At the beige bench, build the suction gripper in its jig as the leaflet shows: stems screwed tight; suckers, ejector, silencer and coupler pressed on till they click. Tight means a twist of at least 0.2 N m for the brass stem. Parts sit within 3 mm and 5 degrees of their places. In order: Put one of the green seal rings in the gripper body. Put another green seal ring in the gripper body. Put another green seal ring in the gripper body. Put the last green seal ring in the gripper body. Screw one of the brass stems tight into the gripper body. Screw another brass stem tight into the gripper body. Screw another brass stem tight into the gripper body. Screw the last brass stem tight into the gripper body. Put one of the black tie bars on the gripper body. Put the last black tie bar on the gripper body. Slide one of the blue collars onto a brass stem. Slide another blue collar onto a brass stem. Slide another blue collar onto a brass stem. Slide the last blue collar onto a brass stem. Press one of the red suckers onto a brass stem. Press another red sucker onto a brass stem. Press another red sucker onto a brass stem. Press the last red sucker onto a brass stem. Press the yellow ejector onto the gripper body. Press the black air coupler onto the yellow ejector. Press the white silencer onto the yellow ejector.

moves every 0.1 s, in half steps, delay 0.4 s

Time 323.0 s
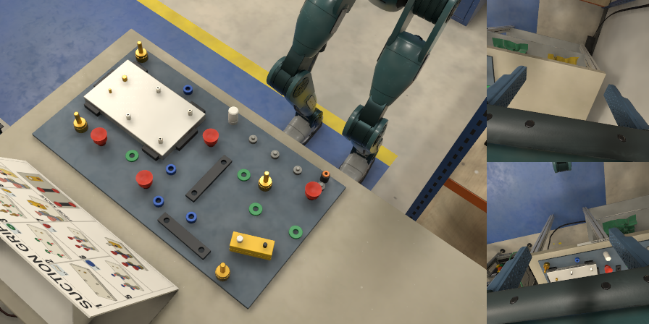C561 R518686479499600500578501437110e470643535 L632684357499600500577501437110e587637416

hold
B501499497
B505496487
B510492475
B515488462
B519484451
B523481441
B526479434
B528477428
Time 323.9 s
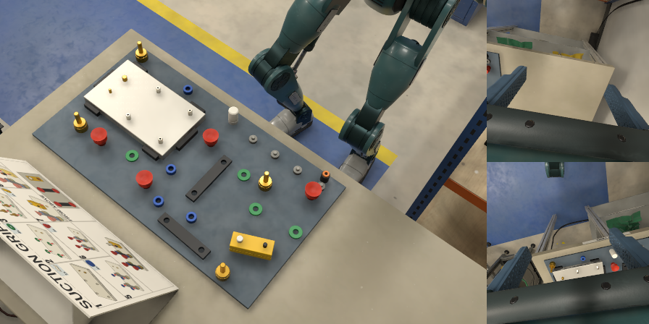C561 R511686483499600500573501432110e467643543 L616684354499600500573501432110e576637416

B529475424
B529474424
B529474423
B527476427
B525478432
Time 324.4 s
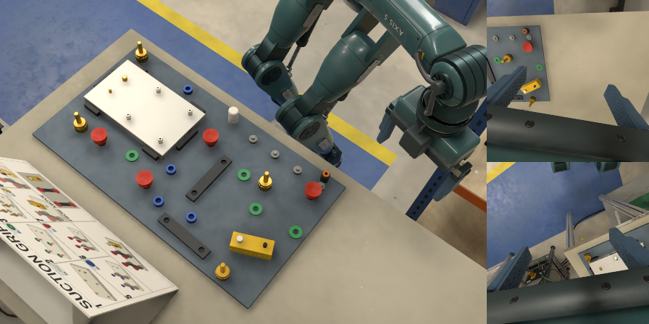C561 R487686504499600500554501416110e459643572 L557684352500600501554501416110e533637422

B523480439
B521483447
B516487458
B512491469
B507494481
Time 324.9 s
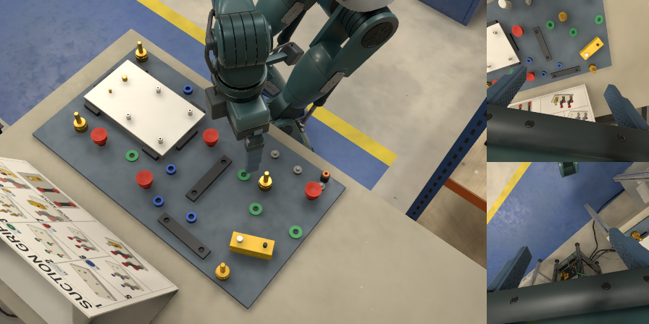C561 R468686532499600500530501404110e459643605 L495684367500600501529501404110e490637441

hold
hold
hold
hold
hold
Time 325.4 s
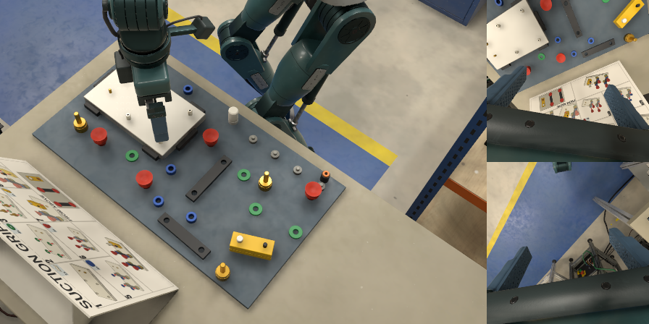C561 R463686544500600500520501402110e462643617 L473684377500600500519500402110e476637451

hold
hold
hold
hold
L504502497500500498500
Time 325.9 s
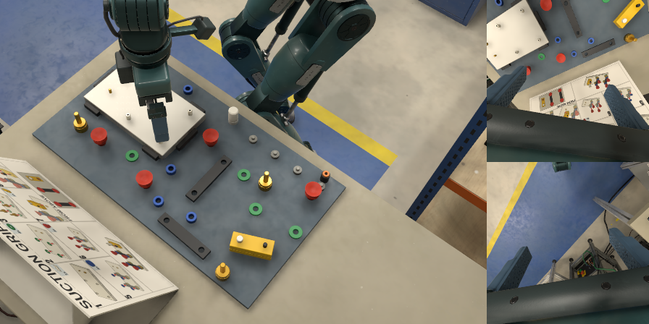C561 R463686543499600501520501402110e462643617 L473684377500600501520501402110e476637451

L509504494497500496500
L516506491496500493500
L520508488496500491500
L525510483496500489500e494526493
L532510479493498485500e494532489
L538510476492498483500e494534493
L542508475490500480500e495532487
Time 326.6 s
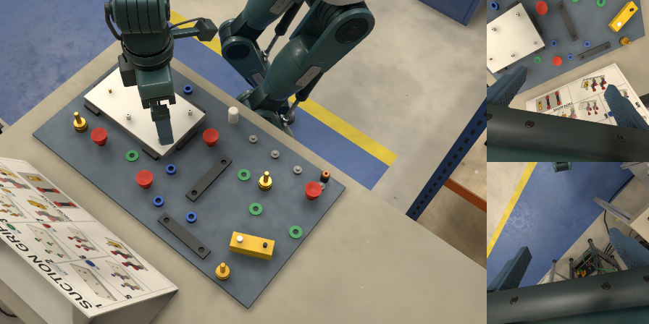C561 R463686543499600501520501402110e462643617 L476685375504600498520498402110e476638450

L548508474489500476500e494540491
L554506473488500474500e495546487
L557502470490502471500e498550482
L559498470489502467500e500554482
L561492471487502466500e501558484
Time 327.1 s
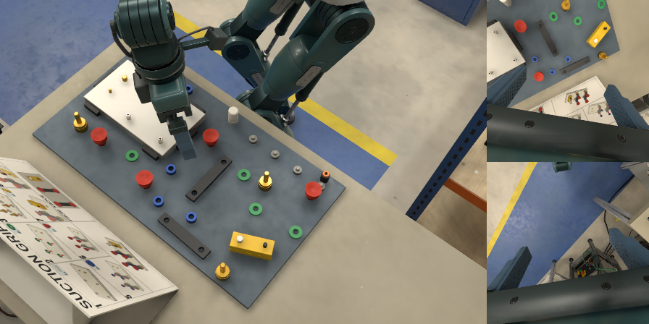C561 R463686543499600501520501402110e462643617 L487688369522597491519486403110e474648447

L564486473486502462500e503564487
L564480473485504458500e507566484
L562472473487504456500e511568485
L556464476486504454500e517574482
L549458482488506449500e521580483
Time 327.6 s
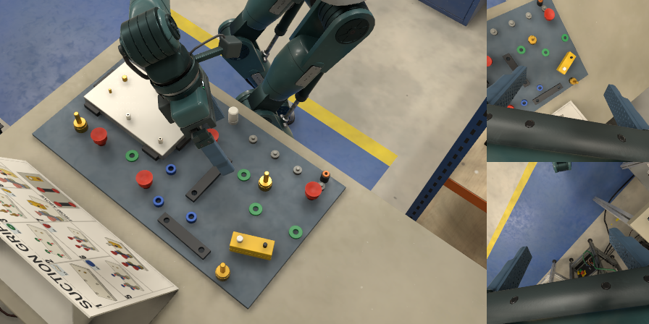C561 R463686543499600501520501402110e462643617 L503686361549585480511471405110e474662443

L542450485487506446500e526580487
L532444487486506444500e532578485
L521440492488506441500e540580486
L506440499489508437500e546582486
L491438504488508433500e553584489
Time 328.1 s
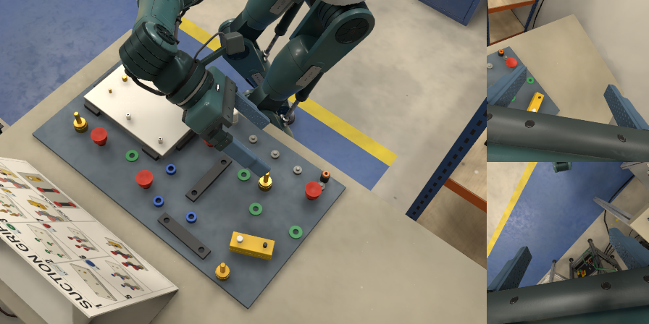C561 R463686543499600501520501402110e462643617 L518676355579552468490459409110e479682439

L476440511488508433500e559580488
L459444519488508431500e567576486
L442444528486506423500e576572484
L427440542481500418500e583566479
L409426566471494408500e595556464
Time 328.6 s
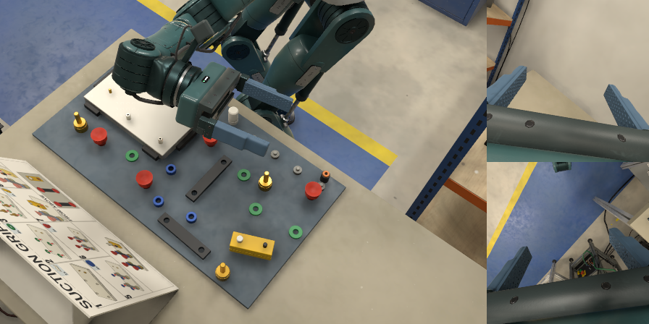C561 R463686543499600501520501402110e462643617 L518660355591496458460465415110e492703435

L390410600455482399500e605536446
L378408633436470399500e604508428
L372428653422464408500e593484418
L375464658416460419500
L379504656410458429500
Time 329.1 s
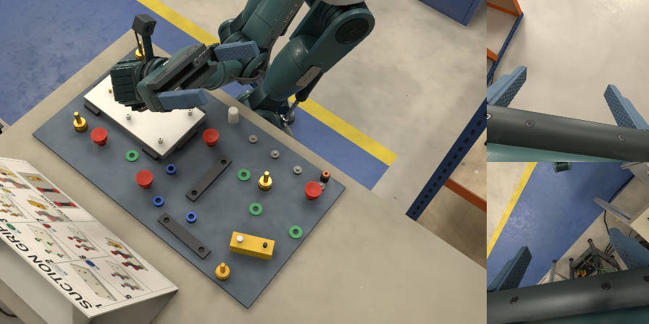C561 R463686543499600501520501402110e462643617 L497641370558424471443487419110e515719427

L386550642408458437500
L394598622402458442500
L408638597399460447500
L429670563396464452500
L457692527393470457500
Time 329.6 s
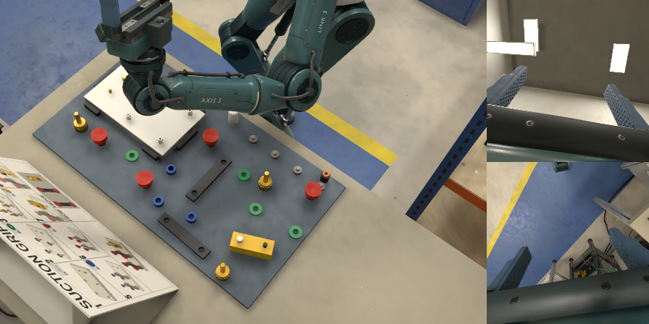C561 R463686543499600501520501402110e462643617 L463636410487414549457460419110e537710407

L485702489394476459500
L513700454392484461500
L542686424395492458500
L565660399401496453500
L579614390420492449500
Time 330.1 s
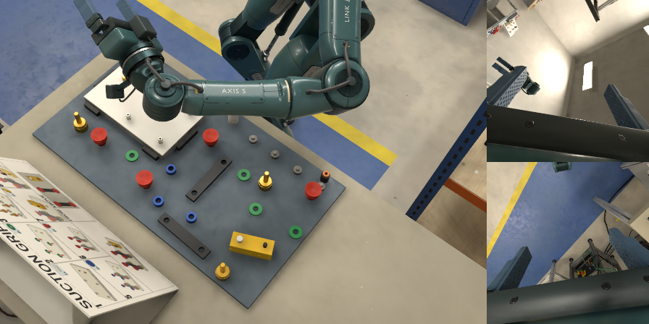C561 R463686543499600501520501402110e462643617 L447683424443501582449421466110e552688392

L579564396444482448500
L569526418468474453500e518436498
Re500500500 L555504440484468462500e517462503
L549494449490462469500e521476502
L547492452492460471500e523484503
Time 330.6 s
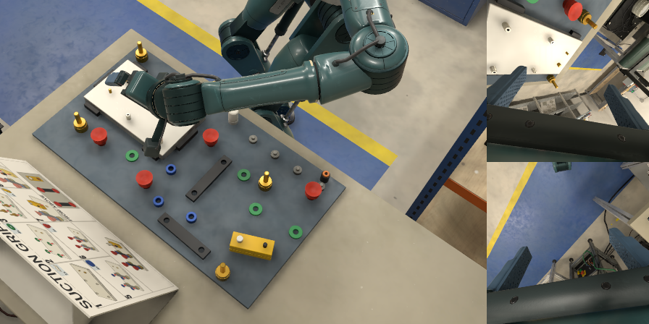C561 R463686543499600501520501402110e461643617 L464719400457578546418445517110e560662388

L550496455494460473500e521488504
L548496455495458475500e524488505
L549496459496458478500e524492505
L551498459494458481500e528498507
L551498461494458481500e526498507
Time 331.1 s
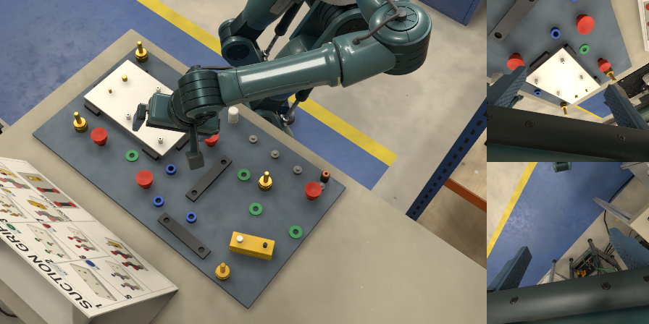C561 R463686543499600501520501402110e462643617 L478719385472593525404473490110e565655389

L550500465496460482500e526500507
L549502470497460484500e524500507
L547502472495460487500e524504507
L546504476495462487500e524508507
L543506479498464490500e520508506
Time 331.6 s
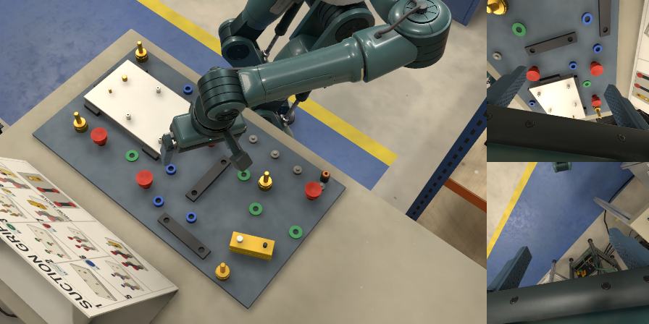C561 R463686543499600501520501402110e462643617 L491718375482598512412489455110e572654391

L539508482498466490500e520510506
L538508484498468490500e515512505
L532508487498472492500e515514505
L531508490499472494500e518512507
L529508492499474494500e511512504
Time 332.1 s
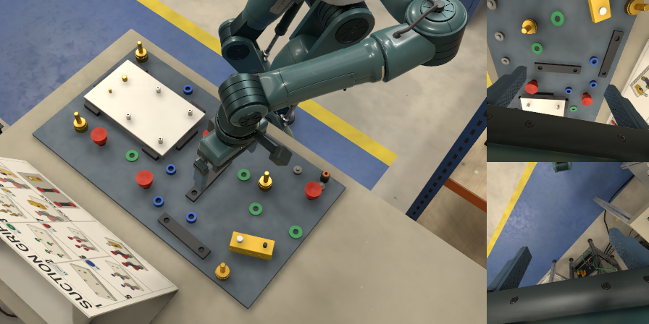C561 R463686543499600501520501402110e462643617 L503719368490599504432496427110e578655393

L525510495499478494500e511512504
L522510496499480494500e511510504
L518508496499482496500e509508502
L514506497499486496500e506508501
L512506500501488496500e504508501
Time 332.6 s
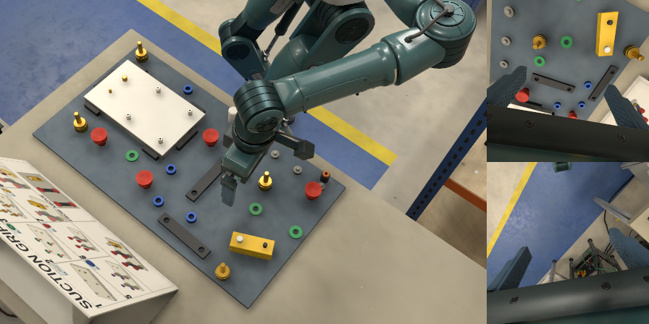C561 R463686543499600501520501402110e462643617 L511722366496600501452499412110e582659395

L510506500502490498500e504506501
Re500498500 L508504498500492500500e505506503
L504502499e502504502
L502502500500498498500e500500500
Le500500500
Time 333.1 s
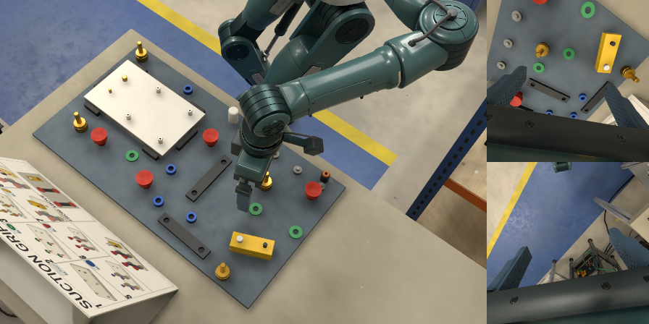C561 R463686543499600501520501402110e462643617 L515723365499600501464500407110e584661396

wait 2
L500502500
L502510498500502502500
L502536498500508502500
L502564498498514500460
L502582500498518500460
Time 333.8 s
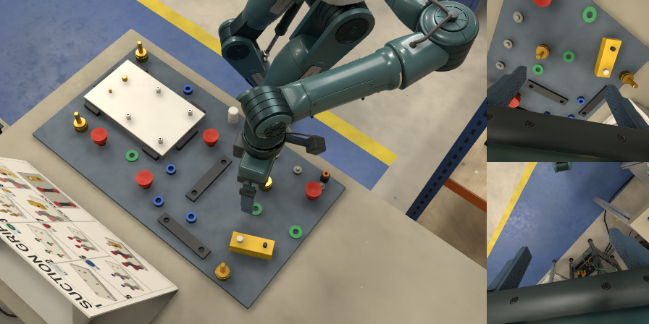C561 R463686543499600501520501402110e462643617 L516724365500600500467500406110e584661396

L502584500500520500460
L502564500500516500460
L500548498498510500460
L500552490494504501460
L499550484490500502465
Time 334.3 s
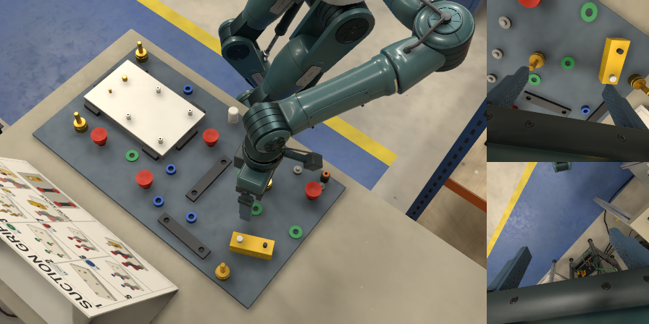C561 R463686543499600501520501402110e462643617 L516738365499600500457500410095e581661394

L498510492500500500506
hold
hold
hold
hold
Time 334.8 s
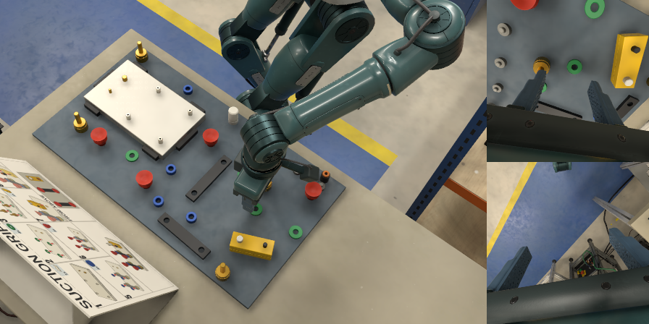C561 R463686544499600500520500402110e462643617 L516740366501600507451507413053e578661393

L497498495490500502468
L496498493484500503500
L499502496489506504500
L502510498496512501500
L499516496500514500500
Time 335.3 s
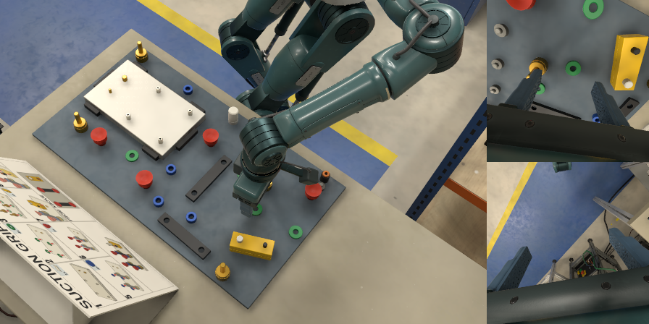C561 R463686543499600501520501402110e462643617 L516741366501600505451505413071e580660394

L499518496500516500500
L502518498500516500500
L502514498500514500500
L500508498
hold
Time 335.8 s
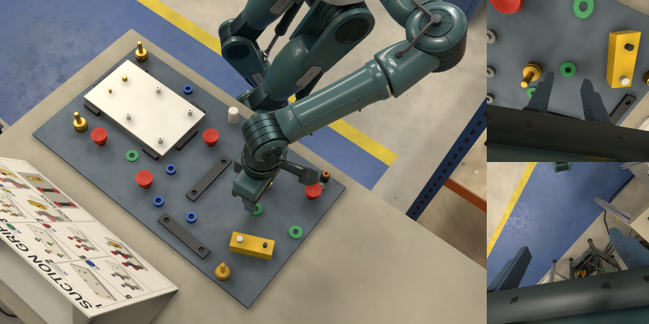C561 R463686543499600501520501402110e462643617 L516743365499600499444499417039e580660394

hold
hold
L500516502
L501532504502502498500
L500534502
L502526500
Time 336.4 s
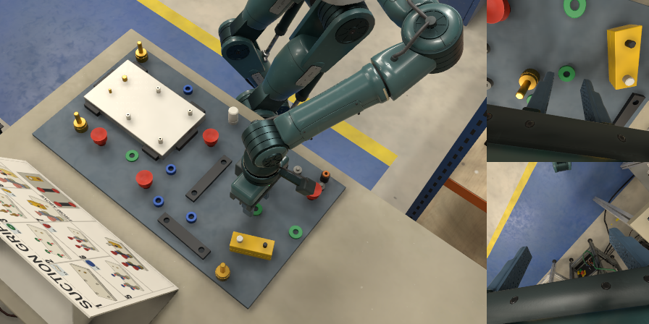C561 R463686543499600501520501402110e462643617 L516746364499600499437499422039e579660393

L502514500
L502506500
hold
L500500500500500500483
hold
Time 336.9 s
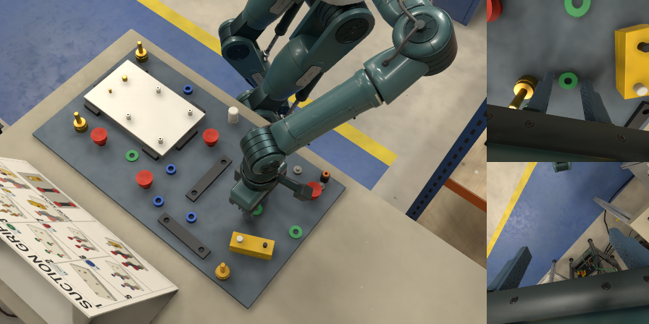C561 R463686543499600501520501402110e462643617 L516753365500600500436500423039e576660392

hold
hold
hold
L500500500500500500495
hold
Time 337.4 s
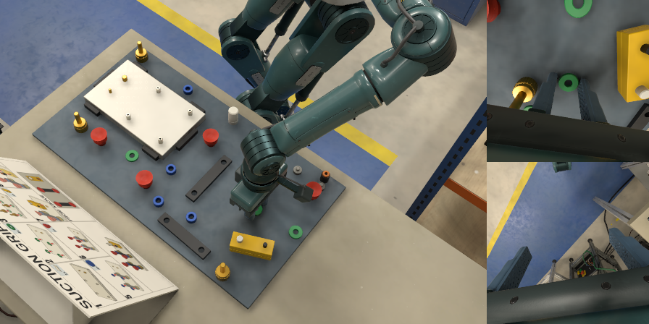C561 R463686543499600501520501402110e462643617 L516753365500600500436500423026e576660392

hold
L496486503
L487470509
L464460526500504500500
L441458543500510500500
L423464555500512500500
L416474560500514500500
L413482565502514500500
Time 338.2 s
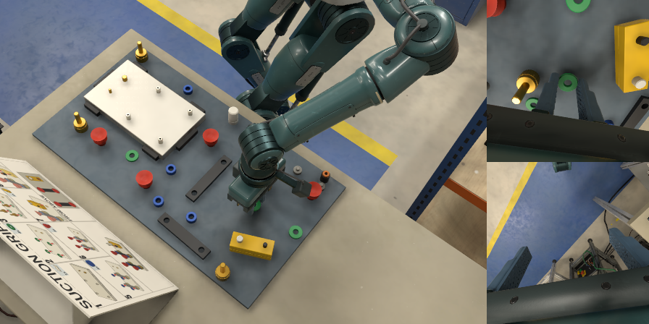C561 R463686543499600501520501402110e462643617 L513748367500600500436500423026e576660392

L413488565500514500500
L415494562500514500500
L411496563500516502500e416504491
L417498562500514502500e415500495
L422500557500512502500
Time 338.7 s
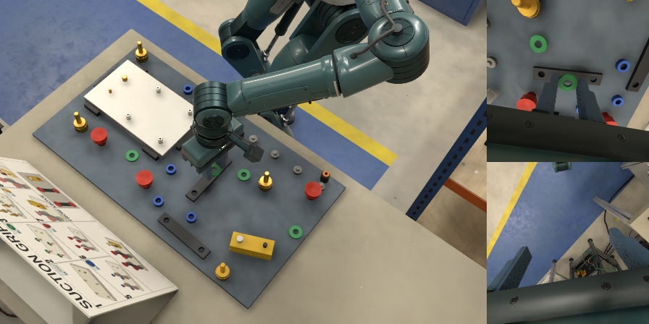C561 R463686543499600501520501402110e462643617 L491741383500600500427500432026e562661388

L441504543
L461504528500504500500
L482502514
hold
hold
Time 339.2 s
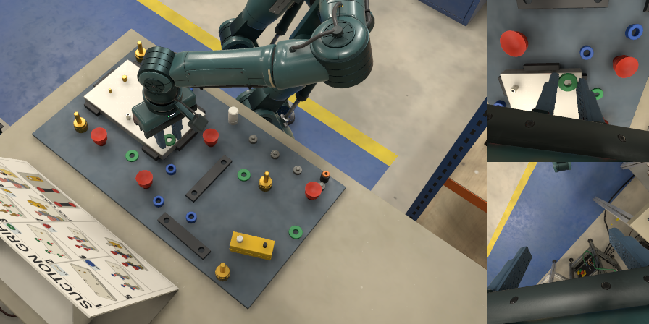C561 R463686543499600501520501402110e461643617 L470741398500600500420500441026e541662388

hold
L500512500502500500500
L500522498
L500526498
L500522500
L500520500
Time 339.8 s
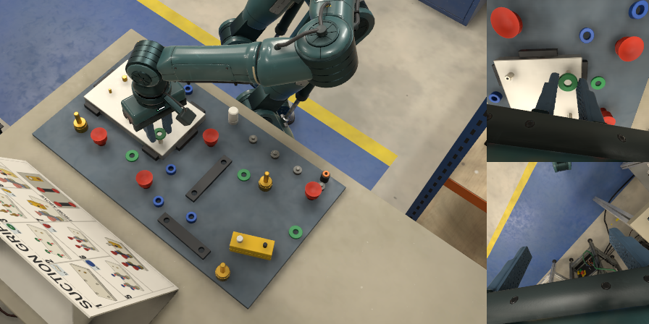C561 R463686543499600501520501402110e462642617 L468741400500600500419500441026e539663388

L500516500500498500510
L502510500
hold
L500500500
hold
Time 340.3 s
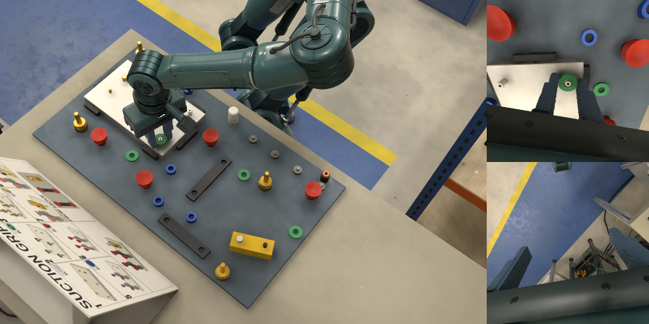C561 R463686543499600501520501402110e462643617 L468747400500600501419500441026e537664388

hold
L498488500500502500503
L496476499500508500500
L484472493500530500500
L471478488500556500500
L462488485500574500500
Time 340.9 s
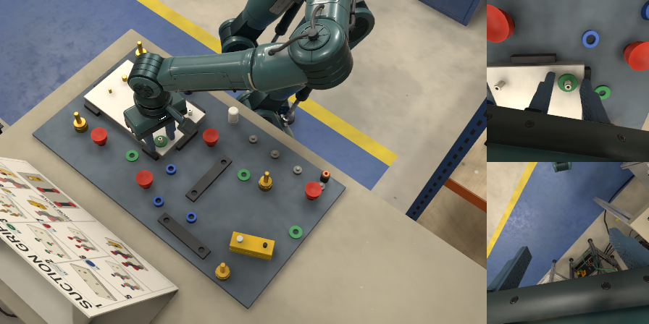C561 R463686543499600501520501402110e462643617 L468747400500600501419500441039e537664388

L460498486500582500500e463498508
L460508486498586500500e461500510
L460514486498582500500e457504511
L469518488500566500500
L478516490500546500500
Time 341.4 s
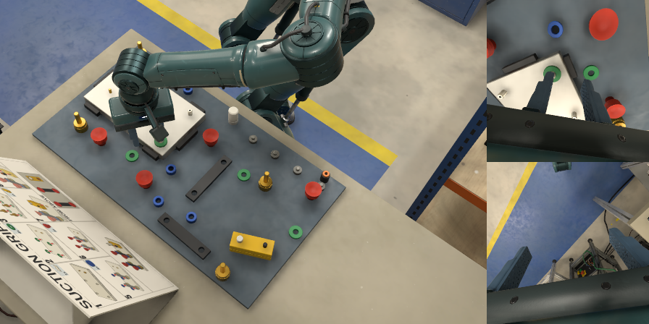C561 R463686543499600501520501402110e462643617 L460743397500600501401500490039e531664389

L491510494500524500500
hold
hold
hold
L498514500
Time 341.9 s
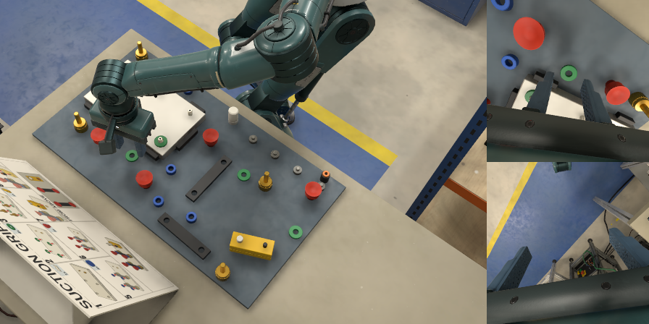C561 R463686543499600501520501402110e462643617 L453747394501600501409500541039e524665392

L498528500
L500532500
L502526500
L500514500
hold
hold
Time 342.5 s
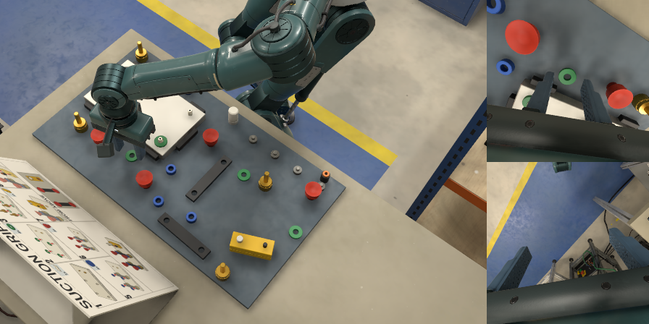C561 R463686543499600501520501402110e462643617 L453750394501600501409500541039e522667392

L500500500500500500483
hold
hold
hold
hold
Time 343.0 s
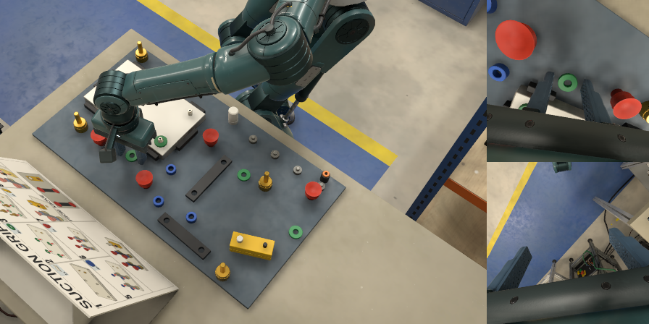C561 R463686543499600501520501402110e462643617 L453753394500600500409500541038e522668392

L500500500500500500497
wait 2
L500484500
L499468504
L497450525
L493446546
L490458569
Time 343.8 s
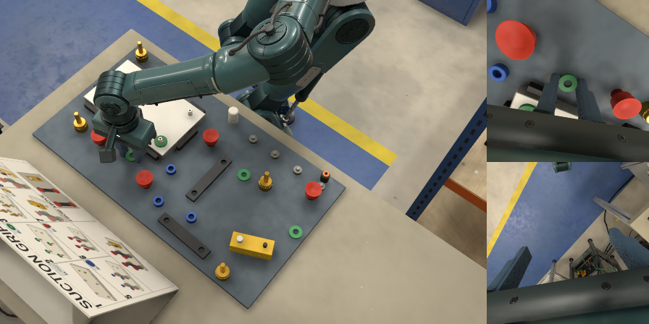C561 R463686543499600501520501402110e462643617 L453752394501600501409500541024e522667392

L488478582500500500500
L490494569
L491500547
L496502521
L499502506
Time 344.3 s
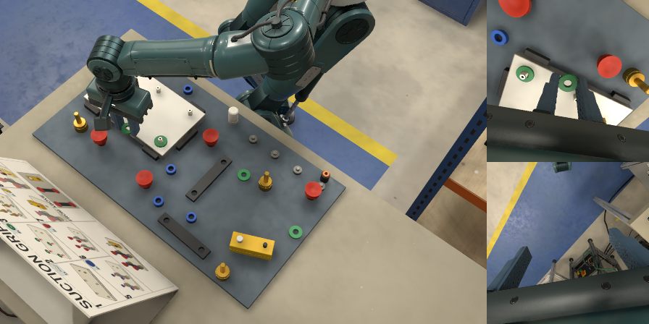C561 R463686543499600501520501402110e462643617 L451741408500600500409500541024e521664392

hold
hold
L500510500
L500522500
L500526500
L502522500e493502504
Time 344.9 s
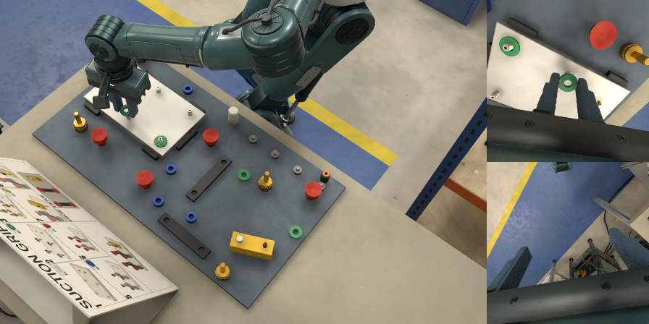C561 R463686543499600501520501402110e462643617 L450741414500600500409500541024e519664393

L500518500
L500518500500500500511
hold
hold
L498502500
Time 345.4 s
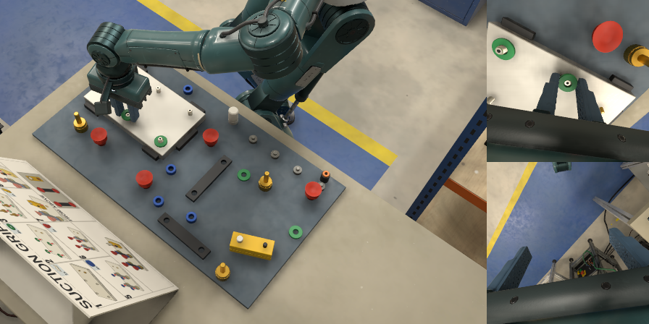C561 R463686543499600501520501402110e462642617 L450746414500600500409500541024e518665394

hold
hold
L500486500500500500504
L502472498
L516470489
L536478474
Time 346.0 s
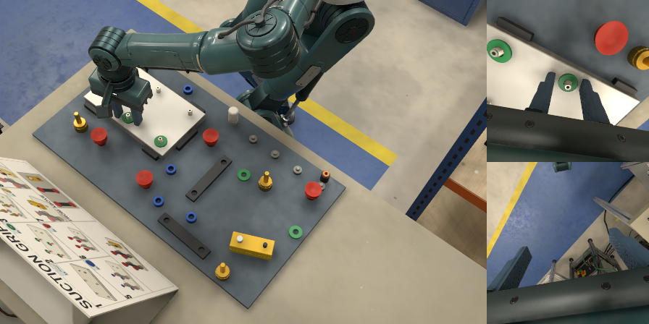C561 R463686543499600501520501402110e462643617 L450748414501600500409500541035e517666394

L560484455
L580490441
L589494437
L589498437
L591500434
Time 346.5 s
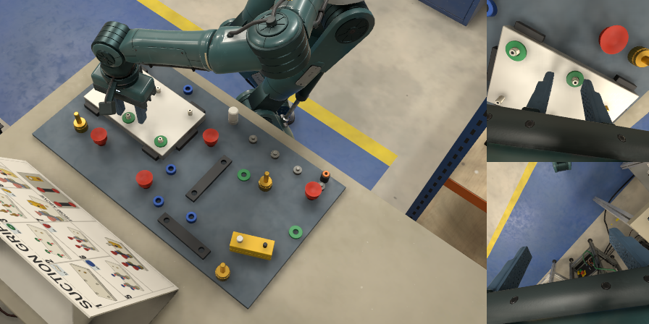C561 R463686543499600501520501402110e462643617 L455742410500600500409500541039e527663391

L590502432
L591504434
L589504435e586502511
L591504434e583504516
L589506435e578502521
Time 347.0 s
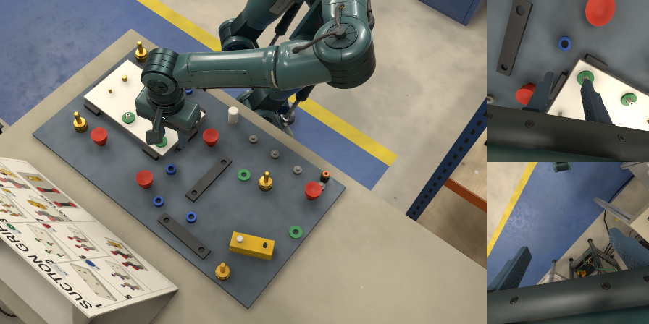C561 R463686543499600501520501402110e462643617 L479741393500600500409500541039e553662387

L590506432e570500522
L589506435e562498522
L589508437e553498522
L591510434e547498521
L587512435e537504519
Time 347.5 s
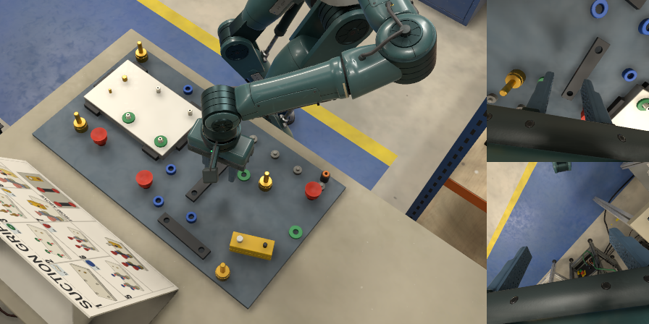C561 R463686543499600501520501402110e462643617 L504742375500600500409500541039e575662392

L582512440
L562510455
L543510471
L520506486
hold
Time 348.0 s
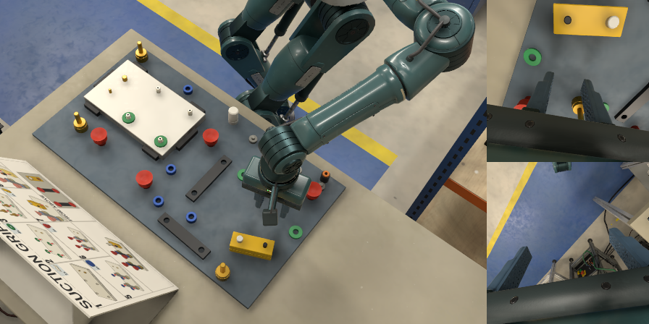C561 R463686543499600501520501402110e462643617 L528745358500600501409500541039e586662397

hold
hold
L498514500
L500528500
L500530500
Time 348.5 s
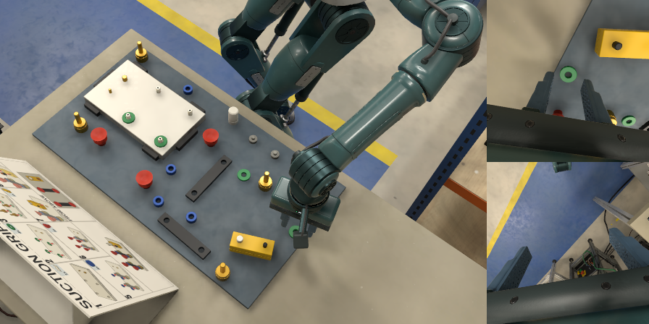C561 R463686543499600501520501402110e462643617 L535746352500600500409500541039e588662398

L502524500
L500514500
hold
hold
L502500500500500500483
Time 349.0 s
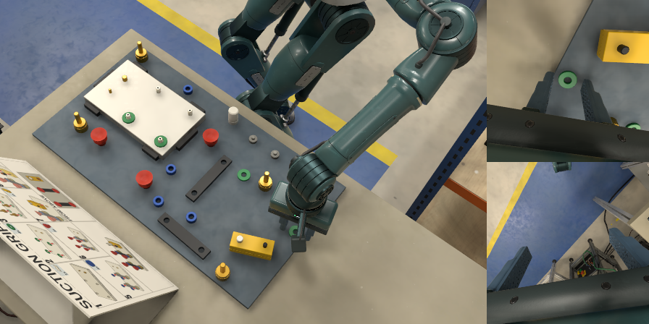C561 R463686543499600501520501402110e462643617 L535752352500600500409500541039e585662396

hold
hold
hold
hold
L500500500500500500496
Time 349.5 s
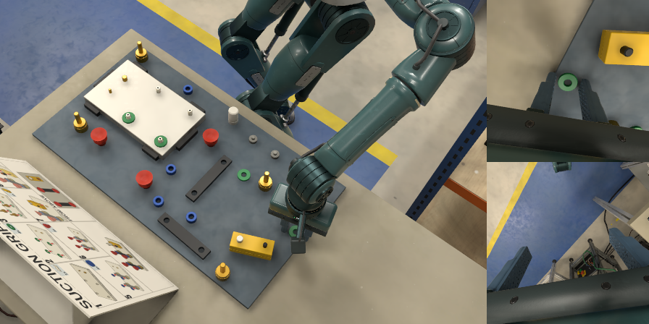C561 R463686543499600501520501402110e462643617 L535753352500600500409500541025e585662396

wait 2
L498484502
L493466507
L477450527e518496509
L457444550e516500509
L443454569e509498504
L435466581e495498497
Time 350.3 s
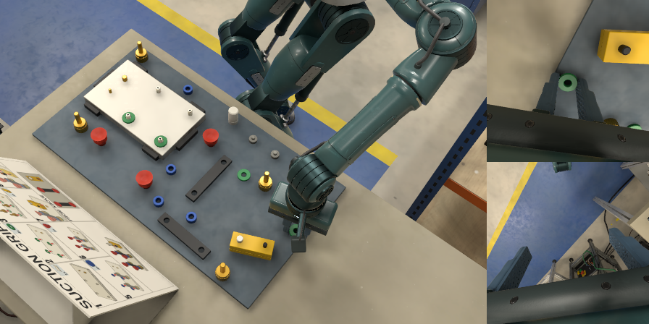C561 R463686543499600501520501402110e462643617 L535749353500600500409500541025e587662397

L431478583e482500490
L430482586
L428488588
L430492588
L430496586
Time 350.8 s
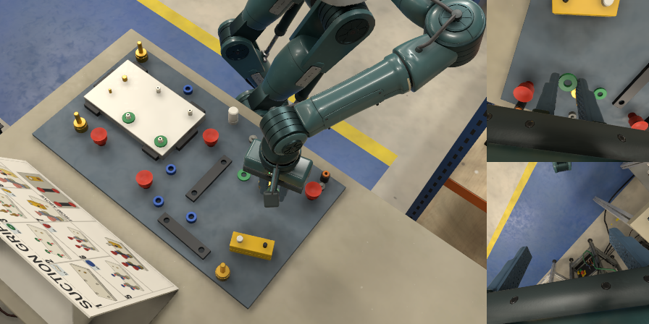C561 R463686543499600501520501402110e462643617 L520738371500600500409500541025e587662397

L430500586
L430504586
L430506586
L431512583
L437516580
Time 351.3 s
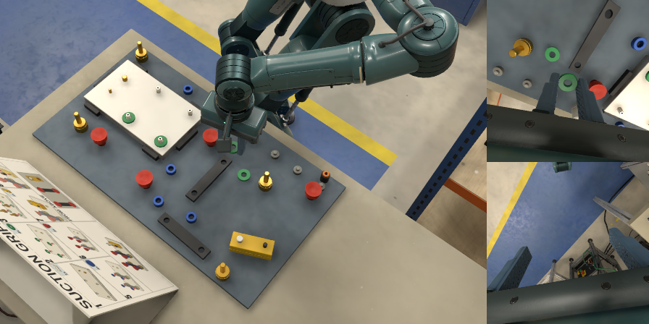C561 R463686543499600501520501402110e462643617 L501736395501600500409501541025e573661391

L453516559
L469514537
L485510517
hold
hold
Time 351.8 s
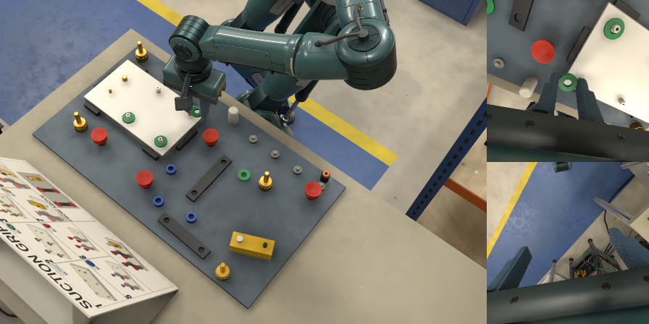C561 R463686543499600501520501402110e462643617 L484740415501600500409501541025e550663387

hold
hold
L500510500
L500520500e491494498
L500524500e492496500
L500522498
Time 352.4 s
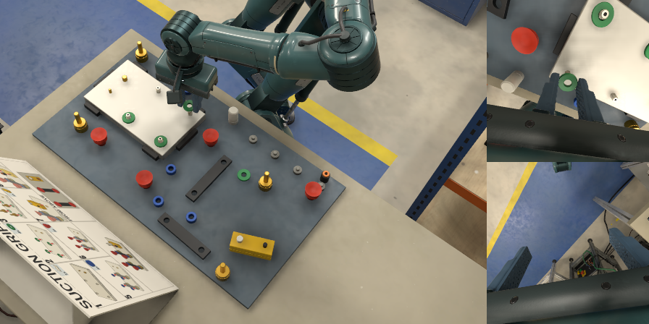C561 R463686543499600501520501402110e462643617 L482741417501600500409500541025e548664387

L502522500
L500516500500500500511
L500510500
L500504500
hold
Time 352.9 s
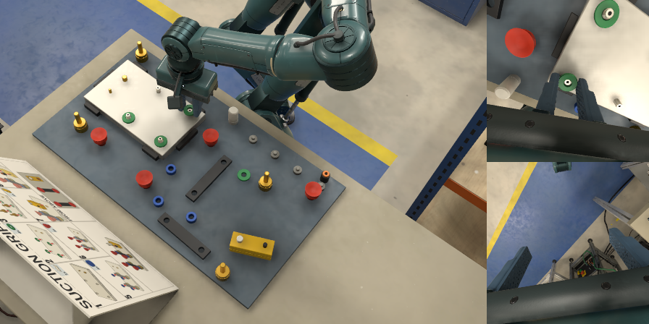C561 R463686543499600501520501402110e462643617 L482746417501600500409501541025e546664387

hold
hold
L500486500500500500503
L503474495500498500500
L519468476500490502500
L539470453500482500500
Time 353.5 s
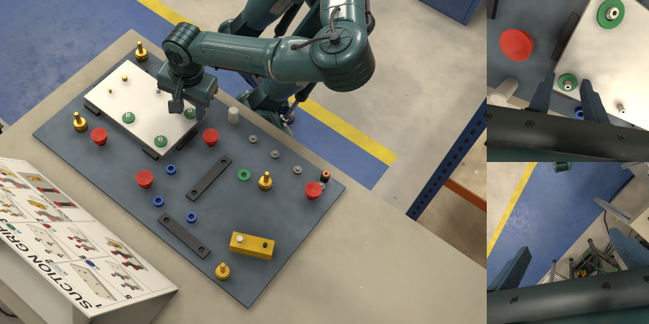C561 R463686543499600501520501402110e462643617 L482748417501600500409501541036e545664387

L554480434500472500500
L562490426500466500500
L567500421500462500500
L567508421500460500500
L564518422500464498500
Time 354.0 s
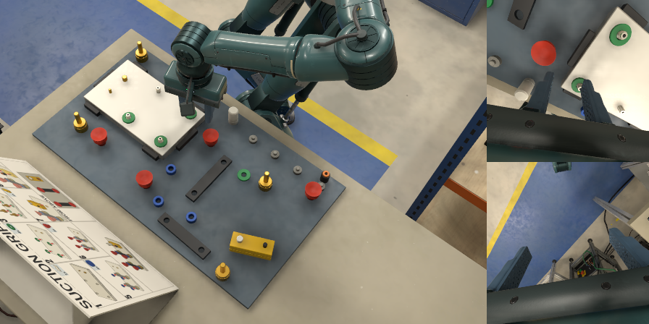C561 R463686543499600501520501402110e462643617 L490741408500600500404500529039e558663388

L559524429500468498500
L544524448500478500500e531500510
L526518468500488500500e517502505
L511510485e506502501
Le502500500
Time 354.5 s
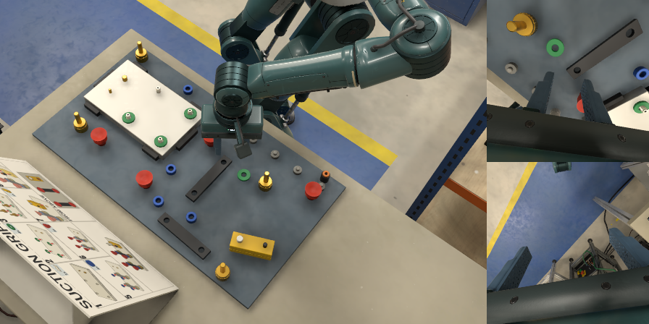C561 R463686543499600501520501402110e462643617 L507744388500600501400500495039e577661392

hold
hold
hold
L498514500
L498528500
L500530500
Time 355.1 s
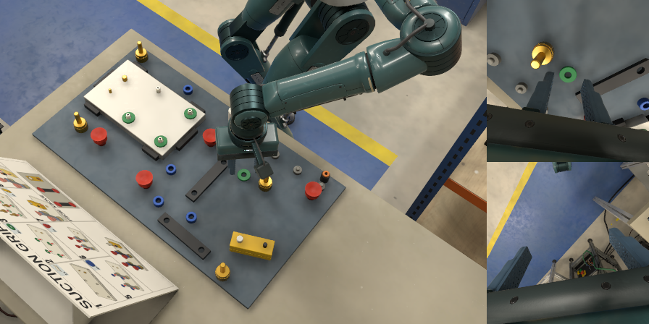C561 R463686543499600501520501402110e462643617 L511746383500600501401500490039e579661393

L500524500
L500514500
hold
hold
L500500500498500500483
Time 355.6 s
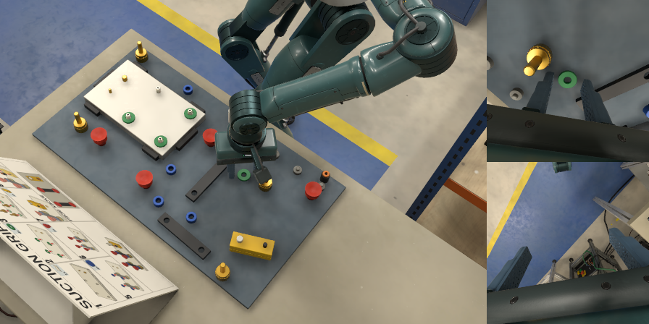C561 R463686543499600501520501402110e462643617 L510752383500600501401500490039e576661392

hold
hold
hold
hold
hold
L498486502500500500497
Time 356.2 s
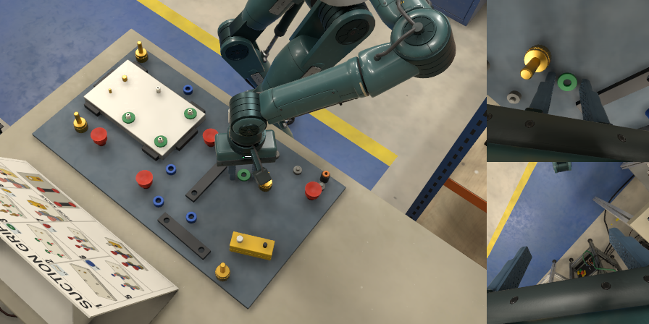C561 R463686543499600501520501402110e462643617 L510753383500600500401500490026e576661392

L492472510
L473462528
L455460548
L441466561
L434476569
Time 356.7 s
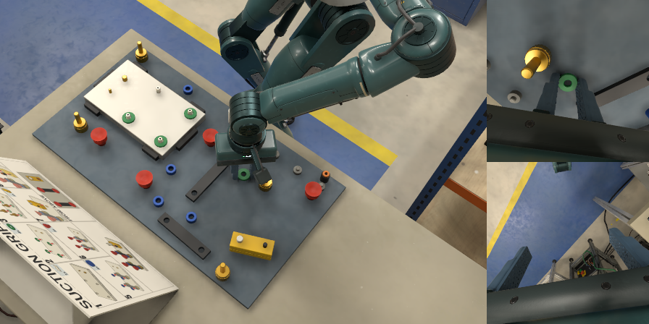C561 R463686543499600501520501402110e462643617 L510751384500600500401500490024e577661392

L429482574
L429486574502500500500
L431490573e414504487
L431494573e409498492
L429496574
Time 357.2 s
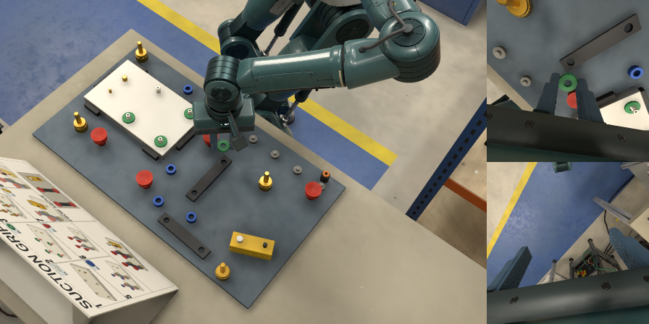C561 R463686543499600501520501402110e462643617 L496742399500600500401500490024e564662389

L431498573
L435502571
L440502565
L453502548
L470502531
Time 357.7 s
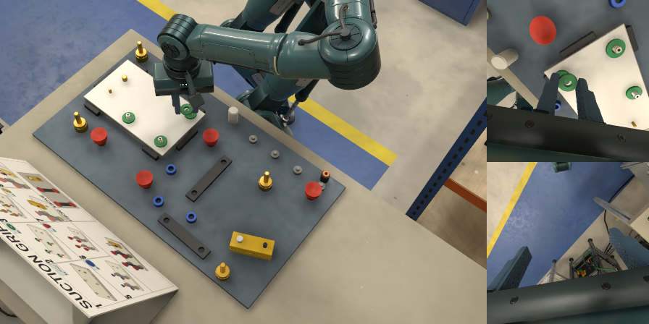C561 R463686543499600501520501402110e462643617 L477740419501600500401501490024e540663388

L487502515
hold
hold
hold
L500512498
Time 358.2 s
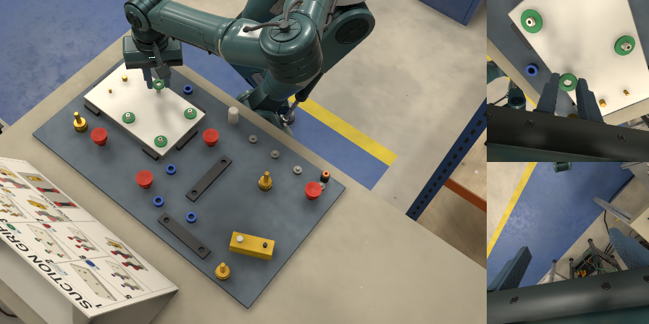C561 R463686543499600501520501402110e462643617 L465741432501600500401501490024e524665391

L500522498
L502526500
L502522500
L500520500e491500504
L500518500500500500511
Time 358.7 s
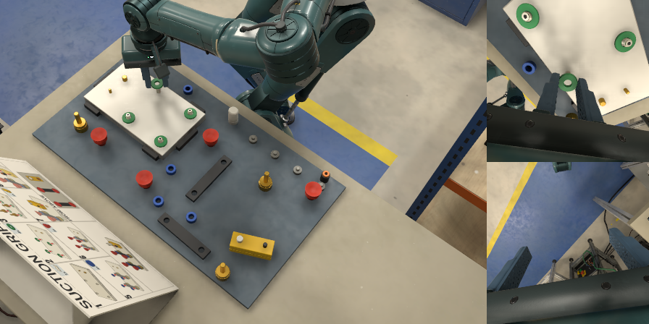C561 R463686543499600501520501402110e462643617 L465743432500600501401500490024e524666391

L500510500
hold
hold
hold
hold
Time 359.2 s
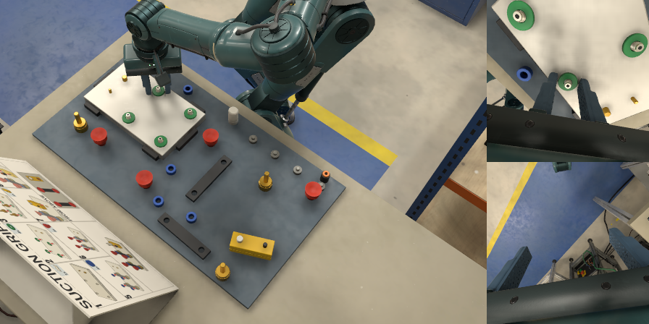C561 R463686543499600501520501402110e462643617 L465748432501600501401501490035e523666392

L498488502500500500503
L497472507
L489458525500504500500
L481452545500510500500
L471460567500514500500
L465472581500516500500
L464488583500516500500
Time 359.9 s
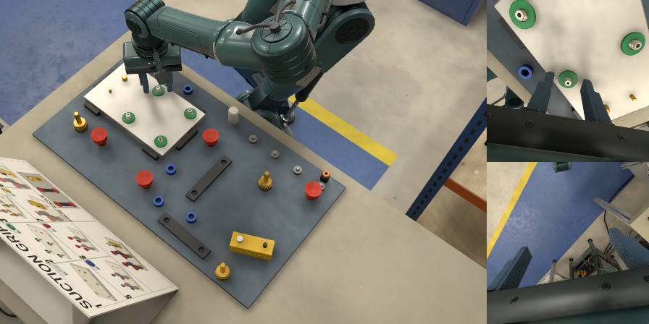C561 R463686543499600501520501402110e462643617 L464744433500600501401500490038e522665392

L467496576500514500500e431498543
L477502558500510500500e448496535
L485504536
L493504516
L497500505
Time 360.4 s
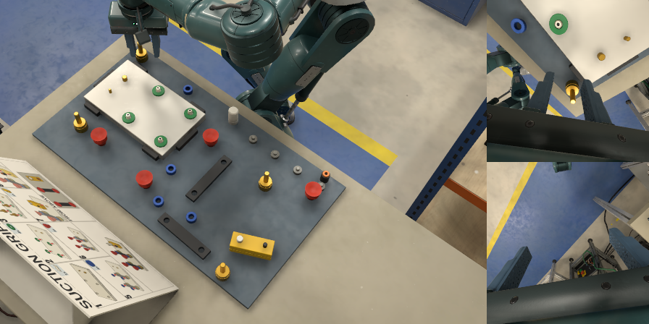C561 R463686543499600501520501402110e462643617 L456736452500600501400500503038e505664401

hold
hold
L502510500
L502524500
L500538500
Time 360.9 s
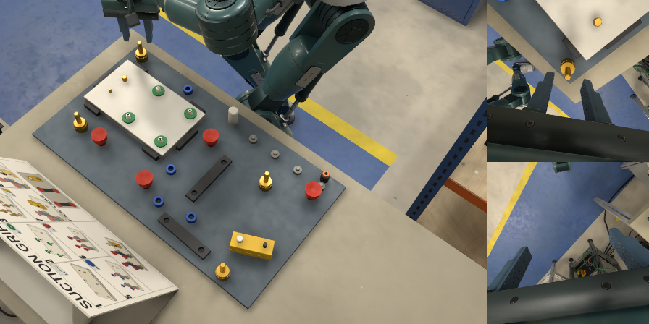C561 R463686543499600501520501402110e462643617 L453737459500600500400500507038e501664404

L500546500
L500550500500502500500
L500548500
L500536500
L500524500
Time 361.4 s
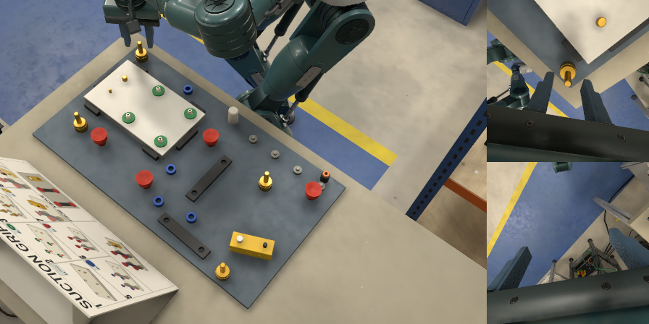C561 R463686543499600501520501402110e462643617 L453744459500600501400500506038e501667404

L500510500
hold
hold
L500500500500500500480
hold
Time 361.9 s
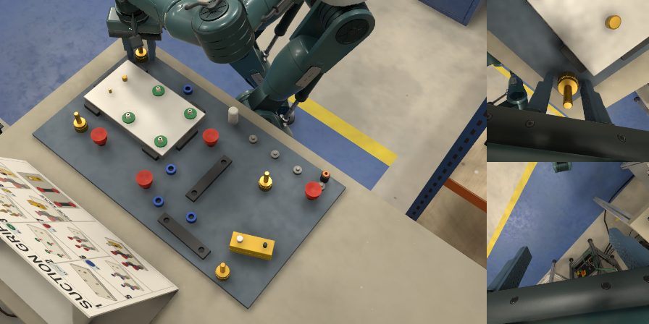C561 R463686543499600501520501402110e462643617 L453752459500600501400500507038e500671406

hold
hold
hold
hold
hold
L500500500500500500490
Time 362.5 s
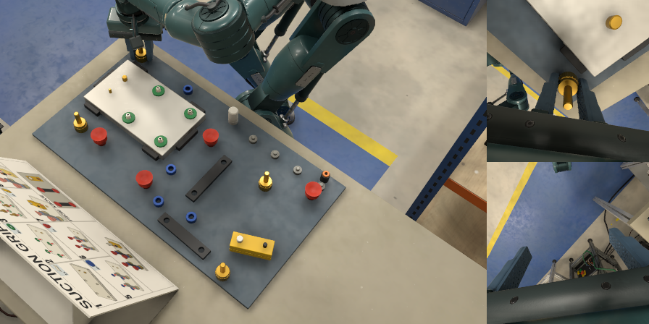C561 R463686543499600501520501402110e462643617 L453752459500600501400500507026e500671406

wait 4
L500486500
L502470498500498500500
L507456482500486500500
L515454462500472500500
L526464438500452500500
L534476417500434500500e570482455
L537490413500430500500e575486458
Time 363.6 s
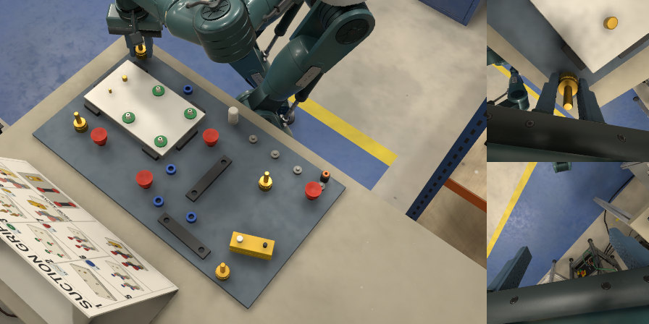C561 R463686543499600501520501402110e462643617 L454747458500600500400500503026e502669404

L536498417500436500500e574492464
L528502437500456498500
L516504460500476498500
L507504482500490500500
L503500493
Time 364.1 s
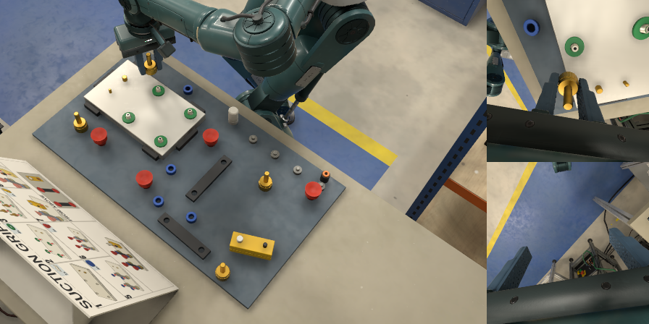C561 R463686543499600501520501402110e462643617 L462741437500600501413500451026e520665393

hold
hold
L498506500
L498512500500498500500
L500516502
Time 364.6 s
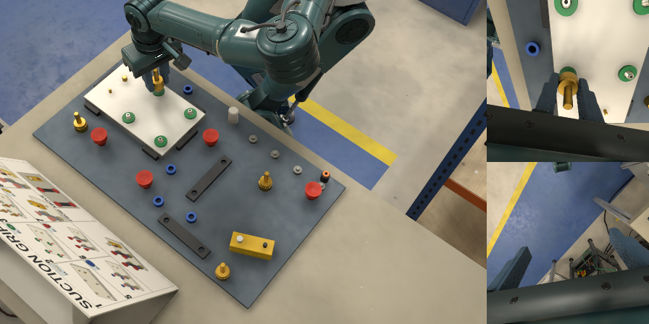C561 R463686543499600501520501402110e462643617 L465742432500600501419500441026e525665391

L500514502500502500500
L500508500500524500500
L500502500500550500500
L500502500500580500500
L500502500500604500500e496492501
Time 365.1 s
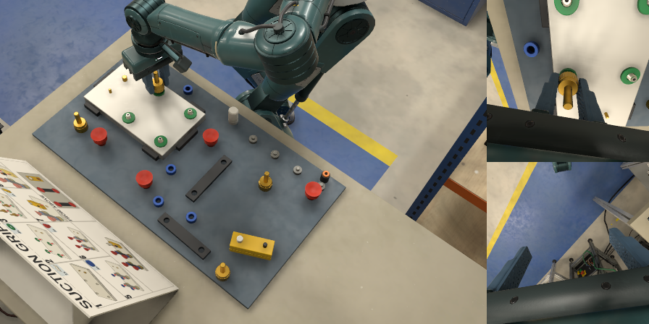C561 R463686543499600501520501402110e462643617 L465745432500600501420500441026e524666392

L502502500498614500500
L502502500498616500500
L500502500500618500500
L500502500500620500500
L500502500500618500500e496492501
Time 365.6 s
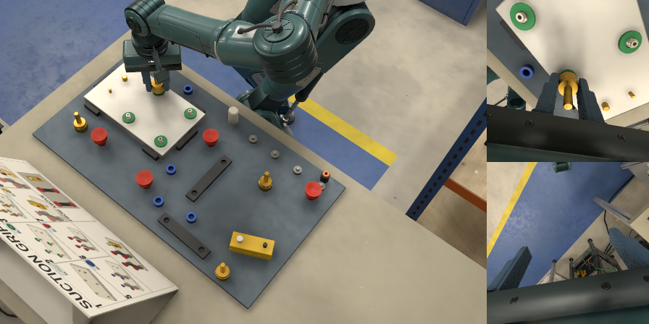C561 R463686543499600501520501402110e462643617 L465745432500600500401500513026e523665392

L500502500500618500500
L500502500500618500500
L500502500500618500500
L500502500498618500500e496492501
L500502500498618500500
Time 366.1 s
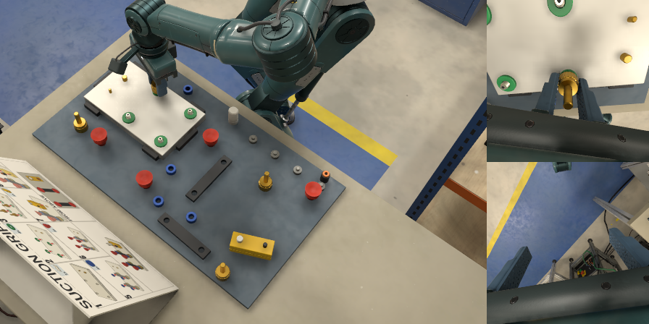C561 R463686543499600501520501402110e462643617 L465745432500600500466500594026e523664392

L500502500500618500500
L500502500500616500500
L498502500500616500500
L498502500500618500500e496494501
L498502500498620500500
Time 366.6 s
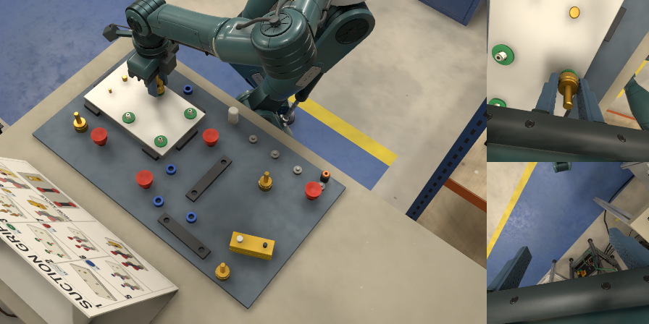C561 R463686543499600501520501402110e462643617 L465745432500600500568500573026e523663392

L498502500498618500500
L500502500500618500500
L500502500500616500500e496492501
L500502502500616500500
L500502502500618500500
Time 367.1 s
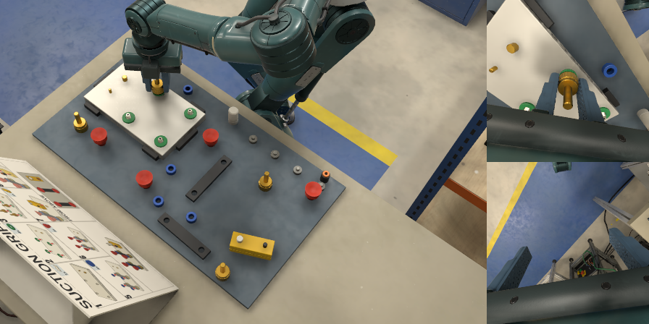C561 R463686543499600501520501402110e462643617 L465745432500600500596500473026e522662392

L500502502500618500500
L500502502500614500500
L500502502500592500500e494494501
L500502502500568500500
L500502500500536500500
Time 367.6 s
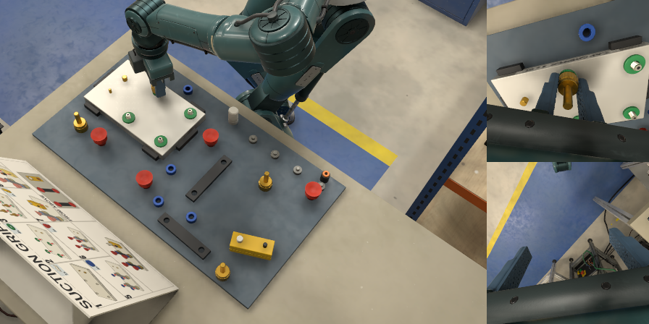C561 R463686543499600501520501402110e462643617 L465745432500600501520501402026e522661392

L500502500500512500500
hold
hold
L500500500
hold
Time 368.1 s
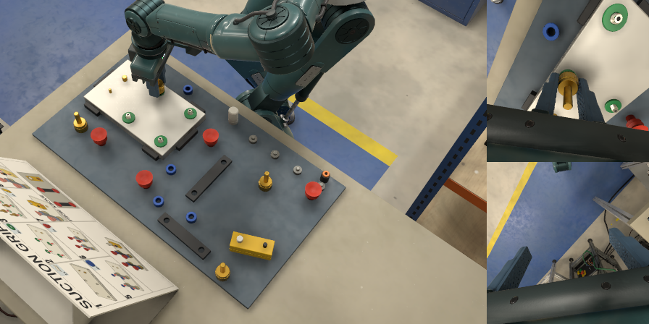C561 R463686543499600501520501402110e462643617 L465745432500600501469501405026e522661392

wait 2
L500500500500474500510
L500502500500446500509
L500502502500416500500
L500500500500394500500
L500500500500380500500e500502500
L500500500500378500500
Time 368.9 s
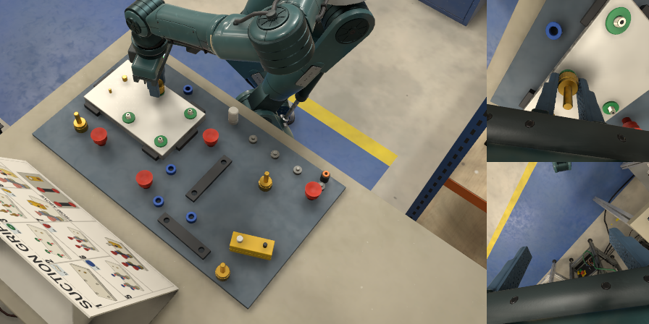C561 R463686543499600501520501402110e462643617 L465745432500600501488501401035e522661392

L500500500500380500500
L502500500500380500500e500502500
L502500500500380500500
L500498500500380500500
L500500500500380500500
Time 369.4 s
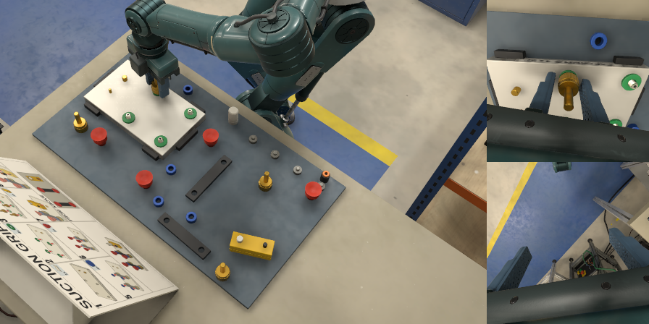C561 R463686543499600501520501402110e462643617 L465745432500600500581500441035e522662392

L500500498500378502500e502502500
L500500500500378502500
L500500500500380500500
L500500500500378500500e500502500
L500500500500378500500
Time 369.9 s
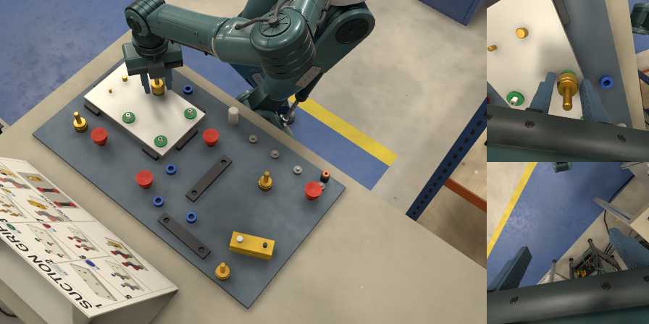C561 R463686543499600501520501402110e462643617 L465745432500600500588500547035e523663392

L500500500500380500500
L500502500500380500500
L500500500500380500500e500502500
L500500500500378500500
L500498500500378500500
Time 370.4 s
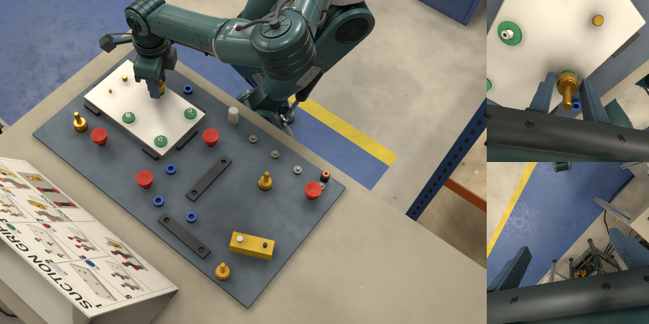C561 R463686543499600501520501402110e462643617 L465745432500600500497500600035e523664392

L500500500500382500500e500500500
L500500500500404500500
L500500500500434500484
L500500500500488500500
L500500500500538500500
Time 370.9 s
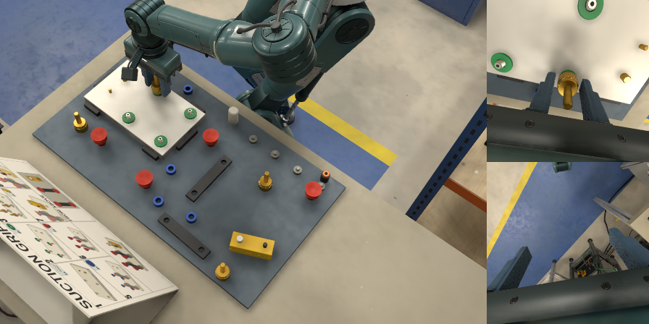C561 R463686543499600501520501402110e462643617 L465745432501600500409501542035e523665392

L500500500500582500500
L500500500500608500500
L500500500500618500500e496492501
L500500500500620500490
L500500500500622500500
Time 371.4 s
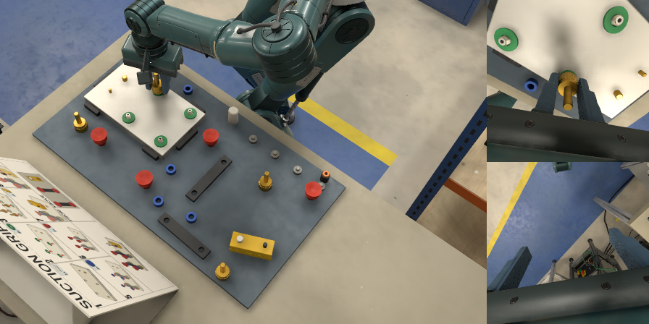C561 R463686543499600501520501402110e462643617 L465745432501600500411500545026e523666392

L500500500500620500500
L500500500500620500500e496490501
L500500500500622500500
L500500500500622500500
L500500500500620500500
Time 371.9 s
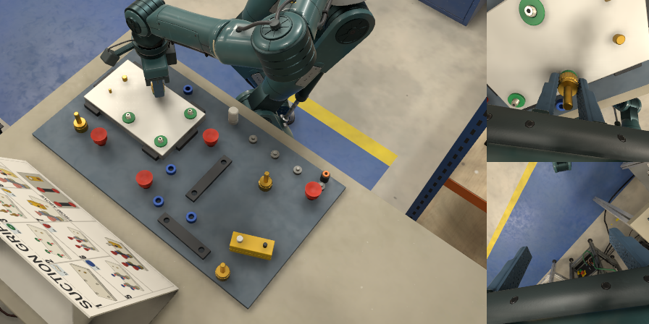C561 R463686543499600501520501402110e462643617 L465745432500600500500500600026e523665392

L500500500500622500500
L500500500500620500500e498494500
L500500500500622500500
L500500500500622500500
L500500500500620500500e498496500
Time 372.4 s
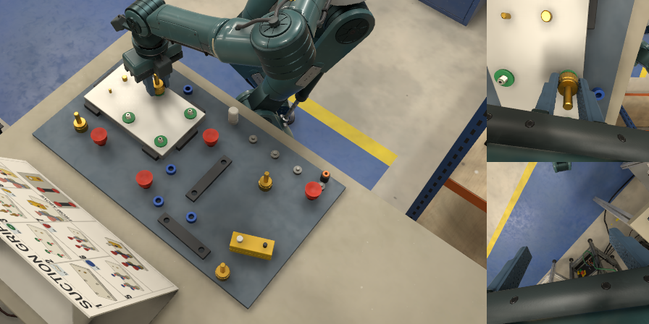C561 R463686543499600501520501402110e462643617 L465745432500600500590500544026e523664392

L500500500500622500500
L500500500500622500500
L500500500500622500500e496492501
L500500500500620500500
L500500500500618500500
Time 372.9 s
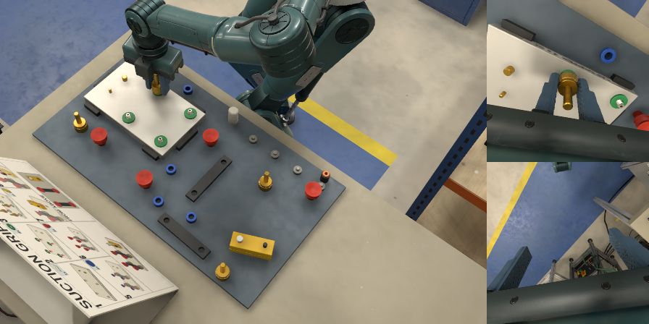C561 R463686543499600501520501402110e462643617 L465746432500600500578500438026e522662392

L500500500500594500500
L500500500500566500510
L500500500500512500509
L500500500500462500500e498498500
L500500500500420500500
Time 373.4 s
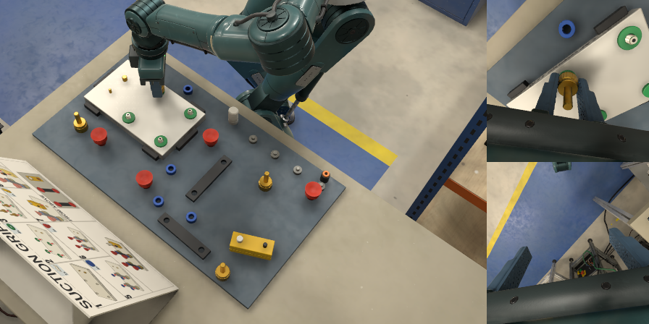C561 R463686543499600501520501402110e462643617 L465746432500600500485501401026e522661392

L500500500500394500500
L502500500500382500500e500502500
L500500500500380502500
L500500502500378502500
L500500500500378500500
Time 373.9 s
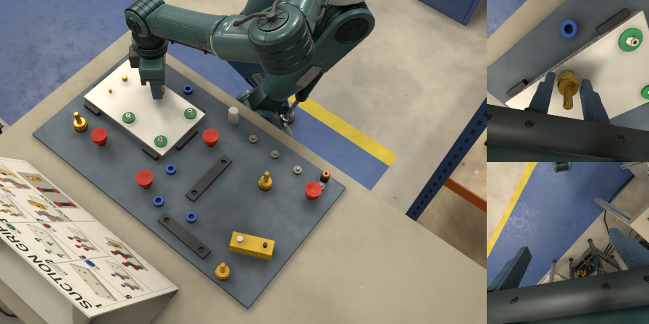C561 R463686543499600501520501402110e462643617 L465746432500600500526500403036e522662392

L500500500500378500500e498500500
L500500500500380500500
L500500500502380500500
L500500498502380500500
L500500500500380500500e500502500
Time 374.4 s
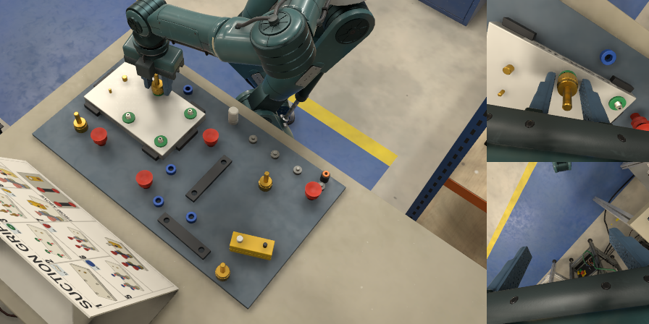C561 R463686543499600501520501402110e462643617 L465746432500600500598500482035e522663392

L500500500500380500500
L500500500500378500500
L500500500500380500500e500502500
L500500500500380500500
L500500500500380500500
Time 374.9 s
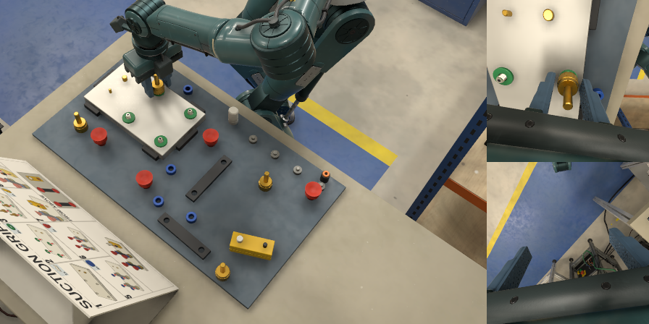C561 R463686543499600501520501402110e462643617 L465746432500600500559500580035e523664392

L502500500500378500500
L500500500500378500500e500500500
L500500500500378500500
L500500500500386500500
L500500500500406500500
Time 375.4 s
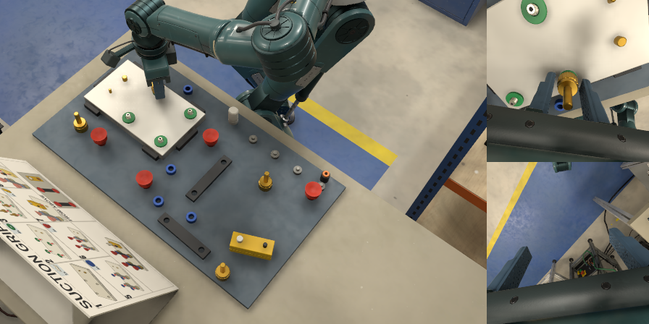C561 R463686543499600501520501402110e462643617 L465746432500600500454500589035e523665392

L500500500500432500500
L500500500500462500500
hold
hold
hold
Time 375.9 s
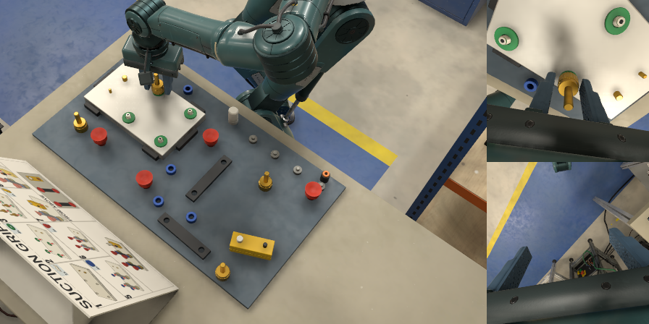C561 R463686543499600501520501402110e462643617 L465746432500600500401500516035e524666392

L500500500500524500484
L500500500500554500500e496492501
L500500500500584500500
L500500502500606500500
L500500502498618500500
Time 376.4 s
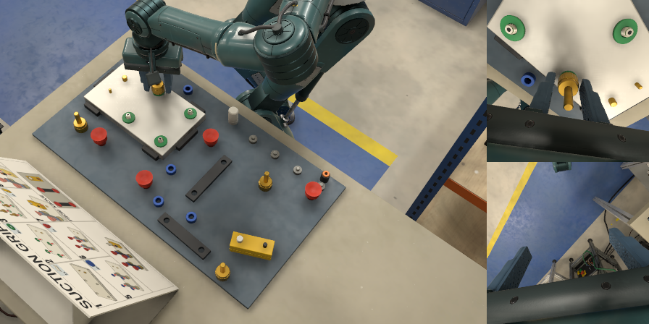C561 R463686543499600501520501402110e462643617 L465746432500600500401500517032e524666392

L500500500498622500500e496492501
L502500500500620498490
L502500500500622498500
L502500500500622498500
L500500500498622500500e496492501
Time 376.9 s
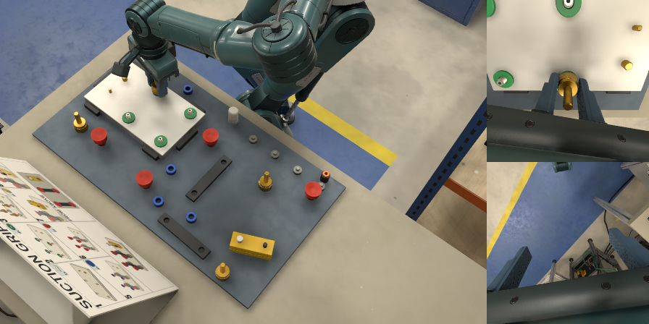C561 R463686543499600501520501402110e462643617 L465746432500600500457500590026e523665392

L500500500498620500500
L500500500498620500500
L500500500500622500500
L500500500500620500500
L500500500498622500500e496492501
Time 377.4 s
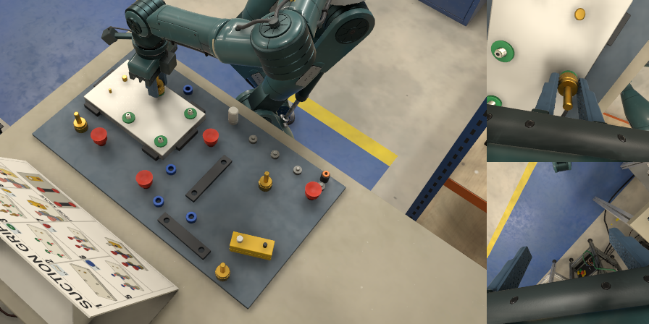C561 R463686543499600501520501402110e462643617 L465746432500600500562500578026e523663392

L500500500498622500500
L500500500500620500500
L500500500500620500500
L500500500500622500500e496492501
L500500500500620500500
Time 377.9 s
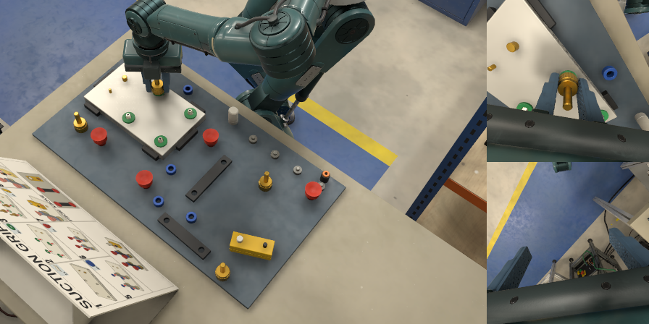C561 R463686543499600501520501402110e462643617 L465746432500600500597500478026e522662392

L500500500500620500500
L500500500500616500500
L500500500500596500500
L500500500500564500510
L500500500500514500509e496494501
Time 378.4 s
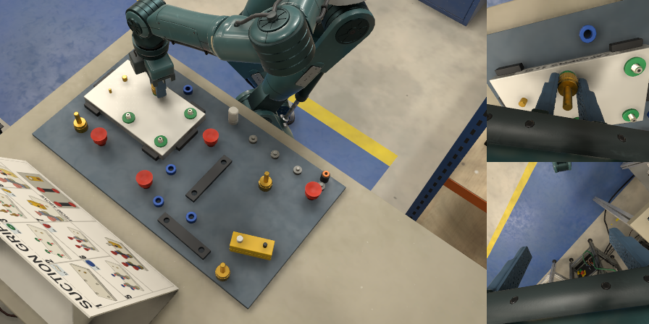C561 R463686543499600501520501402110e462643617 L465746432500600501523501403026e522661392

L500500500500462500500
L500500500500418500500
L500500500500392500500
L500500500500382500500
L500500500500380500500e498500500
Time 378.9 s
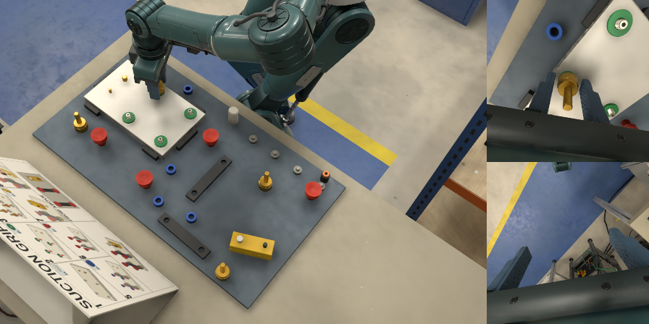C561 R463686543499600501520501402110e462643617 L465746432500600501487501401035e522661392

L500500500500378500500
L500500500500378500500
L500500500500380500500
L500500500500380500500e498498500
L500500500500380500500
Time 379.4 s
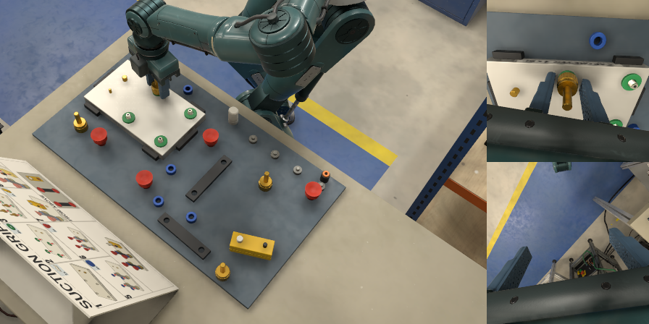C561 R463686543499600501520501402110e462643617 L465746432500600500581500441035e522662392

L500500500500380502500
L502500500500378500500
L500500500500380500500
L498500500500380500500e498500500
L500500500500380500500
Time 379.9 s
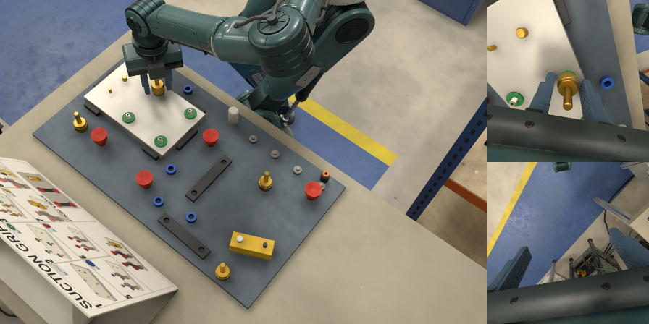C561 R463686543499600501520501402110e462643617 L465746432500600500589500547035e522663392

L500500500500382502500
L500500500500380502500
L500500500500380500500e500502500
L500500500500380500500
L500500500500378500500
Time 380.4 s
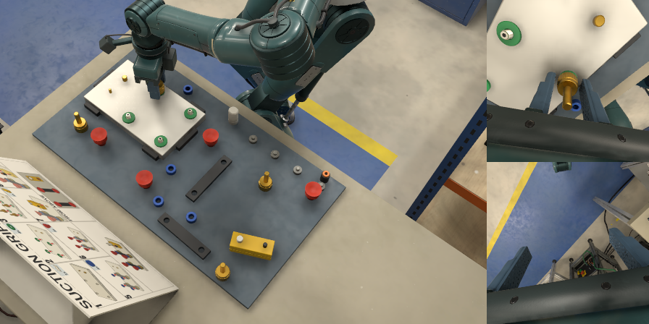C561 R463686543499600501520501402110e462643617 L465746432500600500497500600035e523664392

L502500500500384500500
L500500500500404500500e500502500
L500500500500436500465
L500500500500488500500
L500500500500538500500
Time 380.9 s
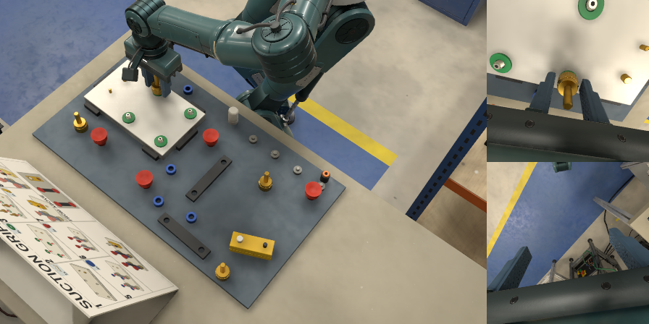C561 R463686543499600501520501402110e462643617 L465746432500600500409500541035e524666392

L500500500500580500500
L500500500500608500500e496492501
L500500500500618500500
L500500500500622500500
L500500500500622498500
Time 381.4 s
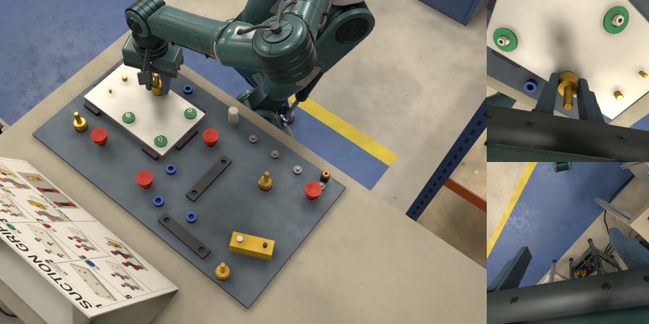C561 R463686543499600501520501402110e462643617 L465746432500600500411500545026e524666392

L500500500500620498500e496494501
L500500500500620500500
L500500500500620500500
L500500500500620500500e496490501
L500500500500622500500
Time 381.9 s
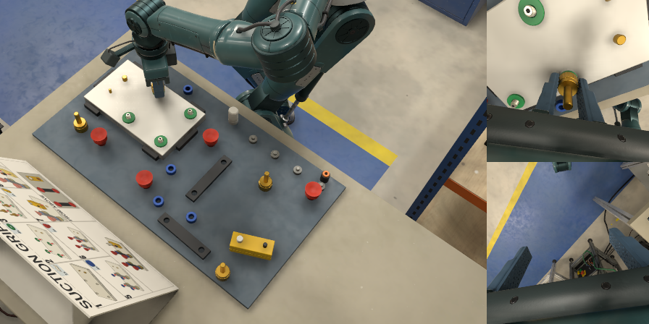C561 R463686543499600501520501402110e462643617 L465746432500600500500500600026e523665392

L500500500500622500500
L500500500500622500500
L500500500500622500500
L500500500500620500500e496492501
L500500500500620500500
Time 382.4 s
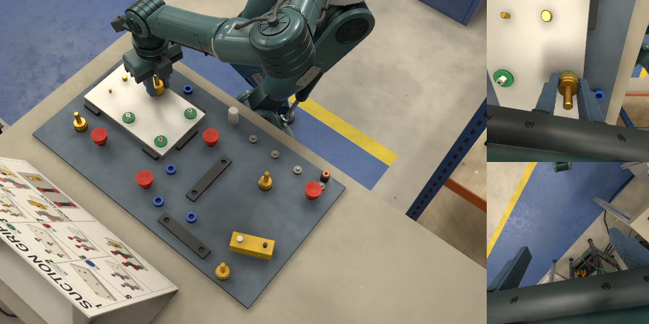C561 R463686543499600501520501402110e462643617 L465746432500600500590500544026e522663392

L500500500500620500500
L500500500500622500500
L500500502500622500500e498496500
L500500500500620500500
L500500500500614500500
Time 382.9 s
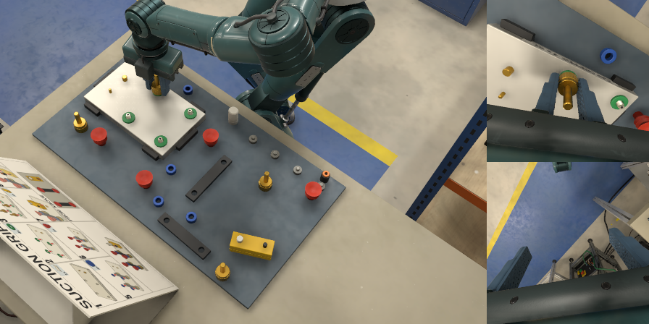C561 R463686543499600501520501402110e462643617 L465746432500600500579500438026e522662392

L500500500500586500500e496494501
L500500500500478500500
hold
hold
hold
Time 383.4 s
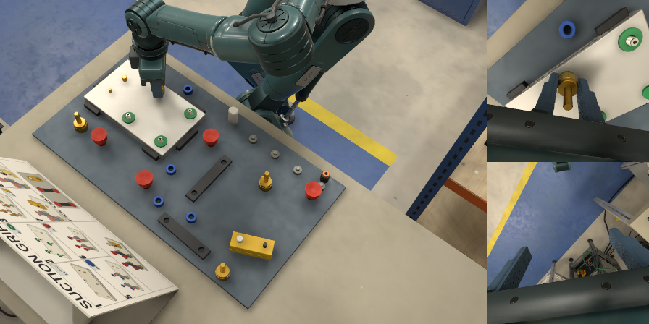C561 R463686543499600501520501402110e462643617 L465746432500600500490500401027e522661392

hold
L500500500500500500510
hold
hold
hold
hold
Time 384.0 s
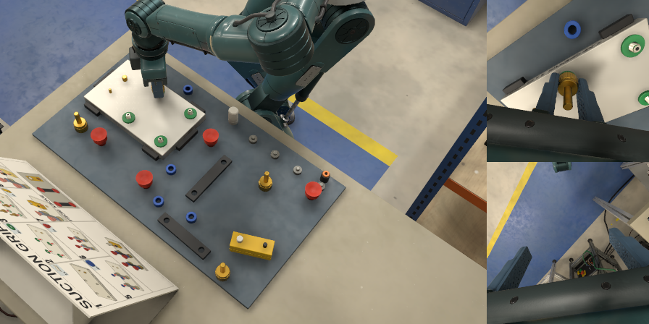C561 R463686543499600501520501402110e462643617 L465746432500600500513500401025e522661392

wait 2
L500484500
L498470498500496502500
L484464493500476502500
L471468486500452500500
L459476480500430498500
L454484477500416500500
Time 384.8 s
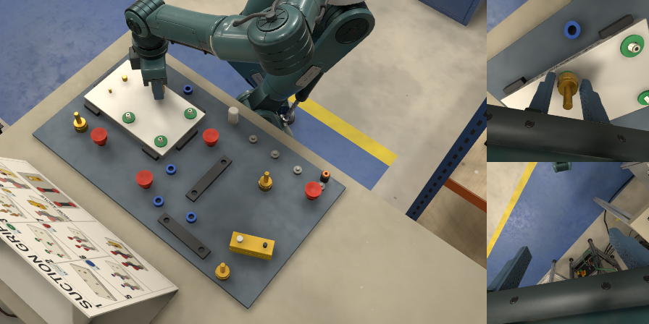C561 R463686543499600501520501402110e462643617 L465744432500600500513500401035e523660392

L454490477500408500500
L457494478500408500500e476496511
L459496478500408500500e476496511
L461496479500410502500e478498511
L461496479500408500500e480502510
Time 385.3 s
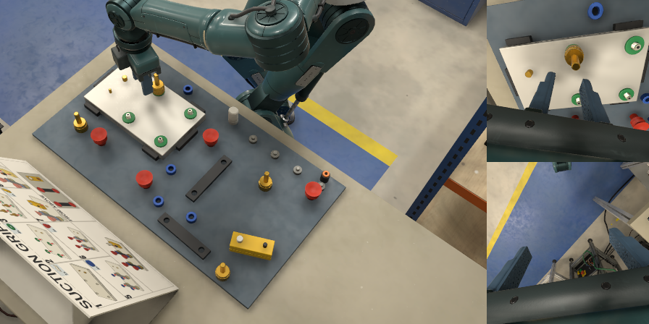C561 R463686543499600501520501402110e462643617 L456737427500600500564500423035e518660394

L461498479500408500503e476502513
L461500479500408500500e473498516
L461498479500408500500
L459498480498408500500
L457502478498410500500
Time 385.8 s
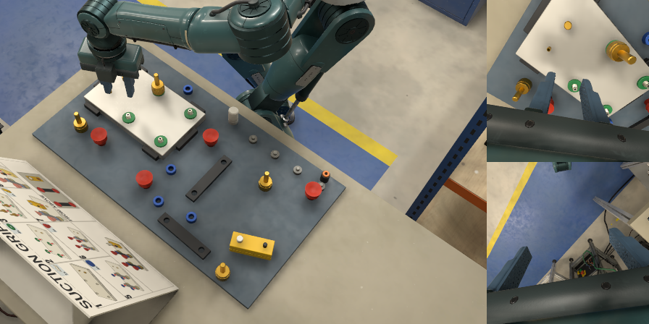C561 R463686543499600501520501402110e462643617 L445736421500600500600500499035e512660397

L452502475498408502500
L452502475500412502500
L459504480500430500500
L468504484500452500500
L484502491498476500500
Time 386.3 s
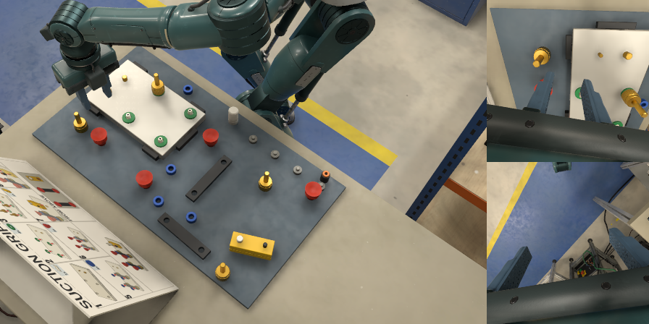C561 R463686543499600501520501402110e462643617 L433736416501600500566499575038e503661402

L495500497
hold
hold
L500510500
L500522498
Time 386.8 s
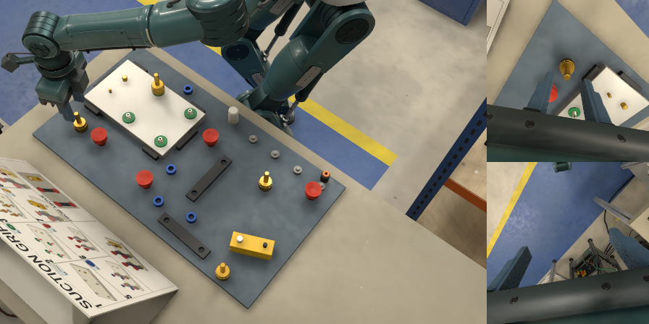C561 R463686543499600501520501402110e462643617 L425737412501600500524500597038e498662407

L500538500
L500548500
L500552500
L500548500
L500536500
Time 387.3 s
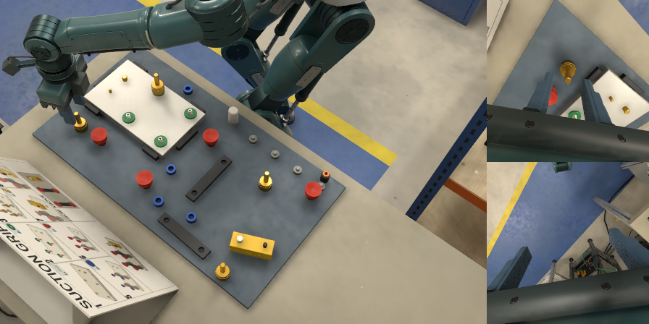C561 R463686543499600501520501402110e462643617 L425741411500600500524500597038e497664407

L500524500
hold
hold
hold
L502500500500500500480
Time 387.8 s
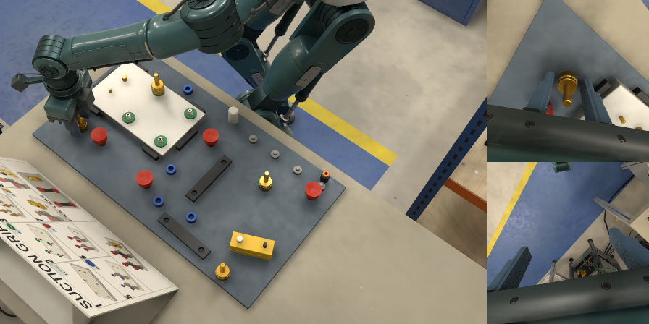C561 R463686543499600501520501402110e462643617 L425752411501600500524500597038e495670410

hold
L500500500
hold
hold
hold
hold
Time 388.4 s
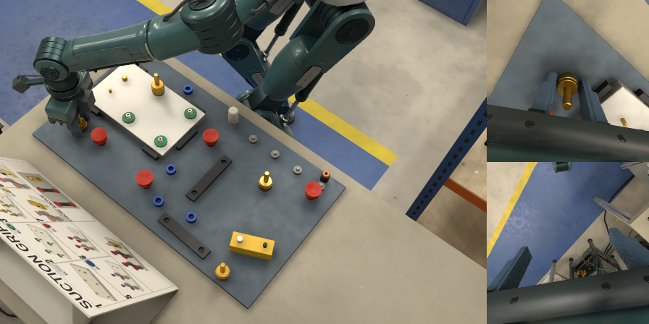C561 R463686543499600501520501402110e462643617 L425752411500600500524500597026e495670410

hold
L500488500500496500500
L502474500500488502500
L508466500500460502500
L515464503500432500500e511468485
L519470502502420500500e515472483
L521476502502416500500
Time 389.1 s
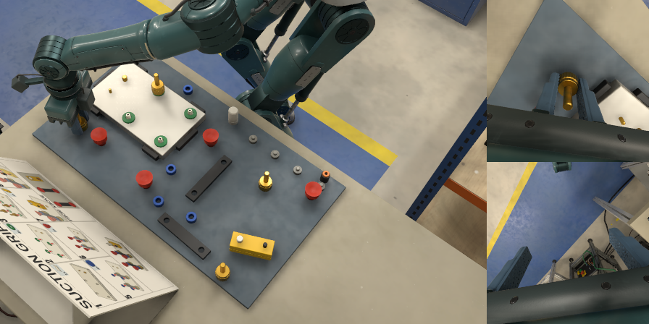C561 R463686543499600501520501402110e462643617 L425750411500600500521500598026e496669409

L525482503500414498500
L525480503500414500500
L527488505500414500500
L527492503500414500500
L525494503500416500500
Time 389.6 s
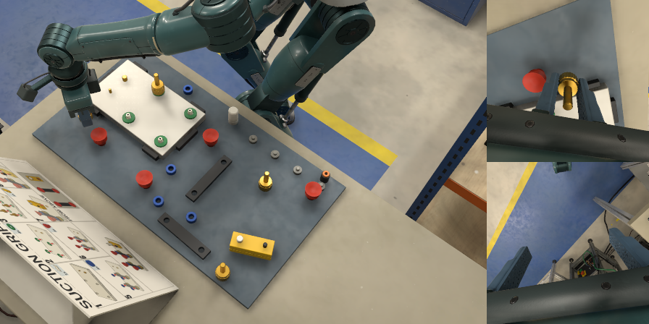C561 R463686543499600501520501402110e462643617 L430742412500600500451500587026e501663404

L527496503502414500500
L527496503502414500500e516488489
L527498503500414500500
L527500505500414500500
L531504504500414498500
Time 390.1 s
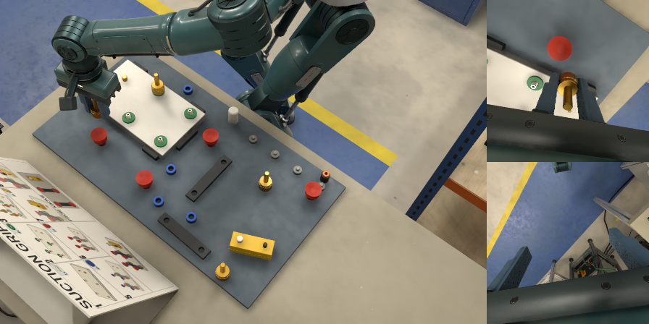C561 R463686543499600501520501402110e462643617 L438740413500600500404500527026e508660399

L531504504502416498500
L533506503500418500500
L529506504500432500500
L523506503500450500500
L511504502500474500500
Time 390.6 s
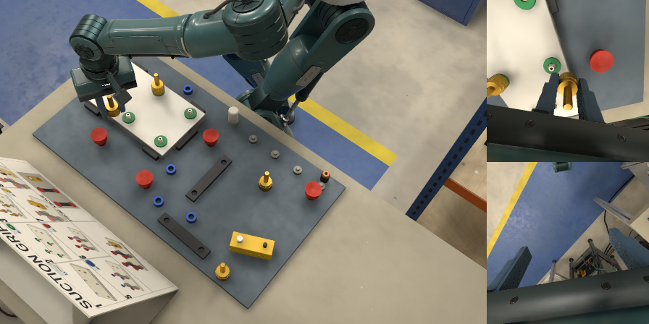C561 R463686543499600501520501402110e462643617 L445741414500600501413501450026e513658396

L504502501
hold
L500500500
L500500500500498500500
L500506500500494500500e495494503
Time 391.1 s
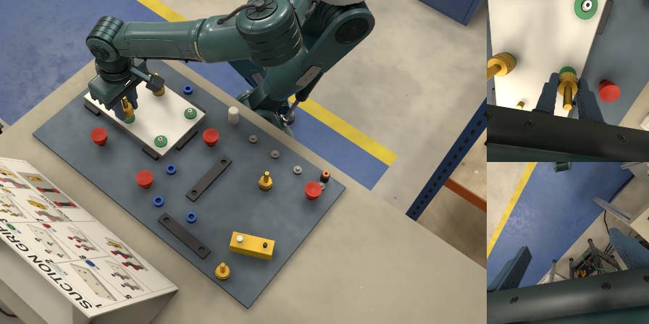C561 R463686543499600501520501402110e462643617 L450742414500600500438500421026e517659394

L500510502500492500500
L498512500
L500514500500502500500
L500510500500524500500
L500504500500550500500
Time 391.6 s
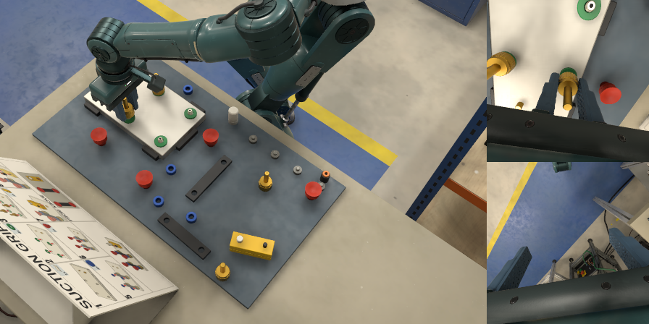C561 R463686543499600501520501402110e462643617 L450743415500600500441500419026e516658394

L500502502500580500490
L500502502500604500500
L500502502500618500500
L500502502500618500500e500500500
L500502500500618500500
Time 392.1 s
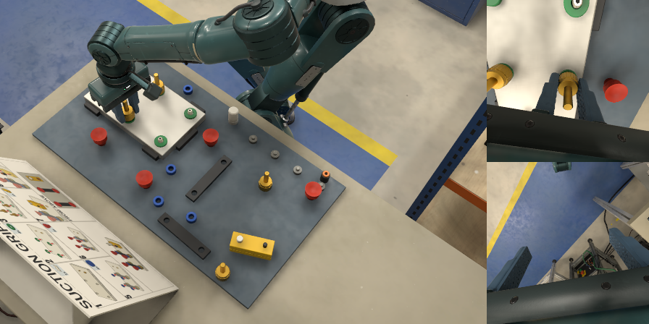C561 R463686543499600501520501402110e462643617 L450745414500600500418500443026e516659395

L500502500500620500500
L500502500500618500500
L500502500500618500500e498498500
L500502500500616500500
L500502500500618500500
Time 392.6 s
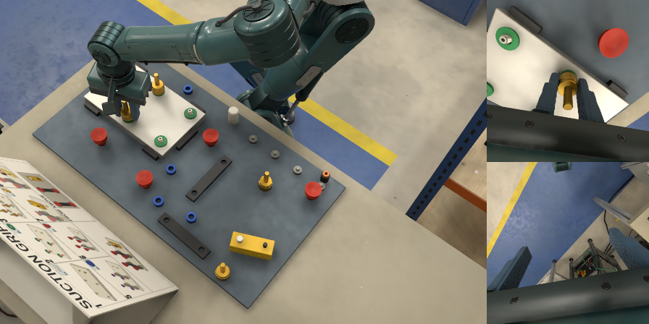C561 R463686543499600501520501402110e462643617 L450745414500600500411500546025e516660394

L500502500500618500500
L500502500500616500500
Re502500500 L500502500500618500500e498498500
L500502500500620500500
L500502500500620500500
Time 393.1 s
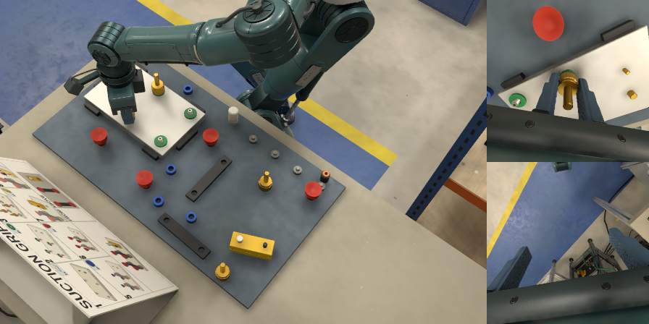C561 R463686543499600501520501402110e461642617 L450745414500600500500500600025e517660394

L500502500500616500500
L500502500500618500500e500498498
L500502500500618500500
L498502502500618500500
L498502502500618500500
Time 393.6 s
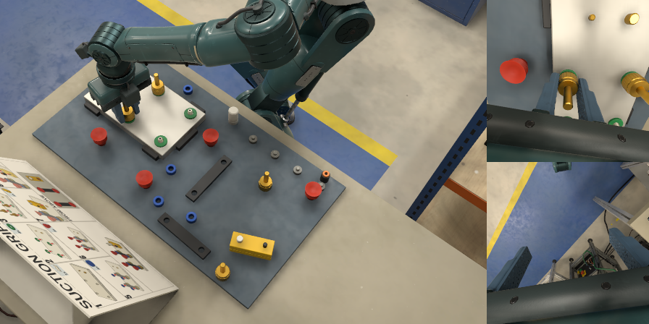C561 R463686543499600501520501402110e462642617 L450745414500600500589500545025e517661394

L500502502500616500500e500496498
L500502502500618500500
L500502502500618500500
L500502502500616500500
L500502502500594500500
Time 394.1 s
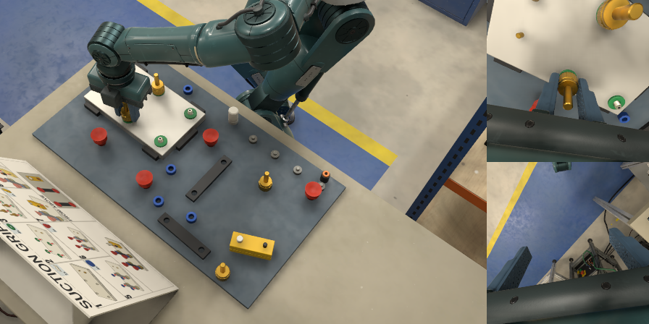C561 R463686543499600501520501402110e462642617 L450745414500600500582500442025e517661394

L500502502500566500500
L500502502500536500500
hold
hold
hold
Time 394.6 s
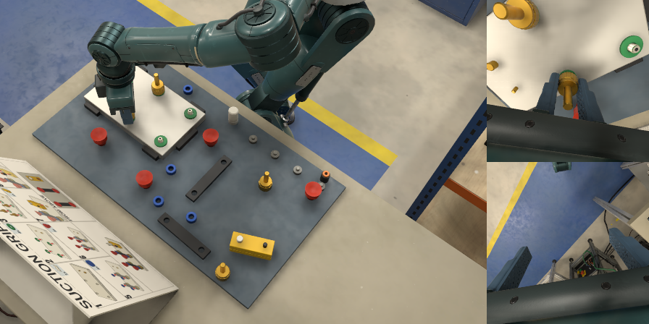C561 R463686543499600501520501402110e462642617 L450745414500600500505500400025e517661394

L500500500500500500500
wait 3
L500502500500474500510
L500502502500446500500
L500502502500416500500
L498500500500392500500
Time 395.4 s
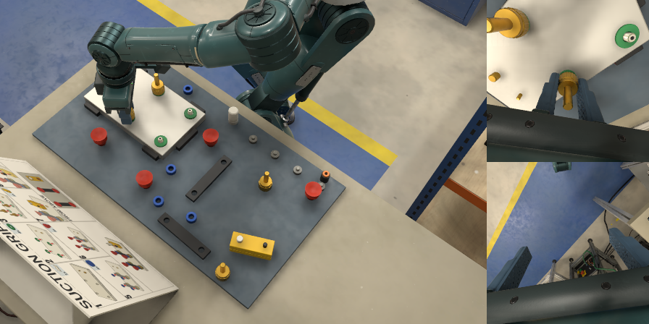C561 R463686543499600501520501402110e462642617 L450745414500600500498500400025e517661394

L500500500500382502500e498498500
L500500500500380502500
L500498500500378500500
L500500498500380500500
L500498500500380500500e498494498
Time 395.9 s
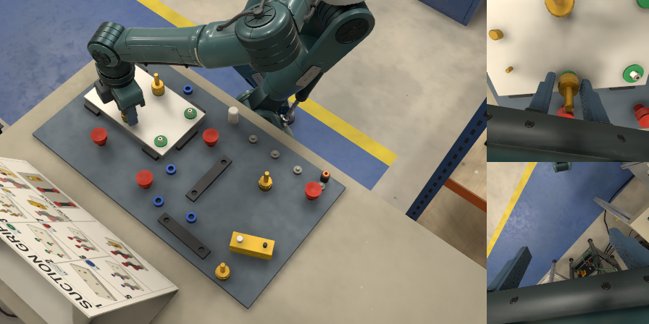C561 R463686543499600501520501402110e462642617 L450746415500600500571500429035e517662394

L502500500500380500500
L500498500500380502500
L500500500500380500500
L500502500500380500500
L498500500500382500500e500494500
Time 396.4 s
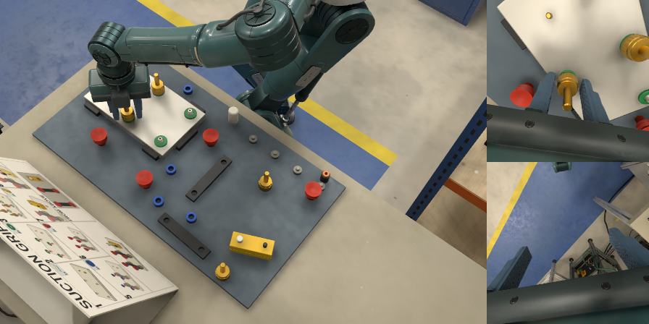C561 R463686543499600501520501402110e462643617 L450745415500600500594500534035e517661394

L500500500500382500500
L500500500500378500500
L500500500500380500500
L500500500500378502500e500494498
L500500500500380500500
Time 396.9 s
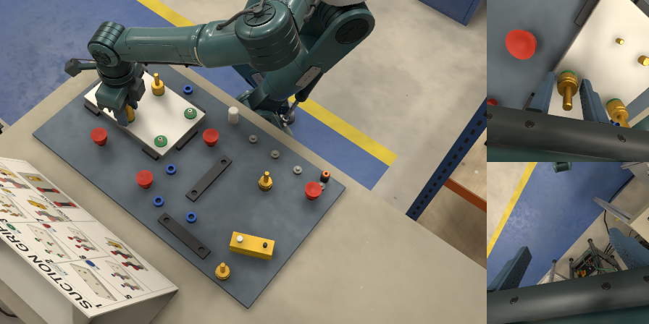C561 R463686543499600501520501402110e462642617 L450745414500600500511500599035e517661394

L500498500500380500500
L500500500500380500500
L502502500500384500500
L500500500500404500500
L500500500500436500483e496494501
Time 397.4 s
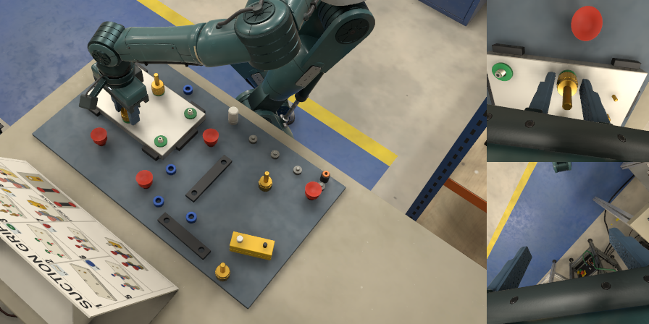C561 R463686543499600501520501402110e462643617 L450745415500600500415500553035e517661394

L500500500500488500500
L498500500500538500500
L500500500500582500500
L500500500500608500500
L500500500500618500500
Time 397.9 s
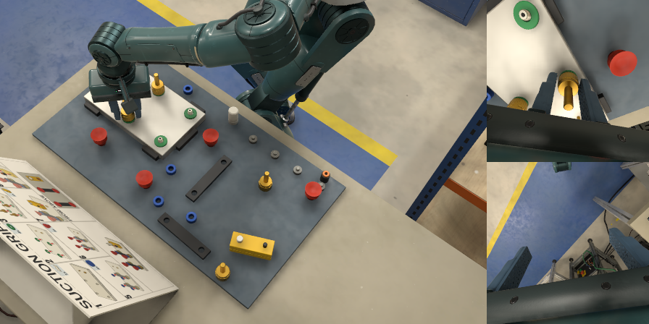C561 R463686543499600501520501402110e462642617 L450745414500600500401500488026e517661394

L500500500500622500490
L500500500500622500500e496496501
L498500500500620500500
L498500500500622500500
L498500500500622500500
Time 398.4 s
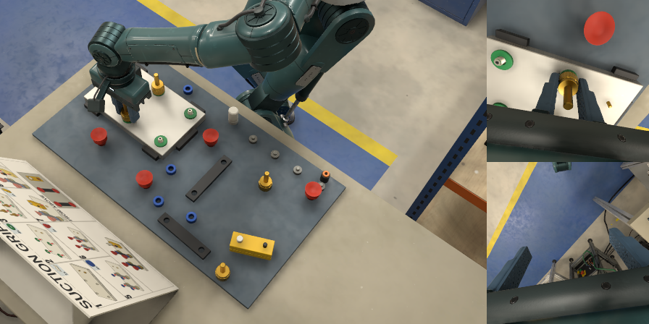C561 R463686543499600501520501402110e462642617 L450745414500600500433500574026e517662394

L498500500500622500500
L498500500500622500500e498496500
L498500502500618500500
L498500502500618500500
L498500502500622500500
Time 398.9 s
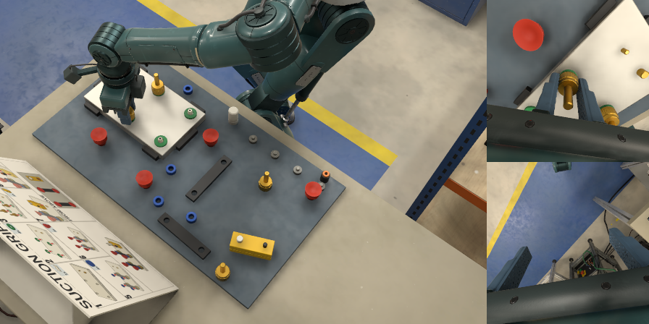C561 R463686543499600501520501402110e462642617 L451746414500600500537499593025e517662394

L498500502500622500500e500498500
L498500502500622500500
L498500502500622500500
L500500502500620500500
L500500502500620500500e498498500
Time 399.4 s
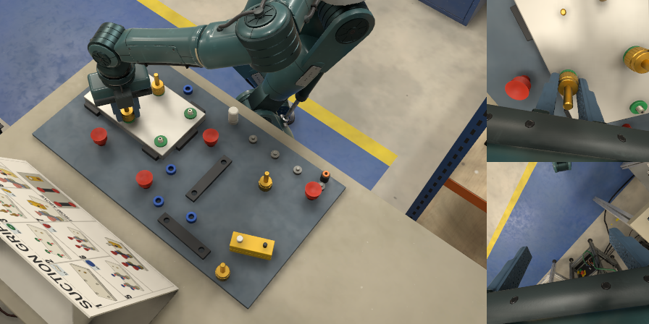C561 R463686543499600501520501402110e462642617 L450746414500600500600500508025e517662394

L500500502500620500500
L500500502500618500500
L500500502500596500500
L500500502500566500510
L500500502500512500500
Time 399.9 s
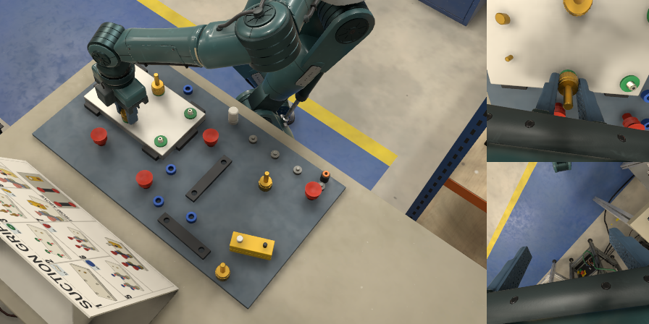C561 R463686543499600501520501402110e462642617 L450746414500600500551500414025e517662394

L500500500500462500500e498494500
L502500498500420500500
L500500500500392500500
L502500500500382500500
L500500500500378500500e498498500
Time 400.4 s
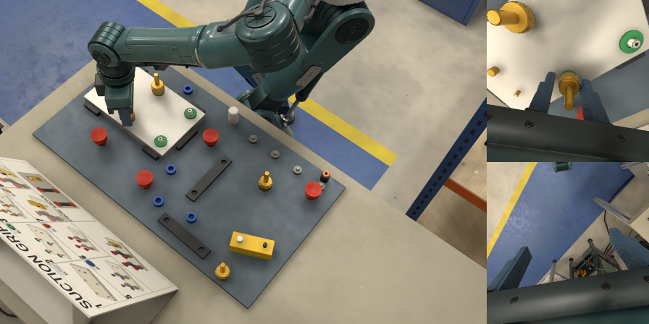C561 R463686543499600501520501402110e462642617 L450746415500600500517500401035e517662394

L500500500500378500500
L498500500500380502500
L500500500500380502500
L500500500500378500500e498496500
L500500500500378500500
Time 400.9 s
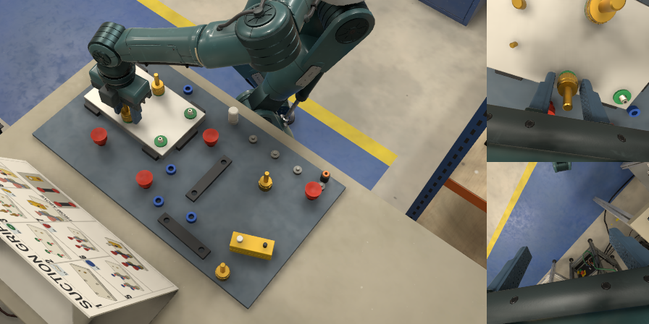C561 R463686543499600501520501402110e462642617 L450746415500600500595500468035e517662394

L500500500500382500500
L502500500500380500500
L500500500500380500500e498496500
L500500500500380500500
L500500500500380500500
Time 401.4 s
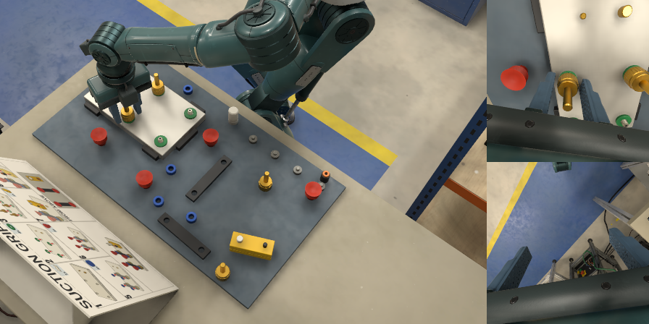C561 R463686543499600501520501402110e462642617 L450746415500600500570500571035e517662394

L500500500500380500500
L500500500500380500500e498496500
L500500500500378500500
L500500500500380500500
L500500498500378500500
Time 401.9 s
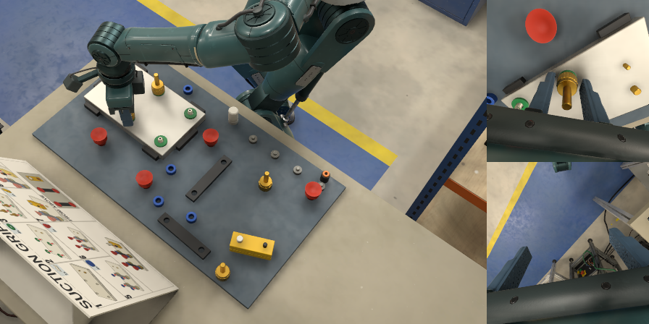C561 R463686543499600501520501402110e462642617 L450746415501600500467500595035e517662394

L500500498500384500500e498496500
L500500500500404500500
L500500502500432500500
L500500500500462500500
hold
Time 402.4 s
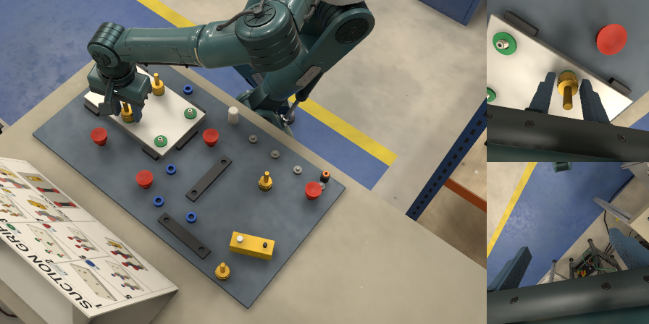C561 R463686543499600501520501402110e462642617 L450746414500600501401500512035e517661394

L500500500
hold
L500500500500504500483
L500500500500524500500
L500500500500552500500
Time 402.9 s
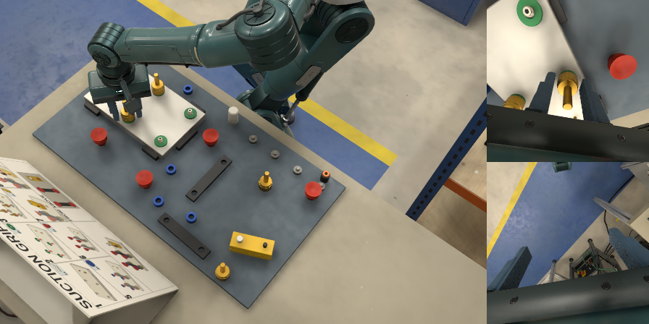C561 R463686543499600501520501402110e462642617 L450746414500600501402500480035e517661394

L500500500500582500500
L500500500500608500500e498498500
L500500500500618500500
L500500500498620500490
L500500500498620500500
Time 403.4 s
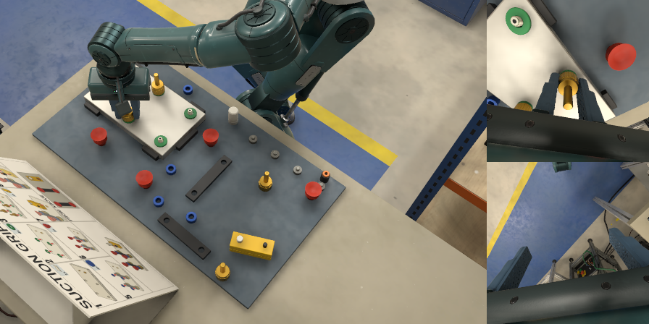C561 R463686543499600501520501402110e462642617 L450746415500600501401500516026e517662394

L498500500500620500500e498496500
L498500500500620500500
L498500500500622500500
L498500500500620500500
L498500500500622500500
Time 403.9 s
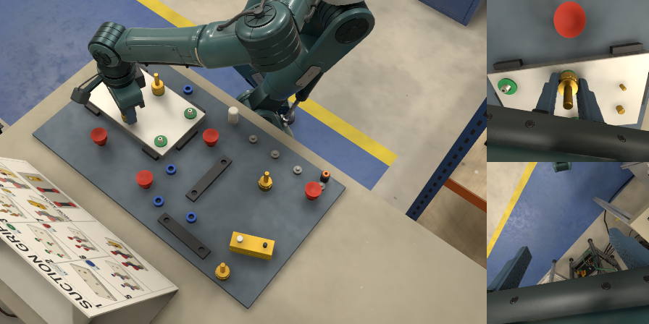C561 R463686543499600501520501402110e462642617 L450746414500600500470500595025e517661394

L498500502500620500500e498496500
L498500502500622500500
L498500502500622500500
L498500502500620500500
L498500502500620500500e498498500
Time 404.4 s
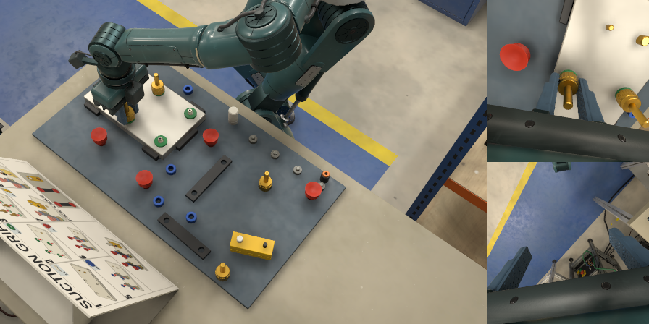C561 R463686543499600501520501402110e462642617 L450746414500600500573500568025e517662394

L500500502500622500500
L500500502500620500500
L500500502500620500500
L500500502500622500500e498496500
L500500502500616500500
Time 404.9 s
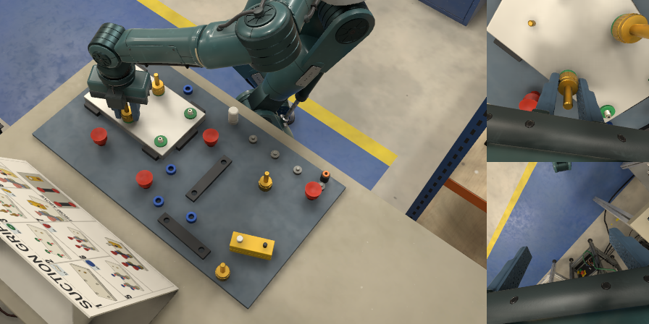C561 R463686543499600501520501402110e462642617 L450746414500600500593500464025e517662394

L500500502500596500500
L500500502500566500510
L500500502500514500500
L502500500500462500500
L502502500500418500500
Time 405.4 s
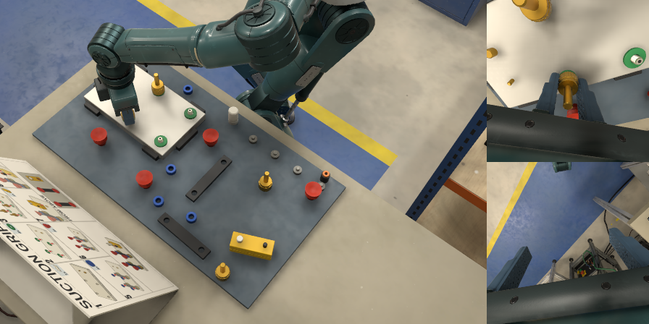C561 R463686543499600501520501402110e462642617 L450746414500600501516501401025e517662394

L500502500500392500500e498496500
L498500500500382500500
L498498498500380500500
L502500498500378500500
L502500500500380500500e498498500
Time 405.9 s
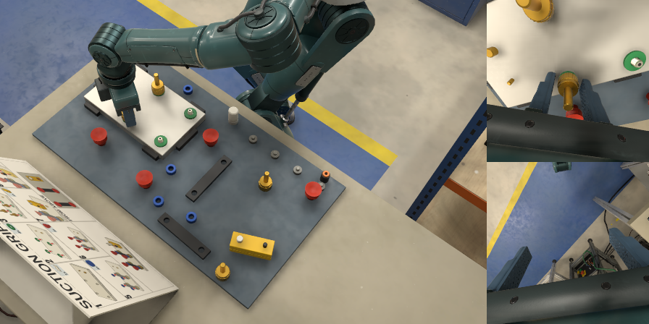C561 R463686543499600501520501402110e462642617 L450746415500600501554500416035e517662394

L500500502500378500500
L498500500500380500500
L502502500500378500500
L500500500500380500500e498496500
L500498500500380500500
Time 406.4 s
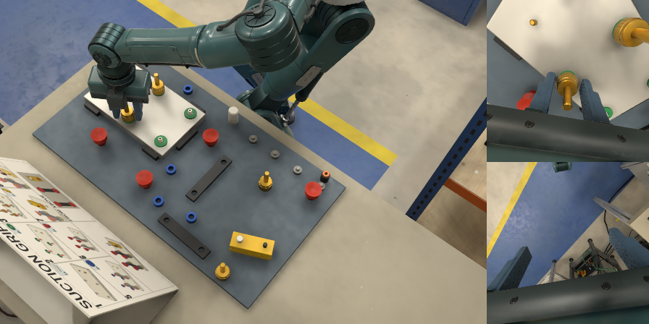C561 R463686543499600501520501402110e462642617 L450746415500600500599500511035e517662394

L498498500500380500500
L502502500500380500500
L500500498498380500500e498496500
L500500500498380500500
L498500500500380500500
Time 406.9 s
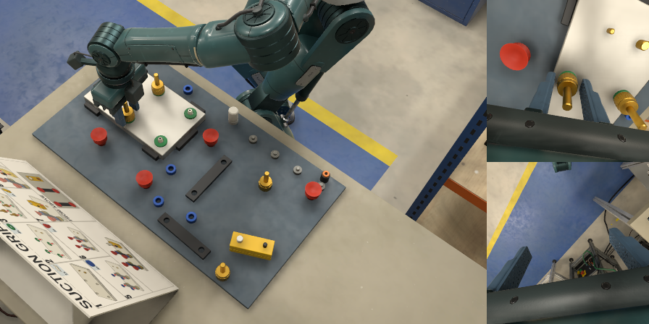C561 R463686543499600501520501402110e462642617 L450746415500600501533499594035e517662394

L500500500500380500500
L502500500500380500500e498496500
L500500500500380500500
L500500500500382502500
L500500500500404500500
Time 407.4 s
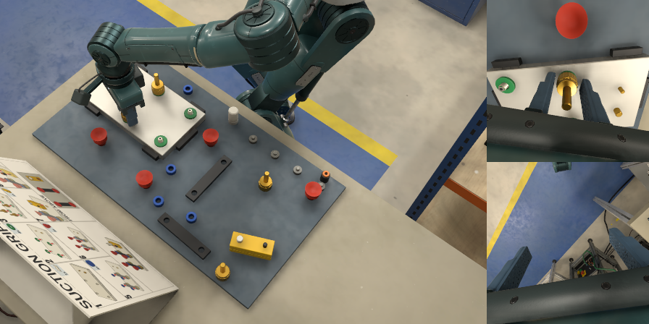C561 R463686543499600501520501402110e462642617 L450746414501600500429500571035e517662394

L500500500500436500464
L500500502500488500500
L500500500500538500500e498496500
L500500500500580500500
L500500500500606500500
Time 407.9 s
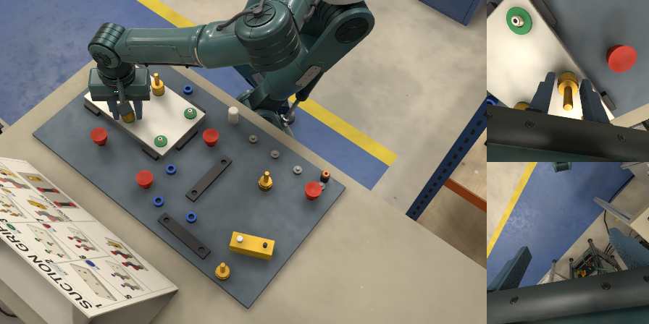C561 R463686543499600501520501402110e462642617 L450746414500600500401500487033e517662394

L500500500500620500500
L500500500500622500500e496498501
L500500500500620500500
L498500500500620500500
L498500500500620500500
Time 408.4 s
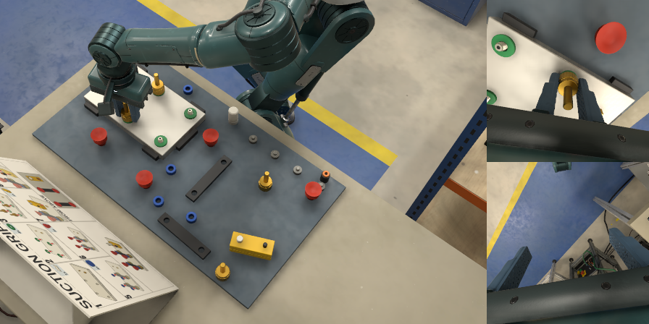C561 R463686543499600501520501402110e462642617 L450746414500600500418500557025e517662394

L498500500500620500500e498496500
L498500500500620500500
L498500500500622500500
L498500500500620500500
L498500502500622500500
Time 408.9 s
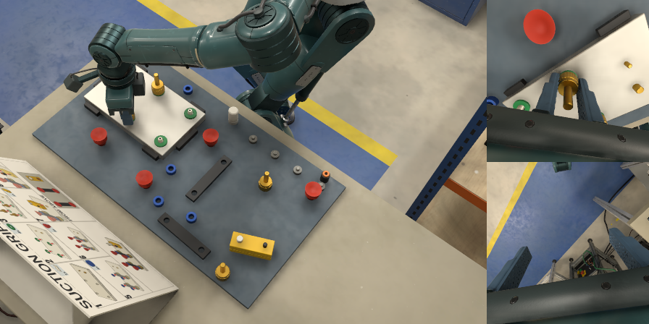C561 R463686543499600501520501402110e462642617 L450746414500600500514500599025e517662394

L498500502500622500500e498496500
L498500502500620500500
L498500502500622500500
L500500502500622500500
L500500502500620500500e500496500
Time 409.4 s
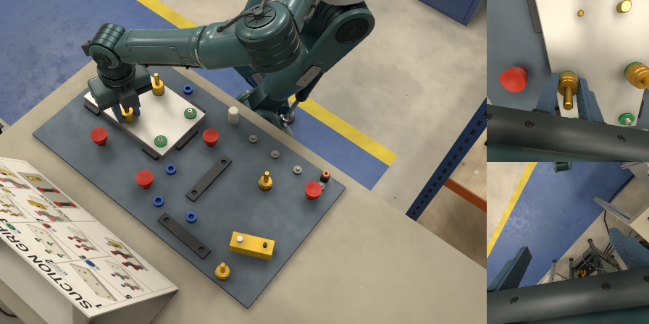C561 R463686543499600501520501402110e462642617 L450746414500600500595500530025e517662394

L500500502500622500500
L500500502500620500500
L500500502500616500500
L500500500500476500500
L500500500500424500500
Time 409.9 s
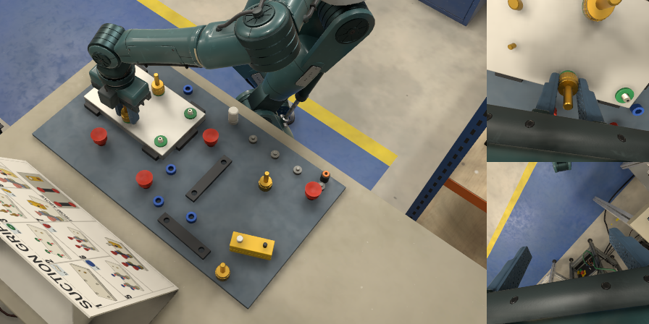C561 R463686543499600501520501402110e462642617 L450746414500600500569500427025e517662394

hold
hold
hold
L500500500500500500510
hold
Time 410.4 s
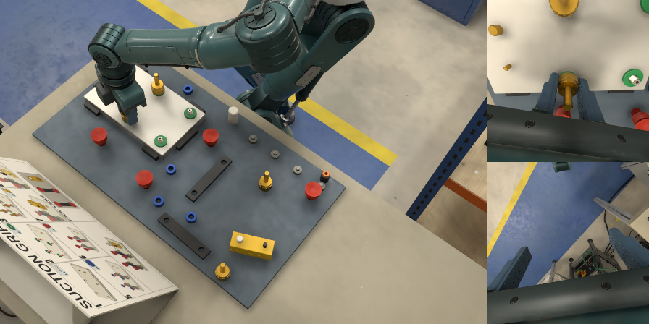C561 R463686543499600501520501402110e462642617 L450746414500600500561500421026e517662394

hold
hold
hold
hold
L500484500
L500466500500500500503
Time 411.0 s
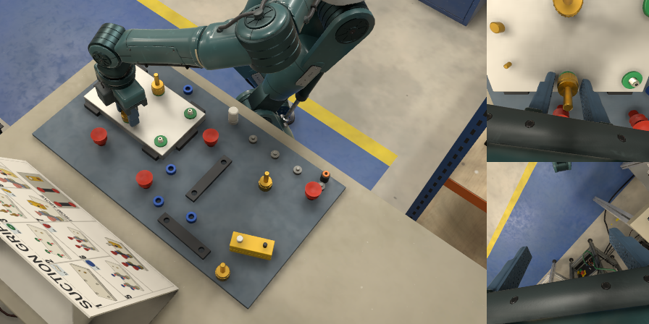C561 R463686543499600501520501402110e462642617 L450746414500600500561500421036e517662394

Re500500498 L500440500e511472496
L500428500
L503434493500496500500
L511456483500488500500
L525476460500464500500
L535486440500440500500
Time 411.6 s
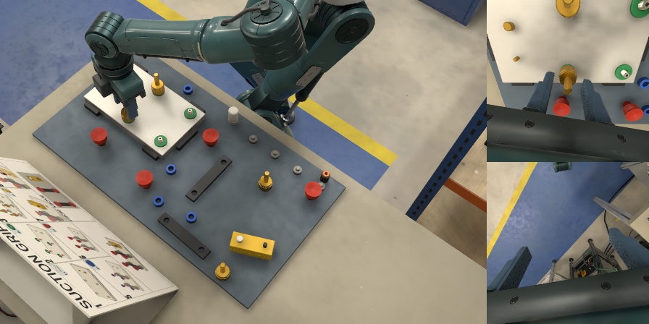C561 R463686543499600501520501402110e462642617 L450735414500600500561500421039e519658393

L541492430500424500500
L541496430500416500500
L541500432500412500500
L539502439500414500500
L535502442500414498500e536496497
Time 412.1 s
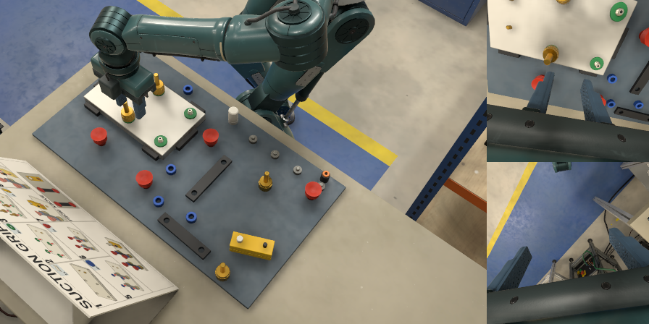C561 R463686543499600501520501402110e462642617 L457728403500600500587500451039e530657390

L533502442500412500500
L533502444500412500500
L535504444500414500500
L532504446500414500500
L530504447500412500500
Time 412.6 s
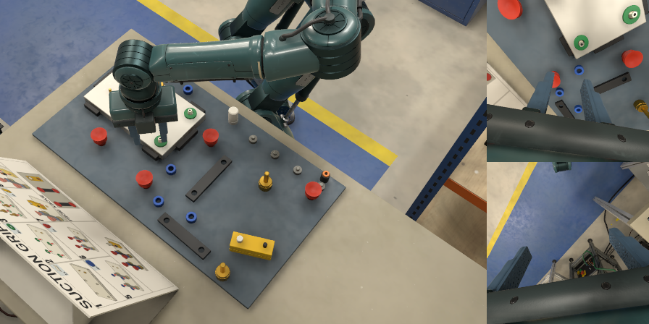C561 R463686543499600501520501402110e462642617 L467728386500600500595500531039e541657388

L530504447500412500500
L532504446500412500500
L532504448500414500500
L534506446500412500500
L533506444500412500500
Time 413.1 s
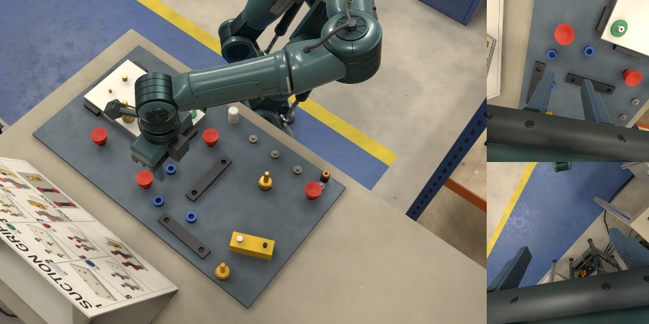C561 R463686543499600501520501402110e462642617 L476729371500600501542500591039e548659387

L533508444500414500500
L535508442500412498500
L535508442500414498500
L537510439500414500500
L538512435498414500500e494498499
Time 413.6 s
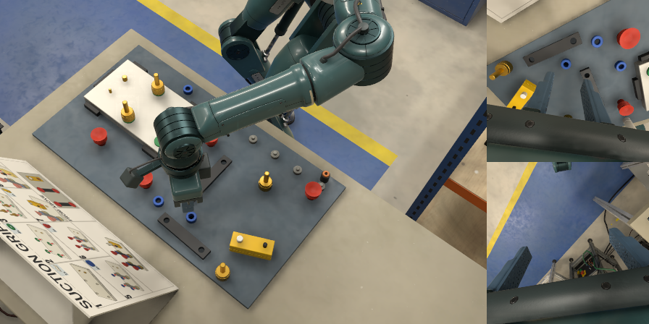C561 R463686543499600501520501402110e462642617 L485730356499600501462499593039e552660387

L541518430498416500500e485498499
L540520435500424500500e477502499
L532518448500444500500e477504499
L519514465498464500500
L507508484498484500500
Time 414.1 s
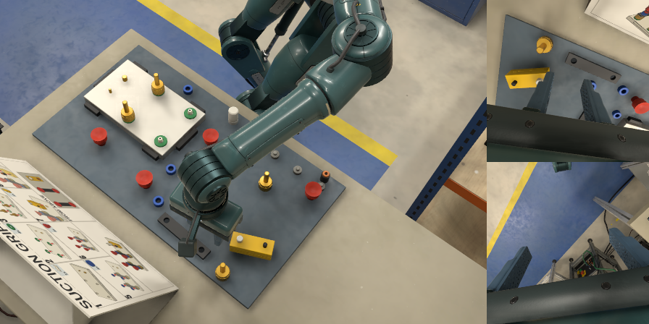C561 R463686543499600501520501402110e462642617 L495734339499600501407499537039e551661387

L503502495500496498500
hold
L500500500
L500502500
L500510500
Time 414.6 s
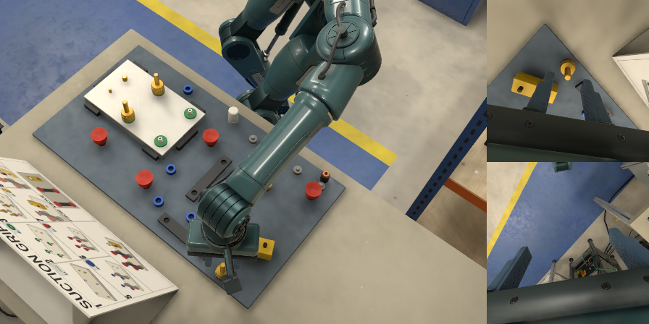C561 R463686543499600501520501402110e462642617 L500737331499600501400499507039e547661387

L500522500
L500538500
L498546500
L500550500
L500548500
L500534500
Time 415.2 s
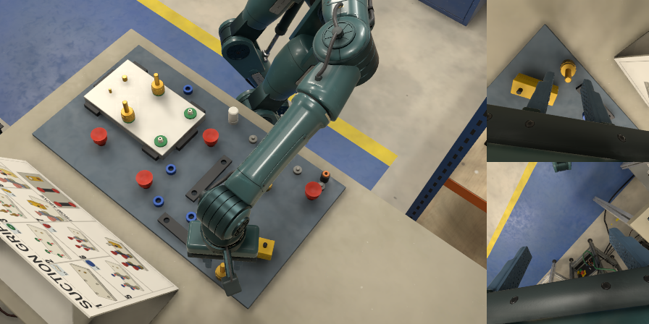C561 R463686543499600501520501402110e462642617 L500740331500600501400500507039e544663387

L500520500
L500510500
hold
hold
L500500500500500500480
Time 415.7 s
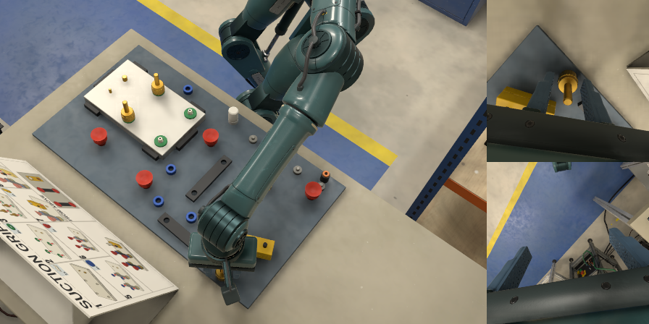C561 R463686543499600501520501402110e462642617 L500752332500600501400500507039e540667388

hold
hold
hold
hold
hold
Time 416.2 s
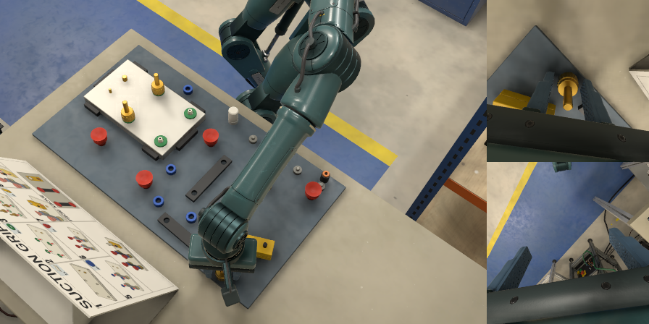C561 R463686543499600501520501402110e462642617 L500753332500600501400500507030e539668388

hold
L500500500500500500490
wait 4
L497486507500498500500
L491472518500494500500
L479464547500482500500
L464464575500470500500
L456472593500460502500
L455480597502454502500
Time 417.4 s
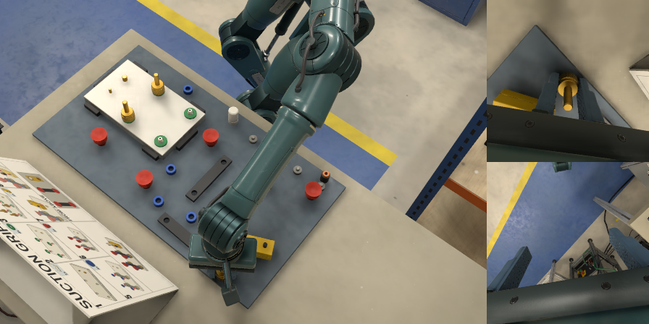C561 R463686543499600501520501402110e462642617 L500751333500600500400500506026e542665388

L453486601502448500500
L451490602502446500500
L451492600500444500500
L453494599500444500500
Re500502500 L453498601502446500500e469490500
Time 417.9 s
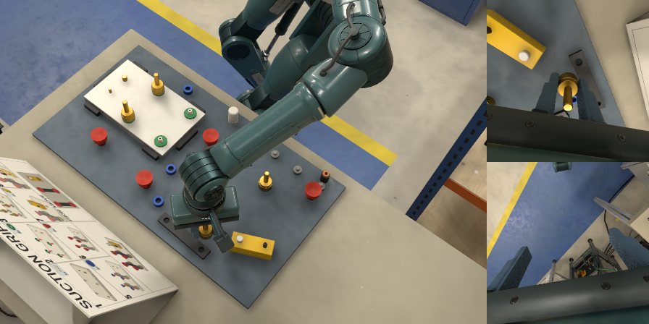C561 R463686543499600501520501402110e462642617 L490743354499600500404499473026e552661387

L451498602502448500500
L453498598500452500500
L458502594502460500500
L467504570502472502500
L479504545500484502500
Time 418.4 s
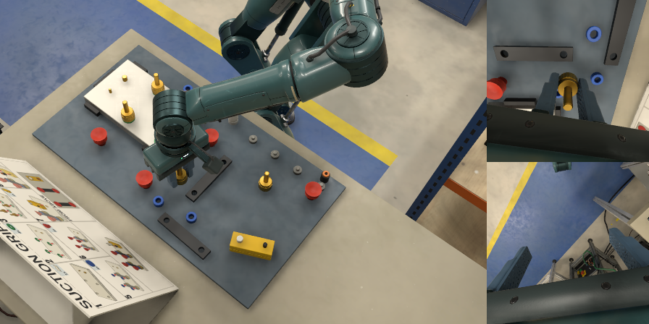C561 R463686543499600501520501402110e462642617 L477742381500600500428500430026e546660387

L490502522500492500500
hold
hold
hold
hold
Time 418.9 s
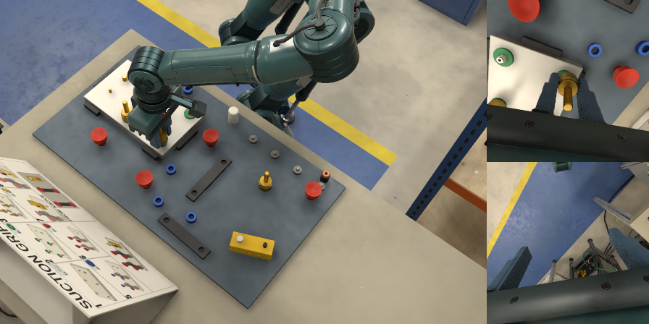C561 R463686543499600501520501402110e462642617 L468742400500600500449500414026e537660388

L500504498500498500500
L500512498500496500500
L500514500
L500514502500504500500
L500508500500524500500
L500502500500550500500
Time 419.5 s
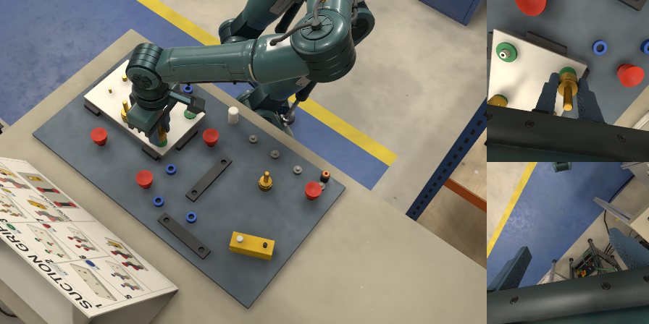C561 R463686543499600501520501402110e462642617 L468743400500600500451500413026e537660388

L500502500500580500500e498496498
L500504500500604500500
L500504500500616500500
L500504500500616500500
L500504500500620500500e500498498
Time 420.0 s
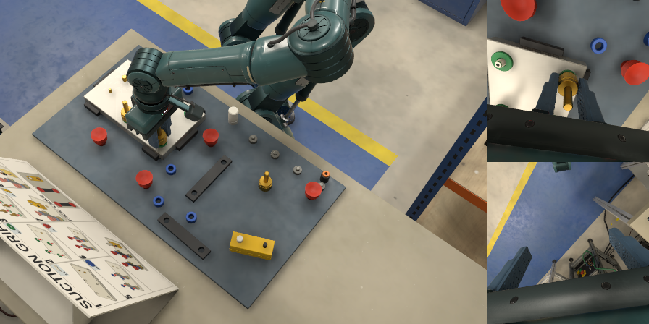C561 R463686543499600501520501402110e462642617 L468745400500600500431500428026e536660388

L500504500500618500500
L500504500500616500500
L500504500500620500500
L500504500500618500500e498496498
L500504500500618500500
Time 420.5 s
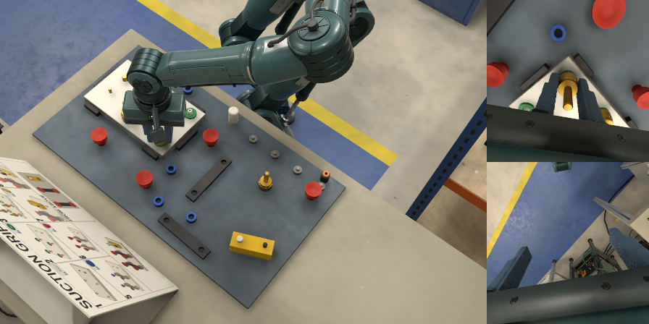C561 R463686543499600501520501402110e462642617 L468745400500600500403500525026e536660388

L500502500500618500500
L500502500500618500500
L500502500500618500500
L500502500500618500500e498496498
L500502500500618500500
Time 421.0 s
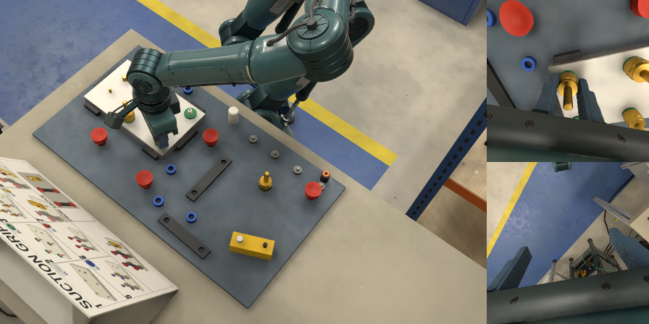C561 R463686543499600501520501402110e462642617 L468745400500600501478500598026e536660388

L500502500500616500500
L500502500500618500500
L500502500500618500500e498498498
L500502500500616500500
L500502500500618500500
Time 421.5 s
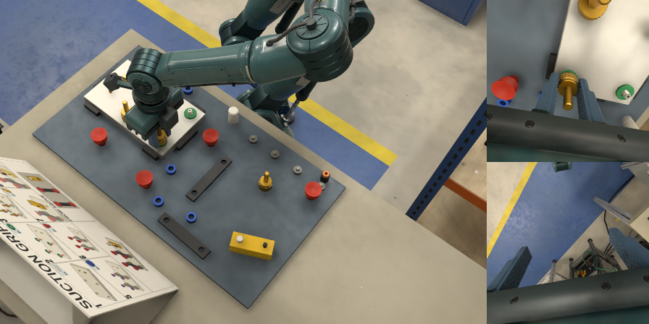C561 R463686543499600501520501402110e462642617 L468745400500600500577499564026e536660388

L500502500500618500500
L500502500500618500500e500498498
L500502500500618500500
L500502500500614500500
L500502500500594500500
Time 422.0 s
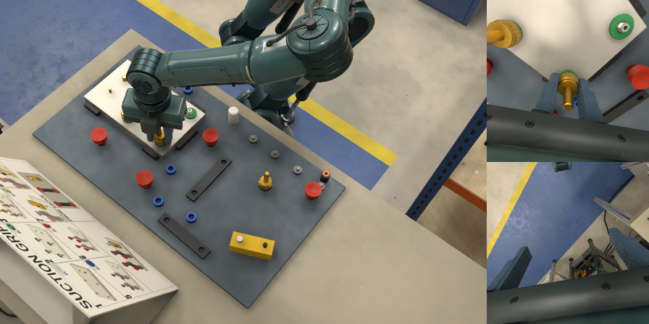C561 R463686543499600501520501402110e462642617 L468745400500600500592500462026e536660388

L500502500500566500500
L500502500500536500500
hold
L500502500500502500500
Re500502500 Le496494501
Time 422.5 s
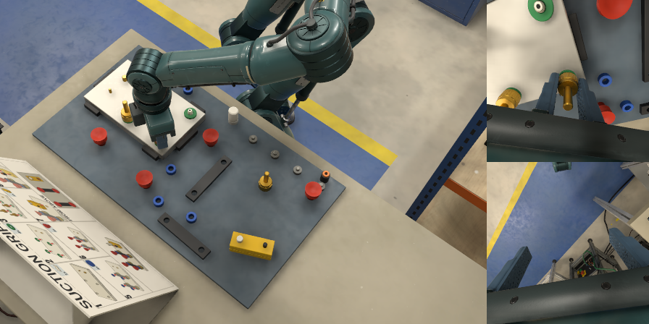C561 R463686543499600501520501402110e462642617 L468745400500600500521500402026e536660388

hold
hold
L500500500500500500500
hold
hold
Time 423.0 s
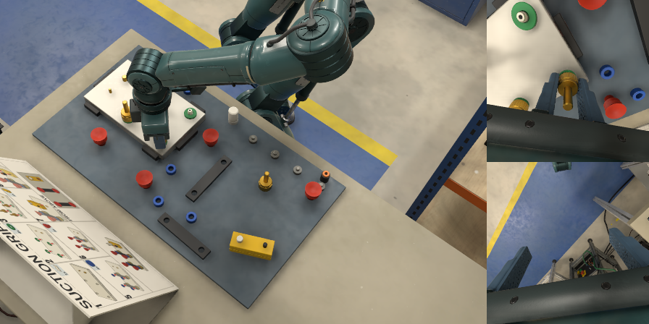C561 R463686543499600501520501402110e462642617 L468745400500600500510500401026e536660388

hold
L500502500500474500510
L500502500500446500509
L498502500500416500500
L498500500500392500500
L500500500500382500500
L502500498500378500500e502498498
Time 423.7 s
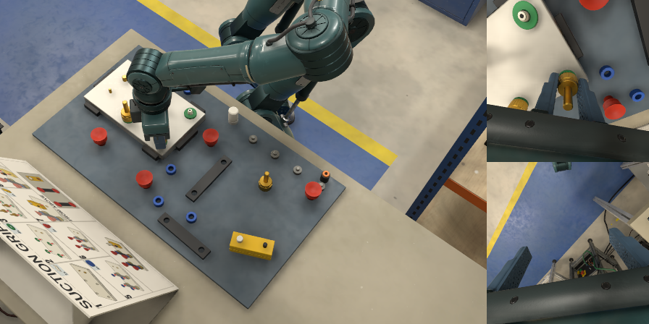C561 R463686543499600501520501402110e462642617 L468746400500600500523500403035e536660388

L502498498500378500500
L498498500500380500500
L500500502500378500500e500500498
L500500500498380500500
L500498500500380500500
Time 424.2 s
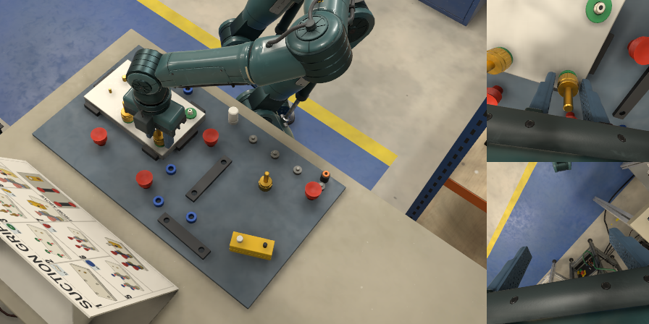C561 R463686543499600501520501402110e462642617 L468746400500600500595500467035e536660388

L500500500500380500500e500498498
L500500500500380500500
L500500500500380502500
L502502500500380500500
L500500500500378500500e498496498
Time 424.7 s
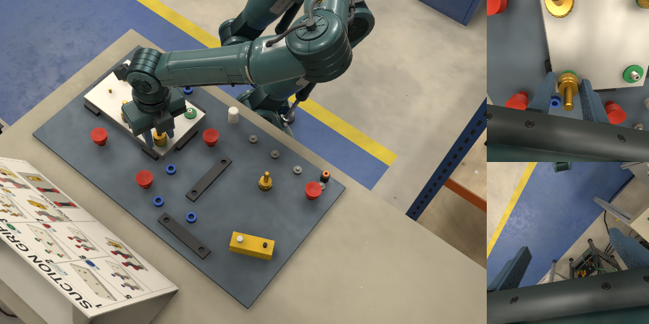C561 R463686543499600501520501402110e462642617 L468745400501600500570499571035e536660388

L498500500500378500500
L498500500500382500500
L500500500500380500500
L500500500500378500500e502498498
L502500500500378500500
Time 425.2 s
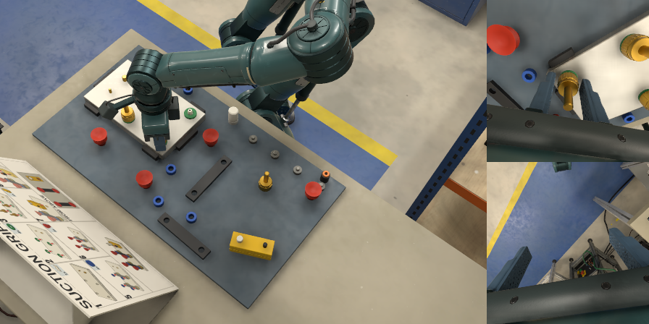C561 R463686543499600501520501402110e462642617 L468745400500600501466499594035e536660388

L500500500500384500500
L500500500500406500500
L500500500500436500484
L500500500500488500500
L500500500500538500500e498494498
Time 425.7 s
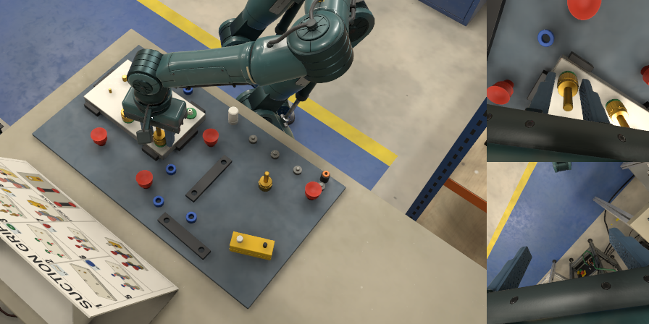C561 R463686543499600501520501402110e462642617 L468745400500600500401500511035e536660388

L500500500500582500500
L500500500500608500500
L500500500500618500500
L500500500500620500490
L500500500500620500500e498496498
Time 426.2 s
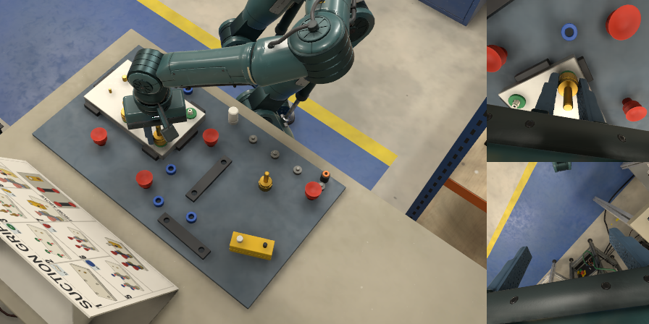C561 R463686543499600501520501402110e462642617 L468745400500600500400500495026e536660388

L500500500500622500500
L500500500500620500500
L500500500498618500500
L500500500498620500500e498496498
L500500500500620500500
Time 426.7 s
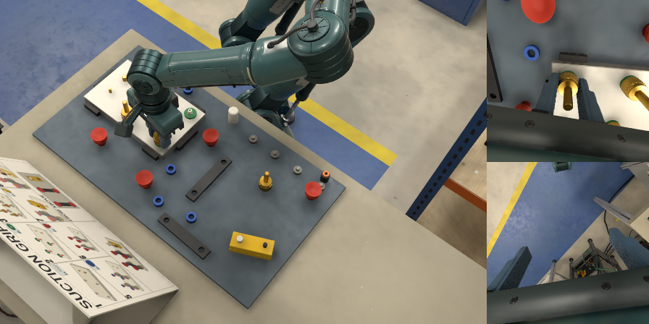C561 R463686543499600501520501402110e462642617 L468746400500600501450499587026e536660388

L500500500500620500500
L500500500500620500500
L500500500500622500500
L500500500500620500500e498496498
L500500500500620500500
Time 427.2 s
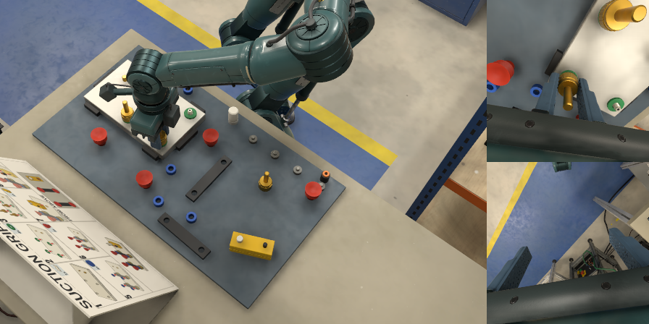C561 R463686543499600501520501402110e462642617 L468746400500600500556499583026e536660388

L500500500500620500500
L500500500500620500500
L500500500500622500500e500496498
L500500500500620500500
L500500500500616500500
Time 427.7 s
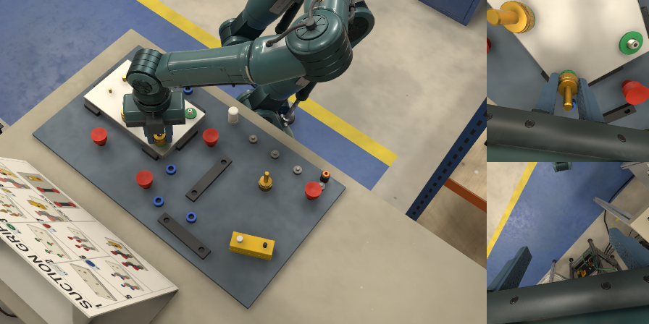C561 R463686543499600501520501402110e462642617 L468746400500600500599500486026e536660388

L500500500500596500500
L500500500500564500510
L500500500500512500509
L500500500500462500500e500496498
L500500500500418500500
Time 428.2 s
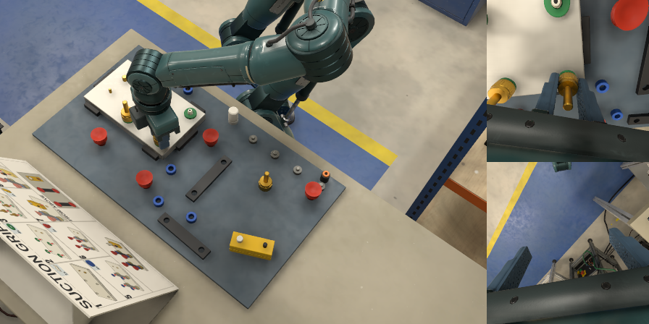C561 R463686543499600501520501402110e462642617 L468746400500600500533500406026e536660388

L498500500500392500500
L500500500500380500500
L500500500500380500500e500496498
L500500500500380500500
L500500500500378500500
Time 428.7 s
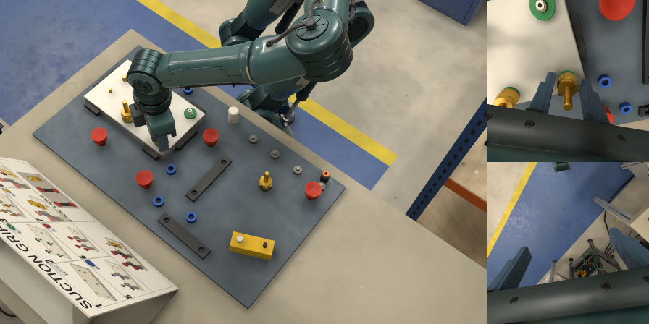C561 R463686543499600501520501402110e462642617 L468746400500600500554500416035e536660388

L500500500500378500500
L500500500500380500500e502498498
L500500500500380500500
L500500500500380500500
L502500500500378500500e500498498
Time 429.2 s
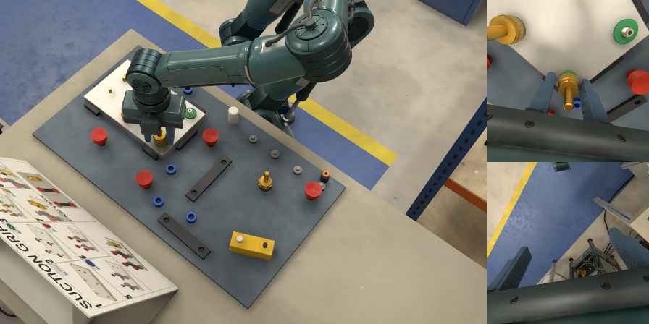C561 R463686543499600501520501402110e462642617 L468746400501600500599499512035e536660388

L500500500500378500500
L498500500500380500500
L500500500500378500500
L500500500498378500500e502498498
L500500500500380500500
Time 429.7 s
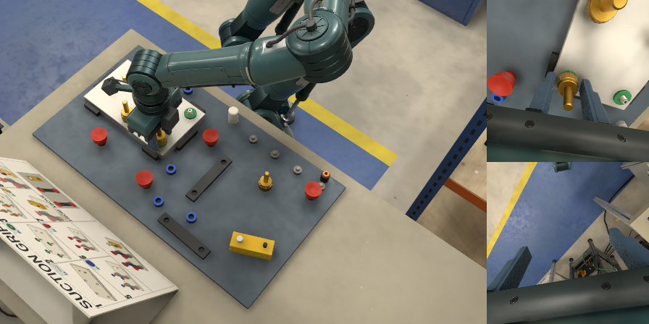C561 R463686543499600501520501402110e462642617 L468746400500600501533499594035e536660388

L500500500500380500500
L502500500500378500500e502498498
L500500500500380500500
L498500500500386500500
L500500500500406500500
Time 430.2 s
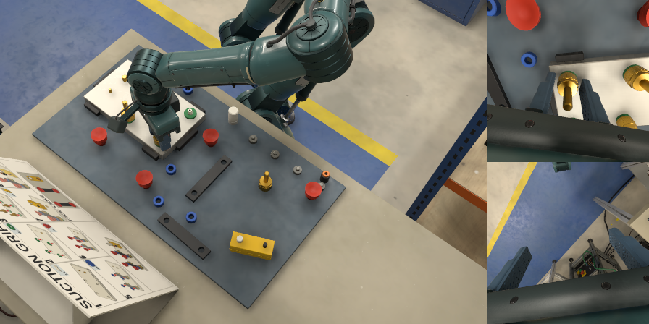C561 R463686543499600501520501402110e462642617 L468746400500600501429499570035e536661388

L500500500500432500500
L500500500500462500500
hold
hold
hold
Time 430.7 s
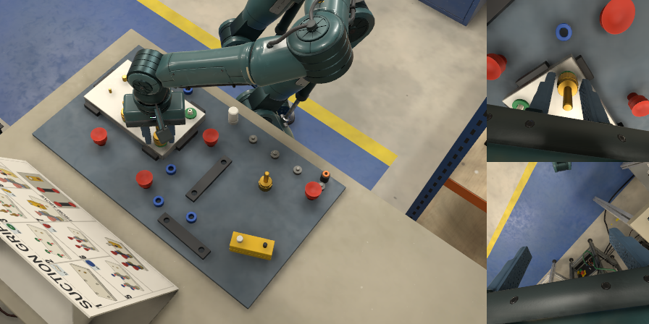C561 R463686543499600501520501402110e462642617 L468746400500600500402500479035e536661388

L500500500500526500484e498494498
L500500500500554500500
L500500500500584500500
L500500500500608500500
L500500500500620500500
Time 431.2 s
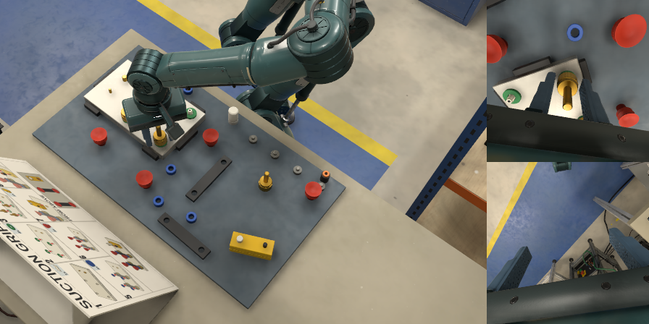C561 R463686543499600501520501402110e462642617 L468746400500600500404500470033e536660388

L500500500500620500500e498496498
L500500500500622500490
L500500500500622500500
L500500500500620500500
L500500500500622500500e498496498
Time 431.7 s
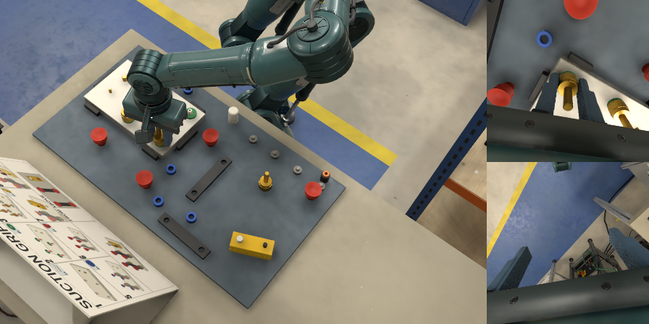C561 R463686543499600501520501402110e462642617 L468746400500600500417500556026e536660388

L500500500500620500500
L500500500500622500500
L500500500500620500500
L500500500498622500500
L500500500498622500500e500496498
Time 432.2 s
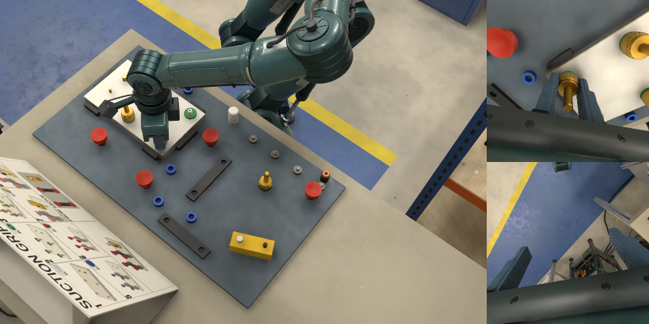C561 R463686543499600501520501402110e462642617 L468746400500600501515499599026e536660388

L500500500500620500500
L500500500500622500500
L500500500500622500500
L500500500500622500500e500496498
L500500500500620500500
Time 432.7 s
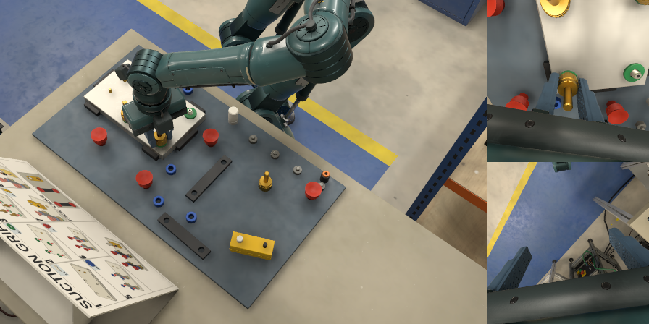C561 R463686543499600501520501402110e462642617 L468746400500600500595500530026e536660388

L500500500500618500500
L500500500500616500500
L500500500500598500500
L500500500500566500510e498496498
L500500500500512500509
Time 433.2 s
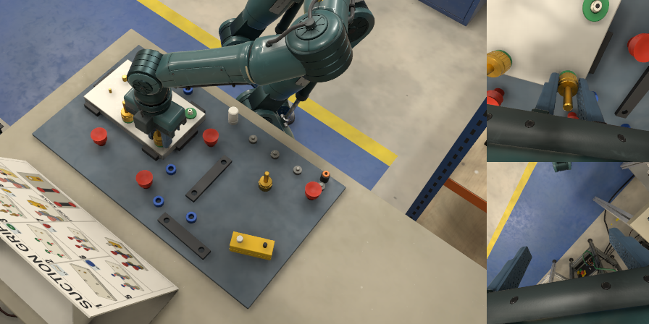C561 R463686543499600501520501402110e462642617 L468746400500600500569500428026e536660388

L498500500500462500500
L500500500500418500500
L500500500500392500500
L500500500500382500500e500498498
L500500500500378500500
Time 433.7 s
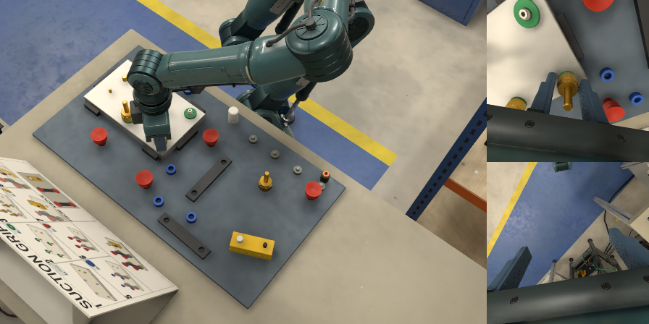C561 R463686543499600501520501402110e462642617 L468746400500600500523500403035e536660388

L500498500500380500500
L502500500500378500500e500500498
L500500500500378500500
L498500500500380500500
L500500500500380500500e500498498
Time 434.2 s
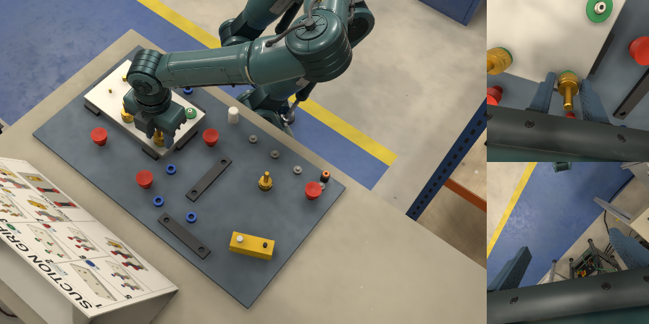C561 R463686543499600501520501402110e462642617 L468746400500600500594500467035e536660388

L502500500500380500500
L500500500500380502500
L500500500500378500500
L500500500500380500500e498498498
L500500500500382500500
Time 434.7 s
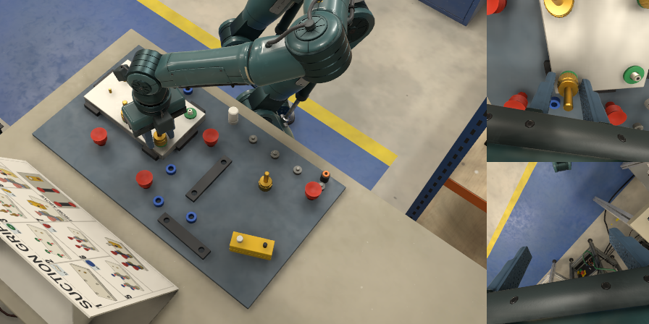C561 R463686543499600501520501402110e462642617 L468746400501600500570499571035e535660388

L500500500500382500500
L500500500500378500500
L500500500500378500500e500496498
L500500500500378500500
L498500500500380500500
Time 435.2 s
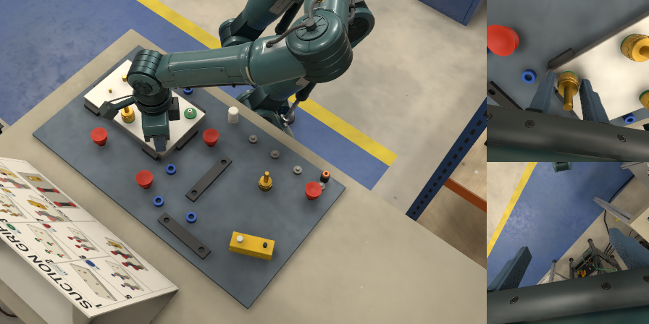C561 R463686543499600501520501402110e462642617 L468746400500600501467499594035e536661388

L500500500500384500500
L500500500500406500500
L500500500500436500465e498496498
L500500500500488500500
L500500500500538500500
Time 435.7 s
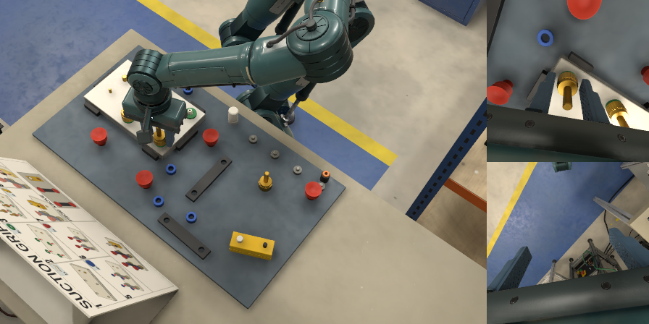C561 R463686543499600501520501402110e462642617 L468746400500600500401500511035e536661388

L500500500500580500500
L500500500500608500500
L500500500500618500500e498498498
L500500500500620500500
L500500500500620500500
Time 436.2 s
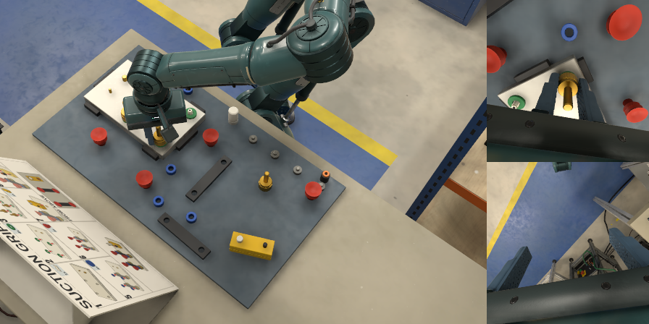C561 R463686543499600501520501402110e462642617 L468746400500600500400500495026e536661388

L500500500500622500500
L500500500500620500500e496496499
L500500500500620500500
L500500500500620500500
L500500500500620500500
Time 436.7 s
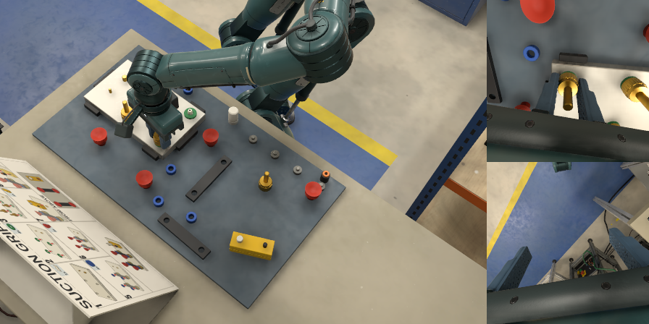C561 R463686543499600501520501402110e462642617 L468746400500600501450500586026e536661388

L500500500500620500500e498498498
L500500500500622500500
L500500500500622500500
L500500500500620500500
L500500500500620500500e500496498
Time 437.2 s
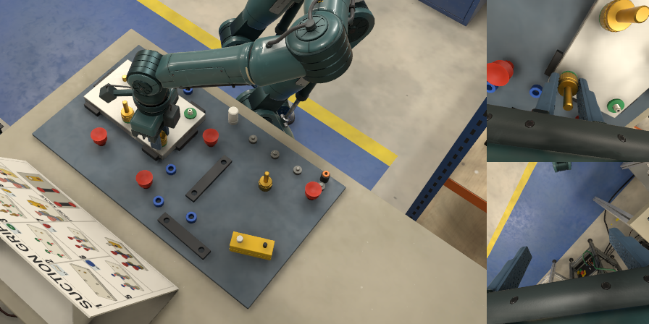C561 R463686543499600501520501402110e462642617 L468746400500600501555499583026e536660388

L500500500500620500500
L500500500500622500500
L500500500500622500500
L500500500500620500500e500496498
L500500500500480500500
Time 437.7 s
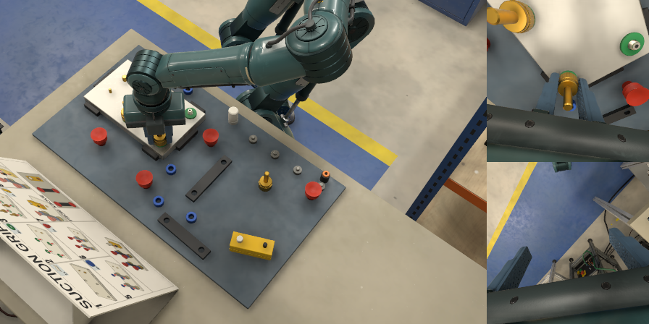C561 R463686543499600501520501402110e462642617 L468746400500600500599500487026e535660388

hold
hold
hold
hold
L500500500500500500510
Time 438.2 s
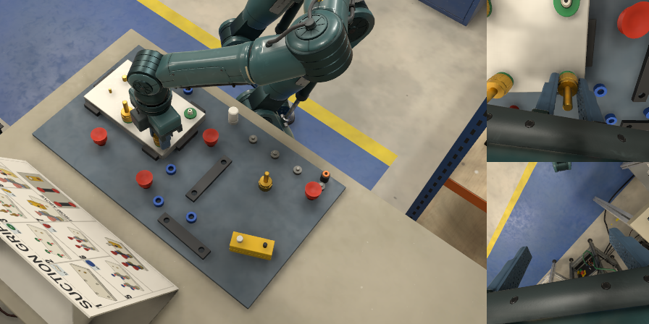C561 R463686543499600501520501402110e462642617 L468746400500600500578500437025e536660388

hold
hold
hold
hold
hold
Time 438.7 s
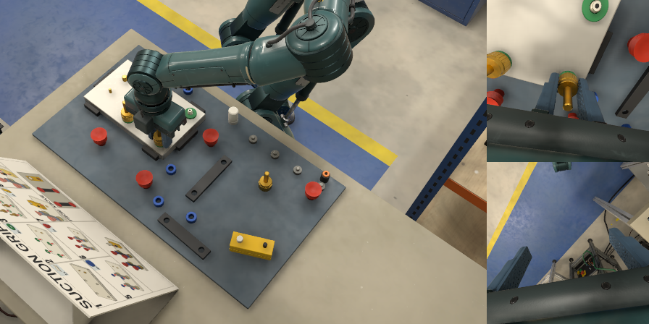C561 R463686543499600501520501402110e462642617 L468746400500600500582500443035e536660388

L500486500
L500466500500500500504
L500442500
L500428500
L505434497500496500500
L515452495500488500500
L538474484500464500500
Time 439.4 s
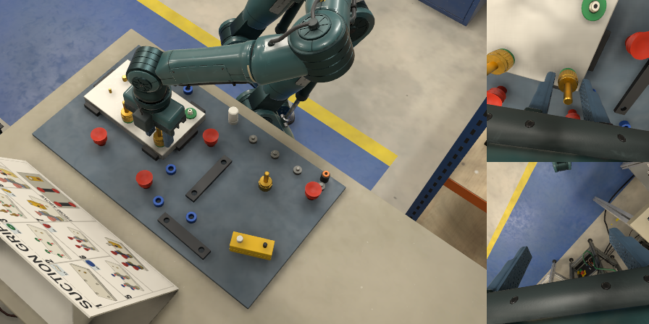C561 R463686543499600501520501402110e462642617 L468741400500600500582500443039e538659388

L560486475500442500500
L569494469500426500500
L570500471500418500500
L564504473502416498500
L562506473502414500500
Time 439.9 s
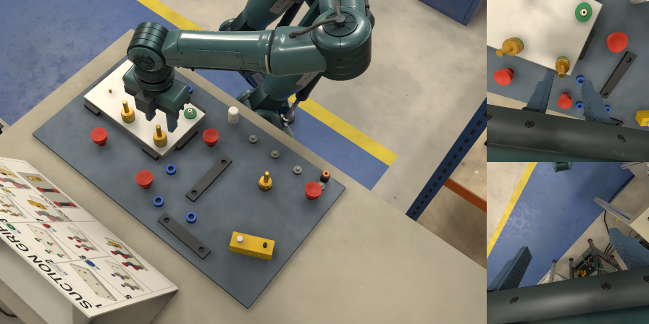C561 R463686543499600501520501402110e462642617 L474728397500600500592500460039e549658387

L562508475500414500500
L560508475500414498500e559516517
L558508476500414498500e555520517
L558510476500416500500
L562514475500416500500
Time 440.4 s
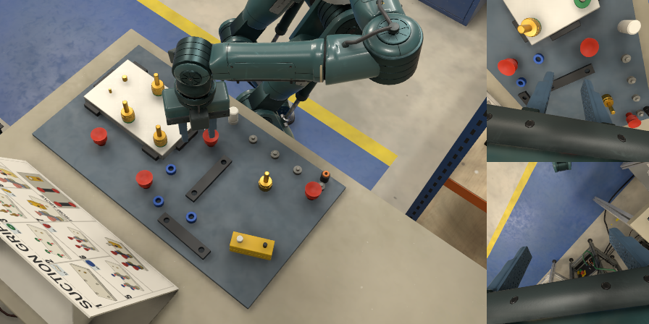C561 R463686543499600501520501402110e462642617 L492728390500600500594500534039e568662390

L564516473500414500500
L566520472500416500500e553516528
L566524472500424500500
L551522479500446500500
L534518485500468498500
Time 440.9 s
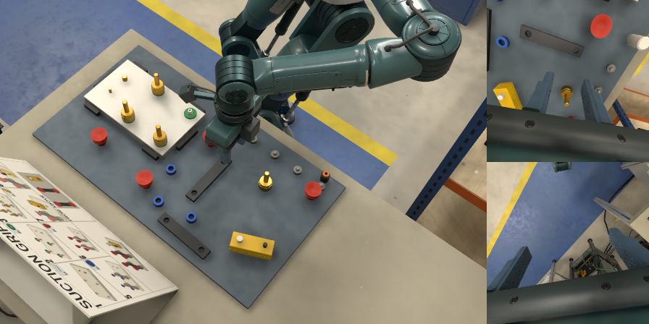C561 R463686543499600501520501402110e462642617 L508731383500600500541500591039e583665395

L515510493500486500500
hold
hold
hold
L500510500
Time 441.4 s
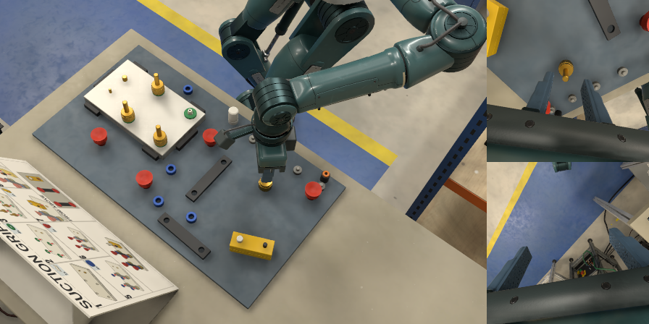C561 R463686543499600501520501402110e462642617 L521736378500600500490500600039e592667400

L500522500
L500536500
L500546500e486504493
L500550500e486506493
L500548500e484502491
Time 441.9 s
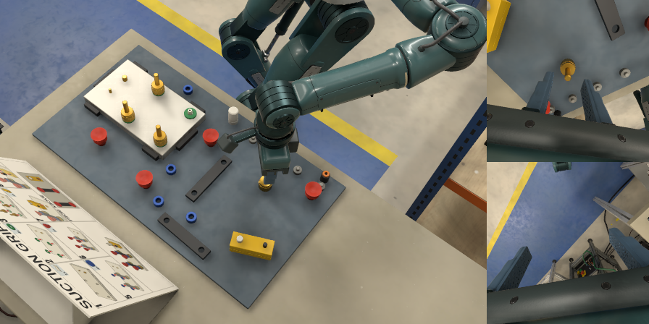C561 R463686543499600501520501402110e462642617 L521738378500600500490500599039e591667400

L500536500e486502493
L500522500
hold
L500502500
hold
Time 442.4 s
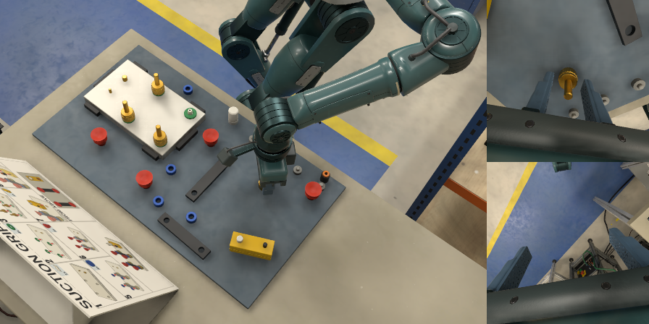C561 R463686543499600501520501402110e462642617 L521750378500600500490500599039e588668398

L500500500500500500479
hold
hold
hold
hold
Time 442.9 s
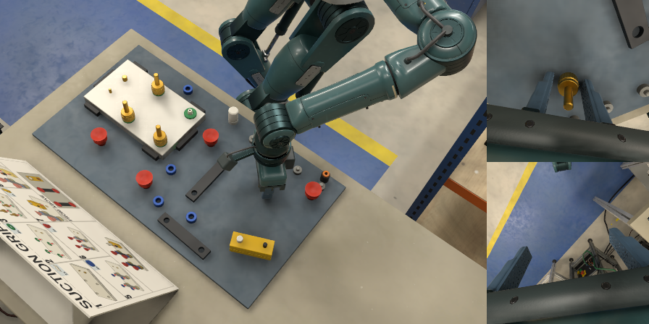C561 R463686543499600501520501402110e462642617 L521752377500600500490500599035e588668398

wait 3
L496486503500496500500
L492474510500488500500
L477466525500464500500
L459464541500440500500
L451470549500424500500e471504486
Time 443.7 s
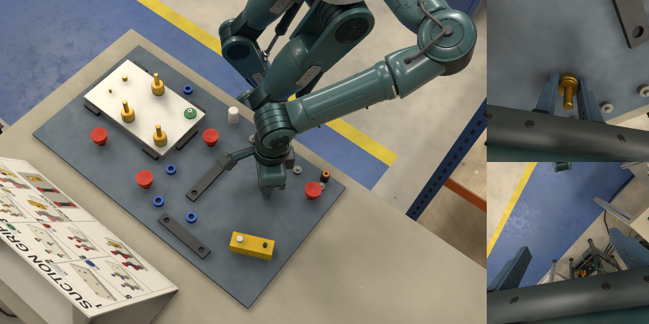C561 R463686543499600501520501402110e462642617 L521751378500600500488500599026e588668398

L451480551502418500500e464502483
L453486548502416500500e461498481
L456490546500414500500
L456492544500412500500
L456494544500414500500
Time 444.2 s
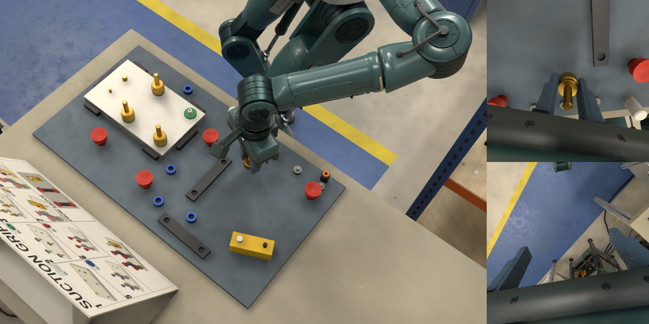C561 R463686543499600501520501402110e462642617 L511743388500600500438500579026e583667396

L456496546500416500500
L456498546500414500500
L454498546500414502500
L453498548500416502500
L449500551502418500500
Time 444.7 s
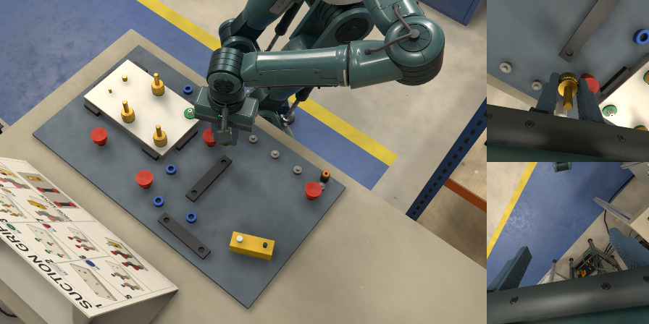C561 R463686543499600501520501402110e462642617 L499742400500600500401500511026e570664390

L449502551502424500500
L459502541500444500500
L473502528500464502500
L486500513500482502500
hold
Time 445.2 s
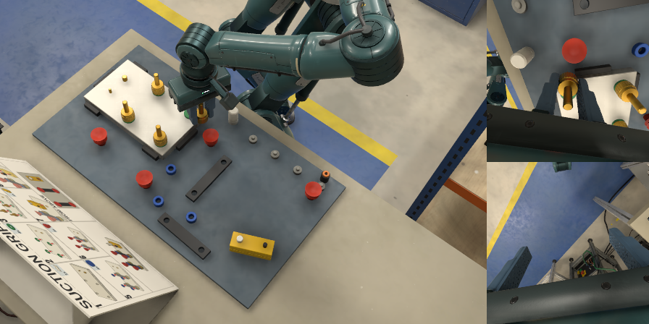C561 R463686543499600501520501402110e462642617 L486742413500600500420500440026e551660387

hold
L500500500
hold
L500506500500502500500
L502512500500504500500
L502514500
L500512500500506500500
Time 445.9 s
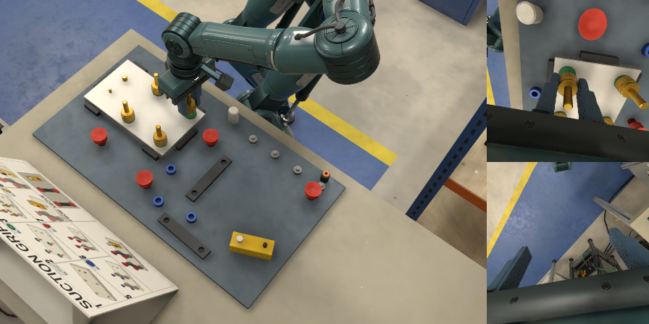C561 R463686543499600501520501402110e462642617 L482742417500600500431500427026e546660387

L500508500500524500500
L500504500500550500500
L500502500500580500500
L500502500500604500500
L500502500500616500500
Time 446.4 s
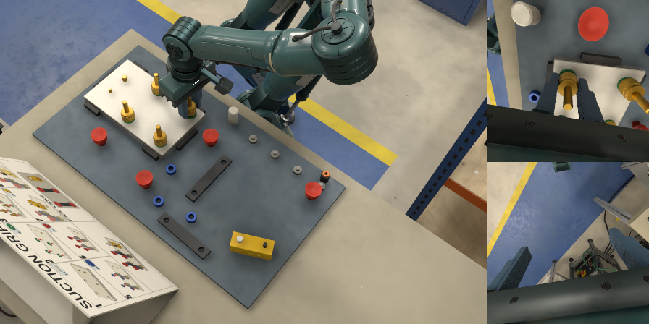C561 R463686543499600501520501402110e462642617 L482745417500600500427500431026e545660387

L500502498500618500500
L500502498500618500500e496496499
L500502498498618500500
L500502498498616500500
L500502498500618500500
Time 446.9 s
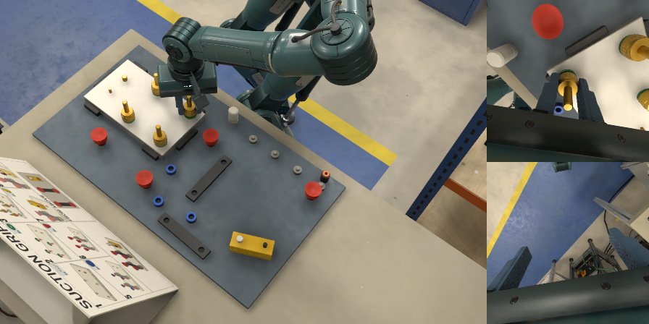C561 R463686543499600501520501402110e462642617 L482745417500600500400500509026e545660387

L500502498500618500500
L500502498498618500500
L500502498500618500500
L500502498500618500500
L500502498500618500500
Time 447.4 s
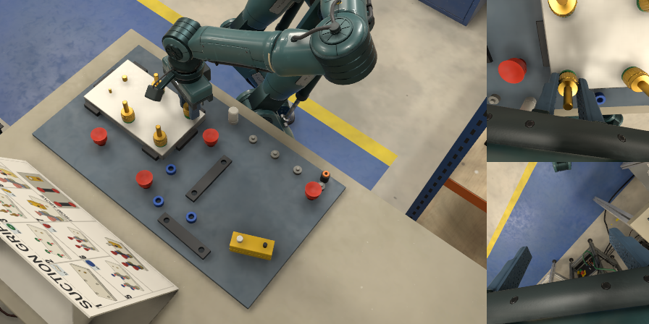C561 R463686543499600501520501402110e462642617 L482745417500600500462500593026e545660387

L500502498500616500500
L500502498500618500500e498496498
L500502498500620500500
L500502500500620500500
L500502500500618500500
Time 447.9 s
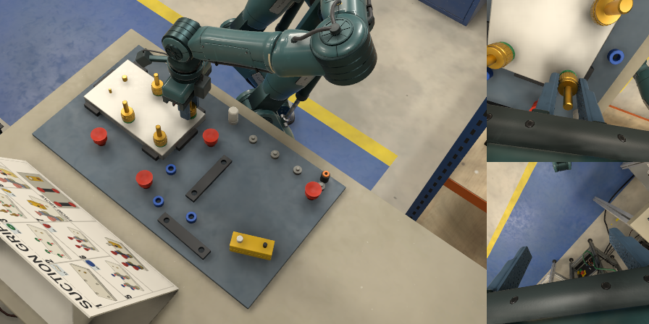C561 R463686543499600501520501402110e462642617 L482745417500600500565499576026e545661387

Re500502500 L500502500500616500500e496494501
L500502500500618500500
L500502500500616500500
L500502500500618500500
L500502500500618500500
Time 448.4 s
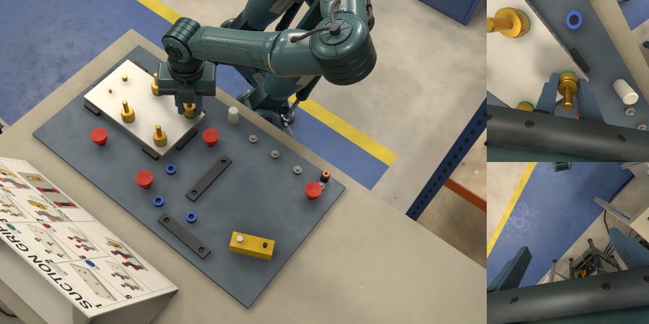C561 R463686543499600501520501402110e462642617 L482745417500600500597500477026e544660387

L500502500500616500500
L500502500500594500500
L500502500500566500500
L500502500500536500500
hold
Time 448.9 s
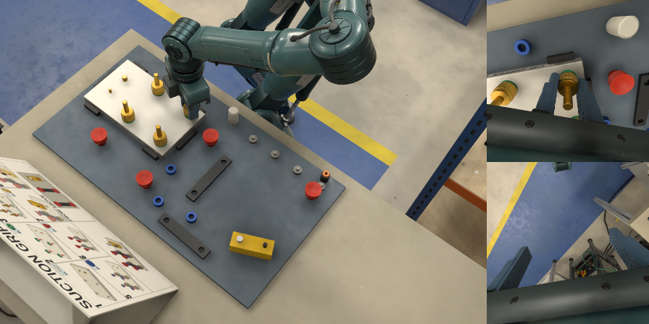C561 R463686543499600501520501402110e462642617 L482745417500600500525500403026e544660387

hold
hold
L500502500500476500510
L500502500500446500500
L500502500500414500500
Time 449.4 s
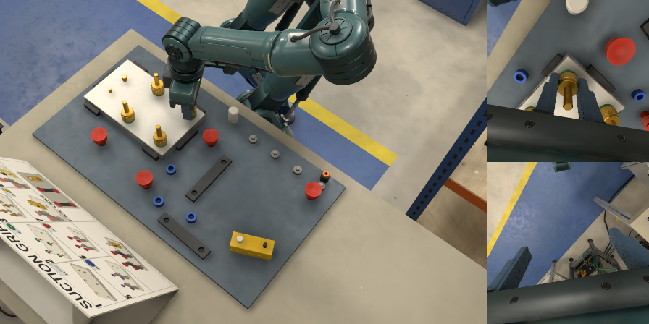C561 R463686543499600501520501402110e462642617 L482745417500600500483500401026e544660387

L500500500500392500500
L500500500500380500500
L500500500500378500500
L500500500500380500500e500498498
L500498500500380502500
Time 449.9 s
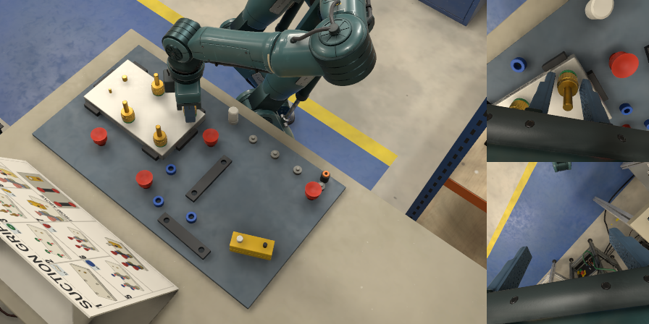C561 R463686543499600501520501402110e462642617 L482746417500600500529500404036e545661387

L500498500500378502500
L502500500500378500500
L500500500500382500500e496498499
L500500500500382500500
L498500500500378500500
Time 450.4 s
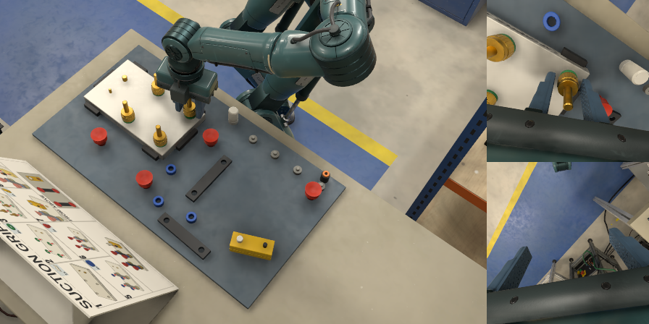C561 R463686543499600501520501402110e462642617 L482745417500600500599500485036e545661387

L500502500500380500500
L500500500500380500500
L502500500500378500500
L500500500500378500500e500496498
L500500500500380500500
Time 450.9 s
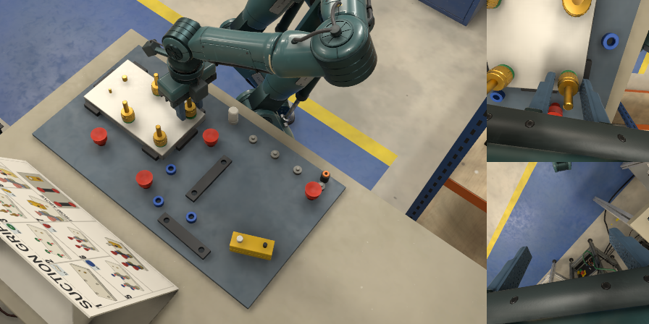C561 R463686543499600501520501402110e462642617 L482745417500600500557500582036e545662387

L498498500500380502500
L500500500500380500500
L500500500500380500500
L500500500500386500500
L500500500500404500500e498496498
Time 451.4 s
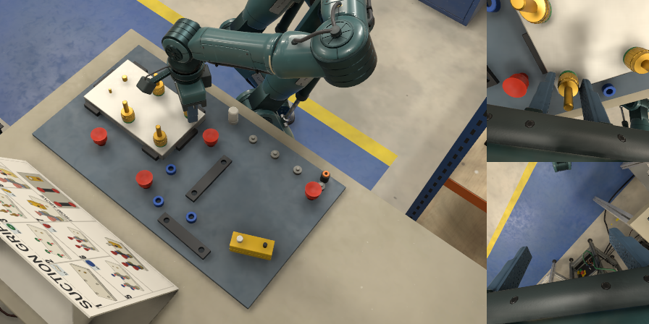C561 R463686543499600501520501402110e462642617 L482745417500600500451500587036e545662387

L500500500500434500483
L500500500500486500500
L502502500500538500500
L500500500500582500500
L500500500500608500500
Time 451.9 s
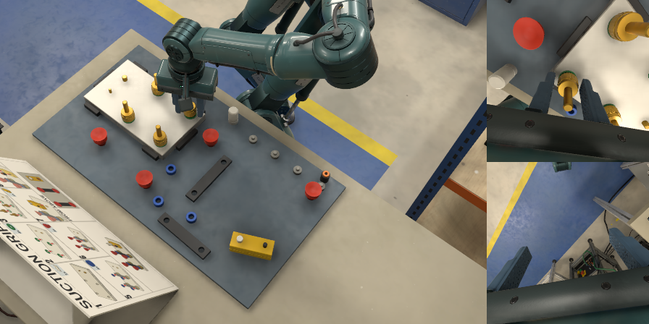C561 R463686543499600501520501402110e462642617 L482745417500600500400500507036e545662387

L500500500500618500500
L500500500500620500490
L500500500500620500500e494494499
L502500500498622500500
L502500500498620500500
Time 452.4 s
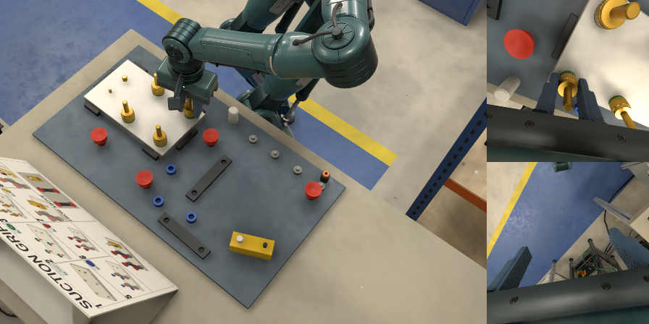C561 R463686543499600501520501402110e462642617 L482745417500600500420500560026e546662387

L502500500500622500500
L502500500500620498500
L502500498498620498500
L502500498498620500500e496494499
L502500498500622500500
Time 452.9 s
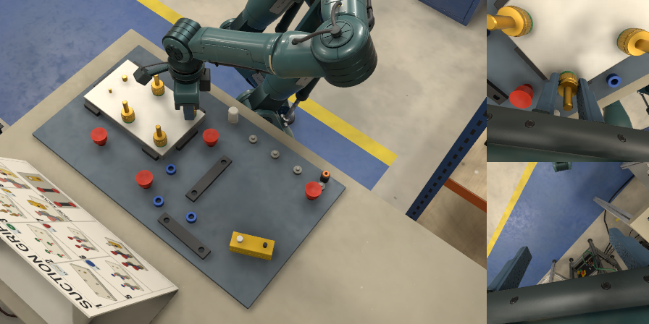C561 R463686543499600501520501402110e462642617 L482745417500600500520500598025e545662387

L502500498498622500500
L500500498498622500500
L500500498500620500500
L500500498500620500500
L500500498498620500500e496496499
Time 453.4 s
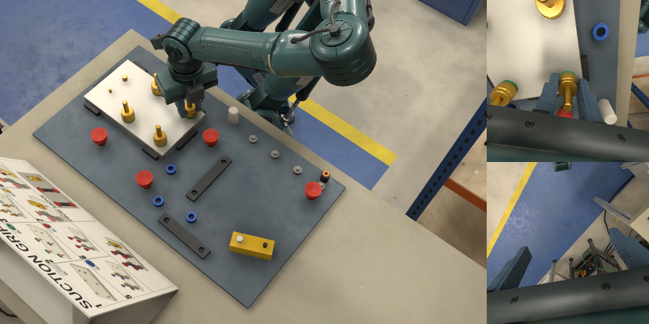C561 R463686543499600501520501402110e462642617 L482746418500600500597500525025e545661387

L500500498498620500500
L500500498500620500500
L498500498500618500500
L498500498500596500500
L498500498500566500510
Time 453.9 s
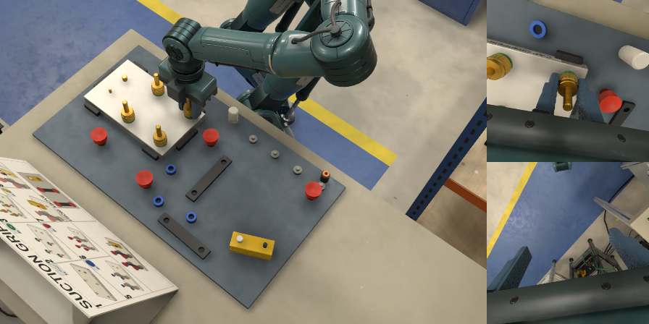C561 R463686543499600501520501402110e462642617 L482746418500600500565500424025e545661387

L498500498500512500500
L498500498500462500500e498496498
L500500502500420500500
L500500502500392500500
L502500500500384500500
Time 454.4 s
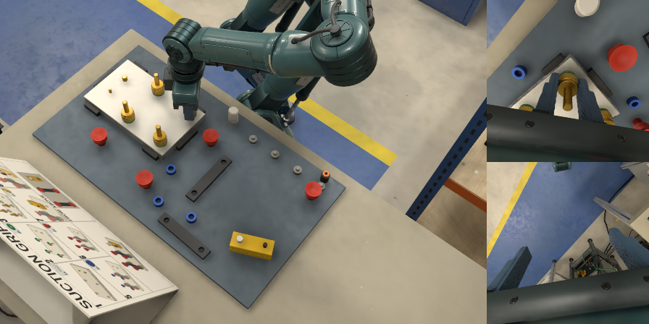C561 R463686543499600501520501402110e462642617 L482746417500600500489500401030e545661387

L500500500500380500500e498498498
L500500500500380500500
L500500500500380500500
L500500500500380500500
L500500500500378500500
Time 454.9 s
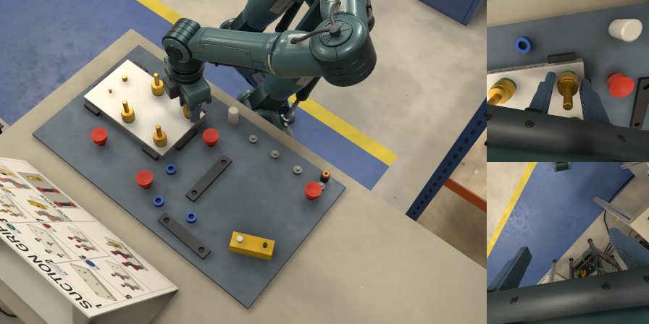C561 R463686543499600501520501402110e462642617 L482746417500600500568500427035e545661387

L500500500500380500500
L500500500500380500500e500498498
L500500500500378500500
L500500500500380502500
L502500500500378500500
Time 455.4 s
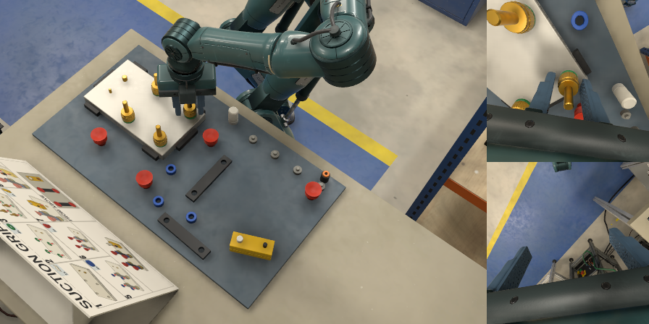C561 R463686543499600501520501402110e462642617 L482746417501600500596499529035e545662387

L500500500500382500500e498498498
L498500500500382500500
L498500500500380500500
L502500500500380500500
L502500500500378500500
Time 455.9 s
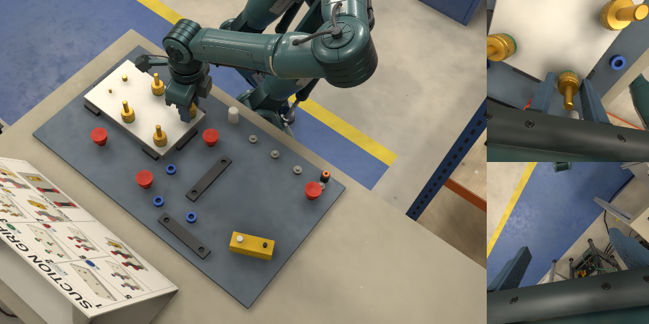C561 R463686543499600501520501402110e462642617 L482746417500600500515499599035e545662387

L500500500500378500500e498496498
L500500500500386500500
L498500500500404500500
L500502502500430500500
L500500500500464500500
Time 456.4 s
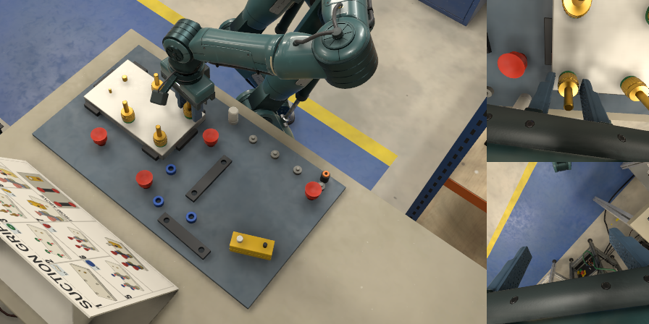C561 R463686543499600501520501402110e462642617 L482746417500600500418500557035e545662387

hold
hold
L500500500
L500500500500504500483
L500500500500524500500
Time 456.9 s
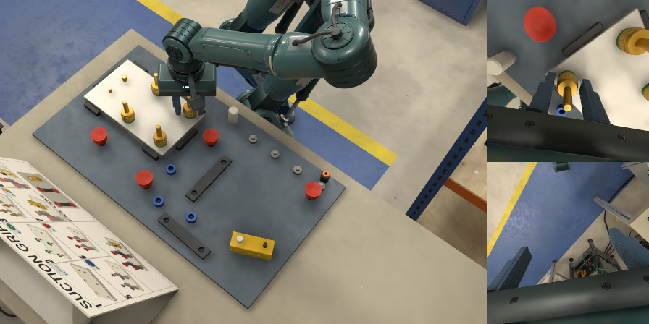C561 R463686543499600501520501402110e462642617 L482746417500600500400500496035e545662387

L500500500500550500500
L500500500500582500500
L500500500500608500500
L500500500500618500500
L500500500500622500490e496496499
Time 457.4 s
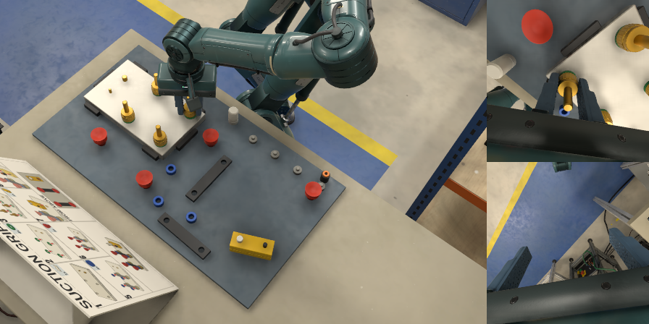C561 R463686543499600501520501402110e462642617 L482746417500600500401500514026e545662387

L500500500500622500500
L500500500498620500500
L500500500498618500500
L500500500500620500500e498494498
L500500500500622500500
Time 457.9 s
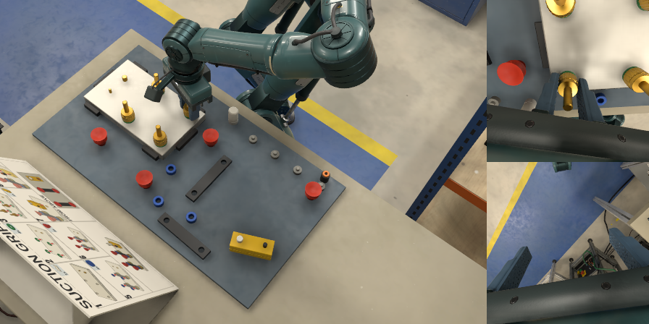C561 R463686543499600501520501402110e462642617 L482746417500600501465500594026e545662387

L500500500500622500500
L500500498500622500500
L500500498500620500500
L500500498498620500500
L500500498498620500500e496494499
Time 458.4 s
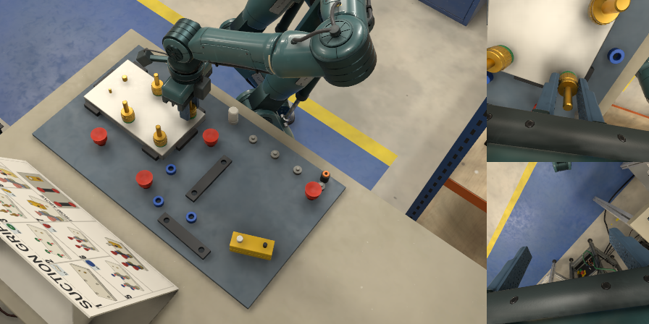C561 R463686543499600501520501402110e462642617 L482746417500600500569500573025e545661387

L500500498498620500500
L500500498500620500500
L500500498500620500500
L500500498498622500500
L500500498498620500500e498496498
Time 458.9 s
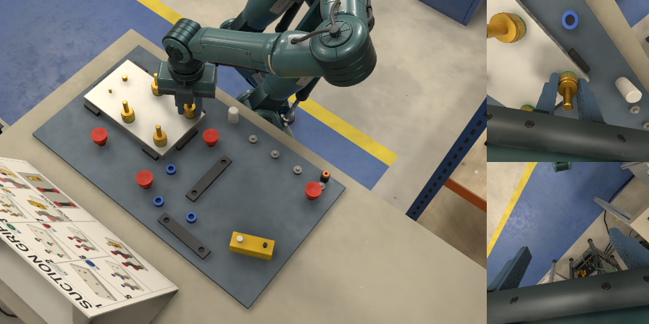C561 R463686543499600501520501402110e462642617 L482746417500600500595500470025e545661387

L500500498500616500500
L500500498500596500500
L500500498500564500510
L500500500500514500500
L500500500500462500500
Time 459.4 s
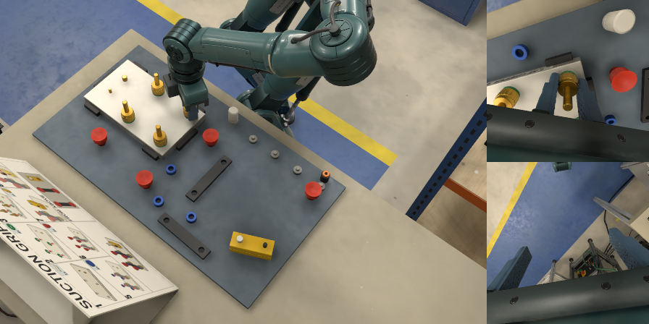C561 R463686543499600501520501402110e462642617 L482746417500600500516500401025e545661387

L500500500500420500500
L500500500500392500500e498498498
L500500500500382500500
L498500502500378500500
L500500502500380500500
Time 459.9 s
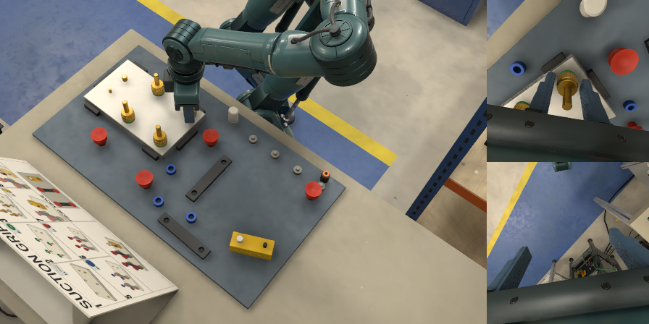C561 R463686543499600501520501402110e462642617 L482746417500600500519500402035e545661387

L500500500500380500500
L500500500500380500500e500498498
L502500500500380500500
L500500500500380502500
L500500500500380502500
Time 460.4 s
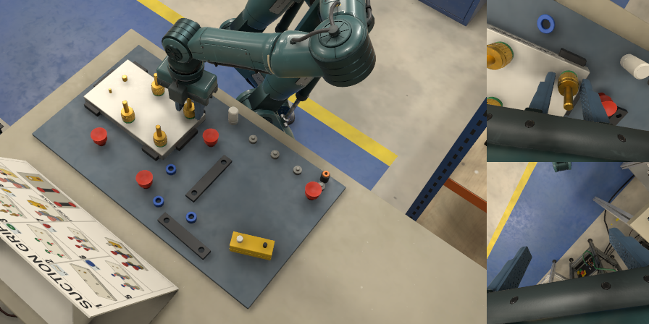C561 R463686543499600501520501402110e462642617 L482746417500600500597500474035e545661387

L500500500500380500500
L500500500500380500500e498498498
L500500500500380500500
L500500500500382500500
L500502500500380500500
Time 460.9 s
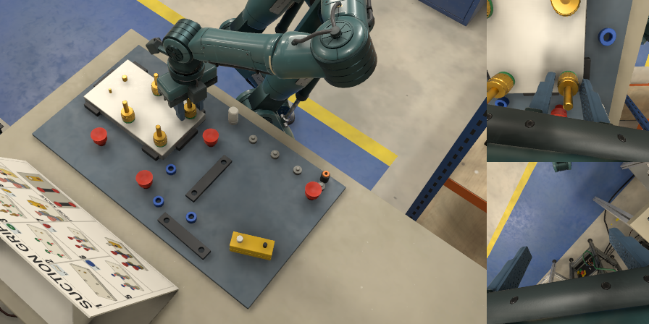C561 R463686543499600501520501402110e462642617 L482746417500600500565500576035e545662387

L500500500500378500500
L500500500500380500500e500496498
L500500500500378500500
L500500500500378500500
L500500500500382500500
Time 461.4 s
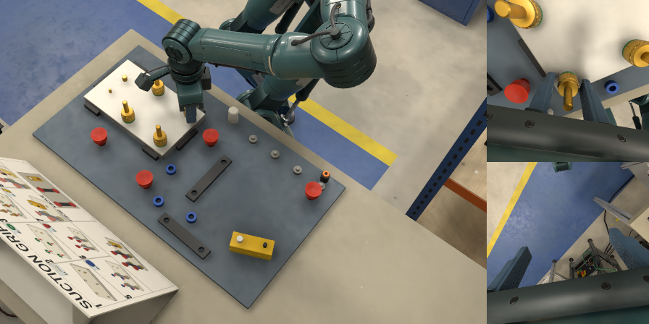C561 R463686543499600501520501402110e462642617 L482746417500600500461500592035e545662387

L500500500500406500500
L500500500500436500464
L500500500500488500500
L500500500500538500500
L500500500500582500500e498494498
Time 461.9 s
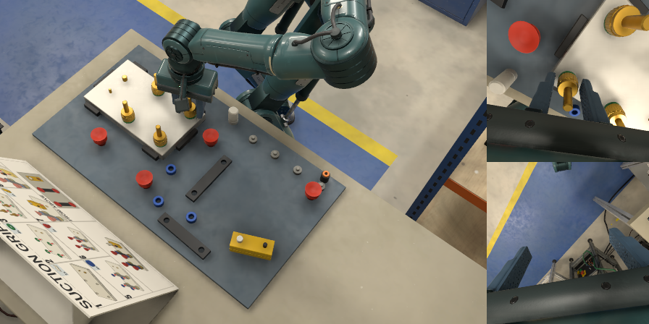C561 R463686543499600501520501402110e462642617 L482746417500600500401500512035e545662387

L500500500500608500500
L500500500500618500500
L500500500500620500500
L500500500500618500500
L500500500500618500500e498496498
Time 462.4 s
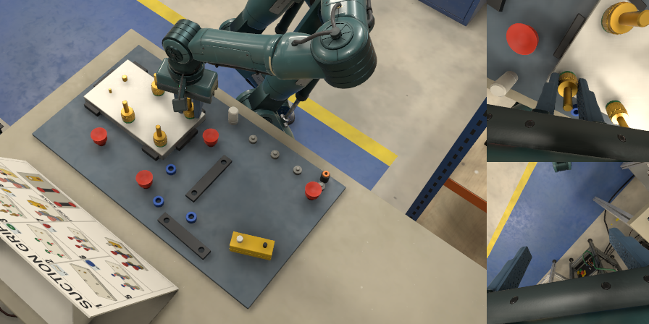C561 R463686543499600501520501402110e462642617 L482746417500600500414500551025e545662387

L500500500500622500500
L500500500500622500500
L500500500500620500500
L500500500500622500500e500496498
L500500498500622500500
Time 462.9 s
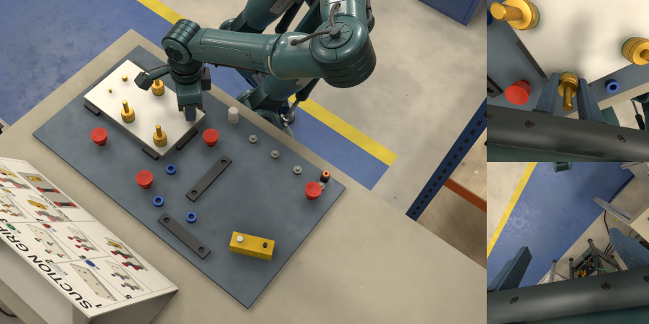C561 R463686543499600501520501402110e462642617 L482746417500600500508500600025e545662387

L500500498500620500500
L500500498500620500500
L500500498500620500500e498494498
L500500498500620500500
L500500498500622500500
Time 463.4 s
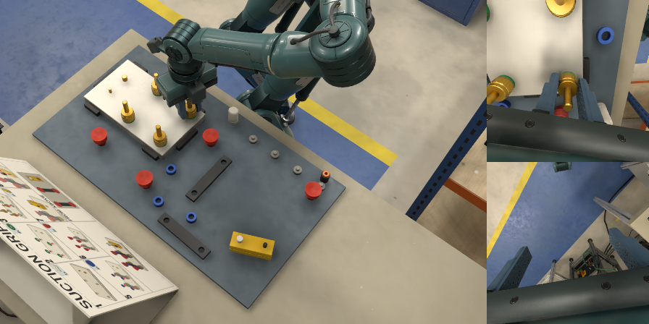C561 R463686543499600501520501402110e462642617 L482746417500600500593500536025e545662387

L500500498500620500500
L500500498500620500500
L500500498500620500500e498496498
L500500498500616500500
L500500500500480500500
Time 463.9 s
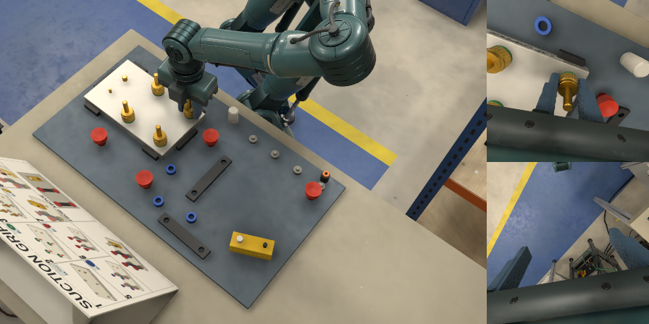C561 R463686543499600501520501402110e462642617 L482746417500600500573500432025e544661387

hold
hold
hold
hold
L500500500500500500510
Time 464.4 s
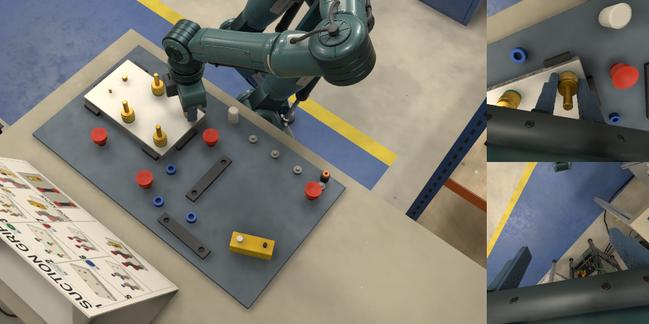C561 R463686543499600501520501402110e462642617 L482746417500600500544500410026e544661387

hold
hold
hold
hold
hold
L500484500
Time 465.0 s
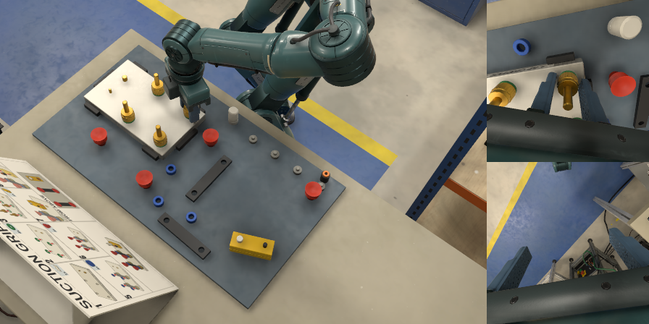C561 R463686543499600501520501402110e462642617 L482746417500600500546500411036e544661387

L500464500
L500442500
L501428494
L508434470500494500500
L519450441500486500500
L525474415500478500500
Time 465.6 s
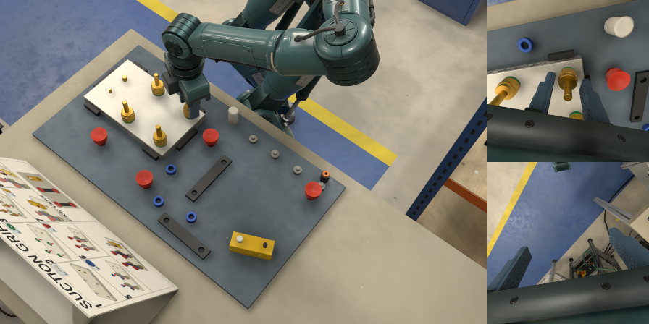C561 R463686543499600501520501402110e462642617 L482739417500600500546500411036e547660387

L529494402500472500500
L530518400500470498500
L529538402500468500500
L523560422500472500500
L518572439498476500500
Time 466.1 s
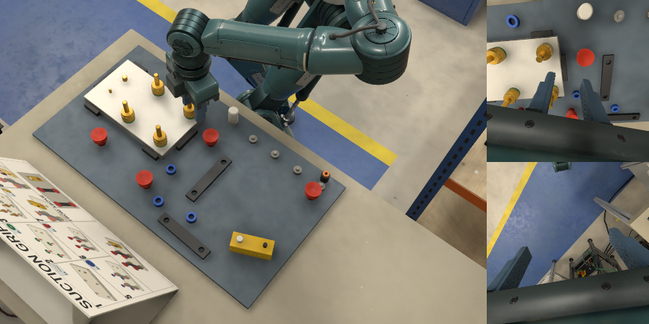C561 R463686543499600501520501402110e462642617 L487728401500600500559501419036e561660388

L511564465498484500500
L505544487498490500500
L502522498
hold
hold
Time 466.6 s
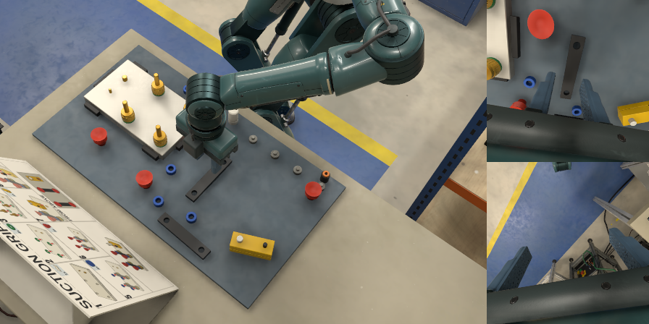C561 R463686543499600501520501402110e462642617 L493743382500600501576501435036e563661389

hold
L500516500
L500532500
L500534500
L500526500
L500516500
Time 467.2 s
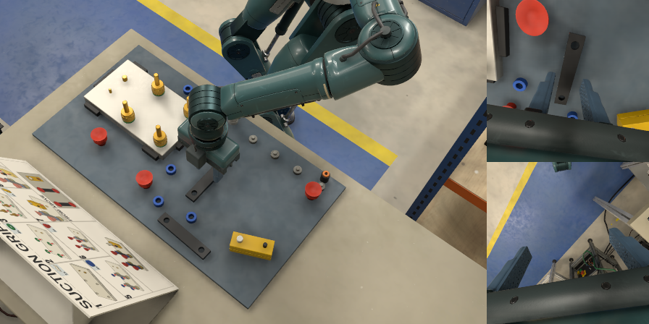C561 R463686543499600501520501402110e462642617 L493746381500600500577500437036e562661388

hold
hold
L500498500502500500480
hold
L500500500500500500500
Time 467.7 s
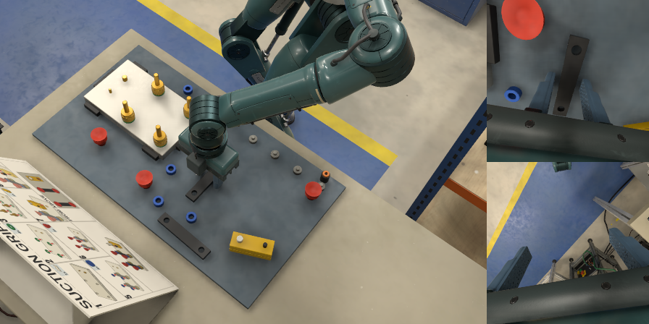C561 R463686543499600501520501402110e462642617 L493753381500600500577500437036e559662388

hold
hold
hold
L500502500500500500493
L500502500500500500504
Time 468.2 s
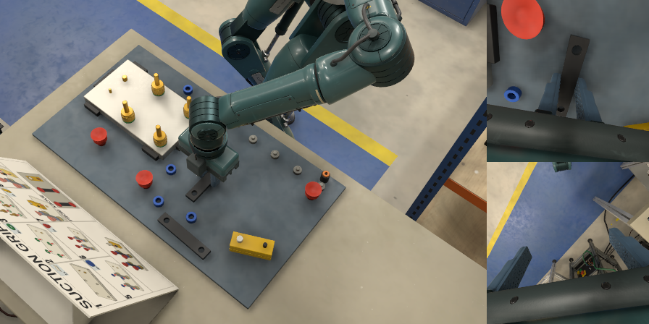C561 R463686543499600501520501402110e462642617 L493753381500600500577500437021e559662388

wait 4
L500488500
L498472502
L494446509
L486428519
L477426535
L466434552
L456448566
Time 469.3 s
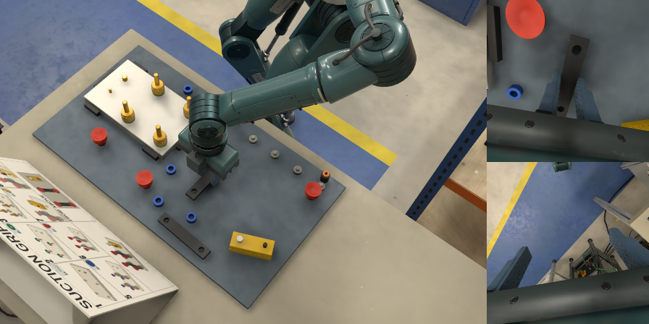C561 R463686543499600501520501402110e462642617 L493749382500600501578500437021e562661388

L451466571
Re500502500 L450482576e440488496
L453494571
L464498552
L479504535
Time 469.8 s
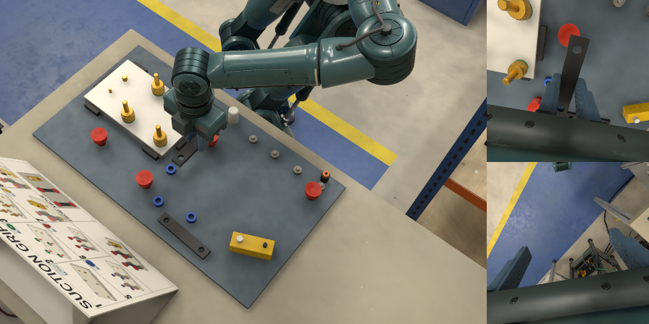C561 R463686543499600501520501402110e462642617 L485732394500600500577500437021e557660388

L489502517
hold
hold
hold
L500510500
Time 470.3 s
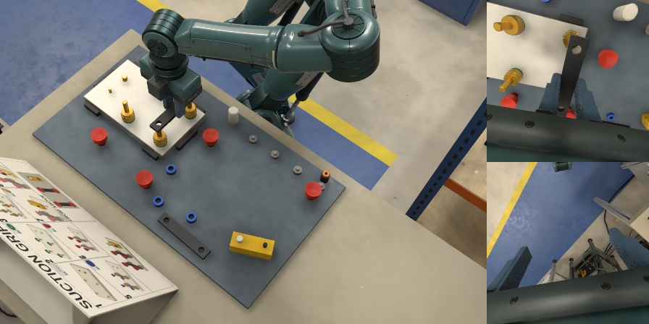C561 R463686543499600501520501402110e461642617 L475730409500600500577500437021e545658387

L500520500
L500524500
L500524498
L500526498
L502526500
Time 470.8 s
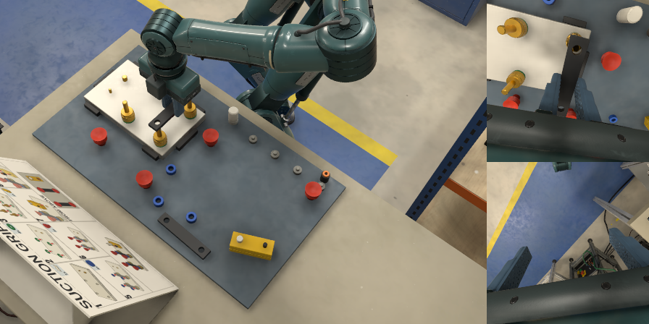C561 R463686543499600501520501402110e461642617 L475732409500600501577500437021e545659387

L500524502
L500520500500500500510
L500512500
hold
hold
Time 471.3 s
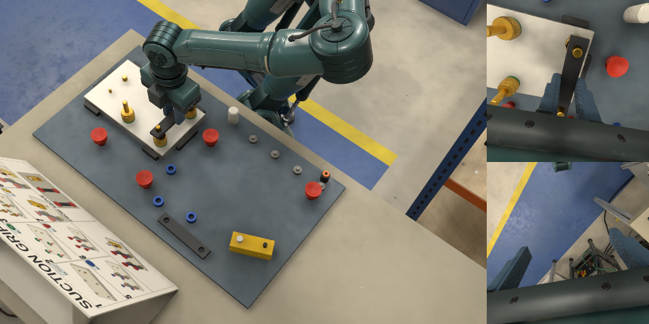C561 R463686543499600501520501402110e461642617 L475739409500600501577500437021e543660387

hold
hold
L500484500500500500503
L500468498
L500462490500496500500
L503464477500488500500
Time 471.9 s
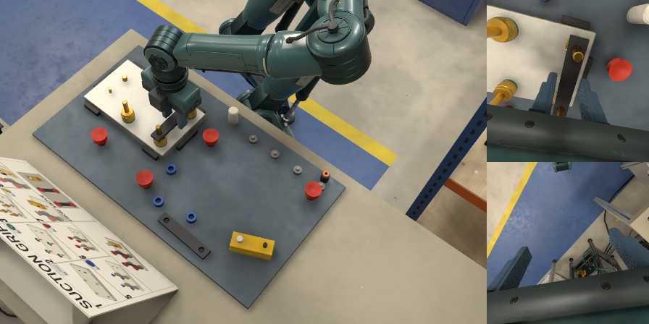C561 R463686543499600501520501402110e461642617 L475741409500600501577500437031e543660388

L507474445500470500500
L509484416500450500500
L512496400500430500500
L513504395500420500500
L514512391500414500500
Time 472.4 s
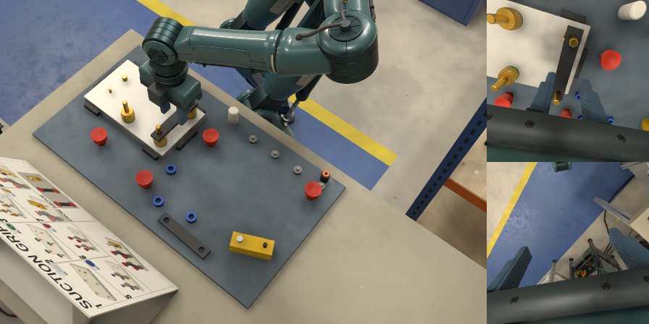C561 R463686543499600501520501402110e461642617 L476732403500600500584500445034e548659387

L513518393500414500500
L513524395498412500500
L514530399498416498500e475500497
L513538403500424500500e465500499
L509542414498436500500e457506501
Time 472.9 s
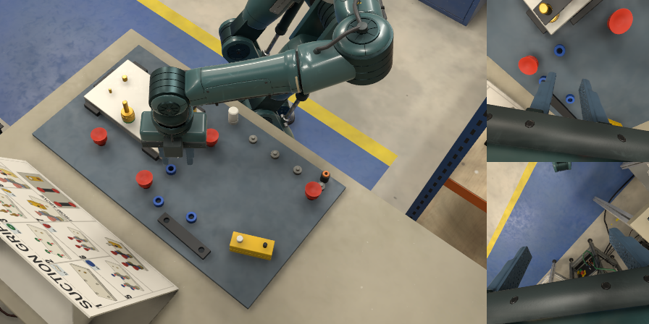C561 R463686543499600501520501402110e461642617 L479734374500600501599500516034e551660387

L508540439498456500500e464510501
L503532465498476500500
L501518485498490500500
hold
L500500500
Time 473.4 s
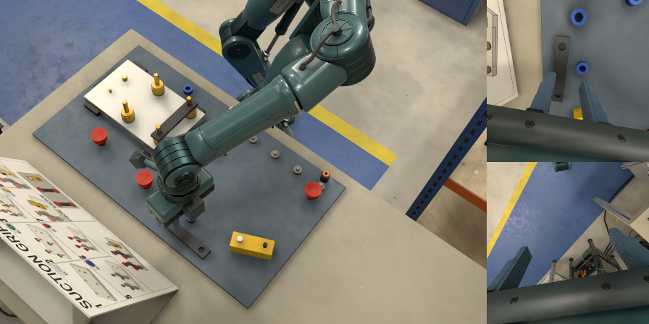C561 R463686543499600501520501402110e461642617 L483744351500600501569500572034e543661388

hold
L500502500
L500516500
L500530500
L500534500
L500528500
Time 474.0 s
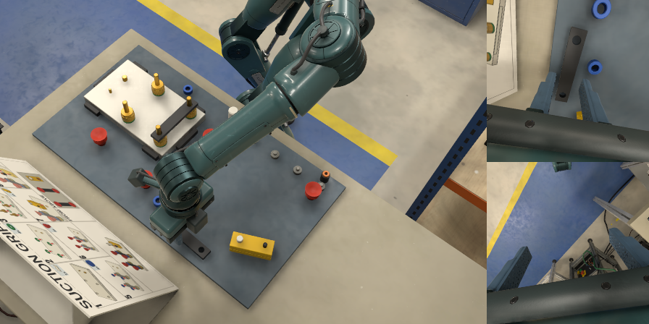C561 R463686543499600501520501402110e461642617 L483746349500600500566500575034e541662388

hold
L500504500
L500500500
L500500500500500500482
hold
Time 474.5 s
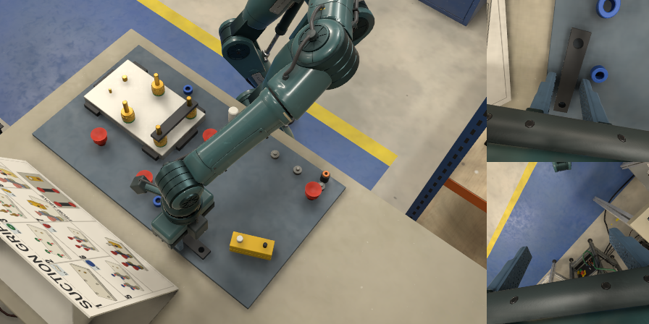C561 R463686543499600501520501402110e461642617 L483753349500600500566500575034e538664388

hold
hold
hold
hold
L500500500500500500493
L500500500500500500504
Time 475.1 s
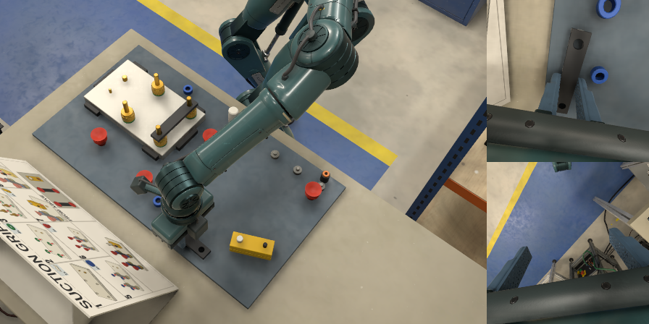C561 R463686543499600501520501402110e461642617 L483753349500600500566500575021e538664388

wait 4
L498484502
L497466507500502500500
L491444524500516500500
L483430546500532500500
L475434568502544500500
L472446581502552500500
L467460590500558500500
L465468597500562500500
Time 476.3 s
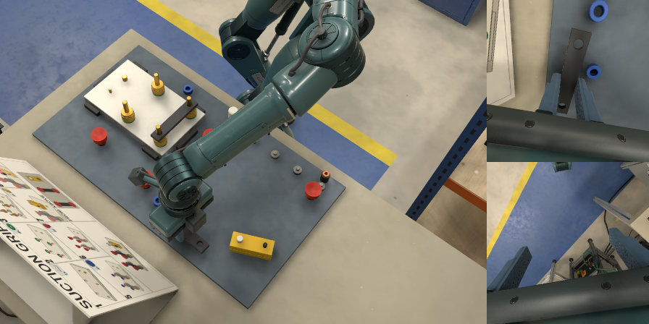C561 R463686543499600501520501402110e461642617 L481744353499600500572501570021e544661387

L465476599502566498500
L463482599502568498500e472488504
L464488601500566500500e468486504
L464490601500566500500
L464494601502564500500
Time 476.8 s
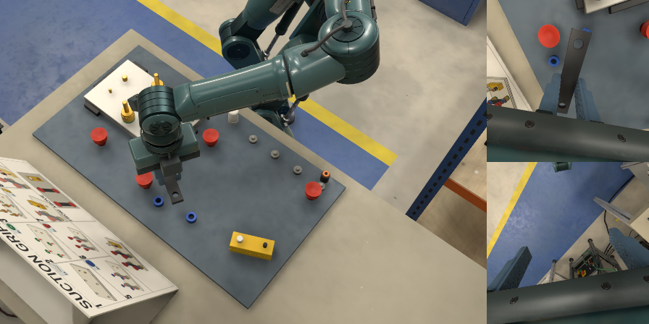C561 R463686543499600501520501402110e461642617 L473731376499600500597501524021e545659387

L463498599502558500500
L465504597502552500500
L467508590500546500500
L476508570500532500500e454494514
L485508544500518500500e469494510
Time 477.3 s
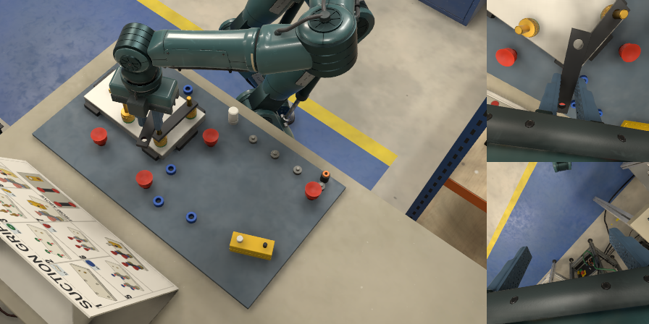C561 R463686543499600501520501402110e461642617 L463729403500600500593500463021e534656389

L494504520502508502500e489496504
L499502506
hold
hold
L500510498
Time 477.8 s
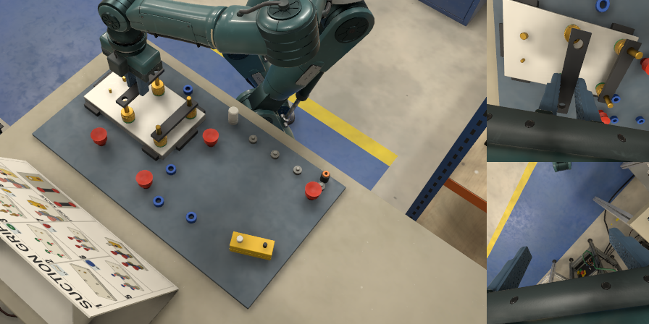C561 R463686543499600501520501402110e461643617 L457731422500600500577500437021e523656392

L500520498
L500526500
L500526500
L500526500
L500526500
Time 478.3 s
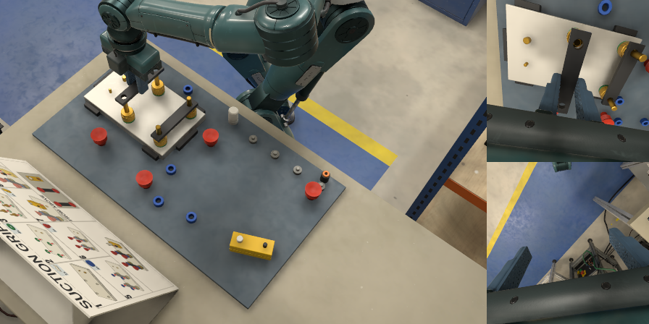C561 R463686543499600501520501402110e461642617 L457732422500600501577501437021e523656392

L500524500
L500520500500500498510
L500512500
hold
hold
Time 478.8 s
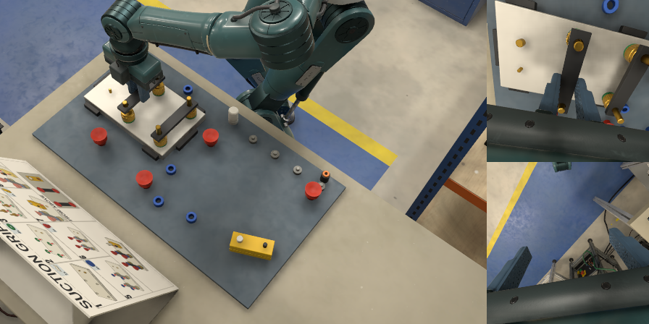C561 R463686543499600501520501402110e461642617 L457739422500600501577501437021e521659392

hold
hold
L500486500
L500472498500500502503
L503460485500498502500
L509458465500494500500
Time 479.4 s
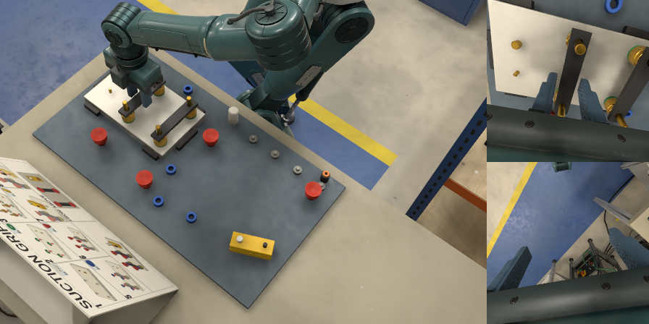C561 R463686543499600501520501402110e461642617 L457741422501600501577500437031e520659393

L514466438500488500500
L519476414500484498500
L521486404500480498500
L521494404500478500500
L523504401500476500500e531502494
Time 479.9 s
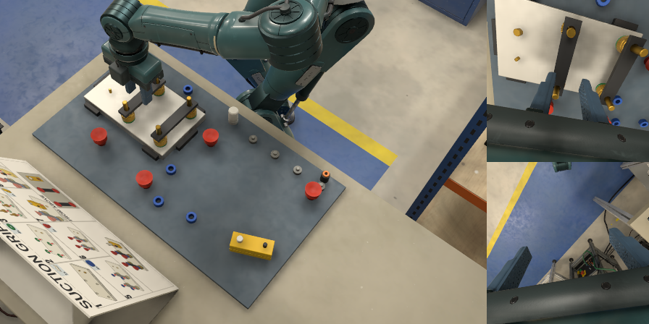C561 R463686543499600501520501402110e461642617 L458732414500600501580501440034e527657390

L521510404498476500500e526498497
L521518402498476500500
L520526408500478500500
L518540417500480500500
L515548432498482500500
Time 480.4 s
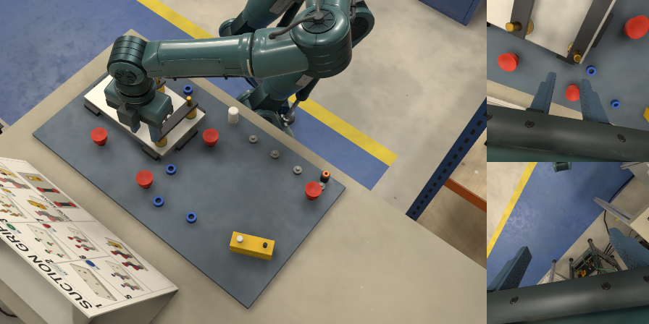C561 R463686543499600501520501402110e461642617 L464731388500600501591500458034e537657388

L510546457498488500500
L504534481498494500500
L501518496
hold
L500500500500500500500
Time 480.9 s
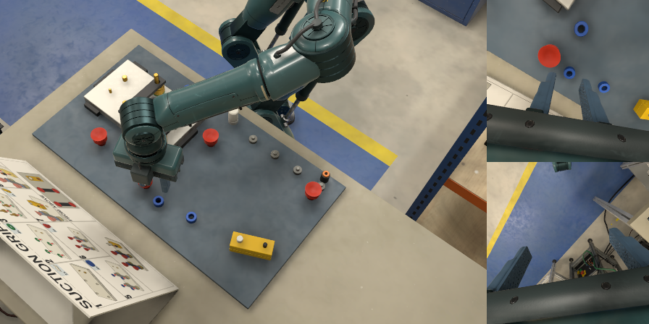C561 R463686543499600501520501402110e461642617 L468741369500600501597500474034e537661388

L500500500
L500502500
L500510500
L500520500
L500532500
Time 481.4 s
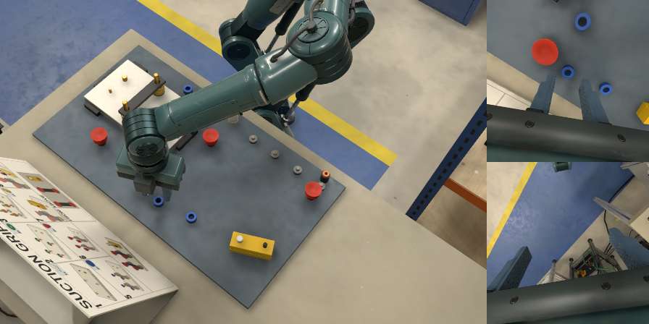C561 R463686543499600501520501402110e461642617 L468743368500600500597500475034e536661388

L500538500
L500532500
L500520500
L500508500
hold
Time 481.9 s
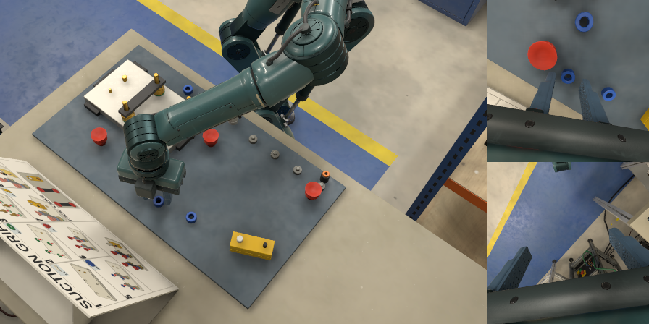C561 R463686543499600501520501402110e461642617 L468750368500600500597500475034e534663389

hold
L500500500500500500481
hold
hold
hold
hold
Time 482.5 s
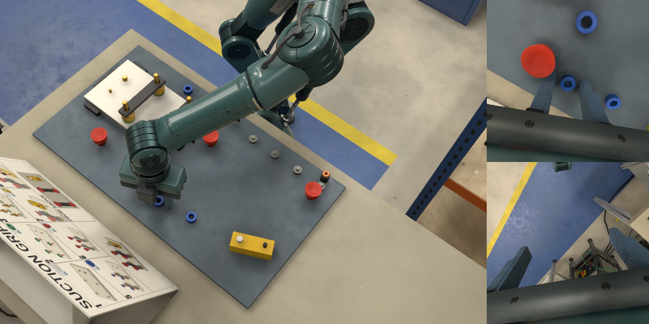C561 R463686543499600501520501402110e461642617 L468752368500600500597500475034e533664389

hold
L500500500500500500495
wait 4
L500486500
L500466502
L495438513
L489420527
Re500500498 L479424549e508472498
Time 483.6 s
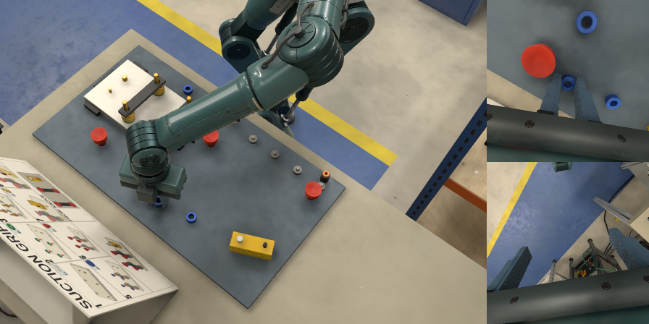C561 R463686543499600501520501402110e461642617 L468752368500600500597500475019e533664389

L472438571
L467454586
L462466594
L461480598
L461490600
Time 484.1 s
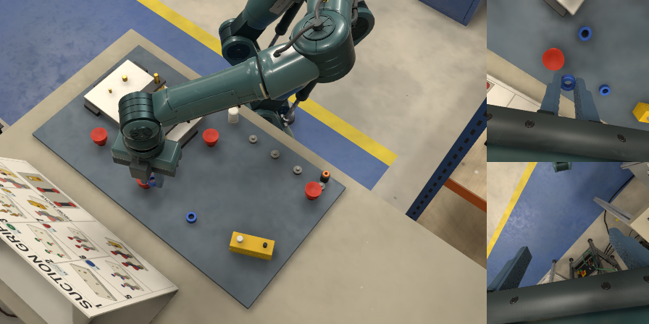C561 R463686543499600501520501402110e461642617 L465735376499600500597501475019e537658388

L464500595
L465506589e448492517
L473510567e460492514
L484508542
L492506520
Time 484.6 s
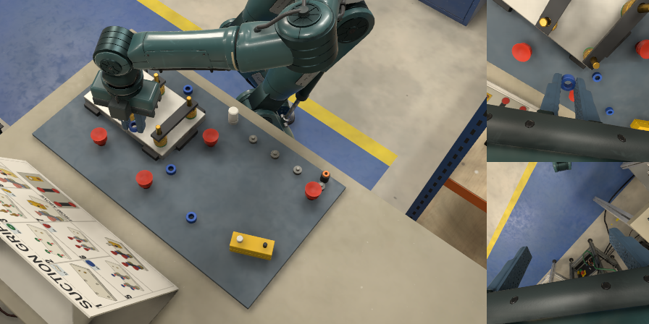C561 R463686543499600501520501402110e461642617 L455728401500600500597500475019e527656391

hold
hold
hold
L500510498
L500522498
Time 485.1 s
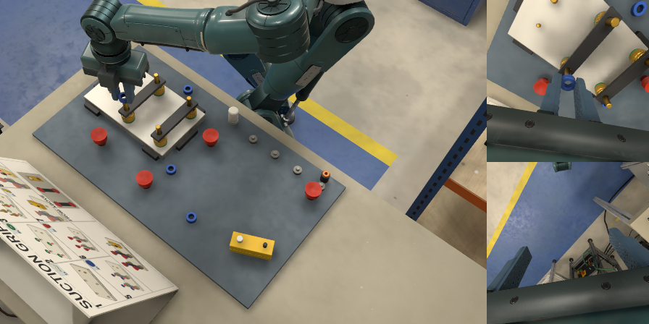C561 R463686543499600501520501402110e461642617 L450730414500600500597500475019e520655393

L500528500
L500528500
L500526500
L500524500500500500511
L500514500
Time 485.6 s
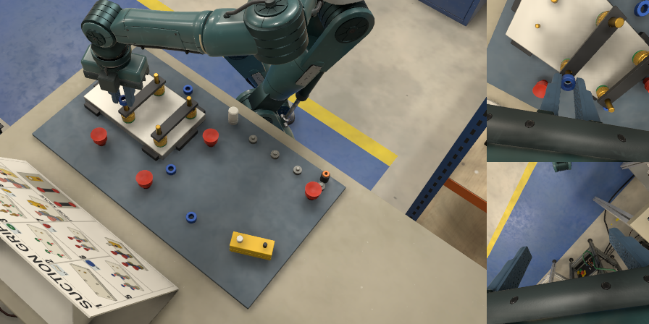C561 R463686543499600501520501402110e461642617 L450734414500600500597500475019e519657393

hold
hold
hold
hold
hold
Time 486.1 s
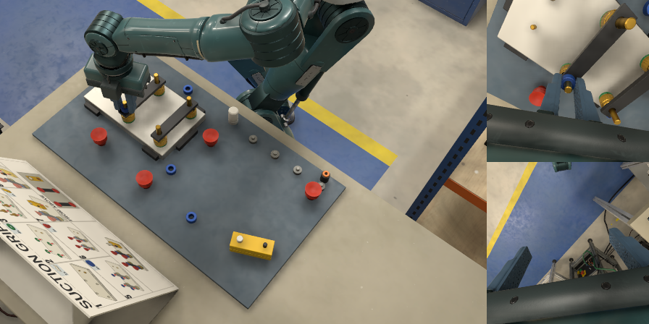C561 R463686543499600501520501402110e461642617 L450739414500600500597500475019e518658394

hold
L500482500500500500503
L502464498
L508456490
L518456478
L539472451
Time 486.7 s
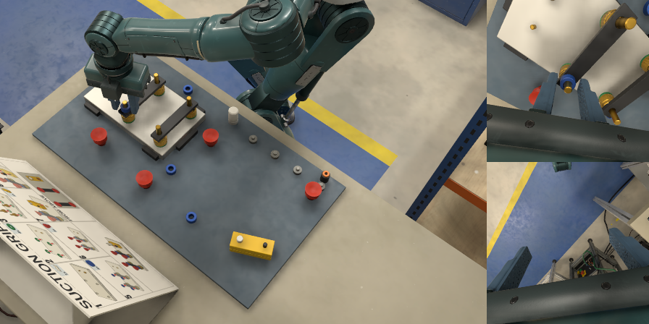C561 R463686543499600501520501402110e461642617 L450738414500600500597500475033e518658393

L559490429
L569516418
L565534419
L560556426
L549564441
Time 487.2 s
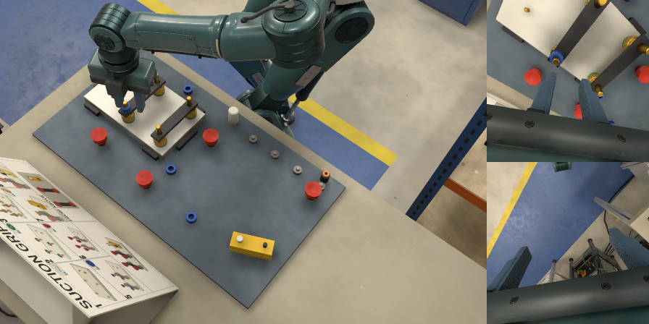C561 R463686543499600501520501402110e461642617 L458729404500600500597500475033e530656390

L536558458
L519540476
L508522490
hold
hold
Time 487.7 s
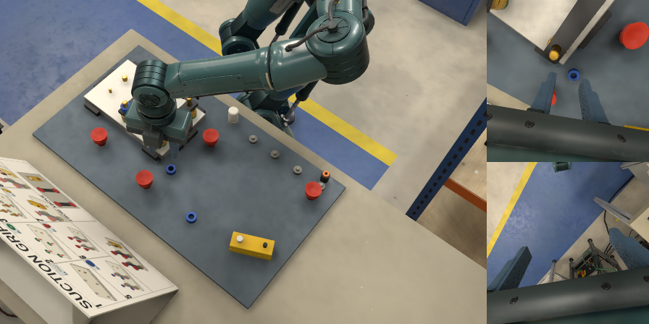C561 R463686543499600501520501402110e461642617 L473742387500600500597500475033e543660387

hold
L500516500
L500532500e484498499
L500538500e480500502
L498528498
L502518500
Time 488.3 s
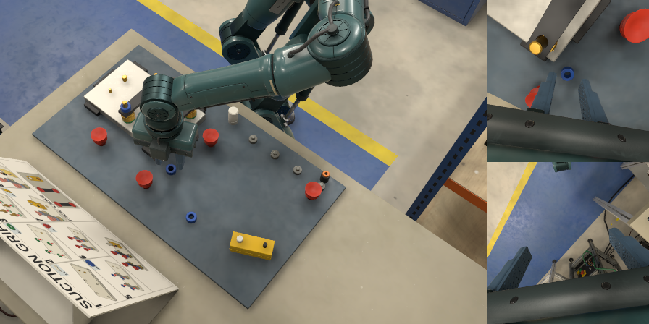C561 R463686543499600501520501402110e461642617 L474745386500600500597500475033e543661388

L500504500
hold
L500500500500500500482
L500500500
hold
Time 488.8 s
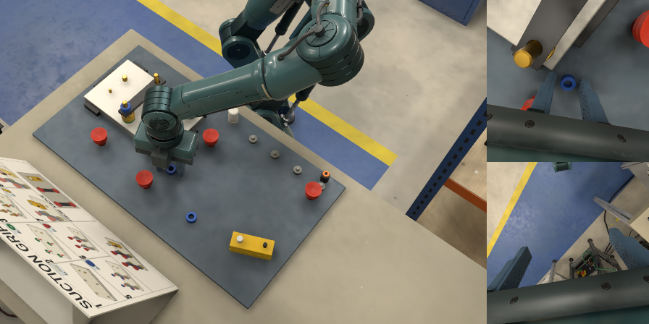C561 R463686543499600501520501402110e461642617 L474753386500600500597500475033e540662388

hold
hold
L500500500500500500494
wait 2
L500482500
L500462502
L496432509
L490412520
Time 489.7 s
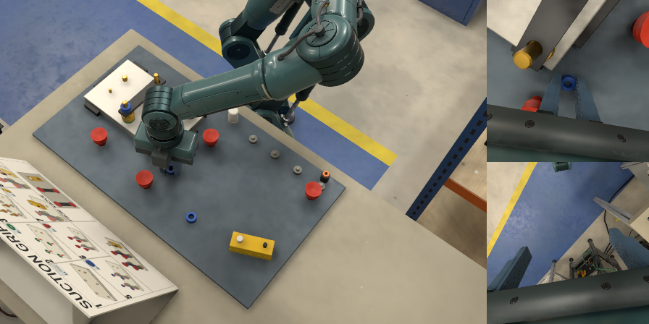C561 R463686543499600501520501402110e461642617 L474753386500600500597500475019e540662388

L482414542
L475434558
L477466556
L482490542
L492500522
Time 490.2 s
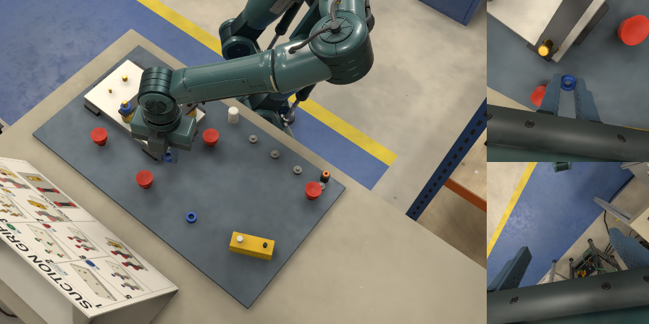C561 R463686543499600501520501402110e461642617 L472737389499600500597501475019e544659387

hold
hold
hold
L498512500
L498524500
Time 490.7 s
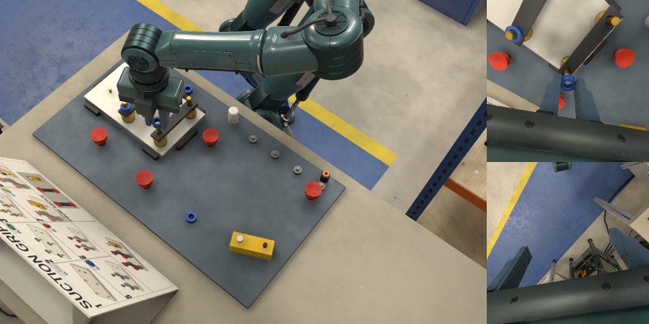C561 R463686543499600501520501402110e461642617 L468730400500600500597500475019e540658388

L500528498
L502528498
L500528500
L500524500500500500511
L500514500
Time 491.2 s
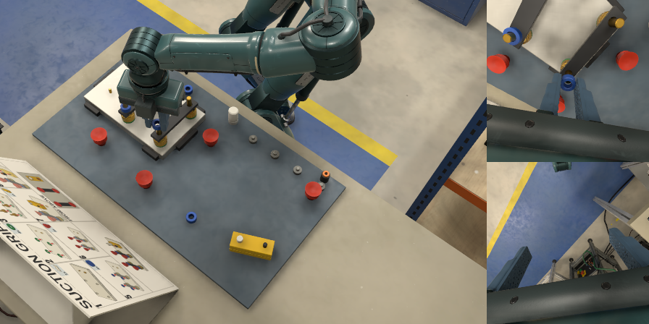C561 R463686543499600501520501402110e461642617 L468734400500600500597500475019e539658388

hold
hold
hold
hold
L500484500500500500503
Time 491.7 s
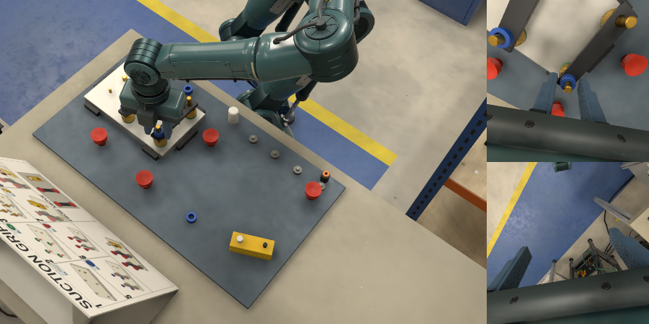C561 R463686543499600501520501402110e461642617 L468739400500600500597500475030e538659388

L500470500
L503462495
L507462484
L517474456
L528490429
L537506413
L540518408
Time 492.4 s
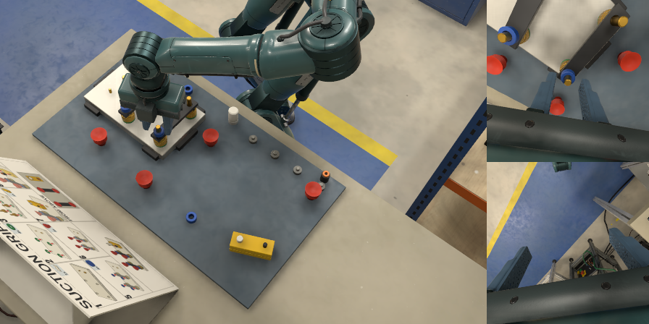C561 R463686543499600501520501402110e461643617 L468733399500600500597500475033e541658388

L538528408
L537536413
L535544419
L530548428e494502499
L522540449e489498498
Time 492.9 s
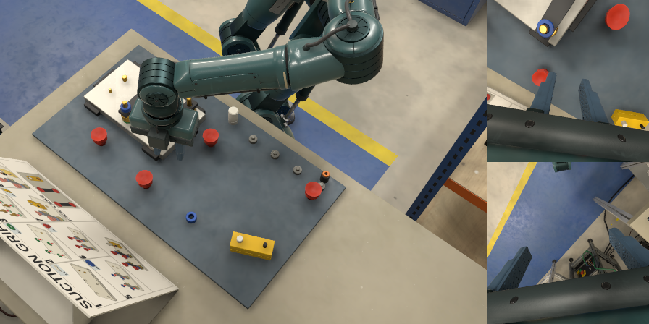C561 R463686543499600501520501402110e461643617 L477733378500600500597500475033e550660387

L512528469
L505516487
hold
hold
hold
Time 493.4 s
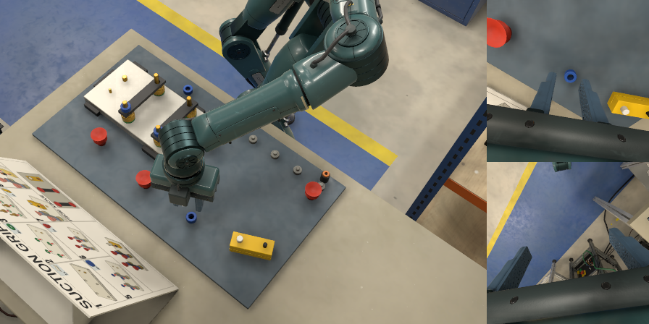C561 R463686543499600501520501402110e461642617 L485744360500600501597500475033e549661387

L500516500
L500532500
L498536500
L500530500
L500518500
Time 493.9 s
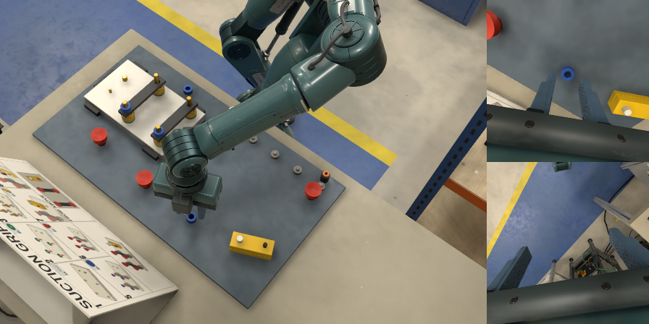C561 R463686543499600501520501402110e461642617 L485746359500600500597500475033e548661387

hold
hold
L500498500500500500482
hold
hold
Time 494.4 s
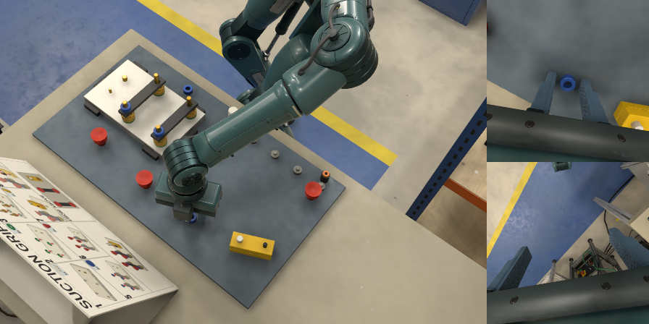C561 R463686543499600501520501402110e461642617 L485753359500600500597500475033e545662387

hold
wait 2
L500484502500500500495
L500464508
L498440529
L498426551
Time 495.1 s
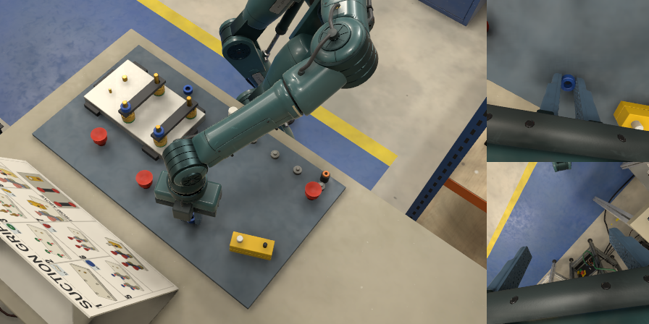C561 R463686543499600501520501402110e461642617 L485752359500600500597500475019e545662387

L497432576
L495446595
L495462603
L496472611502500500500
L497482613
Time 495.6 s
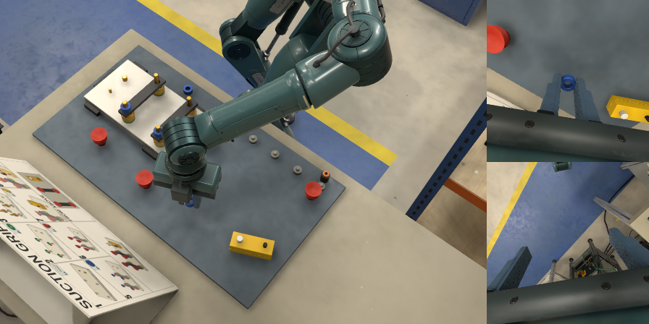C561 R463686543499600501520501402110e461642617 L484739367500600500597500475019e554660387

L495488613
L494494611
L497500603
L496502580
Re502500500 L498504551e475492499
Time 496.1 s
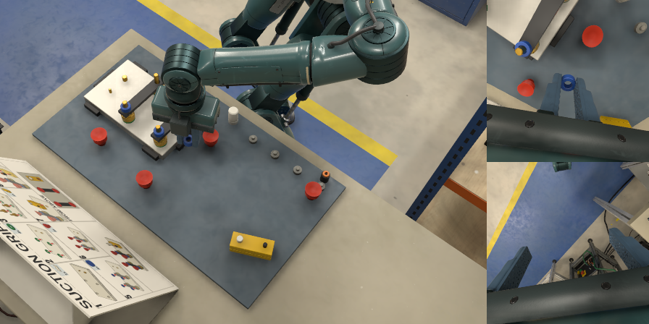C561 R463686543499600501520501402110e461642617 L483730396500600500597500475019e556660388

L499502525
hold
hold
L500502500
L500502500
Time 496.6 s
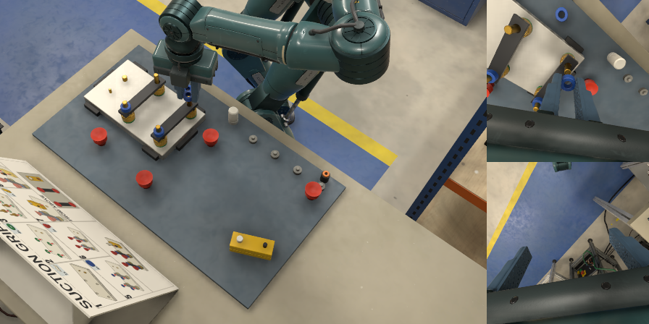C561 R463686543499600501520501402110e462642617 L482730417500600500597500475019e550659387

L500512500
L500522500
L500526500
L500528500
L500526500
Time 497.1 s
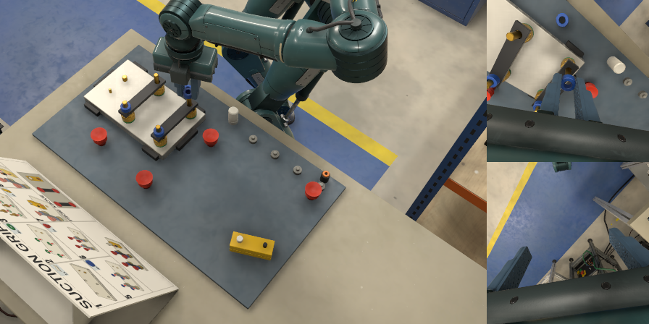C561 R463686543499600501520501402110e462642617 L482731417500600500597500475019e549659387

L500524500500500500511
L500514500
hold
hold
hold
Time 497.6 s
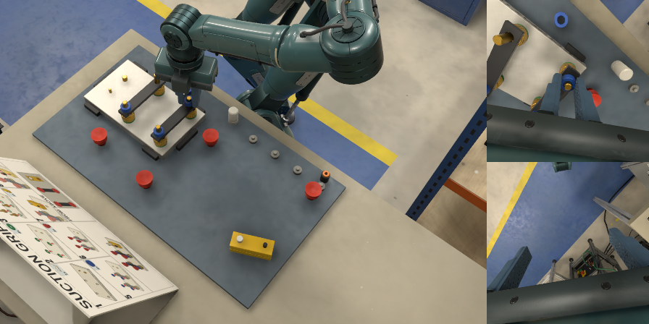C561 R463686543499600501520501402110e462642617 L482738417500600500597500475023e547660387

hold
L500486502500500500503
L500472508
L497474533
L492490561
L491522575
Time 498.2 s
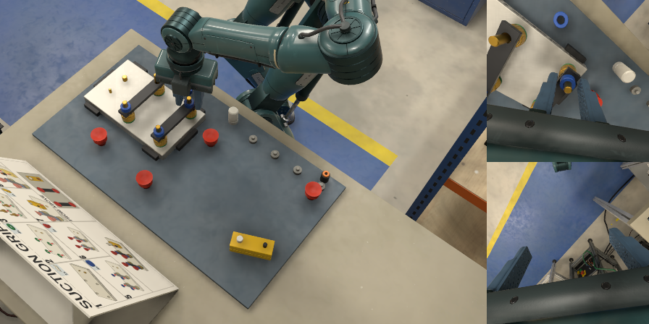C561 R463686543499600501520501402110e462642617 L482738417500600500597500475030e547660387

L491550575
L494552550
L497538527
L500520510
hold
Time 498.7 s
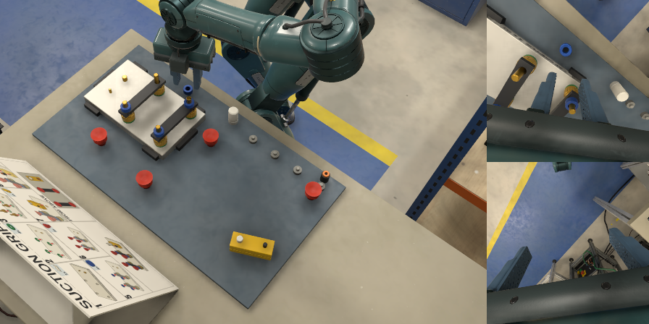C561 R463686543499600501520501402110e462642617 L481740432500600500597500475033e536660388

hold
L500500500
L500504500
L500518500
L500530500
L500534500
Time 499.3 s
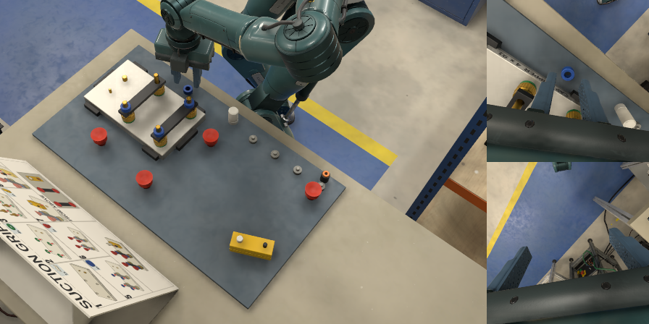C561 R463686543499600501520501402110e462642617 L480745436500600500597500475033e532661389

L500528500
L500518500
hold
hold
L500500500500500500482
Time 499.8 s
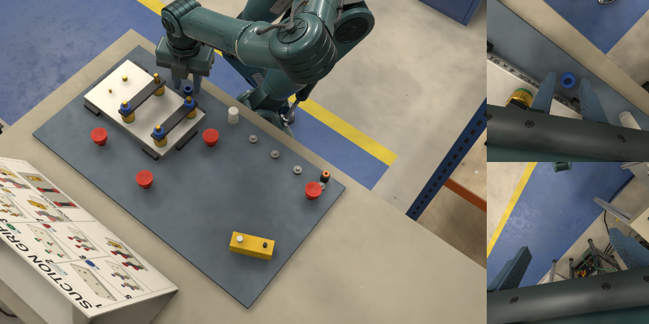C561 R463686543499600501520501402110e462642617 L480752436500600500597500475033e530664390

hold
hold
hold
hold
L500500500500500500494
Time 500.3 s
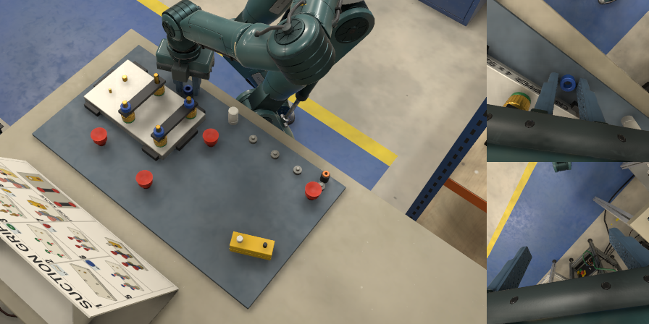C561 R463686543499600501520501402110e462642617 L480753436500600500597500475020e529664390

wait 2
L500488500e498488500
L498472500e505482497
L496448499
L489428496
L478420494
L463424491
L448444486
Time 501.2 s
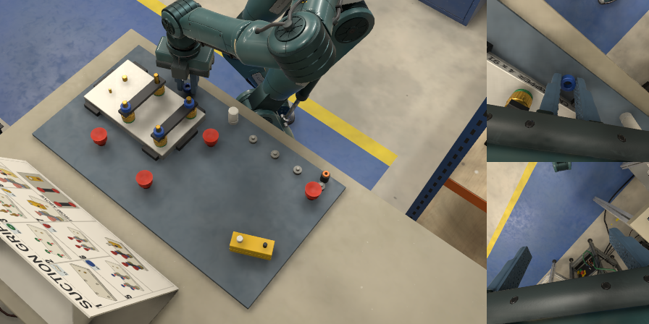C561 R463686543499600501520501402110e462642617 L480749436500600500597500475019e531661389

L441468483
L451490488
L465504491
hold
L496504499
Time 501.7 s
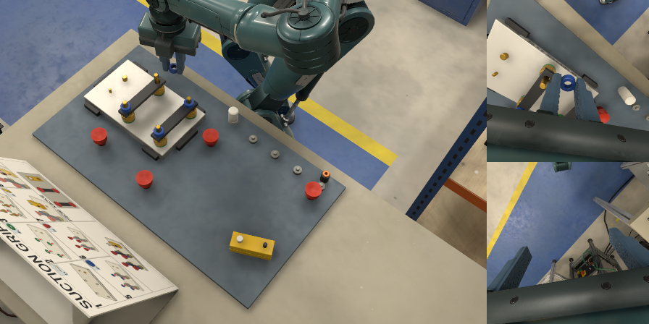C561 R463686543499600501520501402110e462642617 L471730434500600500597500475019e528656390

hold
L500500500
L500500500
L500510500
L500522500
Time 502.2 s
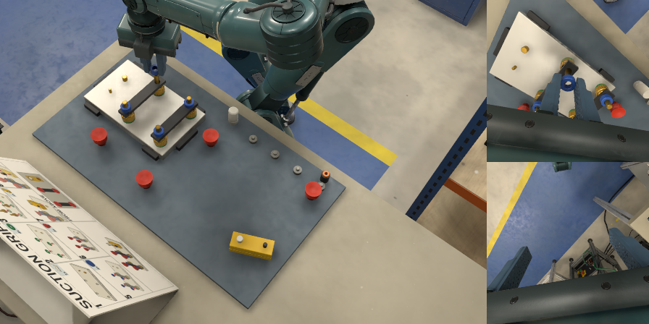C561 R463686543499600501520501402110e462642617 L465731432500600500597500475019e525656391

L500528500
L500528500e491502504
L500526500
L500522500500500500510
L502514500
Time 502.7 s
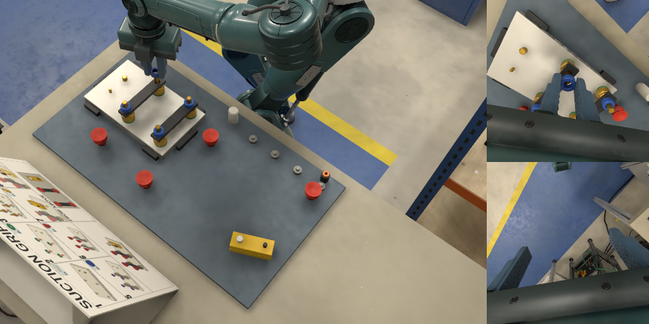C561 R463686543499600501520501402110e462642617 L465734432500600500597500475019e524658391

hold
L500500500
hold
hold
L500488500500500500515
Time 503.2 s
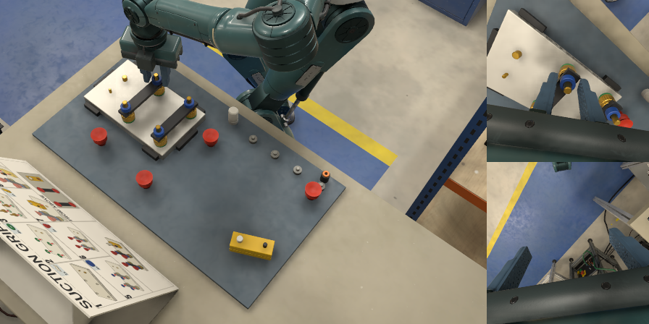C561 R463686543499600501520501402110e462642617 L465739432501600500597500475029e523658392

L500472498
L503462495
L510462490
L527472472500496500500
L546486454500492500500
L561502439500490500500
L568512431500488500500
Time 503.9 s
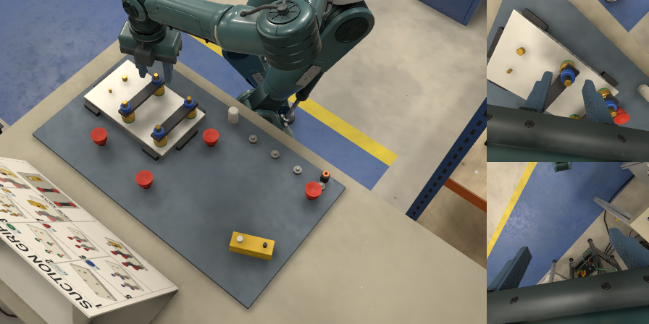C561 R463686543499600501520501402110e462642617 L465733431500600500597500475044e526656391

L566522431500488500500
L564530434500488500500
L561538439500488498500
L552538446500490498500
L537534462500494500500
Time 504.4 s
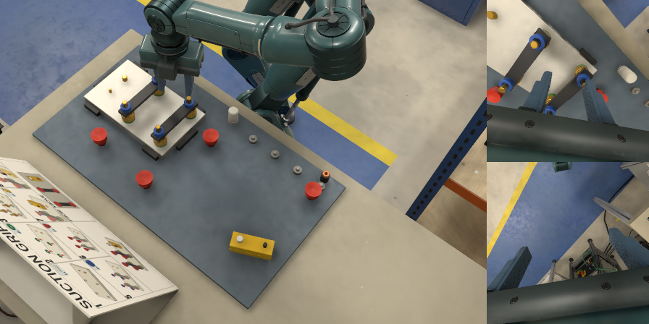C561 R463686543499600501520501402110e462642617 L479732417500600501599500484044e549659387

L522524477498496500500
L510512490
hold
L500500500
L500500500
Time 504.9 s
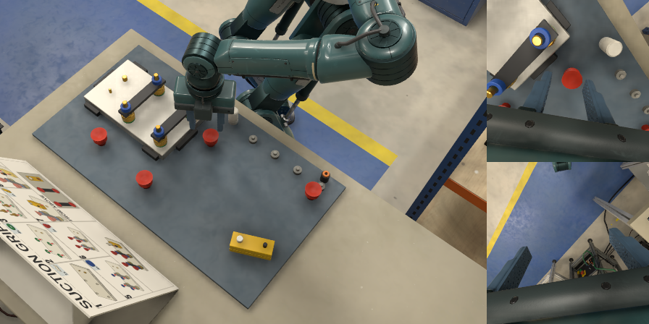C561 R463686543499600501520501402110e462642617 L493741403500600501600500492044e563661388

L500502500
L500508500
L500518500
L500528500
L500534500
L500530500
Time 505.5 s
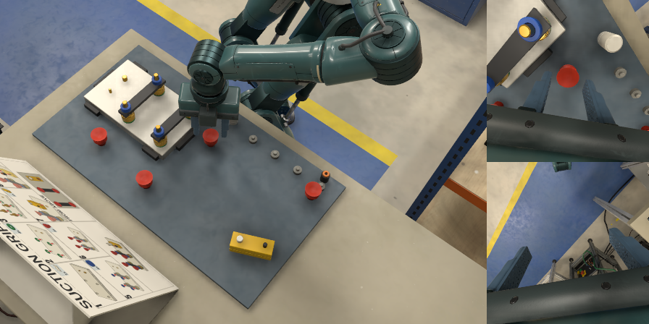C561 R463686543499600501520501402110e462642617 L493743402500600500600500492044e563661388

L500520500
L500508500
hold
hold
L500500500500500500474
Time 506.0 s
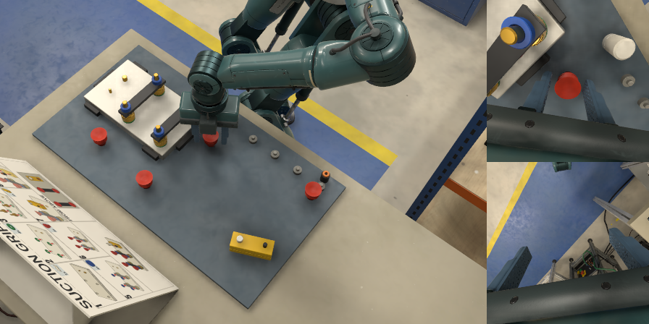C561 R463686543499600501520501402110e462642617 L493750402500600500600500492044e559662388

hold
hold
hold
hold
hold
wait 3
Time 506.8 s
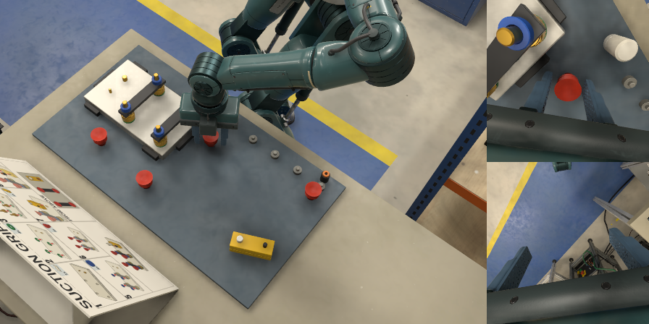C561 R463686543499600501520501402110e462642617 L493750402500600500600500492034e559662388

hold
L500488500502500500493
L500472500
L497448505500500500500
L490428512
L481422526
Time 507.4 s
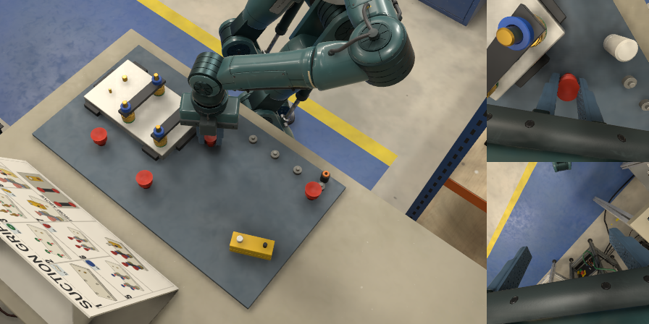C561 R463686543499600501520501402110e462642617 L494750402500600500600500492025e560662388

L471426539
L461448551
L458476556
L466496546
Re500502500 L479506529e465490499
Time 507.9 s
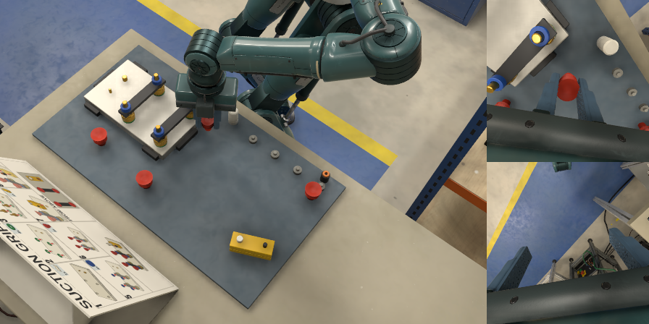C561 R463686543499600501520501402110e462642617 L491733406500600500600500492024e561661388

L491506514
hold
hold
hold
L500504500
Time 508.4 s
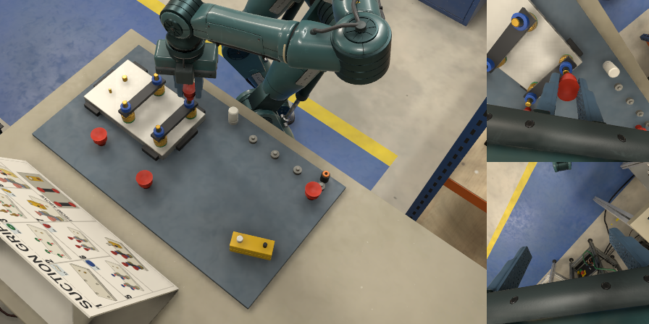C561 R463686543499600501520501402110e462642617 L483729417500600500600500492024e550659387

L498508500500498500500
L498508498500484500500
L500508498500470500500
L500508500500464500500
L500510500500464500500
L500510500500478500500
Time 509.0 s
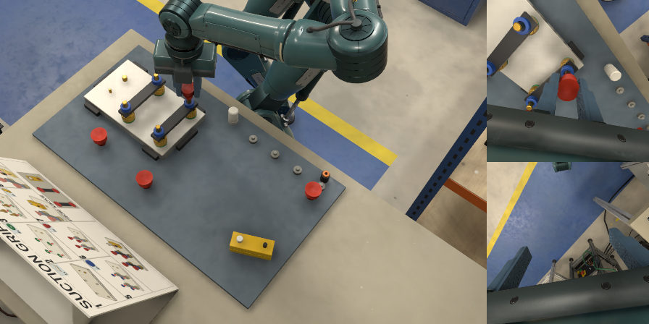C561 R463686543499600501520501402110e462642617 L482730417500600500600500494024e549659387

hold
hold
hold
L500506500
L500512500
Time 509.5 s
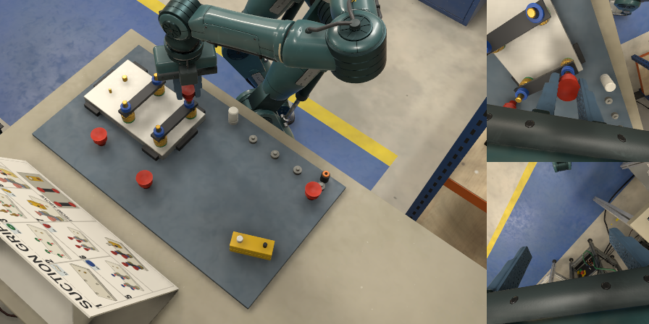C561 R463686543499600501520501402110e462642617 L482731417500600500598499520026e549659387

L500514500
L500514500
L500520500
L500522500
L500522500
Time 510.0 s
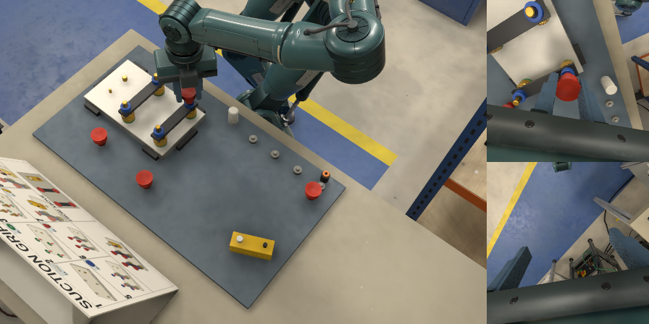C561 R463686543499600501520501402110e462642617 L482733417500600500598500520028e549659387

L500520500
L500514500
L500508500
L500502500
L500498500
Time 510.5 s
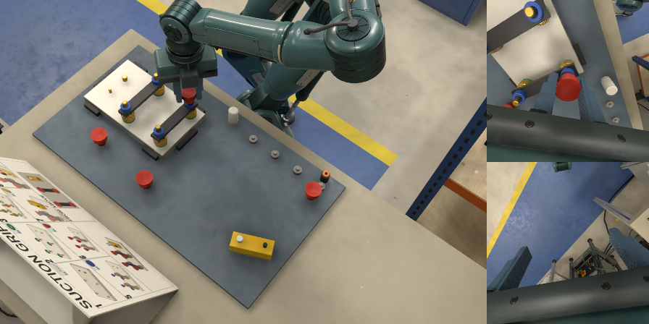C561 R463686543499600501520501402110e462642617 L482733417500600500598500520029e548659387

hold
hold
L500498500500500500513
hold
hold
hold
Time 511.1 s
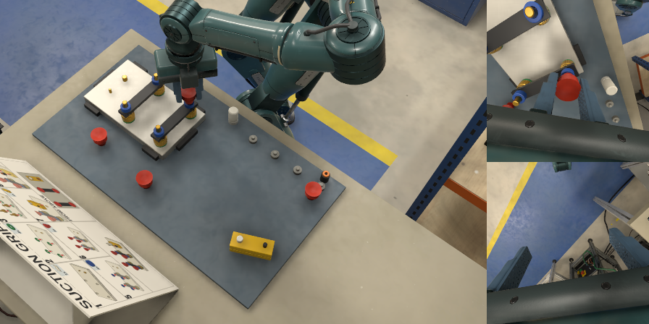C561 R463686543499600501520501402110e462642617 L482733417500600500598500520029e549659387

L500500500
hold
hold
L500486500
L500472500500500500503
L505464497
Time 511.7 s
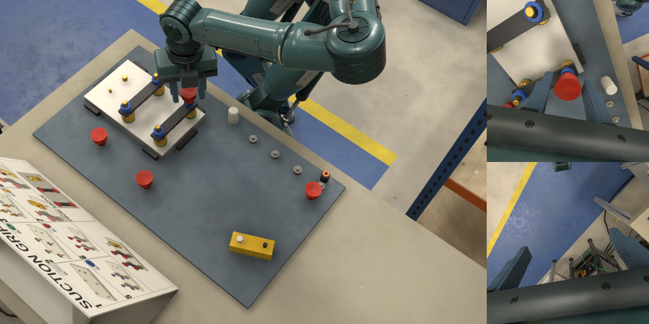C561 R463686543499600501520501402110e462642617 L482733417500600500598500520042e549659387

L514464489
L537474472500502500500
L558486455500506500500
L575496446500508500500
L582502440500510500500
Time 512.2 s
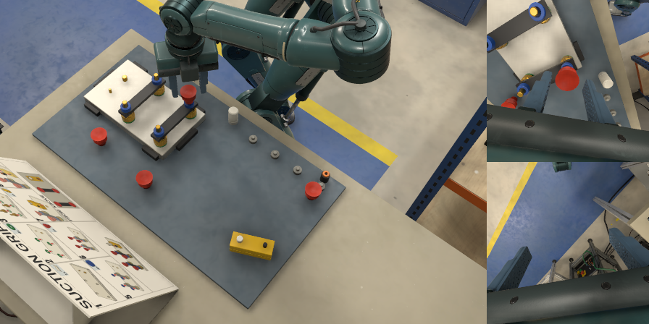C561 R463686543499600501520501402110e462642617 L484726416500600500598500520045e552659387

L584508440500512498500e603530534
L583510438500512498500e596528540
L581514438500512500500e580518543
L583516438500512498500e579512545
L582520440500512498500e568512545
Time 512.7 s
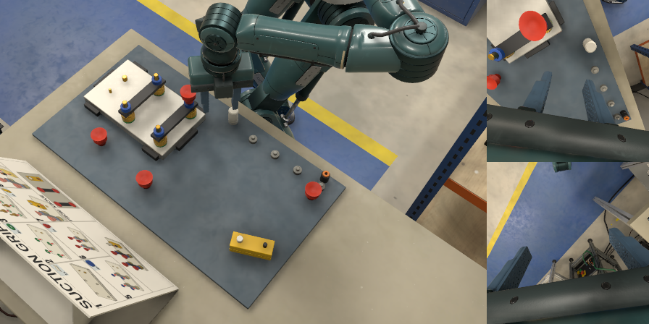C561 R463686543499600501520501402110e462642617 L503725402500600500599500512045e578664393

L582524440500512498500e558508543
L580530441500512500500e549504541
L578534441500510500500e542500536
L573542446498508500500e528504529
L564546452498508498500e520502520
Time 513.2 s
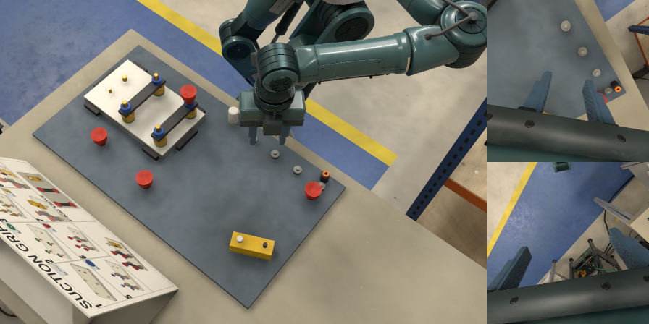C561 R463686543499600501520501402110e462642617 L525729386500600501600500501045e598668405

L544540466e511506512
L527530480500504500500e506506507
L511514492
hold
hold
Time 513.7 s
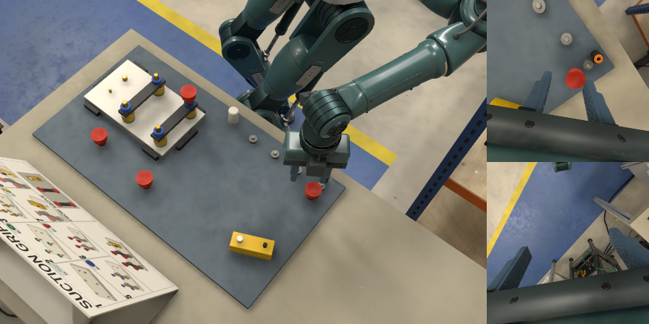C561 R463686543499600501520501402110e462642617 L543740373500600500600500494045e605669412

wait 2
L500508500
L500518502
L500530500
L500536500
L500530500
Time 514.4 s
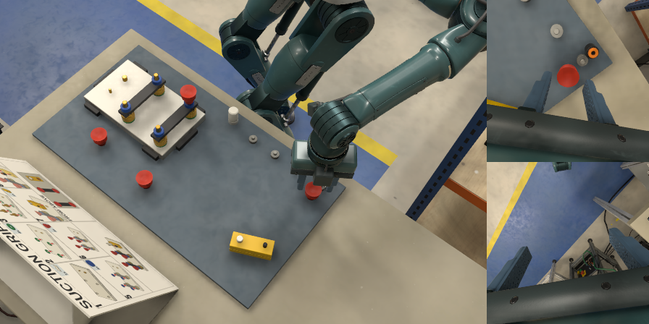C561 R463686543499600501520501402110e462642617 L544742372500600500600500492045e605670412

L498518500
L500508500
hold
hold
L500500500500500500474
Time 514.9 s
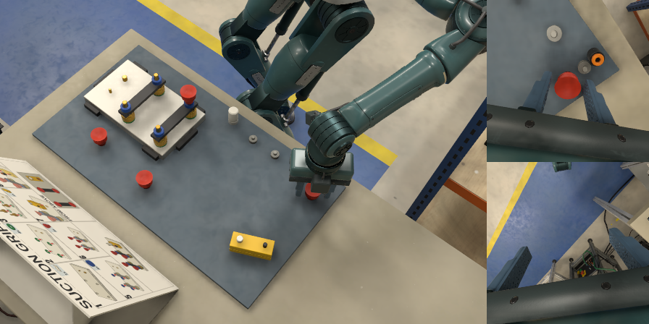C561 R463686543499600501520501402110e462642617 L544750372500600500600500493045e604670411

hold
hold
hold
hold
hold
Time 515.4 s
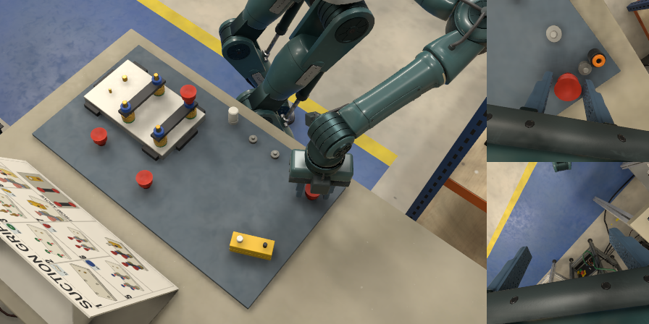C561 R463686543499600501520501402110e462642617 L544750372500600500600500493033e604670411

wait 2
L498484500500500500492e503504504
L493464504e505500505
L472444512e497496496
L447432519500500500504
L424438526
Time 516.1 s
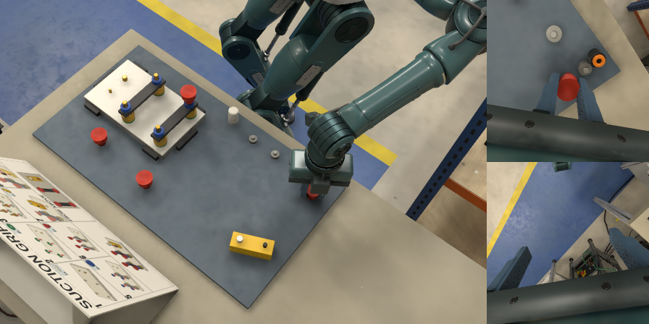C561 R463686543499600501520501402110e462642617 L544750372500600500600500493025e604670411

L411450533e452490457
L403462536e439494451
L399470537e428494449
L397480537e418490449
L397484537
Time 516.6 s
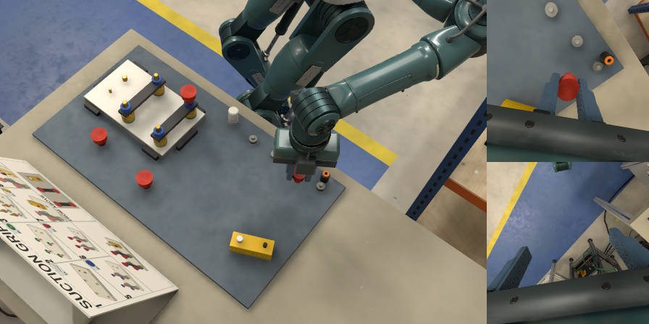C561 R463686543499600501520501402110e462642617 L531735376500600500600500492024e598668405

L399488537
L395492538
L395496538
L395498538
L399502537
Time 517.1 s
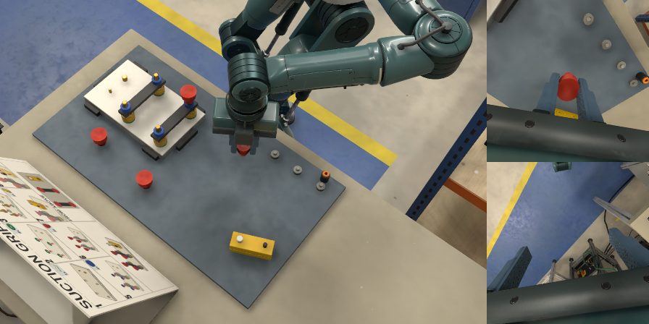C561 R463686543499600501520501402110e462642617 L504728386500600500600500493025e576664392

L405506534
L430508525
L455508517e448490505
L479504508e474492503
Le492494502
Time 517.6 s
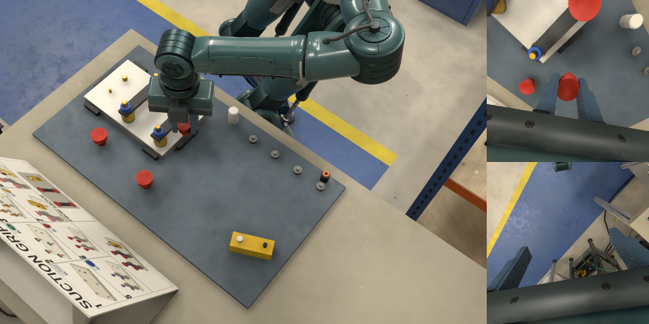C561 R463686543499600501520501402110e462642617 L476728397500600500600500492025e547658387

hold
L500500500
hold
L500504500
L500508498500498500500
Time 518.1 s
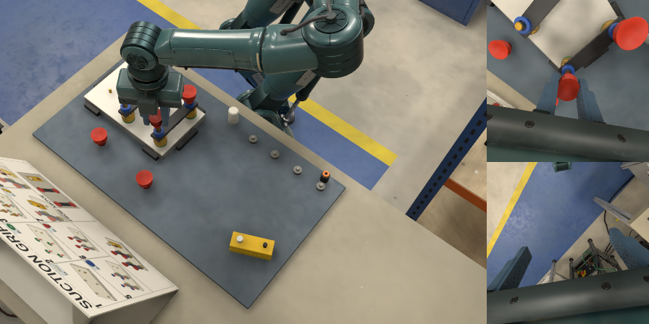C561 R463686543499600501520501402110e462642617 L468729400500600500600500492025e540656388

L500508498500484500500
L502508500500470500500
L500508500500464500500
L500510502500466500500
L500512502500478500500
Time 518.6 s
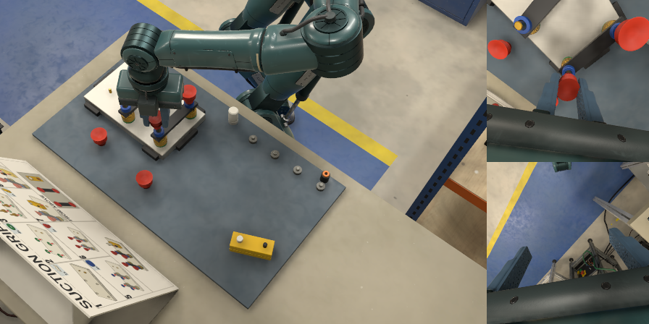C561 R463686543499600501520501402110e462642617 L468730400500600500600500497025e540657388

hold
hold
L500508498502516500500
L500506498502530498500
L502506498500536498500
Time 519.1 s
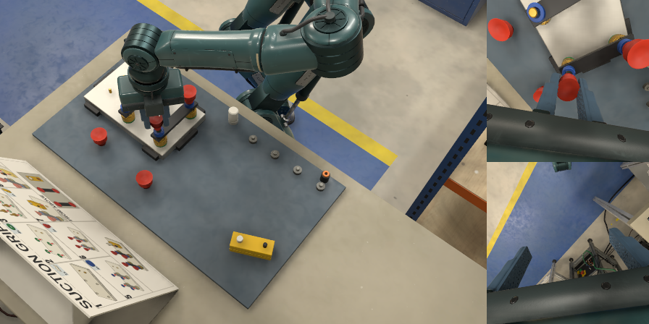C561 R463686543499600501520501402110e462642617 L468731400499600500598501520025e540657388

L502506498500538500500
L504506499500540500500
L506506499500540500500
L506506501500538498500
L504506501500532498500
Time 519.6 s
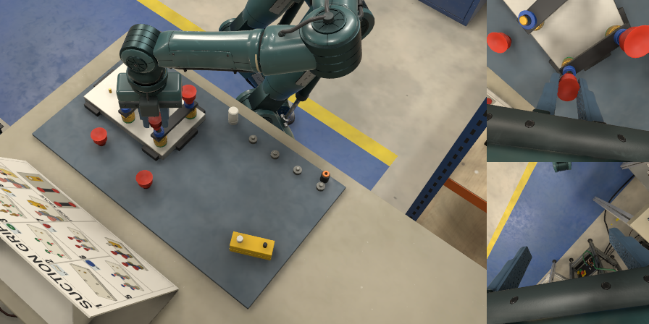C561 R463686543499600501520501402110e462642617 L467731400500600501600500496025e540657388

L502506502500508498500
L502506502500480498500
L500506502500466498500
L500506502500464500500
L500506500502462500500e498492502
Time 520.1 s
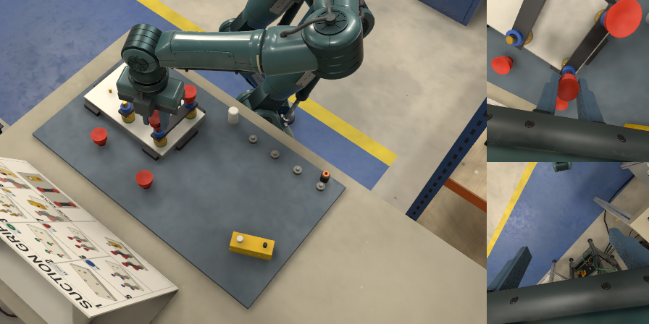C561 R463686543499600501520501402110e462642617 L468731400499600500596501471025e540657388

L500506498502464500500
L500508498500478500500
L502510500
hold
hold
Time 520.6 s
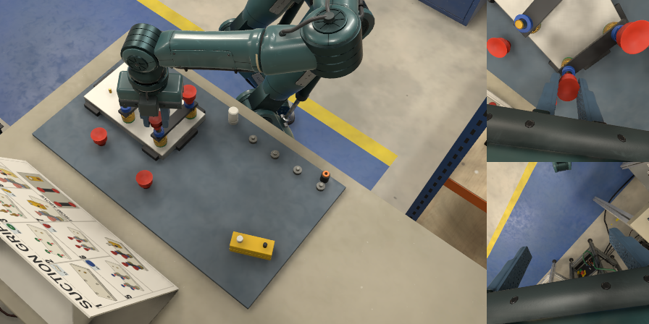C561 R463686543499600501520501402110e462642617 L468731400500600501600500503025e539656388

L500508498502514500500
L499506496500530500500
L501506496500538500500
L503506495500540500500
L504506497500538500500
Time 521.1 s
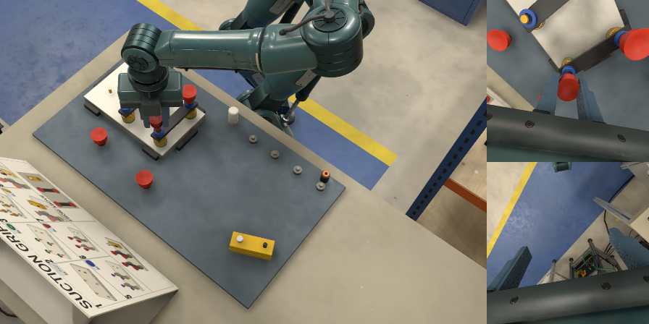C561 R463686543499600501520501402110e462642617 L468731400500600500600500503025e540657388

L504506499498538498500
L504506501498538498500
L505506503500534498500
L503506504500508500500
L501504504500480500500
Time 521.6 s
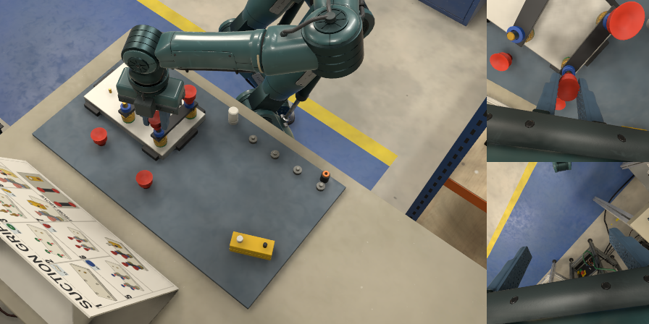C561 R463686543499600501520501402110e462642617 L468731400499600500595501469025e540657388

L498504502502466500500
L496504501502464498500
L496504499502462500500
L496504499500464502500
L498506498500478502500
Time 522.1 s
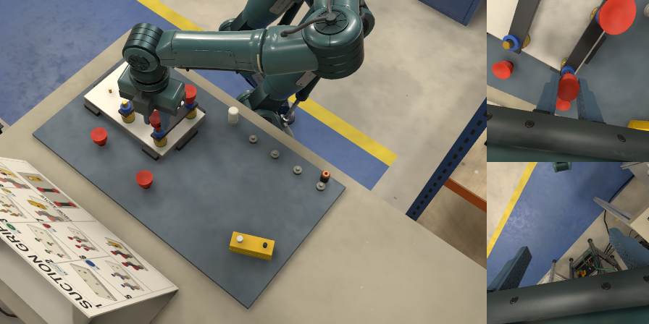C561 R463686543499600501520501402110e462642617 L468731400499600500595500469024e540657388

L500510500
hold
hold
L502508500500486500500
L502508500500472500500
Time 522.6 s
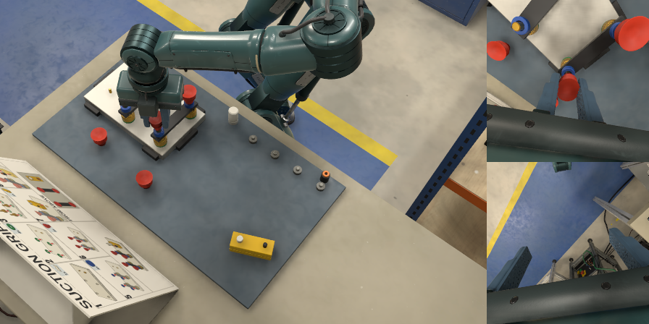C561 R463686543499600501520501402110e462642617 L468731400500600500600500492024e540657388

L502508498502468500500
L502508498502468500500
L502508498500466500500e498496500
L502506500498468500490e498496500
L502502500498482498500
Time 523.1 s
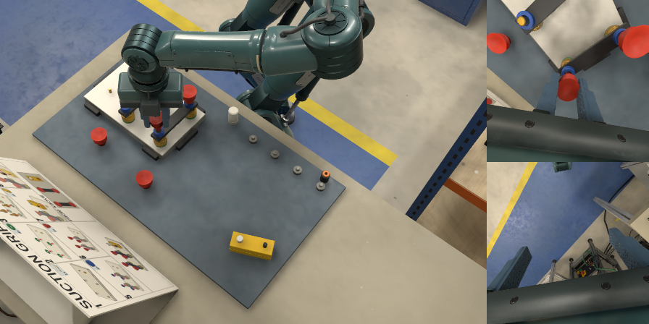C561 R463686543499600501520501402110e462642617 L468731400500600500600500508025e540658388

L502502500500494498500
hold
hold
hold
hold
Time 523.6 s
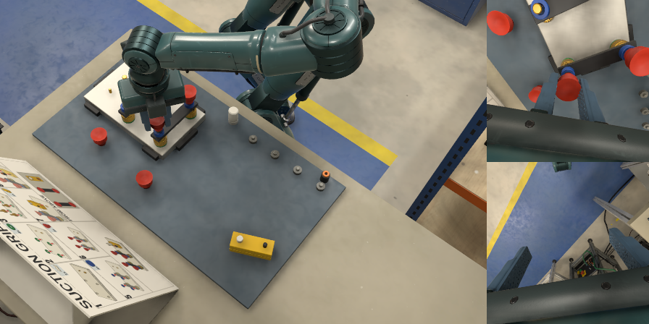C561 R463686543499600501520501402110e462642617 L468732400500600500596500529028e540657388

L500506500
L500512500
L500516500
L500514500
L500518500
L500522500
hold
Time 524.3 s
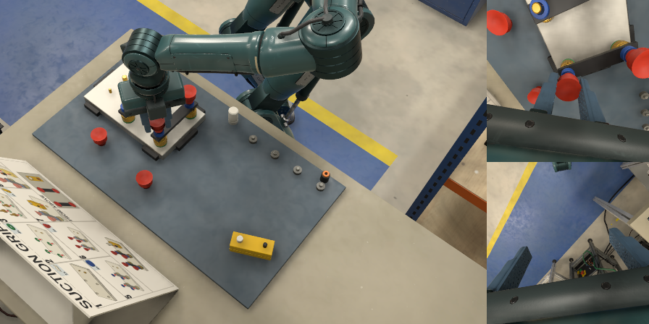C561 R463686543499600501520501402110e462642617 L468733400500600500596500529029e539657388

hold
L500514500
L500506500
L500502500
L500498500
L500496500
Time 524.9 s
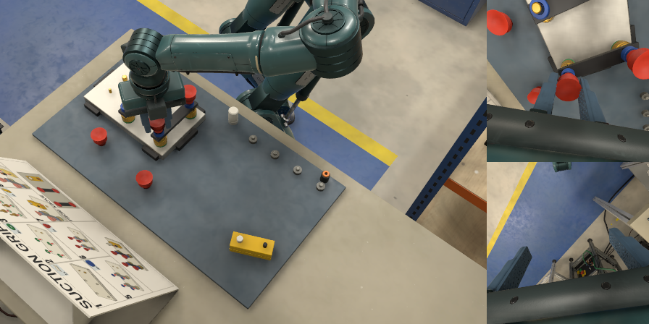C561 R463686543499600501520501402110e462642617 L468733400499600500596501529029e539658388

hold
hold
L500500500500500500500
hold
hold
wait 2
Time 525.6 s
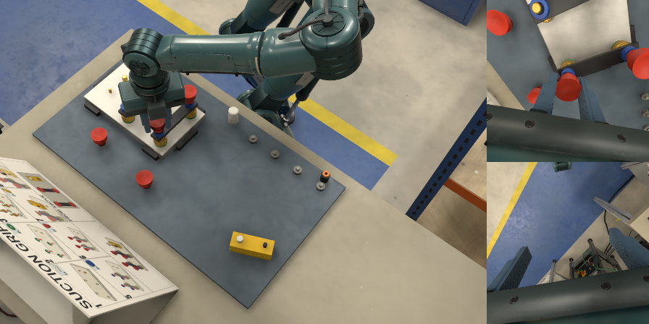C561 R463686543499600501520501402110e462642617 L468733400499600500596501529029e540658388

hold
hold
hold
L500500500500500500513
hold
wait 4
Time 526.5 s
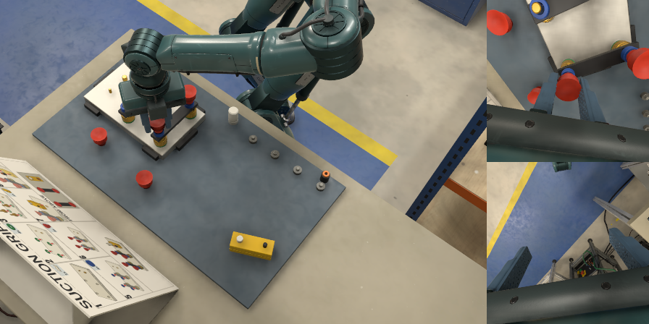C561 R463686543499600501520501402110e462642617 L468733400499600500596501529034e540658388

L500486500502500498500
L500472500502500498503
L497462496
L498464490
L492478469
L485500446
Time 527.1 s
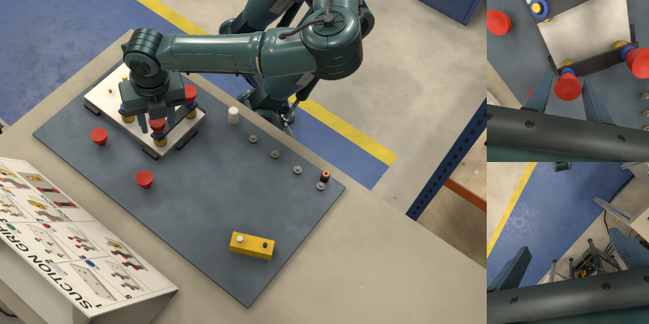C561 R463686543499600501520501402110e462642617 L468731400500600501596500529042e540657388

L480526431500502500500
L479546427
L483560438498502500500
L486564452498502500500
L489552467
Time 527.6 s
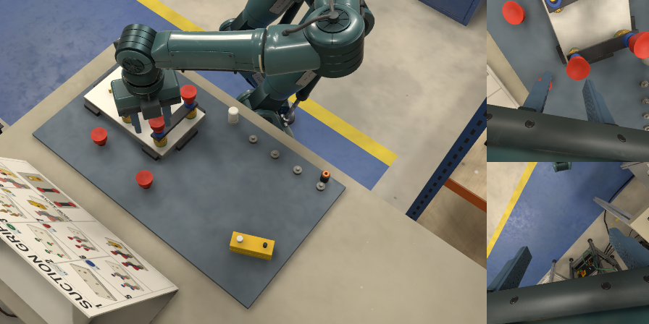C561 R463686543499600501520501402110e462642617 L465727391500600501596500529045e539657388

L494534483
L499516494
hold
hold
L500508500
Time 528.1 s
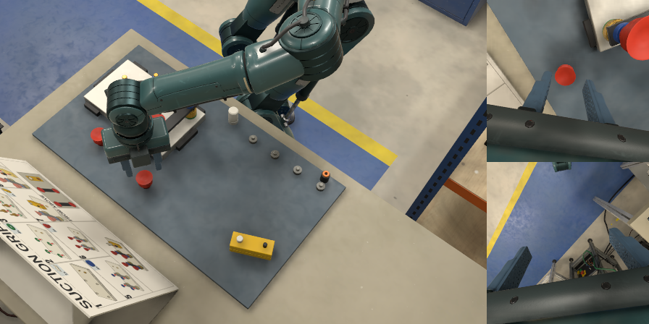C561 R463686543499600501520501402110e462642617 L461741378500600501596500527045e531661389

L500518500
L500530500
L500534500
L500530500e486506503
L500520500e488500502
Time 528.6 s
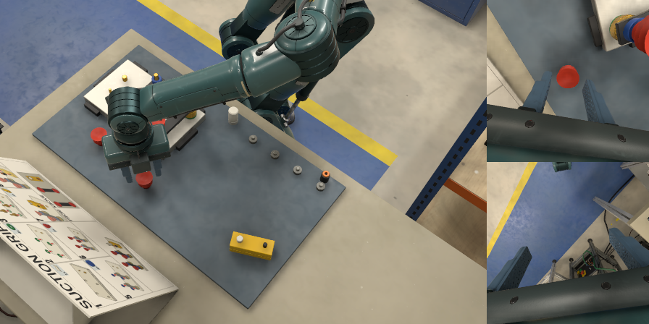C561 R463686543499600501520501402110e462642617 L462744378500600500596500527045e531662389

hold
L500502500
hold
L500500500500500500474
hold
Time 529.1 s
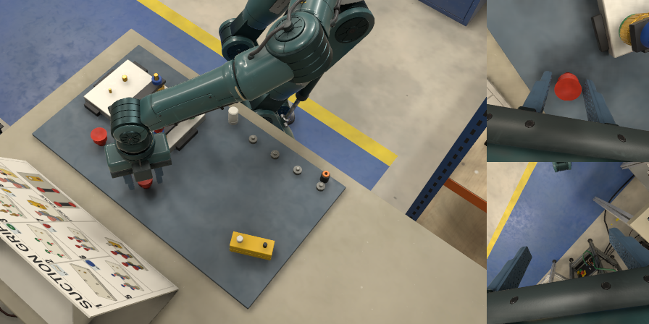C561 R463686543499600501520501402110e462642617 L461750378500600500596500527045e528663390

hold
hold
hold
hold
hold
hold
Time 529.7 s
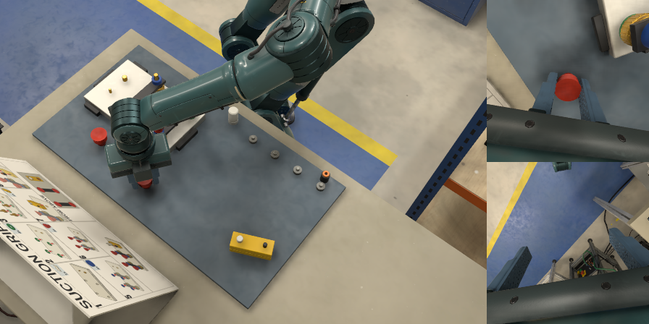C561 R463686543499600501520501402110e462642617 L461750378500600500596500527027e528663390

L500484500500500500492
L498466502
L497440515
L492422530500500500504
L484420552
L478436572
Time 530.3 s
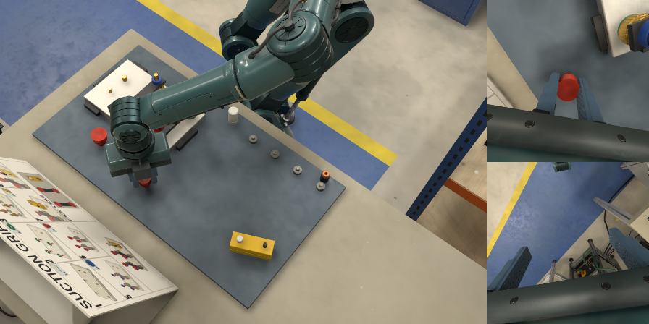C561 R463686543499600501520501402110e462642617 L461747378500600500596500527024e530662390

L471454588
L471474596
L471490598e458488513
L473502589e454488516
L480508570
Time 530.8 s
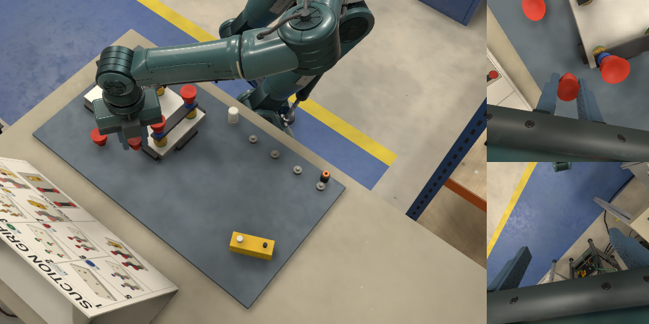C561 R463686543499600501520501402110e462642617 L457729393500600500596500527025e530657390

L486510544
L494506520
hold
L500500500500500500490
hold
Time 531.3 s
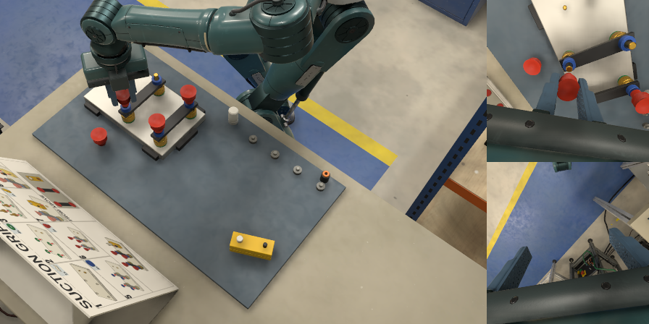C561 R463686543499600501520501402110e462642617 L450729414500600500596500527025e520655393

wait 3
L500504500
L500508498500498500500
L500510498500486500500
L500508500500472500500
L500508500500464500500
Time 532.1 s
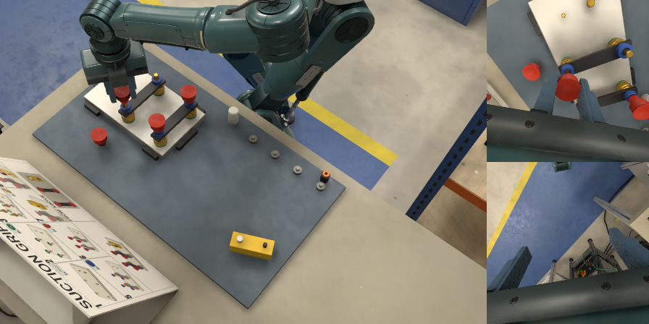C561 R463686543499600501520501402110e462642617 L450729414500600500596500527028e520655393

L500508500500464500500
L500504500500478500500
hold
L500500500
hold
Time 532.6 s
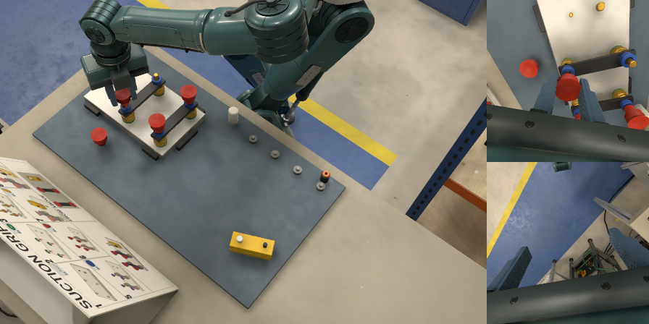C561 R463686543499600501520501402110e462642617 L450732414500600500588500547029e519656393

L500502500
L500506500
L500510500
L500514500
L500516500
L500520500
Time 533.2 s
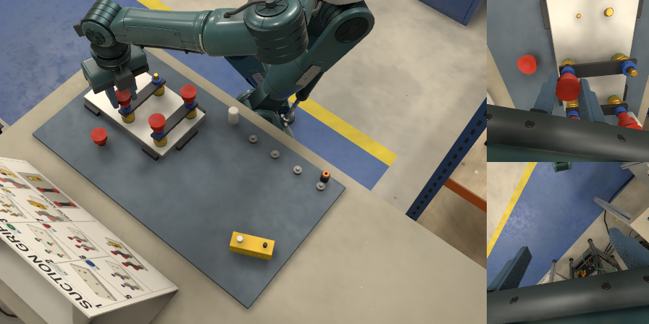C561 R463686543499600501520501402110e462642617 L450733414500600500585500552029e519656393

L500524500
hold
hold
L500514500
L500508500
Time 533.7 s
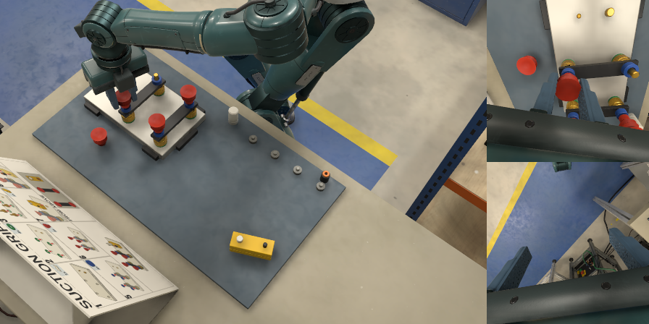C561 R463686543499600501520501402110e462642617 L450733414500600500585500552029e519657393

L500502500
L500498500
hold
hold
L500498500502500500513
hold
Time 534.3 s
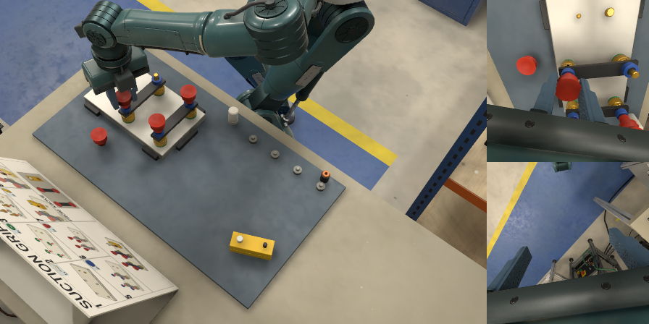C561 R463686543499600501520501402110e462642617 L450733414500600500585500552029e519657393

hold
L500500500
hold
hold
L500486500
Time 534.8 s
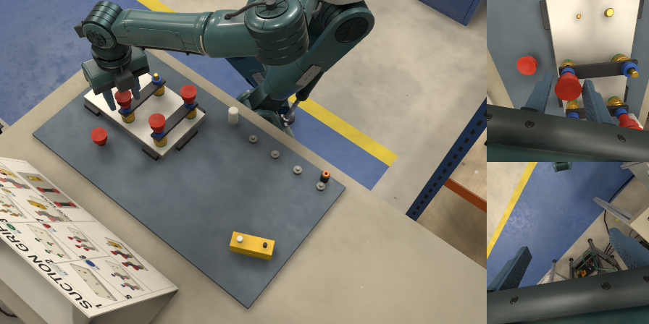C561 R463686543499600501520501402110e462642617 L450733414500600501585500552042e520657393

L498468498500500500503
L492444491500508500500
L482432483500516500500
L468450472500524500500
L455484462500530500500e466492515
L453530461500536500500e459506519
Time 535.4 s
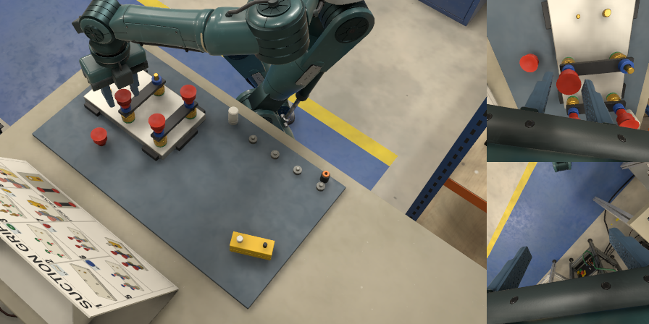C561 R463686543499600501520501402110e462642617 L449726413500600501586500550042e520655393

L458564464498542500500
L472586473498542500500
L482590483500538500500
L493572493500526500500
L498546498498516500500
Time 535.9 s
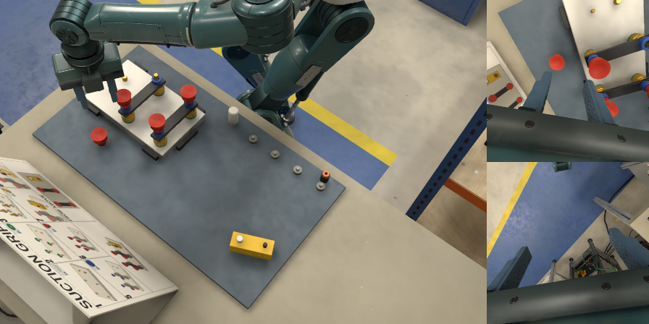C561 R463686543499600501520501402110e462642617 L439726405500600501597500523045e512655397

L500520500
hold
hold
L500510500
L500520500
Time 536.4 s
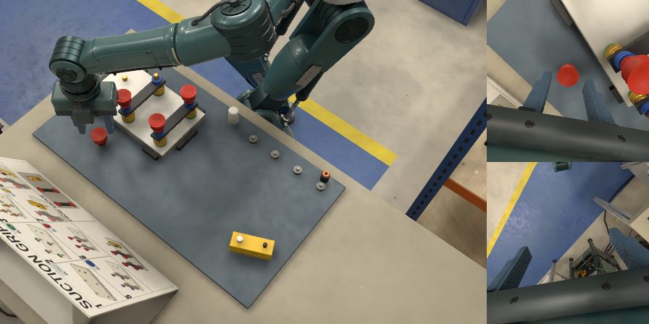C561 R463686543499600501520501402110e462642617 L436742402500600500600500501045e507662399

L500530500
L500534498
L500530500
L500518500
L500510500
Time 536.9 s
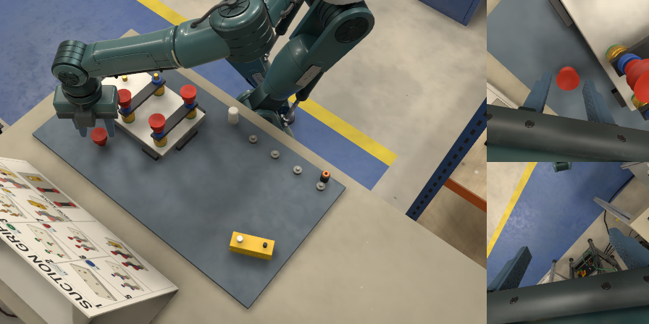C561 R463686543499600501520501402110e462642617 L437746402500600500600500501045e507664400

hold
L500500500
L500498500500500500474
hold
hold
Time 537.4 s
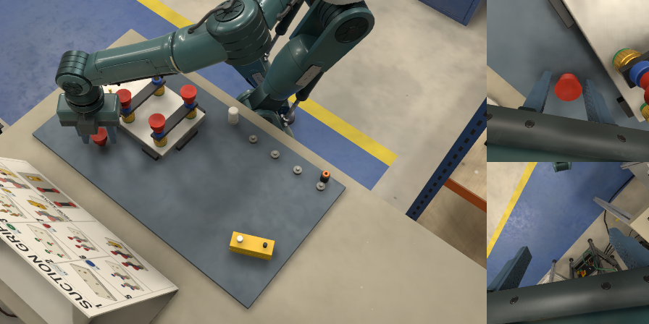C561 R463686543499600501520501402110e462642617 L437751402500600500600500501045e506666401

hold
hold
hold
hold
hold
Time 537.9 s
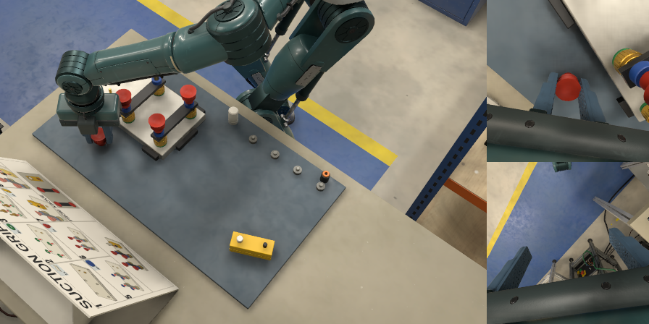C561 R463686543499600501520501402110e462642617 L437750402500600500600500501026e506666401

L500486500500500500492
L500468502
L503440505
L510420508500500500504
L518408517e527454484
L526410527502500500500e529452484
L537418539e539462482
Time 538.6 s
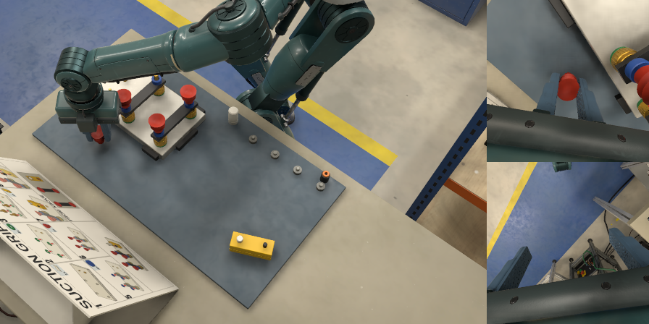C561 R463686543499600501520501402110e462642617 L437746403500600500600500501024e508663399

L547428548
L555444560
L563464567
L565490570
L567516570
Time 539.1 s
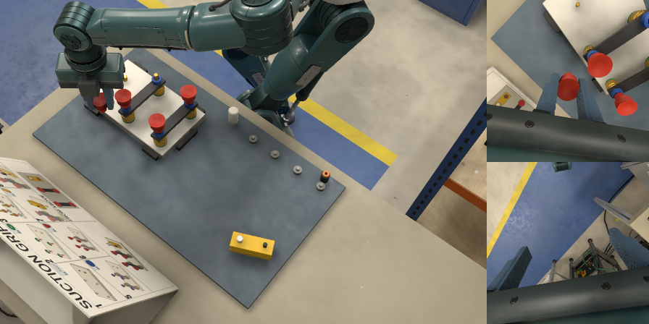C561 R463686543499600501520501402110e462642617 L444722410499600500600501501025e518652394

L555544558
L539562543
L523556524
L510540510
L503520504
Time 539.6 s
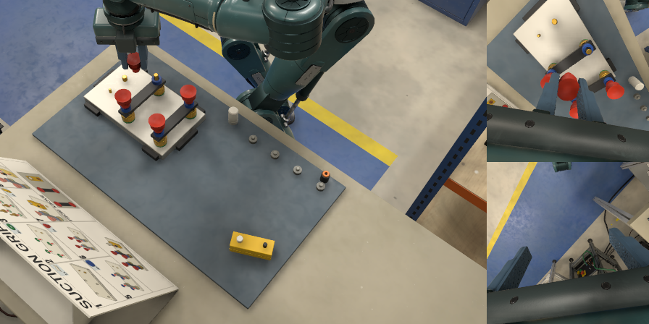C561 R463686543499600501520501402110e462642617 L460718427500600500600500501025e526653391

L500508502500500500490
hold
hold
hold
hold
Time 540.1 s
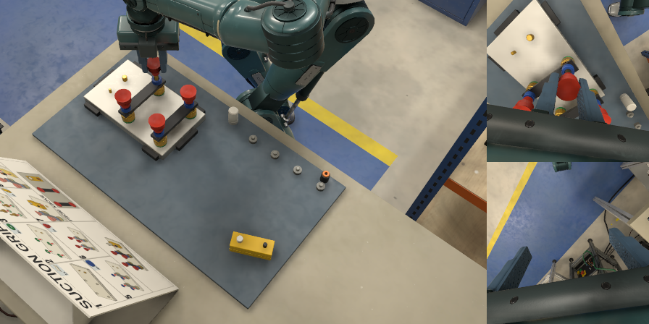C561 R463686543499600501520501402110e462642617 L465729432500600501600500501027e525656391

L500502498
L500506498500498500500
L500508500500484500500e498496500
L500508500500470500500e498496500
L500508500500464500500e495498503
L500510500500466500500
L498504500500478500500
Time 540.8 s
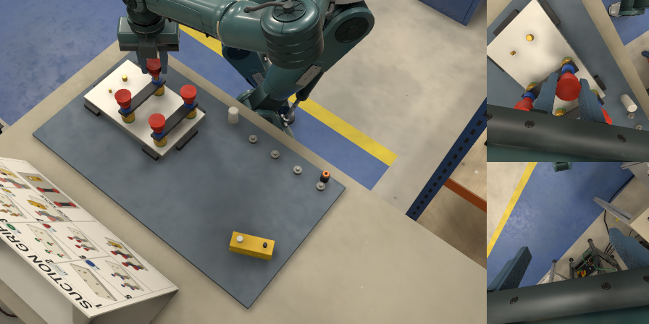C561 R463686543499600501520501402110e462642617 L465730432500600500600500503029e525656391

L500500500
hold
hold
L500506500
L500512500
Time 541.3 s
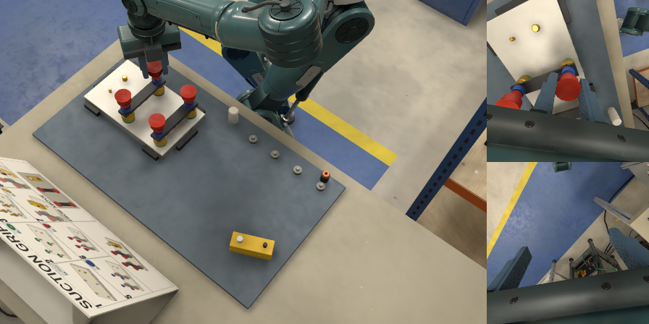C561 R463686543499600501520501402110e462642617 L465732432500600500596499529029e524656391

L500514500
L500516500
L500520500
L500522500
L500522500
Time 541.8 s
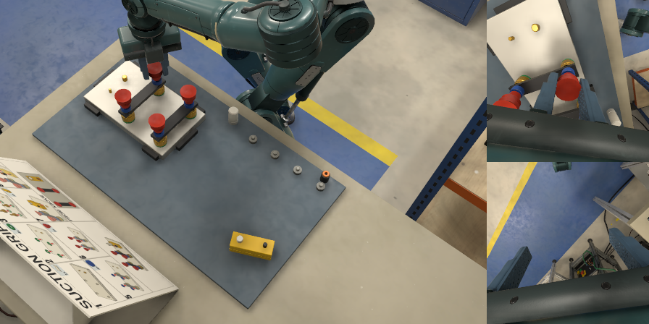C561 R463686543499600501520501402110e462642617 L465733432500600500596500529029e524656391

hold
L500514500
L500508500
L500502500
L500498500
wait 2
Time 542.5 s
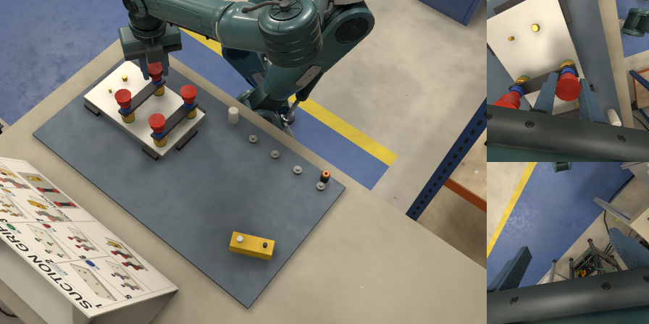C561 R463686543499600501520501402110e462642617 L465733432500600500596500529029e524656391

L500498500500500500513
hold
hold
hold
L500500500
hold
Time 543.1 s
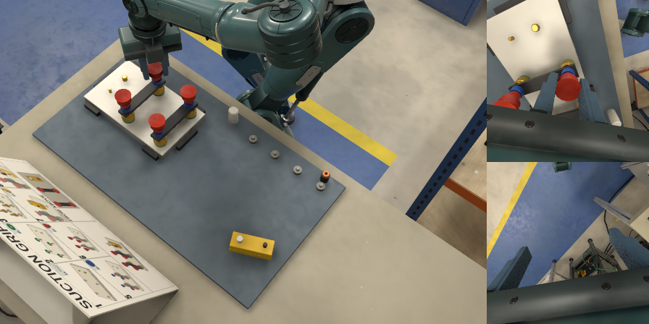C561 R463686543499600501520501402110e462642617 L465733432500600500596500529034e525656391

hold
L500484500
L500466498
L506462491500498500500
L514468477500496500500
L528478449500488500500
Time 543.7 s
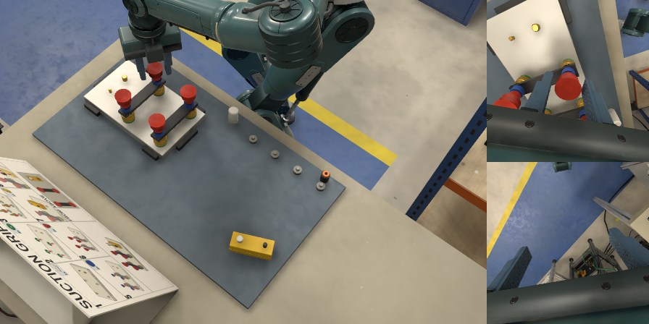C561 R463686543499600501520501402110e462642617 L465732432500600500596500529042e525656391

L543488422500480500500
L552496408500474500500
L556500403500470498500
L555502401500466498500
L553506401500464500500
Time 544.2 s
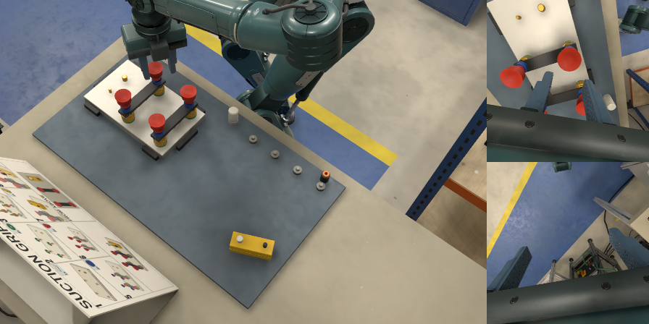C561 R463686543499600501520501402110e462642617 L470724421499600500593500537042e537656388

L555510399500462500500
L555512401500462500500
L556512403500462500500
L555514401498460498500
L555518401498462498500
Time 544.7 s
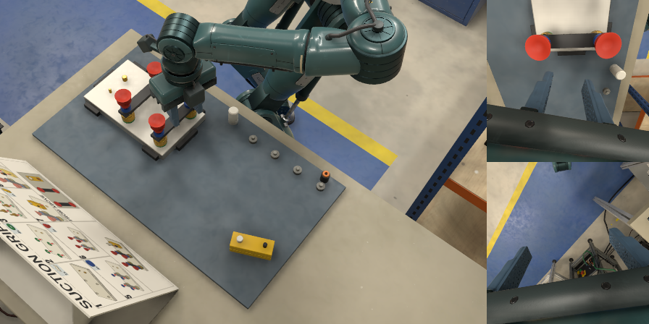C561 R463686543499600501520501402110e462642617 L485725395500600501577500564042e560660388

L556520403500462500500e526510509
L554524405500464500500e520510508
L554528405498466500500
L551536408498472500500
L547542419500476498500
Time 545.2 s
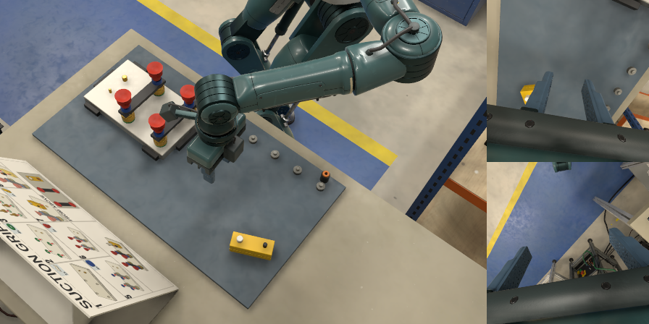C561 R463686543499600501520501402110e462642617 L500729368500600501549499587042e571663391

L533536440500482498500
L519528463498490500500
L507516484498496500500
hold
hold
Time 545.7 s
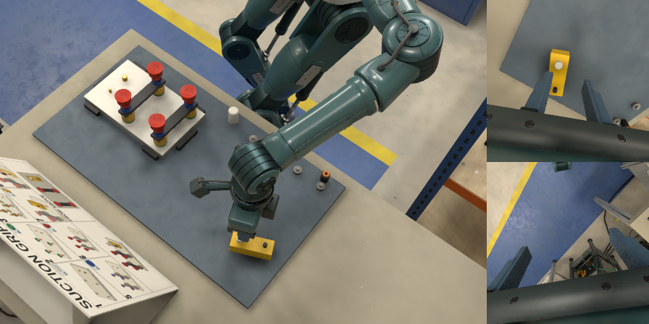C561 R463686543499600501520501402110e462642617 L513739346500600501525499597042e570662390

hold
hold
L500510500
L500524500
L500538500
L500544500
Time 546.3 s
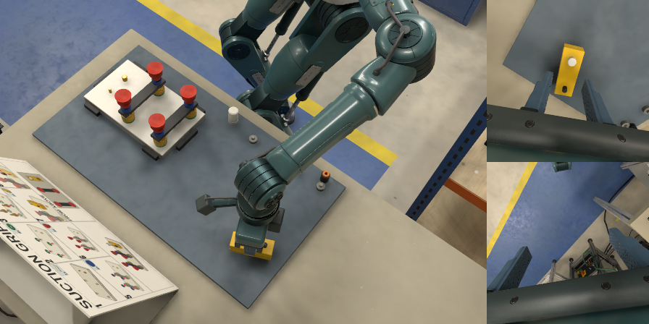C561 R463686543499600501520501402110e462642617 L514741344500600500524500597042e569662390

L500536500
L500524500
hold
L500504500
L500500500
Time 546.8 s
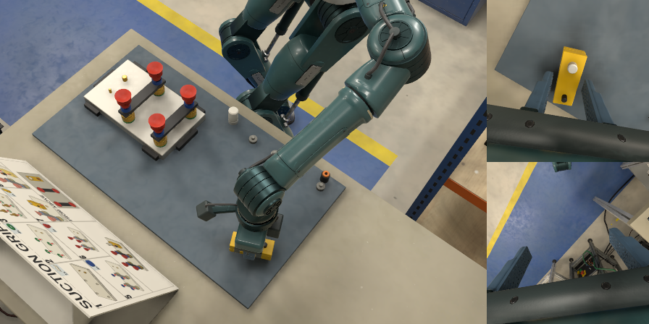C561 R463686543499600501520501402110e462642617 L514749344500600500524500597042e565662389

L500500500500500500460
L500500500500500500460
L500500500500500500460
L500500500500500500467
hold
hold
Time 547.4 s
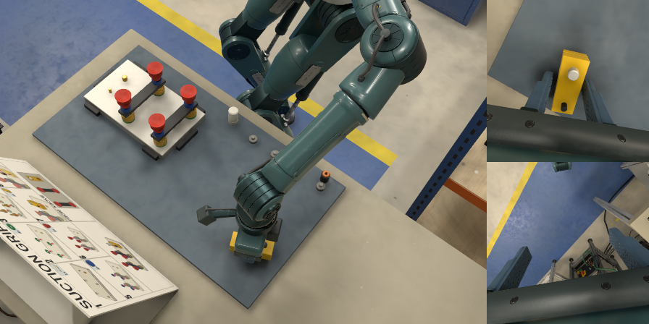C561 R463686543499600501520501402110e462642617 L514751344500600500524500597037e564662389

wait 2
L500482500
L500460500
L500430500
L498406500
L500394500
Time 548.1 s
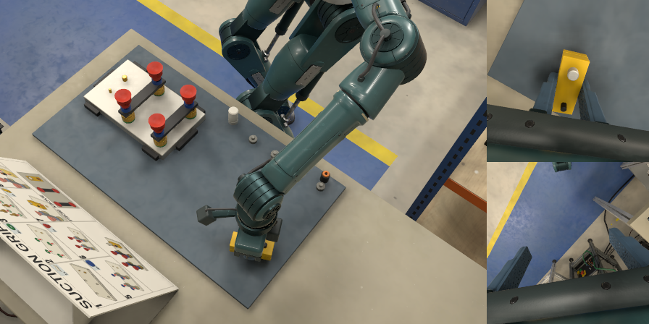C561 R463686543499600501520501402110e462642617 L514750344500600500524500597029e565662389

L498394502500498500500
L487406517500496500500
L471422537502492500500
L453442559502486498500
L440456576500480500500
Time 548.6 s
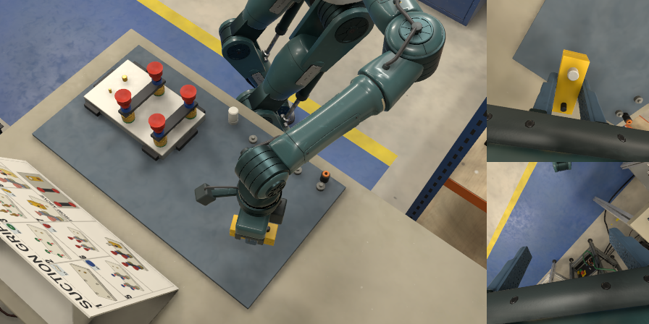C561 R463686543499600501520501402110e462642617 L514726344499600500523500597029e573662391

L434470585500476500500
L431478590502474500500
L431486590502472500500
L430492588500470500500
L430498588500470502500
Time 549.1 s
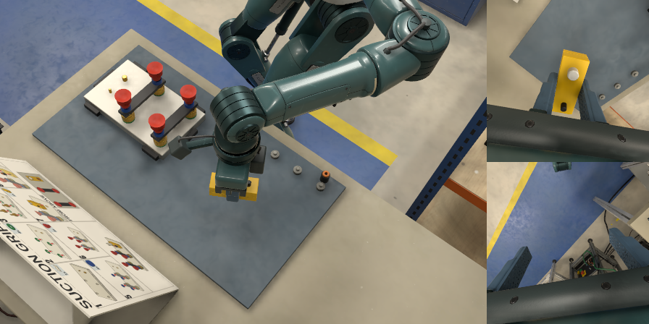C561 R463686543499600501520501402110e462642617 L501711360500600500509500600029e570661390

L429502590500468502500
L433506589502466500500e436486495
Re502496500 L432508587502466500500e430482496
L432514587500468500500
L432516585500468500500
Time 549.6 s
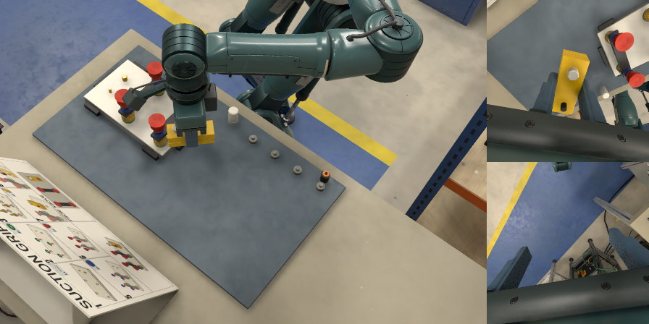C561 R463686543499600501520501402110e462642617 L482709384500600500481500598029e558659388

L432524587500468502500
L434528585500468502500
L435536583500468500500
L437542580500470500500
L440554576500472502500e419504531
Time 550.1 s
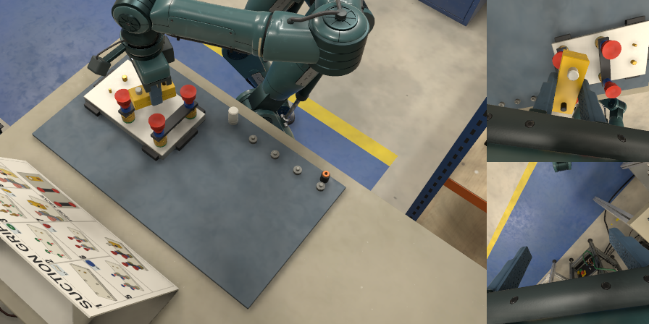C561 R463686543499600501520501402110e462642617 L464713408500600500453500588029e536655388

L445564570500474502500e425510534
L455578558500476502500
L466584542500480500500
L480570522500486500500
L493548507500492502500
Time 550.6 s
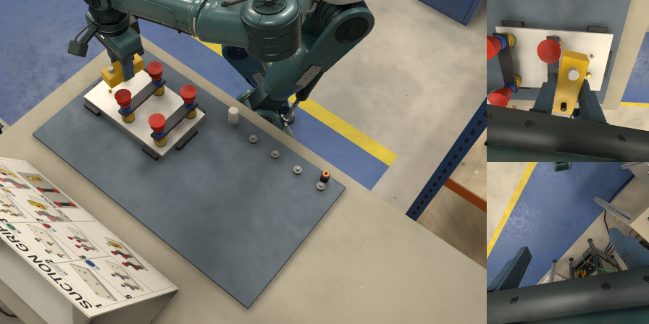C561 R463686543499600501520501402110e462642617 L447726429501600500431500572029e513656396

L500522500500496502500
hold
hold
L500500500
hold
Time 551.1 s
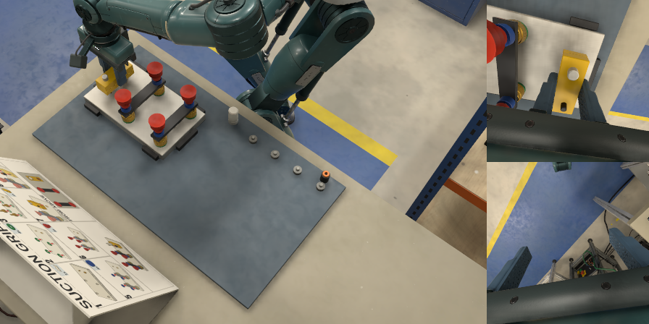C561 R463686543499600501520501402110e462642617 L443742435500600500423500564029e505663401

L500502500
L500506500
L500508500
L500508500
L500508500
L500508500
hold
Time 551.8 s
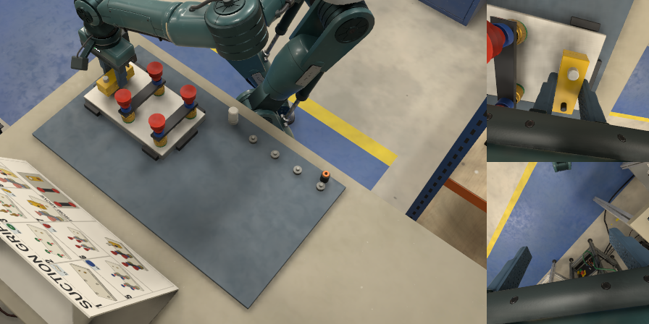C561 R463686543499600501520501402110e462642617 L443743435500600500423500563029e505664401

hold
L500500500
hold
hold
L500504500
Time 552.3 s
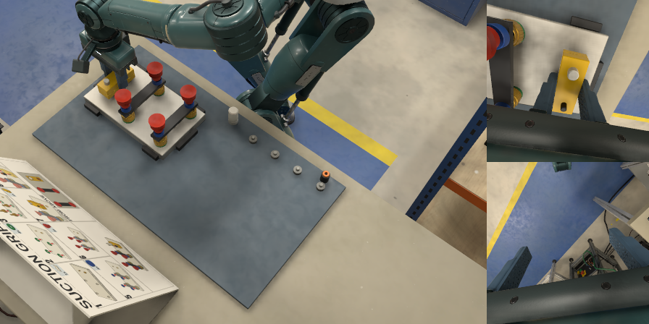C561 R463686543499600501520501402110e462642617 L443745435500600500423500564029e505664401

L500510500
L500516500
L500520500
L500526500
L500532500
hold
L500528500
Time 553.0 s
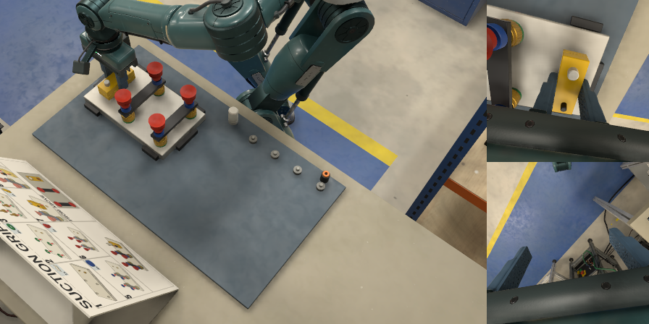C561 R463686543499600501520501402110e462642617 L443746435500600500423500563029e504665402

L500518500
L500508500
L500502500
L500498500
hold
hold
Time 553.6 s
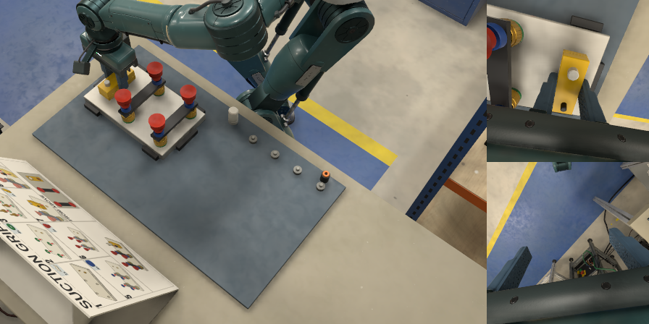C561 R463686543499600501520501402110e462642617 L443746436500600500423500563029e504665402

L500498500500500500510
hold
L500498500
hold
hold
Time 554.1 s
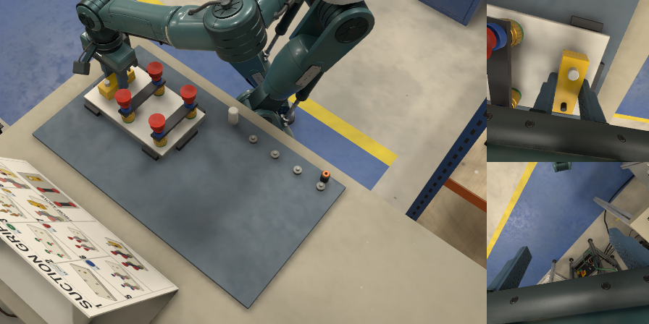C561 R463686543499600501520501402110e462642617 L443746435500600500423500563034e505665401

hold
L500484500
L502466500500500500491
L505444497
L515434493
L539434480
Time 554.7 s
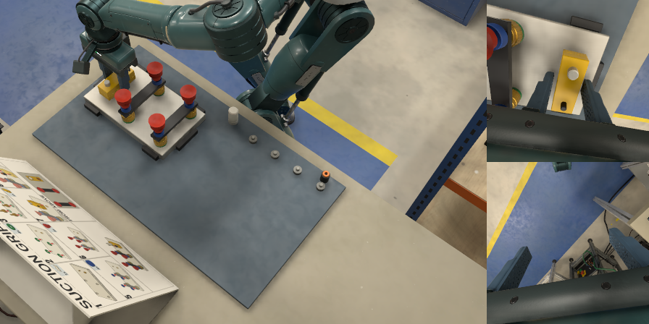C561 R463686543499600501520501402110e462642617 L443745435500600500423500564039e505665401

L565444468
L583456458e586480460
L591470455e600484461
L597480454
L597484454
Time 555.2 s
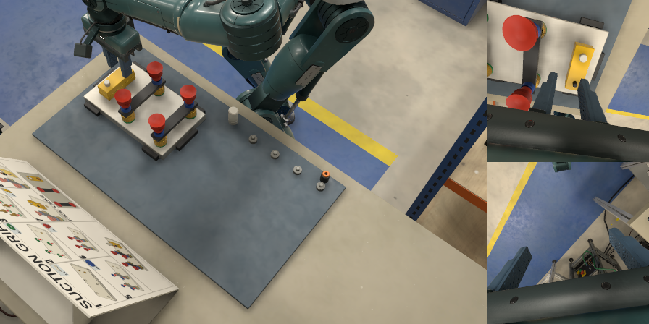C561 R463686543499600501520501402110e462642617 L451729431500600500423500564030e515658395

L596488452
L596494452
L596496452
L596498452
L596500452
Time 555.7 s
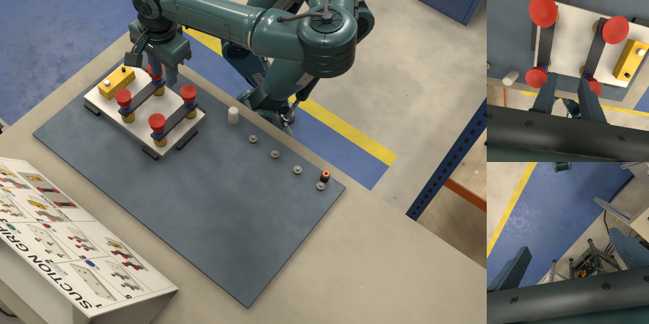C561 R463686543499600501520501402110e462642617 L476723419500600500423500563030e544658387

L596504452
L597508454e609518543
L597510454e607522552
L595512454
L594516452
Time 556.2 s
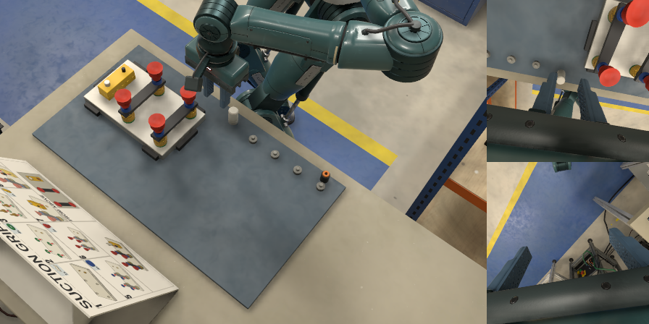C561 R463686543499600501520501402110e462642617 L502722406500600500423500564030e576662392

L594520452
L592526452e563504560
L591534455e557506560
L585540458e545502552
L578552462e533504542
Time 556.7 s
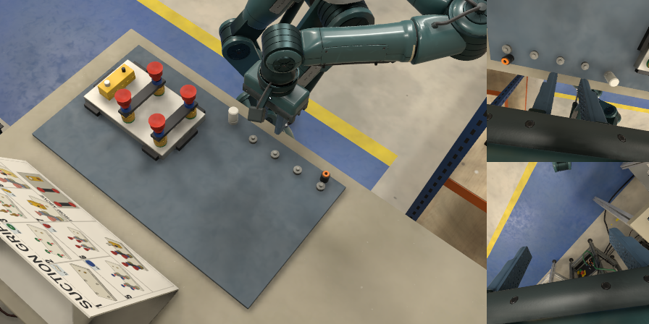C561 R463686543499600501520501402110e462642617 L527726393500600500423500564030e601665408

L567562468
L541556479
L516540491
L504520497
hold
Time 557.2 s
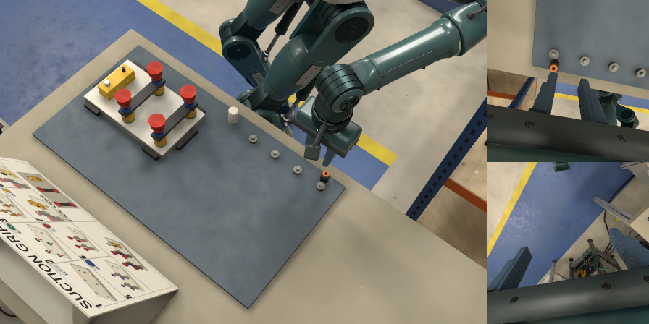C561 R463686543499600501520501402110e462641617 L549738383500600500423500564030e612666420

hold
L500508500
L500518500
L500528500
L500534500e488486482
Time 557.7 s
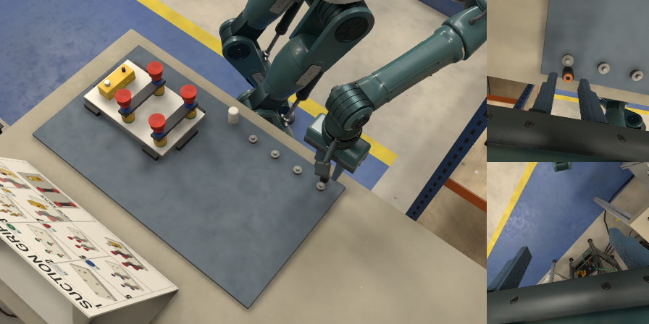C561 R463686543499600501520501402110e462641617 L552744381500600500423500564030e612667421

L500528500
L500518500
L500508500
hold
hold
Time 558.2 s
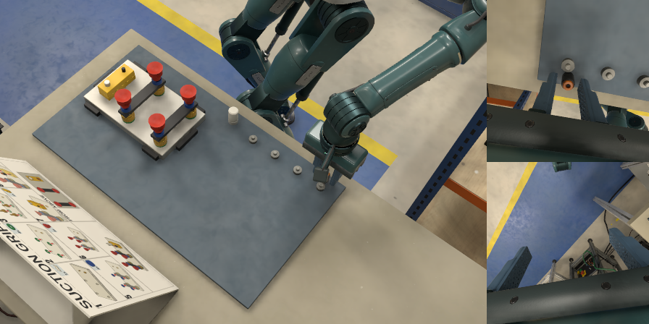C561 R463686543499600501520501402110e462642617 L552751382500600500423500564030e610665418

L500500500500500500470
hold
hold
hold
hold
hold
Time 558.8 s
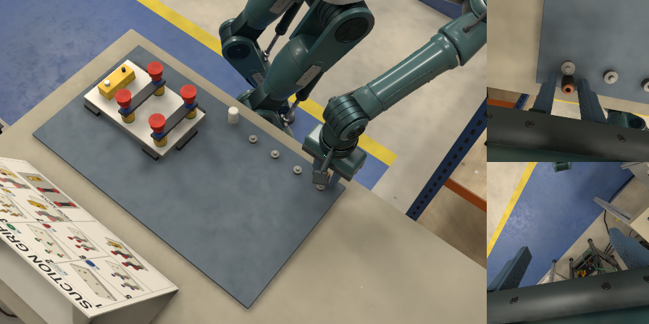C561 R463686543499600501520501402110e462642617 L552752381500600500423500563023e610666417

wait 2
L500484500
L500464500
L500436500e511486514
L498416500e514482518
L496410503e511478514
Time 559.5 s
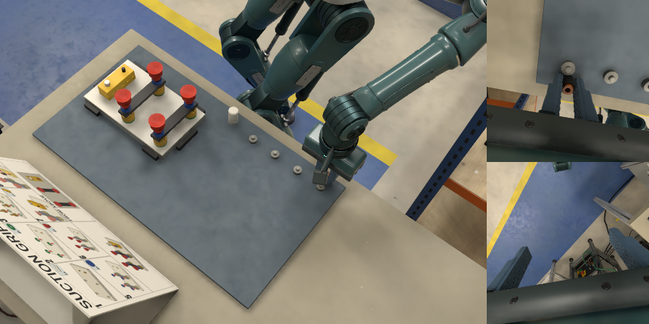C561 R463686543499600501520501402110e462642617 L552751381500600500423500563016e610665418

L489414506e508482509
L465426519e494488489
L439440533e479492470
L419454543e466496454
L412468549e456500444
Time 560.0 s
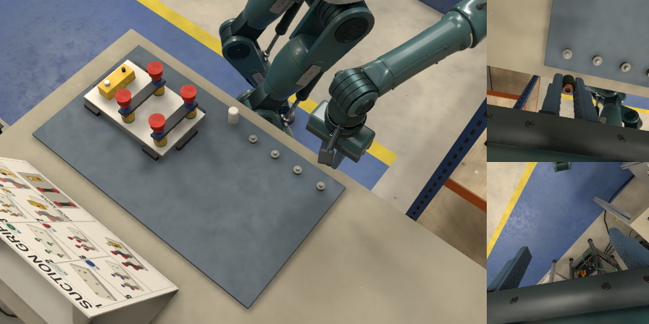C561 R463686543499600501520501402110e462642617 L551730382500600500423500564016e613660422

L408478551e442502438
L407482552e434506436
L407486552
L408490551
L408494551
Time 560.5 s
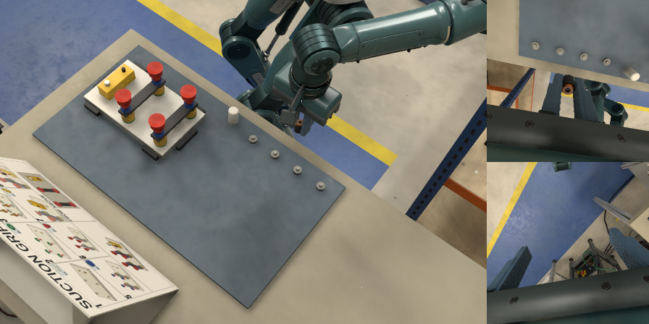C561 R463686543499600501520501402110e462642617 L530718393500600500423501564016e603659410

L407498552
L407500552
L408502551
L408504551
L406508550
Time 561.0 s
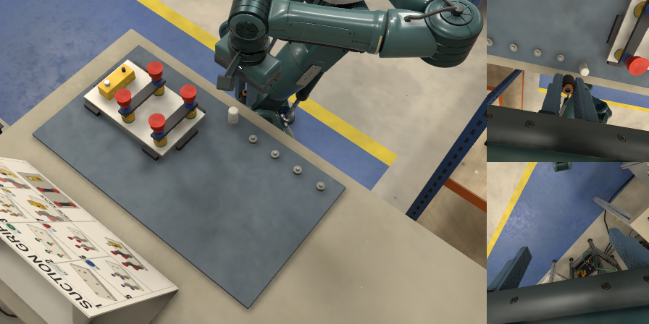C561 R463686543499600501520501402110e462641617 L505716407501600500423501564016e578659393

L406512550
L407514552e384502503
L410518551e389502515
L410522549e396504521
L412530549e400506529
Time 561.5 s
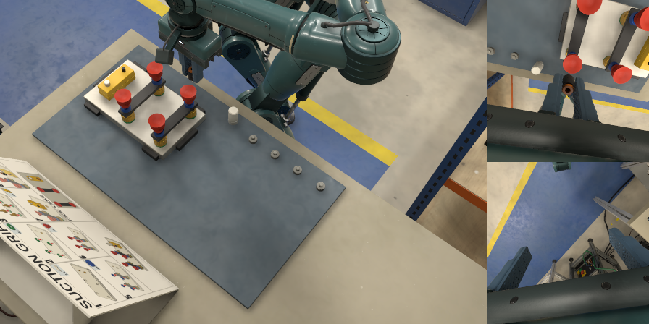C561 R463686543499600501520501402110e462641617 L480718421501600500423501564016e547660387

L416536546e405512536
L423548542
L436558536
L461552520
L483538508
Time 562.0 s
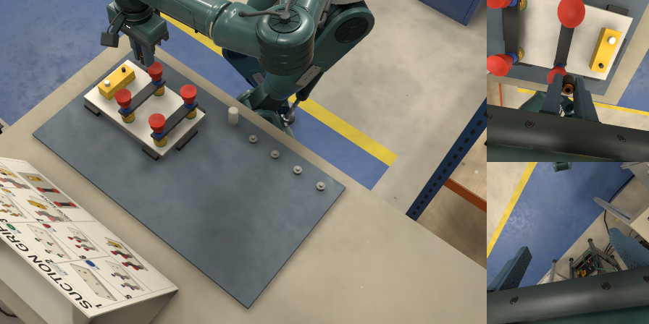C561 R463686543499600501520501402110e462642617 L456725435501600500423501563016e518662394

L496522501
hold
hold
hold
L500502500
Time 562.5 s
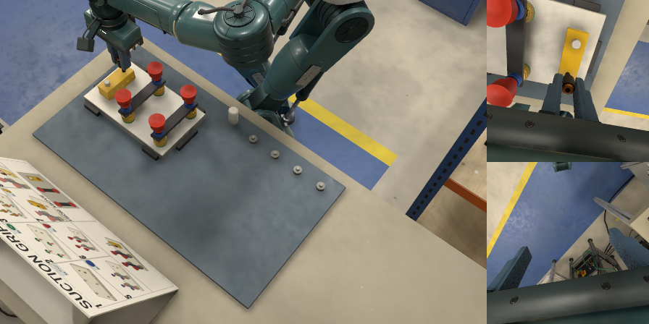C561 R463686543499600501520501402110e462642617 L446736440500600500423500563016e508667399

L500506500500502500500
L502508500500516500500
L502508500500530500500
L500508500500536500500
L500508500500534500500
L500506500500520500500
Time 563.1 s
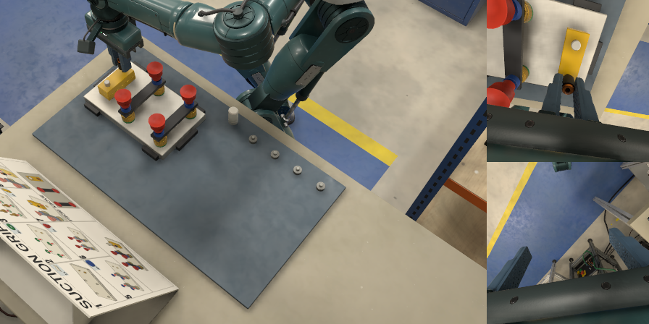C561 R463686543499600501520501402110e462642617 L446737440500600500426500567016e508667399

L500502500500508500500
hold
hold
L500506500
L500510500
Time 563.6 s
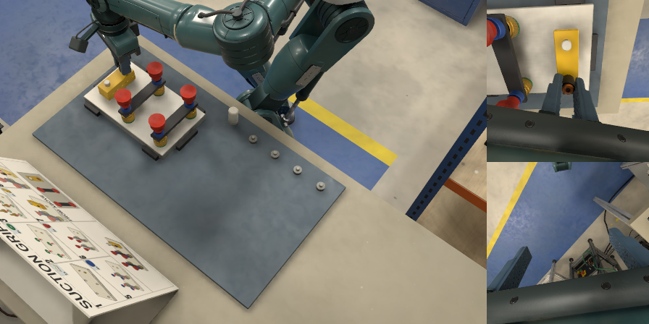C561 R463686543499600501520501402110e462642617 L446739440500600500443500582016e508668400

L500512500
L500514500
L500518498
L500522498
hold
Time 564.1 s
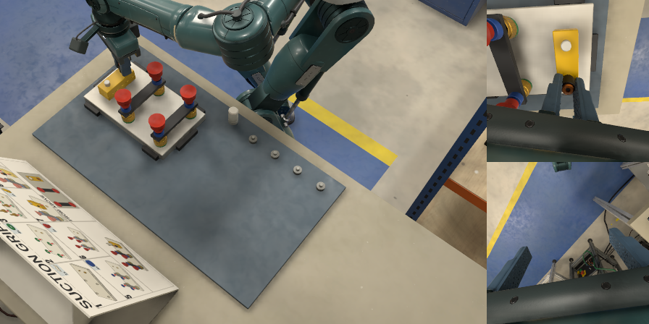C561 R463686543499600501520501402110e462642617 L446740440500600500443500582016e508668400

hold
L500514498
L500506498
L500500498
L500498500
L500496500
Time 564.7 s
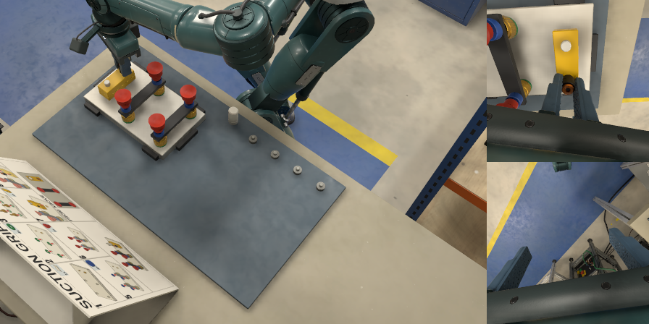C561 R463686543499600501520501402110e462642617 L446740440500600500443500582016e508668400

hold
hold
L500500500
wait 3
L500500500500500500510
hold
hold
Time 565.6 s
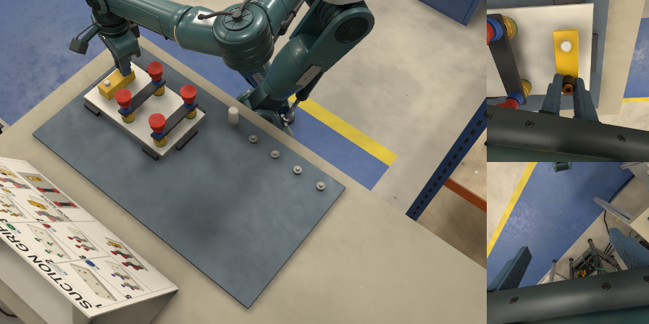C561 R463686543499600501520501402110e462642617 L446740440500600500443500582016e508668400

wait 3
L500484500
L502466498500500500506
L509450496
L523442491
L547444482
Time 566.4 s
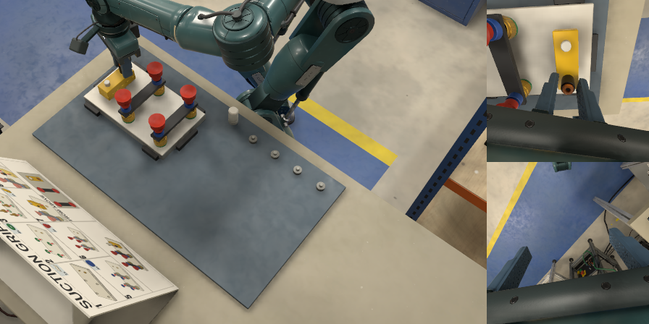C561 R463686543499600501520501402110e462642617 L446740440500600500443500582026e508668400

L572456471
L588472463
L592484463500498498500
L596494462
L594500462
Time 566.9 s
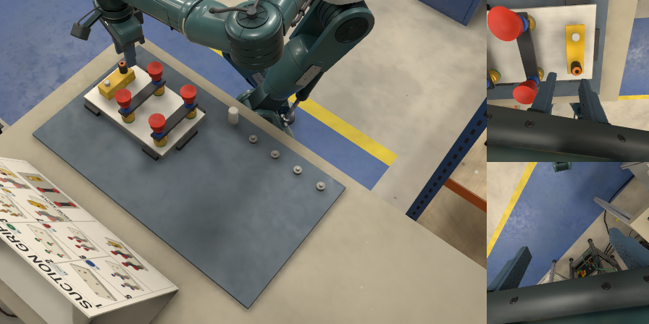C561 R463686543499600501520501402110e462642617 L454726437500600500443500582032e518663394

L594508462
L595516464
L593526465
L587536464500498500500
L576550470
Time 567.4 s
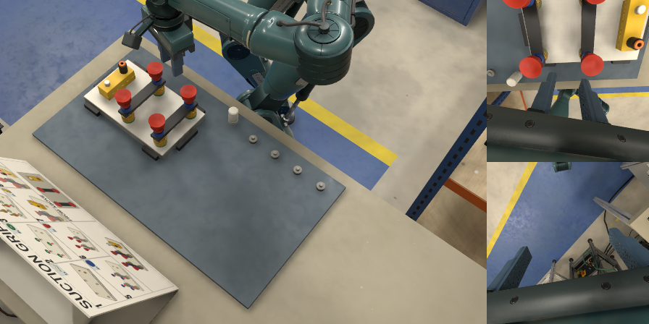C561 R463686543499600501520501402110e462642617 L479723427500600500442500582032e546661387

L562560475
L538552484
L517538492
L504518499
L500506500
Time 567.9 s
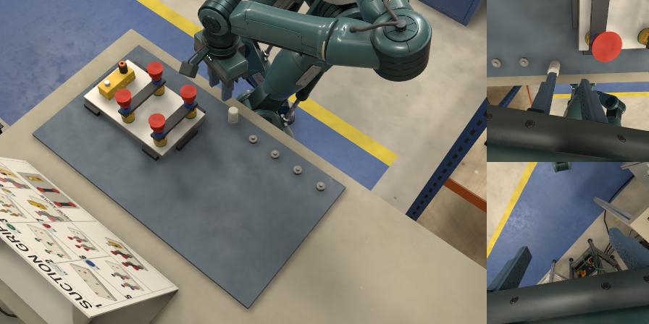C561 R463686543499600501520501402110e462642617 L502733418500600500442500581032e570659390

hold
hold
L500512500
L500526500
L500540500
L500544500
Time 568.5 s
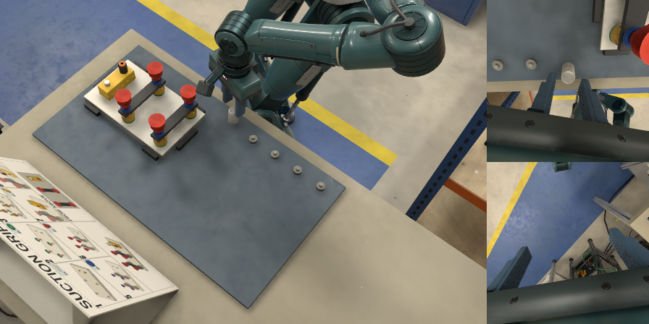C561 R463686543499600501520501402110e462642617 L505740416500600500442500581032e571658390

L500536500
L500524500
L500512502
hold
hold
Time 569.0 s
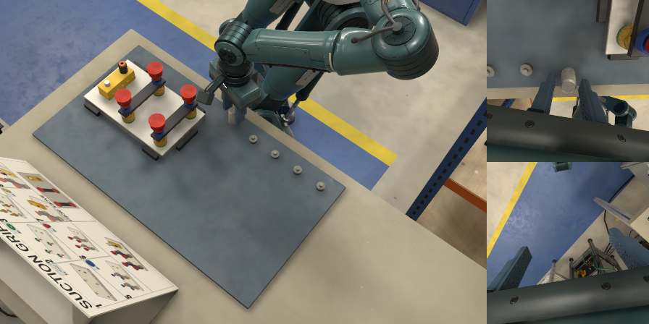C561 R463686543499600501520501402110e462642617 L505748416500600500442500581032e566660389

L500500498500500500481
hold
L500500500
hold
hold
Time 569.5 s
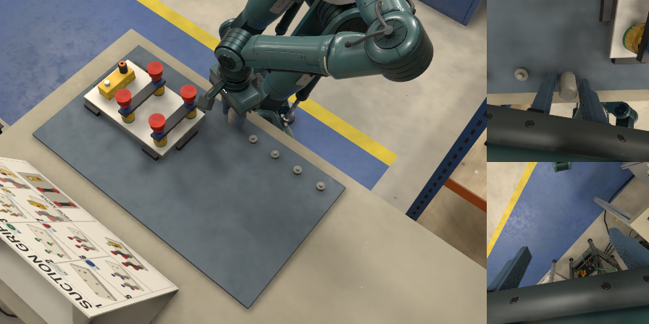C561 R463686543499600501520501402110e462642617 L505751417500600500442500581032e566660389

L500500500500500500492
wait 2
L500486500
L500468500
L496440501e527496505
L490420502e526498505
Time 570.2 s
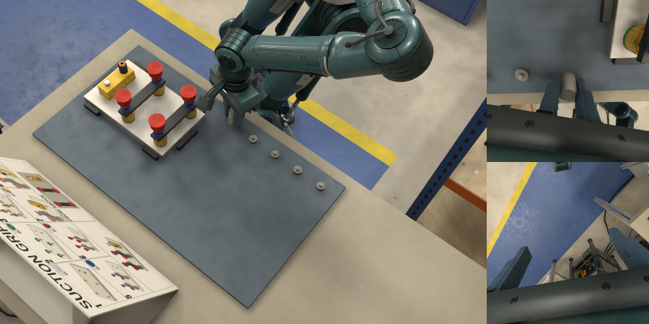C561 R463686543499600501520501402110e462642617 L505751417500600500442500581020e566660389

L473414506e500500498
L451420510e465504491
L429434514
L416448519
L406462521
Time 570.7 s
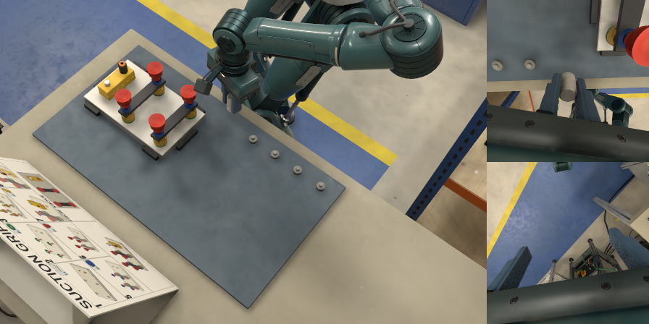C561 R463686543499600501520501402110e462642617 L502734417500600500442500581020e570659390

L402472522
L400482520e395498503
L400492520e398492511
L400500520
L402510522
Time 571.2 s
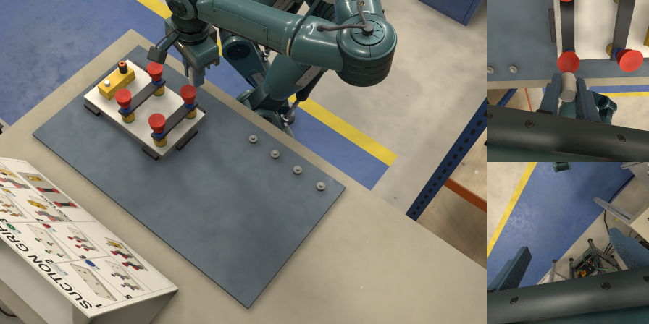C561 R463686543499600501520501402110e462642617 L480721422501600500442500581020e547661387

L402520522
L408530519
L418546517
L435558513
L459554508
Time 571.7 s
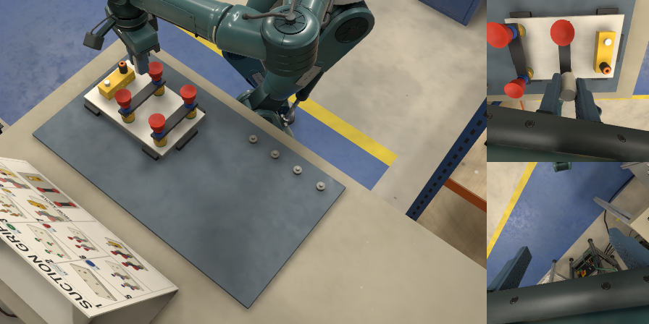C561 R463686543499600501520501402110e462642617 L454722428501600500442500581020e520661393

L484540501
L498522498
hold
L500500500
hold
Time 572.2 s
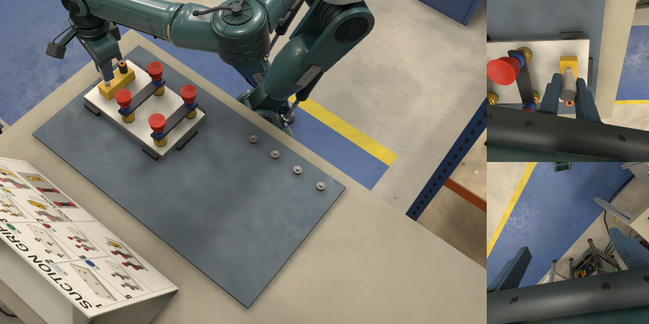C561 R463686543499600501520501402110e462642617 L439734431501600500442500581020e506667400

hold
L500504500
L500506500500502500500
L500508500500516500500
L500508500500530500500
L500510500500536500500
L500510500500534500500
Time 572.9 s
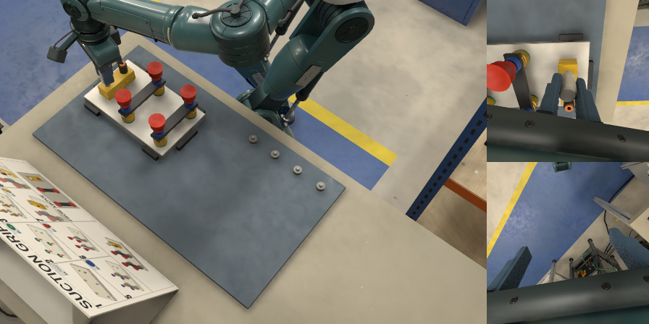C561 R463686543499600501520501402110e462642617 L439735431500600500442500581020e506667400

L500506500500522500500
hold
hold
L500504500
L500510500
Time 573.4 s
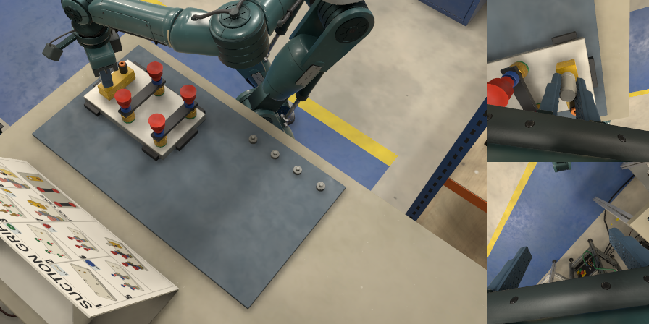C561 R463686543499600501520501402110e462642617 L439738431500600500465500594020e506668401

L500514500
L500514500
L502520500
L502522500
L500522500
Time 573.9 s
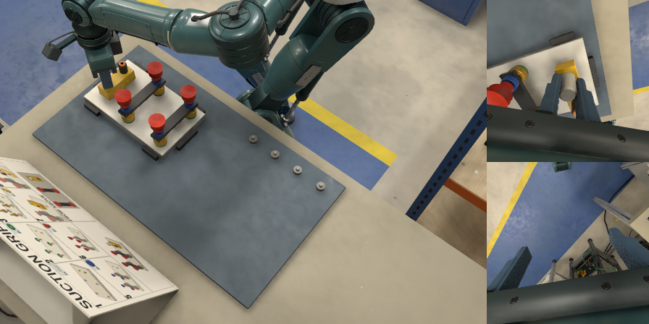C561 R463686543499600501520501402110e462642617 L439738431500600500466500594020e506669401

L500520500
L500514500
L500506500
L500502500
L500498500
hold
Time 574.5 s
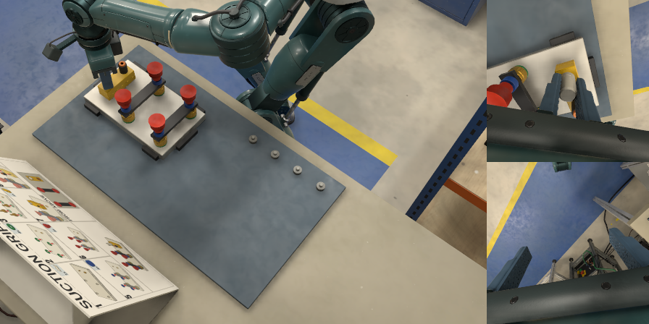C561 R463686543499600501520501402110e462642617 L439739431500600500466500594020e506669401

hold
L500498500500500500510
hold
hold
hold
hold
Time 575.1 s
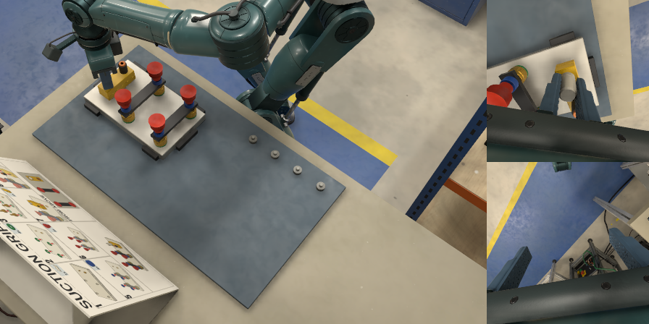C561 R463686543499600501520501402110e462642617 L439739431500600500466500594022e506669401

hold
L500486500
L500468500500500500530
L504446499e507470493
L511434496
L536434486
L562446475
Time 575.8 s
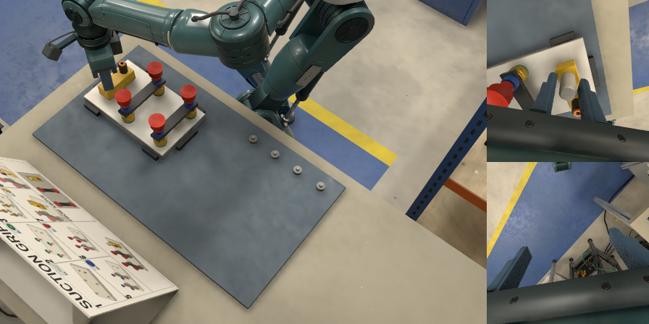C561 R463686543499600501520501402110e462642617 L439736431500600500466500594031e507667400

L581458467
L589468465
L595476464
L595484464
L597488464
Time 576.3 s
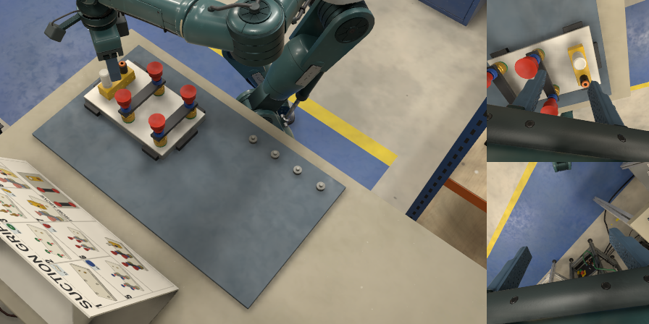C561 R463686543499600501520501402110e462642617 L448721427500600500466500594060e519660393

L595490464
L595492464
L596494462
L596496462
L595498464
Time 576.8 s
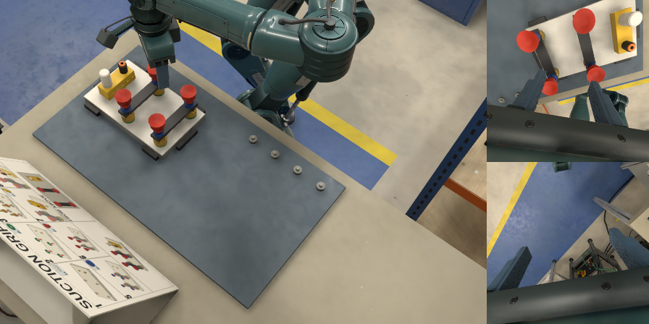C561 R463686543499600501520501402110e462642617 L474715417499600500466500594060e546659387

L593502465e606504529
L587502468e597506535
L565502477e569504529
L540502484e541500520
L518504490e520500510
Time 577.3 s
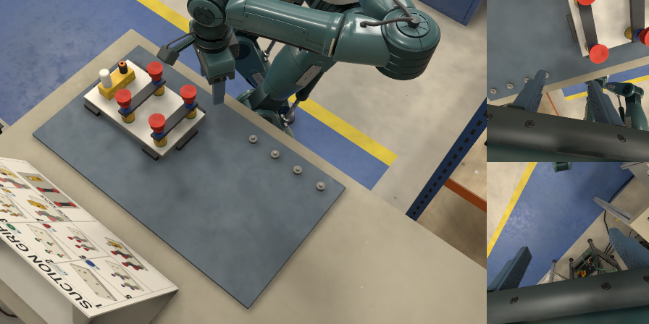C561 R463686543499600501520501402110e462642617 L500714407499600500466500594060e576659392

L505502497e505500503
Le498500498
hold
hold
L500500500
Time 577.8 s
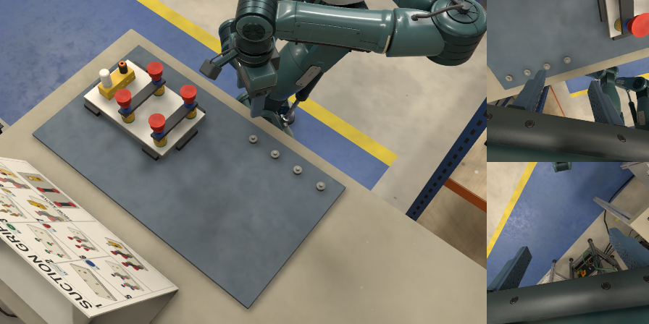C561 R463686543499600501520501402110e462642617 L512714403500600500466500594060e587660397

hold
hold
hold
hold
hold
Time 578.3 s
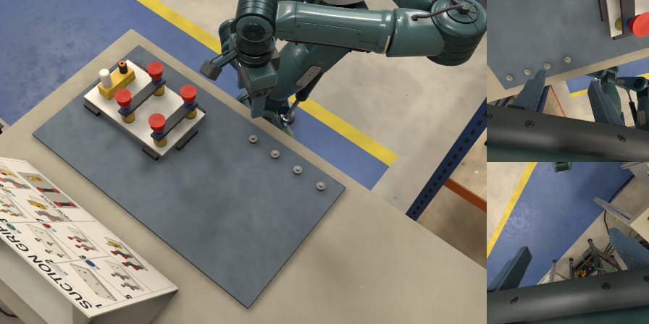C561 R463686543499600501520501402110e462642617 L512714403500600500466500594060e587660397

hold
hold
hold
hold
hold
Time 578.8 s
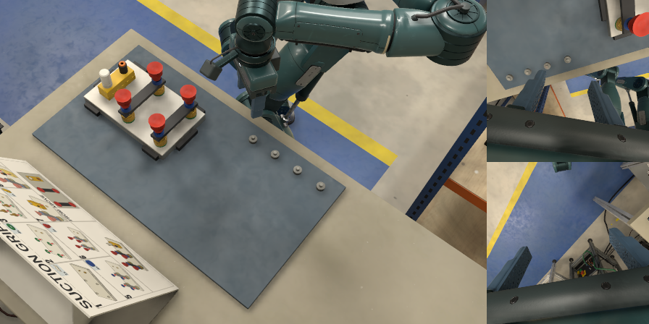C561 R463686543499600501520501402110e462642617 L512714403500600500466500594060e587660397

done
